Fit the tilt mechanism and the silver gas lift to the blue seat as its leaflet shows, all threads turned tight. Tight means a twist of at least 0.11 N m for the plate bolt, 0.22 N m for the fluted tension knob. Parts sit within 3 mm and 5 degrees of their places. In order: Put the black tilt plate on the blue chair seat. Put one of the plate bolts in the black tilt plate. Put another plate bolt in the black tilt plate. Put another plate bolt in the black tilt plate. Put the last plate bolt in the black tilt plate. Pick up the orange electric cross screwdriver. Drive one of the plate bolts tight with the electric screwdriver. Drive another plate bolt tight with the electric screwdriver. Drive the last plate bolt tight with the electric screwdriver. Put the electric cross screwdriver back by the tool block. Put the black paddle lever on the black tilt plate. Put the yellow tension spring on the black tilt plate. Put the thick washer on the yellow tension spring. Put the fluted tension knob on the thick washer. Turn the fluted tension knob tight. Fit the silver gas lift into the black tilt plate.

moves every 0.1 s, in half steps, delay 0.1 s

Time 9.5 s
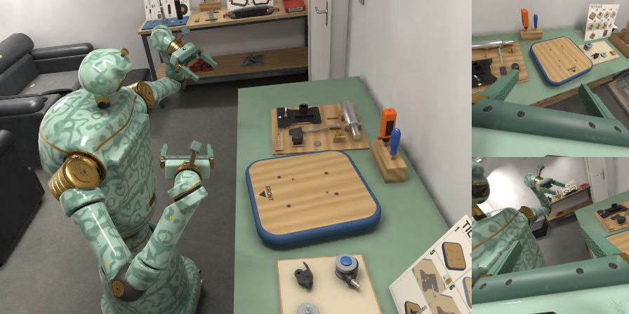C536 R448647474487507599597520511110e409695400 L457639584572554457448502414110e412671644

hold
L498500499
L499500494501504498500
L498498489502512497500
L497498480506520495500
L497498470508526493500e499498502
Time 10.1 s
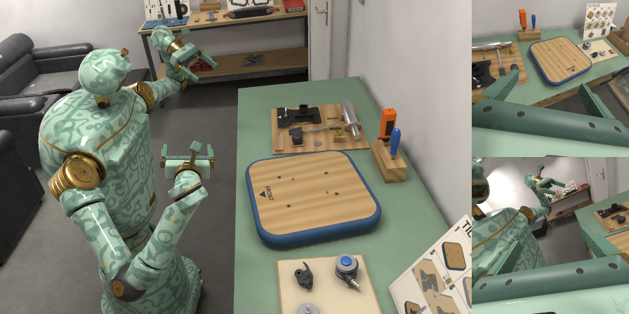C536 R448647474487507599597520511110e409695400 L457639582571554455445503416110e412671644

L496496462507532490500e495498504
L491492456505540486500e497502500
L487490447502546484500e501504498
L483486439499552482500e501504498
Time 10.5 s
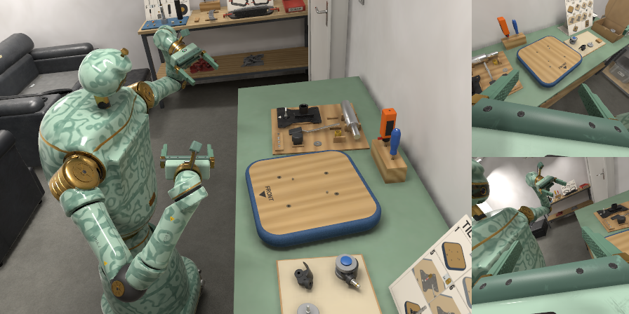C536 R448647474487507599597520511110e409695400 L456639575563552443428512432110e412670644

L479478436493556480500e501504498
R497498500 L473468434484558478500e501506498
L469458436475556476500e501508498
L469446439465552473500e504510495
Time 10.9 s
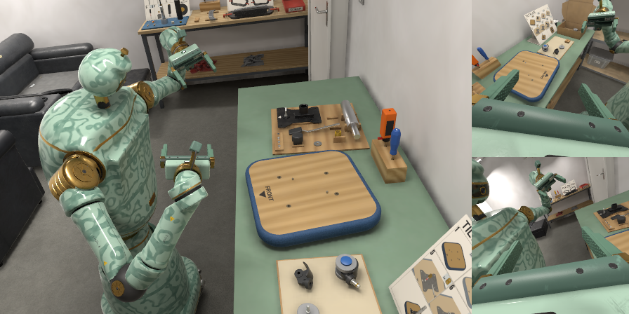C536 R448647474487507599597520511110e409695400 L452634562543541420410522463110e412670644

L472432448457548474500e502510497
L481418463447540477500e501508498
L496408479439528481500e498508499
L517404498433514486500e501512496
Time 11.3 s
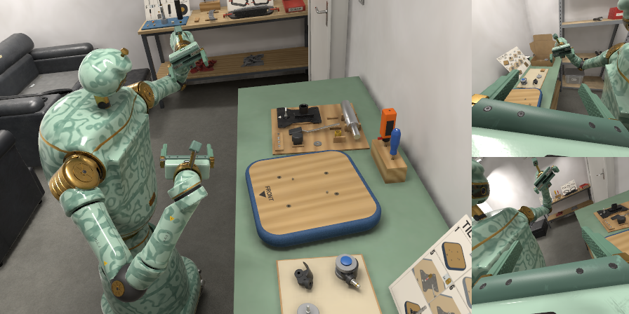C536 R448647474487507599597520511110e409695400 L447621551518509402406532486110e412670644

L543406516430500492500e501512496
L573418533432486501500e504512495
L601436549436472511500e500510497
L625464560443460522500e498510499
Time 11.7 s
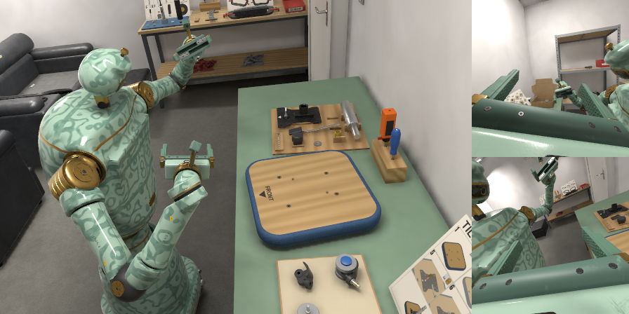C536 R448647474487507599597520511110e409695400 L456602553516463409408528472110e412671644

L643498569454450530500e498508499
L654538572467444540500e498508499
L652576571481442548500e496506499
L643612566496442555500e498506499
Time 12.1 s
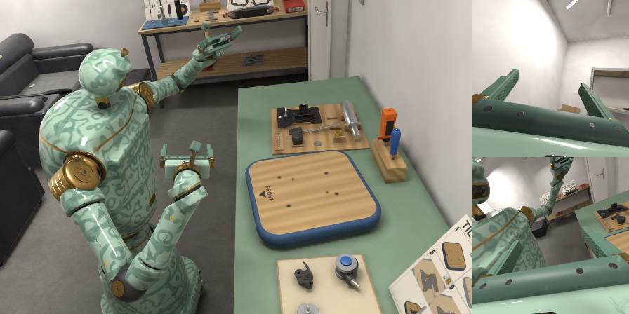C536 R448647474487507599597520511110e409696400 L484602567552444436421496439110e412673644

L624640562508446559500e498504499
L603662553517452563500e496504502
L575674547526462565500e497500500
L547676541531470564500e497500500
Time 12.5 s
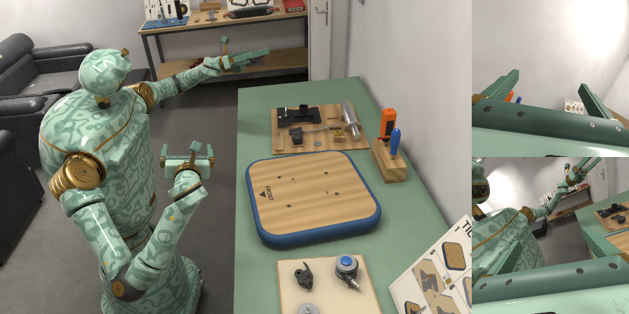C536 R448647474487507599597520511110e409695400 L511630580589475462456473414110e412674643

L525672534535478562500e499498502
L504658528535488557500e500498500
L487642523533494553500e499498502
L478624519531498549500e502496501
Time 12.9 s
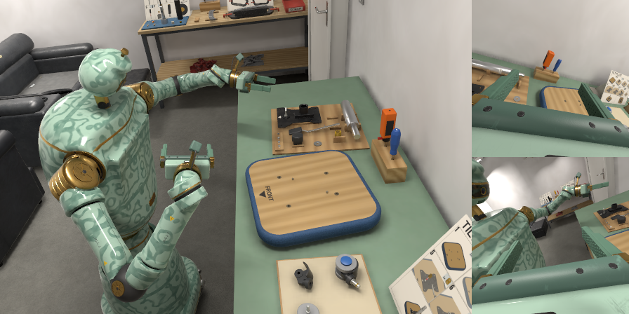C536 R448647474487507599597520511110e409695400 L516666587594524477481482403110e411675643

L471604515527502543500e502496501
L470582513522504534500e500498500
L473562509517504528500e500498500
L480544507511504521500e503498500
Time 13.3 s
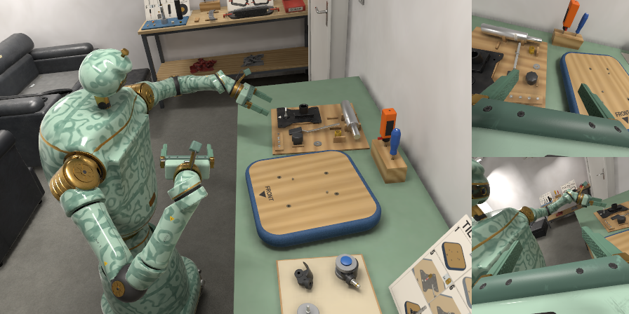C536 R448647474487507599597520511110e409695400 L511689590582555484483496402110e411675643

L488526503507502513500e503498500
L494510501e503498500
L497500500
hold
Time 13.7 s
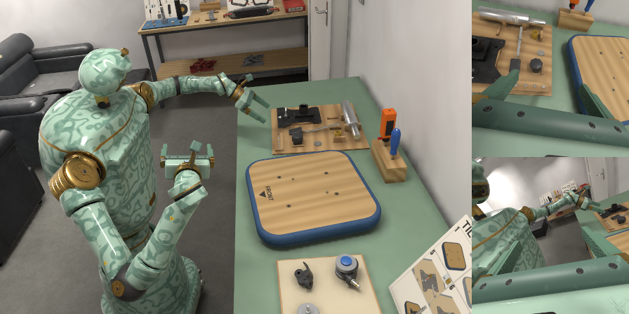C536 R448647474487507599597520511110e409695400 L508695591575564486481500402110e411675643

hold
hold
B502503502
B506509505
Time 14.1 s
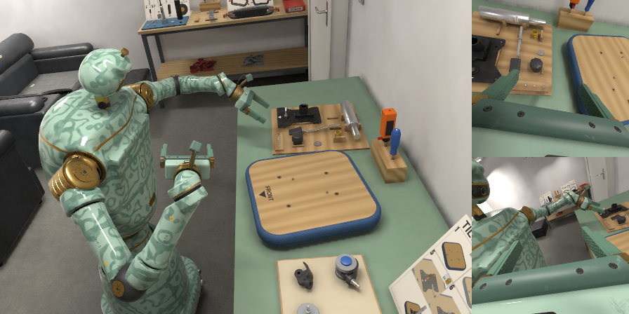C536 R448647474487507599597520511110e409695400 L508695591575564486481500402110e411675643

B511516509
B516522513
B520527516
B523532518
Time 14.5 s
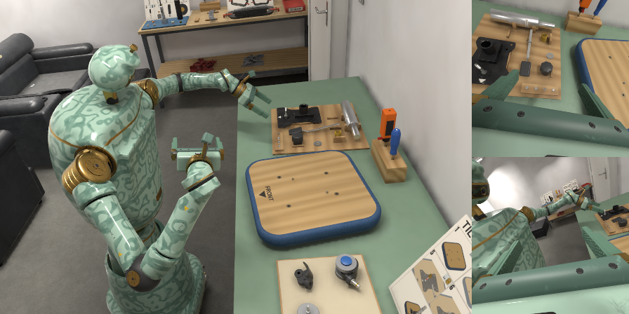C536 R455647484484507599597520514110e417695407 L512695602576564488485500401110e413675650

B525534520
B525535520
B524534520
B523532518
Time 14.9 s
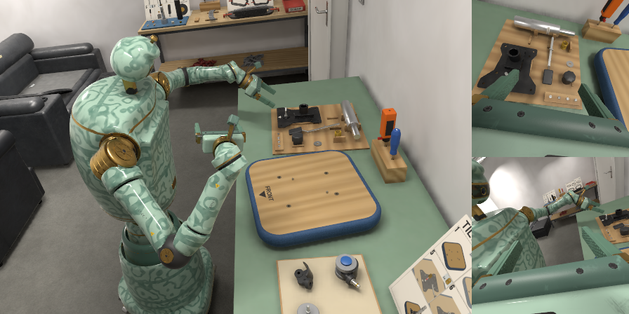C536 R469647502479507597596520519110e435695423 L519695624576564493490500400110e417675665

B520528516
B516522512
L497498498 B511515509
B506508505
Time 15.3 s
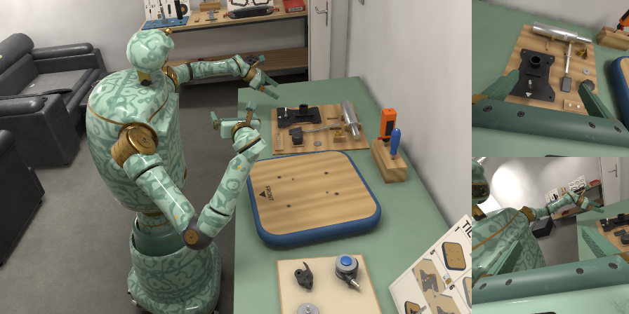C536 R479647517475507596595520524110e449695437 L523695640577564496494500400110e420675678

hold
hold
hold
hold
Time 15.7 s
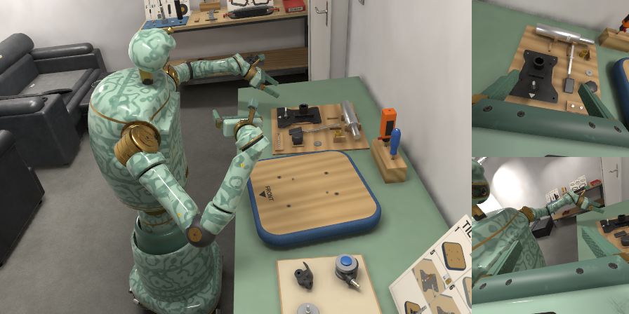C536 R480647518474507596595520524110e451695439 L524695642577564496495500400110e421675680

L515510507500500500468
L533520513
L552530517
L564536521
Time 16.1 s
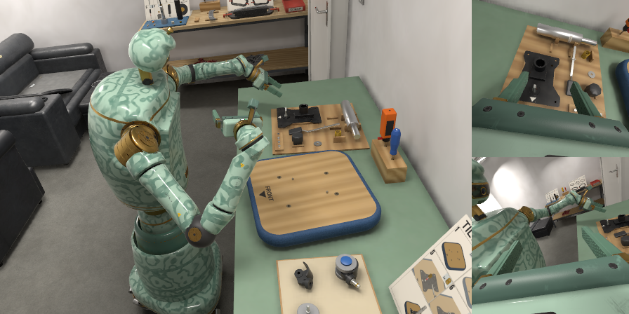C536 R480647518474507596595520524110e451695439 L528698643576564496495500400078e423678679

L566540523
L564538521e541544466
L555532520
L548528516
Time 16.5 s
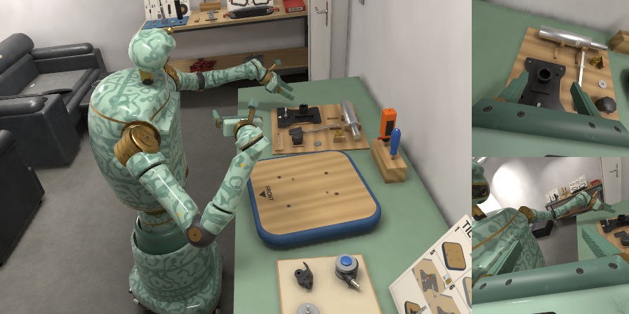C536 R480647518474507596595520524110e451695439 L542707647576565496494500400078e432686673

L536520512
L526516509
L512508507
hold
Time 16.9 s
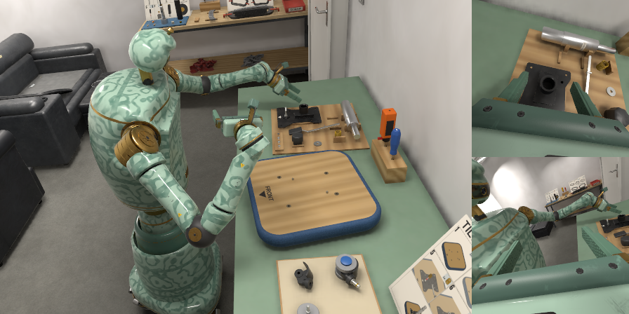C536 R480647518474507596595520524110e451695439 L549711650576565496494500400078e438690668

L499498502
L500498500
L500502500
L497514498
L492530497
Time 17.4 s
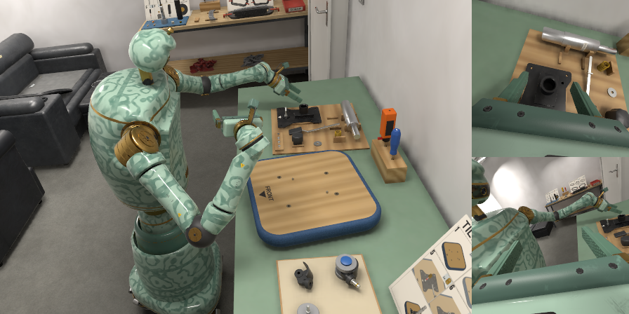C536 R480647518474507596595520524110e451695439 L550712650576564496494500400078e438690668

L491548496502500501500
L492560497
L494562498e489526484
L497556500e492524484
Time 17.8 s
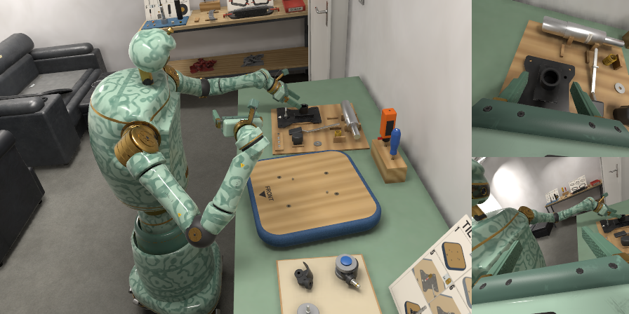C536 R480647518474507596595520524110e451695439 L548721649576565496494501400078e436693667

L499546502e495520486
L500538500
L500526500
L499516502
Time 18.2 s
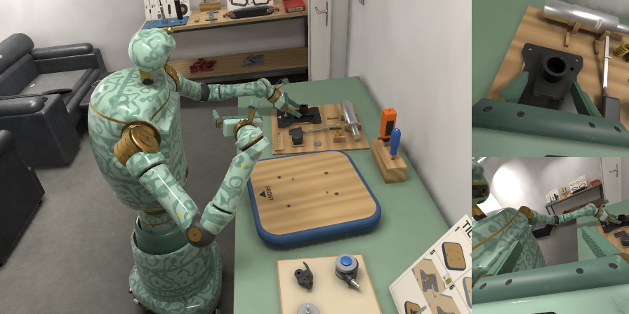C536 R480647518474507596595520524110e451695439 L548732649576565496494501400078e435698664

L498506499
hold
hold
hold
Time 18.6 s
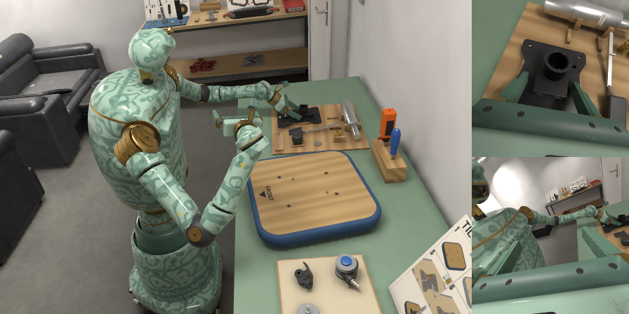C536 R480647518474507596595520524110e451695439 L548734649576565496494501400078e435698663

hold
hold
L499498502
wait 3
L500498500499500502460
L500498500500500500460
L500498500500500500460
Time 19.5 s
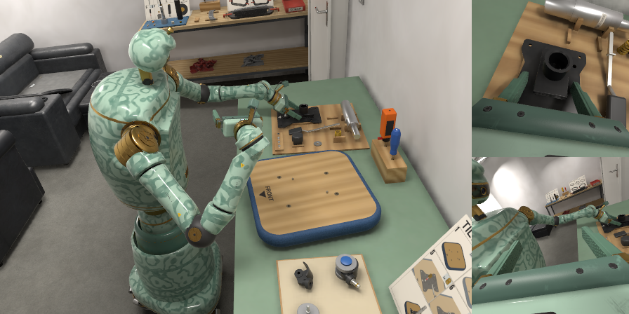C536 R480647518474507596595520524110e451695439 L548734649576565496494501400073e435698663

L499498502500500500490
L499492502500500500490
L499482502500500500490
L497464500
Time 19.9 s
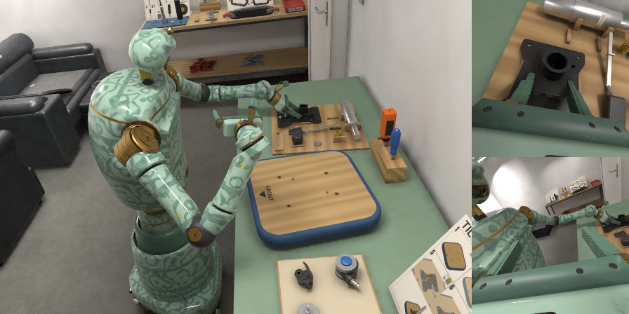C536 R480647518474507596595520524110e451695439 L548734649576565496494501400056e435698664

L496440495501498498500
L490424480501494496500
L479416459498486496500e502502497
L474424445498480496500
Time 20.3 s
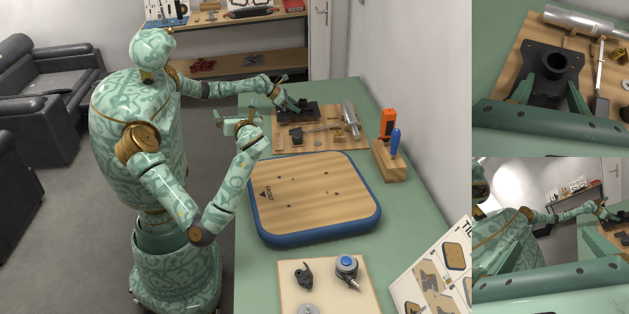C536 R480647518474507596595520524110e451695439 L546724647575567499498501400056e435695666

L475436441499480494500
L477450447499484494500
L481456455498486496500
L486466469498490496500
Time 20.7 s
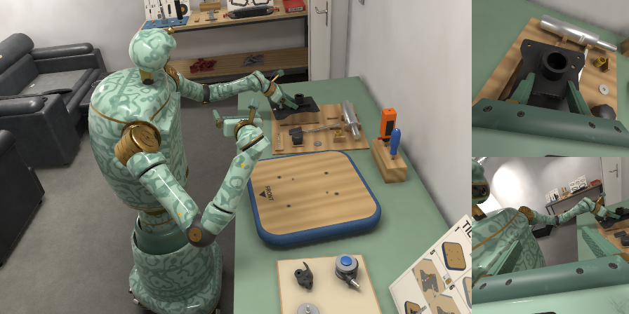C536 R480647518474507596595520524110e451695439 L541713636575566510512501401056e438698662

hold
L498486496
hold
hold
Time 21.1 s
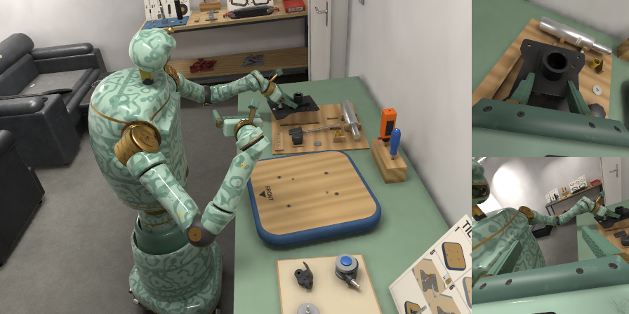C536 R480647518474507596595520524110e451695439 L541710634575565512515500401056e440699660

hold
hold
L495492496
hold
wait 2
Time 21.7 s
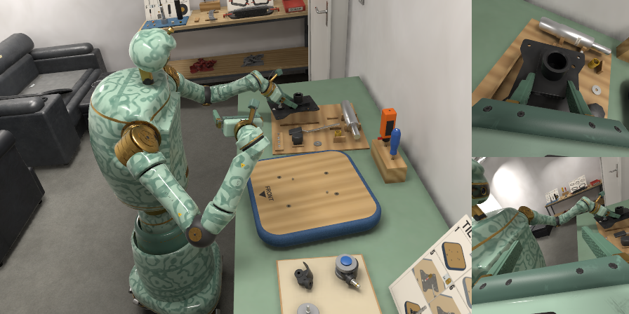C536 R480647518474507596595520524110e451695439 L540710633575565512515500401056e440700660

hold
B499496498
B497488494
B495479490
B494471486
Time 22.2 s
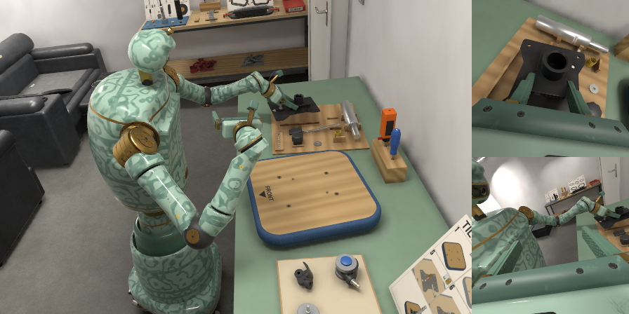C536 R479647514475507597595521523110e450695437 L541710629575565511514500401056e440700657

B492463482
B490457479
B488452476
B487448474
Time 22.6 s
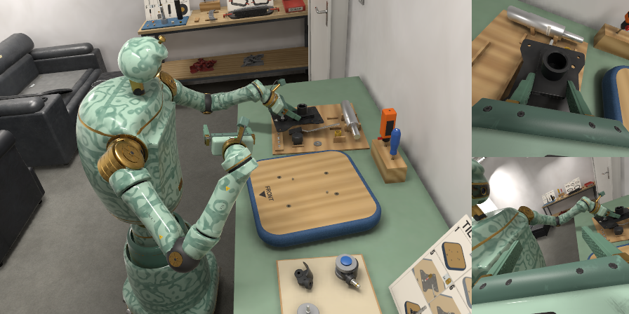C536 R473647493480507598596521518110e441695419 L541710604575565507509500400056e442700639

L494490498501500496500 B487445473
B487443472
B486443472
L497492498 B486445473
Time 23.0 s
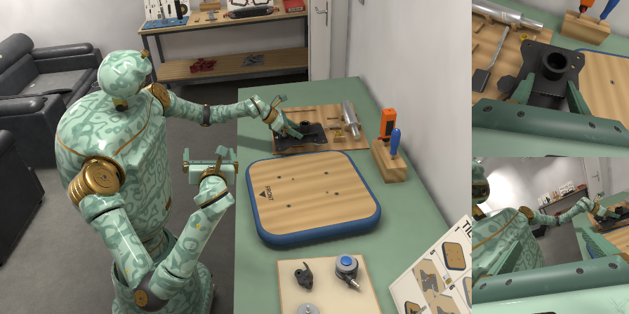C536 R462647463488507599597521510110e424695392 L538710568576565501501500400056e442700612

B487448474
B489452477
B491458480
B492465483
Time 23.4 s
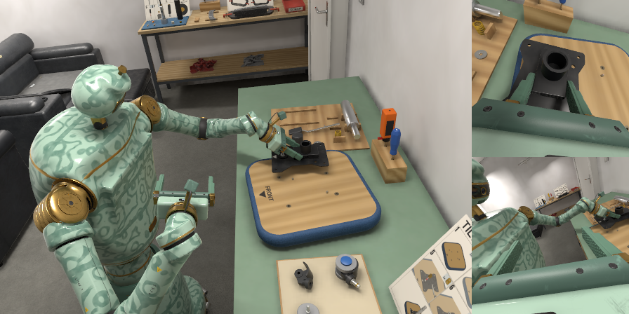C536 R450647436496507600598520503110e406695368 L534710535576565495494500400056e441700586

B493473486
B495481491
L498492503 B498490495
hold
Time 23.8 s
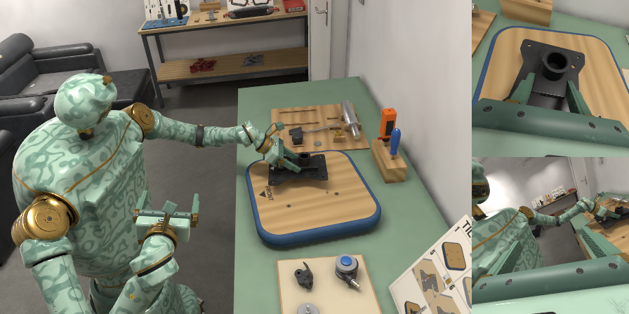C536 R443647423499507600598520499110e396695355 L530710520576565493490500401056e440700572

hold
hold
hold
hold
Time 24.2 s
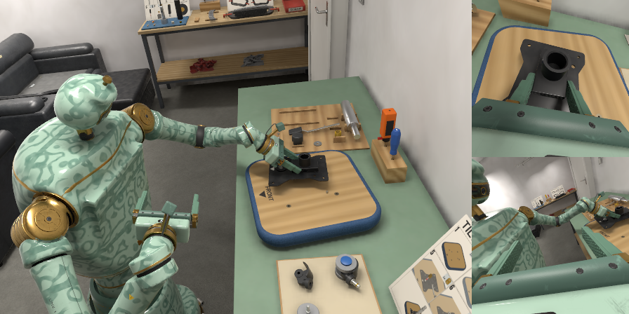C536 R443647423499507600598520499110e395695354 L531710519576565492490500401056e440700571

hold
hold
hold
L494494498
L486498489500494497500
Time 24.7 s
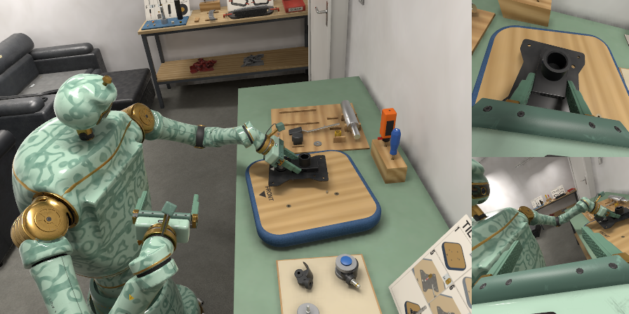C536 R443647423499507600598520499110e395695354 L531710519576565492490500401056e440700571

L475504476500488497500
L465508463500484497500
L460514457498482499500
L460512460498484499500
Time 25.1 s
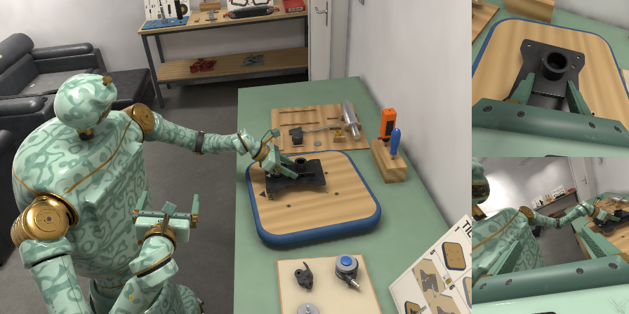C536 R443647423499507600598520499110e395695354 L526712514577564500500500400056e439704566

L465510463498486499500
L472506474500488497500
L479504479501492498500
L487500487501496498500
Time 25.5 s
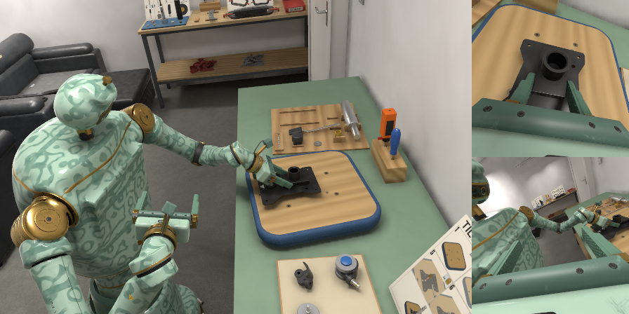C536 R443647423499507600598520499110e395695354 L520716508576564507510500400056e438710557

hold
hold
hold
L509492502
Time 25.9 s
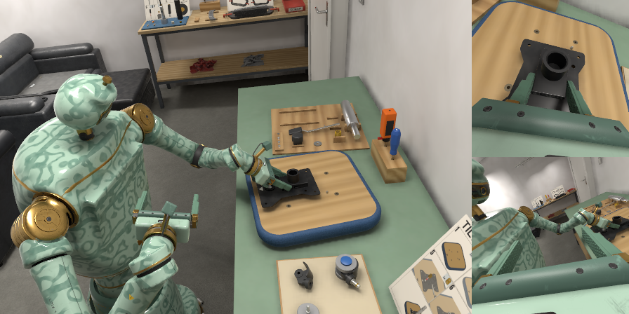C536 R443647423499507600598520499110e395695354 L519716506576564508511500401056e438712554

L525492504
L544492506
L554494506
L555492504502498497500
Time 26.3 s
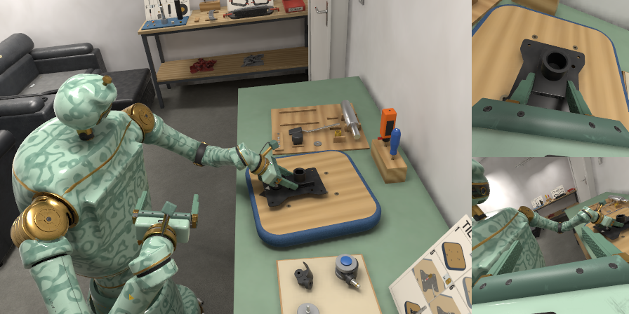C536 R443647423499507600598520499110e395695354 L526717507576564508511500401056e441710554

L549494505
L538498504
L525502504
L509502502
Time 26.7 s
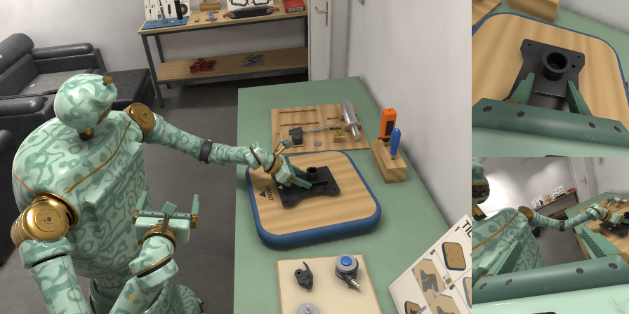C536 R443647423499507600598520499110e395695354 L536718508576564510512501401056e446706552

L500502500
L496502499
L497502500
L497498500
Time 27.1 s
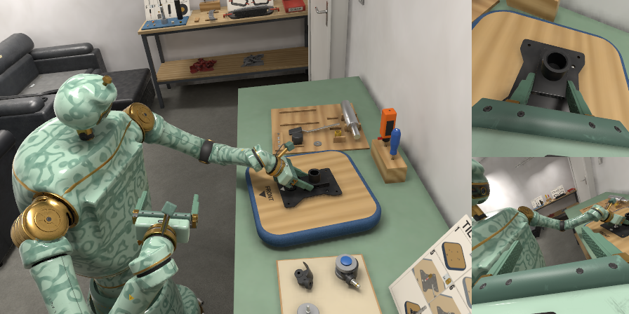C536 R443647423499507600598520499110e395695354 L537720508576564510511501401056e447706552

L496498499
L497498500
hold
hold
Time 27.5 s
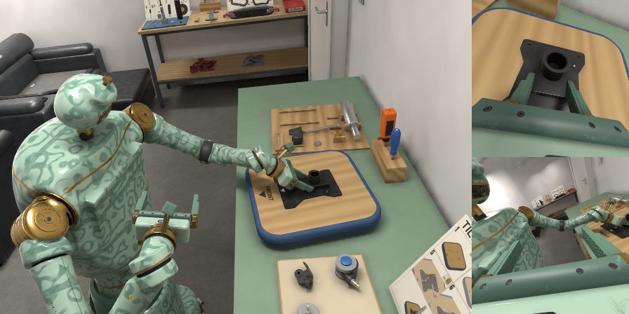C536 R443647423499507600598520499110e395695354 L537722508576564509511501401056e446706552

L494492501
hold
hold
L499496502500500500522
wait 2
L497496500
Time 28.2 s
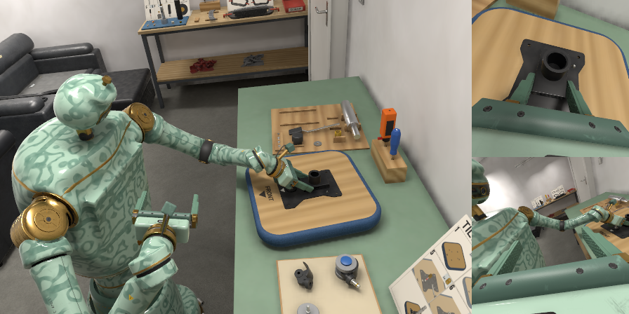C536 R443647423499507600598520499110e395695354 L537722508576564509511501401056e446706553

L497496500
hold
hold
hold
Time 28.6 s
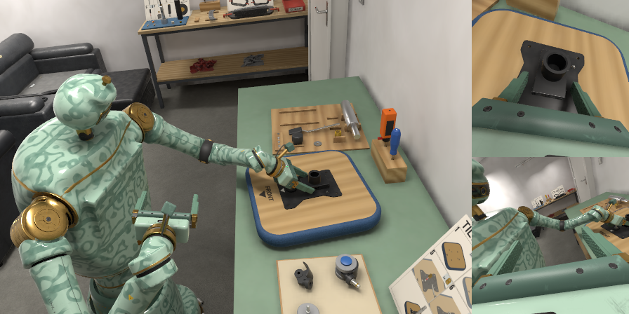C536 R443647423499507600598520499110e395695354 L537721508576564509511501401078e446706553

L498498499
L497484500
L497466500
L499446502e511494488
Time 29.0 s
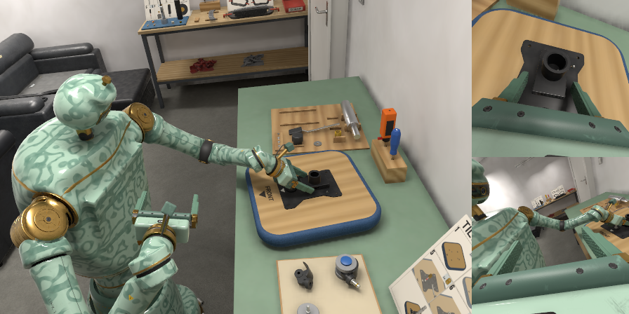C536 R443647423499507600598520499110e395695354 L537720508576564509511501401078e447706553

L498432506
L493430530500494500500
L486438557500488500500
L481462584500484503500
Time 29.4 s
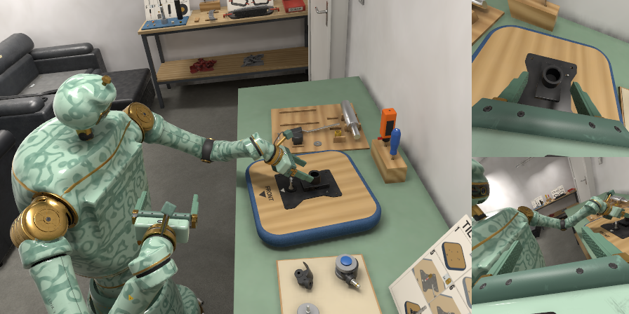C536 R443647423499507600598520499110e395695354 L536707510576564510513501401078e449704552

L479486600500480503500
L477498606500478503500e469502547
L476500607500478503500e466502547
L476500607499480504500e466496547
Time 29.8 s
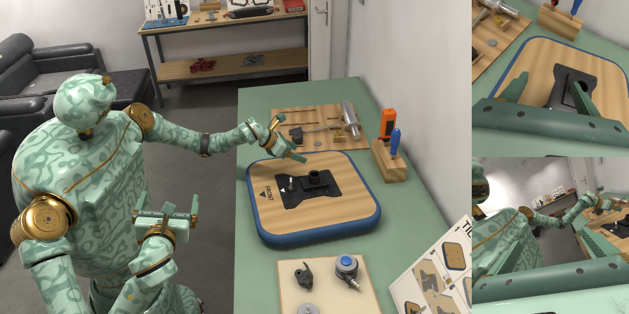C536 R443647423499507600598520499110e395695354 L532703530573565520526501403078e445703560

L477500606499480504500
L475502605500478503500
L475506605500478503500
L477516603499480502500
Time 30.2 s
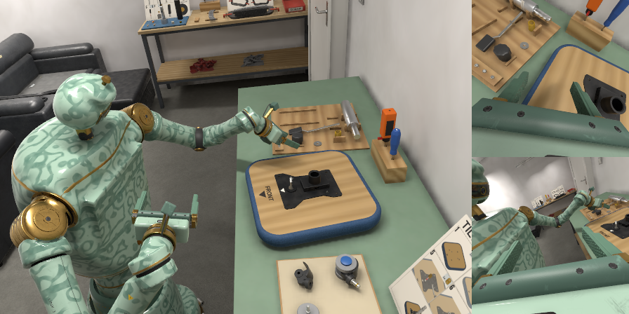C536 R443647423499507600598520499110e395695354 L527703552568567530539501408078e438701571

L478528599499480502500
L479544590500482503500e456500532
L482554582500484503500
L485560569499486502500
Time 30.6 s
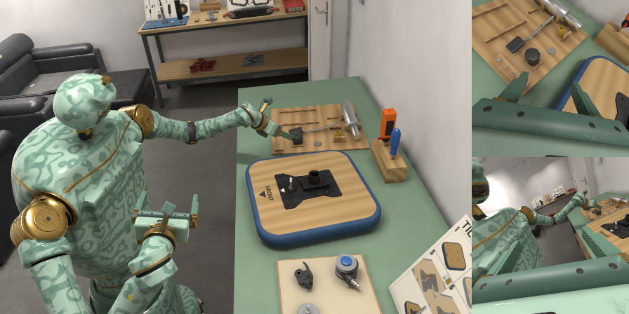C536 R443647423499507600598520499110e395695354 L523709573562568539552501415078e428699580

L488558556500488500500
L490552543500490500500
L490542536500492500500
L492532527
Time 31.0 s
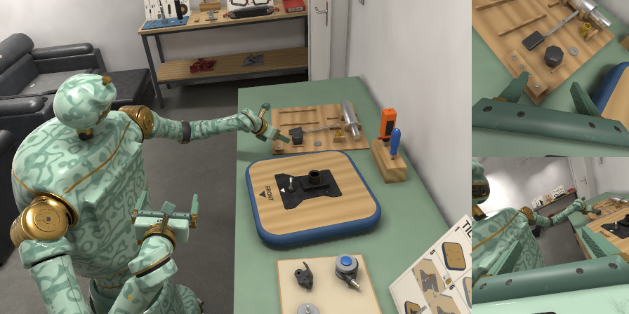C536 R443647423499507600598520499110e395695354 L520722585558569544559501420078e421700583

L494524521500496500500
L496514512
hold
hold
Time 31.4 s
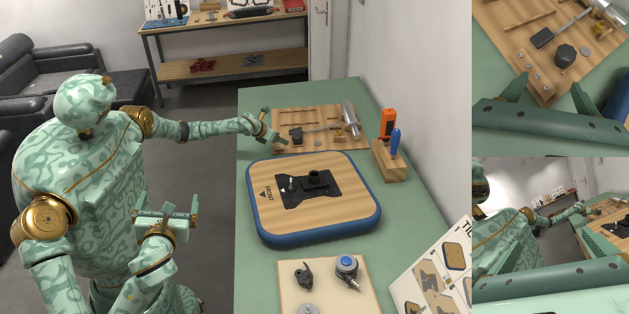C536 R443647423499507600598520499110e395695354 L519727590556569545562501421078e419700584

hold
L500498500500500500460
L500500500500500500460
L500500500500500500460
L500498500500500500477
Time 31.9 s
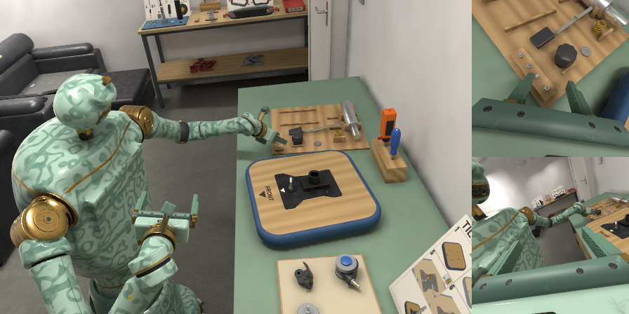C536 R443647423499507600598520499110e395695354 L519727590556569545562501421045e419700584

hold
hold
L498506499
L499516502502500501500
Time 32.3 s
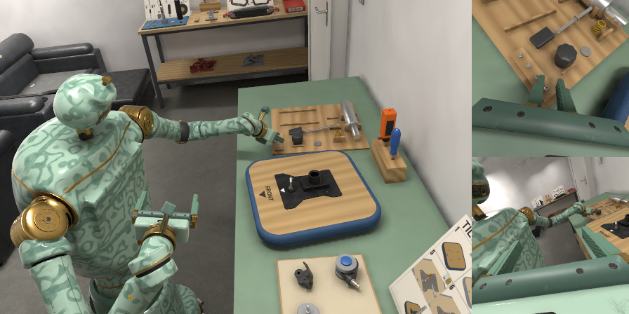C536 R443647423499507600598520499110e395695354 L519727590556569545562501421022e419700584

L499526502
L499528502
L499526502499500502500
L499516502
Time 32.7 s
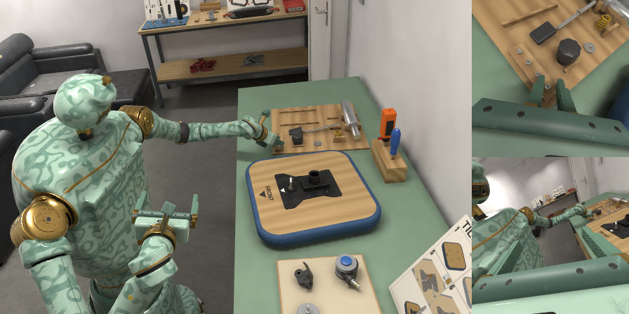C536 R443647423499507600598520499110e395695354 L519732590556569546562502421022e419701583

L500508500
hold
hold
hold
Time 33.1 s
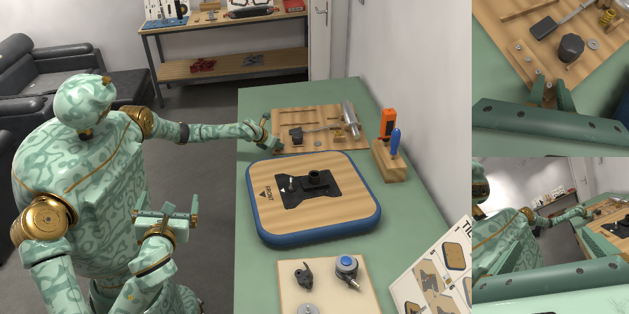C536 R443647423499507600598520499110e395695354 L519734590555570546562502421022e419701583

hold
hold
L500502500
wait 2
L499502502500500500478
hold
L500502500
hold
L500500500
L500492500
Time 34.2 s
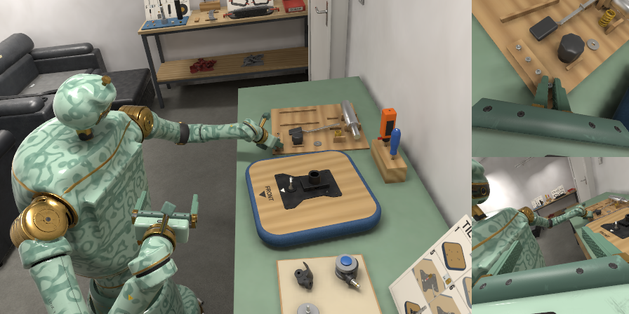C536 R443647423499507600598520499110e395695354 L519734590556569546562502422010e419701583

L500480500
L501460496e506498499
L504446488500502500500e511496498
L510436470500504500500e525496494
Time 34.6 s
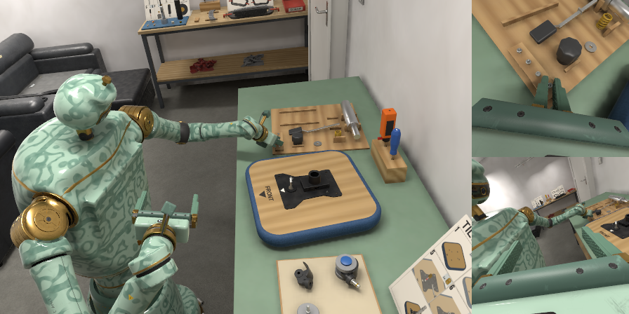C536 R443647423499507600598520499110e395695354 L519730590555570546562502421010e419701583

L515428454500506500500e535496487
L519422442500508500500e547498478
L521422436500508500500
L525430428500508500500
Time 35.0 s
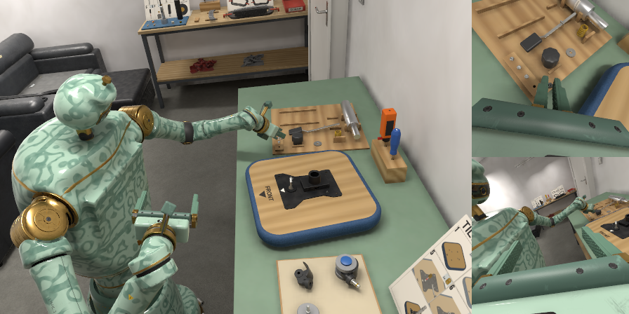C536 R443647423499507600598520499110e395695354 L522716581557570543558502419010e426700581

L528436421500510500500
L530450415499512502500
L532464409499512502500
L534480405498512499500e551504436
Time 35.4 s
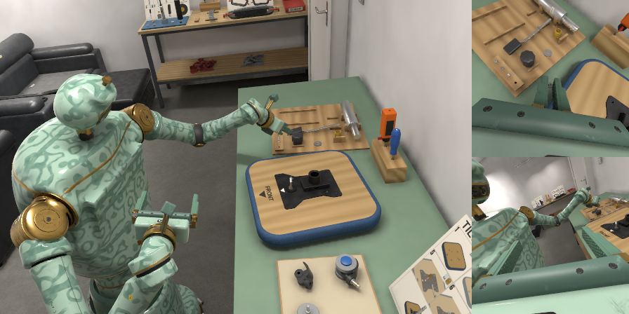C536 R443647423499507600598520499110e395695354 L528702565560570539552502415010e439699572

L535490401498514499500
L534496400500514500500
L535498398500514500500
L536500400498514499500
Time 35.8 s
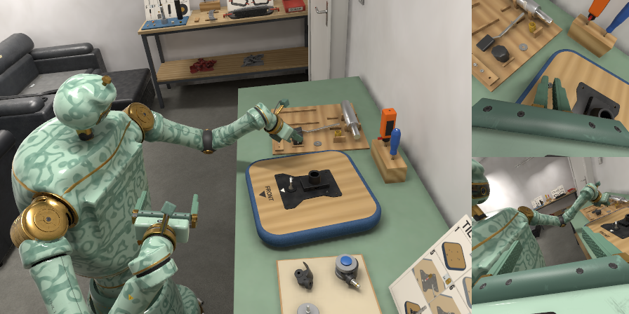C536 R443647423499507600598520499110e395695354 L536699544563570533544503410010e450699558

L536500400498514499500
L534504400498514499500
L534510400498514499500
L534520403498512499500
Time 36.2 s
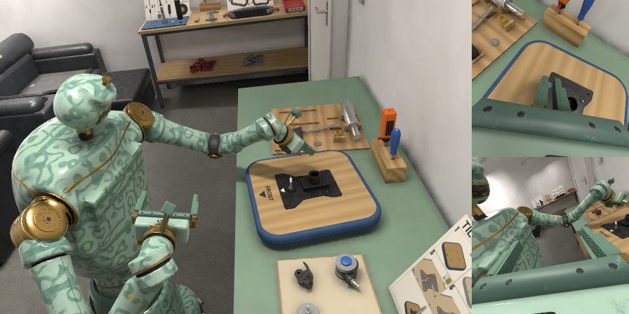C536 R443647423499507600598520499110e395695354 L544700523566570527536502407010e457697546

L531530410498512499500
L525542424500512500500
L521550440498510499500
L515550454498506499500
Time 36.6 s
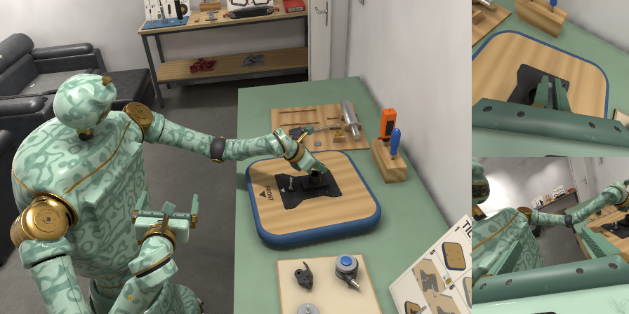C536 R443647423499507600598520499110e395695354 L550706504568570521528503404010e462694535

L511546466498504499500
L508538473500504500500
L505528484499504502500
L502514491
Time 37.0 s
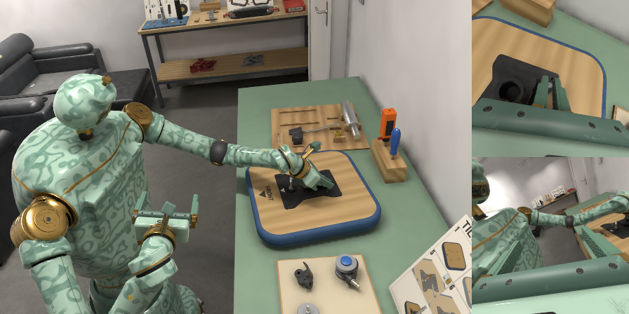C536 R443647423499507600598520499110e395695354 L553715495569570519524502403010e462694531

L500504497
hold
hold
L508500503
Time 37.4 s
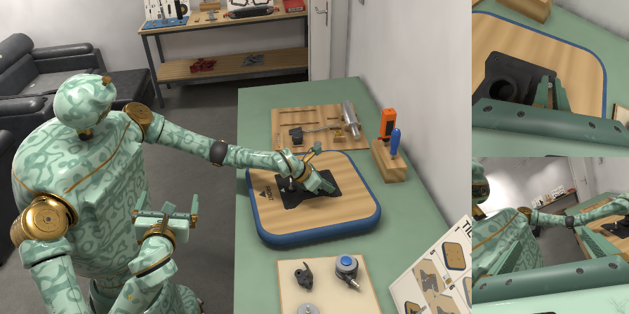C536 R443647423499507600598520499110e395695354 L554717494569570518523502403010e462694530

L517502508501500498500
L524502508
L524502508
L519502505
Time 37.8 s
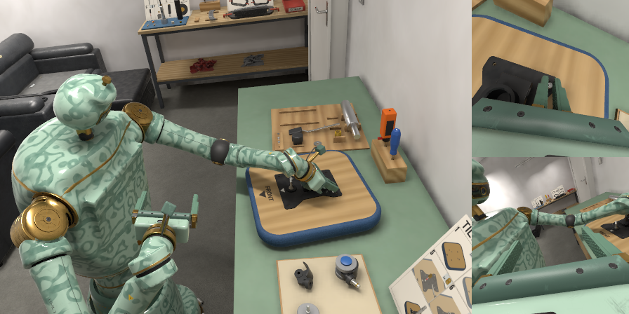C536 R443647423499507600598520499110e395695354 L558718495569570518523502403010e463692530

L512500504
hold
hold
hold
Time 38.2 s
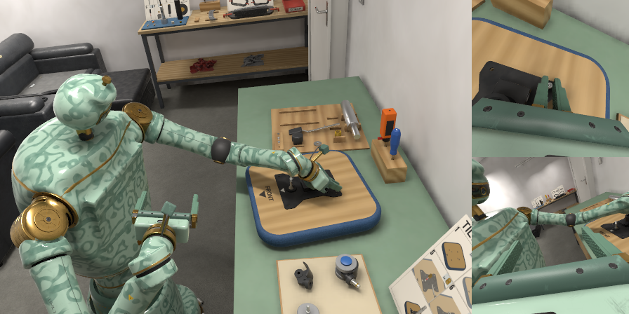C536 R443647423499507600598520499110e395695354 L560718496569570518523502403010e464690529

L498502499498500499500
L498506499
L500506500
L500506500
L498506499
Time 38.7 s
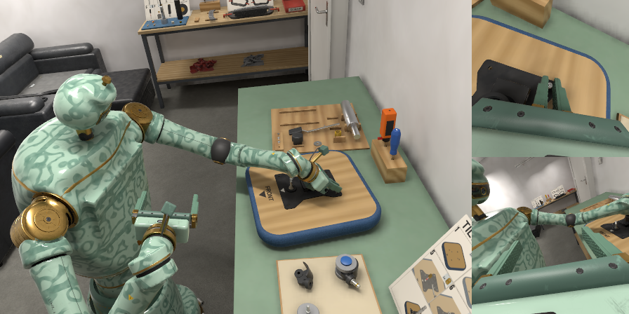C536 R443647423499507600598520499110e395695354 L560719496569570518523501403010e464691529

L498508499
L500506500
L499504502
L499504502
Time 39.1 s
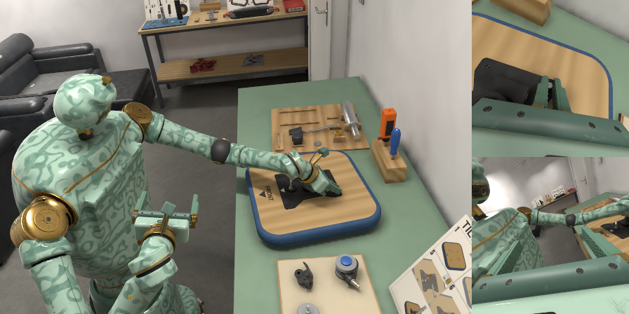C536 R443647423499507600598520499110e395695354 L560721496569570518523501403010e464691529

hold
hold
hold
L500502500500500500512
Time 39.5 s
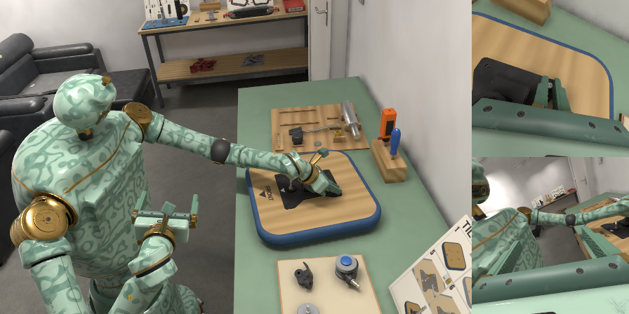C536 R443647423499507600598520499110e395695354 L560721496570570517523501403010e464691529

hold
hold
hold
L499490502
L499474502
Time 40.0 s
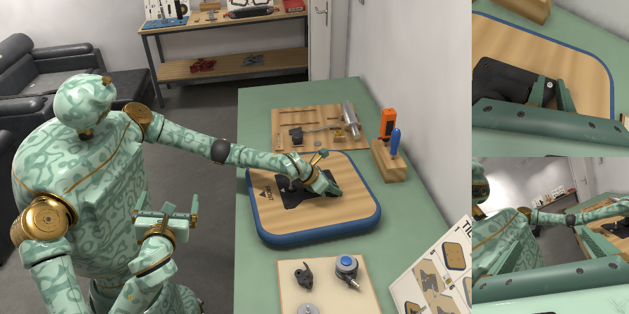C536 R443647423499507600598520499110e395695354 L560722496570570518523501403022e464691529

L496454509500498500500
L489440524500496500500
L478438549500490500500
L469450577500484500500
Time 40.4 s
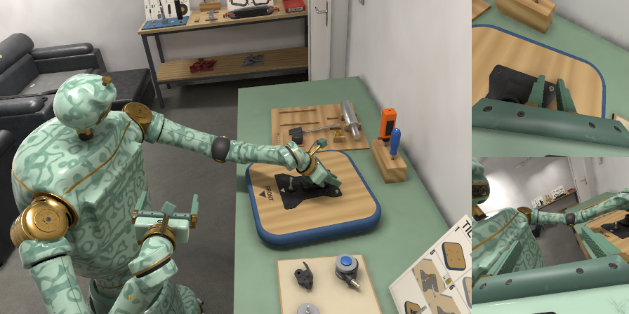C536 R443647423499507600598520499110e395695354 L558712499569570519525501403022e464690531

L462466596500482500500
L459482607502480501500
L458492611503478500500
L458498611501478498500
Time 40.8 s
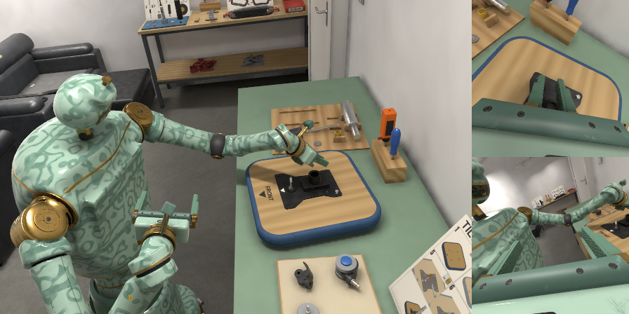C536 R443647423499507600598520499110e395695354 L551705519566569528537501407022e461694542

L456500610500478500500
L456500610502478501500
L456500610502478501500e462514549
L455500612502478501500
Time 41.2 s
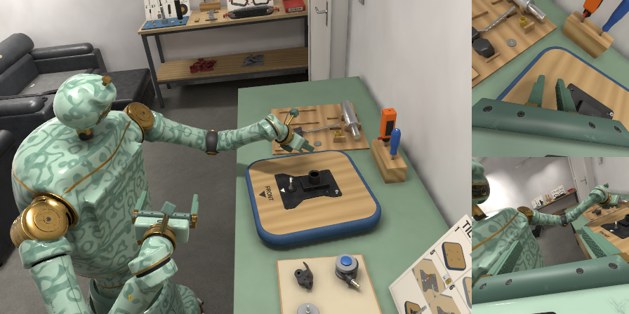C536 R443647423499507600598520499110e395695354 L542705542562569538551501414022e453698555

L455500612500478500500
L455502609500478500500
L456508607502478501500
L457516606502478501500
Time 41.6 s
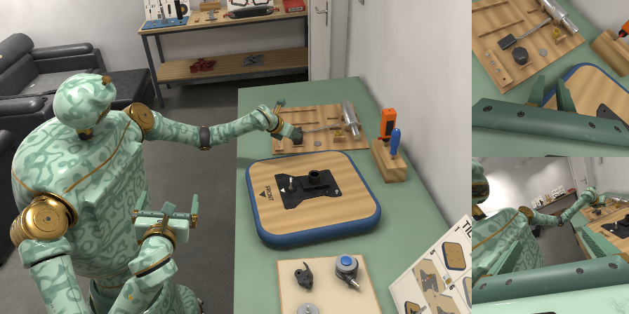C536 R443647423499507600598520499110e395695354 L533706565556569547564501423022e444699566

L460528602500478500500
L463544595500480500500
L467556580500484500500
L473562565500488500500
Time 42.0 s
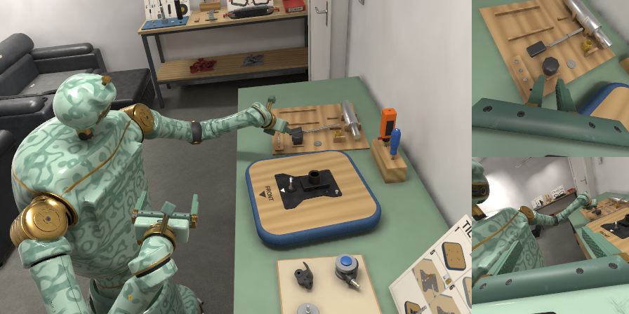C536 R443647423499507600598520499110e395695354 L524713585548569554574501433022e434698577

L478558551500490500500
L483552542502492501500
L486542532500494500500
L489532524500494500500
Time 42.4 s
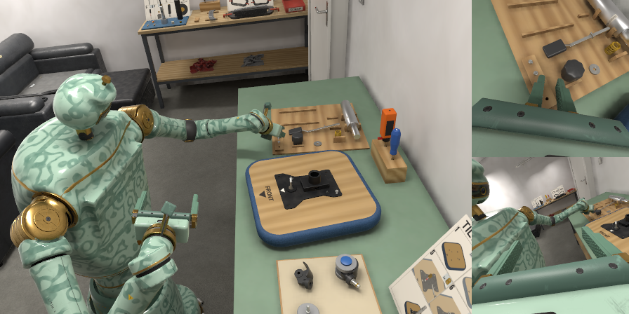C536 R443647423499507600598520499110e395695354 L520725596544569558579501438022e427698582

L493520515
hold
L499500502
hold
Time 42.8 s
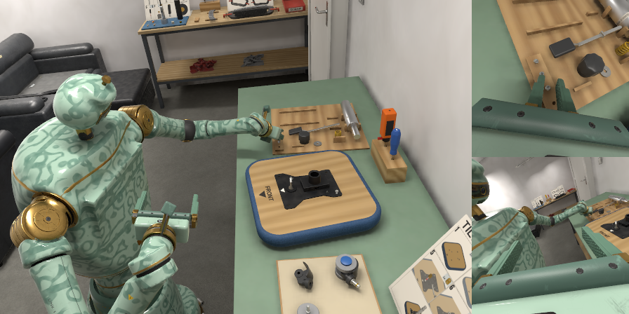C536 R443647423499507600598520499110e395695354 L519729599543569558580501440022e425698583

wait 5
L498506499
L500516497502500501500
L498522499
L500522500
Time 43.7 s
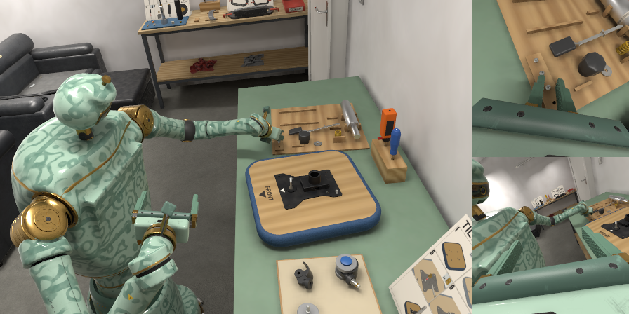C536 R443647423499507600598520499110e395695354 L519731598543569559580502440022e425699582

L500516500
L500508500
hold
hold
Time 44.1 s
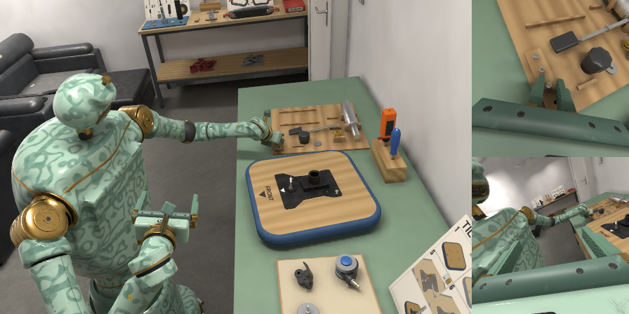C536 R443647423499507600598520499110e395695354 L519734598543569559580502440022e425699582

L498500499
hold
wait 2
L499500502500500500478
hold
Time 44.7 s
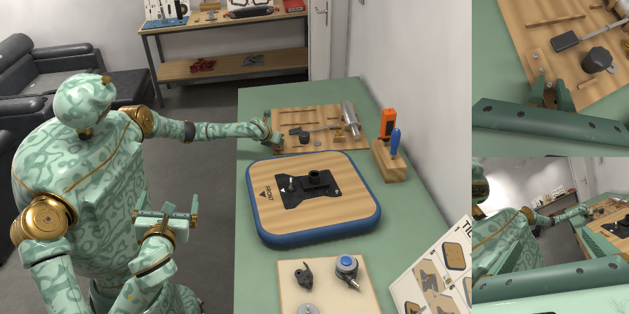C536 R443647423499507600598520499110e395695354 L519734598543569559580502440022e425699582

hold
L500500500
L500494500
L500484500
L501468498
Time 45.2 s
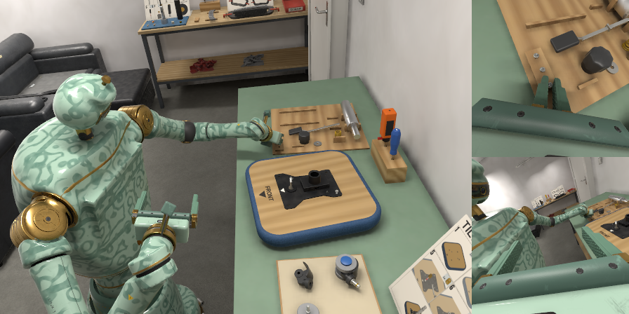C536 R443647423499507600598520499110e395695354 L519734598543569559580502440010e425699582

L502454494500502500500
L507440480500508500500e511496498
L516430459499514502500
L525432438499522502500
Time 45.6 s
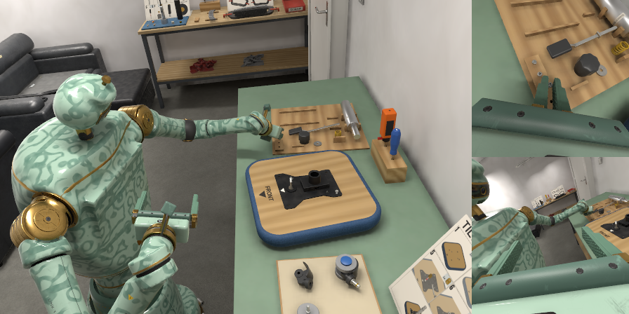C536 R443647423499507600598520499110e395695354 L520725597544569558578502438010e426698582

L534442423500528500500
L537460412500532500500
L540476405498536499500
L542488402498536499500
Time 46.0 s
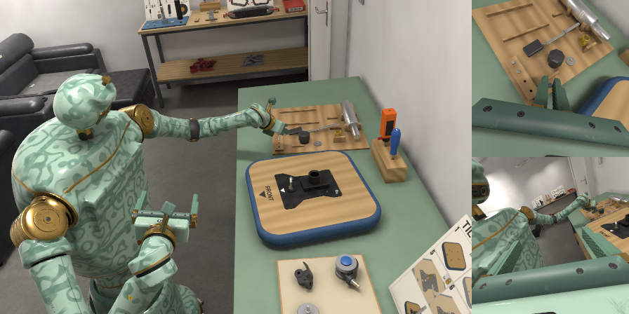C536 R443647423499507600598520499110e395695354 L527713581553569548565503424010e433697579

L541494400500536500500
L541498400500536500500e531506469
L541500400498538499500e531506466
L541500400498538499500
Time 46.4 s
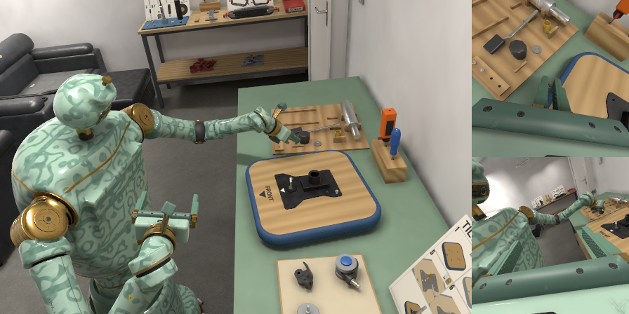C536 R443647423499507600598520499110e395695354 L535712560564570533544503410010e440697574

L538500401498536499500
L536502407500534500500
L533504417500532500500
L527506428497526500500
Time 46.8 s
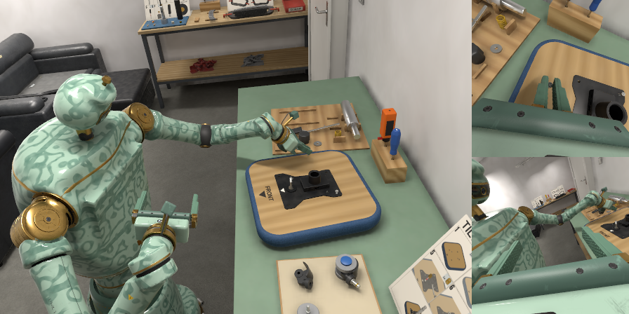C536 R443647423499507600598520499110e395695354 L544712540570570515519503402010e447697566

L522510439497522500500
L518514453500518500500
L511520468500512500500
L505516484498506499500
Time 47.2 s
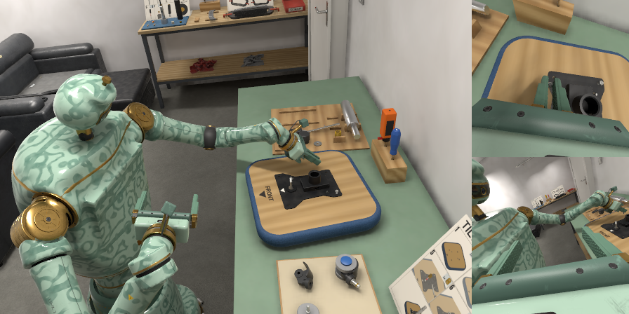C536 R443647423499507600598520499110e395695354 L549714526571571503502502400010e451696561

hold
L500502500
hold
hold
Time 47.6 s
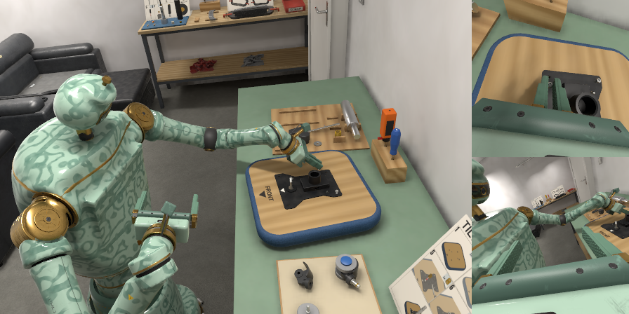C536 R443647423499507600598520499110e395695354 L550716524571570501499501400010e451697560

L507504500
L517508501
L524510501
L527508501
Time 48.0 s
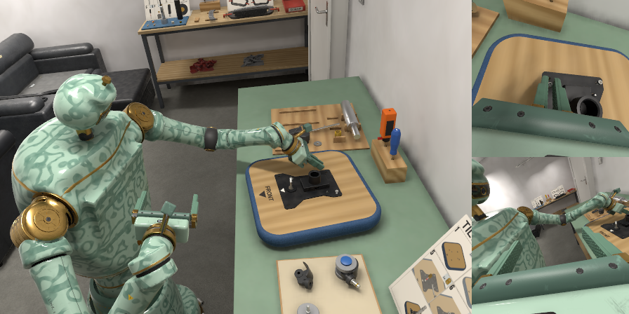C536 R443647423499507600598520499110e395695354 L552717524571570501500501400010e452696559

L522506501
L512504501
L504500501
hold
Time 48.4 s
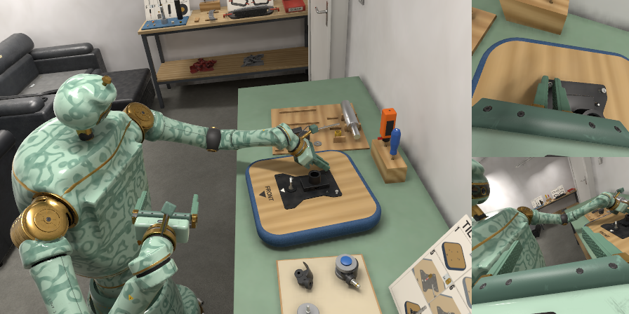C536 R443647423499507600598520499110e395695354 L556719524571570501500501400010e454695556

hold
hold
L497502500
L497504500
L499506502
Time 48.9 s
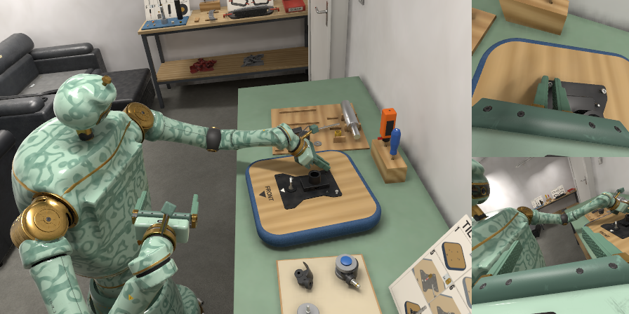C536 R443647423499507600598520499110e395695354 L557719524571570501499501400010e454695556

L499506502502500501500
L500506500
L500506500
L500506500
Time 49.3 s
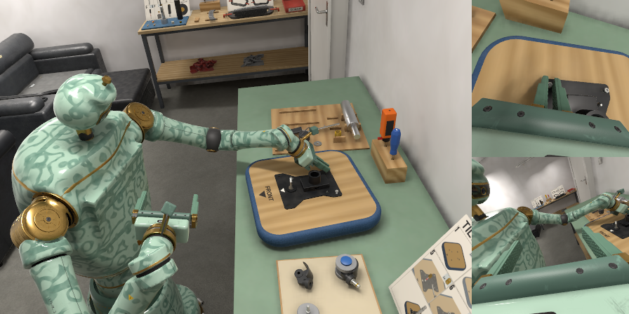C536 R443647423499507600598520499110e395695354 L557721525571571501499502400010e454696556

L499506502
L499508502
hold
hold
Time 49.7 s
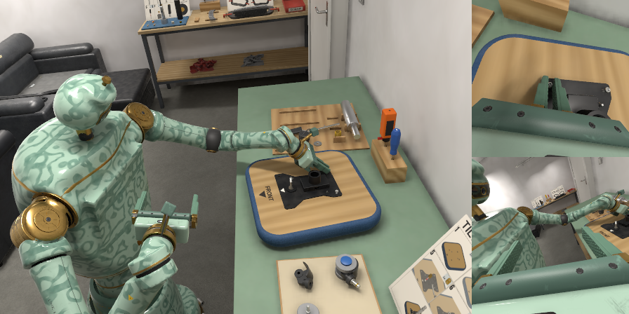C536 R443647423499507600598520499110e395695354 L557722524571570501499502400010e454696556

hold
L499504502500500500512
hold
hold
hold
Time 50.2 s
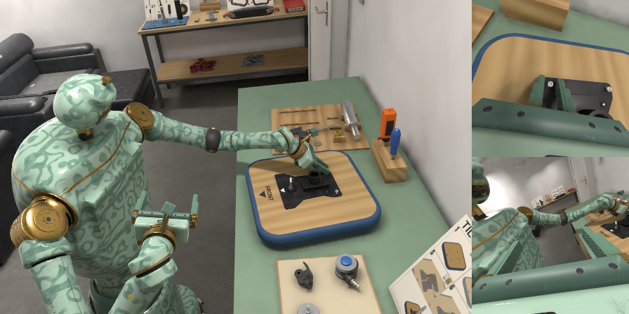C536 R443647423499507600598520499110e395695354 L556722524571570501499502400022e454696556

L502490501
L500474503
L493466515500496500500e499496504
L482470537500492500500
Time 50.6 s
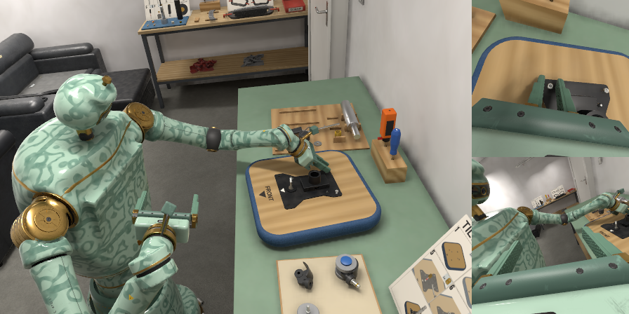C536 R443647423499507600598520499110e395695354 L557719525571570501499502400022e454695557

L470480563500488500500
L462490586500484500500
L457496596500482500500
L455498599500480500500
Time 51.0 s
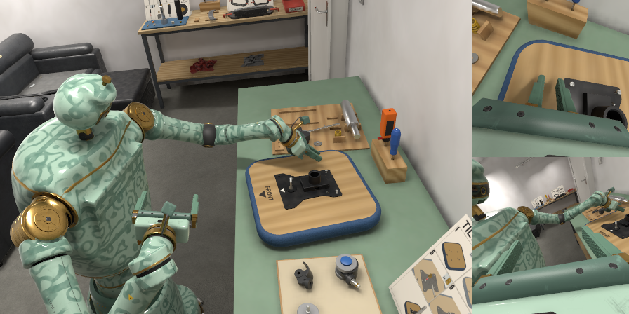C536 R443647423499507600598520499110e395695354 L550716539571570508509502400022e449695564

L456498600500480500500
L455498602502480501500e452490556
L455498602502480501500
L455500599500480500500
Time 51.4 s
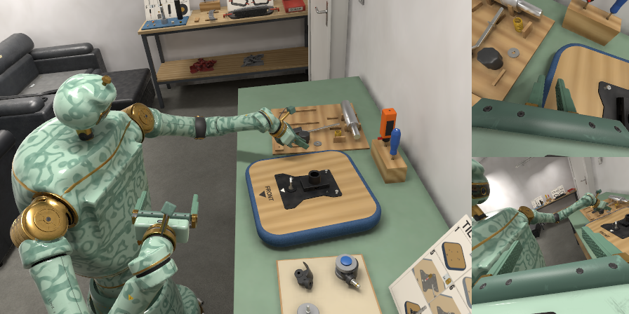C536 R443647423499507600598520499110e395695354 L541716560569570518523502403022e439693577

L455500599500480500500
L455500599500480500500
L456502597502480501500e451472541
L456508597502480501500e452478534
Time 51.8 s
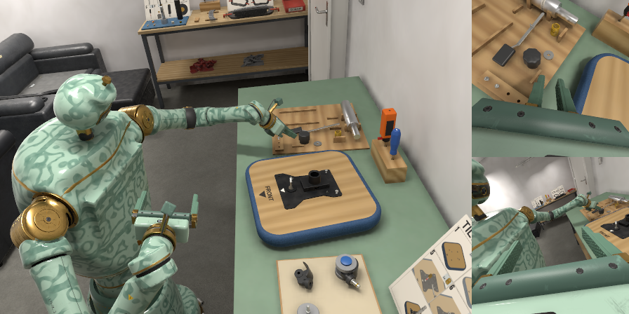C536 R443647423499507600598520499110e395695354 L531716582566570528537502407022e428687589

L459518590500482500500e453488525
L466530577500484500500
L473538562502488501500
L480540545503492500500
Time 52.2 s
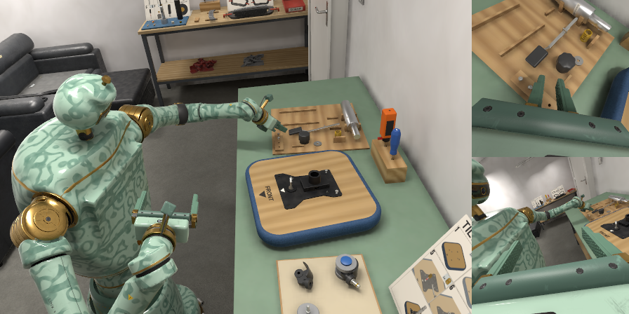C536 R443647423499507600598520499110e395695354 L523720599562570536548502412022e419685594

L485536533501494498500
L487530523500494500500
L491520516
hold
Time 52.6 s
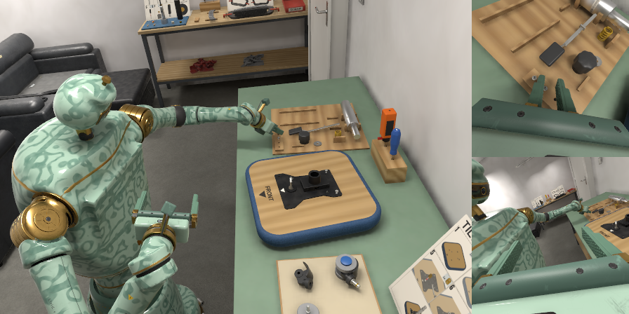C536 R443647423499507600598520499110e395695354 L520728606560570539552502415022e415687594

hold
L500498500
hold
L500504500
L499514502
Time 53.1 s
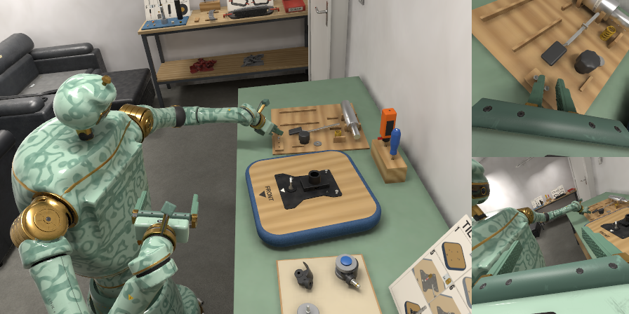C536 R443647423499507600598520499110e395695354 L520728606560570539552502415022e415687594

L499524502
L499528502
L499522502
L497516500
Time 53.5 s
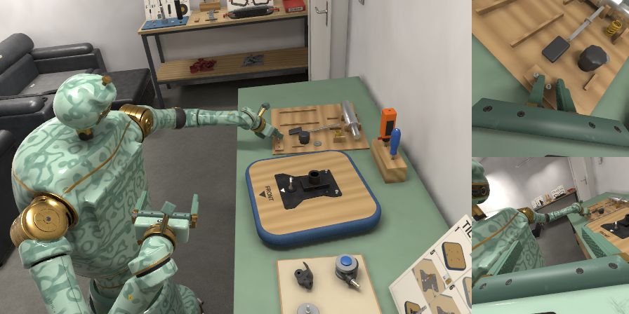C536 R443647423499507600598520499110e395695354 L520733607560570539552502415022e415689593

L498508499
hold
hold
L499502502500500500478
hold
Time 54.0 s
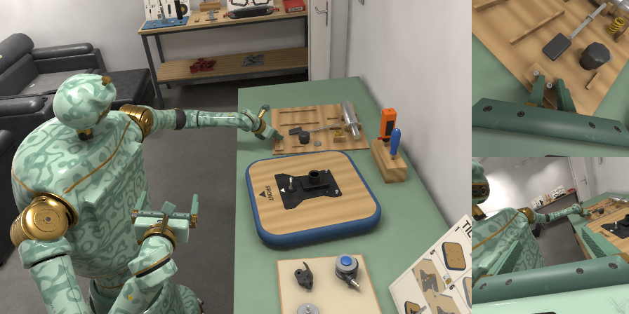C536 R443647423499507600598520499110e395695354 L520735606561570539552502415022e415689593

hold
hold
L500496500
L500486500
L500468497
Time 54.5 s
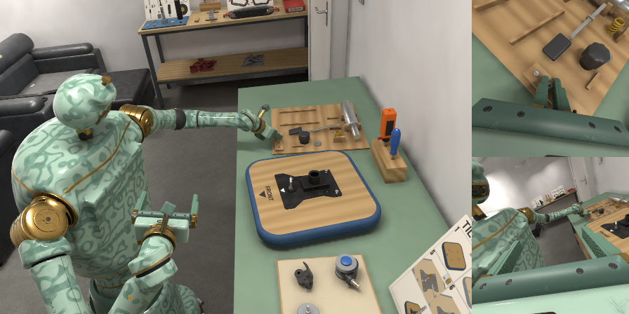C536 R443647423499507600598520499110e395695354 L520735606561570539552502415010e415689593

L496452492e498486509
L495438476500504500500e497482510
L492430454500510500500e496478512
L489434432499514502500e497480510
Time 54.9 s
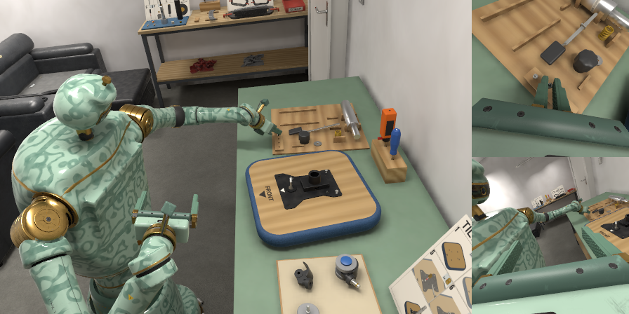C536 R443647423499507600598520499110e395695354 L519726604561569538551502414010e414686595

L486446413499516502500
L485464401499520502500
L484478392500522500500
L484490389500522500500e512502497
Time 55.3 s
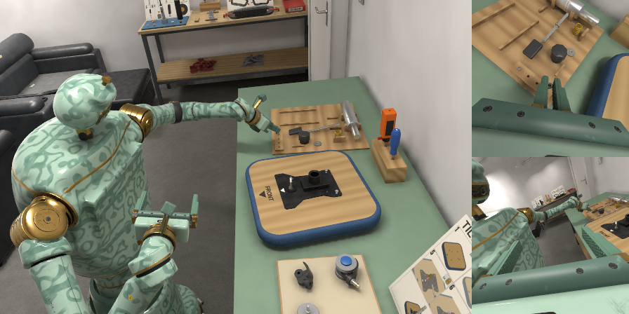C536 R443647423499507600598520499110e395695354 L517714588565570531541502409010e414683596

L484496389499522502500e519508492
L482500388499522502500e521510489
L482500388499522502500e524516485
L481500390497522500500e530522477
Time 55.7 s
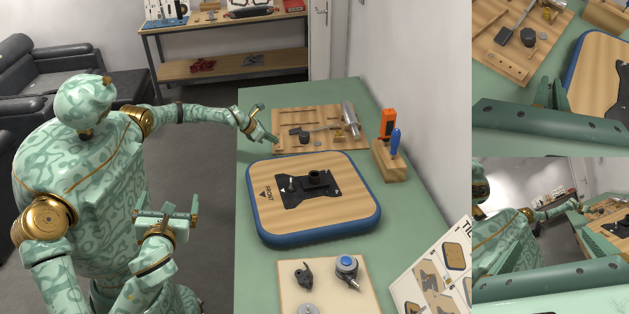C536 R443647423499507600598520499110e395695354 L514713564568570521526502404010e418684595

L484502389497522500500e532532471
L485502398500522500500e530538465
L485502408500520500500
L486504419500516500500
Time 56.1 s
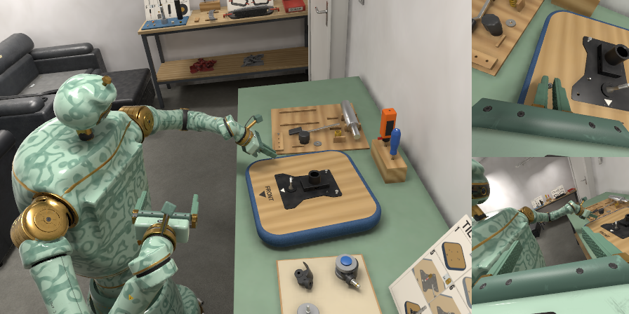C536 R443647423499507600598520499110e395695354 L510713542570570509511502401010e424690589

L488510433499512502500
L492514451497510500500
L494520468498508499500
L496518482
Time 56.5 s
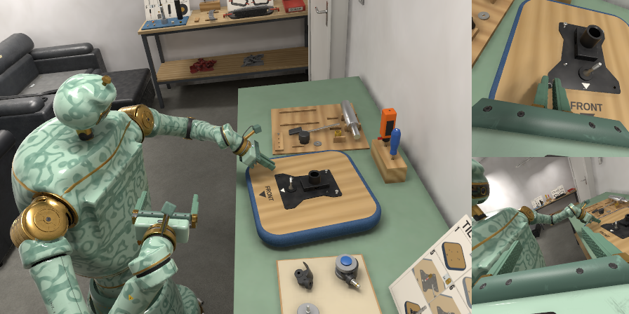C536 R443647423499507600598520499110e395695354 L508715527571571502502502400010e428696583

L499508492500502500500
hold
hold
L497500500
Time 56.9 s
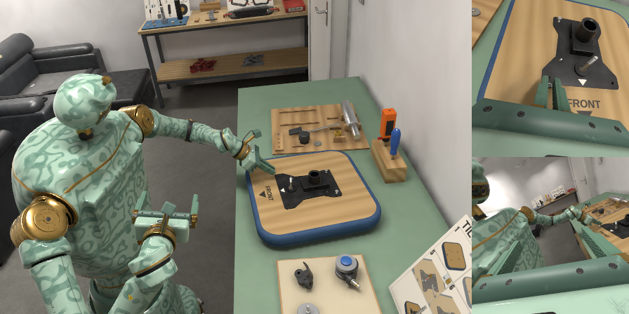C536 R443647423499507600598520499110e395695354 L508717525571570501499501400010e428698581

L502500501
L512502501
L520504503
L526504502498500499500
L523502503
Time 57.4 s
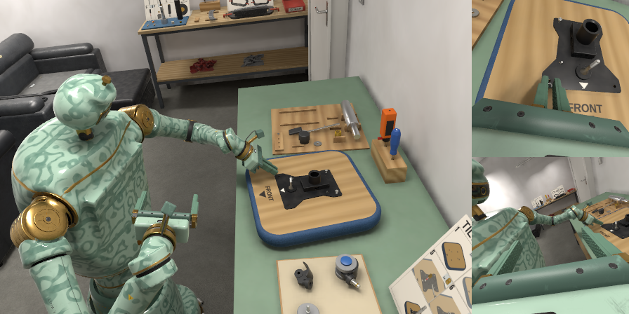C536 R443647423499507600598520499110e395695354 L511718525571571501499502400010e429698581

L516502502
L509500502
hold
hold
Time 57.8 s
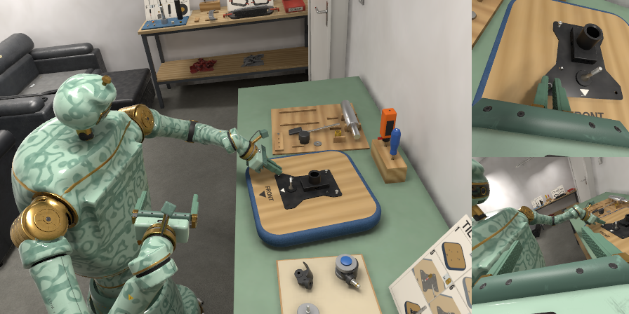C536 R443647423499507600598520499110e395695354 L514719525571570500499501400010e430698580

hold
L499500502
L500502500
L500504500e496508495
L500506500
L500508500
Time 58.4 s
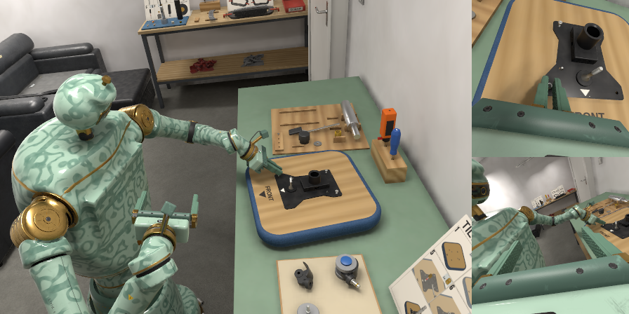C536 R443647423499507600598520499110e395695354 L514719525571570500499501400010e430699579

L500508500
L499506502
L499506502
L497506500
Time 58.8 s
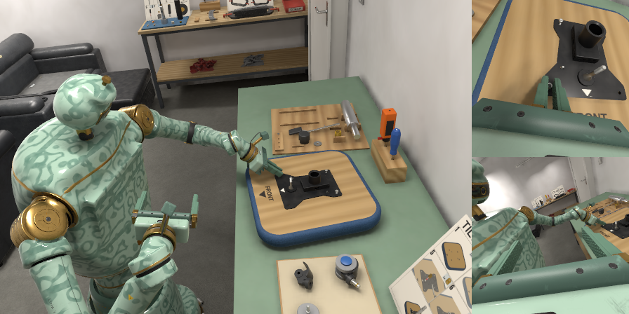C536 R443647423499507600598520499110e395695354 L514721525571570500499501400010e430699579

L497506500499500502500
L500504503
hold
hold
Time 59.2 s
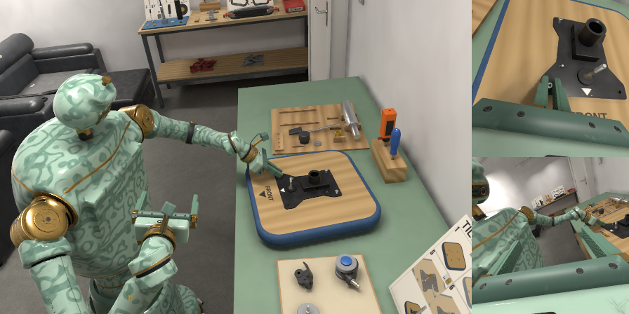C536 R443647423499507600598520499110e395695354 L514722525571570499499500400010e429699579

hold
L500500503502498501512
hold
L499500502500500500500
hold
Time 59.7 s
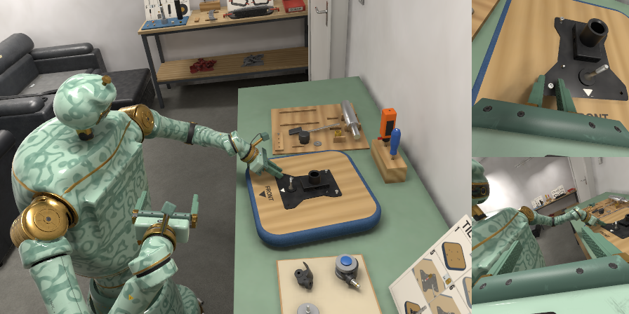C536 R443647423499507600598520499110e395695354 L514722526571570500500501400022e429700579

L498490499
L500474500
L501466516500496500500
L503470542500492500500
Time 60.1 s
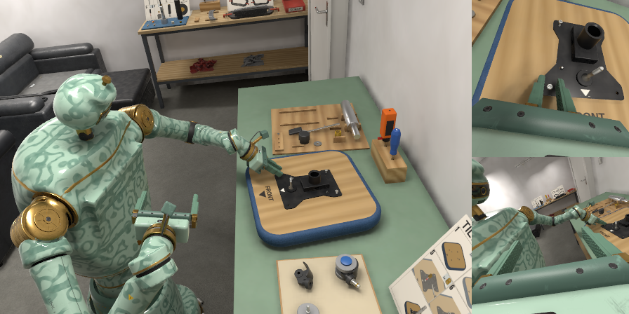C536 R443647423499507600598520499110e395695354 L514719526571570500500501400022e430699579

L504480571500488500500
L507490593500482500500e472464544
L508496604500480500500e467462543
L507498609500478500500e466458542
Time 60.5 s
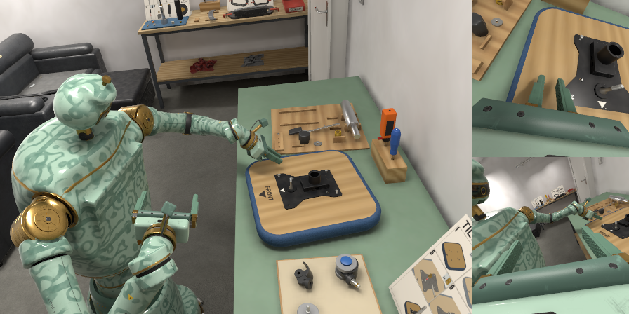C536 R443647423499507600598520499110e395695354 L515715542571570507510500401022e427692586

L506498608500478500500e468458539
L506498608501478498500e471462531
L507498609503478500500e472472524
L507496609502478501500e474480518
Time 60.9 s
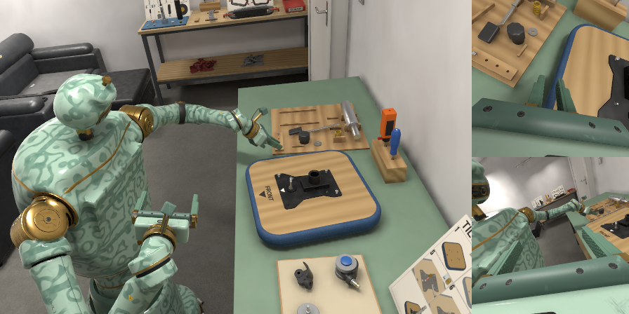C536 R443647423499507600598520499110e395696354 L517715565569570518526500403022e420683595

L507498609500478500500
L507500609500478500500
L507504609501478498500
L504512606501478498500
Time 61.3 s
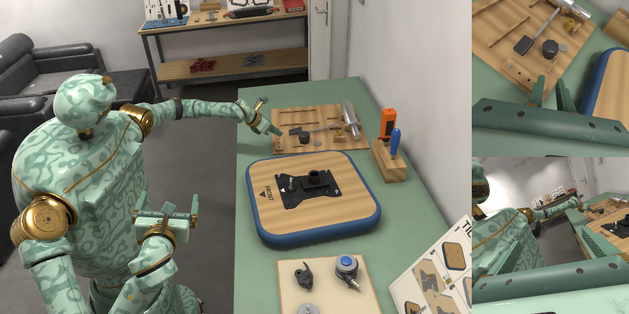C536 R443647423499507600598520499110e395695354 L519715588565570529540500409022e416680597

L503522598502480501500e497510498
L504532584502484501500
L504540564501486498500
L502542547501490498500
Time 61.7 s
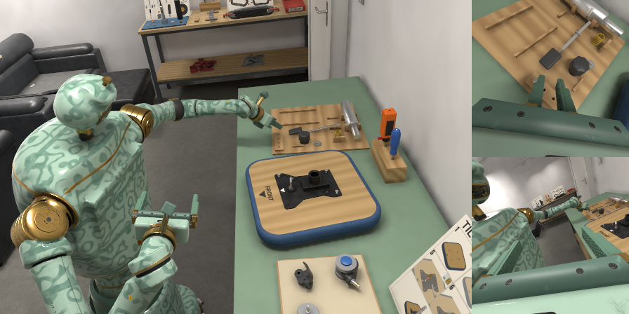C536 R443647423499507600598520499110e395696354 L520721607560570537552501415022e415681597

L499538534500492500500
L501530526500494500500
L501522516
L500510507
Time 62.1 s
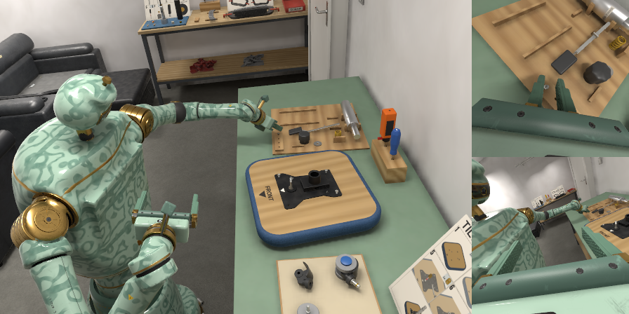C536 R443647423499507600598520499110e396696354 L520728614559570541556501417022e416683596

hold
hold
hold
L498512499
L497524500503500500500
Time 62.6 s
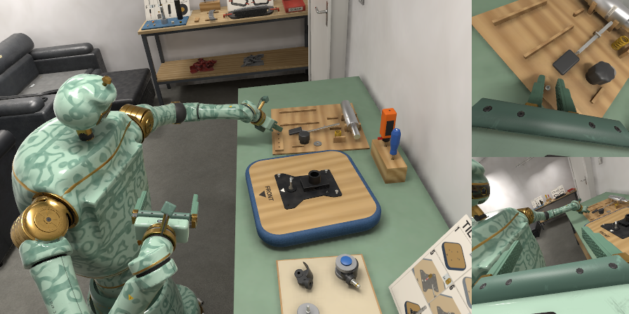C536 R443647423499507600598520499110e396696354 L520729615559570541556501417022e416684596

L497522500
L499514502
hold
L498502499
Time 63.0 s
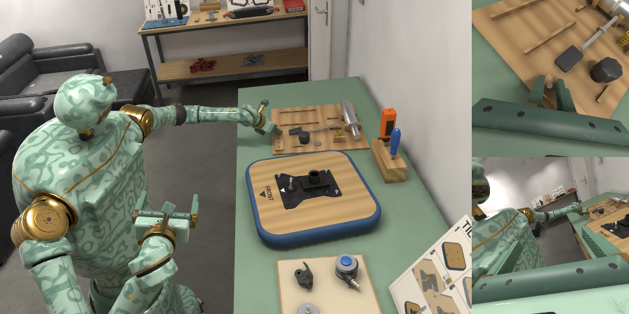C536 R443647423499507600598520499110e396696354 L519733615559570542556502417022e416686595

hold
hold
L500498500500500500478
hold
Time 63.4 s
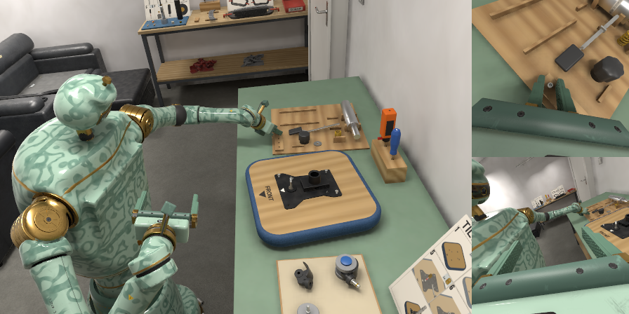C536 R443647423499507600598520499110e396696354 L519734615559570541556502417022e415686595

hold
hold
L500498500
L500490500
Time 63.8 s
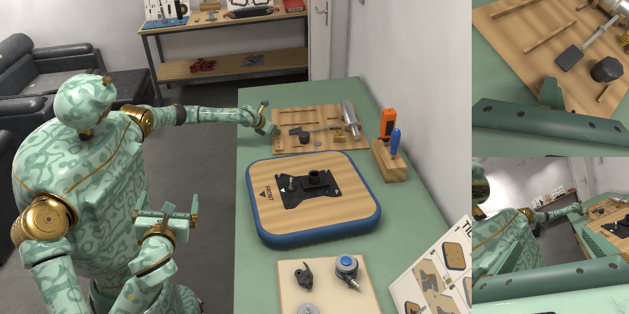C536 R443647423499507600598520499110e396696354 L519734615559570541556502417000e416686595

L498478499
L498460493e498486506
L498444486500502500500e496482509
L498432466500508500500e496476512
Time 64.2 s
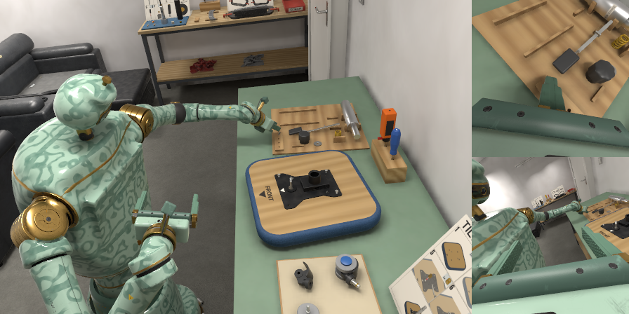C536 R443647423499507600598520499110e395695354 L519728614559569541556502417000e415684596

L497428445500512500500e496474512
L496428426500514500500e500476510
L494436412499518502500e504478508
L494454402499520502500e509484504
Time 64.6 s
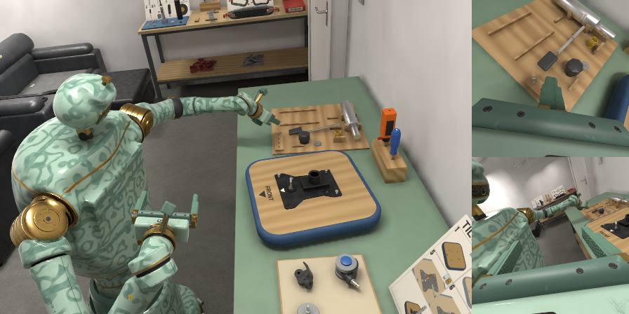C536 R443647423499507600598520499110e395695354 L519713602562569536549501413000e414679598

L495468395500522500500e513484503
L494484390500524500500e517482501
L493494387499524502500e523480500
L492500386499524502500e531482496
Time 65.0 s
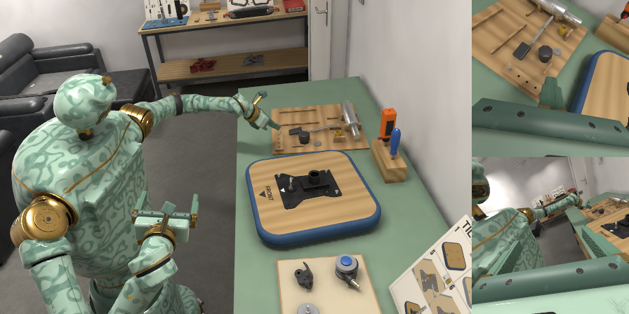C536 R443647423499507600598520499110e395695354 L518707580567569526534502406000e417675599

L491502387499524502500e532494491
L492500388499524502500e533516483
L493500387497524500500e537540471
L492502386498524499500e539554462
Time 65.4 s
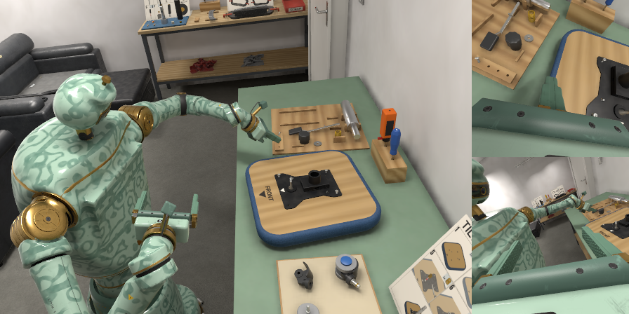C536 R443647423499507600598520499110e395695354 L517707556570570514518502402000e423675597

L492502386500524500500e540558455
L492500388500524500500e540556448
L492498388497524500500e541552443
L492500388497524500500
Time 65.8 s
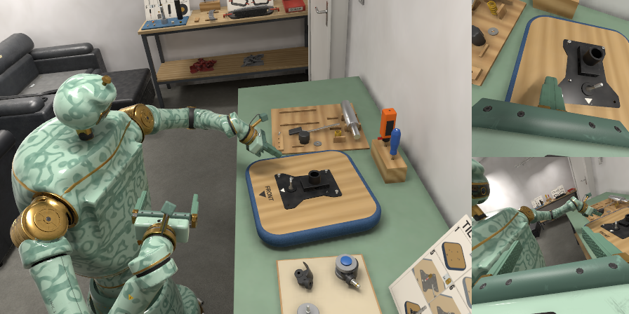C536 R443647423499507600598520499110e395695354 L515707532571570502501502400000e432687587

L492502388500524500500
L491502390500522500500
L491506393497522500500
L493512404497520500500e525532438
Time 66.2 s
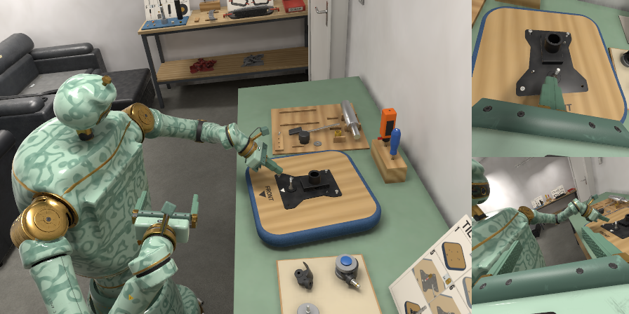C536 R443647423499507600598520499110e395695354 L514708508570570490484501401000e441695574

L495520418500518500500e514530445
L493530437500514500500
L495534454498510499500
L497532468498508499500
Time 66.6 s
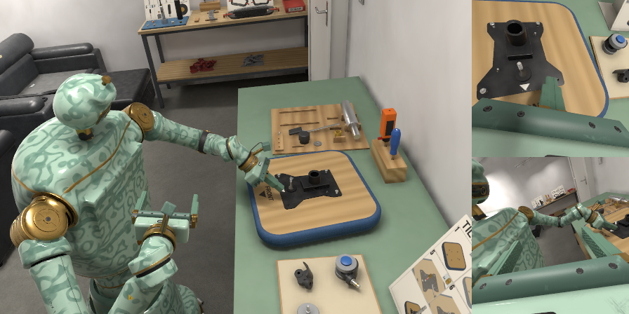C536 R443647423499507600598520499110e395695354 L513713492568571482473501404000e445701563

L497526478
L498514489500502500500
hold
hold
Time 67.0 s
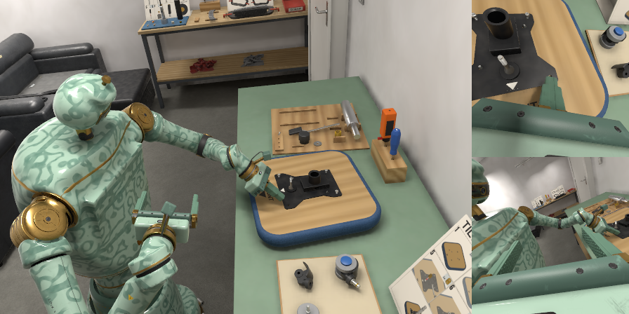C536 R443647423499507600598520499110e395695354 L512718488568570479470501405000e444704560

hold
hold
L497486500
L497470500
L499462502
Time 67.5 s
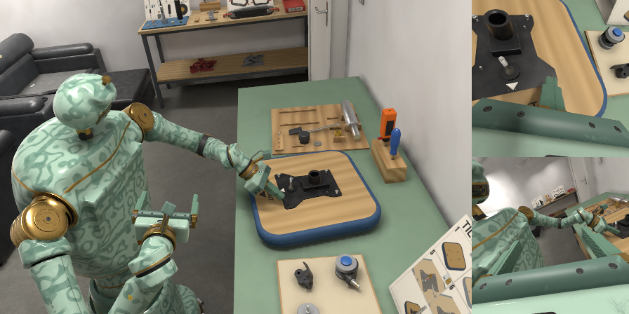C536 R443647423499507600598520499110e395695354 L512716488568570479470501405000e444703560

L500466500
L500478500
hold
hold
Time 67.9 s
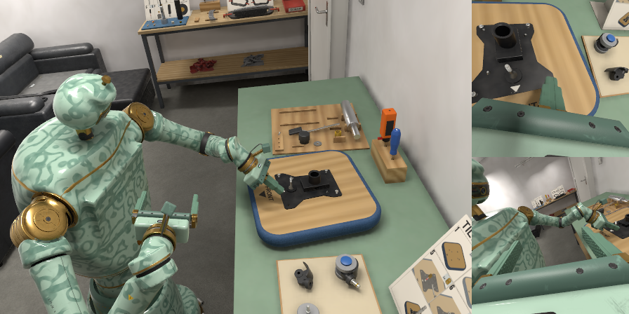C536 R443647423499507600598520499110e395695354 L512710488568570479470501405000e447701559

hold
B499503500
B497511500
B494522500
B491533500
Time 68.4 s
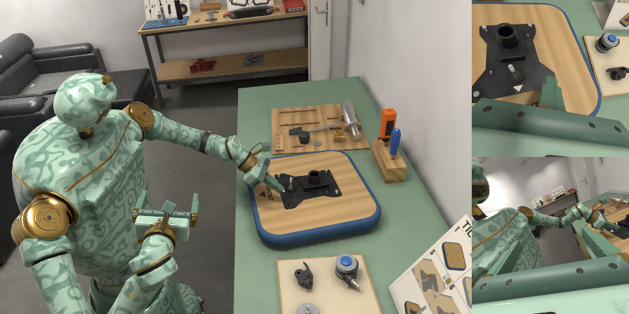C536 R443647426499507600598520499110e395695356 L512710491568570480470501405000e447701561

B488541499
B487546499
B487547500
B487544500
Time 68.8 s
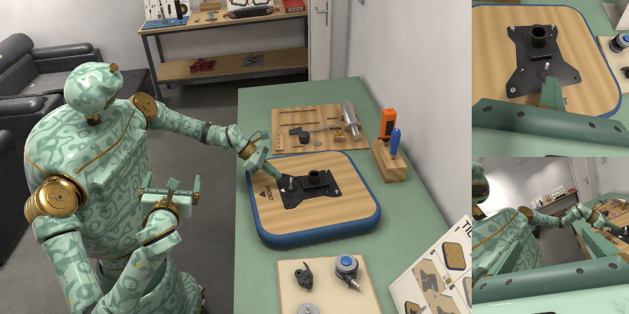C536 R443647444499507600598520499110e395695373 L512710509568570479470501405000e447701578

B489538499
B492529499
B495518500
hold
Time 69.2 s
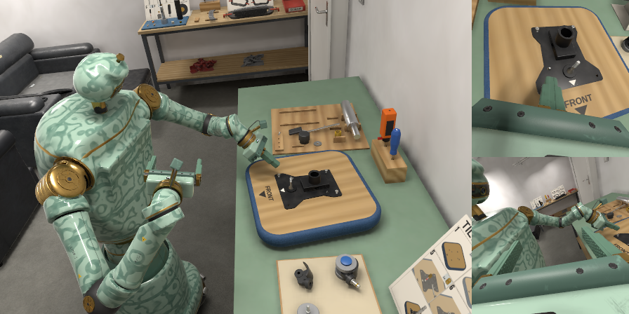C536 R443647460500507600598520499110e395695390 L512710524568570479470501405000e447701594

hold
hold
hold
hold
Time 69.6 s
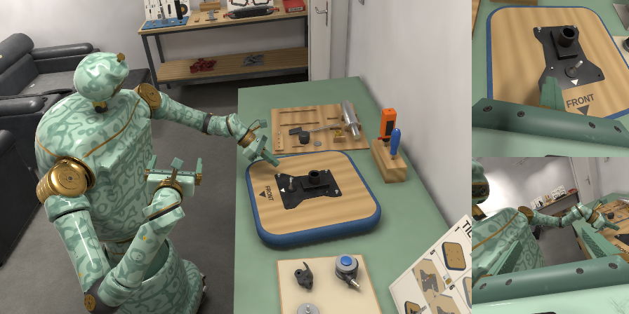C536 R443647460500507600598520499110e395695392 L512710525568570479470501405000e447701596

hold
hold
L503502520502494504524
L504508541503488510500
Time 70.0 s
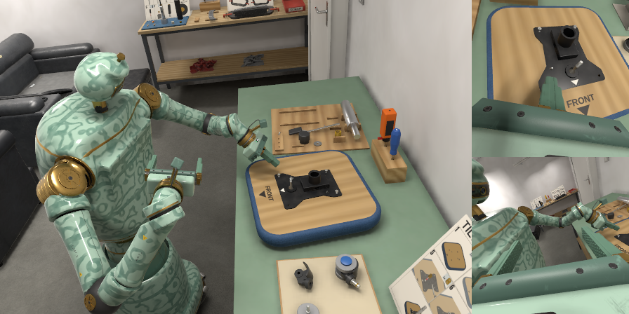C536 R443647460500507600598520499110e395695392 L512710525568571479470501405000e447701596

L507512560502482514500
L509516577502476517500
L510518588504472521500
L510518596503470522500e493482530
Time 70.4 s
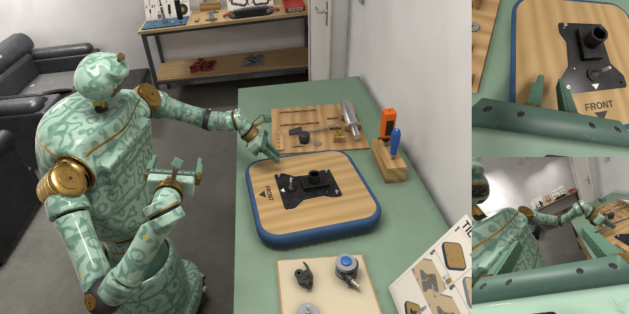C536 R443647460500507600598520499110e395695392 L514713539562578491484500401024e446699601

L512518600502470524500e491482531
L511520601502470524500
L510518598499470524500
L510518598497468523500
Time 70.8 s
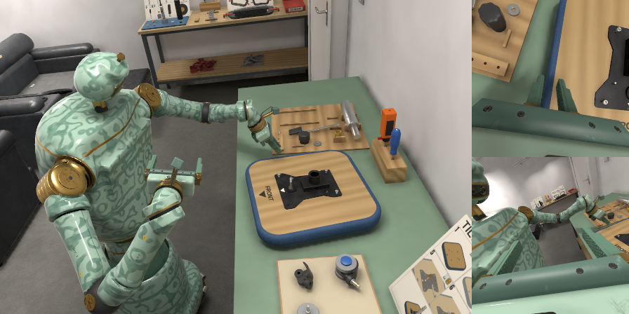C536 R443647460500507600598520499110e395695392 L516718560548587504506501400024e445695608

L510518598497468523500
L512516597496470522500e498480519
L510516596493470522500e499482514
L508518594493470522500e502482511
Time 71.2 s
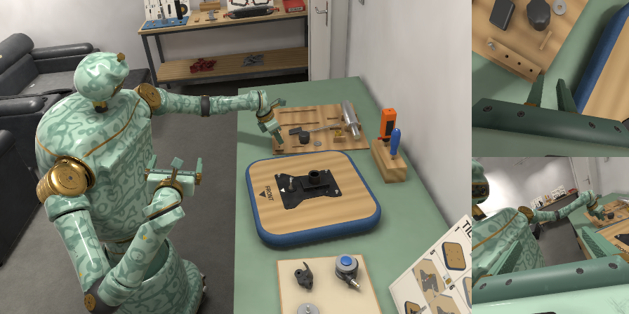C536 R443647460500507600598520499110e395695392 L519721580531594510528500404024e444689614

L510516596491468521500e506480509
L511516591491470521500e510484503
L510514583491474518500
L507512573492476514500
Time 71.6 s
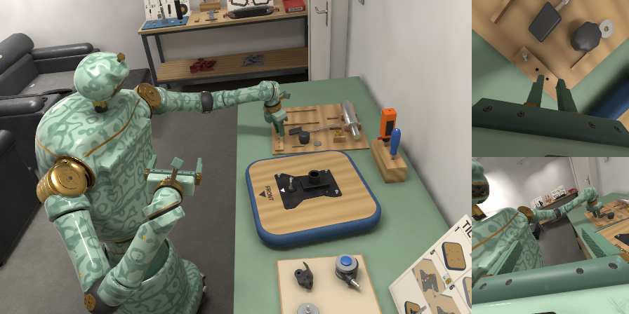C536 R443647460500507600598520499110e395695392 L521725600513599508549501413024e445685615

L505508562493478512500
L506508552494482511500
L505506539495488506500
L504504528498492503500
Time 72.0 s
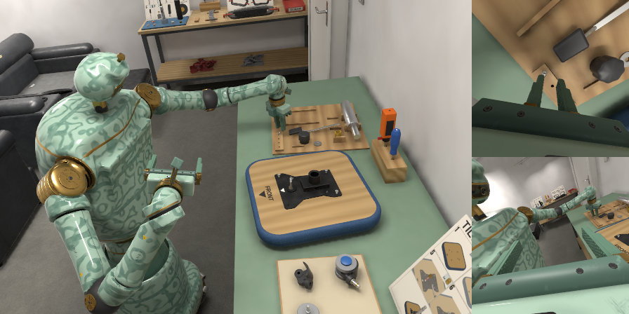C536 R443647460500507600598520499110e395695392 L522728613503600504561501421024e448682614

L501502516499494502500
hold
hold
hold
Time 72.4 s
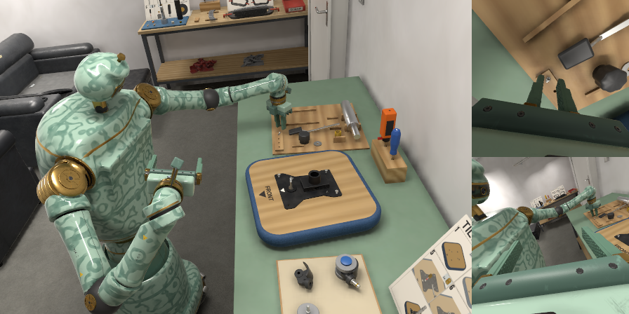C536 R443647460500507600598520499110e395695392 L522728615502600502564501423024e449682613

hold
hold
L499498502
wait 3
L499506502499504502500
L497516500498508503500
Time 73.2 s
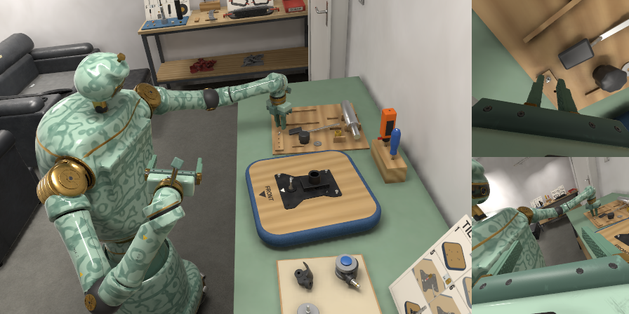C536 R443647460499507600598520499110e395695392 L522728616502600503563501423024e449682614

L497524500496508502500
L497526500496506502500
L499522502
L499514502500502500500
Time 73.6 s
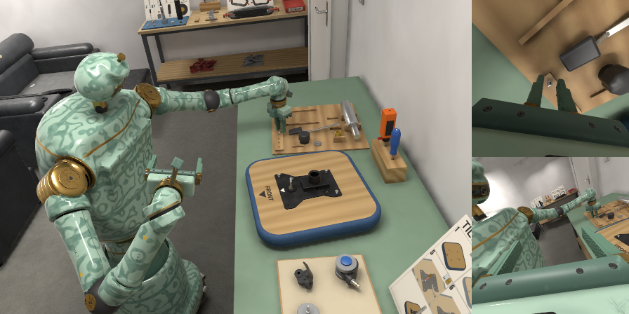C536 R443647460500507600598520499110e395695392 L522733616500600500559500419024e450683612

hold
L498500499
hold
hold
L500500500500500500476
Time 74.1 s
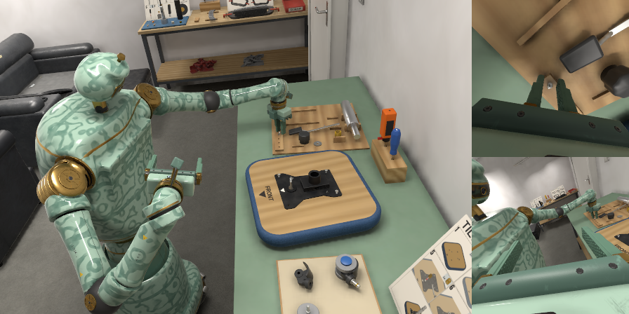C536 R443647460500507600598520499110e395695392 L522735616500600500559500419024e450683612

hold
hold
hold
L500498500
L502496501
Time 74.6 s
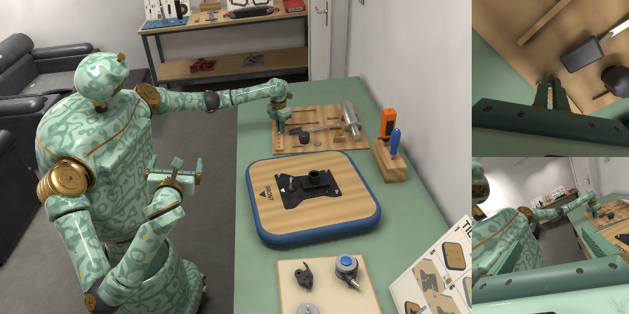C536 R443647460499507600598520499110e395695392 L522735616500600500559500419010e450683612

L503492502
L503486502
L504480505
L502472504
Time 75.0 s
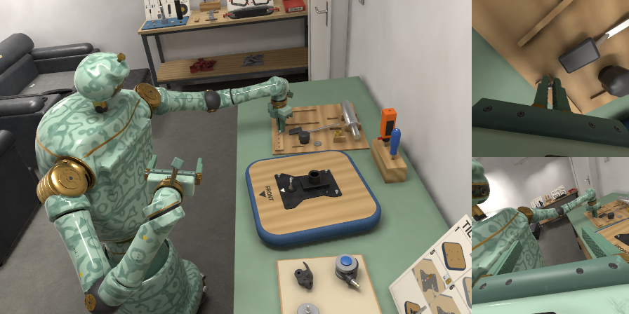C536 R443647460500507600598520499110e395695392 L523733616500600500559500419010e450683612

L500468503
L500476500
hold
hold
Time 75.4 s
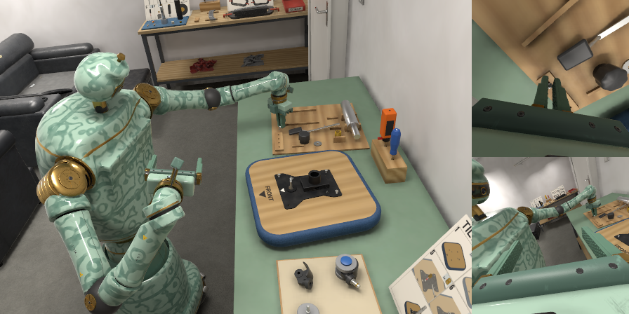C536 R443647460499507600598520499110e395695392 L523728617500600500559500419010e451680612

hold
L497484488501504498500
L495466474502508497500
L495448461505510494500
L494438448506514492500
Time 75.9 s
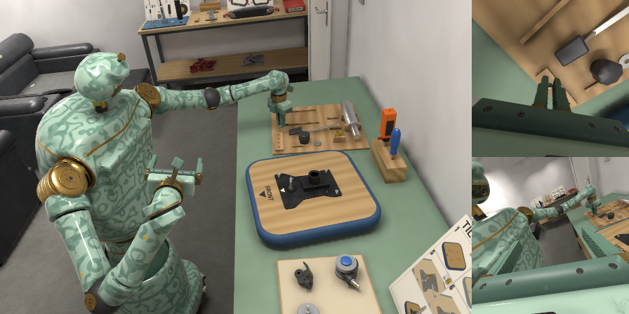C536 R443647460499507600598520499110e395695392 L523725614501600501557500418010e450680613

L493438430506520489500
L490446414507524488500
L490462402507526485500
L490476394505528484500e505518484
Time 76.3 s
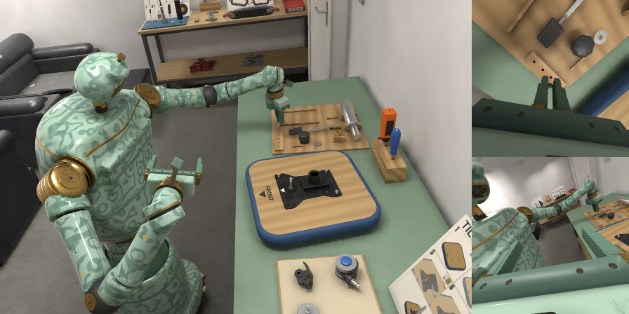C536 R443647460499507600598520499110e395695392 L522712600510599506545501411010e449679615

L491490393505530484500
L491496390506530482500
L491498390505530481500
L491498390503530480500
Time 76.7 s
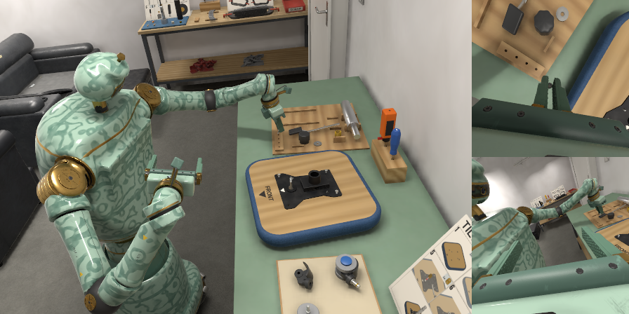C536 R443647460499507600598520499110e395695392 L520709578524597507526501403010e451683611

L491498390502530481500e511536453
L491498390500528480500e513538447
L491496390500528480500e511536446
L491498390499530479500
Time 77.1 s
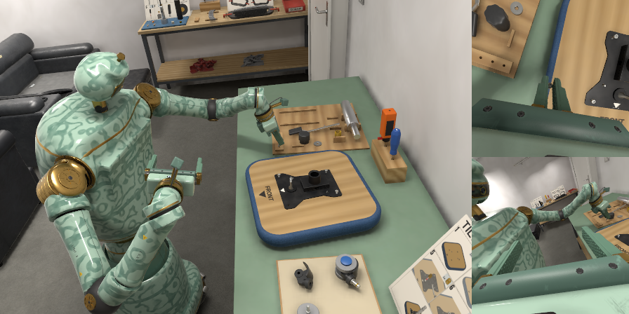C536 R443647460499507600598520499110e395695392 L519709554539592502504500400010e453690602

L491496387499530479500
L489496389496530479500
L491494387496530479500
L491496387495528481500
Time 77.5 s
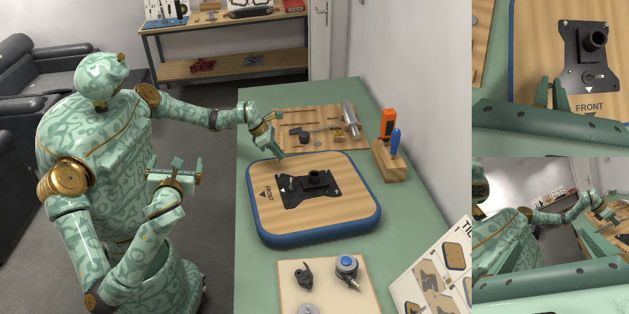C536 R443647460499507600598520499110e395695392 L517708531551585491483500401010e455696590

L489498389493528480500e498522446
L488504390492528481500e495522451
L490512402493526482500e495518461
L492518416494522485500e495516471
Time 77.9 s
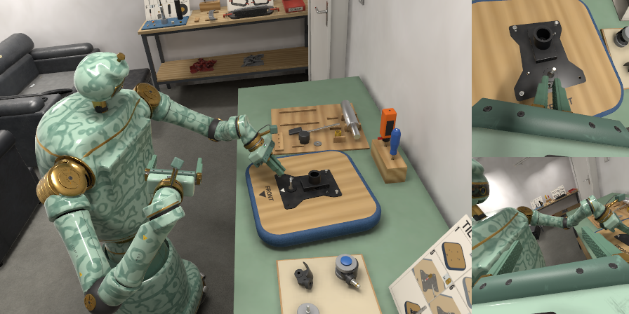C536 R443647460499507600598520499110e395695392 L515708507559577477463500407010e456700578

L493526437493518490500e491516483
L495532454493514492500
L496532469495510494500
L496528479498506496500
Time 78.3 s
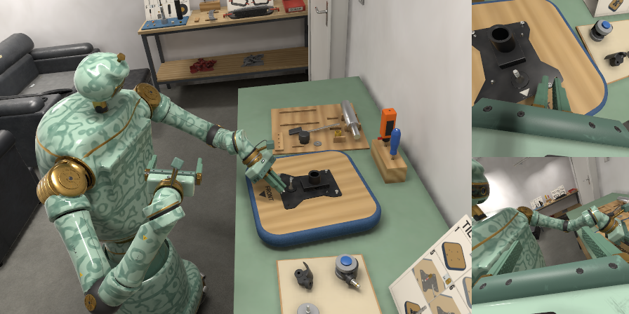C536 R443647460499507600598520499110e395695392 L513713492561571465451500413010e454703573

L497516490
L500504497
hold
hold
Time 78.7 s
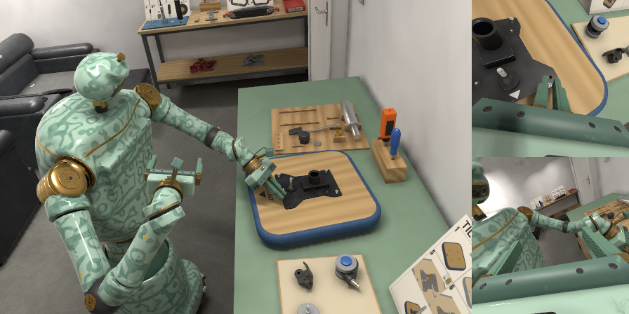C536 R443647460500507600598520499110e395695392 L513717489562569463448500414010e453704573

hold
hold
hold
L499500502
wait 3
L508500496
L516502489
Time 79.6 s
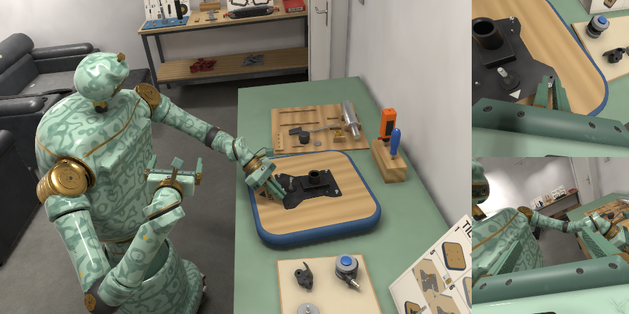C536 R443647460499507600598520499110e395695392 L513717489562570463448500414010e453704573

L521504483
L521504483
L515502487500500497500
L509500492
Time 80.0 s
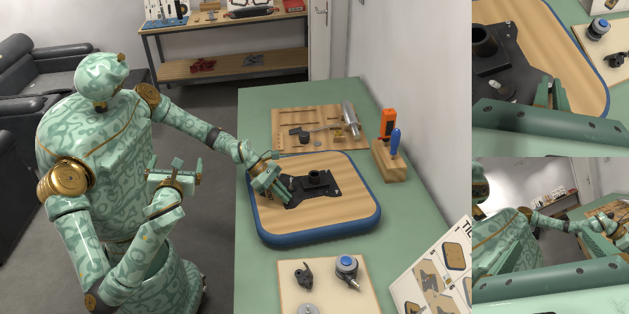C536 R443647460500507600598520499110e395695392 L517718486562570463448500414010e455703570

L504500498
hold
hold
hold
L498500499502500501500
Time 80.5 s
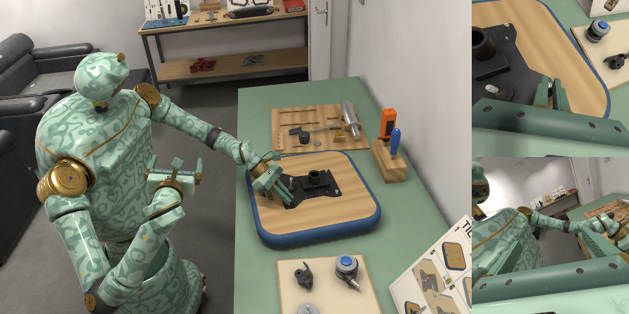C536 R443647460500507600598520499110e395695392 L518719485562569463448501414010e455702569

L497502500
L497504500
L499506502
L500508500
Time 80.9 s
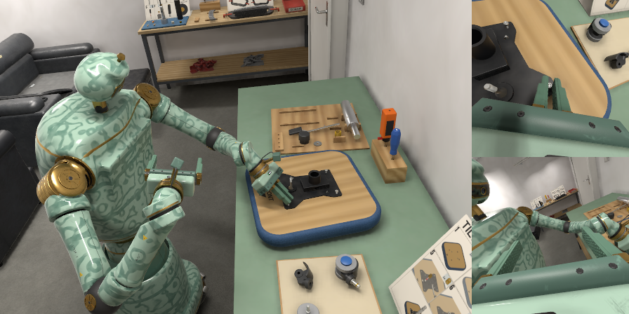C536 R443647460500507600598520499110e395695392 L518719485562570464448501414010e455702568

L500508500
L498506499
L499504502
L499504502
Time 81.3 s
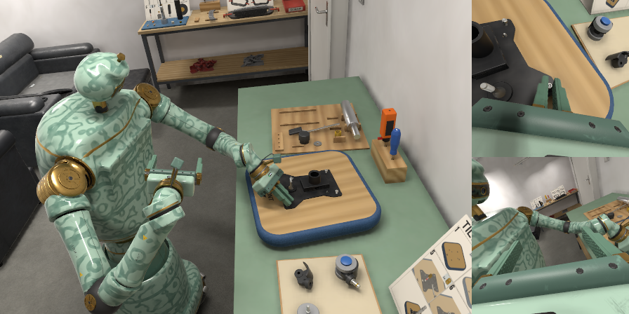C536 R443647460500507600598520499110e395695392 L518721485562570463448501414010e455703569

L499504502
hold
hold
L499504502502500501513
hold
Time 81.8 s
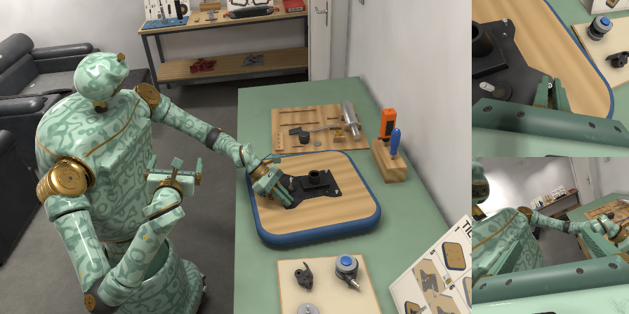C536 R443647460500507600598520499110e395695392 L518721485562569463448501414010e455703569

hold
hold
L500492500
L500482500
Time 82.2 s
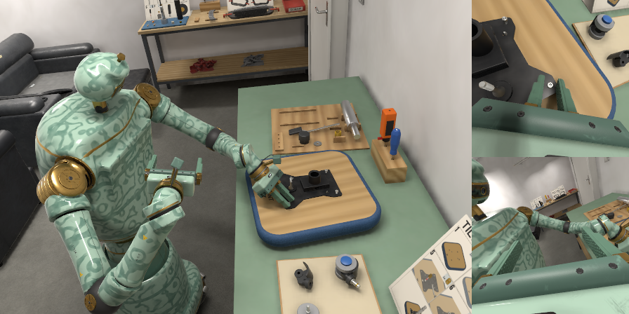C536 R443647460499507600598520499110e395695392 L518722485562570464448502414023e455703569

L498468499
L497456500
L499452502
L500456500
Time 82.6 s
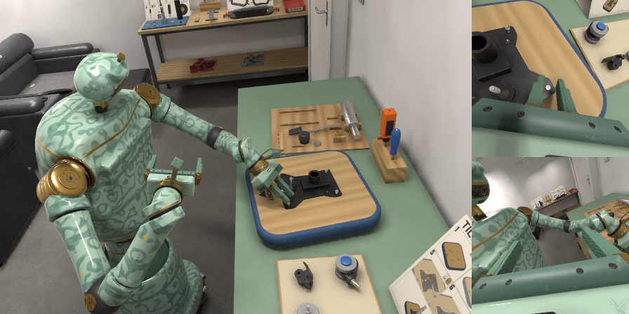C536 R443647460499507600598520499110e395695392 L518715485562570464448502414023e456701568

L500464500
L500472500
L500482500
hold
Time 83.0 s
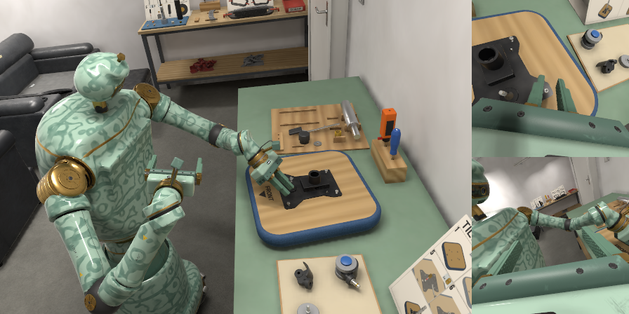C536 R443647460499507600598520499110e395695392 L518708485562570464448502414023e459698567

hold
L497498500
Le495506496
hold
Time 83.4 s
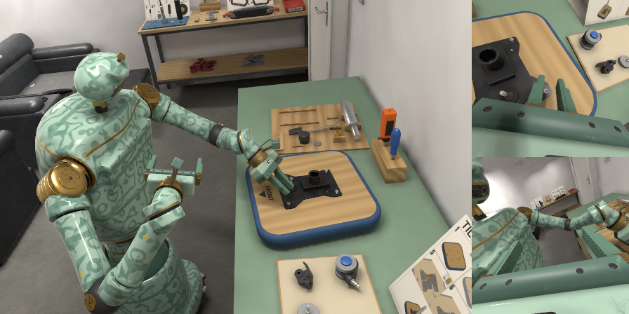C536 R443647460499507600598520499110e395695392 L518707485562570464448502414023e459698567

hold
hold
L500500500e508486509
Le523464525
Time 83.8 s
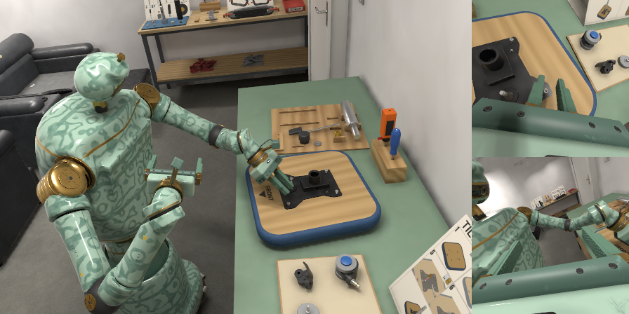C536 R443647460499507600598520499110e395695392 L518707485562570464448501414023e458699566

L498496499e536444535
Le536436535
L499498502499500502500e534432531
L497500500e531432526
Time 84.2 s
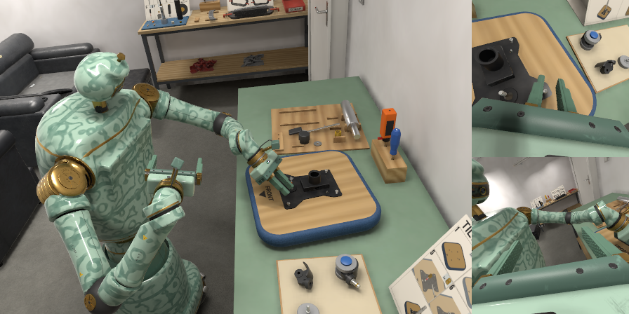C536 R443647460500507600598520499110e395695392 L518707485562569464449502414023e465689572

Le527432521
Le523430515
Le516448509
hold
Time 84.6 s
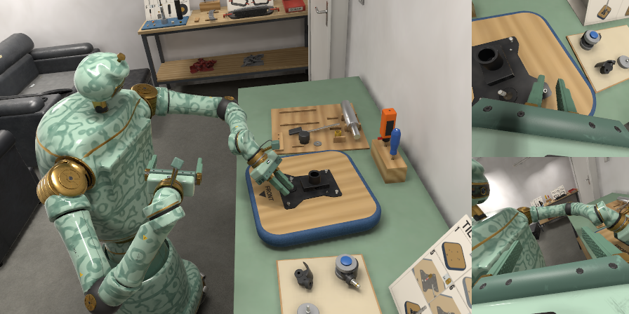C536 R443647460500507600598520499110e395695392 L518707485563569464449501414023e470674576

hold
hold
L501496516502490504500
L503494532502478507500
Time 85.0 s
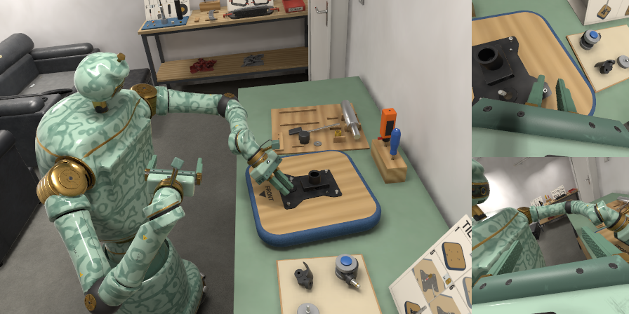C536 R443647460499507600598520499110e395695392 L518707485562570464449501414023e471672577

L504490551504466508500
L505488562504456511500
L507486573503448512500
L505486579502442514500
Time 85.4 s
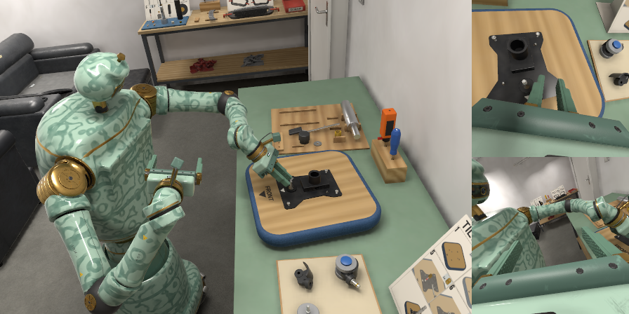C536 R443647460499507600598520499110e395695392 L519705497564574483474500404023e471670578

L505484582502438514500
L505482582502438514500
L502484582501438516500
L501482581498438516500
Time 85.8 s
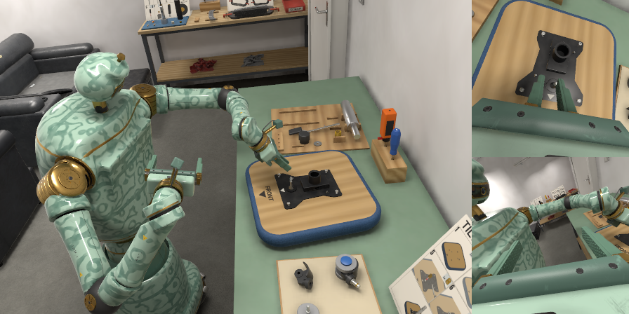C536 R443647460500507600598520499110e395695392 L521702514559580510517500401023e472665579

L501482581496440515500
L499482580495440514500
L498482579493438512500
L499482577493438512500
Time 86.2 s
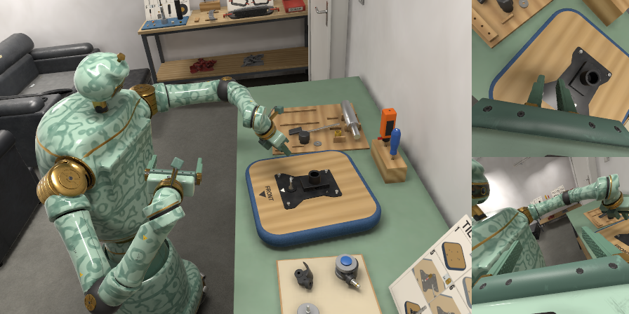C536 R443647460500507600598520499110e395695392 L521698530542586529557500418023e473657582

L499482574492438511500
L499482574490440510500
L499482574488440509500
L500482573488440506500
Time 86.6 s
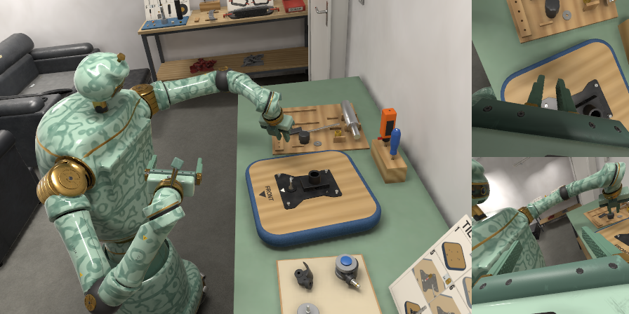C536 R443647460500507600598520499110e395695392 L521695546521590537587500450023e471649587

L499482570488440506500
L499482570488440503500
L501482568486440502500
L502482570487440500500
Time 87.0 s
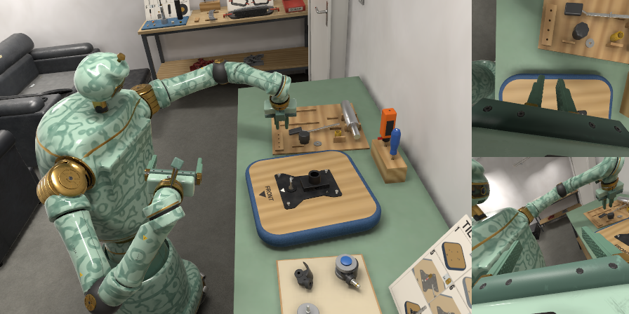C536 R443647460500507600598520499110e395695392 L521691561503594534600500492023e469644594

L503482568488440499500
L503482568488440499500
L505480566488442496500
L505480569489442494500
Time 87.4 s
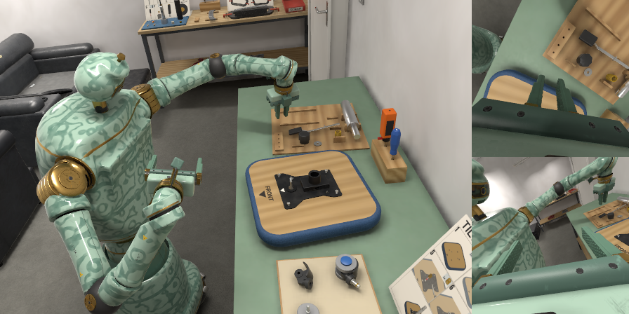C536 R443647460500507600598520499110e395695392 L522688576491597523593500536023e465640601

L506480568489442492500
L506482568489440492500
L508482569492440491500
L508482569492440491500
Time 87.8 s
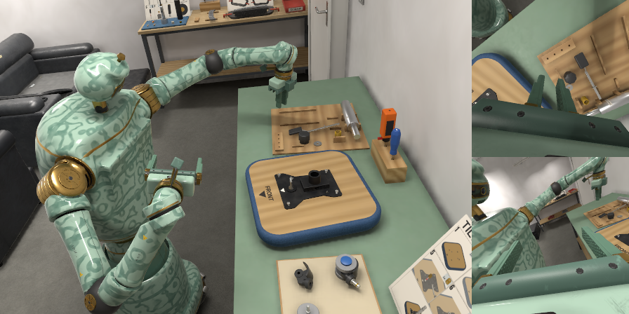C536 R443647460500507600598520499110e395695392 L523684590490599511569499572023e461639608

L509480570493442490500
L509480570494442488500
L509482570497440488500
L509482570498440486500
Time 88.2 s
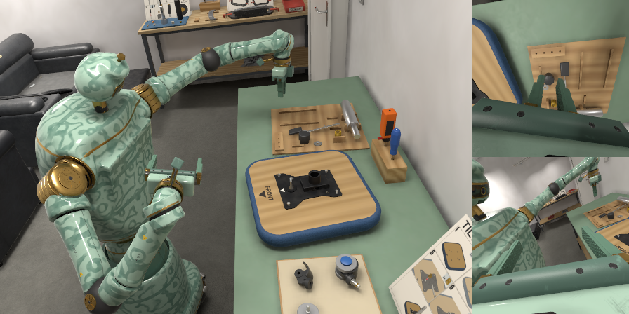C536 R443647460500507600598520499110e395695392 L525680605495600503532499595023e457638613

L510482573500442487500
L510480573500442487500
L510480573503440487500
L510482573505440486500
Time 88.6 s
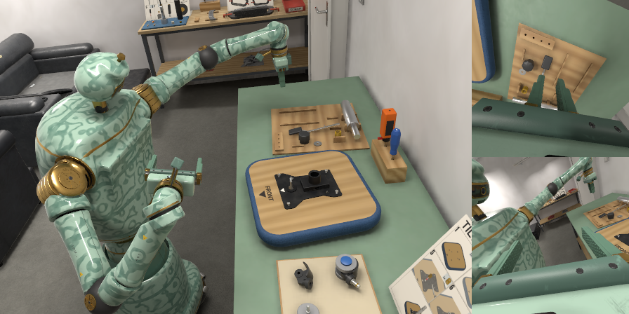C536 R443647460500507600598520499110e395695392 L527676620504600502489499599023e454637616

L510482573504444488500
L509482570504446488500
L508484562507452490500
L506486555509458492500
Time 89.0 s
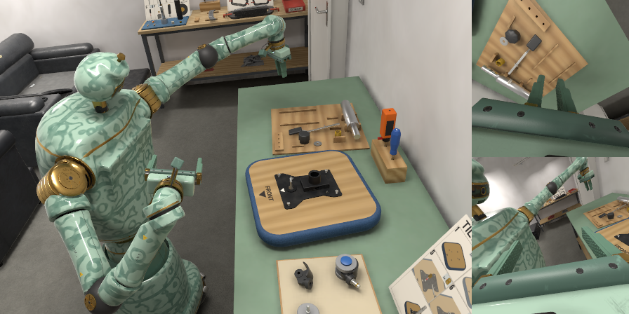C536 R443647460500507600598520499110e395695392 L529673635511599508449498586023e454636615

L504488544508464493500
L503490535505472494500
L503494520502484497500
hold
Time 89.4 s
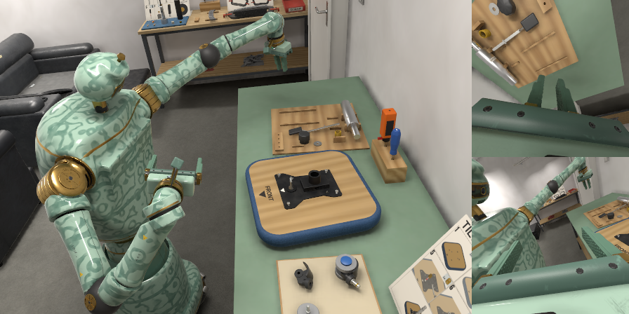C536 R443647460500507600598520499110e395695392 L530671644512598515430498571023e456634612

L500498500
hold
B500501500
B500504495
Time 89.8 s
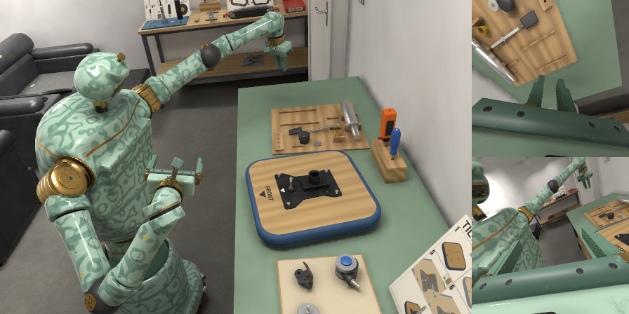C536 R443647460500507600598520499110e395695392 L530671644512598516429497571023e457634611

B499510486
B498518476
B498526467
B499533458
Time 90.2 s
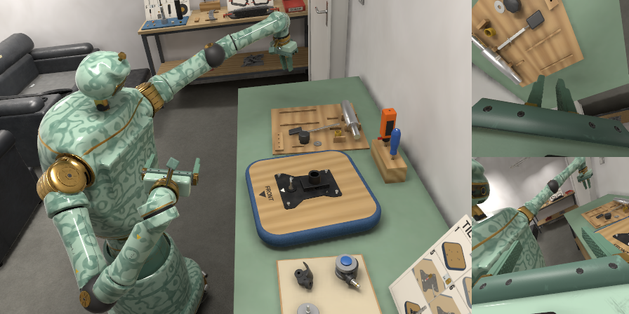C536 R441647461504507600598520494110e391695394 L537670641513598515433497574023e462634611

B499539449
B498545442
B498549436
B499553431
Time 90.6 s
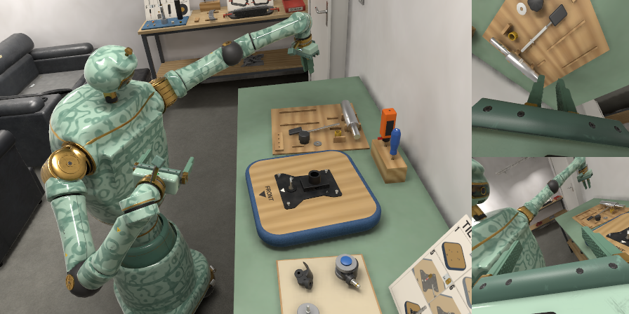C536 R437647466520507598596520479110e378695406 L559670628515598513445497584023e479634611

B499556427
B499557426
B499557425
B498557426
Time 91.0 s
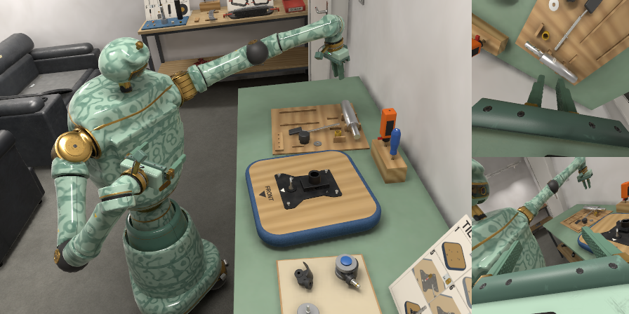C536 R432647473540507591589520459110e362695427 L586671606517598509464497593023e503634606

B498555428
B499552433
B499548438
B498543444
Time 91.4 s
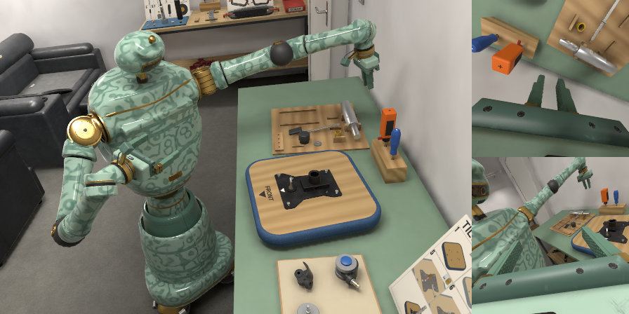C536 R429647481558507581579520442110e351695450 L607671579519598506484497599023e526634596

B498538451
B498531459
B499524469
B499517479
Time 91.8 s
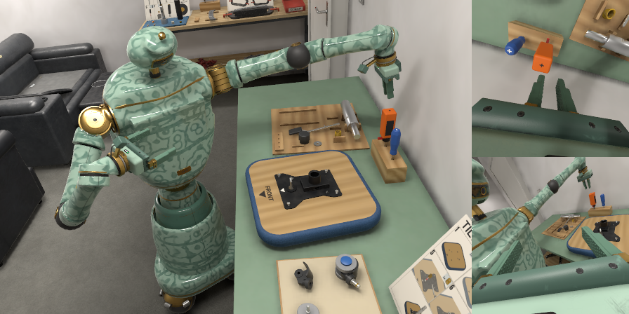C536 R428647486568507573570520432110e346695468 L618671559519598503498497600023e541634586

B499509489
hold
hold
hold
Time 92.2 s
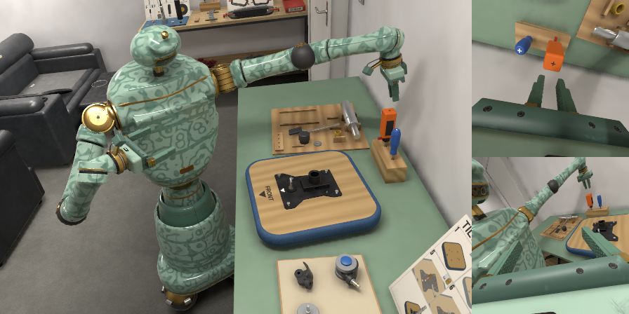C536 R428647487570507571568520430110e345695473 L619671555520598503501497600023e545634583

hold
hold
hold
hold
hold
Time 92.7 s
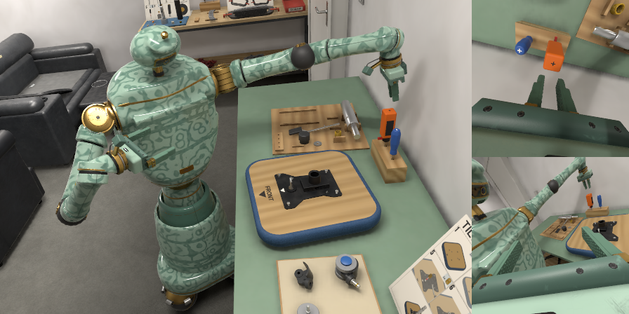C536 R428647487570507571568520430110e345695473 L619671555520598502501497600023e545634583

L498514499500500500540
L498528496498500499540
L498532496498500499527
L497524498
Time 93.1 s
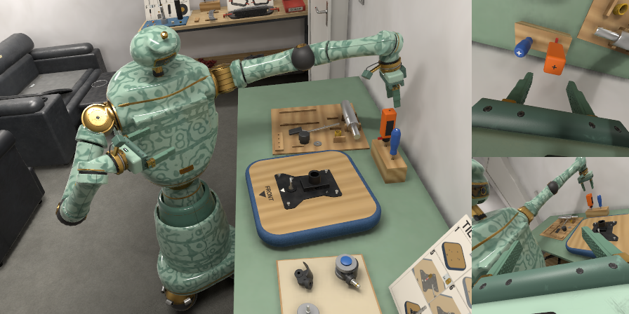C536 R428647487570507571568520430110e345695473 L619675554520598502501498600071e545635585

L497512498
hold
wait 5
L498498499
hold
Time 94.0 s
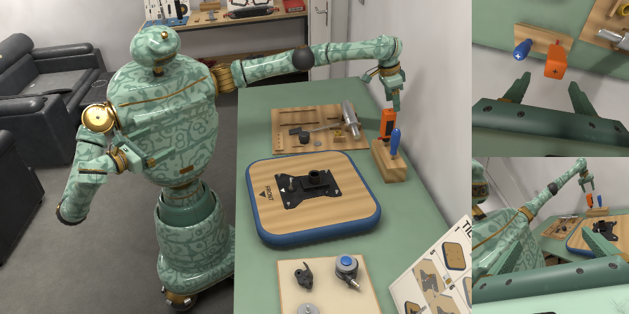C536 R428647487570507571568520430110e345695473 L619677554520598502501498600071e546637588

hold
hold
L501514508500498500500
L502532514501496498500
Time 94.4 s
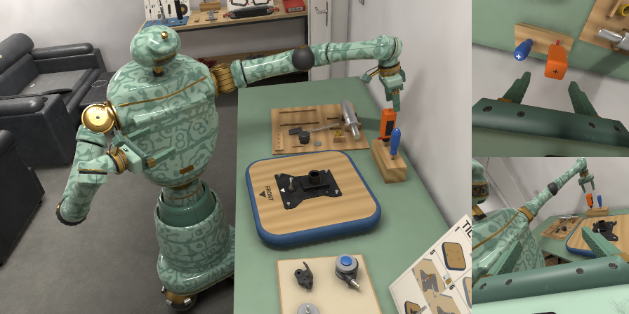C536 R428647487570507571568520430110e345695473 L619677553520598502501498600071e546637588

L502552514501496498500
L501564508
L500566503
L499560502
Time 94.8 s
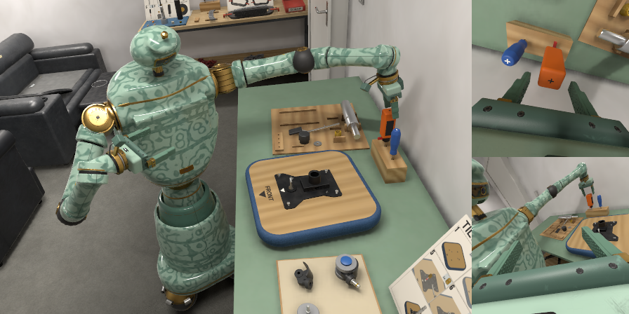C536 R428647487570507571568520430110e345695473 L619687556521598503499497600071e547642592

L497550500
L499540502
L500528500
L500518500
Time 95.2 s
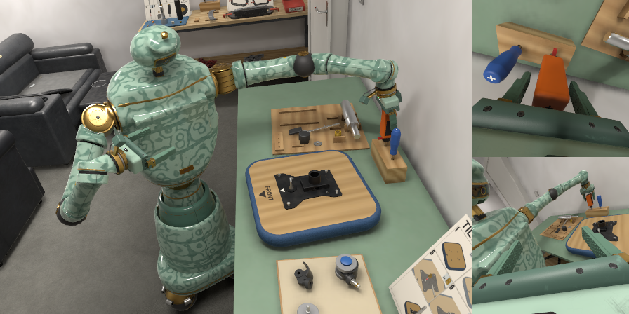C536 R428647487570507571568520430110e345695473 L619699556521598503499497600071e547646594

L499508502
L499502502
hold
hold
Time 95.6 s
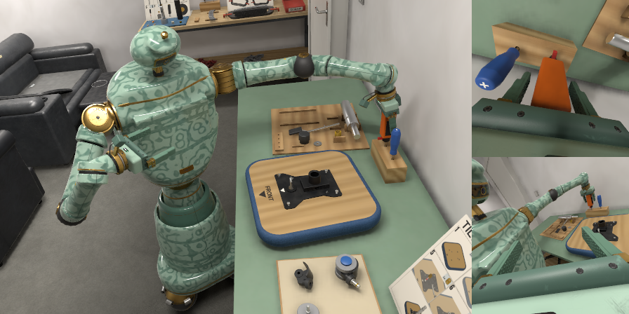C536 R428647487570507571568520430110e345695473 L619701556521598503499497600071e547647594

L500498500500498500460
L500498500500498500460
L499498502500500500460
L499500502500500500490
L499488502500500500490
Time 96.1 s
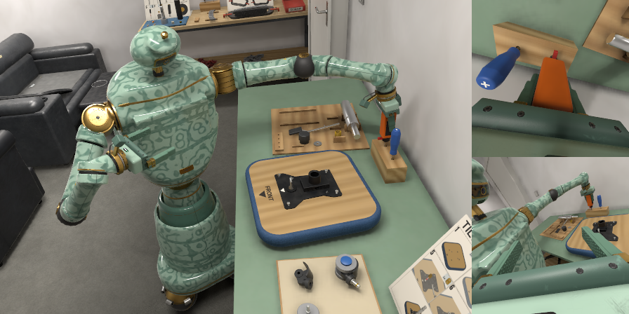C536 R428647487570507571568520430110e345695473 L619701556521598503498497600042e547647594

L499470502500500500490
L499444502
L497422500
L493406500501504498500e497460490
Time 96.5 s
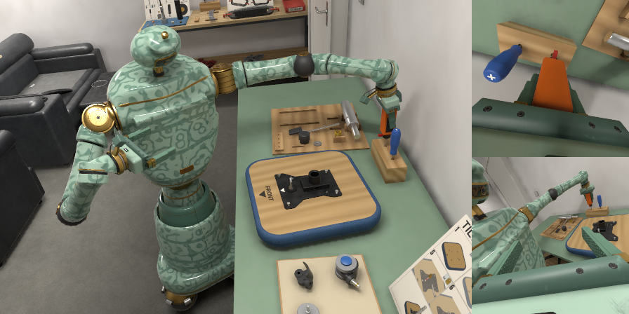C536 R428647487570507571568520430110e345695472 L619696556520598502498498600042e547645594

Re500500500 L485400496501510498500e495456496
L464416490500524500500
L436450481500542500500
L418476475500554500500
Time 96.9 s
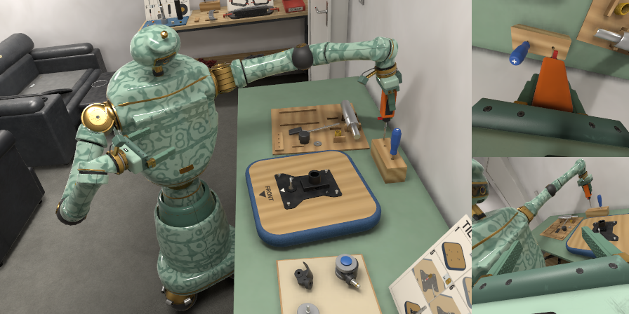C536 R428648487570507571568521430110e345696473 L616677555521598501506497600042e546638595

L408492475499558502500
L408498472499558502500
L409500471499560502500
L409500471499560502500
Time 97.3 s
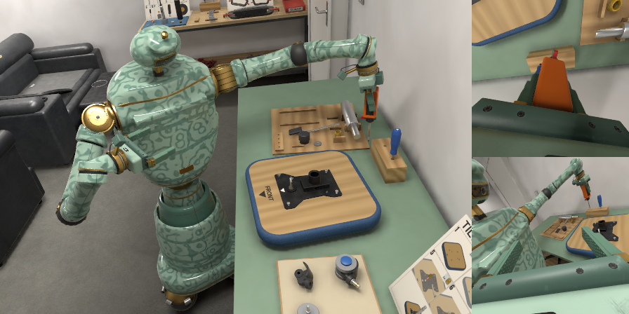C536 R428647487570507571568520430110e345695473 L599675549520598492545498589042e545641609

L408500472499560502500
L407500474499560502500
L407502474500560503500
L407500474500560503500
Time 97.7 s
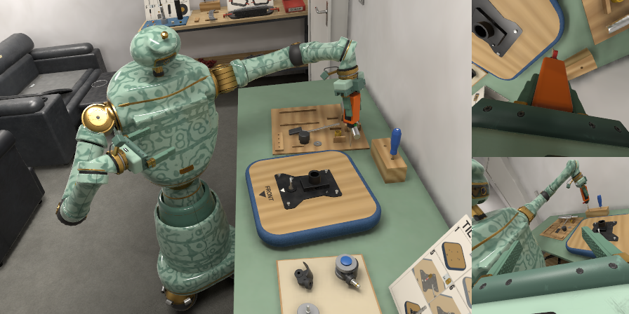C536 R428647487570507571568520430110e345695472 L580675543515598484578499562042e544644615

L408500475500558503500
L408500475499560502500
L407500474500560500500
L405500476502560501500
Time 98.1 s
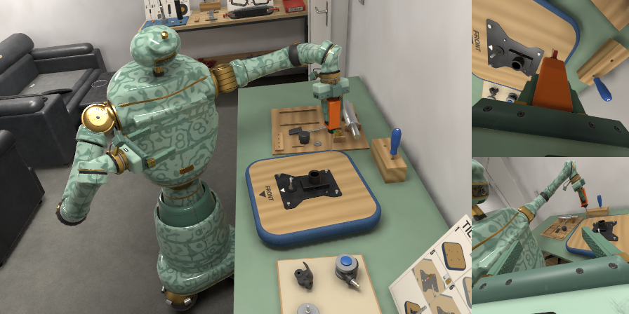C536 R428647487570507571568520430110e345695472 L562676537505598480597500524042e543645616

L405500476500560503500e505490484
L407502477500560503500e505488481
L407502477499560502500e505488474
Re501500498 L407502477500558500500e506488469
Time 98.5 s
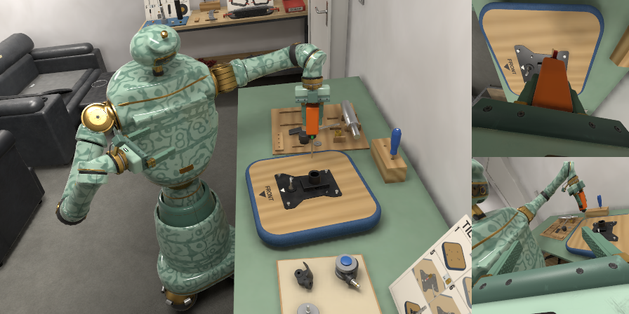C536 R428647487570507571568520430110e345695473 L543676532496598480598500481042e544643613

L409500478502558501500e505488464
L415500480502556501500e506486459
L422500483500550503500
L433498486500542503500
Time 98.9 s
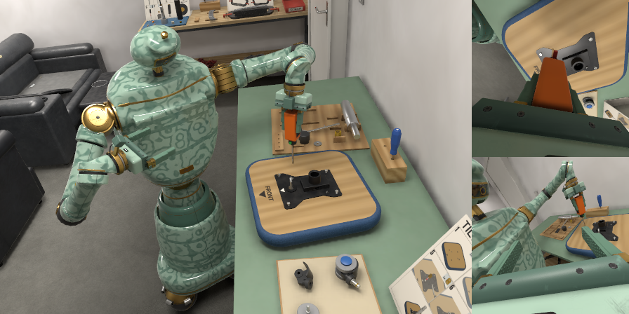C536 R428647487570507571568521430110e345695473 L524677527488598484582501443042e546640605

L443498489500536500500
L459506491500526500500
L476516495500516500500
L488516499
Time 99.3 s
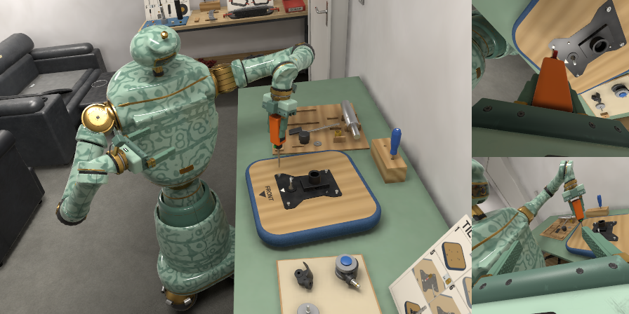C536 R428647487570507571568520430110e345695473 L513678524484598488565502424042e546639598

hold
L499500502
hold
hold
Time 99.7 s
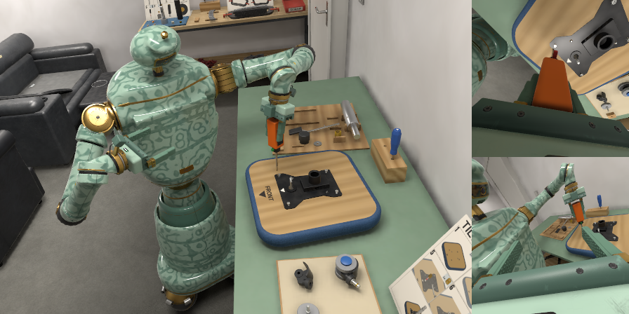C536 R428647487570507571568520430110e345695473 L511680524483598489562502422042e546640597

hold
L500504500
L501512498500500497500
L501512498
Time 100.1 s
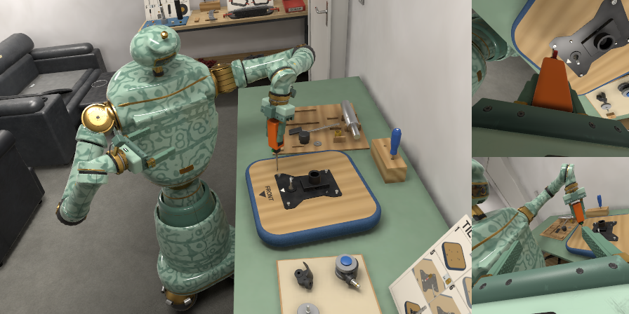C536 R428647487570507571568520430110e345695473 L511681524483598489562502422042e546640597

L501508498500500497500
L500506500
L500506500498500499500
L502506501
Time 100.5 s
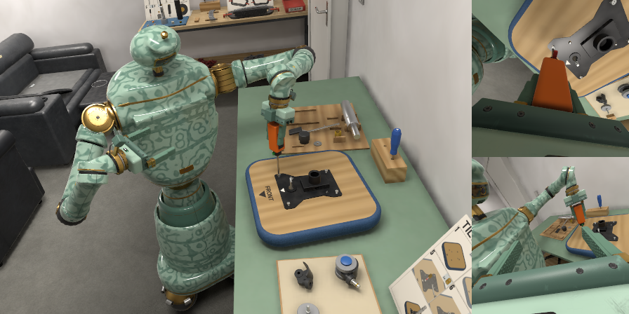C536 R428647487570507571568520430110e345695473 L512684523485598489562501422042e546641597

L500506503
L500508500
L498510499
L498512499
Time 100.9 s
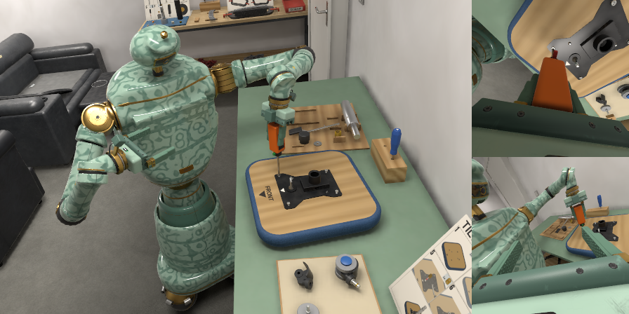C536 R427647487570507571568520430110e345695473 L512684524485598489562500422042e546641597

hold
L500512500
hold
L500512500
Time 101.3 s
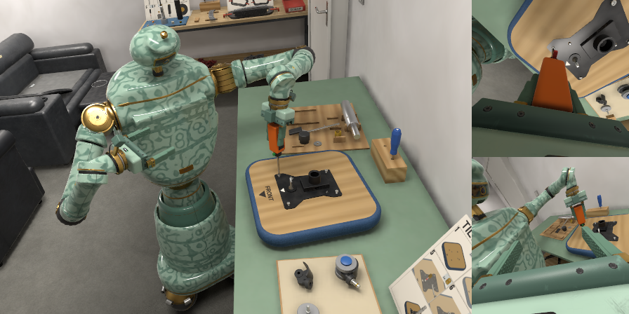C536 R427647487570507571568520430110e345695473 L512685524486598489562500422042e546641597

hold
hold
L500512500
hold
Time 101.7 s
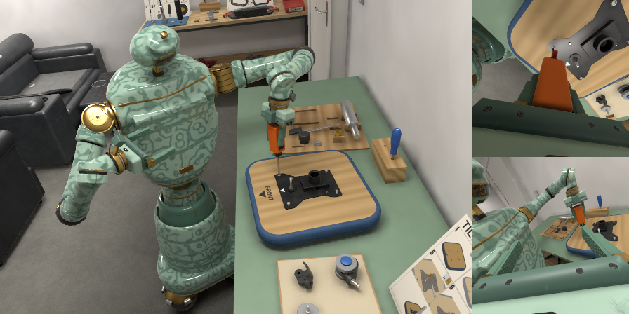C536 R427647487570507571568520430110e345695473 L512685524485598489562500422042e546641597

hold
hold
hold
L498510499
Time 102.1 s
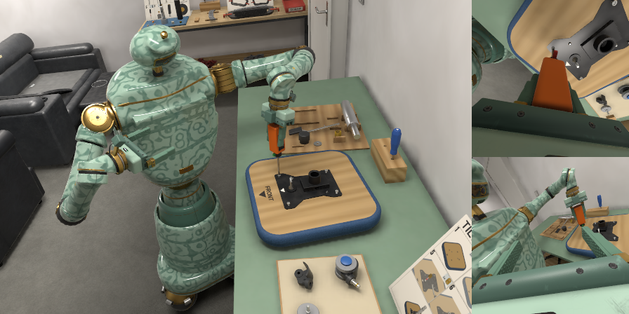C536 R427647487570507571568520430110e345695473 L512685524485598489562500422042e547641597

hold
L500510500
L500510500
hold
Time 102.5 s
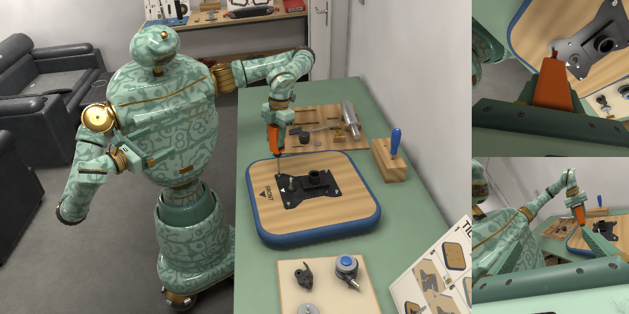C536 R427647487570507571568520430110e345695473 L512685524485598489562500422042e547642597

hold
hold
L500510500
hold
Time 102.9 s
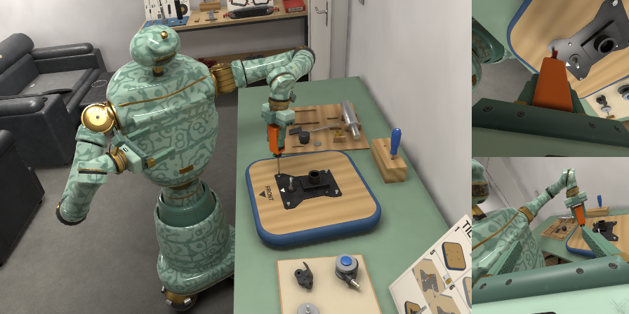C536 R427647487570507571568520430110e345695473 L512686524485598489562500422042e547642597

hold
hold
L498510499
hold
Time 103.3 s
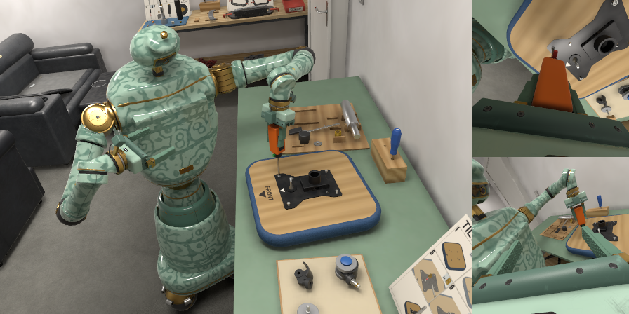C536 R427647487570507571568520430110e345695473 L512686524485598489562500422042e547642597

hold
hold
L500510500
hold
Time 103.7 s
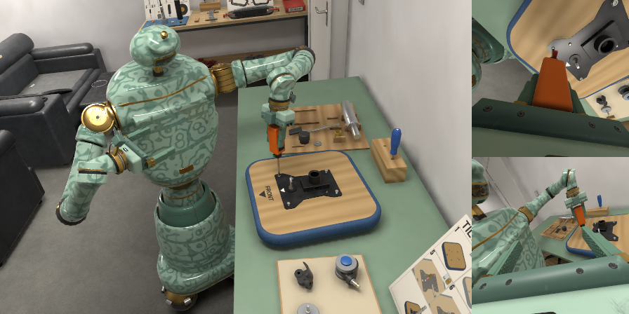C536 R427647487570507571568520430110e345695473 L512686524486598489562500422042e547642597

hold
hold
hold
L498510499
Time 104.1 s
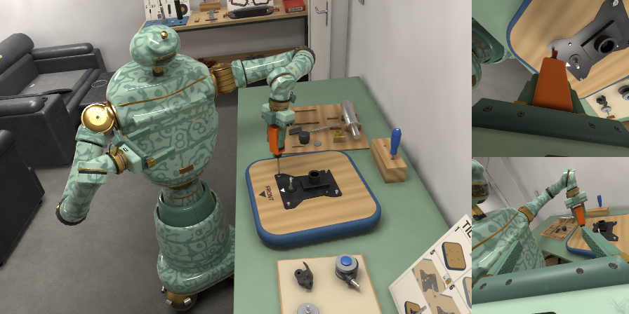C536 R427647487570507571568520430110e345695473 L512686524485598489562500422042e547642597

hold
hold
L500510500
hold
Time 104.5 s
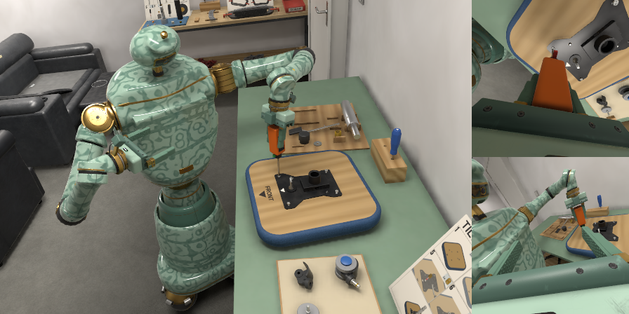C536 R427647487570507571568520430110e345695473 L512686524485598489562500422042e547642597

hold
hold
hold
hold
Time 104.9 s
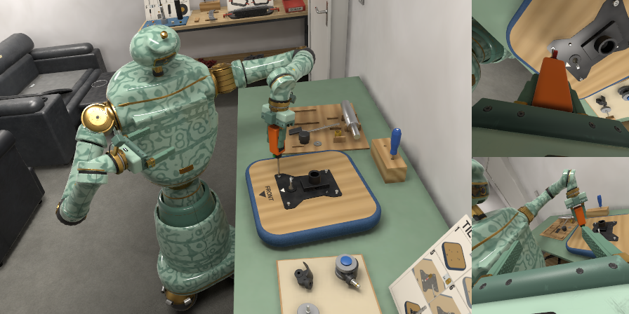C536 R427647487570507571568520430110e345695473 L512687524485598489563500422042e547642597

hold
hold
hold
hold
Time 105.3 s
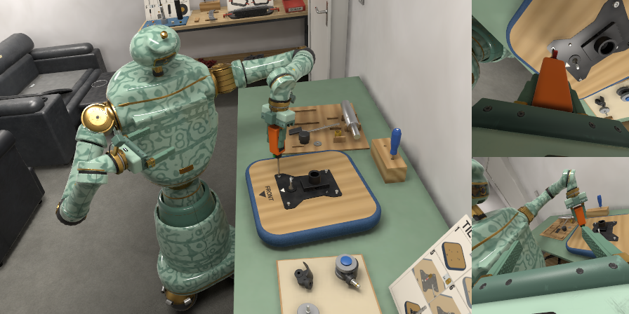C536 R427647487570507571568520430110e345695473 L512687524486598488564500423042e547642597

hold
L500508500500496500500
L500506500500490500500
L500502500499490502500
L500494500
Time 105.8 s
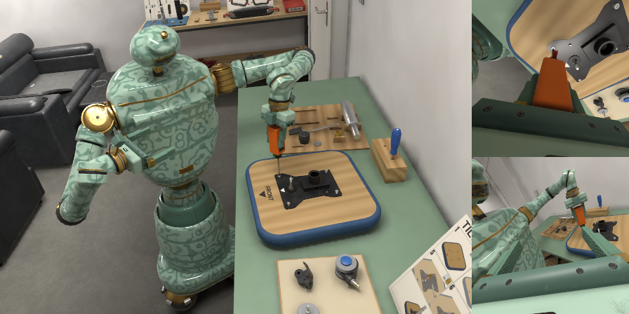C536 R427647487570507571568520430110e345695473 L512687524486598488567500425042e547642597

L498484499
L497476500
L497482500
L499492502
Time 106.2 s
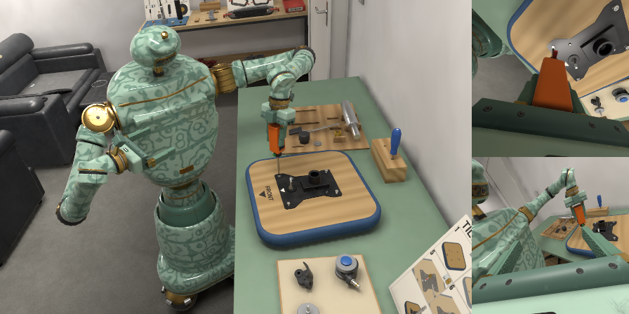C536 R428647487570507571568520430110e345695473 L512684523485598487568501427042e546641597

hold
hold
L501490488
L502484474
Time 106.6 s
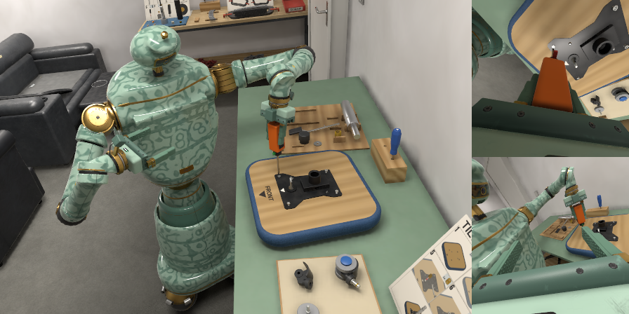C536 R428647487570507571568520430110e345695473 L512683523486598487568500427042e546641597

L505482451501500498500
L506486429
L508488410
L510486402e484482412
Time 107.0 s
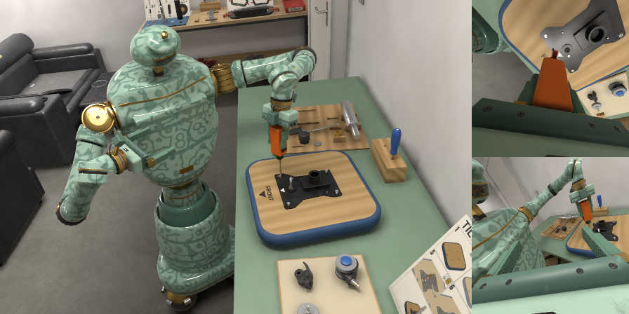C536 R428647487570507571568520430110e345695473 L513681511486598488568501427042e546638587

L510486404e480484417
L508486413497498498500e477486425
L507490428
L505492441
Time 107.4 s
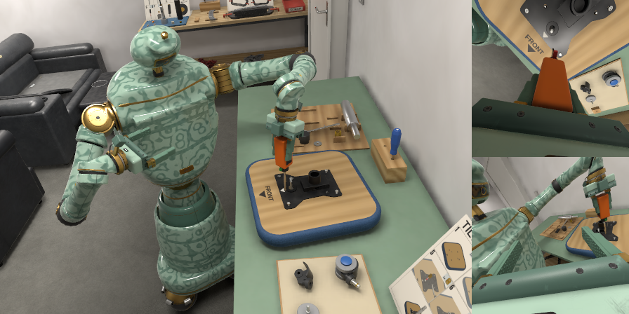C536 R428647487570507571568520430110e345695472 L515678492487598488568501427042e542635570

L504504462
L502514481
L502512494
L500502500
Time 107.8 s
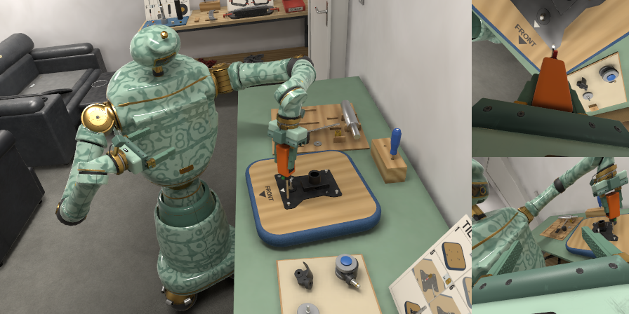C536 R428647487570507571568520430110e345695473 L516681485487598488569500427042e539636562

hold
hold
L500504503
L500510503
L499510504
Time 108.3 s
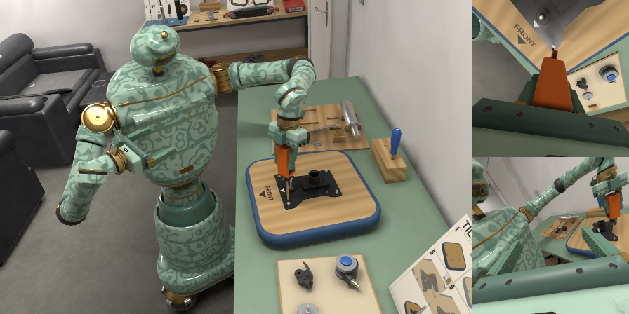C536 R428647487570507571568520430110e345695473 L516681485487598487569500427042e539637562

L499506504
L499504502
L499506502
L499506502
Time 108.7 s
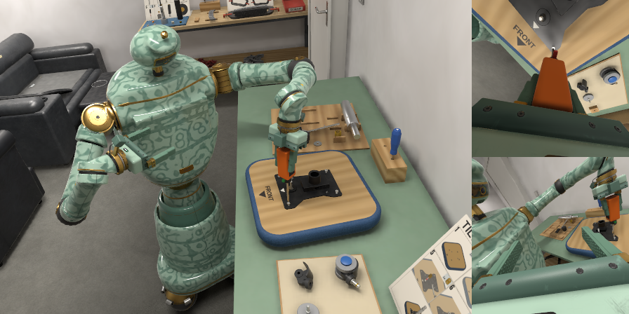C536 R428647487570507571568520430110e345695473 L516683485487598487569500427042e540638563

L500506503
L499506502501500498500
L499508502
hold
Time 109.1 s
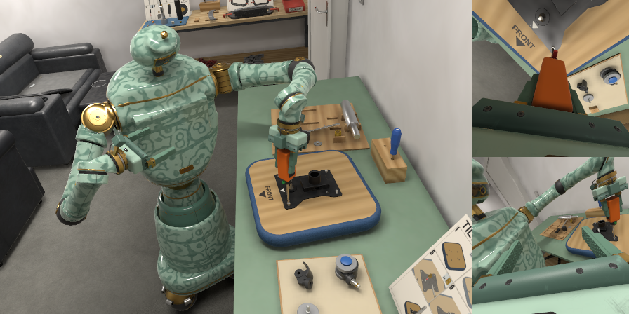C536 R427647487570507571568520430110e345695473 L516685485488598487569499427042e540639563

L502510501
hold
hold
hold
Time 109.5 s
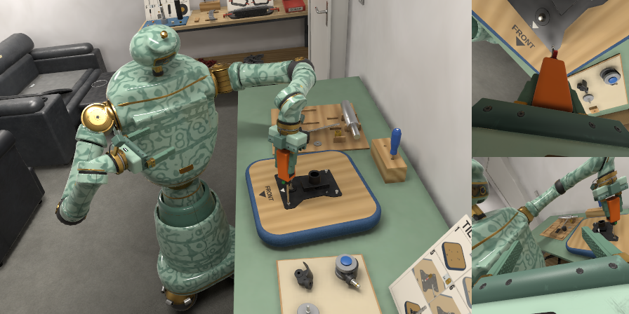C536 R427647487570507571568520430110e345695473 L516685485488598487569499427042e540639563

L500510503
hold
hold
hold
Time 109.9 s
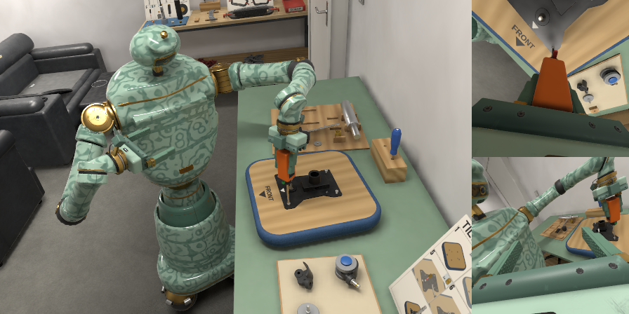C536 R427647487570507571568520430110e345695473 L516685485488598487569499427042e540639563

L502510501
hold
hold
hold
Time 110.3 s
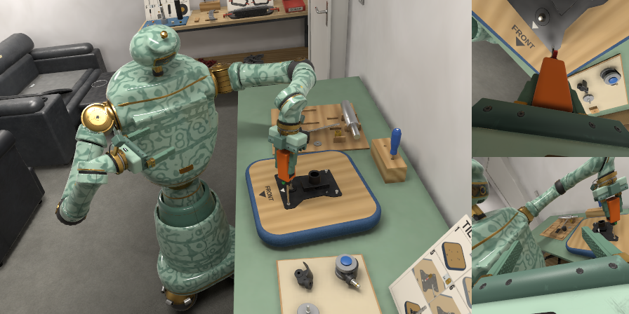C536 R427647487570507571568520430110e345695473 L516685485488598487569499427042e540639563

L499510502
hold
hold
L502510501
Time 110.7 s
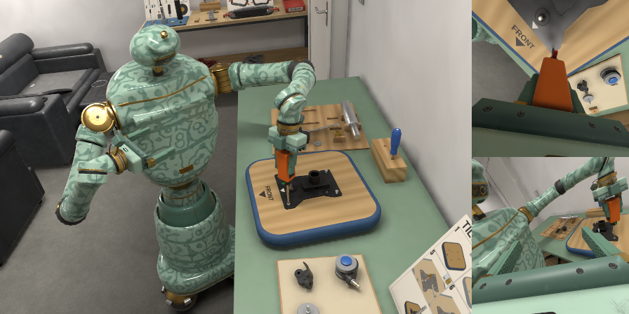C536 R427647487570507571568520430110e345695473 L516685485488598487569499427042e540639563

hold
hold
L500510503
hold
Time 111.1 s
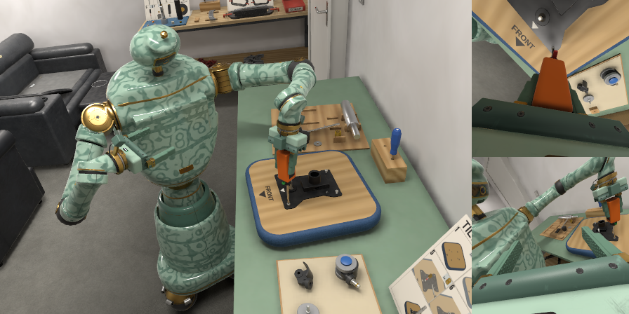C536 R427647487570507571568520430110e345695473 L516685485488598487569499427042e540639563

hold
L502508501
hold
hold
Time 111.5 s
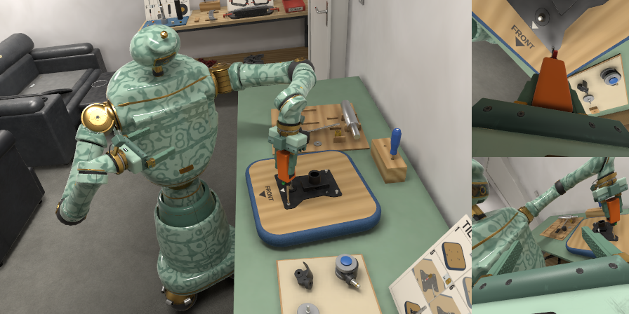C536 R427647487570507571568520430110e345695473 L516686485488598487569499427042e540639563

L500510503
hold
hold
hold
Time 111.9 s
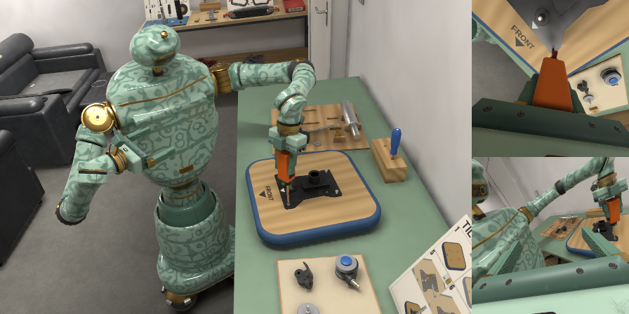C536 R427647487570507571568520430110e345695473 L516686485488598487569499427042e540639563

hold
L502510501
hold
hold
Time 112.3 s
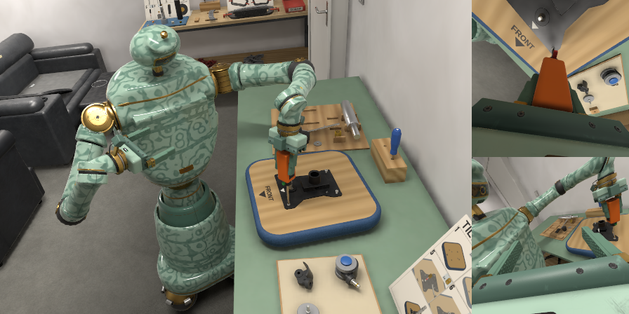C536 R427647487570507571568520430110e345695473 L516686485488598487569499427042e540639563

hold
hold
L499510502
hold
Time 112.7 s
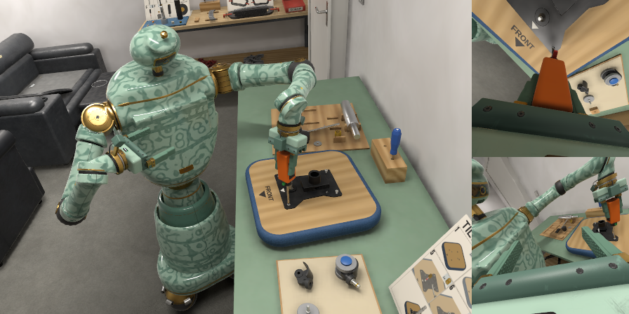C536 R427647487570507571568520430110e345695473 L516686485487598487569499427042e540640563

hold
L502508501
hold
hold
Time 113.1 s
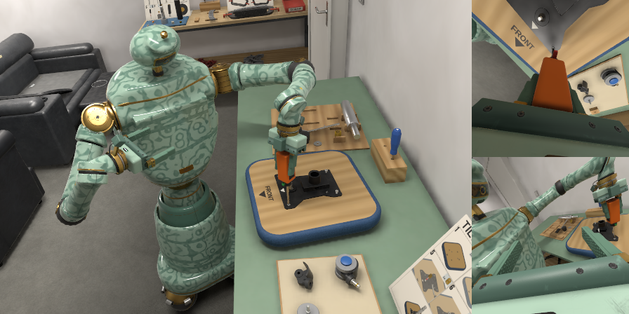C536 R427647487570507571568520430110e345695473 L516687485488598487569499427042e540640563

hold
hold
hold
hold
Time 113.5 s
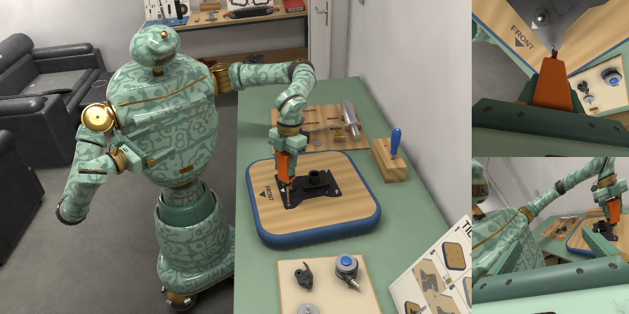C536 R427647487570507571568520430110e345695473 L516687485488598487569499427042e540640563

hold
L500508503
hold
hold
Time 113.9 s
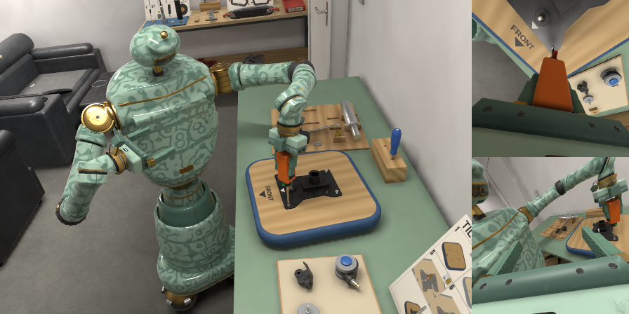C536 R427647487570507571568520430110e345695473 L516687485488598487569499428042e540640563

hold
hold
hold
hold
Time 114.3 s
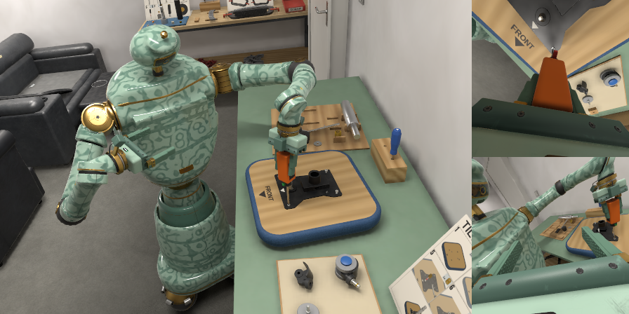C536 R427647487570507571568520430110e345695473 L516687485488598486570499429042e540640563

hold
hold
L500506500503496500500
L500504500503488500500
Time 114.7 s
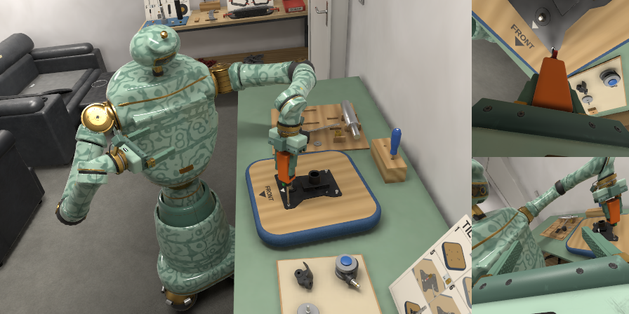C536 R427647487570507571568520430110e345695473 L516687485488598486570499429042e540640563

L502498501
L500492503500496500500
L500482503500498500500
L499474502
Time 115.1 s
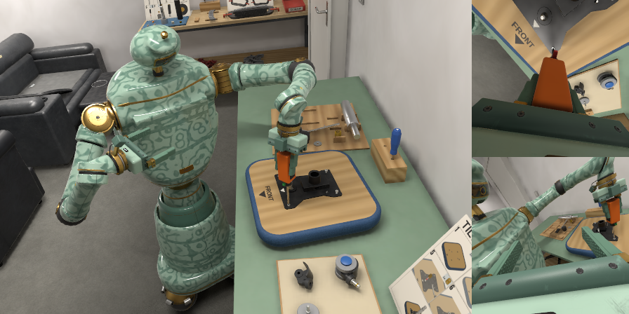C536 R428647487570507571568520430110e345695473 L516686485488598486574499433042e540639563

hold
L499492502
hold
hold
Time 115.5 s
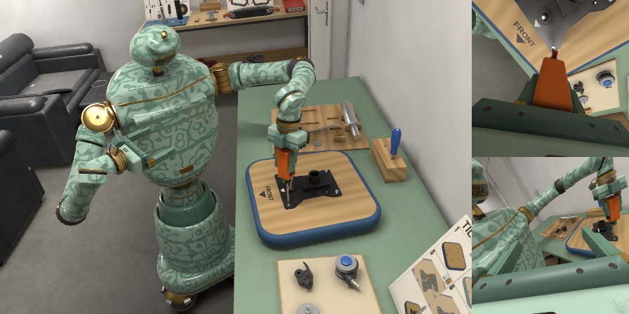C536 R428647487570507571568520430110e345695473 L516684485489598486574499433042e540637563

L508490503
L521484506
L543484510
L559486515
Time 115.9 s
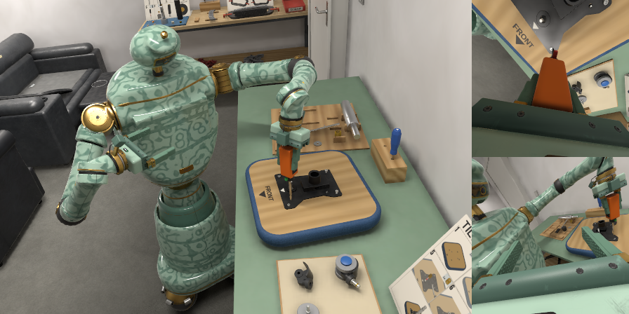C536 R428647487570507571568520430110e345695473 L519682486489598486574499433042e540637564

L574488519
L585488520
L590488521
L589488522
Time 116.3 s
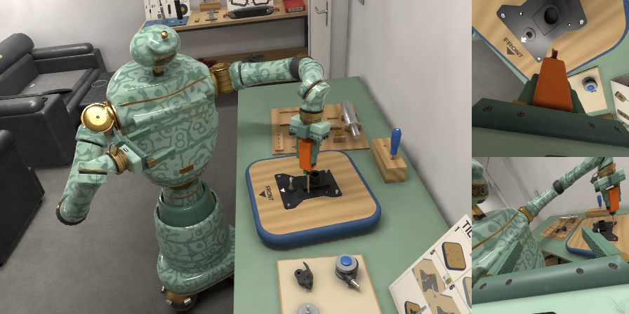C536 R428647487570507571568520430110e345695473 L536680490488598487574500433042e542638568

L581488519
L572488517500502497500
L559490515
L549494512
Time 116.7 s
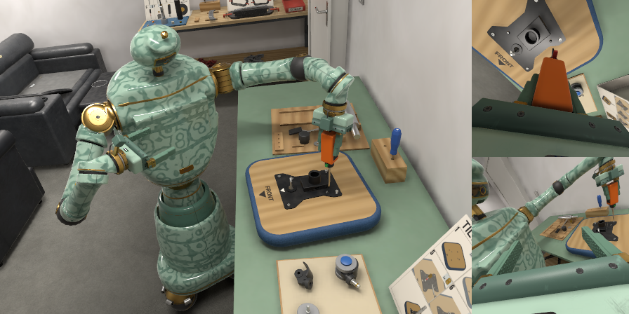C536 R428647487570507571568520430110e345695473 L552678493488598487574500432042e543639570

L530506507
L512514504
L502512501
hold
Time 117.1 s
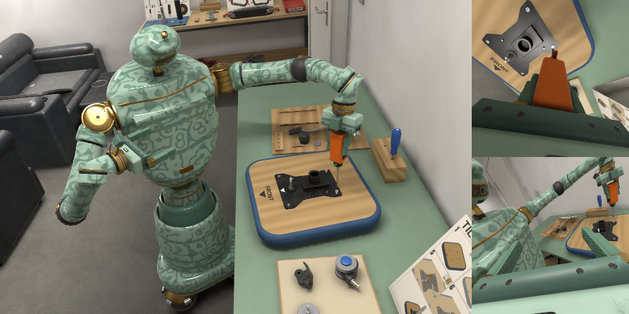C536 R428647487570507571568520430110e345695473 L558680495489598487574500432042e543640570

hold
hold
L500504500502500501500
L500512500
L500514500
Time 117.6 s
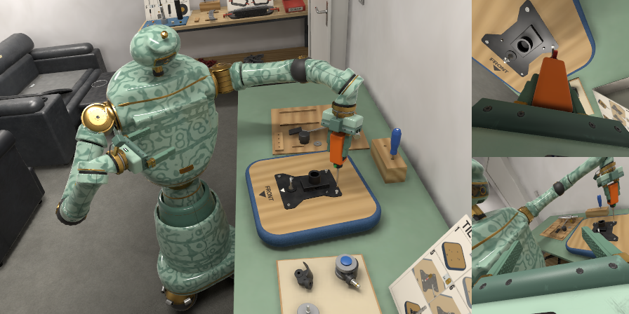C536 R428647487570507571568520430110e345695473 L558681495488599488574500432042e543640570

L499508502499500502500
L497506500
L497506500
L499506502
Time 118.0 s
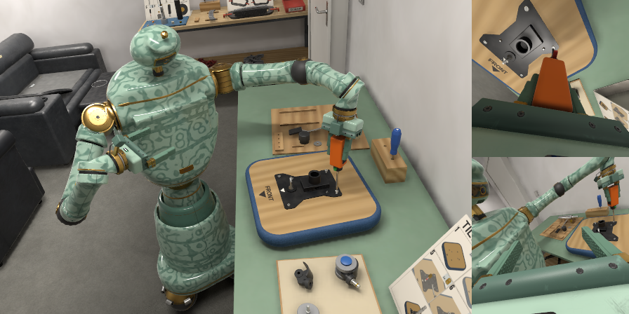C536 R428647487570507571568520430110e345695473 L558684494487598487574501432042e543642570

L500506503
L499506502
L500510500
hold
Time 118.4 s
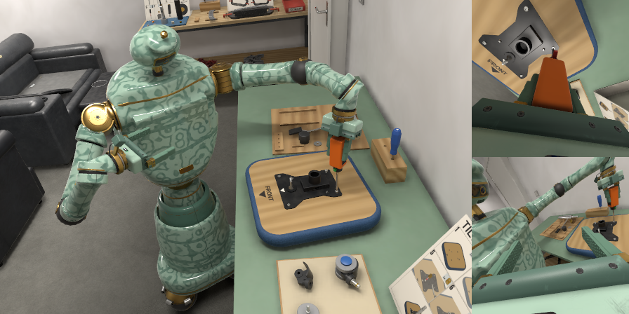C536 R427647487570507571568520430110e345695473 L558685495488598487574500432042e543642570

hold
L500512500
hold
hold
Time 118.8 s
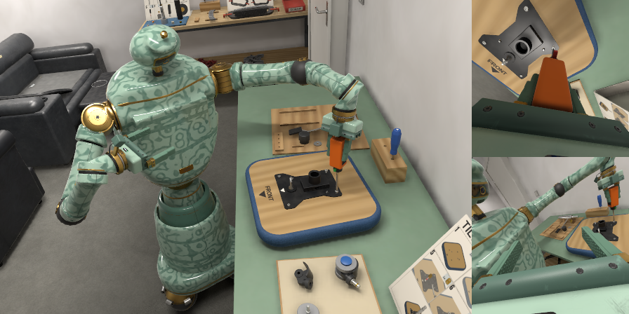C536 R427647487570507571568520430110e345695473 L558685495488598487574501432042e543642570

hold
hold
hold
L500510500
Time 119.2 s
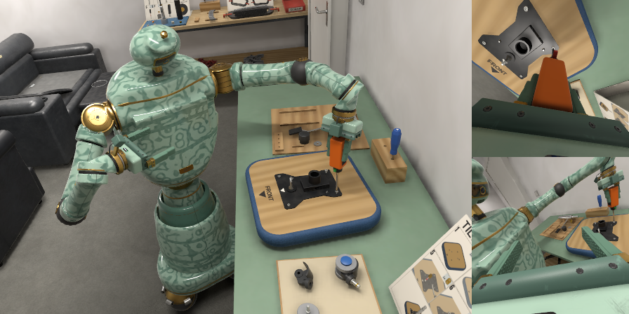C536 R427647487570507571568520430110e345695473 L558685495488598487574501432042e543643570

L500510500
L500510500
L500510500
L500510500
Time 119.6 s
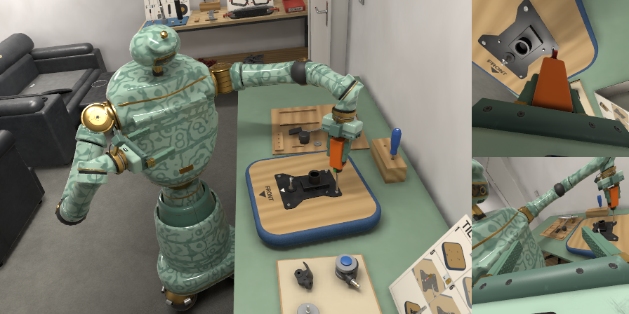C536 R427647487570507571568520430110e345695473 L558685494488598487574501432042e543643570

L500510500
L500510500
L500510500
L500510500
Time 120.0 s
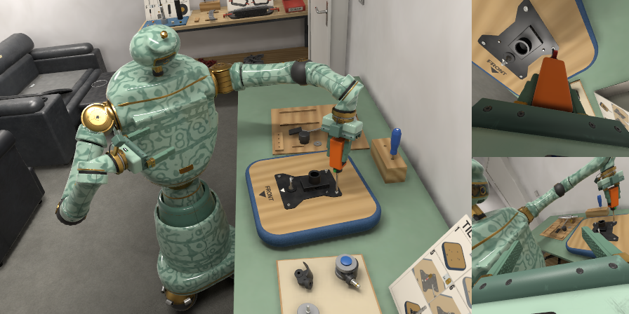C536 R427647487570507571568520430110e345695473 L558685494488598487574501432042e543643570

hold
L500510500
hold
L500510500
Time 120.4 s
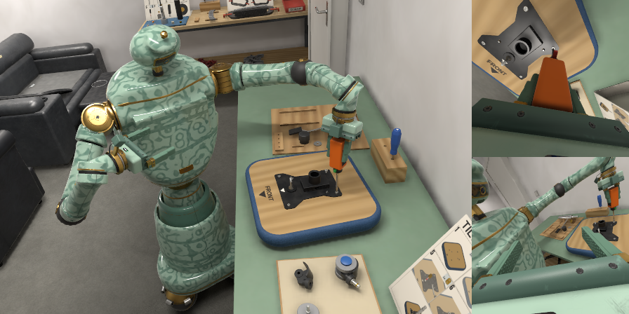C536 R427647487570507571568520430110e345695473 L558686494488598487574501432042e543643570

hold
L500510500
hold
L500510500
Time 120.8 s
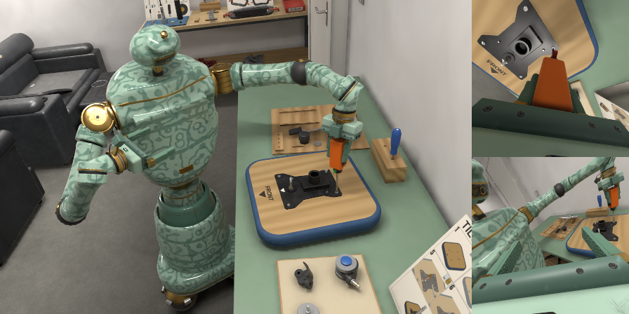C536 R427647487570507571568520430110e345695473 L558686494488598487574501432042e543643570

hold
L500510500
hold
L500510500
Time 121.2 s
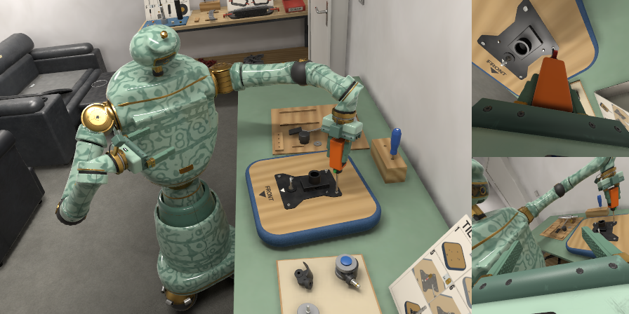C536 R427647487570507571568520430110e345695473 L558686494488598487574501432042e543643570

hold
L500510500
hold
L500510500
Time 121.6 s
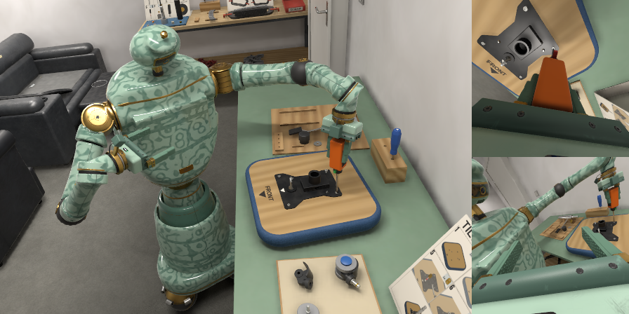C536 R427647487570507571568520430110e345695473 L558686494488598487574501432042e543643570

hold
hold
L500510500
hold
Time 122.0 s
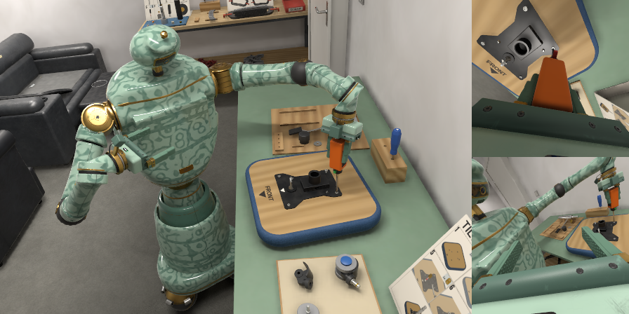C536 R427647487570507571568520430110e345695473 L558687494488598487574501432042e543643570

hold
hold
L500508500500500500500
hold
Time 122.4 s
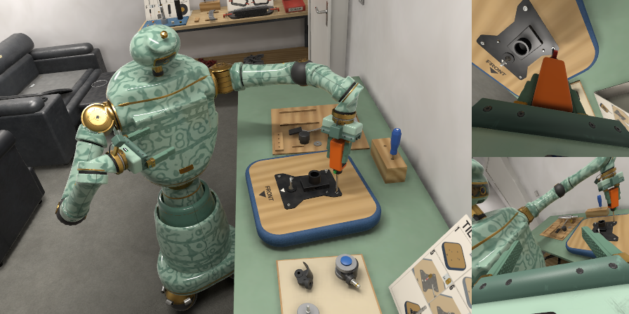C536 R427647487570507571568520430110e345695473 L558687494488598487574501433042e543643570

hold
hold
hold
hold
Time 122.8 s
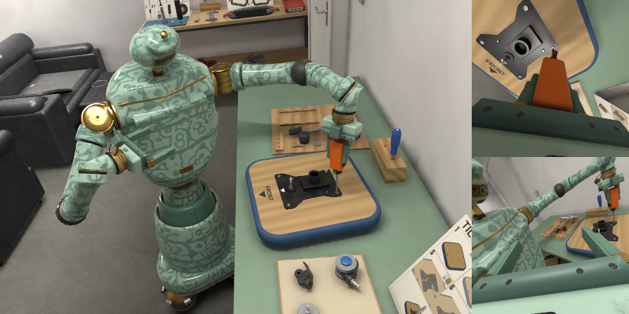C536 R427647487570507571568520430110e345695473 L558687494488598487575501434042e543643570

hold
hold
L499510502
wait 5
L500508500500496500500
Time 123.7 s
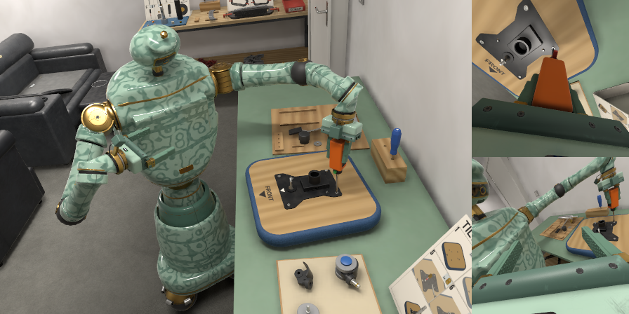C536 R427647487570507571568520430110e345695473 L557687494488598487575500434042e543643570

L500506500500488500500e502494504
L502500501
L502494501500496503500
L502484501
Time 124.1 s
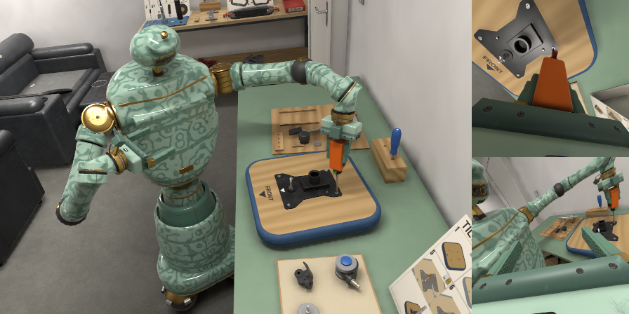C536 R427647487570507571568520430110e345695473 L558687494489598487578500438042e544642571

L499474502
hold
L497490500
hold
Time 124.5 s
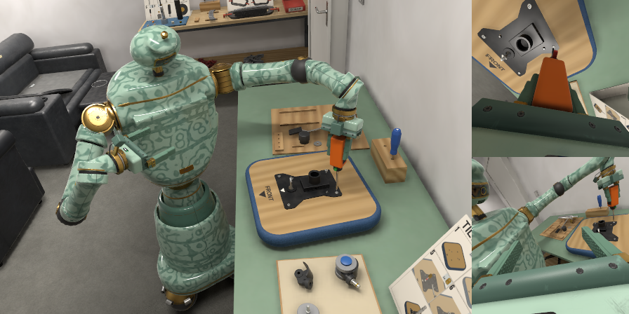C536 R427647487570507571568520430110e345695473 L558684494488598487579501438042e543641571

hold
L498490509498496499500
L497484520498492499500
L497482540500486500500
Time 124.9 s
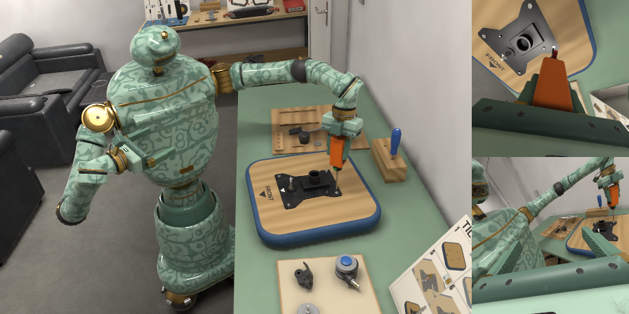C536 R428647487570507571568520430110e345695473 L558683495488598486579501439042e543641571

L495486556500482500500
L494488571500476500500
L493486578500472500500
L493486575502472501500
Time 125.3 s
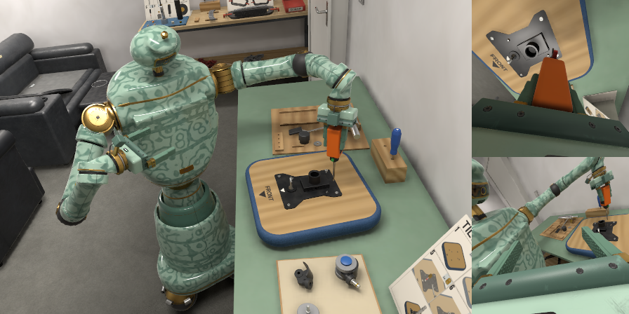C536 R428647487570507571568520430110e345695473 L557680505491598484587499450042e546640584

L493488568502476501500
L496492558500480500500
L496496548500484500500
L498506529502490501500
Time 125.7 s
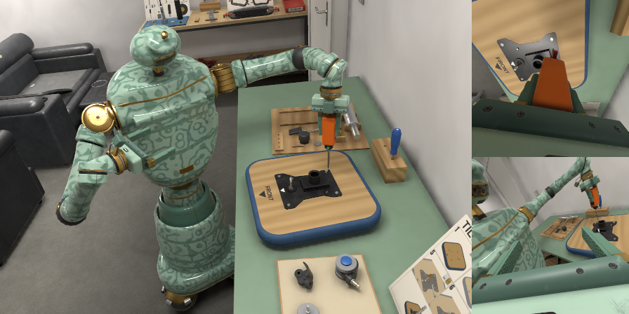C536 R428647487570507571568520430110e345695473 L556678519495598482594499467042e546641599

L497514513
L499512504
hold
hold
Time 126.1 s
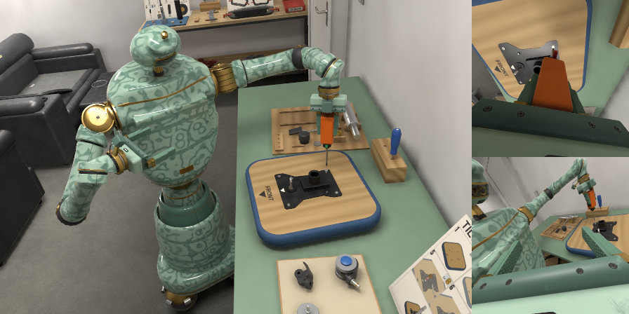C536 R428647487570507571568520430110e345695473 L556681523495598483596500471042e546642603

hold
L498504499
L500510497
L500512497
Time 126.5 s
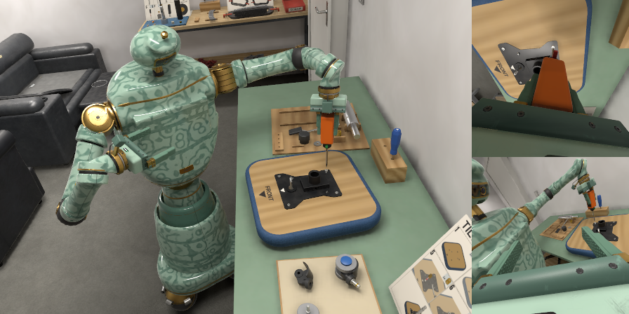C536 R428647487570507571568520430110e345695473 L556681523495598483596500471042e546642603

L500508500
L500504500498498499500
L499504502
L499506502500500500500
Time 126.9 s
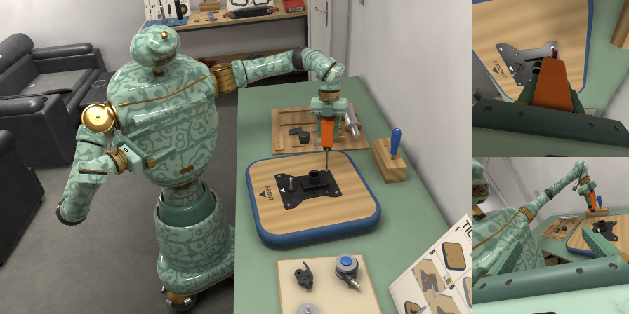C536 R428647487570507571568520430110e345695473 L556684522495598482596499471042e546643603

L499508502
L499512502
L500516500
L502516501
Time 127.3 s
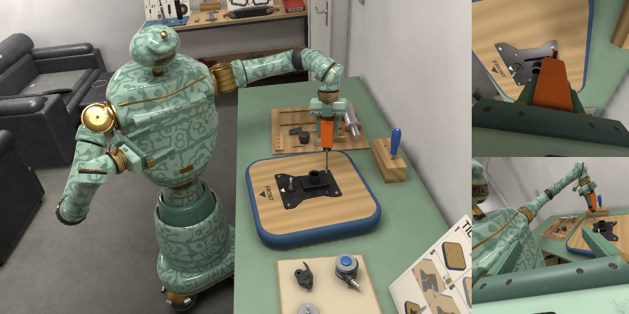C536 R427647487570507571568520430110e345695473 L555684522496598482596499471042e546643603

hold
L504516501
hold
L502516497
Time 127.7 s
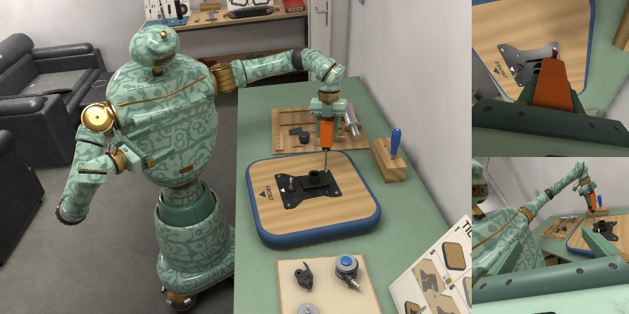C536 R427647487570507571568520430110e345695473 L555684523495599484596501471042e546643602

hold
L500516500
hold
hold
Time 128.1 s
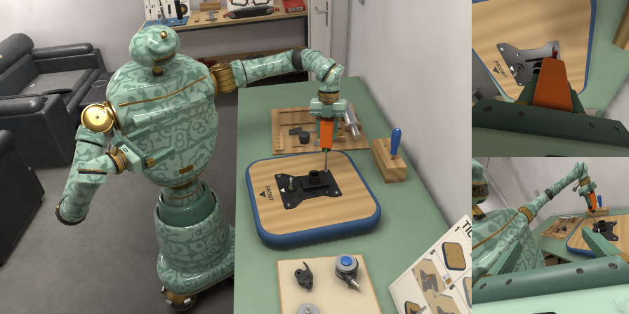C536 R427647487570507571568520430110e345695473 L555685523494598484596501471042e546644602

hold
L500514500
hold
hold
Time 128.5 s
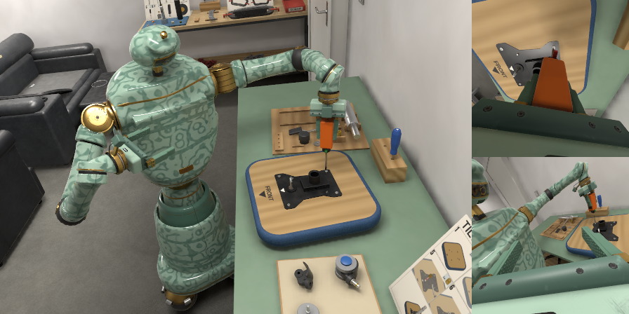C536 R427647487570507571568520430110e345695473 L555685523494598483596501471042e546644602

hold
L498514499
hold
hold
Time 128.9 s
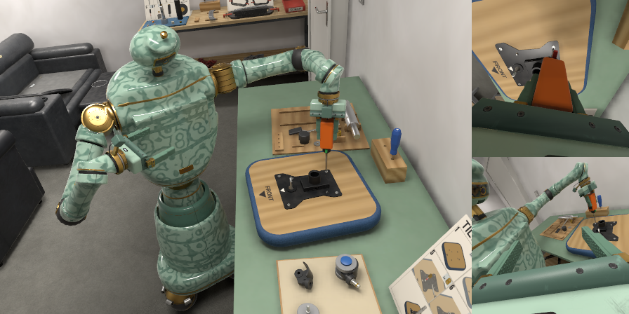C536 R427647487570507571568520430110e345695473 L555685523494598483596501471042e546644603

hold
hold
L502512501
hold
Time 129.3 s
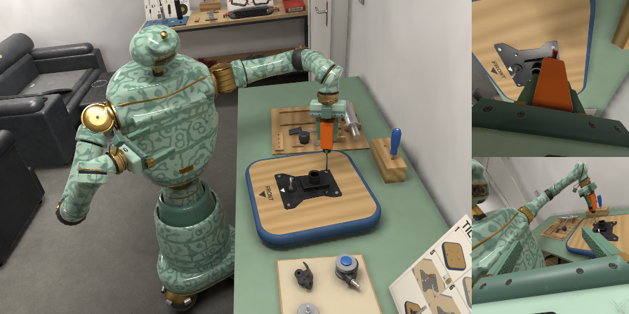C536 R427647487570507571568520430110e345695473 L555686522495598482596500471042e546644603

hold
hold
hold
L500510500
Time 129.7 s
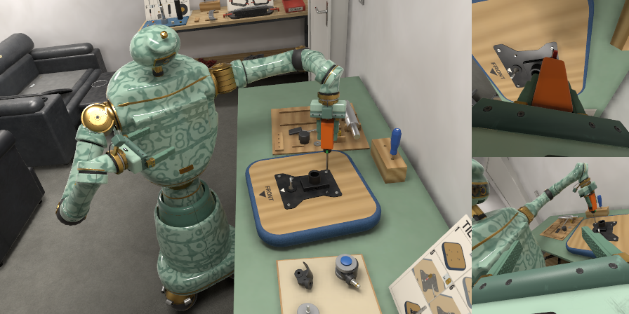C536 R427647487570507571568520430110e345695473 L556686522496598482596499471042e546644603

hold
L500510500
hold
hold
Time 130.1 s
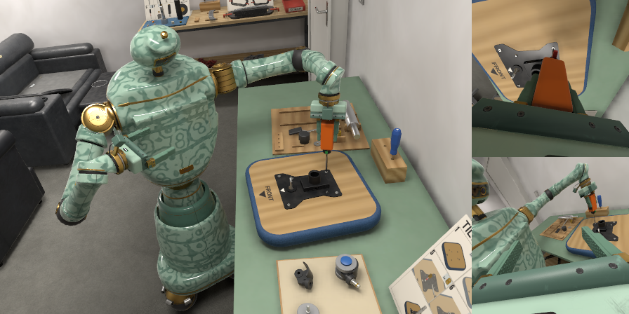C536 R427647487570507571568520430110e345695473 L556687523495598483596500472042e546644603

hold
L501508498
hold
hold
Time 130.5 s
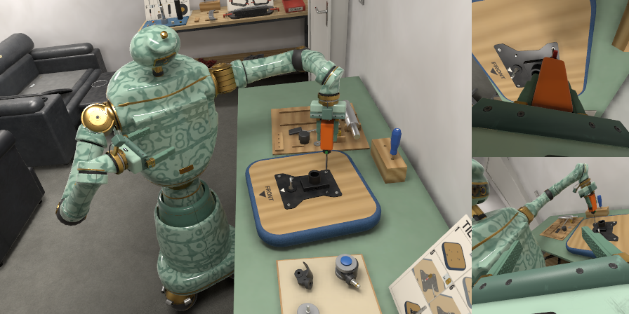C536 R427647487570507571568520430110e345695473 L555687523495598483596500472042e546644603

hold
hold
L500510500
hold
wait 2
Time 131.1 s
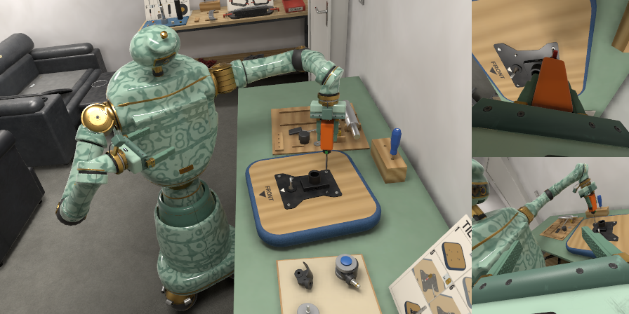C536 R427647487570507571568520430110e345695473 L555687523496598483596500473042e546644603

L503508500497496500500
L503506500497488500500
L503500500
L501494498498496499500
L501484498
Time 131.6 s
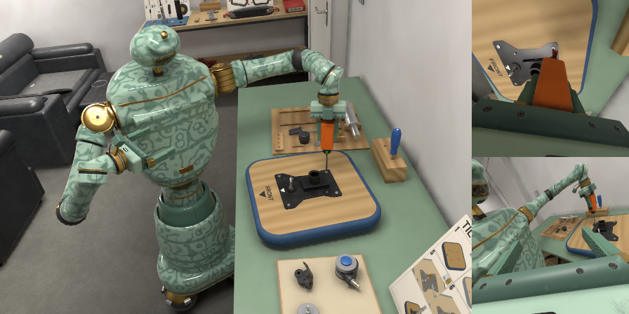C536 R427647487570507571568520430110e345695473 L556687523496598483598500478042e546644603

L500476500
L499480502
hold
hold
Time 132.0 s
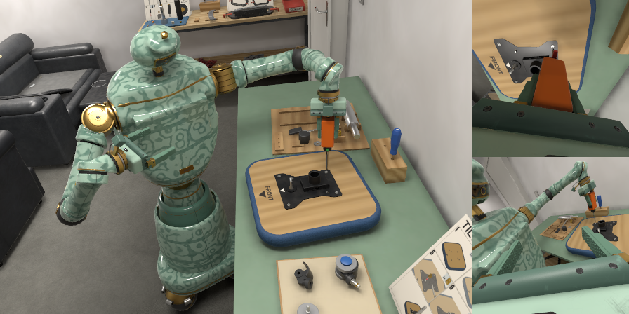C536 R428647487570507571568520430110e345695473 L556684522497598482598499479042e546643603

hold
L506492505500494500500
L516486509500486500500
L532486517500474500500
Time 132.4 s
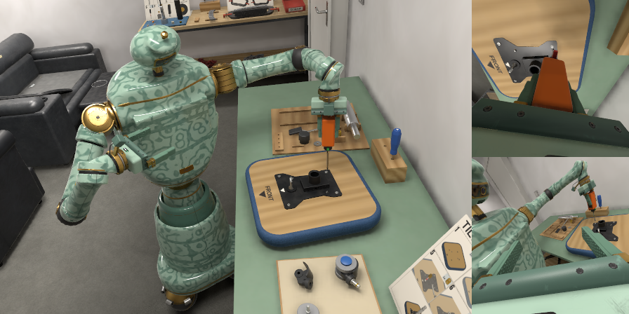C536 R428647487570507571568520430110e345695473 L557683523497598482598499481042e546643603

L546492522500462500500
L561494529500452500500
L569494532498446499500
L573494536498444499500
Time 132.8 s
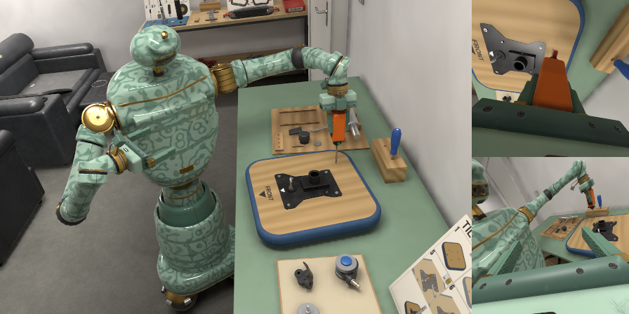C536 R428647487570507571568520430110e345695473 L568681528503598482599499511042e546643606

L572494535498444499500e500494510
L572494535500442500500e500492507
L572494537500442497500
L572494537501442498500
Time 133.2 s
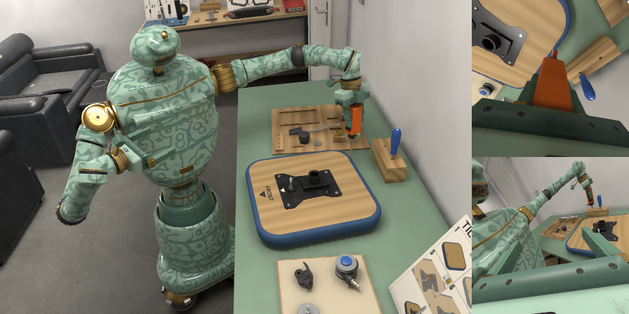C536 R428647487570507571568520430110e345695473 L583681535511598484586499551042e545643608

L572494537501442498500
L570494536500444497500
L570494536500444497500
L570492536500444497500
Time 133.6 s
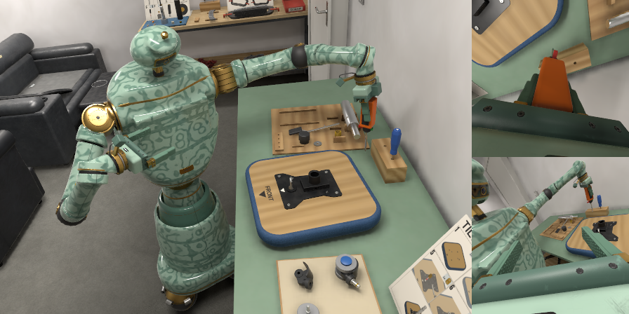C536 R428647487570507571568520430110e345695472 L599680543518598490558497581042e546642606

L569494535501444498500
L563494533501448498500
L555494527500454497500
L546494522500462497500
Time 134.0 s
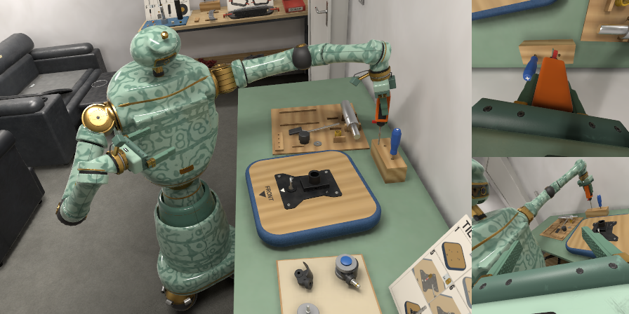C536 R428647487570507571568520430110e345695473 L613680550521598499522497597042e546640598

L538496519501470498500
L531496516501476498500
L522496511501482498500
L511496506500490500500
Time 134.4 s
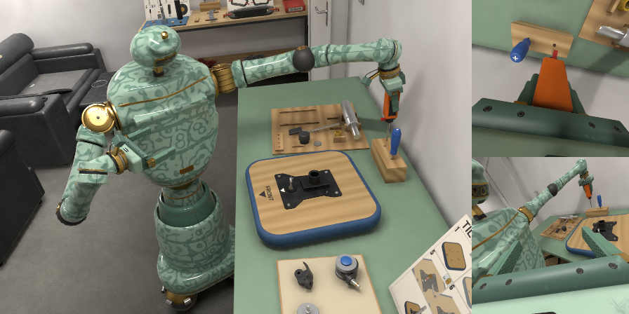C536 R428647487570507571568520430110e345695473 L620679554522598504501496600042e546639589

hold
hold
hold
hold
hold
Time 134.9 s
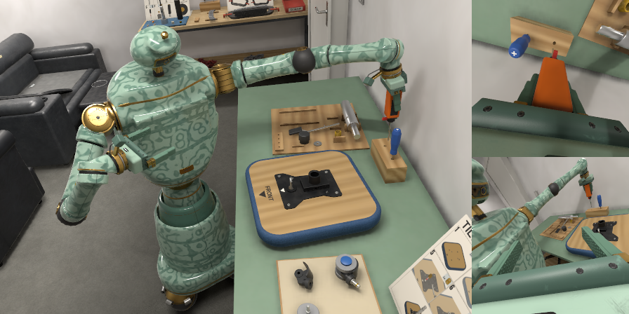C536 R428647487570507571568520430110e345695472 L621679555522598504498496600042e546638585

L493504502498500499500
L490512503
L489526504497500500500
L490538503e505512526
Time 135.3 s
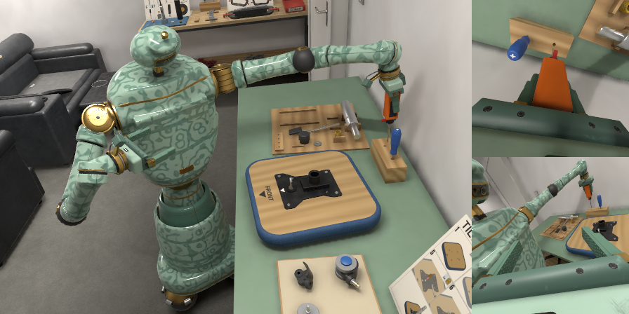C536 R428647487570507571568520430110e345695472 L620681555522597503498497600042e546639589

L493544502499500502500e503514520
L497544500e501512508
L500544500
L499542502
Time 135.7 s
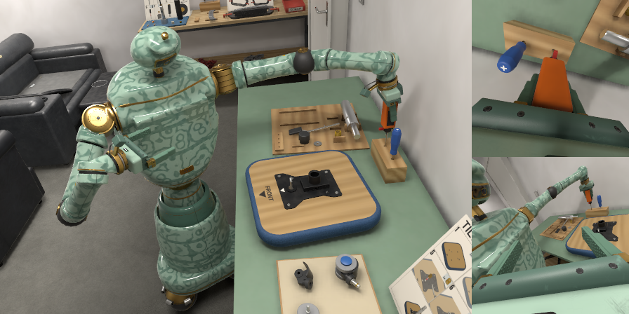C536 R428647487570507571568520430110e345696472 L620691555521598503498497600042e547642593

L498538499
L498530499
L498518499
L498510499
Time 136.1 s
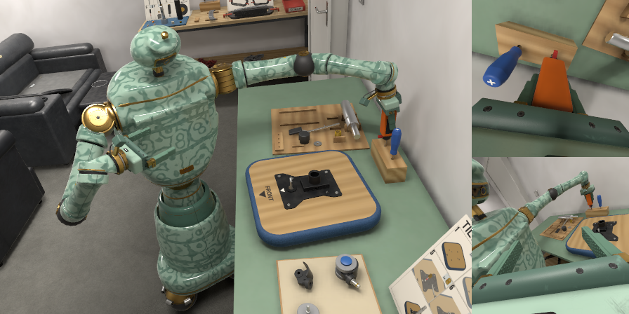C536 R428647487570507571568520430110e345695473 L619700555521598503498497600042e547645594

hold
L498498499
hold
hold
L500498500498500499528
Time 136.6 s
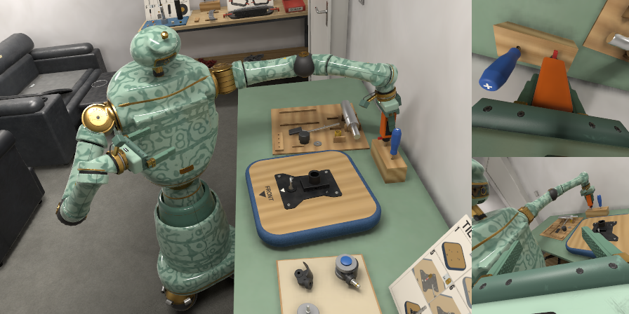C536 R428647487570507571568520430110e345695472 L619701555521598503498497600042e547646594

hold
hold
hold
L499488502
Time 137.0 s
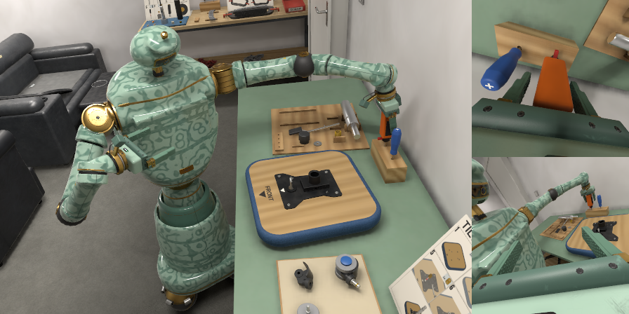C536 R428647487570507571568520430110e345695473 L619701555522598503498498600070e547646594

L499468502
L499446502
L499430502
L497422500
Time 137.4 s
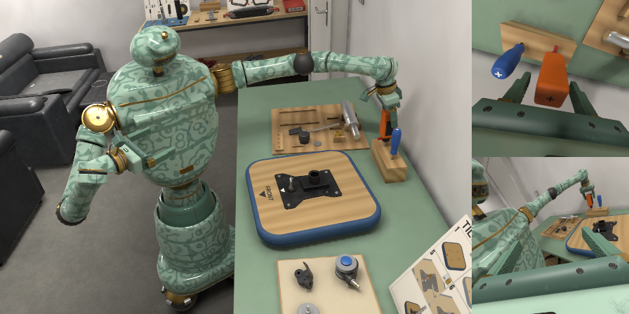C536 R428647487570507571568520430110e345695473 L619693555522598502498498600070e547644594

L497424500
L499432502
L499442502
L500452500
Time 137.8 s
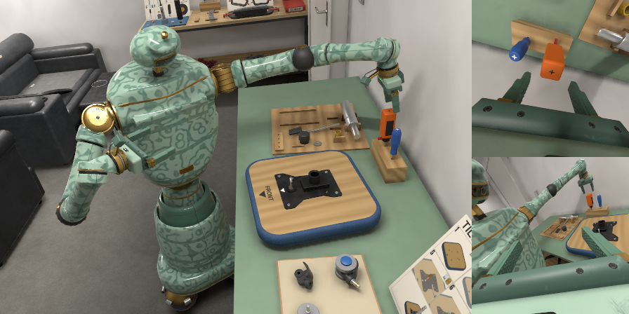C536 R428647487570507571568520430110e345695473 L619678555522598502498498600070e546639591

L500464500
L499476502
hold
hold
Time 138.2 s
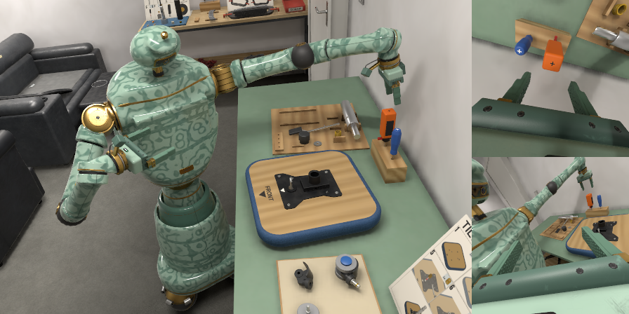C536 R428647487570507571568520430110e345695473 L619671555522598503498498600070e545635588

hold
L494504508500510503460
L486512515500524503500
L480520523499536504500
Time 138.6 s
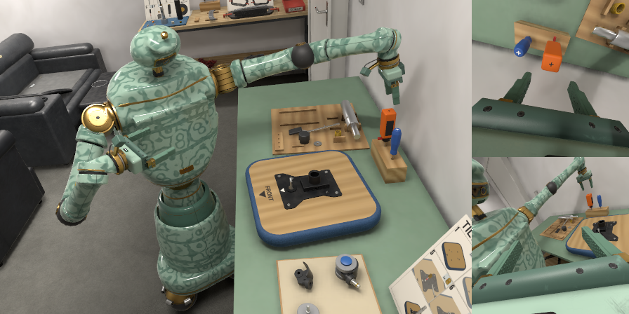C536 R428647487570507571568520430110e345695473 L618672556521598502503497600052e545635589

L474524528499544504500
L469528534501552506500
L465532536502556507500
L464534538504558508500
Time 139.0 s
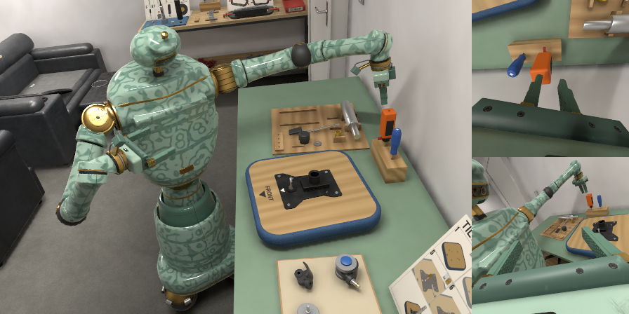C536 R428647487570507571568520430110e345695473 L613677562517598496536498593030e546640603

L464532538504560508500
L465532539505560506500
L465534539505560506500
L465534539505560506500
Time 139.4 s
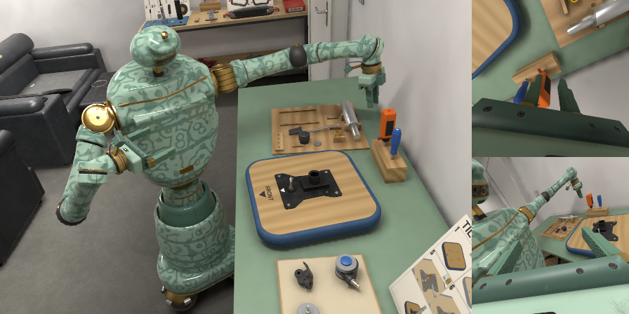C536 R428647487570507571568520430110e345695472 L606685570509599494572498569030e544645615

L465534539506558505500
L465534539508558503500
L464532540508558503500
L466532542509558502500
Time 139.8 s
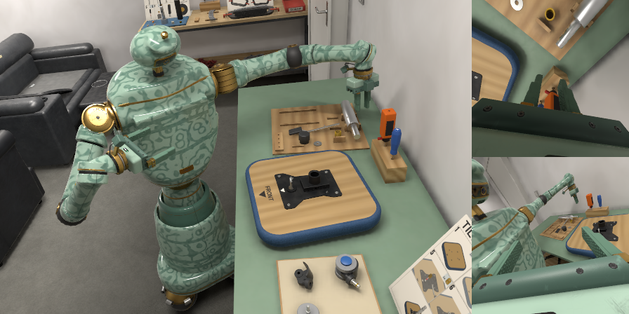C536 R428647487570507571568520430110e345695472 L598692578503600496595499532030e541649624

L468534541509558502500
Re500500500 L468534541509560502500e480520535
L467532540508560499500
L468532539508558499500
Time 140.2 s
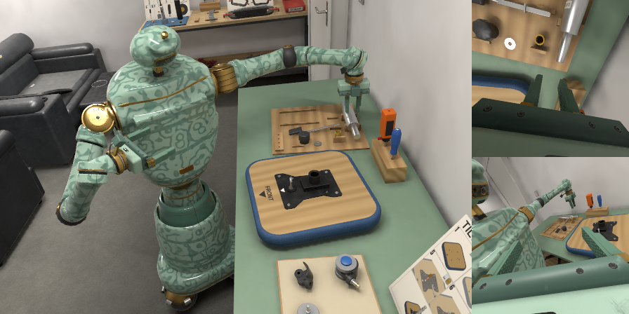C536 R428647487570507571568520430110e345695472 L592699587501600501599499489030e537652632

L468534541510558497500
L470534540508558496500
L470534540508558496500
L470532540508558496500e465528536
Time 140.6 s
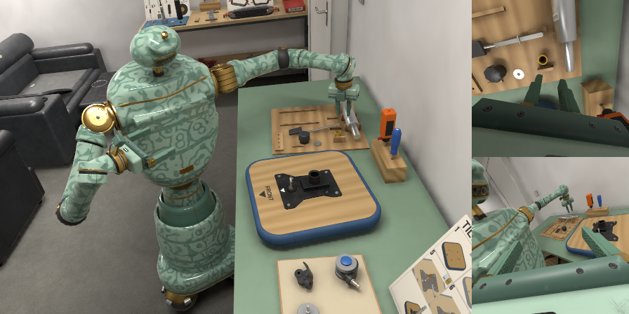C536 R428647487570507571568520430110e345695472 L585706595504600506586500448030e531656641

L470532540508558496500e462534536
L471532538508558493500e455536539
L471534538506558492500e451538538
L471532538503558492500e444544538
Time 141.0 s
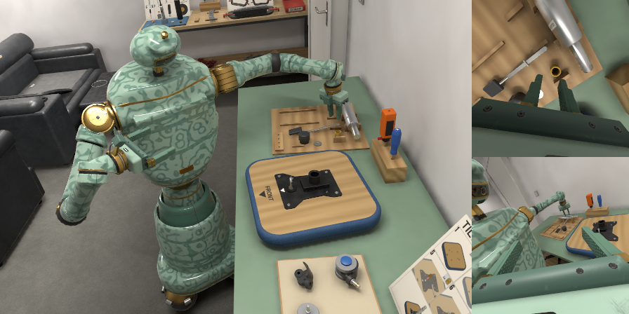C536 R428647487570507571568520430110e345695473 L579713603511599509556501417030e523663649

L472532537503558492500e443546532
L475530533503552492500e444542528
L478526529503546492500e449538521
L482522524502538494500e453538515
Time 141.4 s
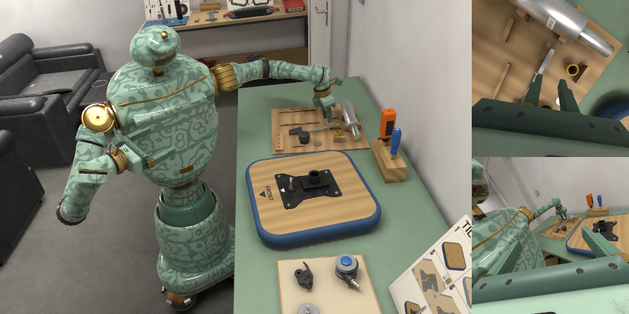C536 R428647487570507571568520430110e345695473 L573720610519598505520501402030e511672656

L483518519502532494500e460532510
L486514515501526496500e468526506
L490510513500520497500
L494504508501510498500
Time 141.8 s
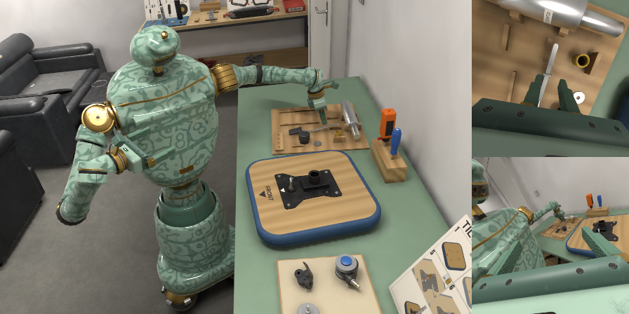C536 R427647487570507571568520430110e345695473 L570724614522597501497502400030e502679658

L498500503
hold
hold
L498510503
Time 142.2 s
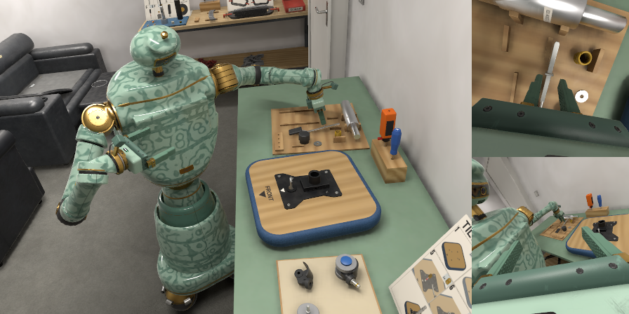C536 R428647487570507571568520430110e345695473 L569724615523597501494502400030e500680659

L495522504499500502500
L493532502
L496536502e494496505
L497532500e497488508
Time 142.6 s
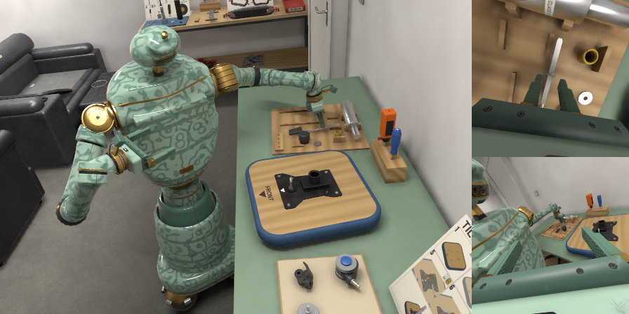C536 R428647487570507571568520430110e345695473 L569729615522598500494502400030e499681659

L499524502e502488504
L499514502e502488504
L500508500e502488504
Le499492504
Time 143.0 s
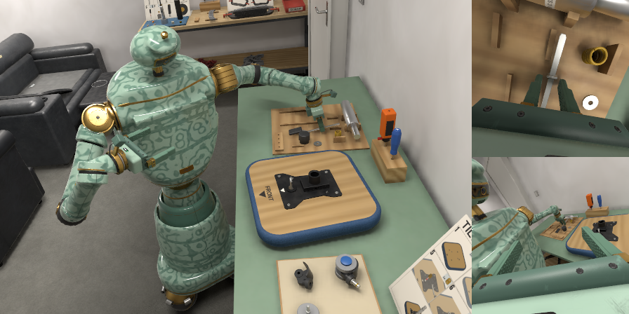C536 R428647487570507571568520430110e345695472 L568734615522598501494502400030e499679660

hold
hold
hold
L500500500500500500470
hold
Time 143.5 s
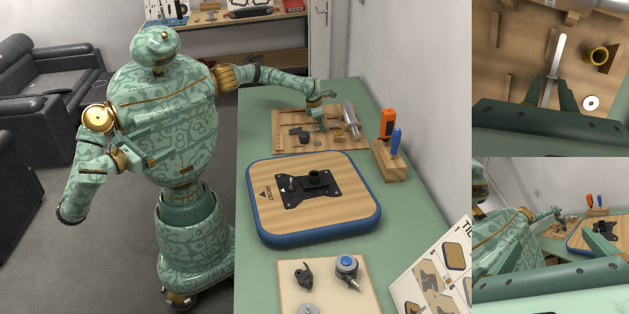C536 R428647487570507571568520430110e345695472 L568735615522598501494502400030e499678660

hold
hold
L499496502
L499486502
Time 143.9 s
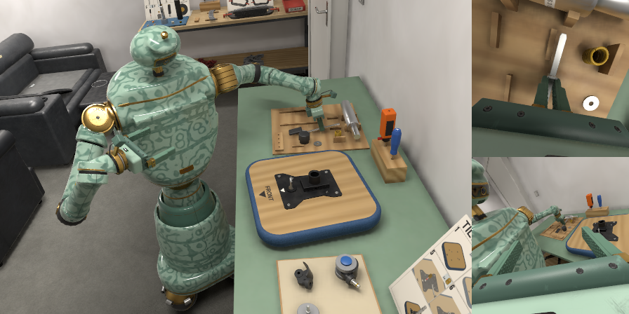C536 R428647487570507571568520430110e345695472 L568735615522598501494502400009e499678660

L499472502
L498452499e506478505
L498434496500498500500e512470504
L497414490499496502500e515460507
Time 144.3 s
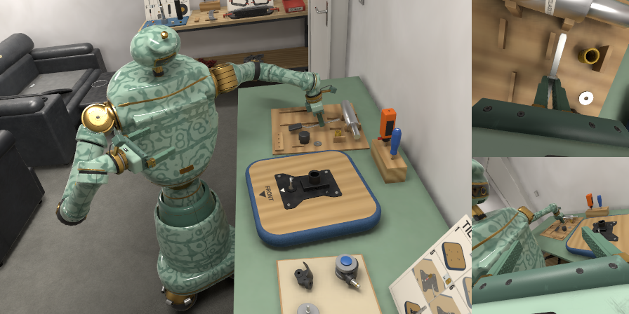C536 R428647487570507571568520430110e345695473 L568727615523597501495502400009e499675661

L496404482500494503500e529448502
Re500498500 L493408460500486503500e543440493
L489422436499476504500e556436482
L484448415500468507500e570442468
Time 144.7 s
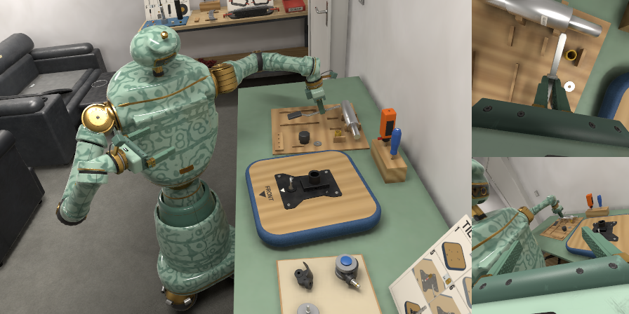C536 R427647487570507571568520430110e345695472 L567708609522598502503501400009e504665661

L483474404500464507500
L482490398498464506500
L481494400498464506500
L481496400498464506500
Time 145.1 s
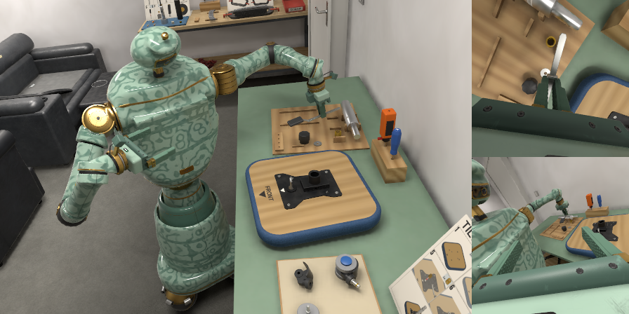C536 R428647487570507571568520430110e345696472 L564703589517598506528501404009e520654652

L481498400497462508500
L482500401495462506500
L482498401496462505500
L481498400496464505500
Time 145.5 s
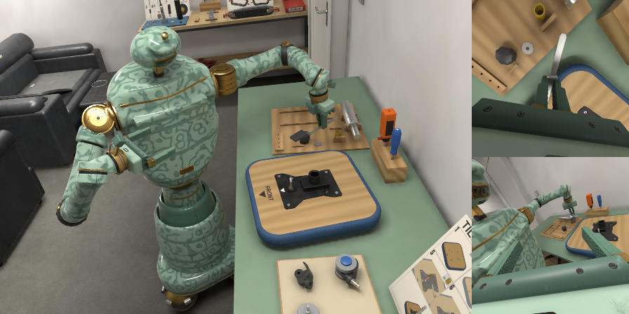C536 R428647487570507571568520430110e345696472 L560703568512599509554501416009e534650636

L482498398496464505500
L482498398495464504500e536496407
L482496398495462504500
L484494399496462502500
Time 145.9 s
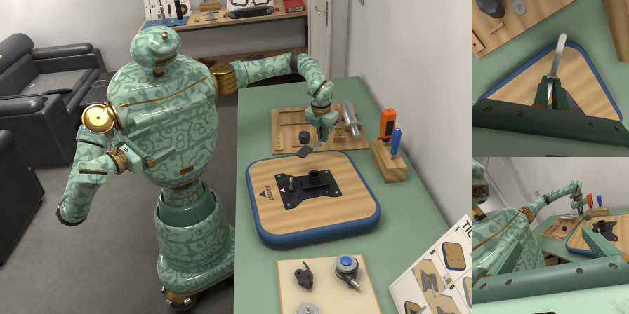C536 R428647487570507571568520430110e345695472 L557703546507599509574501433009e544651616

L482498401495462504500
L482498398493464502500
L482496398493464502500
L485496398494464501500
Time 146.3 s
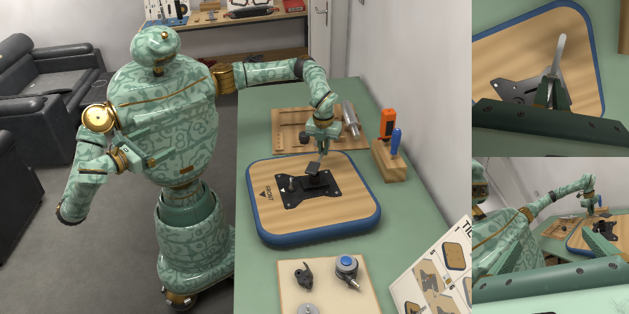C536 R428647487570507571568520430110e345695472 L553703525503600508590501456009e547650595

L485496398494462501500
L485498398494462501500
L485498398493462500500
L486504399493464500500
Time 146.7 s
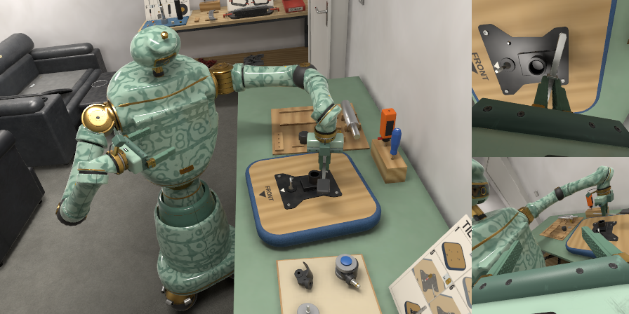C536 R428647487570507571568520430110e345695472 L550703503501600506598501482009e545649575

L487514405493466500500
L489532419494470498500
L493548440494478498500
L500554464496486499500
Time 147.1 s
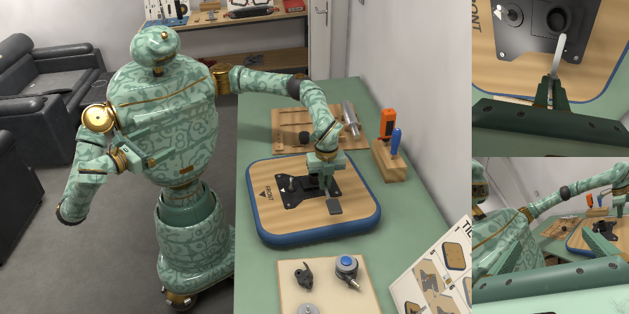C536 R428647487570507571568520430110e345695472 L546708484500600504600500505009e538650556

L502554484
L502544494498498499500
L502532497498498499500
L501516498
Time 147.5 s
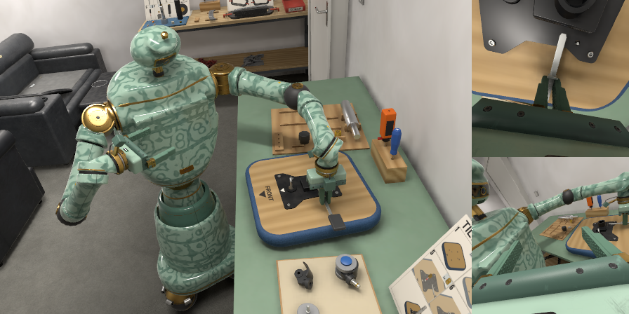C536 R428647487570507571568520430110e345695472 L546719480500600503599500510009e534656551

L502504501498500499500
hold
hold
L499504504
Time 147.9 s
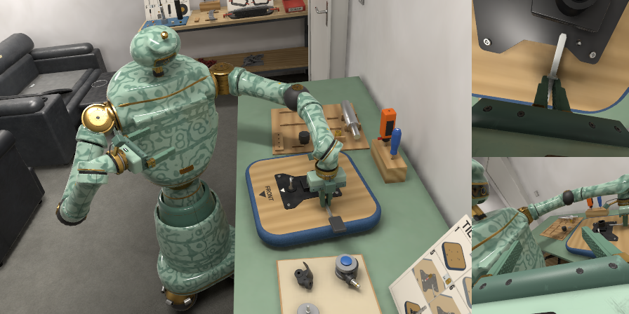C536 R428647487570507571568520430110e345695472 L546720480500600502599500510009e534657550

L498510506
L498510509501498498500
L499508512
L497504513e507494510
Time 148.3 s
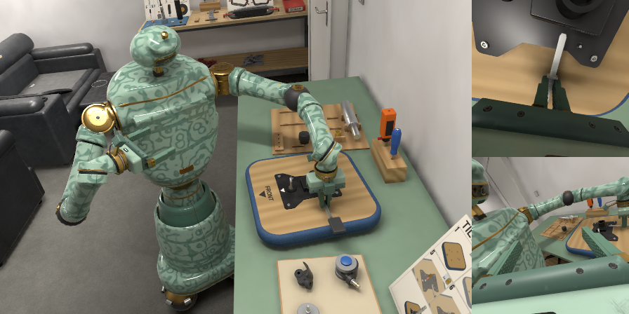C536 R428647487570507571568520430110e345695472 L546722481501600503599499511009e535658551

L496502515
L499498512
L500500510
L499498504
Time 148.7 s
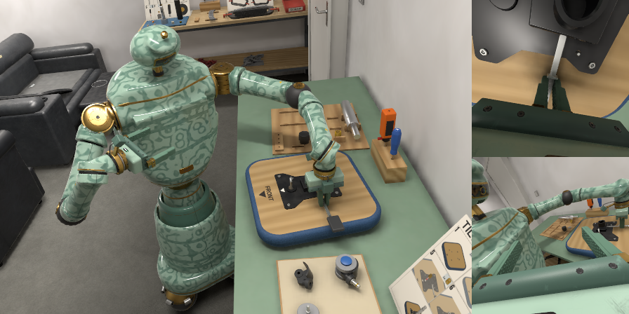C536 R428647487570507571568520430110e345695473 L546723484501600503599499511009e536657554

hold
hold
hold
L499498512
L497498523
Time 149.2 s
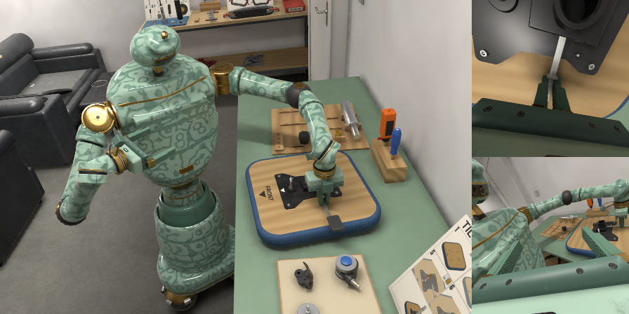C536 R428647487570507571568520430110e345695473 L546723484501600503599499511009e536657554

L496498535
L494500541500500500500
L494500544
L496500542
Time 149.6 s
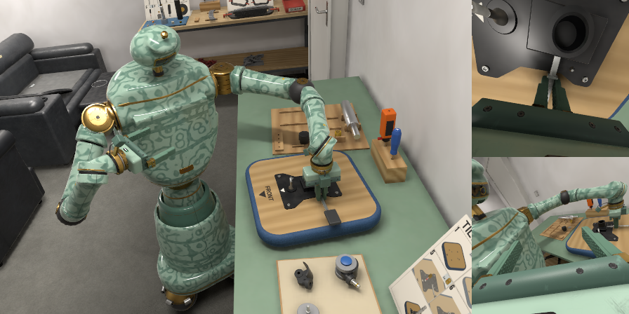C536 R428647487570507571568520430110e345695473 L545723492501600503599498511009e540657561

L496500535
L498500526
L498500519
L499500512
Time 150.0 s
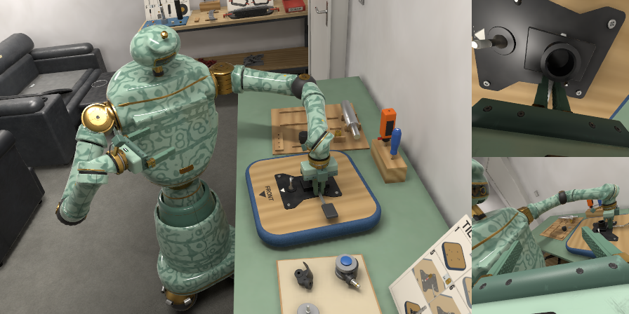C536 R428647487570507571568520430110e345695473 L544723498501600503599499511009e543656568

hold
hold
hold
L499500504500500500515
hold
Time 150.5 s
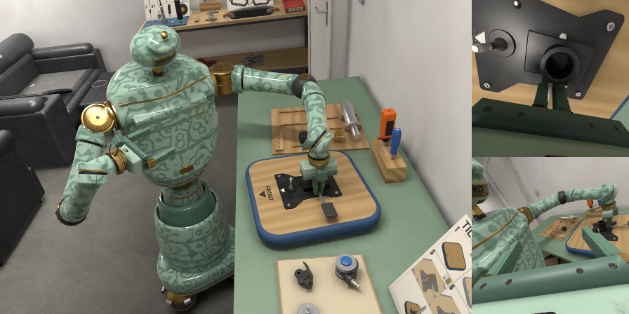C536 R428647487570507571568520430110e345695473 L544723499501600503599499511009e543656569

hold
hold
L500490500
L500474500
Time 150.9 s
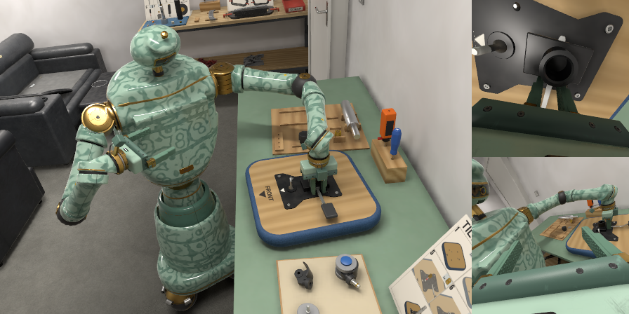C536 R428647487570507571568520430110e345695473 L544723499501600503599499511024e543656570

L499456502
L497438500
L497428500
L500426500
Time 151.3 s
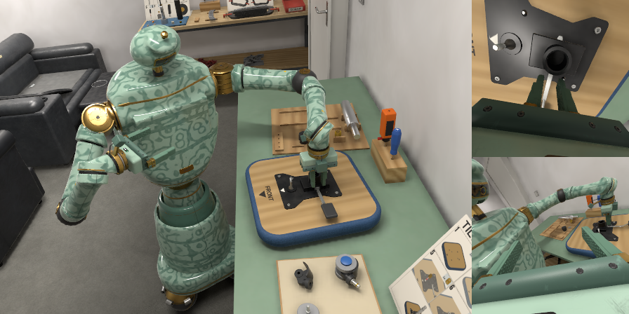C536 R428647487570507571568520430110e345695473 L544713499501600502599499511024e544653570

L499432502
L499442502
L499460502
L502482501
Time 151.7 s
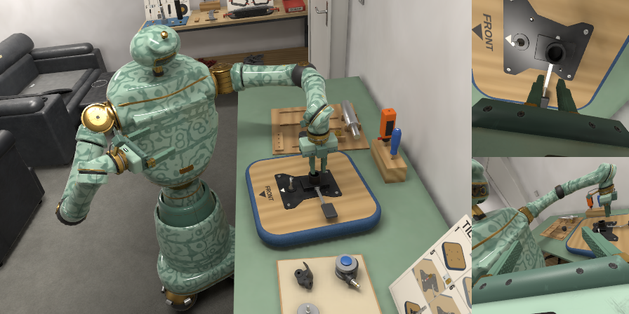C536 R428647487570507571568520430110e345695473 L544700499501600502599498511024e544646571

hold
hold
L499498502
B499498505
B495492518
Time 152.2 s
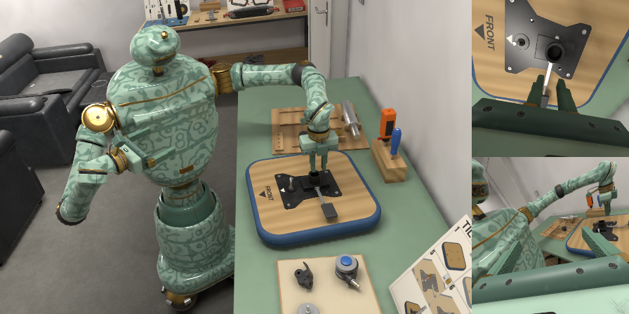C536 R428647487570507571568520430110e345695473 L544699499501600503599499511024e544645571

B491484536
B488477551
B486474559
B485473561
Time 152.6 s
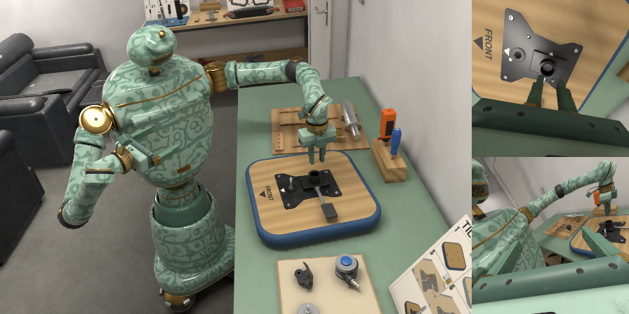C536 R430647490563507577575520437110e349695467 L545698512501600503598499520024e537645583

B486476555
B490481542
B494489524
hold
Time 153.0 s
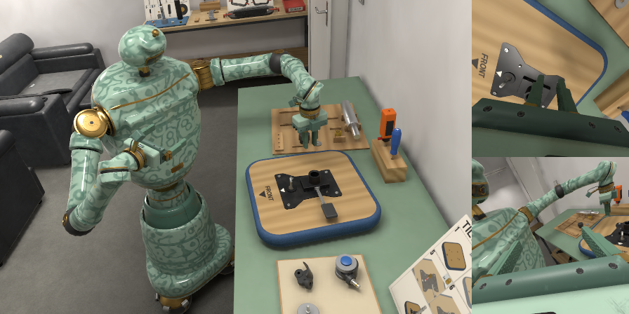C536 R432647494551507586584520449110e356695460 L542698535501600503594499535024e525645604

hold
hold
hold
hold
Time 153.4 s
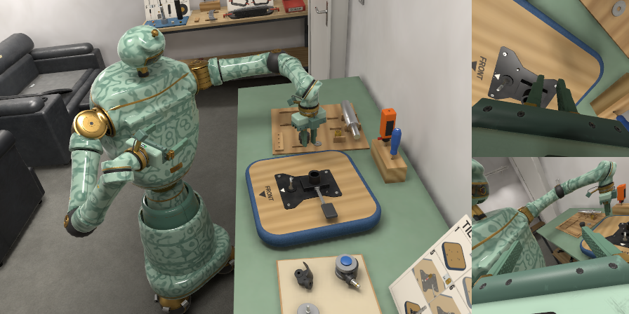C536 R433647495549507587584520450110e357695459 L542699537500600503593499537024e523645606

hold
L502500504500500500522
L509506517504506501500
L520512536509512502500
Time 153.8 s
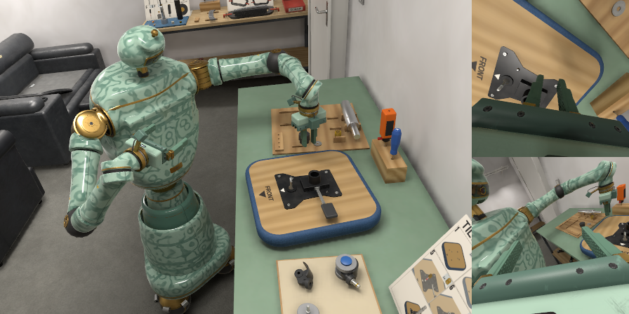C536 R433647494550507587584520450110e357695459 L542699537500600503593499536042e523645606

L532520554514518505500
L539526568518522506500
L548532579522526504500
L554534587523528503500
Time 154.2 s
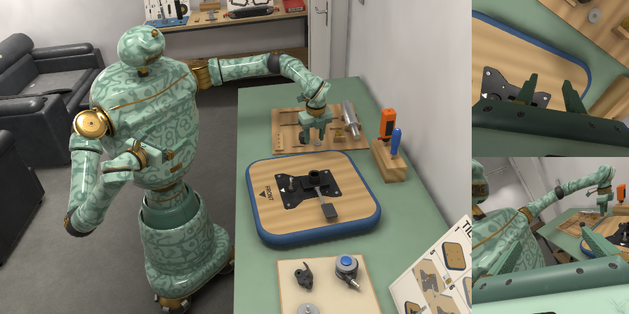C536 R433647495550507587584520450110e357695459 L550703549498599514597499523046e523647608

L558534589523528503500
L559534591524530501500
L559534591526530499500
L559534591525530497500
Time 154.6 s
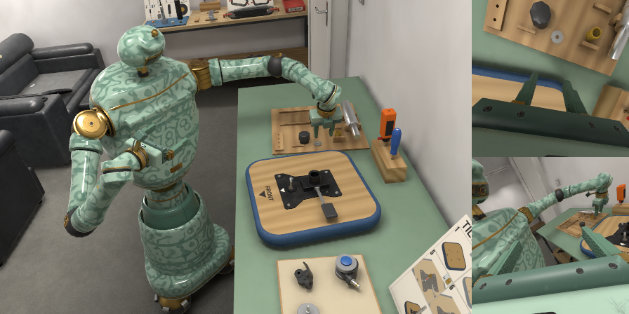C536 R433647494550507587584520450110e357695459 L562711568500595532600500501046e523651612

L560532589525530494500
L559532588525528494500
L553528578522526494500
L549526570519524495500
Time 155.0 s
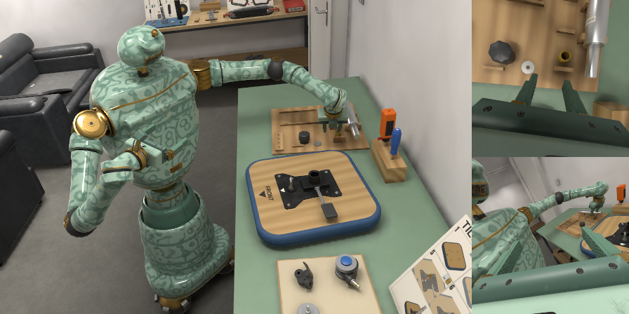C536 R433647495550507587584520450110e357695459 L574718587510588547598500480046e523656615

L542520557515520494500
L535516547513518493500
L528512536510514493500
L521510529508510496500
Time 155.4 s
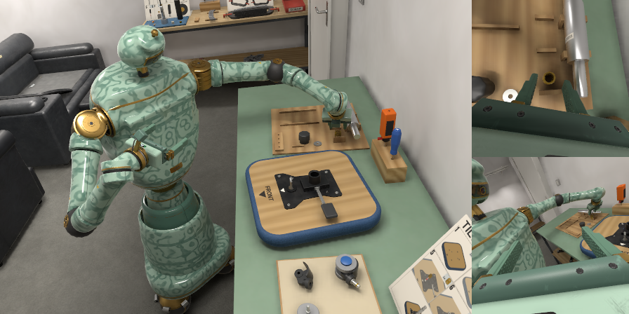C536 R433647495550507587584520450110e357695459 L582722598519582554594500467046e522660618

L511504516
L504500505501502498500
hold
hold
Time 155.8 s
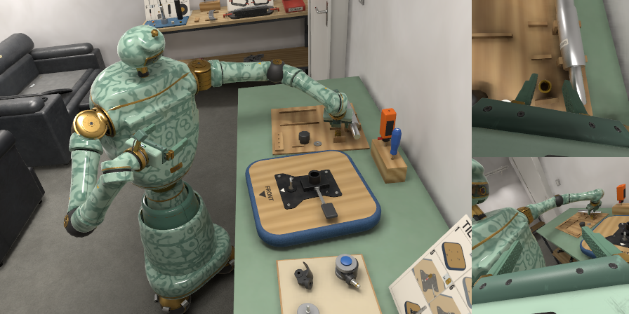C536 R433647495550507587584520450110e357695459 L585723601522580556593500464046e522660619

L494510501
L489522502
L490532503
L496534502
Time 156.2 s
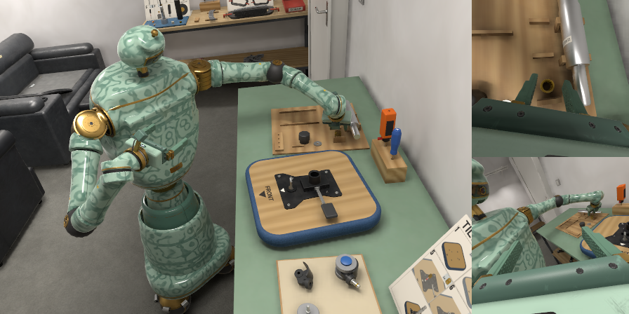C536 R433647495550507587584520450110e357695459 L583726601522580556593500464046e522661620

L498532499498500499500
L498526499
L499516502
L499508502
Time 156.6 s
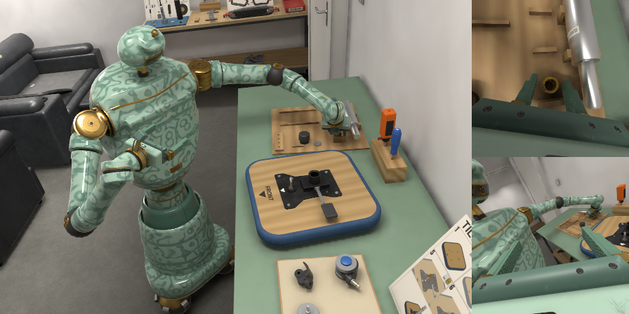C536 R433647494550507587584520450110e357695459 L583733601523580556593499464046e521664619

L500502500
hold
hold
L500500500500500500460
L500500500500500500460
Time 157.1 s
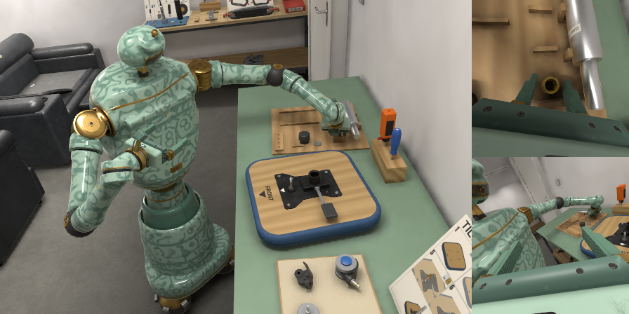C536 R433647494550507587584520450110e357695459 L583733601523580555593499464046e521665618

L500498500500500500472
hold
L499496502
L497486500
L497472500e502482507
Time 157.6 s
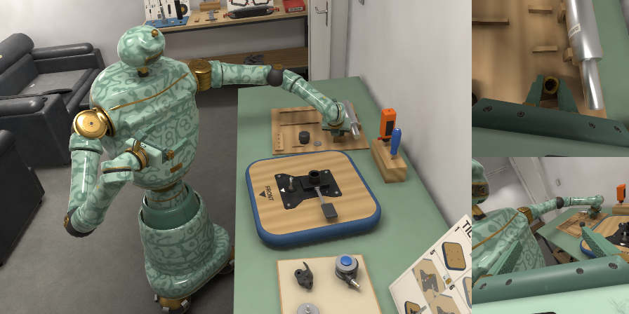C536 R433647494550507587584520450110e357695459 L583733601522580556593499464027e521665618

L495456494500502500500e502474511
L489442484500506500500
L479430469500512500500
L468422456502518501500
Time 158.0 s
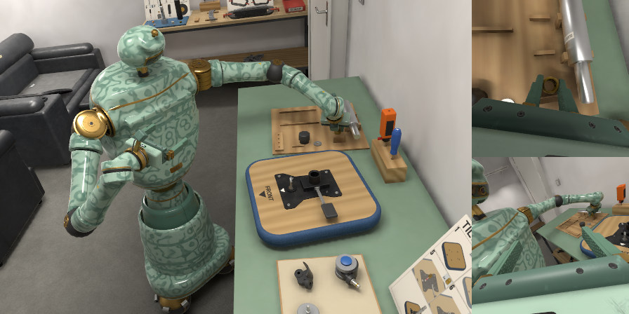C536 R433647495549507587584520450110e357695459 L582725599524580555592499461027e522660621

L461420445502522501500
L461422440502524501500
L457430434502526501500
L453442426502528501500
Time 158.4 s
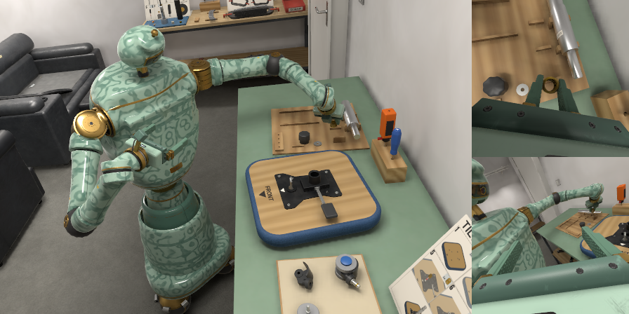C536 R433647495549507587584520450110e357695459 L575709588532580550585499448027e522654623

L446458419502530501500
L444472415502532501500
L442484411500534500500
L444494409500536500500
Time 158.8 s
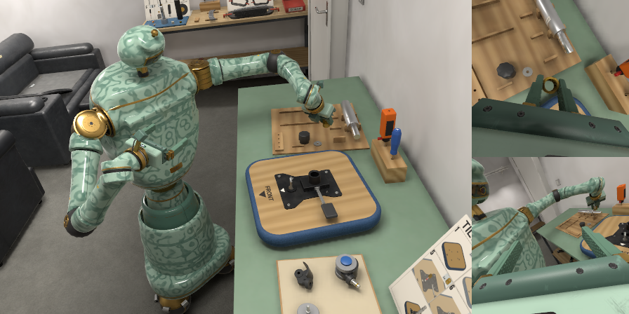C536 R433647495549507587584520450110e357695459 L565699572542580543572500430027e523650618

L442498408500536500500
L442500408502536501500
L441498409502534501500
L441500409499534502500
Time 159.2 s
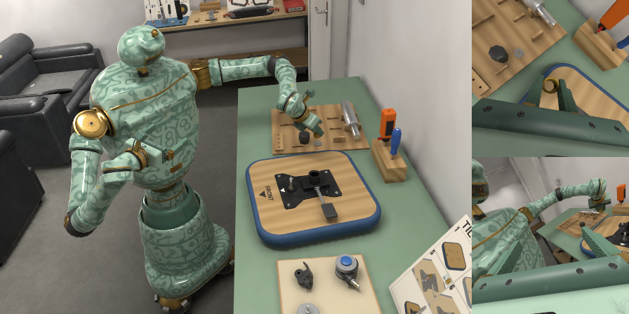C536 R433647495549507587584520450110e357695459 L553699552552580531551500414027e523650608

L441498409499536502500
L441500409500536500500
L441498409500534500500
L444500412500534500500
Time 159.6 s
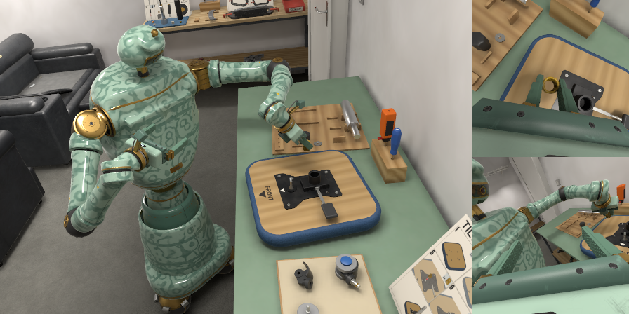C536 R433647495549507587584520450110e357695459 L540699533558580518528501404027e522651595

L448502420500532500500
L453504429498528499500
L462506441498524499500
L468512453499520502500
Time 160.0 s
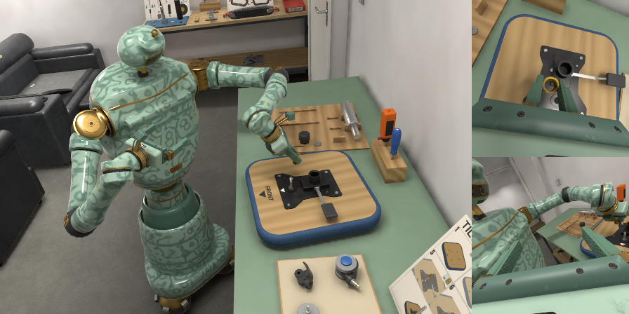C536 R433647494549507587584520450110e357695459 L529699515560580505506502400027e519653582

L477516467499514502500
L486518479500508500500
L493512490
hold
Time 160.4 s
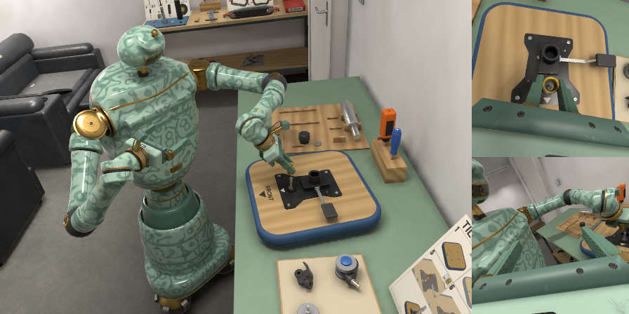C536 R433647494550507587584520450110e357695459 L524703508560580498495502400027e517657577

hold
hold
hold
L500506500498500499500
L498514499
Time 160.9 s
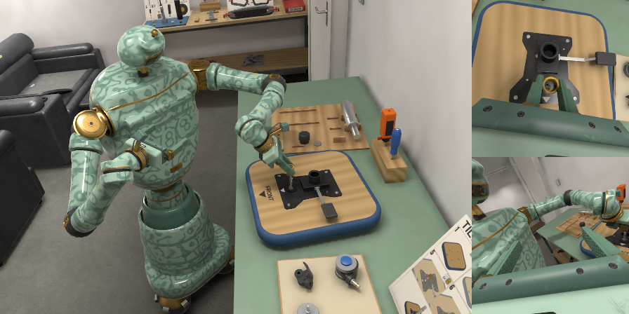C536 R433647494550507587584520450110e357695459 L524703507560580498495502400027e516657576

L498528499
L500536500
L500542500
L500542500
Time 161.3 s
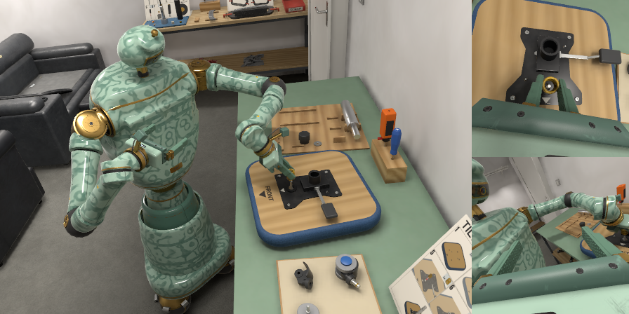C536 R433647494550507587584520450110e357695459 L524709507560580498495501400027e516661576

L500536500
L500528500
L499518502
L499510502
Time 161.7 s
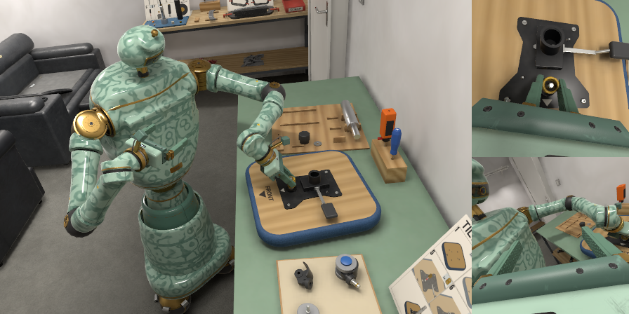C536 R433647494550507587584520450110e357695459 L524717507560580498495501400027e515666576

hold
hold
hold
hold
L500500500500500500522
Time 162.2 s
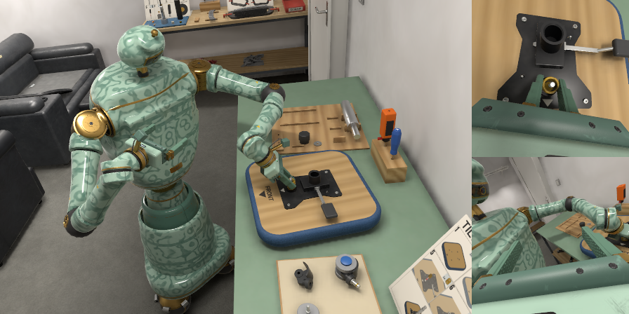C536 R433647494550507587584520450110e357695459 L524718507560580497495501400027e515666576

hold
hold
hold
L499490502
L499474502
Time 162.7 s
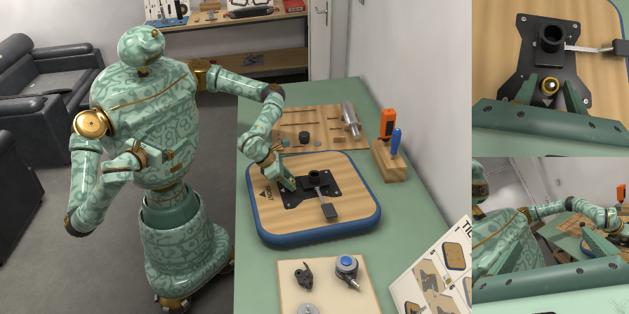C536 R433647494550507587584520450110e357695459 L524718507560580498495501400049e515666576

L501454506
L505436514500502500500
L515442537500504500500
L531466569500506500500
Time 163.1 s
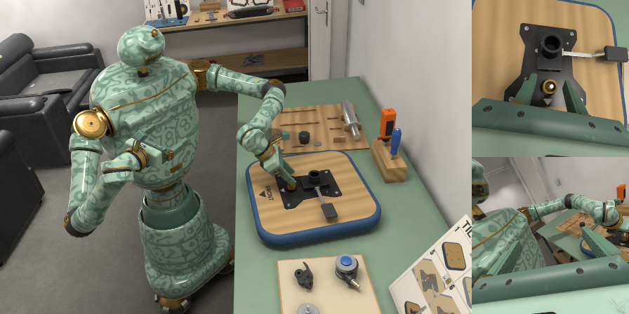C536 R433647494550507587584520450110e357695459 L524710508560580497494501400049e517661578

L542486593500508500500
L546496601500510500500
L546498601500510500500
L546500601503510500500
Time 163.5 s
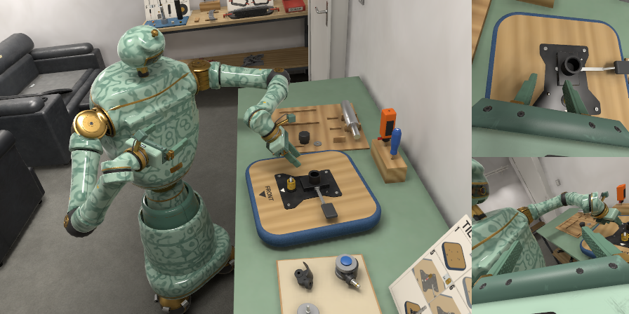C536 R433647495550507587584520450110e357695459 L532705525560580493488500401049e522659598

L546500601501510498500
L546500601500510500500
L545498600500510500500
L545498600500508500500
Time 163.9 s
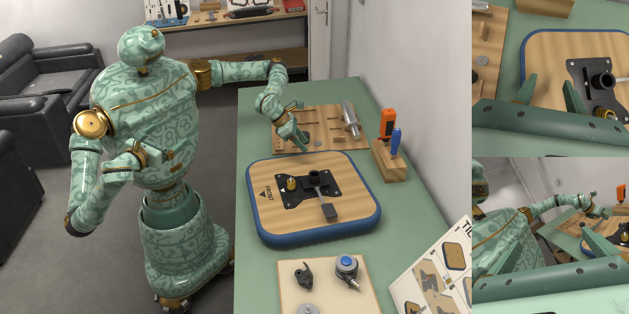C536 R433647494550507587584520450110e357695459 L542705546559580489480501402049e521659624

L545506600501508498500
L544514597501510498500
L542530593500510500500
L540544586500508500500
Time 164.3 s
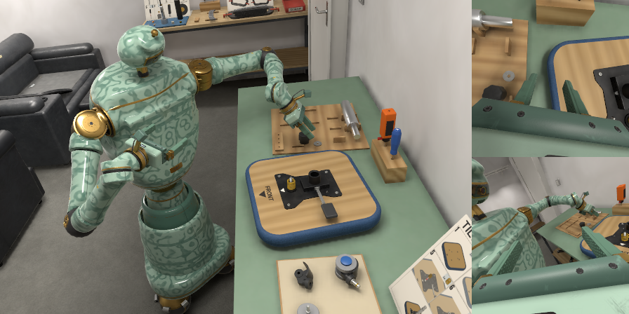C536 R433647494550507587584520450110e357695459 L551707567558580485474501403049e513656647

L534554574500508500500
L528560559500506500500
L521558549500504500500
L516550538500504500500
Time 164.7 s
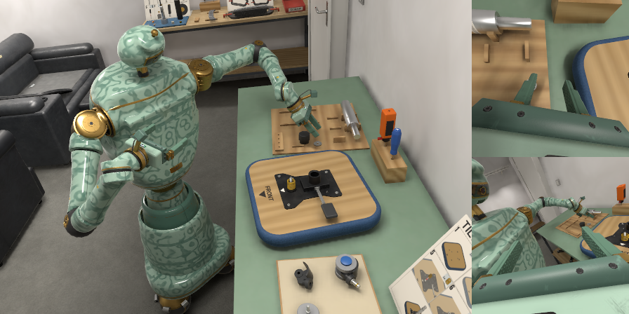C536 R433647495550507587584520450110e357695459 L559718583557580482468501405049e505652658

L514542531
L510532523500502500500
L505520516
hold
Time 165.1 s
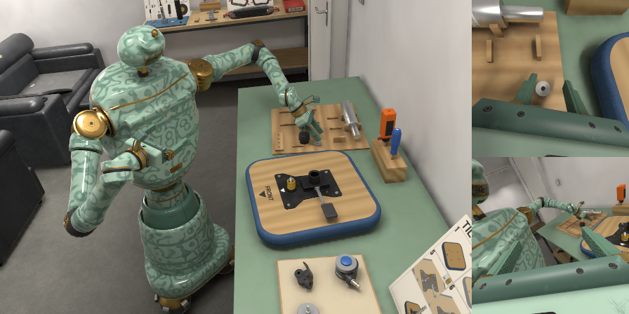C536 R433647495550507587584520450110e357695459 L562728589556581481466501406049e504652660

L500500503
L500500500
hold
hold
L495510504
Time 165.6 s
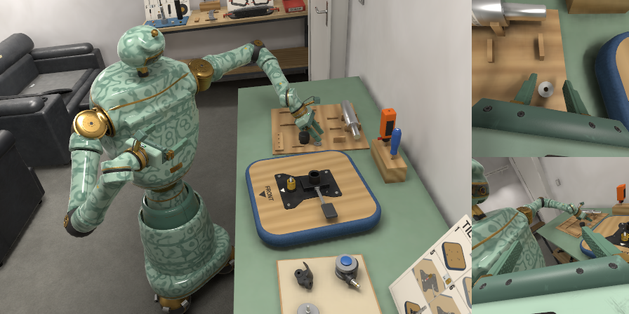C536 R433647495550507587584520450110e357695459 L562729590556581481466501406049e503652660

L490522507
L492532507
L496534502
L500526500
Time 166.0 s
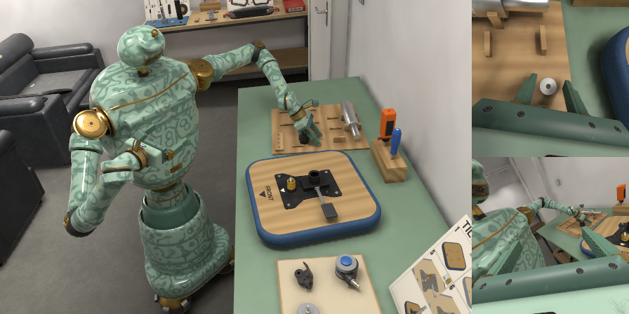C536 R433647495550507587584520450110e357695459 L561734591556581481466502406049e504653659

L500514500
L499506502
hold
hold
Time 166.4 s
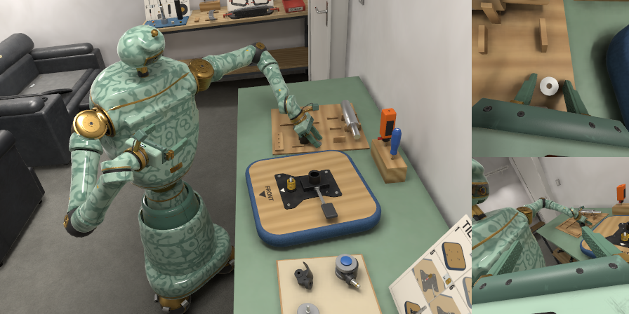C536 R433647495550507587584520450110e357695459 L561737591556580481466502406049e505654658

L500500500
L500500500500500500460
L500500500500500500460
L500500500500500500460
L500500500500500500490
L500498500500500500490
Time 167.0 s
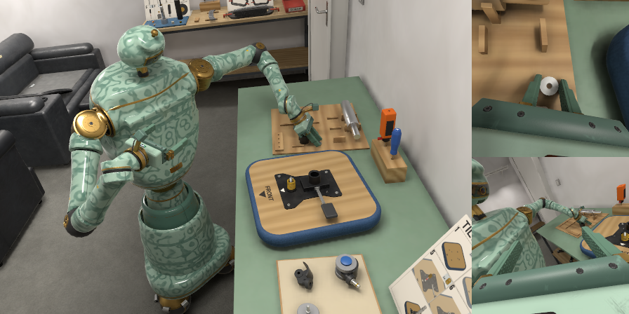C536 R433647495550507587584520450110e357695459 L561737591556580481466502406033e505654658

L499486502500500500490
L498472499
L494454491500502500500
L490438480500504500500
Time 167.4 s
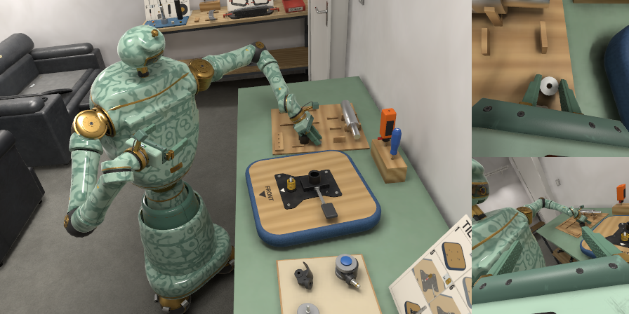C536 R433647495550507587584520450110e357695459 L561734591556580481466502406033e504653659

L482426461500508500500
L474418445500510500500
L470416434500512500500
L466420429500514500500
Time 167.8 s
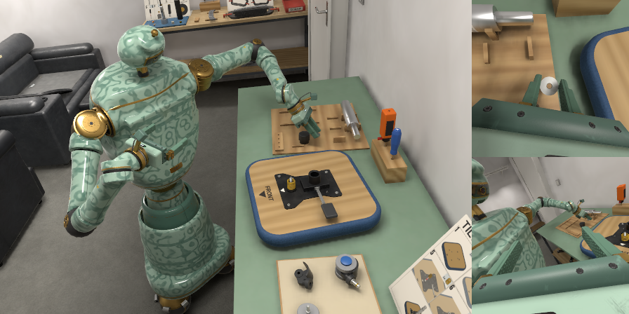C536 R433647495550507587584520450110e357695459 L558719584555580479462502408033e503651660

L462432421500516500500
L461444412500516500500
L459458406500516500500e543514437
L455472400500518500500
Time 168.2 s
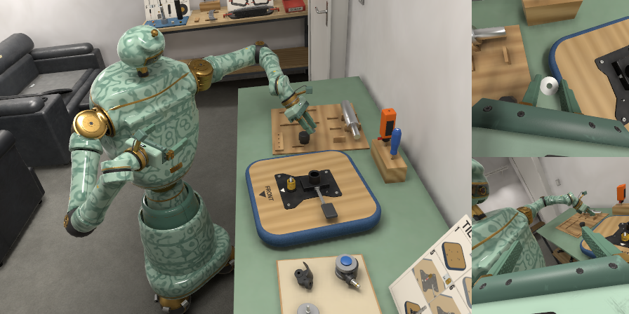C536 R433647495550507587584520450110e357695459 L550705567553581473452502412033e508653653

L453484396500520500500
L452496395500520500500
L453500396500520500500
L453500396500520500500
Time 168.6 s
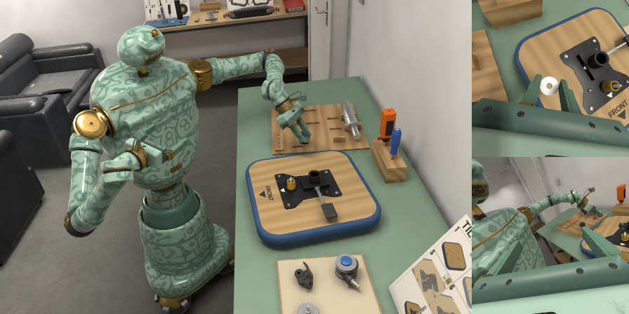C536 R433647495550507587584520450110e357695459 L541701545548581466440502420033e517657637

L452498398499520502500
L452500401499518502500
L458500410498516499500
L463502419498516499500
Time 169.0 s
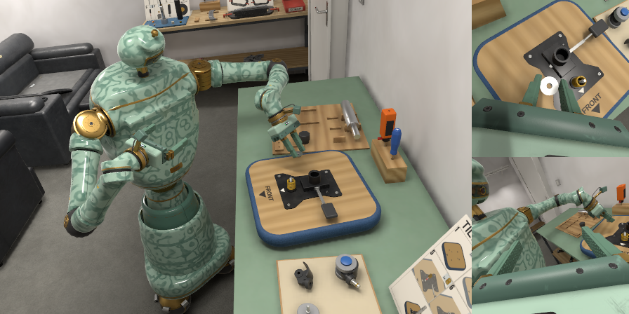C536 R433647495550507587584520450110e357695459 L531701524543581460430502429033e522660617

L468506433500514500500
L474510445500510500500
L484516462497508500500
L490520477
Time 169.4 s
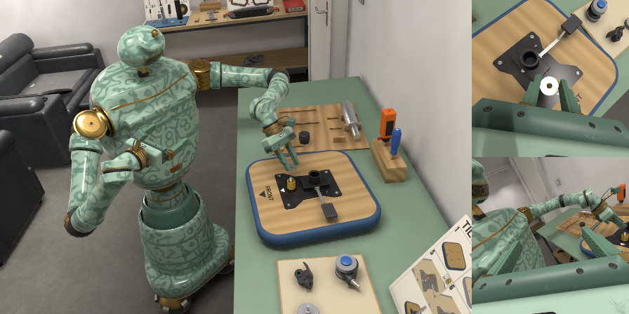C536 R433647494550507587584520450110e357695459 L524703508539581457423503436033e522663602

L494512491
hold
hold
hold
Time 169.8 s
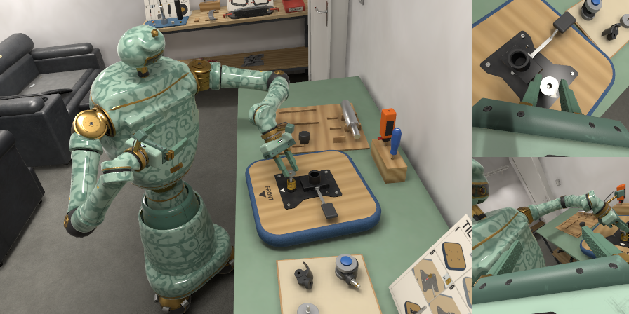C536 R433647494550507587584520450110e357695459 L523706505538581455422502438033e522665600

hold
L499500502
hold
L499500502
L499500502
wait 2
L500504500
L502510501502500501500
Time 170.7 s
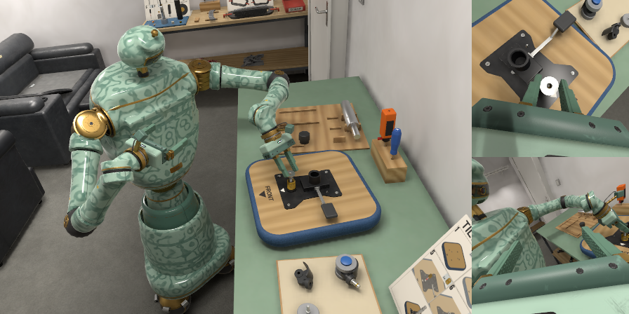C536 R433647494550507587584520450110e357695459 L523706505538581455422502438033e522665600

L502514501
L500512500
L500512500
L500512500
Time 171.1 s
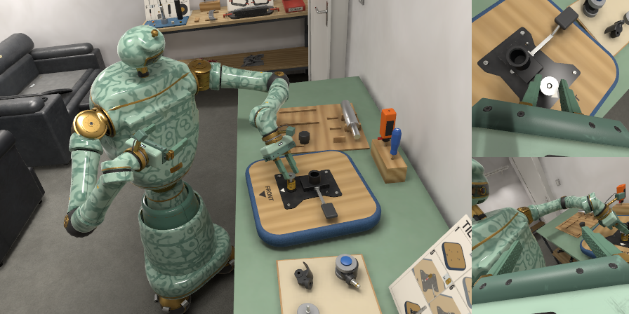C536 R433647494550507587584520450110e357695459 L523709505537581455422502438033e521666600

L499514502
L499514502
L500510500
L500506500
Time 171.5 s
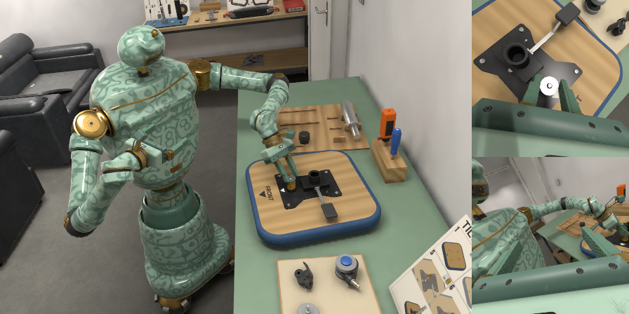C536 R433647494550507587584520450110e357695459 L523712505537581455422502438033e521667600

hold
L499500502
hold
hold
L499500502500500500531
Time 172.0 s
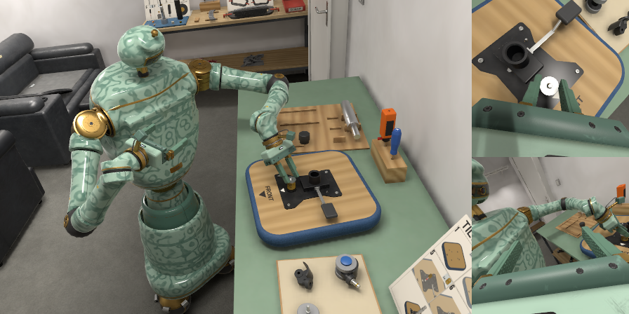C536 R433647494550507587584520450110e357695459 L523713505537581455422502438033e521668600

hold
hold
hold
L500490500
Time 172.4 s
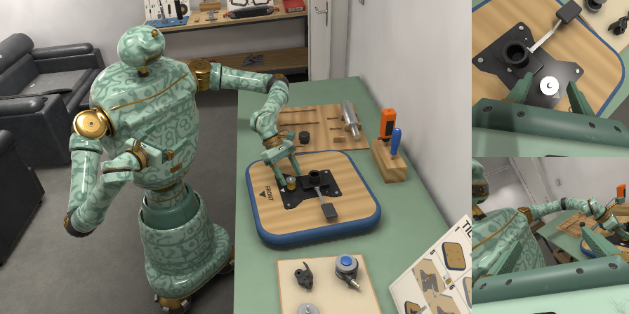C536 R433647494550507587584520450110e357695459 L523713505537581455422502438064e521668600

L500472500
L503462512502500501500
L509462534505496504500
L515478562510494507500
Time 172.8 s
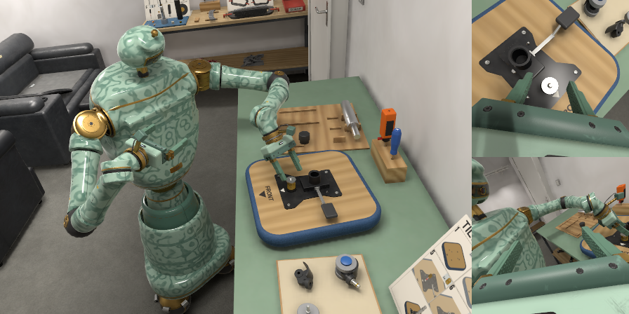C536 R433647494550507587584520450110e357695459 L524707507537582456422502437064e522666601

L523500588514490511500
L528516605516488512500
L529522610516488515500
L528522612516488515500
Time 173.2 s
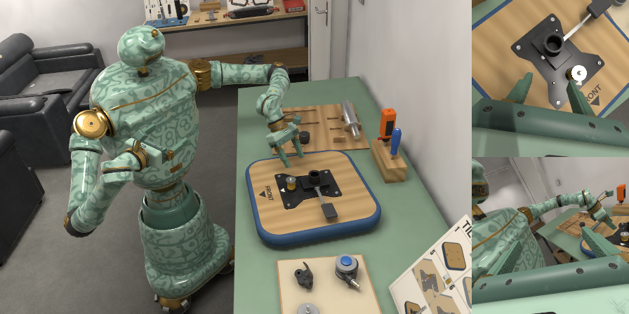C536 R433647494550507587584520450110e357695459 L529708526533588467427502432064e522662614

L528522612516488515500
L528522612515488517500
L529522610515486517500
L529522610515486517500
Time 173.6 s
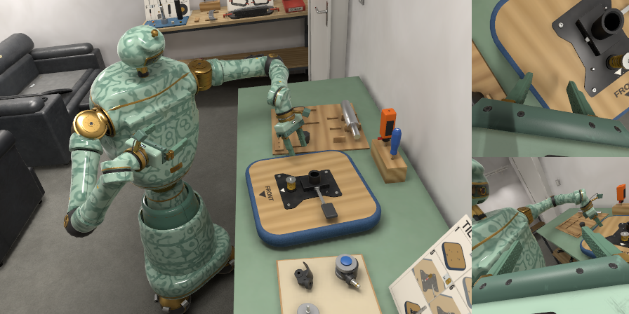C536 R433647494550507587584520450110e357695459 L535712549525594479433501426064e519659631

L529522610515488517500
L527520609515488517500
L527520609513488515500
L526518601512488514500
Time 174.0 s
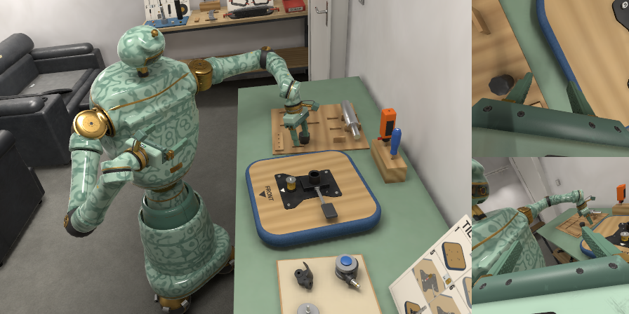C536 R433647495550507587584520450110e357695459 L541717572515598491439502421064e513656645

L524516591512490514500
L519514577510492513500
L517512566507492510500
L513508553507492508500
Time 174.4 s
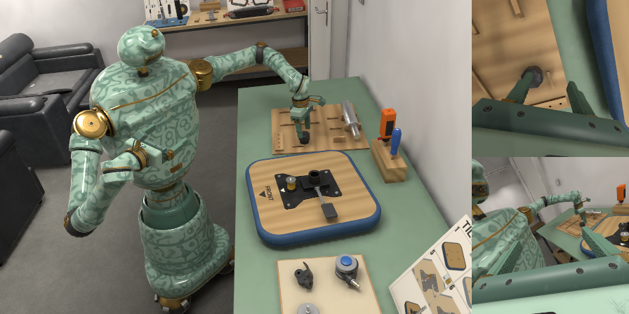C536 R433647494550507587584520450110e357695459 L545720590505600498445502417064e508653654

L508506542505494506500
L507504528
hold
L500500503502500501500
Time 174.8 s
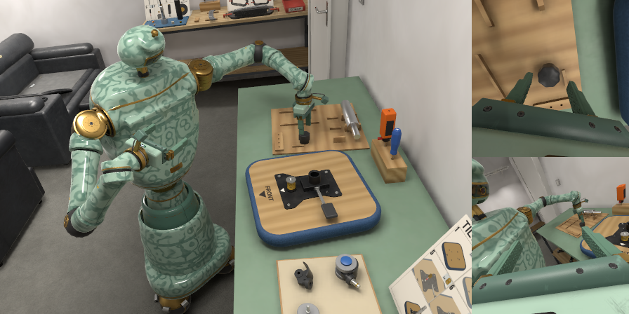C536 R433647495550507587584520450110e357695459 L547722598501600501448502415064e506652656

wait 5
L500498500
hold
hold
hold
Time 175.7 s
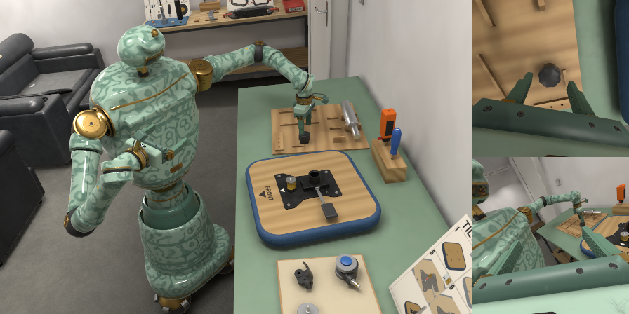C536 R433647495550507587584520450110e357695459 L547722598501600502448502415064e506652656

L493510502498498499500
L491524506498496499500
L492536507
L498540503500498500500
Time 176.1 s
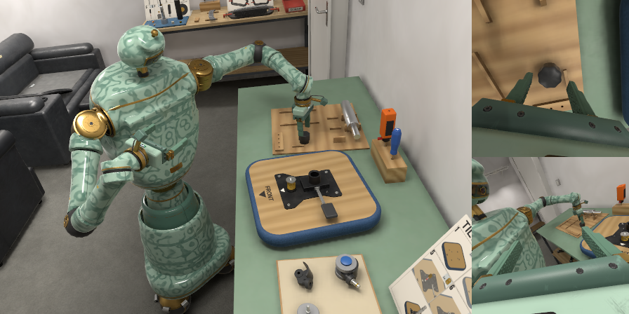C536 R433647495550507587584520450110e357695459 L546725599501600501449502414064e506652657

L498536499
L500528500
L499518502
L499510502
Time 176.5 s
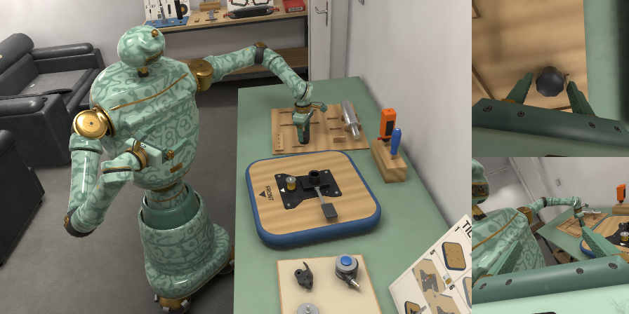C536 R433647494550507587584520450110e357695459 L546732599501600501449502414064e507654656

hold
hold
hold
L500498500500500500460
L500500500500500500460
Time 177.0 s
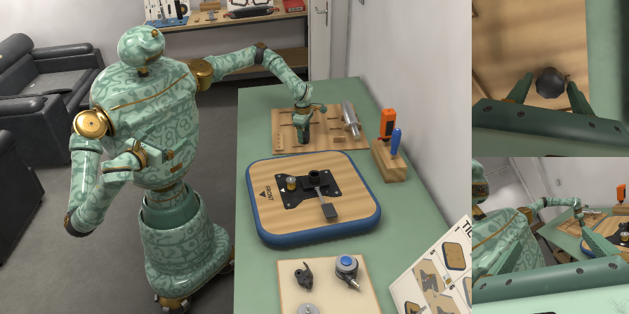C536 R433647495550507587584520450110e357695459 L546733599501600501449502414064e507654655

L500500500500500500460
L498500499500500500490
L498492499500500500490
L500482500500500500490
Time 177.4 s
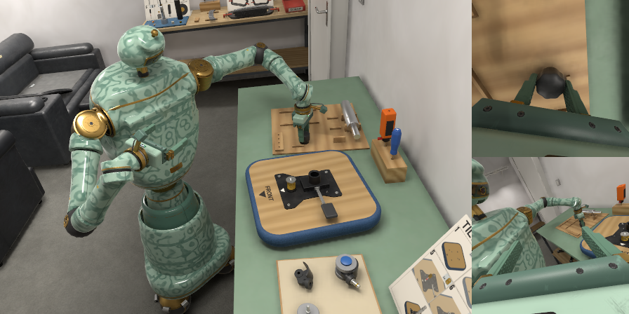C536 R433647495550507587584520450110e357695459 L546733599501600502449502414048e507654655

L500464497
L494450491
L489436474
L486426456
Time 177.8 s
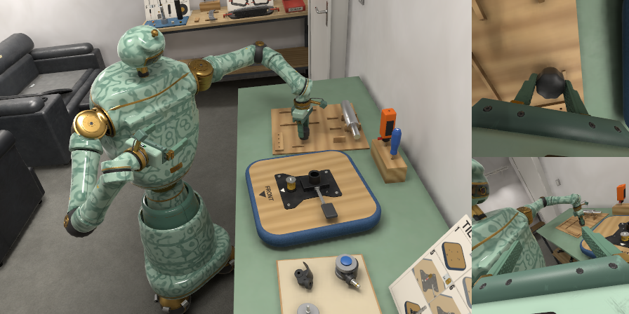C536 R433647495550507587584520450110e357695459 L545725597502600501450502414048e506653656

L484422442
L481422435499500502500
L479428431e531496453
L477436425e535494441
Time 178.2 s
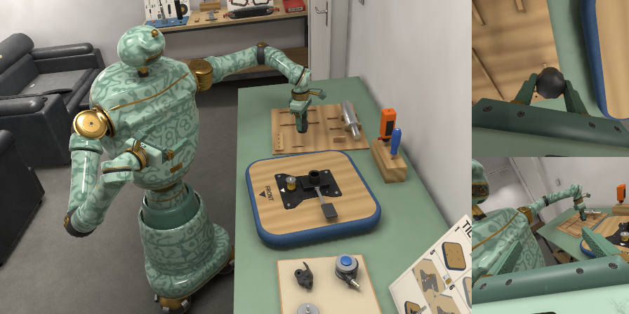C536 R433647495550507587584520450110e357695459 L542709585502600501450501414048e510653652

L477448415502500501500e538494431
L475464408
L473476404
L471488403
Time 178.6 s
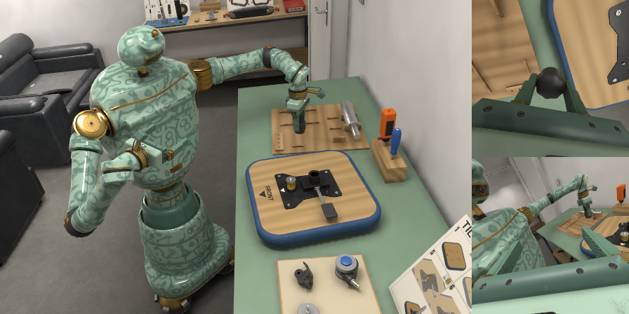C536 R433647494550507587584520450110e357695459 L537699566501600502450502414048e517652638

L472494401
L472496401
L472498401499498502500
L472500401
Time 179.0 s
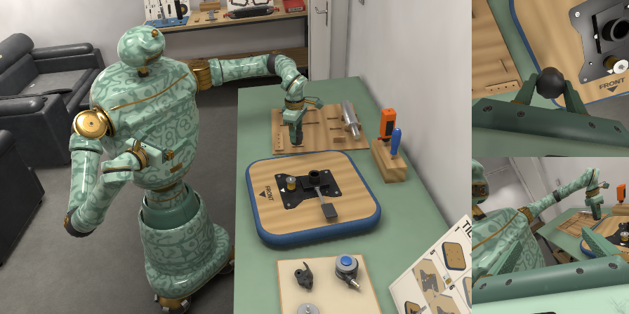C536 R433647494550507587584520450110e357695459 L532698545501600502450502413048e523652618

L474500402
L474500402
L475500408
L478502417
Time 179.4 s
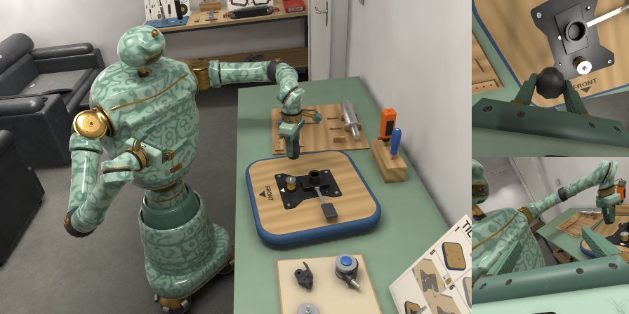C536 R433647495550507587584520450110e357695459 L526698524501600502450502413048e523651598

L481506430
L484510442
L488516456
L493520470
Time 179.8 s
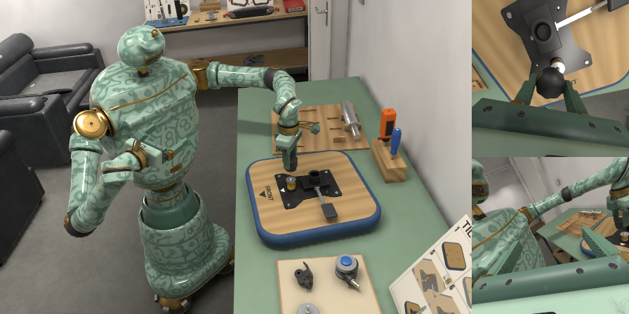C536 R433647494550507587584520450110e357695459 L522700510501600502450502413048e519652583

L497516485
L499508494
hold
hold
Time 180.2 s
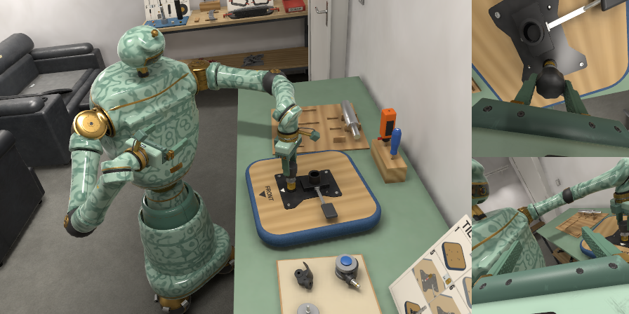C536 R433647494550507587584520450110e357695459 L522703507501600502450502413048e518654578

L499498502
L500502503
L500508503
L500512503
L500514503
L500514503
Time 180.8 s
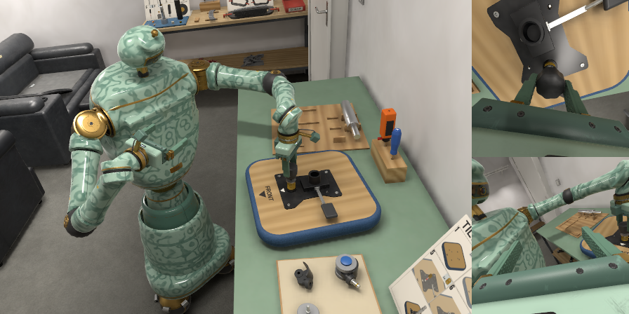C536 R433647494550507587584520450110e357695459 L522704507501600502450502413048e518655579

L499510502
L499506502
hold
hold
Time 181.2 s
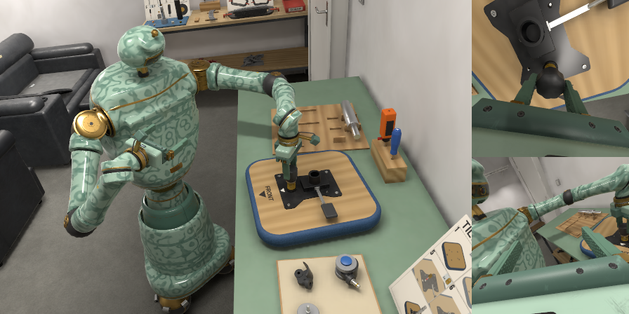C536 R433647494550507587584520450110e357695459 L522707507501600502450502413048e518656579

hold
L499500502500542500500
L499500502500586500500
L499500502500606500500
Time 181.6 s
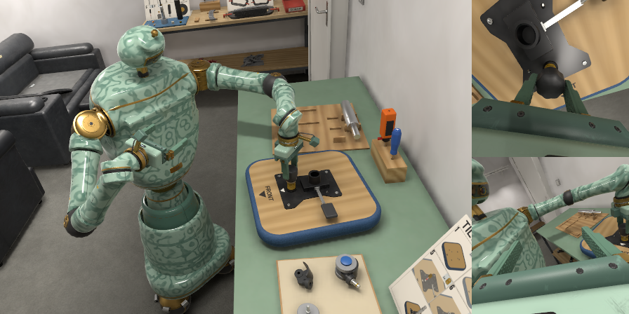C536 R433647494550507587584520450110e357695459 L522707507501600502434502425048e518657579

L499500502500608500500
L499500502500608500500
L499500502500608500500
L499500502500608500500
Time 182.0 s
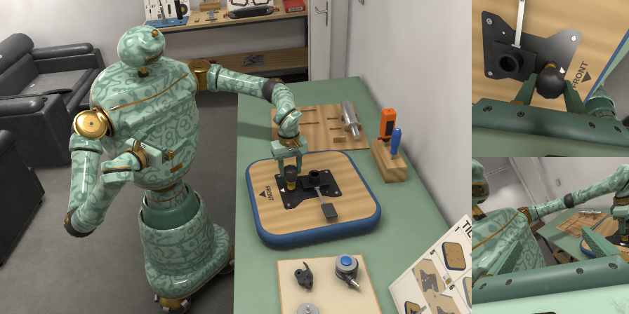C536 R433647494550507587584520450110e357695459 L522707507501600501400501493048e517662578

L499500502500600500500
L499500502500564500500
hold
hold
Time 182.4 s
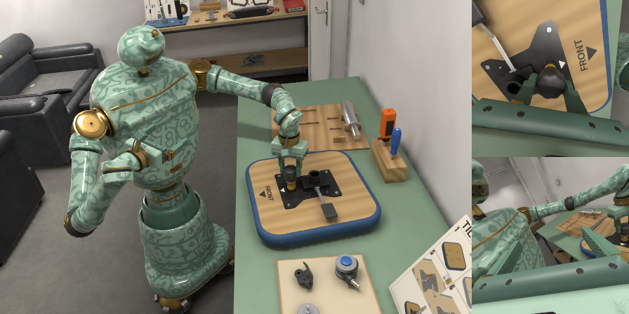C536 R433647494550507587584520450110e357695459 L522707507501600501413500549048e516666578

hold
L497500500500454500510
L497500500500408500500
L497500500500386500500
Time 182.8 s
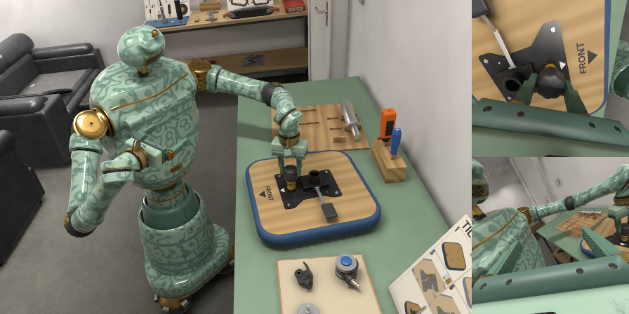C536 R433647495550507587584520450110e357695459 L522707507501600501405500530058e516666578

L499498502500384500500
L499498502500386500500
L500498500500386500500
L500498500498386499500
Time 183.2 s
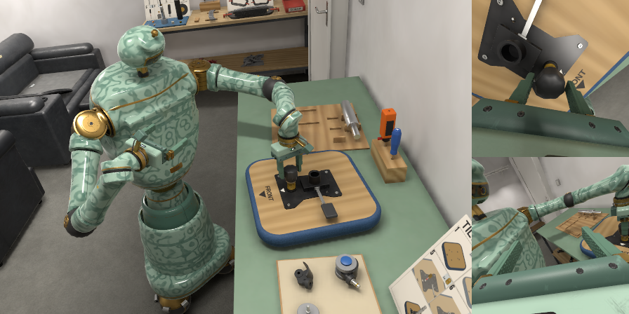C536 R433647495550507587584520450110e357695459 L522707507501600502414502449058e517661579

L499498502500386500500
L499498502499386502500
L500498500499386502500
L500500500500388500500
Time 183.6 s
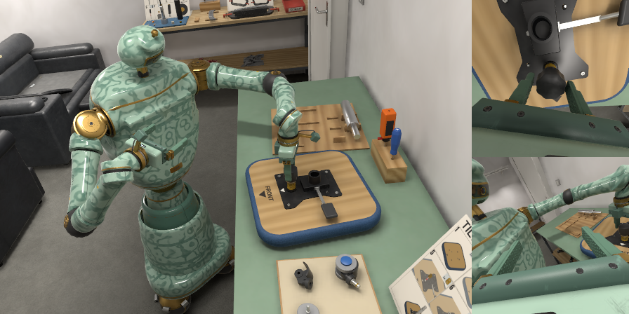C536 R433647494550507587584520450110e357695459 L522707507501600501481501402058e518656579

L498498499500388500500e500468500
L497498500500386500500
L499498502499386502500
L499498502499386502500
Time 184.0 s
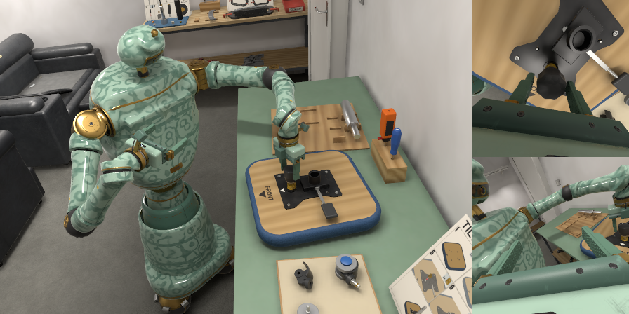C536 R433647494550507587584520450110e357695459 L522707507502600502560500420058e518650579

L499498502499386502500
L497498500500388500500
L498500499500388500500
L500500500499386502500
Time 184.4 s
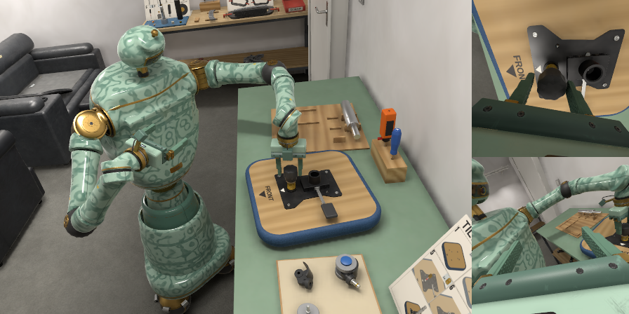C536 R433647494550507587584520450110e357695459 L522707507502600501599498489058e518645579

L499498502499386502500e495470496
L499498502500388503500
L497498500500388500500
L500500500500386500500
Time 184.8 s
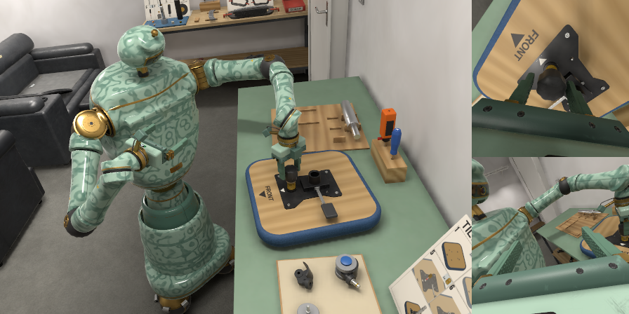C536 R433647495550507587584520450110e357695459 L522707507501600501575498566058e517639578

L500498500499386502500
L499498502499386502500e489466492
L497498500499386502500
L499498502500386500500e494484495
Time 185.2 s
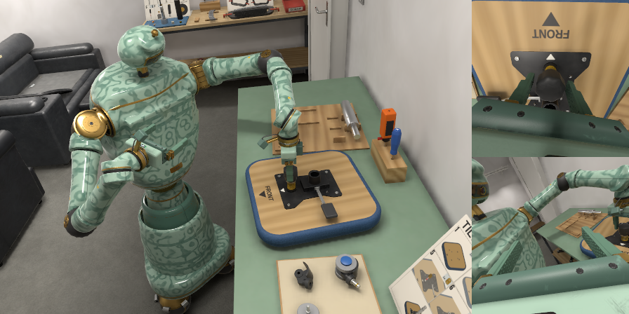C536 R433647494550507587584520450110e357695459 L522707507501600501501499600058e515633577

L499500502500394500500
L500500500500434500500
L500498500500476500500
hold
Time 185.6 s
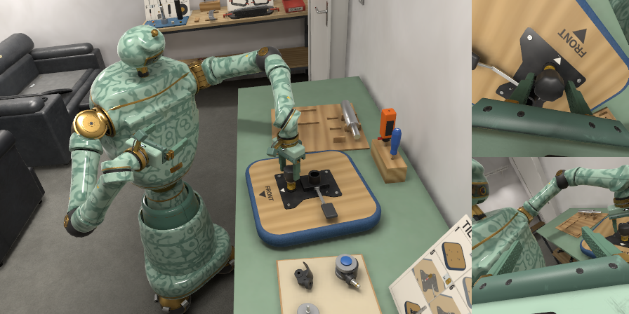C536 R433647494550507587584520450110e357695459 L522707507502600501444500583058e513630575

hold
hold
hold
L499498502500546500460
L499498502500592500460
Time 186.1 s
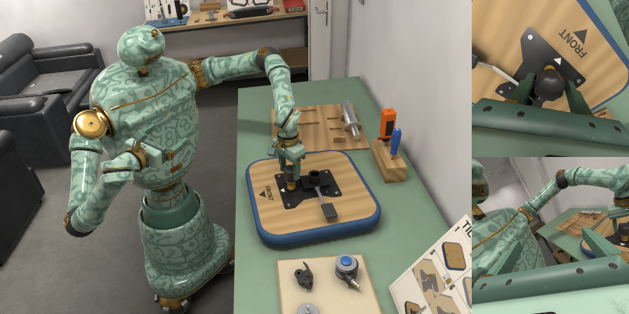C536 R433647494550507587584520450110e357695459 L522707507502600501446500584058e513630575

L499500502500612500460
L499498502500614500490
L500498500500614500490
L500498500500614500490
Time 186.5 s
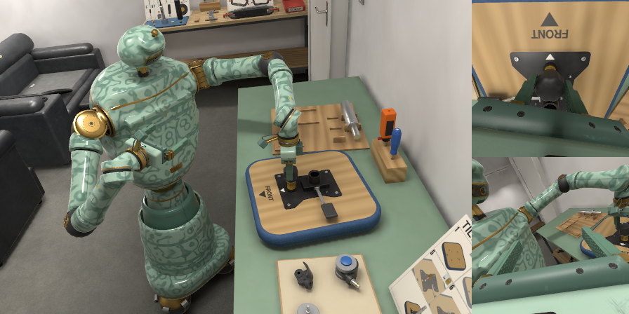C536 R433647495550507587584520450110e357695459 L522707507501600501523498597048e516636578

L500498500500614500500
L500498497500614497500
L500498497500614497500e503520502
L500498497500614497500
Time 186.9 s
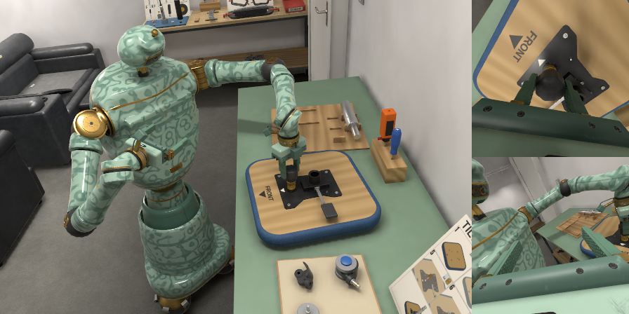C536 R433647495549507587584520450110e357695459 L522707508501600501588499548048e517642579

L498498496500614497500
L498498496500614497500
L497498498498614499500
L495498496498614499500
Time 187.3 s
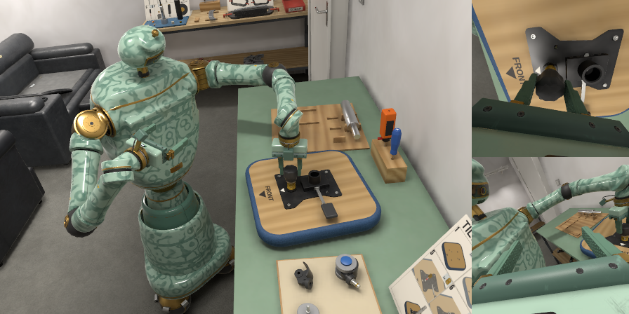C536 R433647495550507587584520450110e357695459 L522707508501600502594500467048e518647579

L495498496498614499500
L494498498498614499500
L494498498498614499500
L493498500498614499500
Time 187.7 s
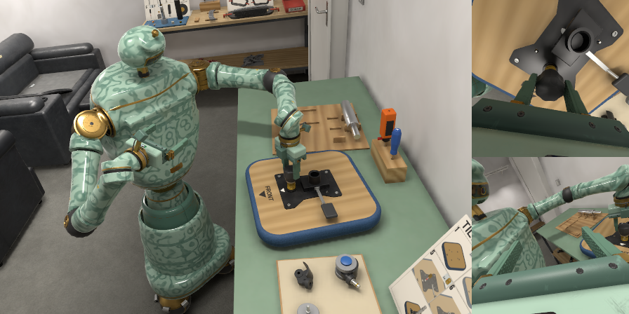C536 R433647494550507587584520450110e357695459 L523707507501600502540502408048e518653579

L493498500497614500500
L492498501499614502500
L492498501499614502500e497518500
L492498504499614502500
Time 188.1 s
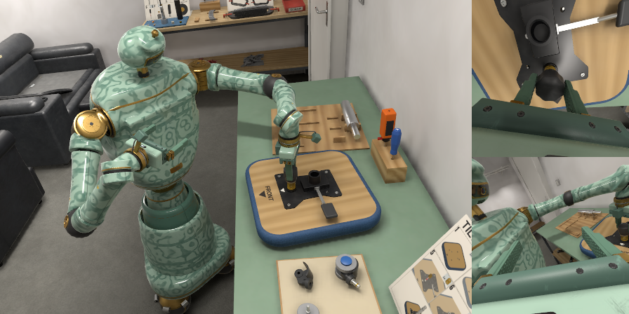C536 R433647494550507587584521450110e357695459 L523707507502600502459502409048e517658579

L494498505500616500500
L494498505502616501500
L495498506502614501500
L495498506503614500500
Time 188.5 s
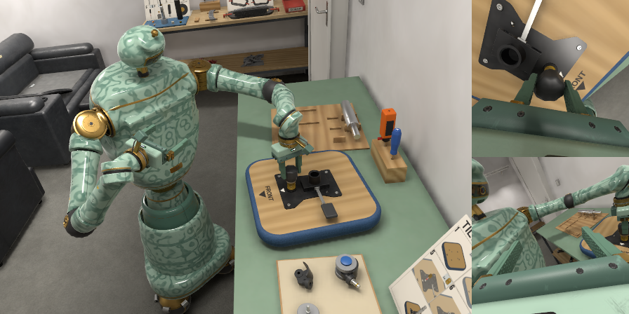C536 R433647494550507587584521450110e357695459 L522707506502600500405502470048e517662578

L497498508503614500500
L498498509503606500500
L500498507503568500500
hold
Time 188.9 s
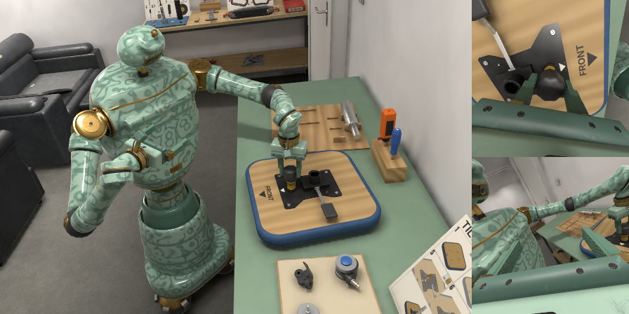C536 R433647494550507587584520450110e357695459 L522707506501600500411500545048e515668577

hold
hold
L501498508501454498510
L501498508503408500500
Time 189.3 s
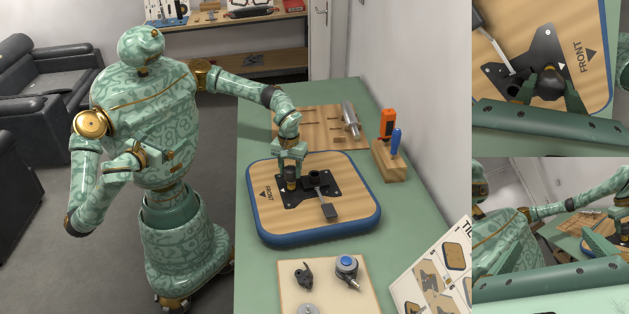C536 R433647494550507587584520450110e357695459 L522707506501600500412500547048e515668577

L500498507503386500500
L497498500500384500500
L498498499500386500500
L500498500499386502500
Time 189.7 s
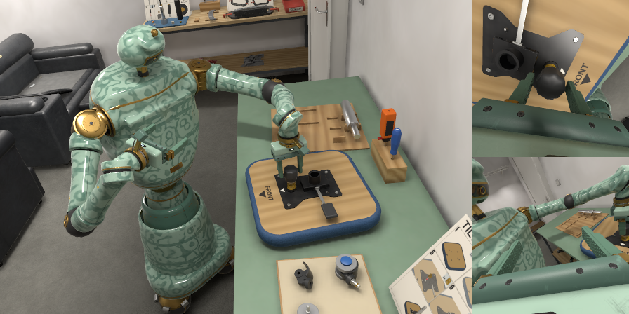C536 R433647494549507587584520450110e357695459 L522708507501600501405502468058e516663579

L499498502499386502500
L497498500500386500500
L497498500500386500500
L498498499500386500500
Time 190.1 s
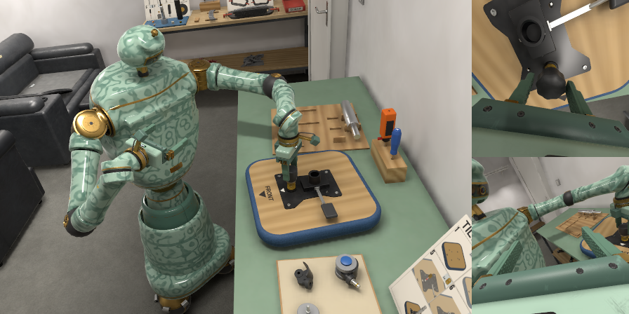C536 R433647495550507587584520450110e357695459 L522707507502600501460502408058e517658579

L500498500499386502500
L499498502499388502500
L499498502499386502500
L499498502500386500500
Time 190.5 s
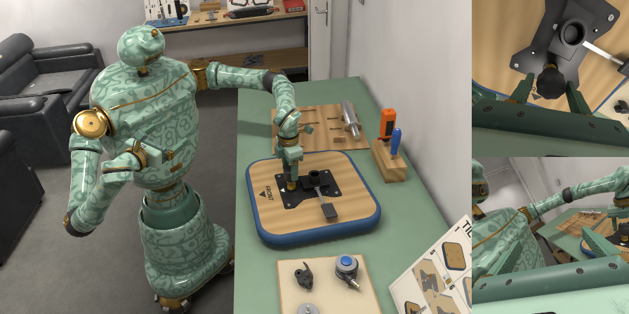C536 R433647494550507587584520450110e357695459 L522707507501600501541500409058e518653579

L500498500500388500500
L498498499499388502500
L497500500499386502500
L499500502499386502500
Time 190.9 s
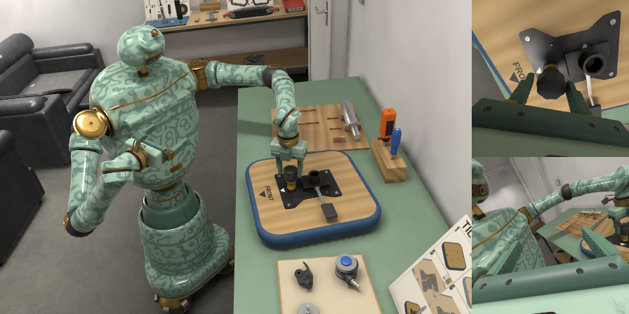C536 R433647494550507587584520450110e357695459 L522707507501600501595499469058e518648579

L499498502499386502500
L499498502500386503500
L498498499502386501500e493468492
L498498499500386500500
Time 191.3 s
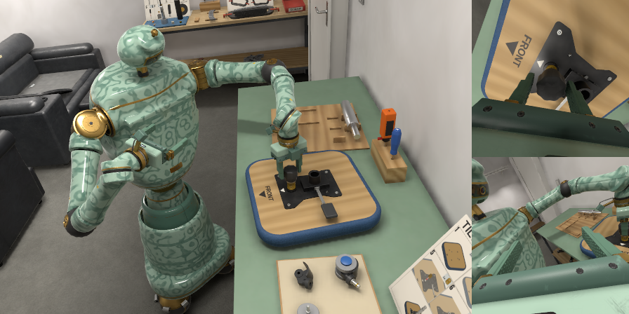C536 R433647495550507587584520450110e357695459 L522707507501600501587498550058e517644579

L500498500500386500500
L499498502499388502500
L499498502499388502500
L497498500499386502500
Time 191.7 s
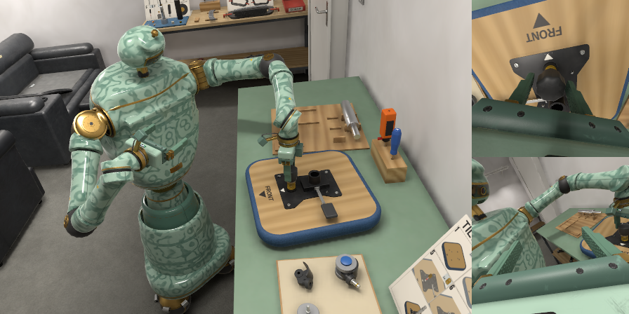C536 R433647495550507587584520450110e357695459 L522707507501600501522498598058e516637578

L498498499500386500500e486464492
L499500502500394500500
L499498502500432500500
hold
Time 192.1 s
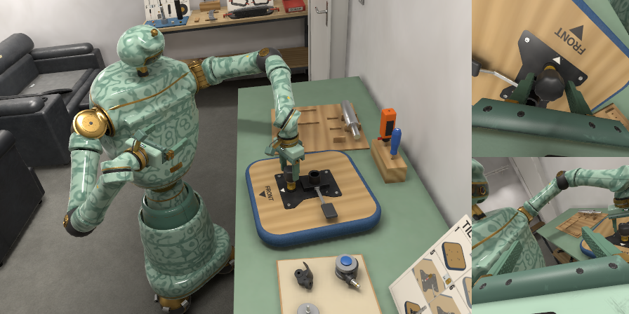C536 R433647494549507587584520450110e357695459 L522707507501600501447500585058e514631576

hold
hold
L500498500500546500460
L500498500500592500460
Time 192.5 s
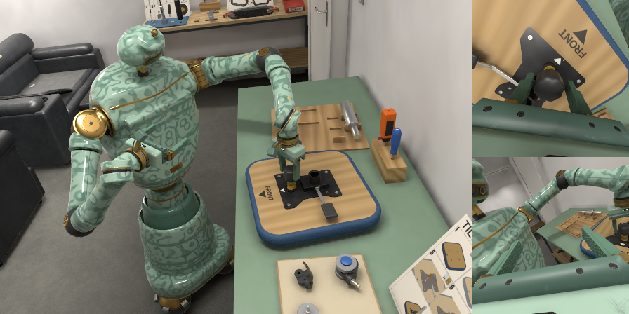C536 R433647494550507587584520450110e357695459 L522707507501600501446500584057e513630576

L500500503500612500460
L500500503500614500490
L502500501500616500490
L501500498498616499490
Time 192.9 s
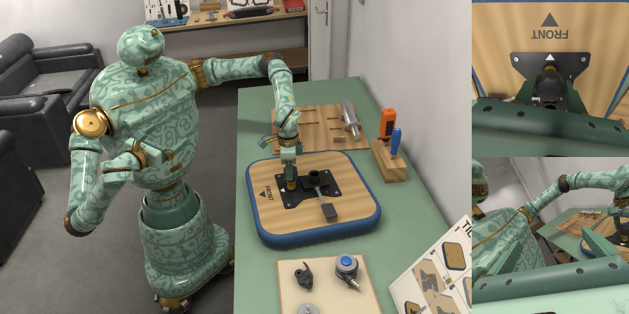C536 R433647495550507587584520450110e357695459 L522707507501600501523498597048e516636578

L501500498498614499500
L501500498500614497500e504520501
L500500497500614497500
L500500497500614497500
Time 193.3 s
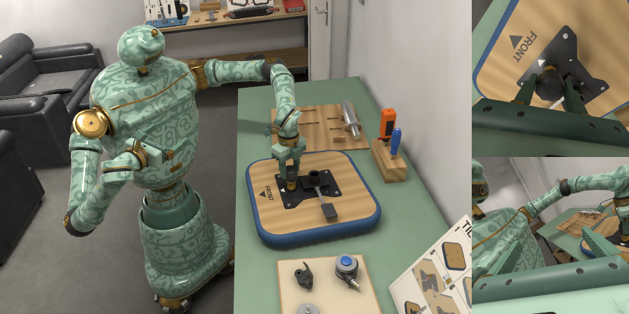C536 R433647495550507587584520450110e357695459 L522707508501600502588499548048e517642579

L498500496498614499500
L498500496498614499500
L496500495498616499500
L495500496498616499500
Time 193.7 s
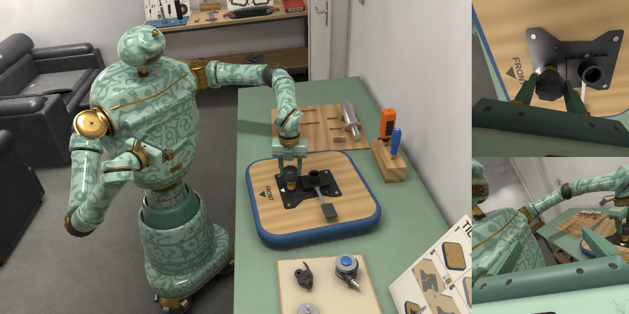C536 R433647495550507587584520450110e357695459 L522707508501600502595500468048e518647579

L495500496498614499500
L492500497498614499500
L492500497498614499500
L491500498497616500500
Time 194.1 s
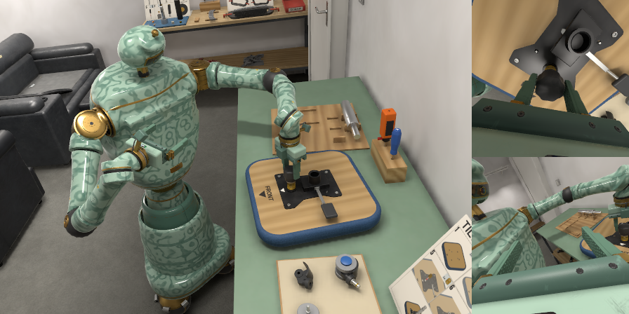C536 R433647494550507587584520450110e357695459 L523707507502600502540502408048e518653579

L491498498497616500500
L492498501499616502500
L492498501499614502500
L492498504499614502500
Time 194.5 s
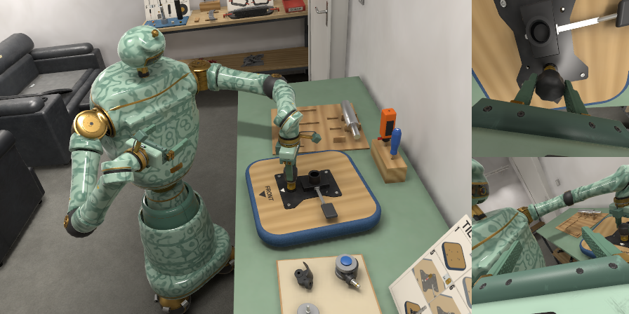C536 R433647494550507587584521450110e357695459 L523708507502600502459502409048e517658579

L492498504502616501500
L494500505502616501500e497518498
L495500506502614501500
L497500508503614500500
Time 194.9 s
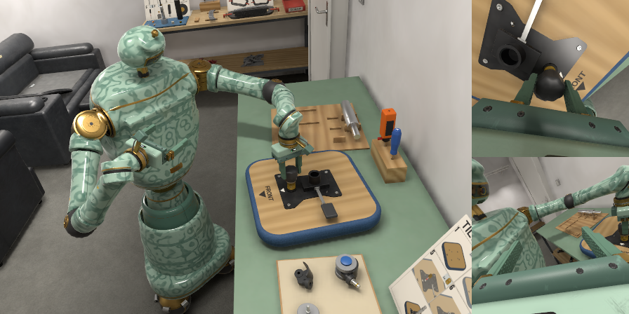C536 R433647494550507587584520450110e357695459 L522708506502600500405502470048e517663578

L497500508503614500500
L498500509503606500500
L500500510503568500500
L501500508501526498500
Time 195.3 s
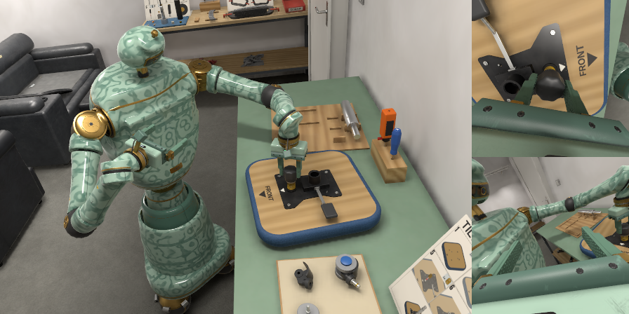C536 R433647494550507587584520450110e357695459 L521708506501600500411500545048e515668577

hold
hold
L501498508503454500510
L501498508503408500500
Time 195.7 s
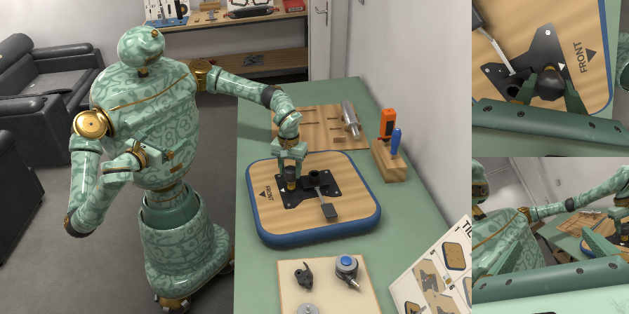C536 R433647494550507587584520450110e357695459 L521708506501600500411500547051e515668577

L499498504500386500500
L498500499500386500500
L498498499500386500500
L499498502500386500500
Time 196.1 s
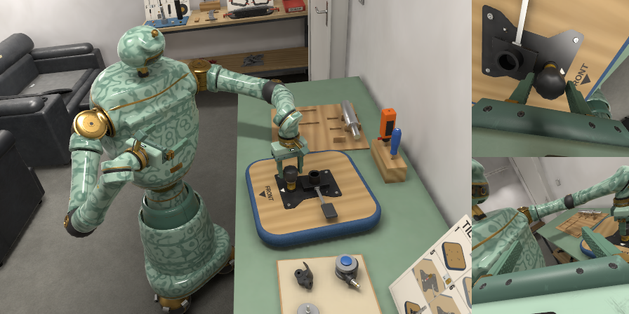C536 R433647494549507587584520450110e357695459 L522708507501600501405501468058e517663579

L499498502500386500500
L498498499499386502500
L498498499499388502500
L499498502500388500500
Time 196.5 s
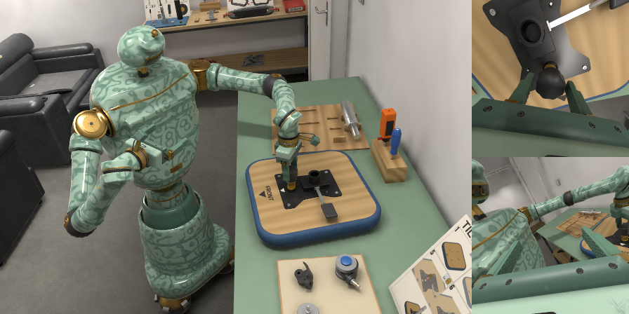C536 R433647494550507587584520450110e357695459 L522708507501600501461501408058e518658579

L499498502500386500500
L499500502499386502500
L500500500499386502500
L500498500500386500500
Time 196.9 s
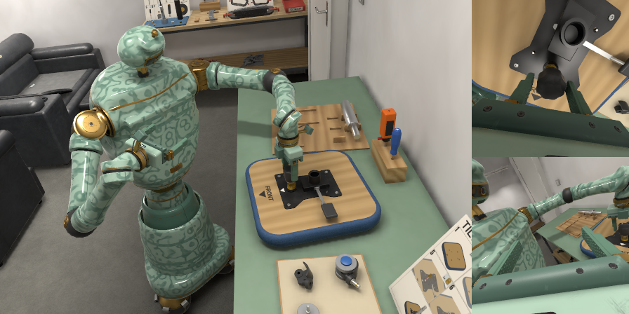C536 R433647494550507587584520450110e357695459 L522708507501600501541500409058e518653580

L497498500500386500500
L497498500499386502500
L499498502499386502500
L500498500500388503500
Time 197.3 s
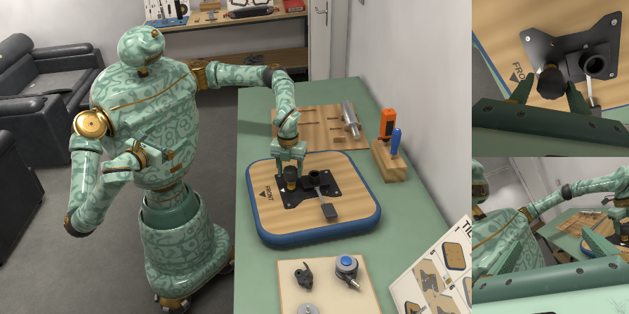C536 R433647494550507587584520450110e357695459 L522708507502600501595499470058e518649579

L500498500500388503500
L499498502500386500500
L499500502500386500500
L497498500500386500500e494470495
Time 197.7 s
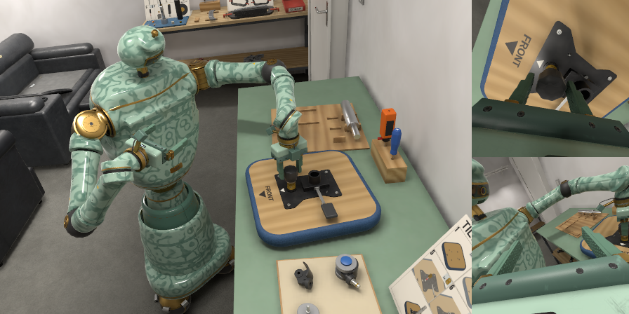C536 R433647494550507587584520450110e357695459 L522708507502600501587498550058e517644579

L498498499499386502500
L497498500499386502500
L499500502499388502500
L500498500500388500500e489466492
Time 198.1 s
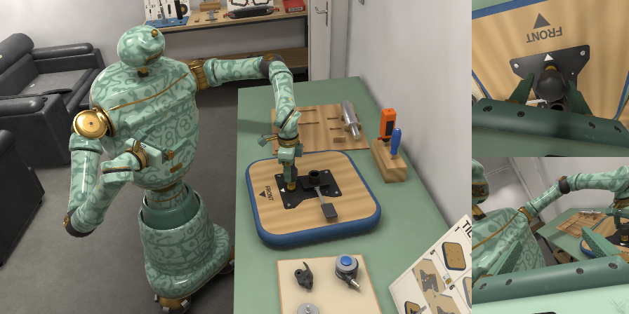C536 R433647494550507587584520450110e357695459 L522708507501600501521499598058e516638578

L500498500500386500500
L497498500500394500500
L499498502499432502500
hold
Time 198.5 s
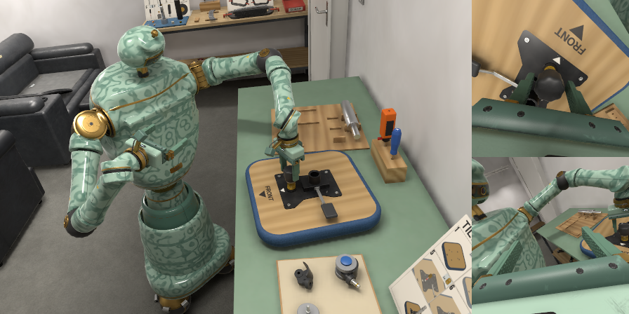C536 R433647494550507587584520450110e357695459 L522708507502600501447500585058e514631576

hold
hold
L499500502501546498460
L499500502501592498460
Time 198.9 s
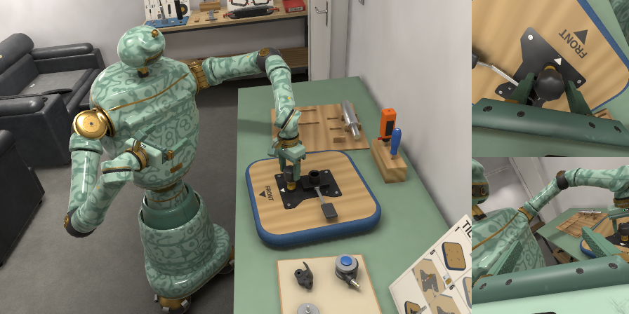C536 R433647494550507587584520450110e357695459 L522707507501600501446500584053e514631576

L499500502500614500490
L499500502500616500490
L500500500500616500490
L500500500500614500500e505522504
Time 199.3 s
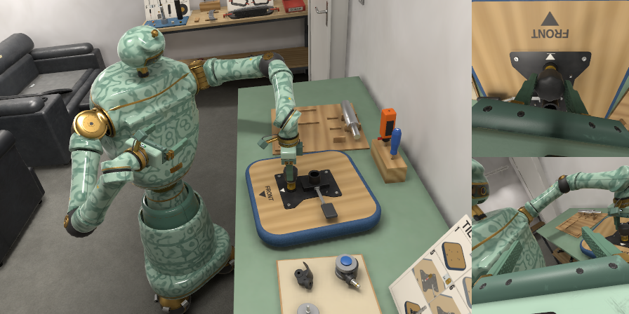C536 R433647495550507587584520450110e357695459 L522708507501600501524499597048e516637578

L500500500501614498500
L498500499501614498500
L498498499501614498500
L498498499500614497500
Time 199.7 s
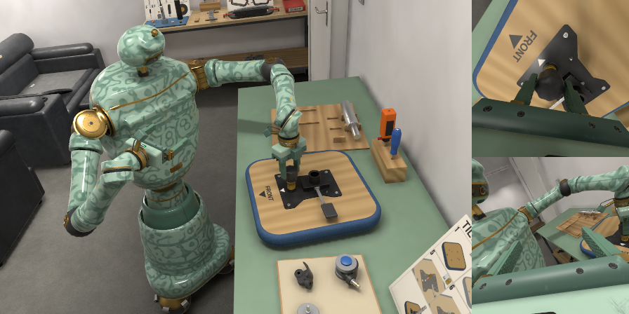C536 R433647495549507587584520450110e357695459 L522708508501600501588499548048e517642579

L498498499500614497500
L497498498500614497500
L497498498500614497500
L497498498500614497500
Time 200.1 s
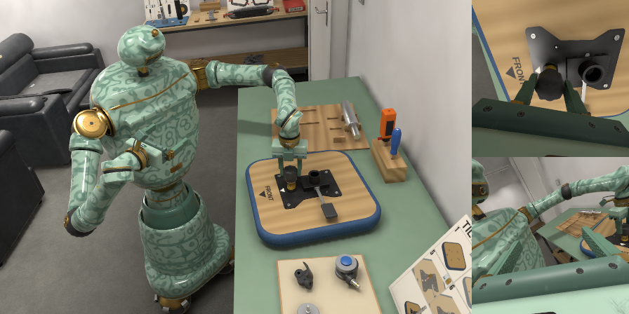C536 R433647495550507587584520450110e357695459 L522708508500600502595500467048e518648579

L494498498500614497500
L494498498498614499500
L494498498498614499500
L493498500497614500500e500520503
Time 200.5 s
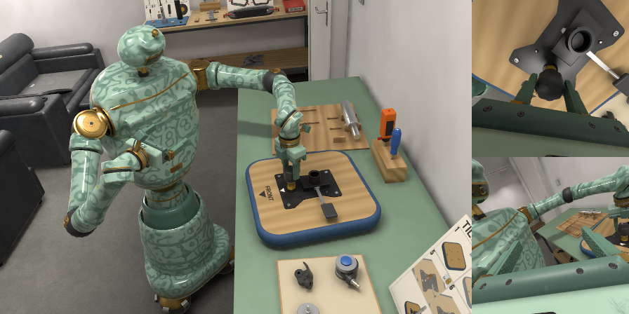C536 R433647494550507587584520450110e357695459 L522708507501600503540502408048e518653579

L494498501497614500500
L494498501497616500500
L493498502497614500500
L493498502499614502500
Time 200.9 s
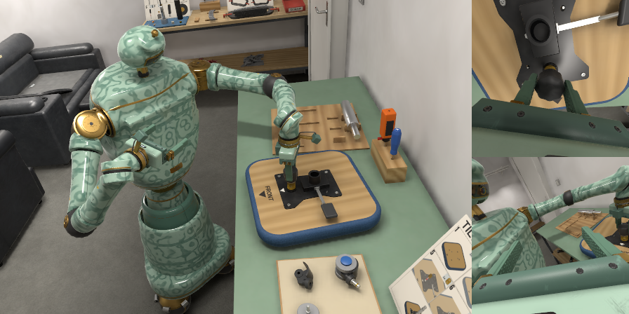C536 R433647494550507587584520450110e357695459 L522708507502600502458503409048e517657579

L495498504499614502500
L495498504500614500500
L496498505500614500500
L496498505502614501500
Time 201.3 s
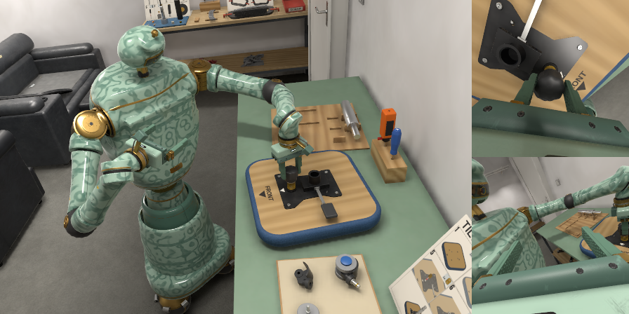C536 R433647494550507587584520450110e357695459 L522708506502600501405502469048e516663578

L498498506502614501500
L498498506503606500500
L500498507501568498500
L500498507501526498500
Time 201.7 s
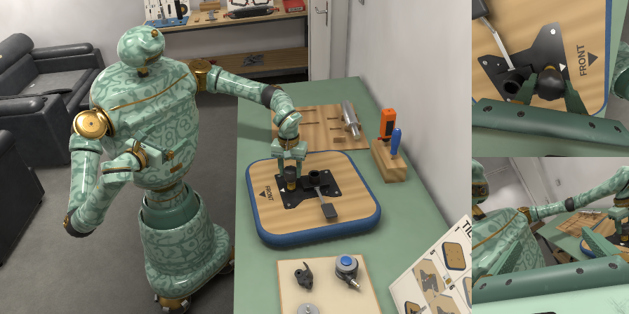C536 R433647494550507587584520450110e357695459 L522708506501600501411501545048e515668577

hold
hold
L501498506500454500510
L501498506500406500500
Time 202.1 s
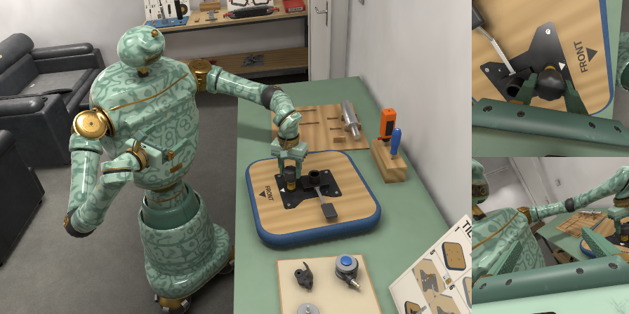C536 R433647494550507587584520450110e357695459 L522708506501600501412501547051e515669577

L499498504500386500500
L497500500502386501500
L498498499502386501500
L500496500500386500500
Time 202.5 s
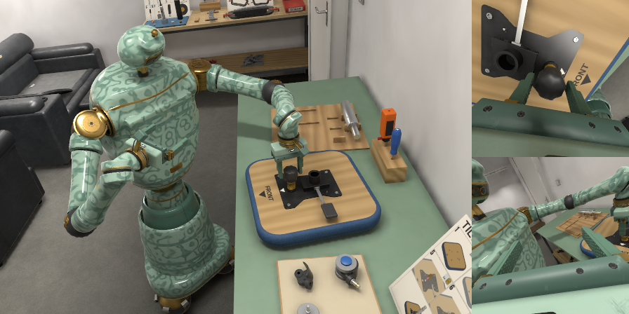C536 R433647494549507587584520450110e357695459 L522708507501600501405501468058e516664579

L499498502498386499500
L499500502499386502500
L498498499499386502500
L500498500500386500500
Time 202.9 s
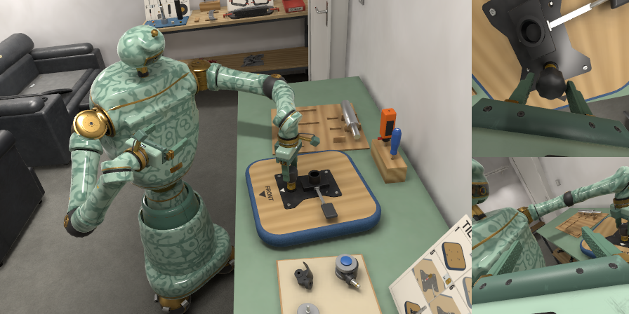C536 R433647494550507587584520450110e357695459 L522708507501600501461502408058e517659579

L499498502500388500500
L499498502499386502500
L499498502499386502500
L500500500500386500500
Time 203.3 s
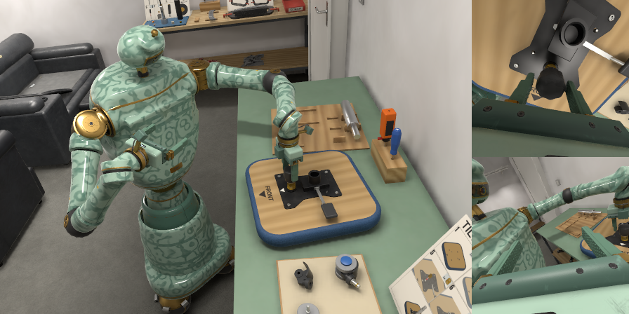C536 R433647494550507587584520450110e357695459 L522708507501600501542500409058e518654579

L498498499500388500500
L497498500499388502500
L499498502499386502500
L500498500499386502500
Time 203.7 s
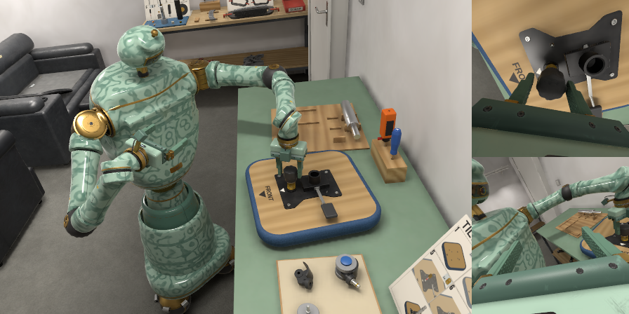C536 R433647494550507587584520450110e357695459 L522708507501600501595499469058e518649579

L498498499499386502500e496468495
L497498500500386503500
L499498502500386500500
L499500502500388500500
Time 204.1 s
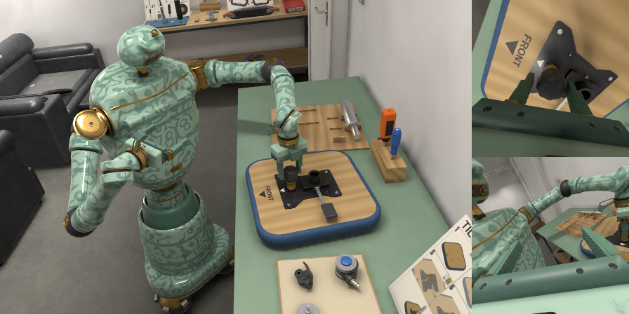C536 R433647494550507587584520450110e357695459 L522708507501600501587498550058e517643579

L500498500499388502500
L499498502499386502500
L499498502499386502500
L497498500500386500500
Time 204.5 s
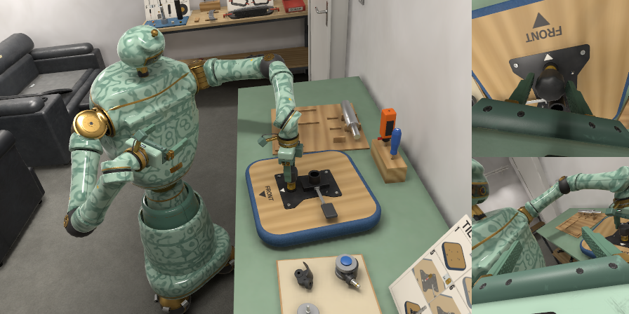C536 R433647494550507587584520450110e357695459 L522708507502600501522499598058e516638578

L498500499500386500500e488470489
L498500499499394502500
L500498500499432502500
hold
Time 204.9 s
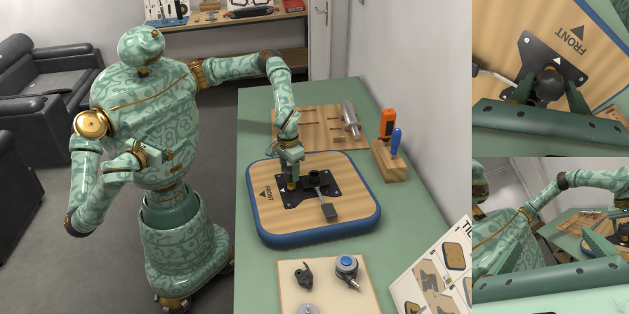C536 R433647494550507587584520450110e357695459 L522708507501600501447500585058e514632576

hold
hold
L499500502500500500494
hold
hold
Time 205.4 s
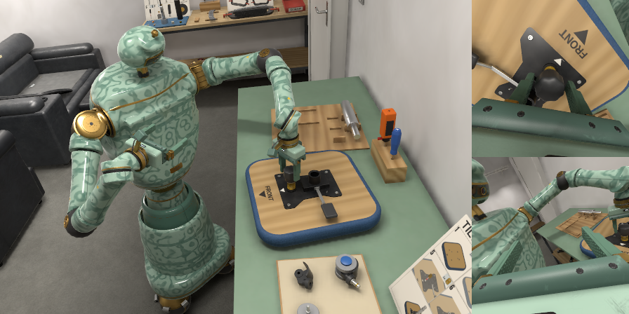C536 R433647494550507587584520450110e357695459 L522708507501600501443500582056e514632576

L499498502500500500494
hold
L499498502500500500494
hold
L499498502500502500494
L499498502500526500500
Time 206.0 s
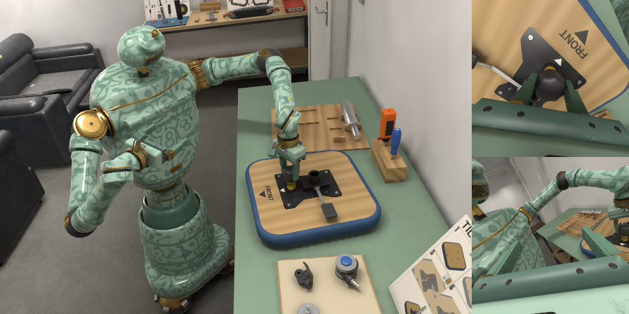C536 R433647494550507587584520450110e357695459 L522708507501600501443500582049e514632576

L499498502501570498500
L499498502501600498500
L500498503500612500500e508522506
L502498501500614500500
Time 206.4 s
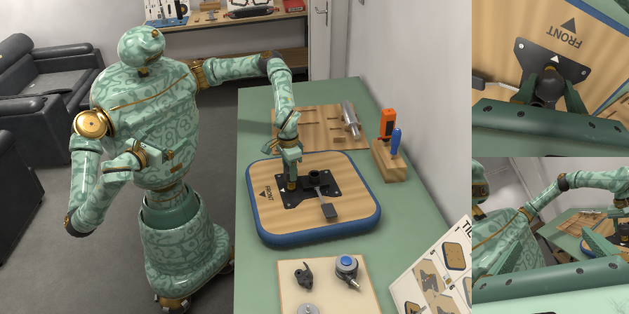C536 R433647495549507587584520450110e357695459 L522708507502600501482499598049e515635577

L500498500501614498500
L500498500501614498500
L501498498501614498500
L500496497500612497500
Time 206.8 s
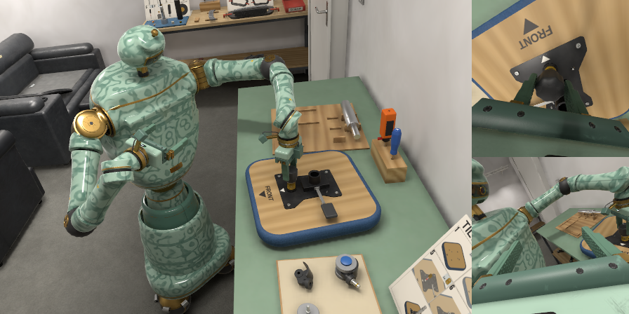C536 R433647495549507587584520450110e357695459 L522708508501600501561498579049e517640579

L500496497500614497500
L500496497500614497500
L498496496500614497500
L498496496498614499500
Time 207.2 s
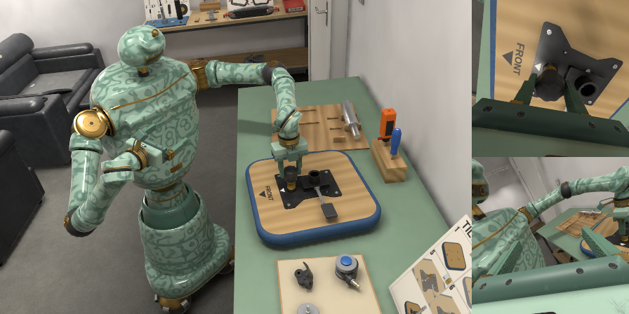C536 R433647495549507587584520450110e357695459 L522708508501600502600499508049e518646579

L495496496498614499500
L495496496498614499500e500518500
L495496496498614499500
L494496498498614499500
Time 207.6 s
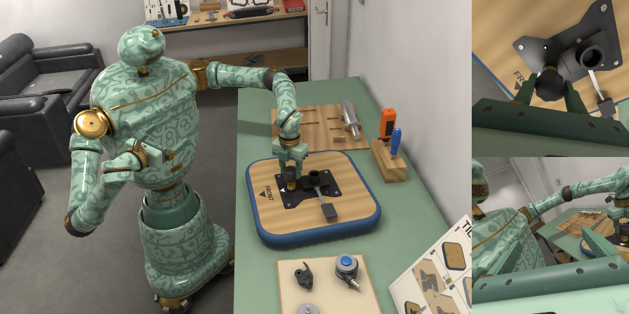C536 R433647494550507587584520450110e357695459 L523708508501600502573501432049e518651579

L494496498497614500500
L493496500497614500500
L493496500499614502500
L492496501499614502500
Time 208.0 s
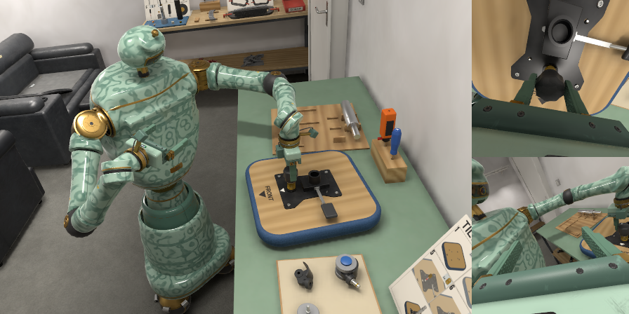C536 R433647494550507587584520450110e357695459 L523708507502600502499502400049e518656579

L493496502500614500500
L492496504500614500500
L494496505502614501500
L494496505502614501500
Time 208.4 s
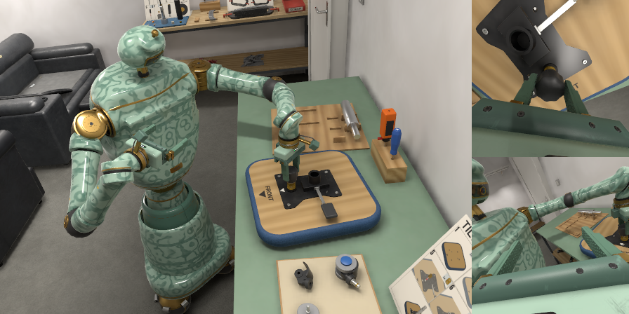C536 R433647494550507587584521450110e357695459 L522708506502600501426502433049e517662579

L495496506503614500500
L497496508503614500500
L497496508501614498500
L500496507501590498500
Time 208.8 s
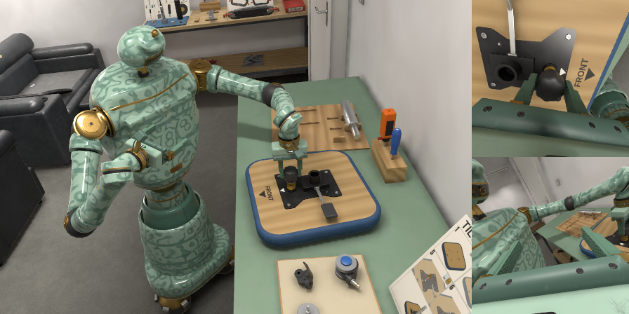C536 R433647494550507587584521450110e357695459 L522709506501600501401501510049e515667578

L500496507501546498500
hold
hold
L501496508501498498510
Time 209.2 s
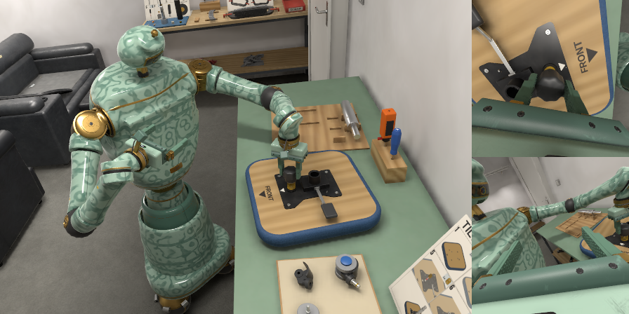C536 R433647494550507587584520450110e357695459 L521709506500600500413500549049e515669577

hold
hold
L500500500501500498500
L498500499501494498500
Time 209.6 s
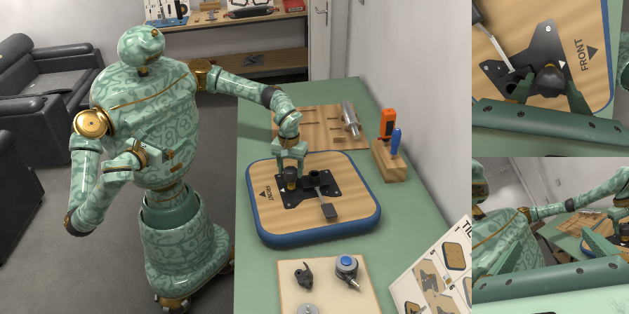C536 R433647495549507587584520450110e357695459 L522708508501600501413501549059e515669578

L498498499500456500500
L499498502499416502500
L499498502499398502500
L497500500500394500500
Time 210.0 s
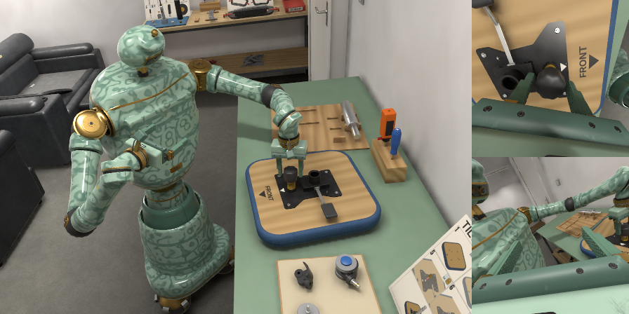C536 R433647495550507587584520450110e357695459 L522708507501600501402501521059e515667578

L498498499500394500500
L500498500500394500500
L500498503499392502500
L499498502499392502500
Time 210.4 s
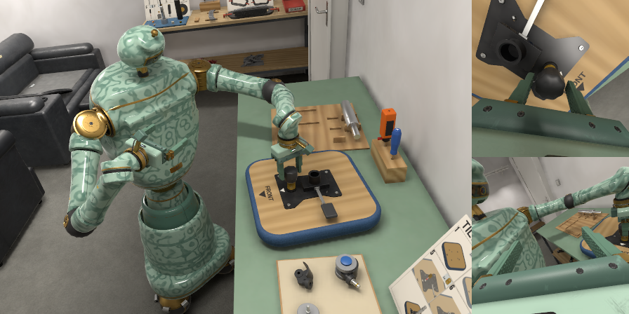C536 R433647494550507587584520450110e357695459 L522708507502600501416502446059e517662578

L499498502500394500500
L500498500500394500500
L500498500499394502500
L499498502499394502500
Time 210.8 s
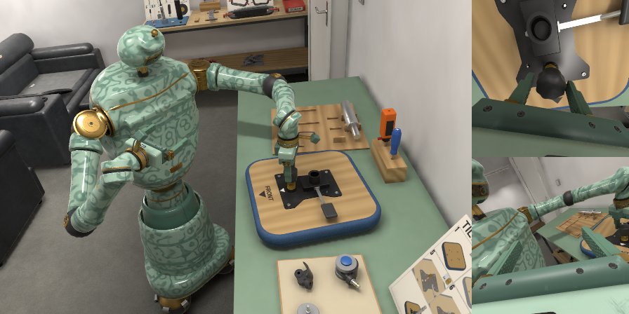C536 R433647494550507587584520450110e357695459 L522708507502600501479502402059e518658579

L499498502500394500500
L497498500500394500500
L498500499499394502500
L500498500499394502500
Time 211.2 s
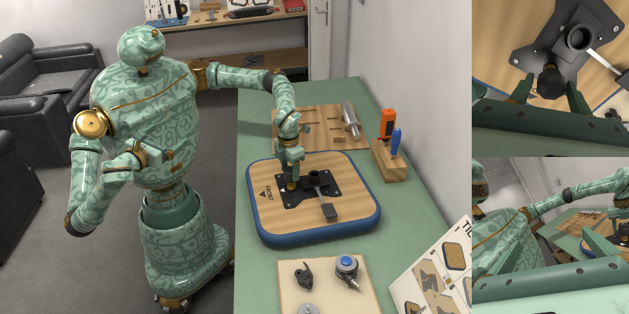C536 R433647494550507587584520450110e357695459 L522708507502600501553500415059e518653579

L499498502502394501500
L499498502502394501500e498470496
L498498499499392502500
L500498500499392502500
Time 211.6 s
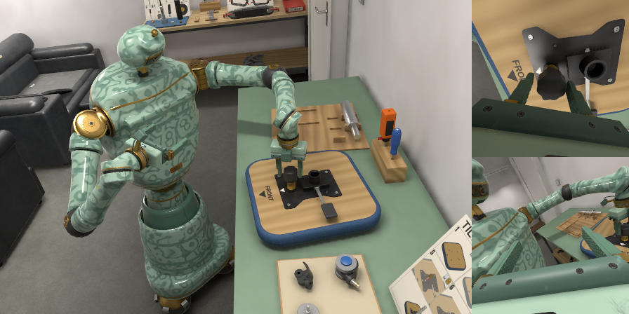C536 R433647494550507587584520450110e357695459 L522708507501600502597499477059e518648579

L499498502500394500500
L499500502500402500500
L497498500500438500500
L499498502500476500500
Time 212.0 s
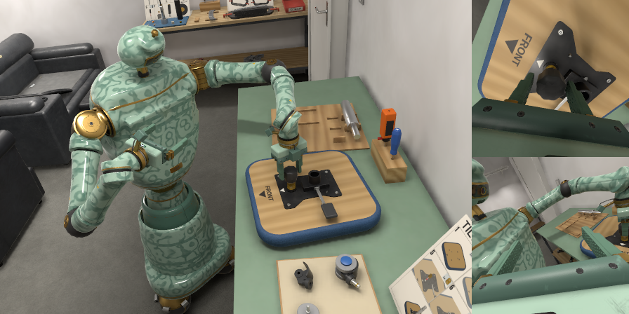C536 R433647494550507587584520450110e357695459 L522708507502600501586498551059e517643579

L500498500
hold
L499500502500502500494
hold
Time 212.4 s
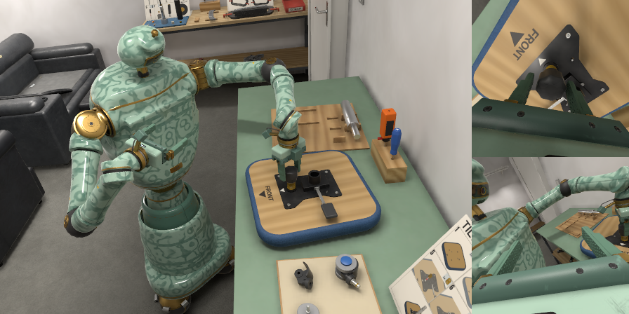C536 R433647494550507587584520450110e357695459 L522708507502600502580498560059e517642578

L499498502499500502494
hold
L498498499500500500494
hold
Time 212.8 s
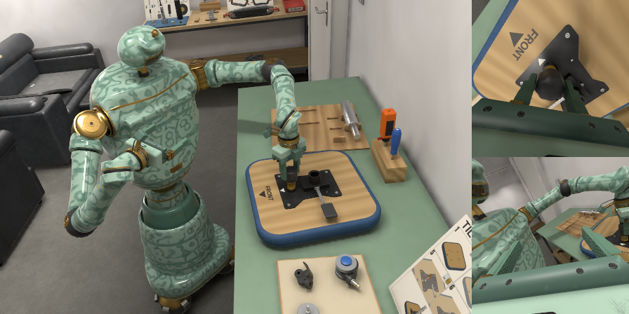C536 R433647495549507587584520450110e357695459 L522708507501600501580498560049e517642579

L498498499500508500494
L498498499500546500500
L498498499500588500500
L498498499498610499500
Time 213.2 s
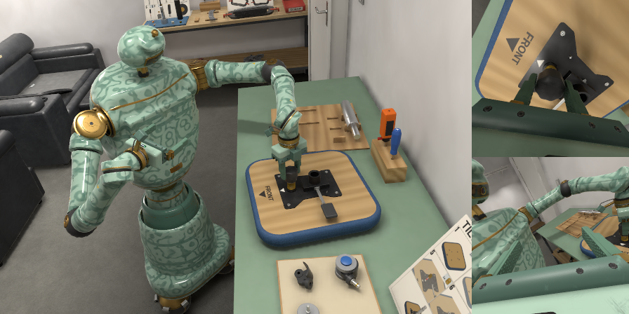C536 R433647495549507587584520450110e357695459 L522708507501600502591498541049e517643579

L498498499498616499500
L497498498498616499500e501518498
L496498499500616497500
L496498499500616497500
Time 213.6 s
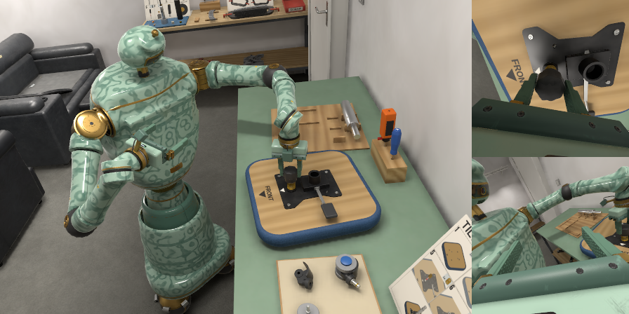C536 R433647495550507587584520450110e357695459 L522708507501600501592500461049e518648579

L496498499498618499500
L497498500500618500500
L499498502501612498500
L500500503501574498504
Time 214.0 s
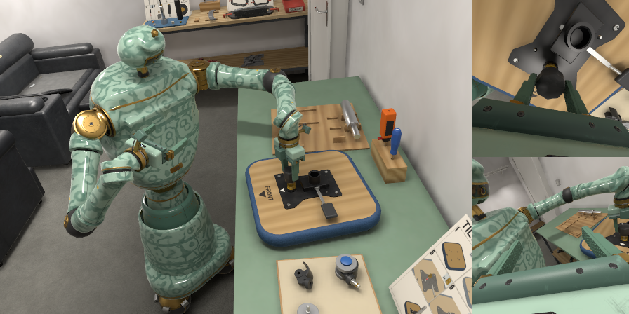C536 R433647494550507587584520450110e357695459 L522708507501600501536501407050e518653579

L499500502500532500500
hold
L499500502500504500504
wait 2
L499500502500504500516
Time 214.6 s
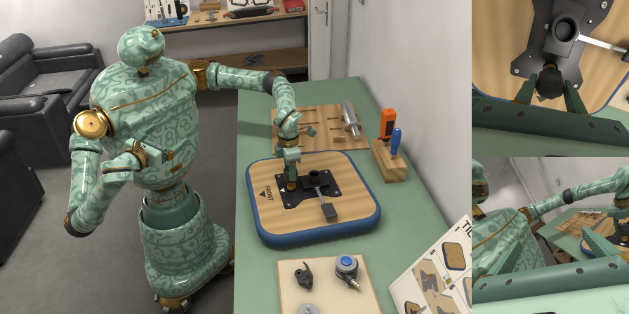C536 R433647494550507587584520450110e357695459 L522708507501600501515501401048e518655579

hold
hold
hold
L500490500
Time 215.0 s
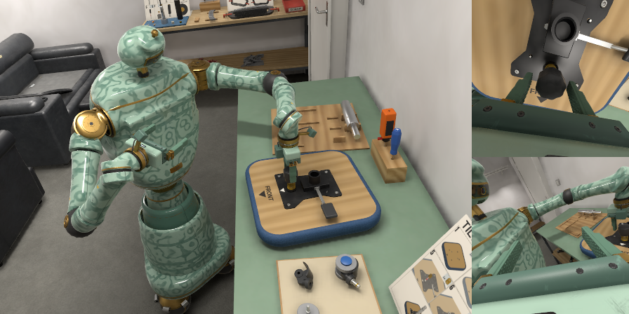C536 R433647494550507587584520450110e357695459 L522708507501600501513501401064e518655579

L500476500
L499456502
L499440502
L499434502
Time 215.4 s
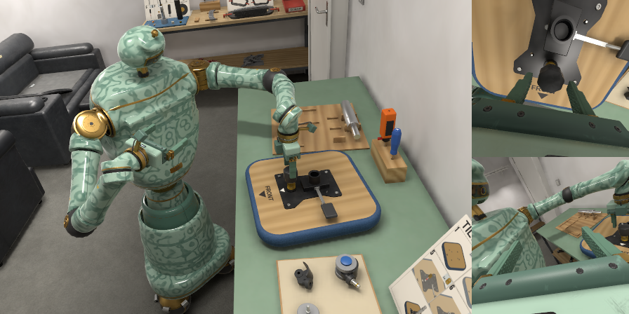C536 R433647494550507587584520450110e357695459 L522702507501600501513501401064e518653579

L499442502
L499460502
hold
hold
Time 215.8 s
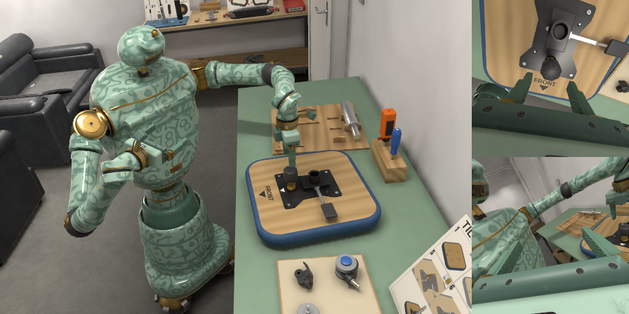C536 R433647494550507587584520450110e357695459 L522692507501600501513501401064e518646579

L500500500
hold
L499498502 B499502500
B496508500
B491517500
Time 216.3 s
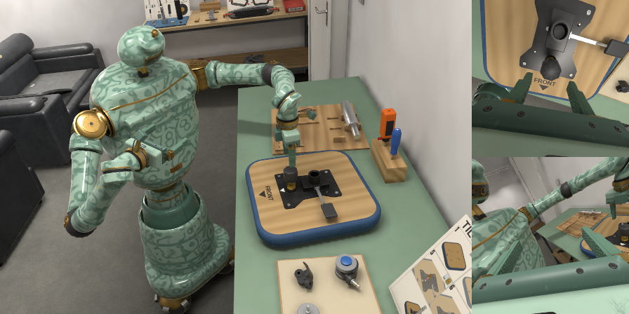C536 R433647495550507587584520450110e357695459 L522692507501600501513501401064e518646579

B487527500
B484535499
B481541499
B478546499
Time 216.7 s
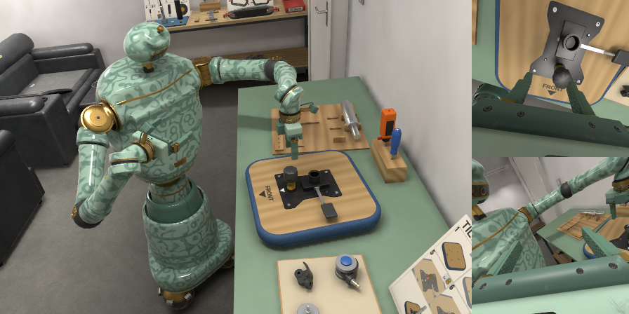C536 R437647505550507587584520450110e361695470 L526692518501600501513501401064e522645590

B477548499
B477549499
B477548499
B479544499
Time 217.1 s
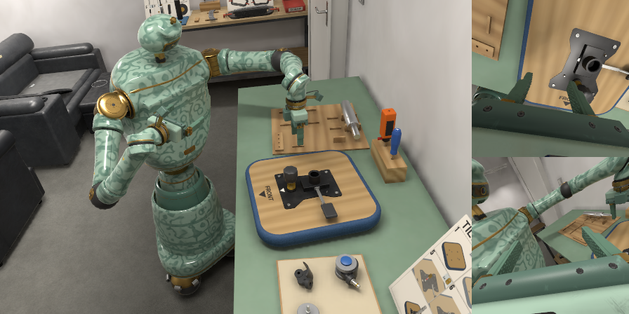C536 R444647526550507586584520450110e368695491 L533692539501600501513501401064e529645610

B482539499
B485532500
B488523500
B493514500
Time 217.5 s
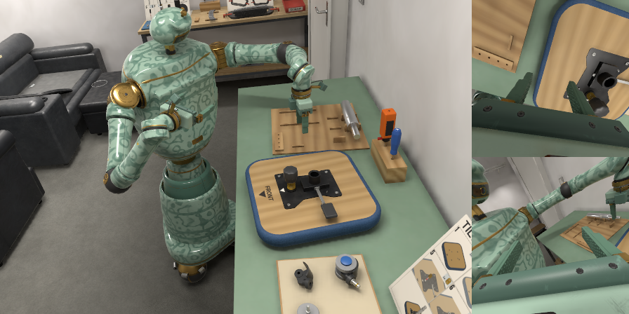C536 R451647543550507586584520450110e374695508 L540692555501600501513501401064e536646627

hold
hold
hold
hold
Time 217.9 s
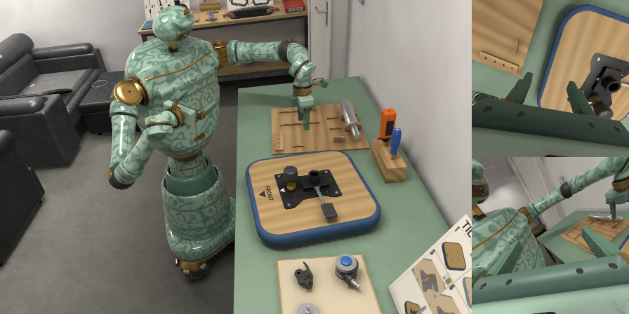C536 R452647547550507586584520450110e376695512 L541692559501600501513501401064e537646631

hold
hold
hold
L510504513499494502504
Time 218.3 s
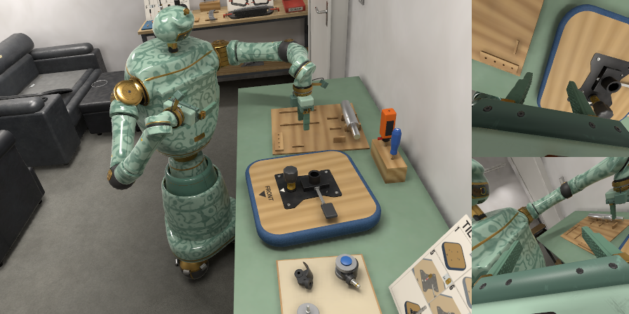C536 R452647547550507586584520450110e376695512 L541692559501600501513501401064e537646631

L523508525496486502500
L535514540495478504500
L542516547492472504500
L550520553492466504500
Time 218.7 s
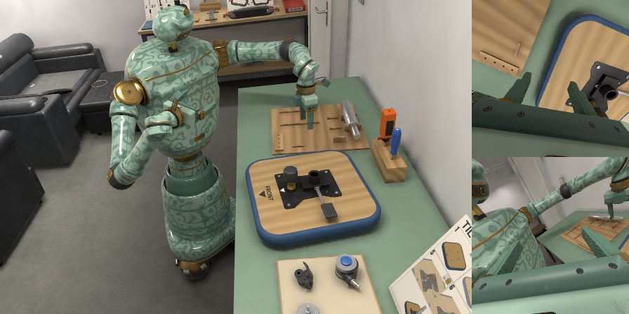C536 R452647547550507586584520450110e376695512 L545694563500600499522499402068e539647636

L555522557492464504500
L558524559490464503500
L558524562489464502500
L561522562489462502500
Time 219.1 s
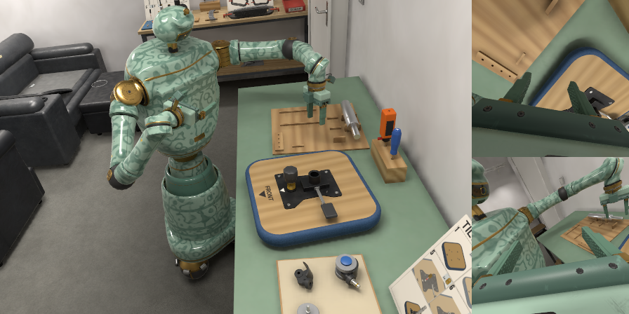C536 R452647547550507586584520450110e376695512 L556698575498600492546494411068e542651650

L559522561489462502500
L559524561490462500500
L559524561490464500500
L561522562490464500500
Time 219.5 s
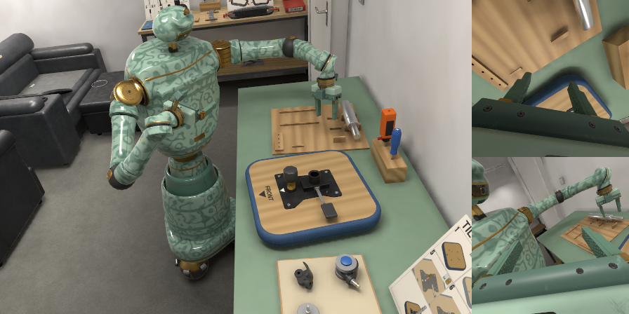C536 R452647547550507586584520450110e376695512 L569704588501599484568488428068e543654665

L561522562488462499500
L561522562490462497500
L561524562491464496500
L561522562491464496500
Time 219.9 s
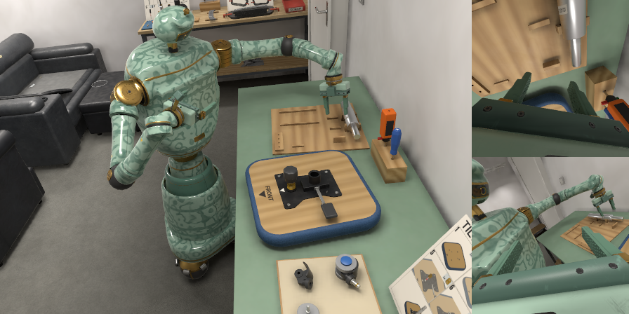C536 R452647547550507586584520450110e376695512 L582709601507597478585482450068e541657676

L561522562491464496500
L555520557491466496500
L548518549494472495500
L541514542494476495500
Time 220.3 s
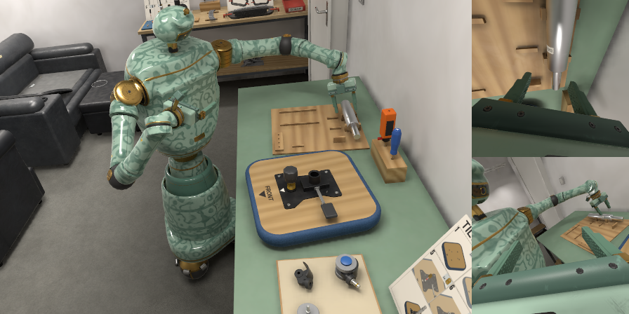C536 R452647547550507586584520450110e376695512 L594714613516595474594477475068e539658684

L533512535495480496500e496494515
L527508528496484495500
L520504520498488496500
L510502513
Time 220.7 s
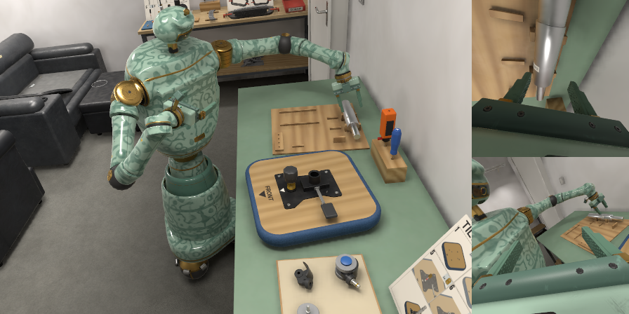C536 R452647547550507586584520450110e376696511 L602717621523594474596474490068e538658687

L504500505500498500500
hold
hold
L493516502
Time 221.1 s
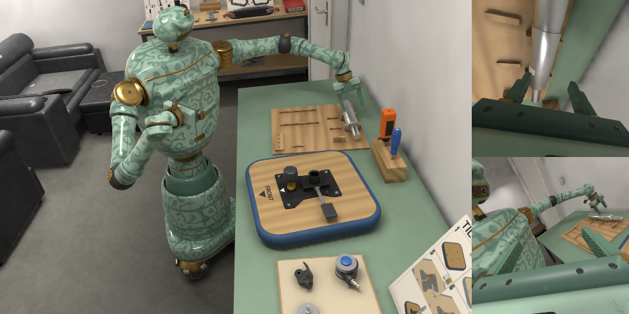C536 R452647547550507586584520450110e376696511 L603717622524594474596473493068e538658687

L489534502501498498500
L490550503
L494556501
L499552502
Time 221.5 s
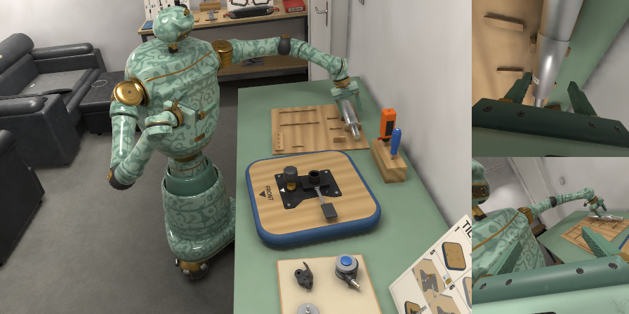C536 R452647547550507586584520450110e376696511 L602725623525594475596473494068e538660687

L500542500
L500530500
L498520499
hold
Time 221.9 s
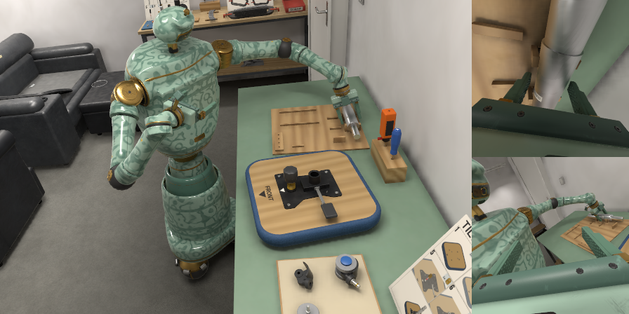C536 R452647547550507586584520450110e376696511 L602734623525594475596473493068e538663686

hold
hold
hold
L499500502500500500460
L499500502500500500460
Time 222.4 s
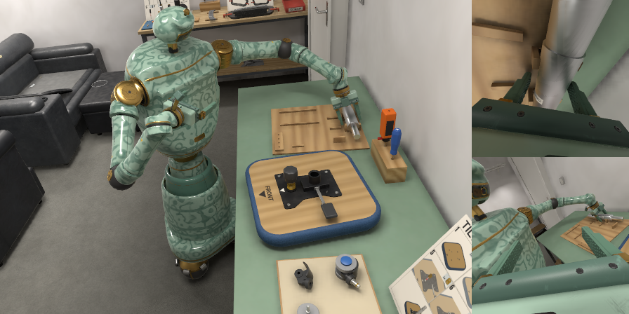C536 R452647547550507586584520450110e376696511 L602734623525594475596473494067e538663686

L500498500500500500460
L500500500500500500490
L500498500500500500490
L499486502500500500490
L497470500
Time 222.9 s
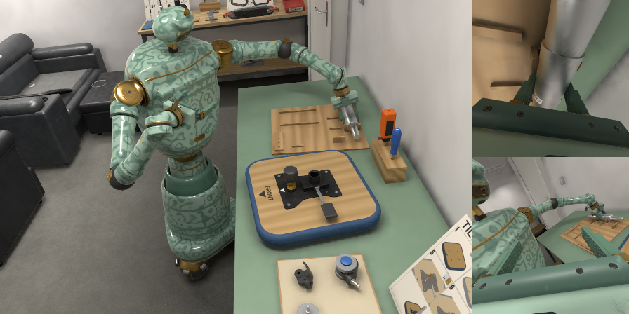C536 R452647547550507586584520450110e376696511 L602734623525594475596473494050e538663686

L498444499
L494426495503504500500
L477416485510518500500
L457420467518534499500
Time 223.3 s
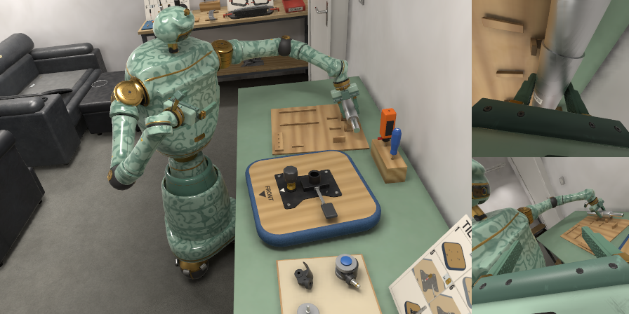C536 R452647547550507586584520450110e376696511 L601724622524594476596473491050e538661687

L445438453524544495500
L440456447526550495500
L440466444528554493500e514490455
L440466444528554489500e512484458
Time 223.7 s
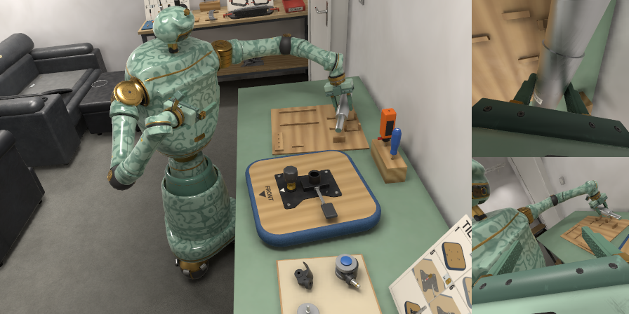C536 R452647547550507586584520450110e376696511 L590713613520597486587476456050e539658683

L438464443527554485500
L440464444525554484500
L442464444522554481500
L442464444521552479500
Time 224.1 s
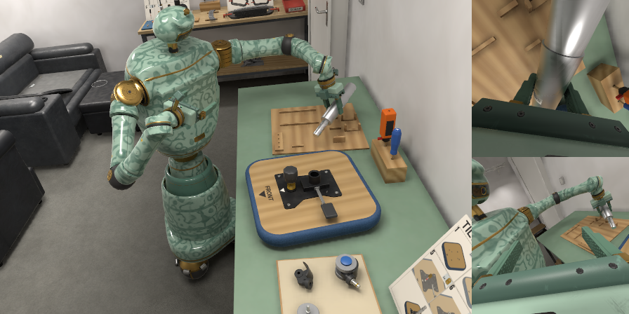C536 R452647547550507586584520450110e376695512 L578707601526597496560480423050e542655674

L441464442518552476500
L442464441517552475500
L444464442512554474500
L445462440509554472500
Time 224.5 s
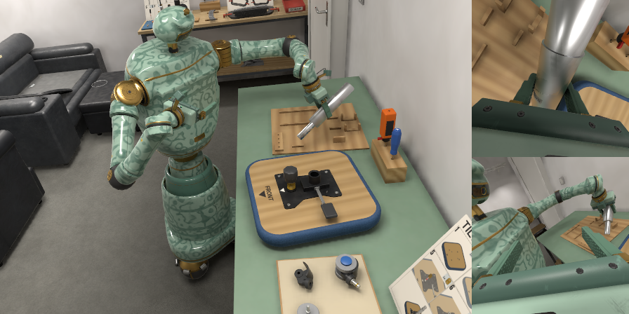C536 R452647547550507586584520450110e376695512 L567701589541591496523485404050e543654665

L443462439506552472500
L442462438505552471500
L443462436500552470500
L443462436496552469500
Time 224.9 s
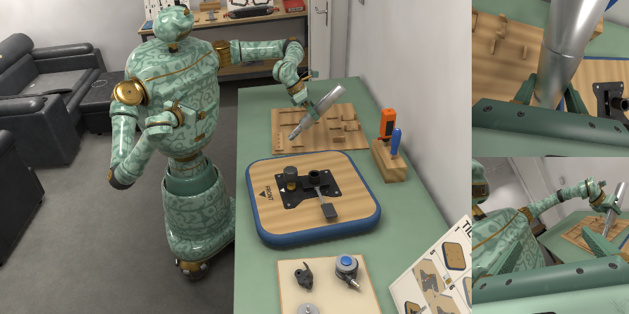C536 R452647547550507586584520450110e376695512 L555694575554582481481490402050e543653657

L440462437492552471500e497502478
L439462435491552473500e497502480
L439460435488552473500e498508483
L437460437485552473500e498512489
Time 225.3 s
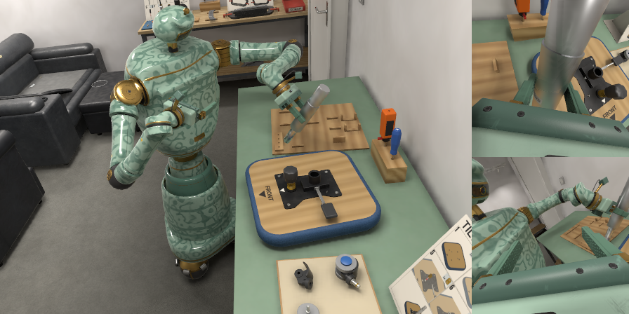C536 R452647547550507586584520450110e376695512 L543687561558569455444494418050e542654652

L436460436481552475500e499512492
L435460437480554477500e498512496
L435460437477554480500e498514499
L433458439476552482500e498514499
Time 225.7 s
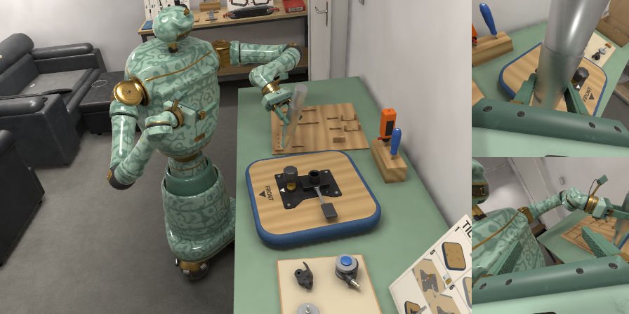C536 R452647547550507586584520450110e376695512 L530680547545552428416498446050e542657649

L438462445475546486500e498512496
L445466453477542490500
L455470463480536493500
L462472471484530495500
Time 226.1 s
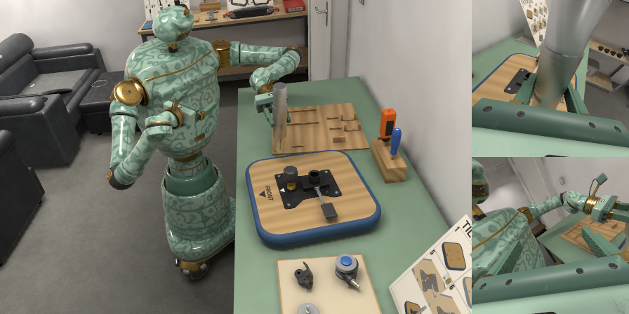C536 R452647546550507586584520450110e376695512 L517674535522536409403501477050e542659648

L469478479485522496500
L478484483488516499500
L488490493
L496492499497504500500
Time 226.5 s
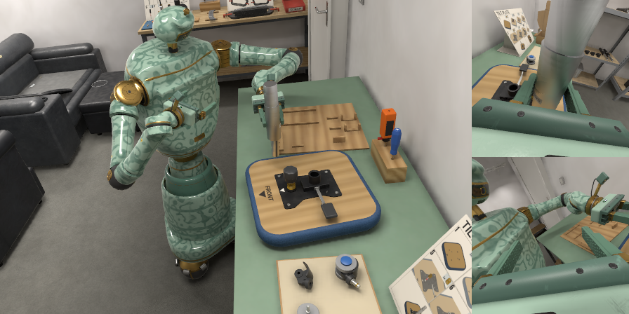C536 R452647547550507586584520450110e376695512 L511671530509528404400502492050e541660647

hold
hold
hold
hold
L512496491
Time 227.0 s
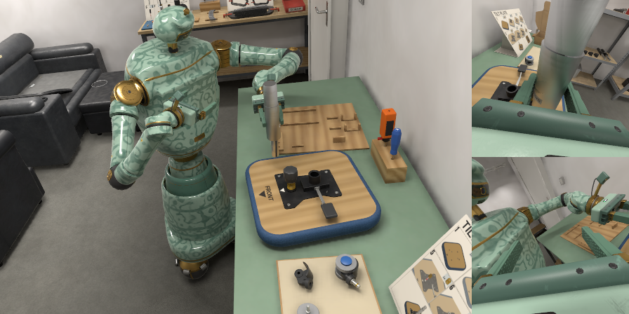C536 R452647547550507586584520450110e376695512 L511670530508528404400502493050e541660647

L526496482
L540496470497500500500
L551496463
L564496453496498502500
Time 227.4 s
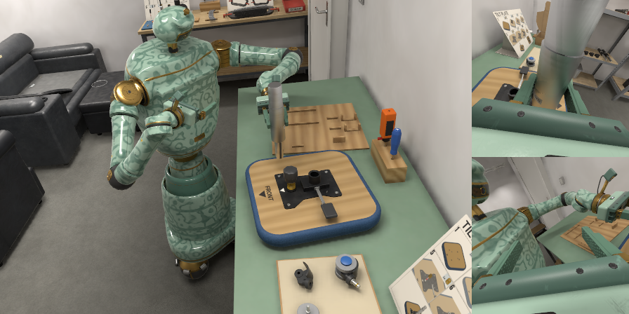C536 R452647547550507586584520450110e376695512 L516671526508527404400502493050e541660645

L571496446
L573496447497500500500
L566494453496500499500
L556494460
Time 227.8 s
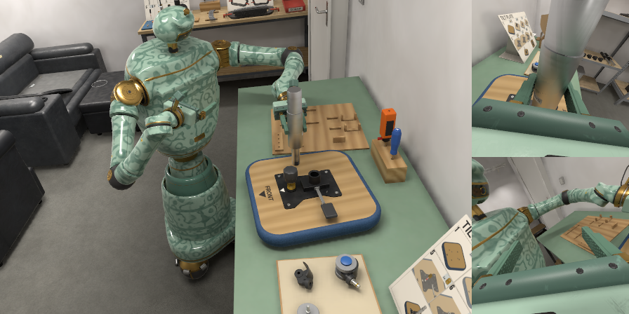C536 R452647546550507586584520450110e376695512 L531672514507526404400500493050e540656639

L545496467
L538496474
L529498482497498500500
L516502492
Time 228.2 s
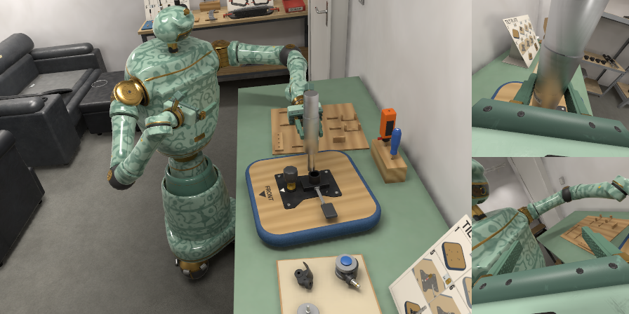C536 R452647546550507586584520450110e376695512 L541672506507525404400501492050e538651632

L503506500
L499506502
L498506503
L499504502
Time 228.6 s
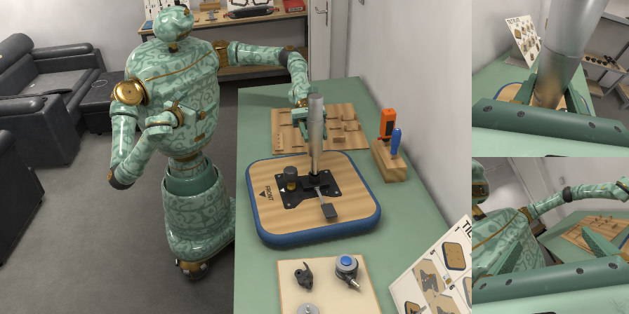C536 R452647547550507586584520450110e376695512 L543674505508525403400500492050e537653631

L500504503
L498506503
L498504503
L499500502
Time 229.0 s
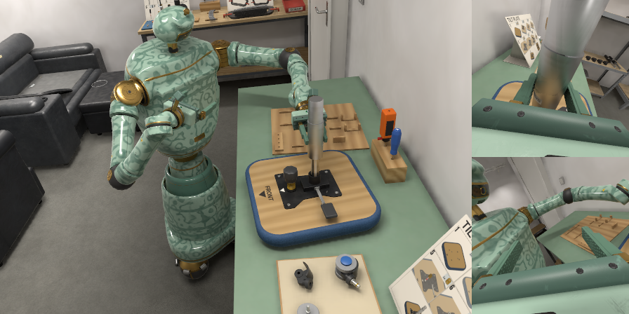C536 R452647546550507586584520450110e376695512 L543677505508525403400500492050e537655631

hold
hold
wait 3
L499492504
hold
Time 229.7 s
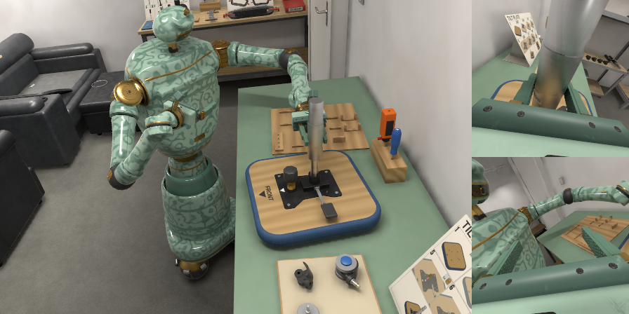C536 R452647546550507586584520450110e376695512 L543677505508525403400500492050e537655631

L500492503
L499494502
hold
hold
L499500502
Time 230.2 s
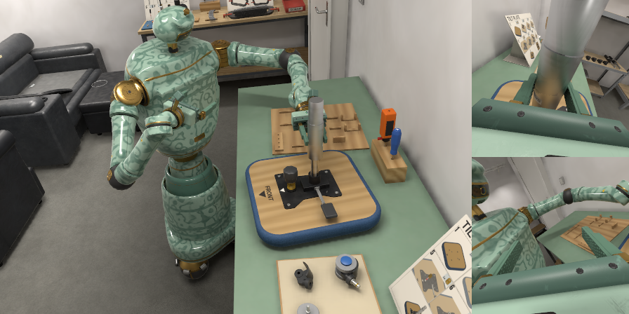C536 R452647546550507586584520450110e376695512 L543677505508525403400500492050e537655631

L499508502
L499514502
L500516503
L500514503
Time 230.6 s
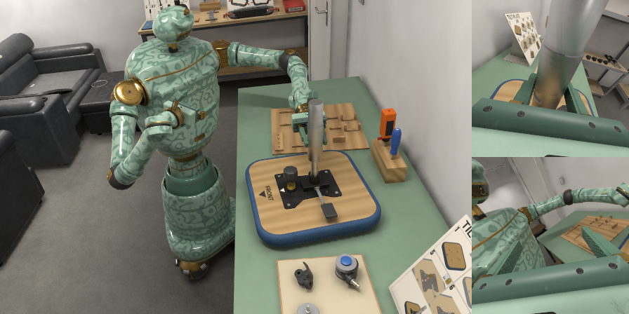C536 R452647547550507586584520450110e376695512 L543680505508525403400500492050e537657631

L500512503
L499508502
L499504502500500497500
hold
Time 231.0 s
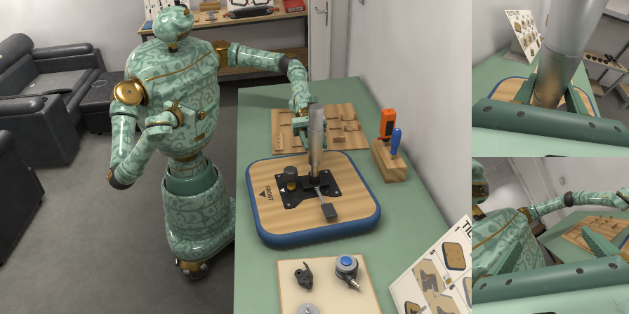C536 R452647547550507586584520450110e376695512 L543683505508524403400500492050e537660631

hold
L502500501500500500531
hold
L499500502
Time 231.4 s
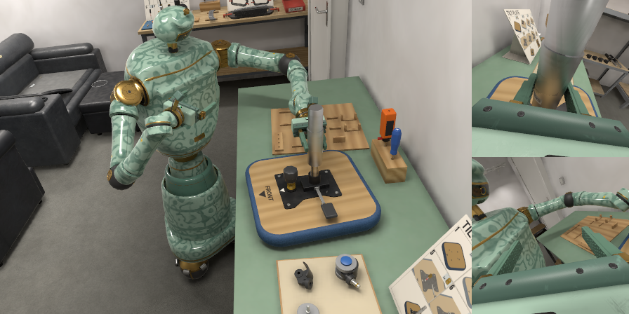C536 R452647547550507586584520450110e376695512 L543684505508525403400500492052e537660631

hold
L499500504
L499496514
L498492529
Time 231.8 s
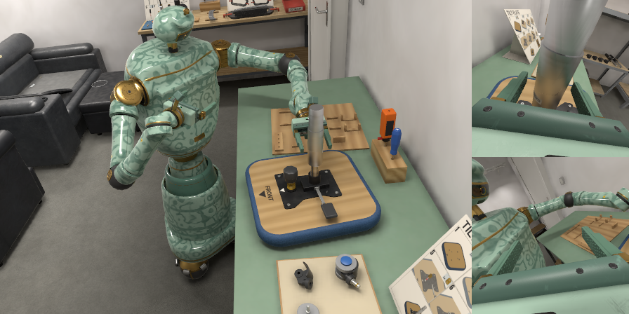C536 R452647547550507586584520450110e376695512 L543684505508525403400500492081e537660631

L495488546
L492484560
L493480572
L492478580
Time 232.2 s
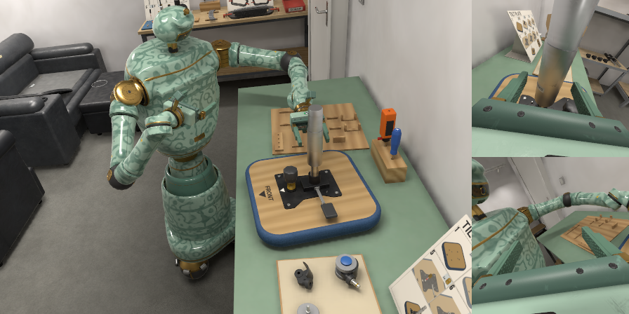C536 R452647547550507586584520450110e376695512 L543682514508525403400500492081e540661640

L492480580e512496577
L493482572500502497500e507496570
L494484561e504494561
L493484552
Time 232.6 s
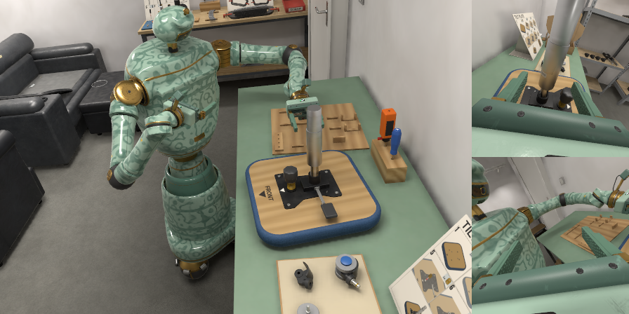C536 R452647547550507586584520450110e376695512 L541678530508524403400501492081e542660656

L494490541
L497492530
L497494518
hold
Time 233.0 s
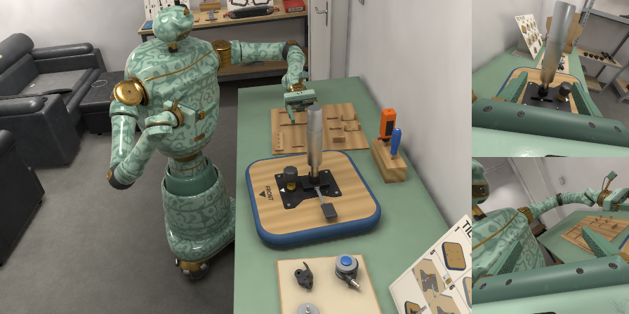C536 R452647547550507586584520450110e376695512 L541675539508524403400501492081e542659665

hold
L500500500
hold
hold
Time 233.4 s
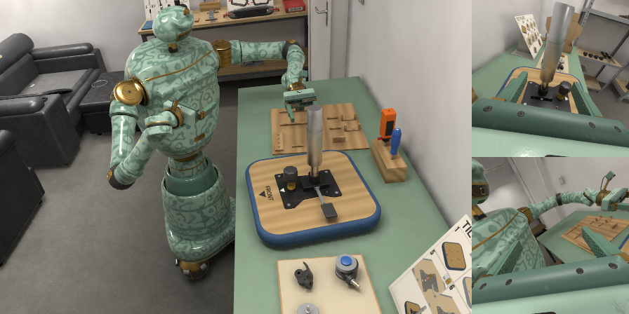C536 R452647547550507586584520450110e376695512 L540675540508524403400501492081e542658666

hold
hold
hold
hold
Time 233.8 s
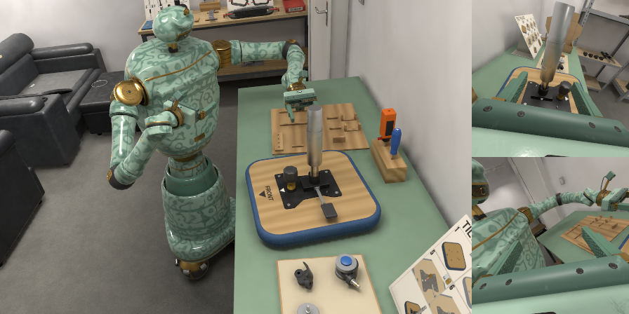C536 R452647547550507586584520450110e376695512 L540675540508524403400501492081e542658666

done
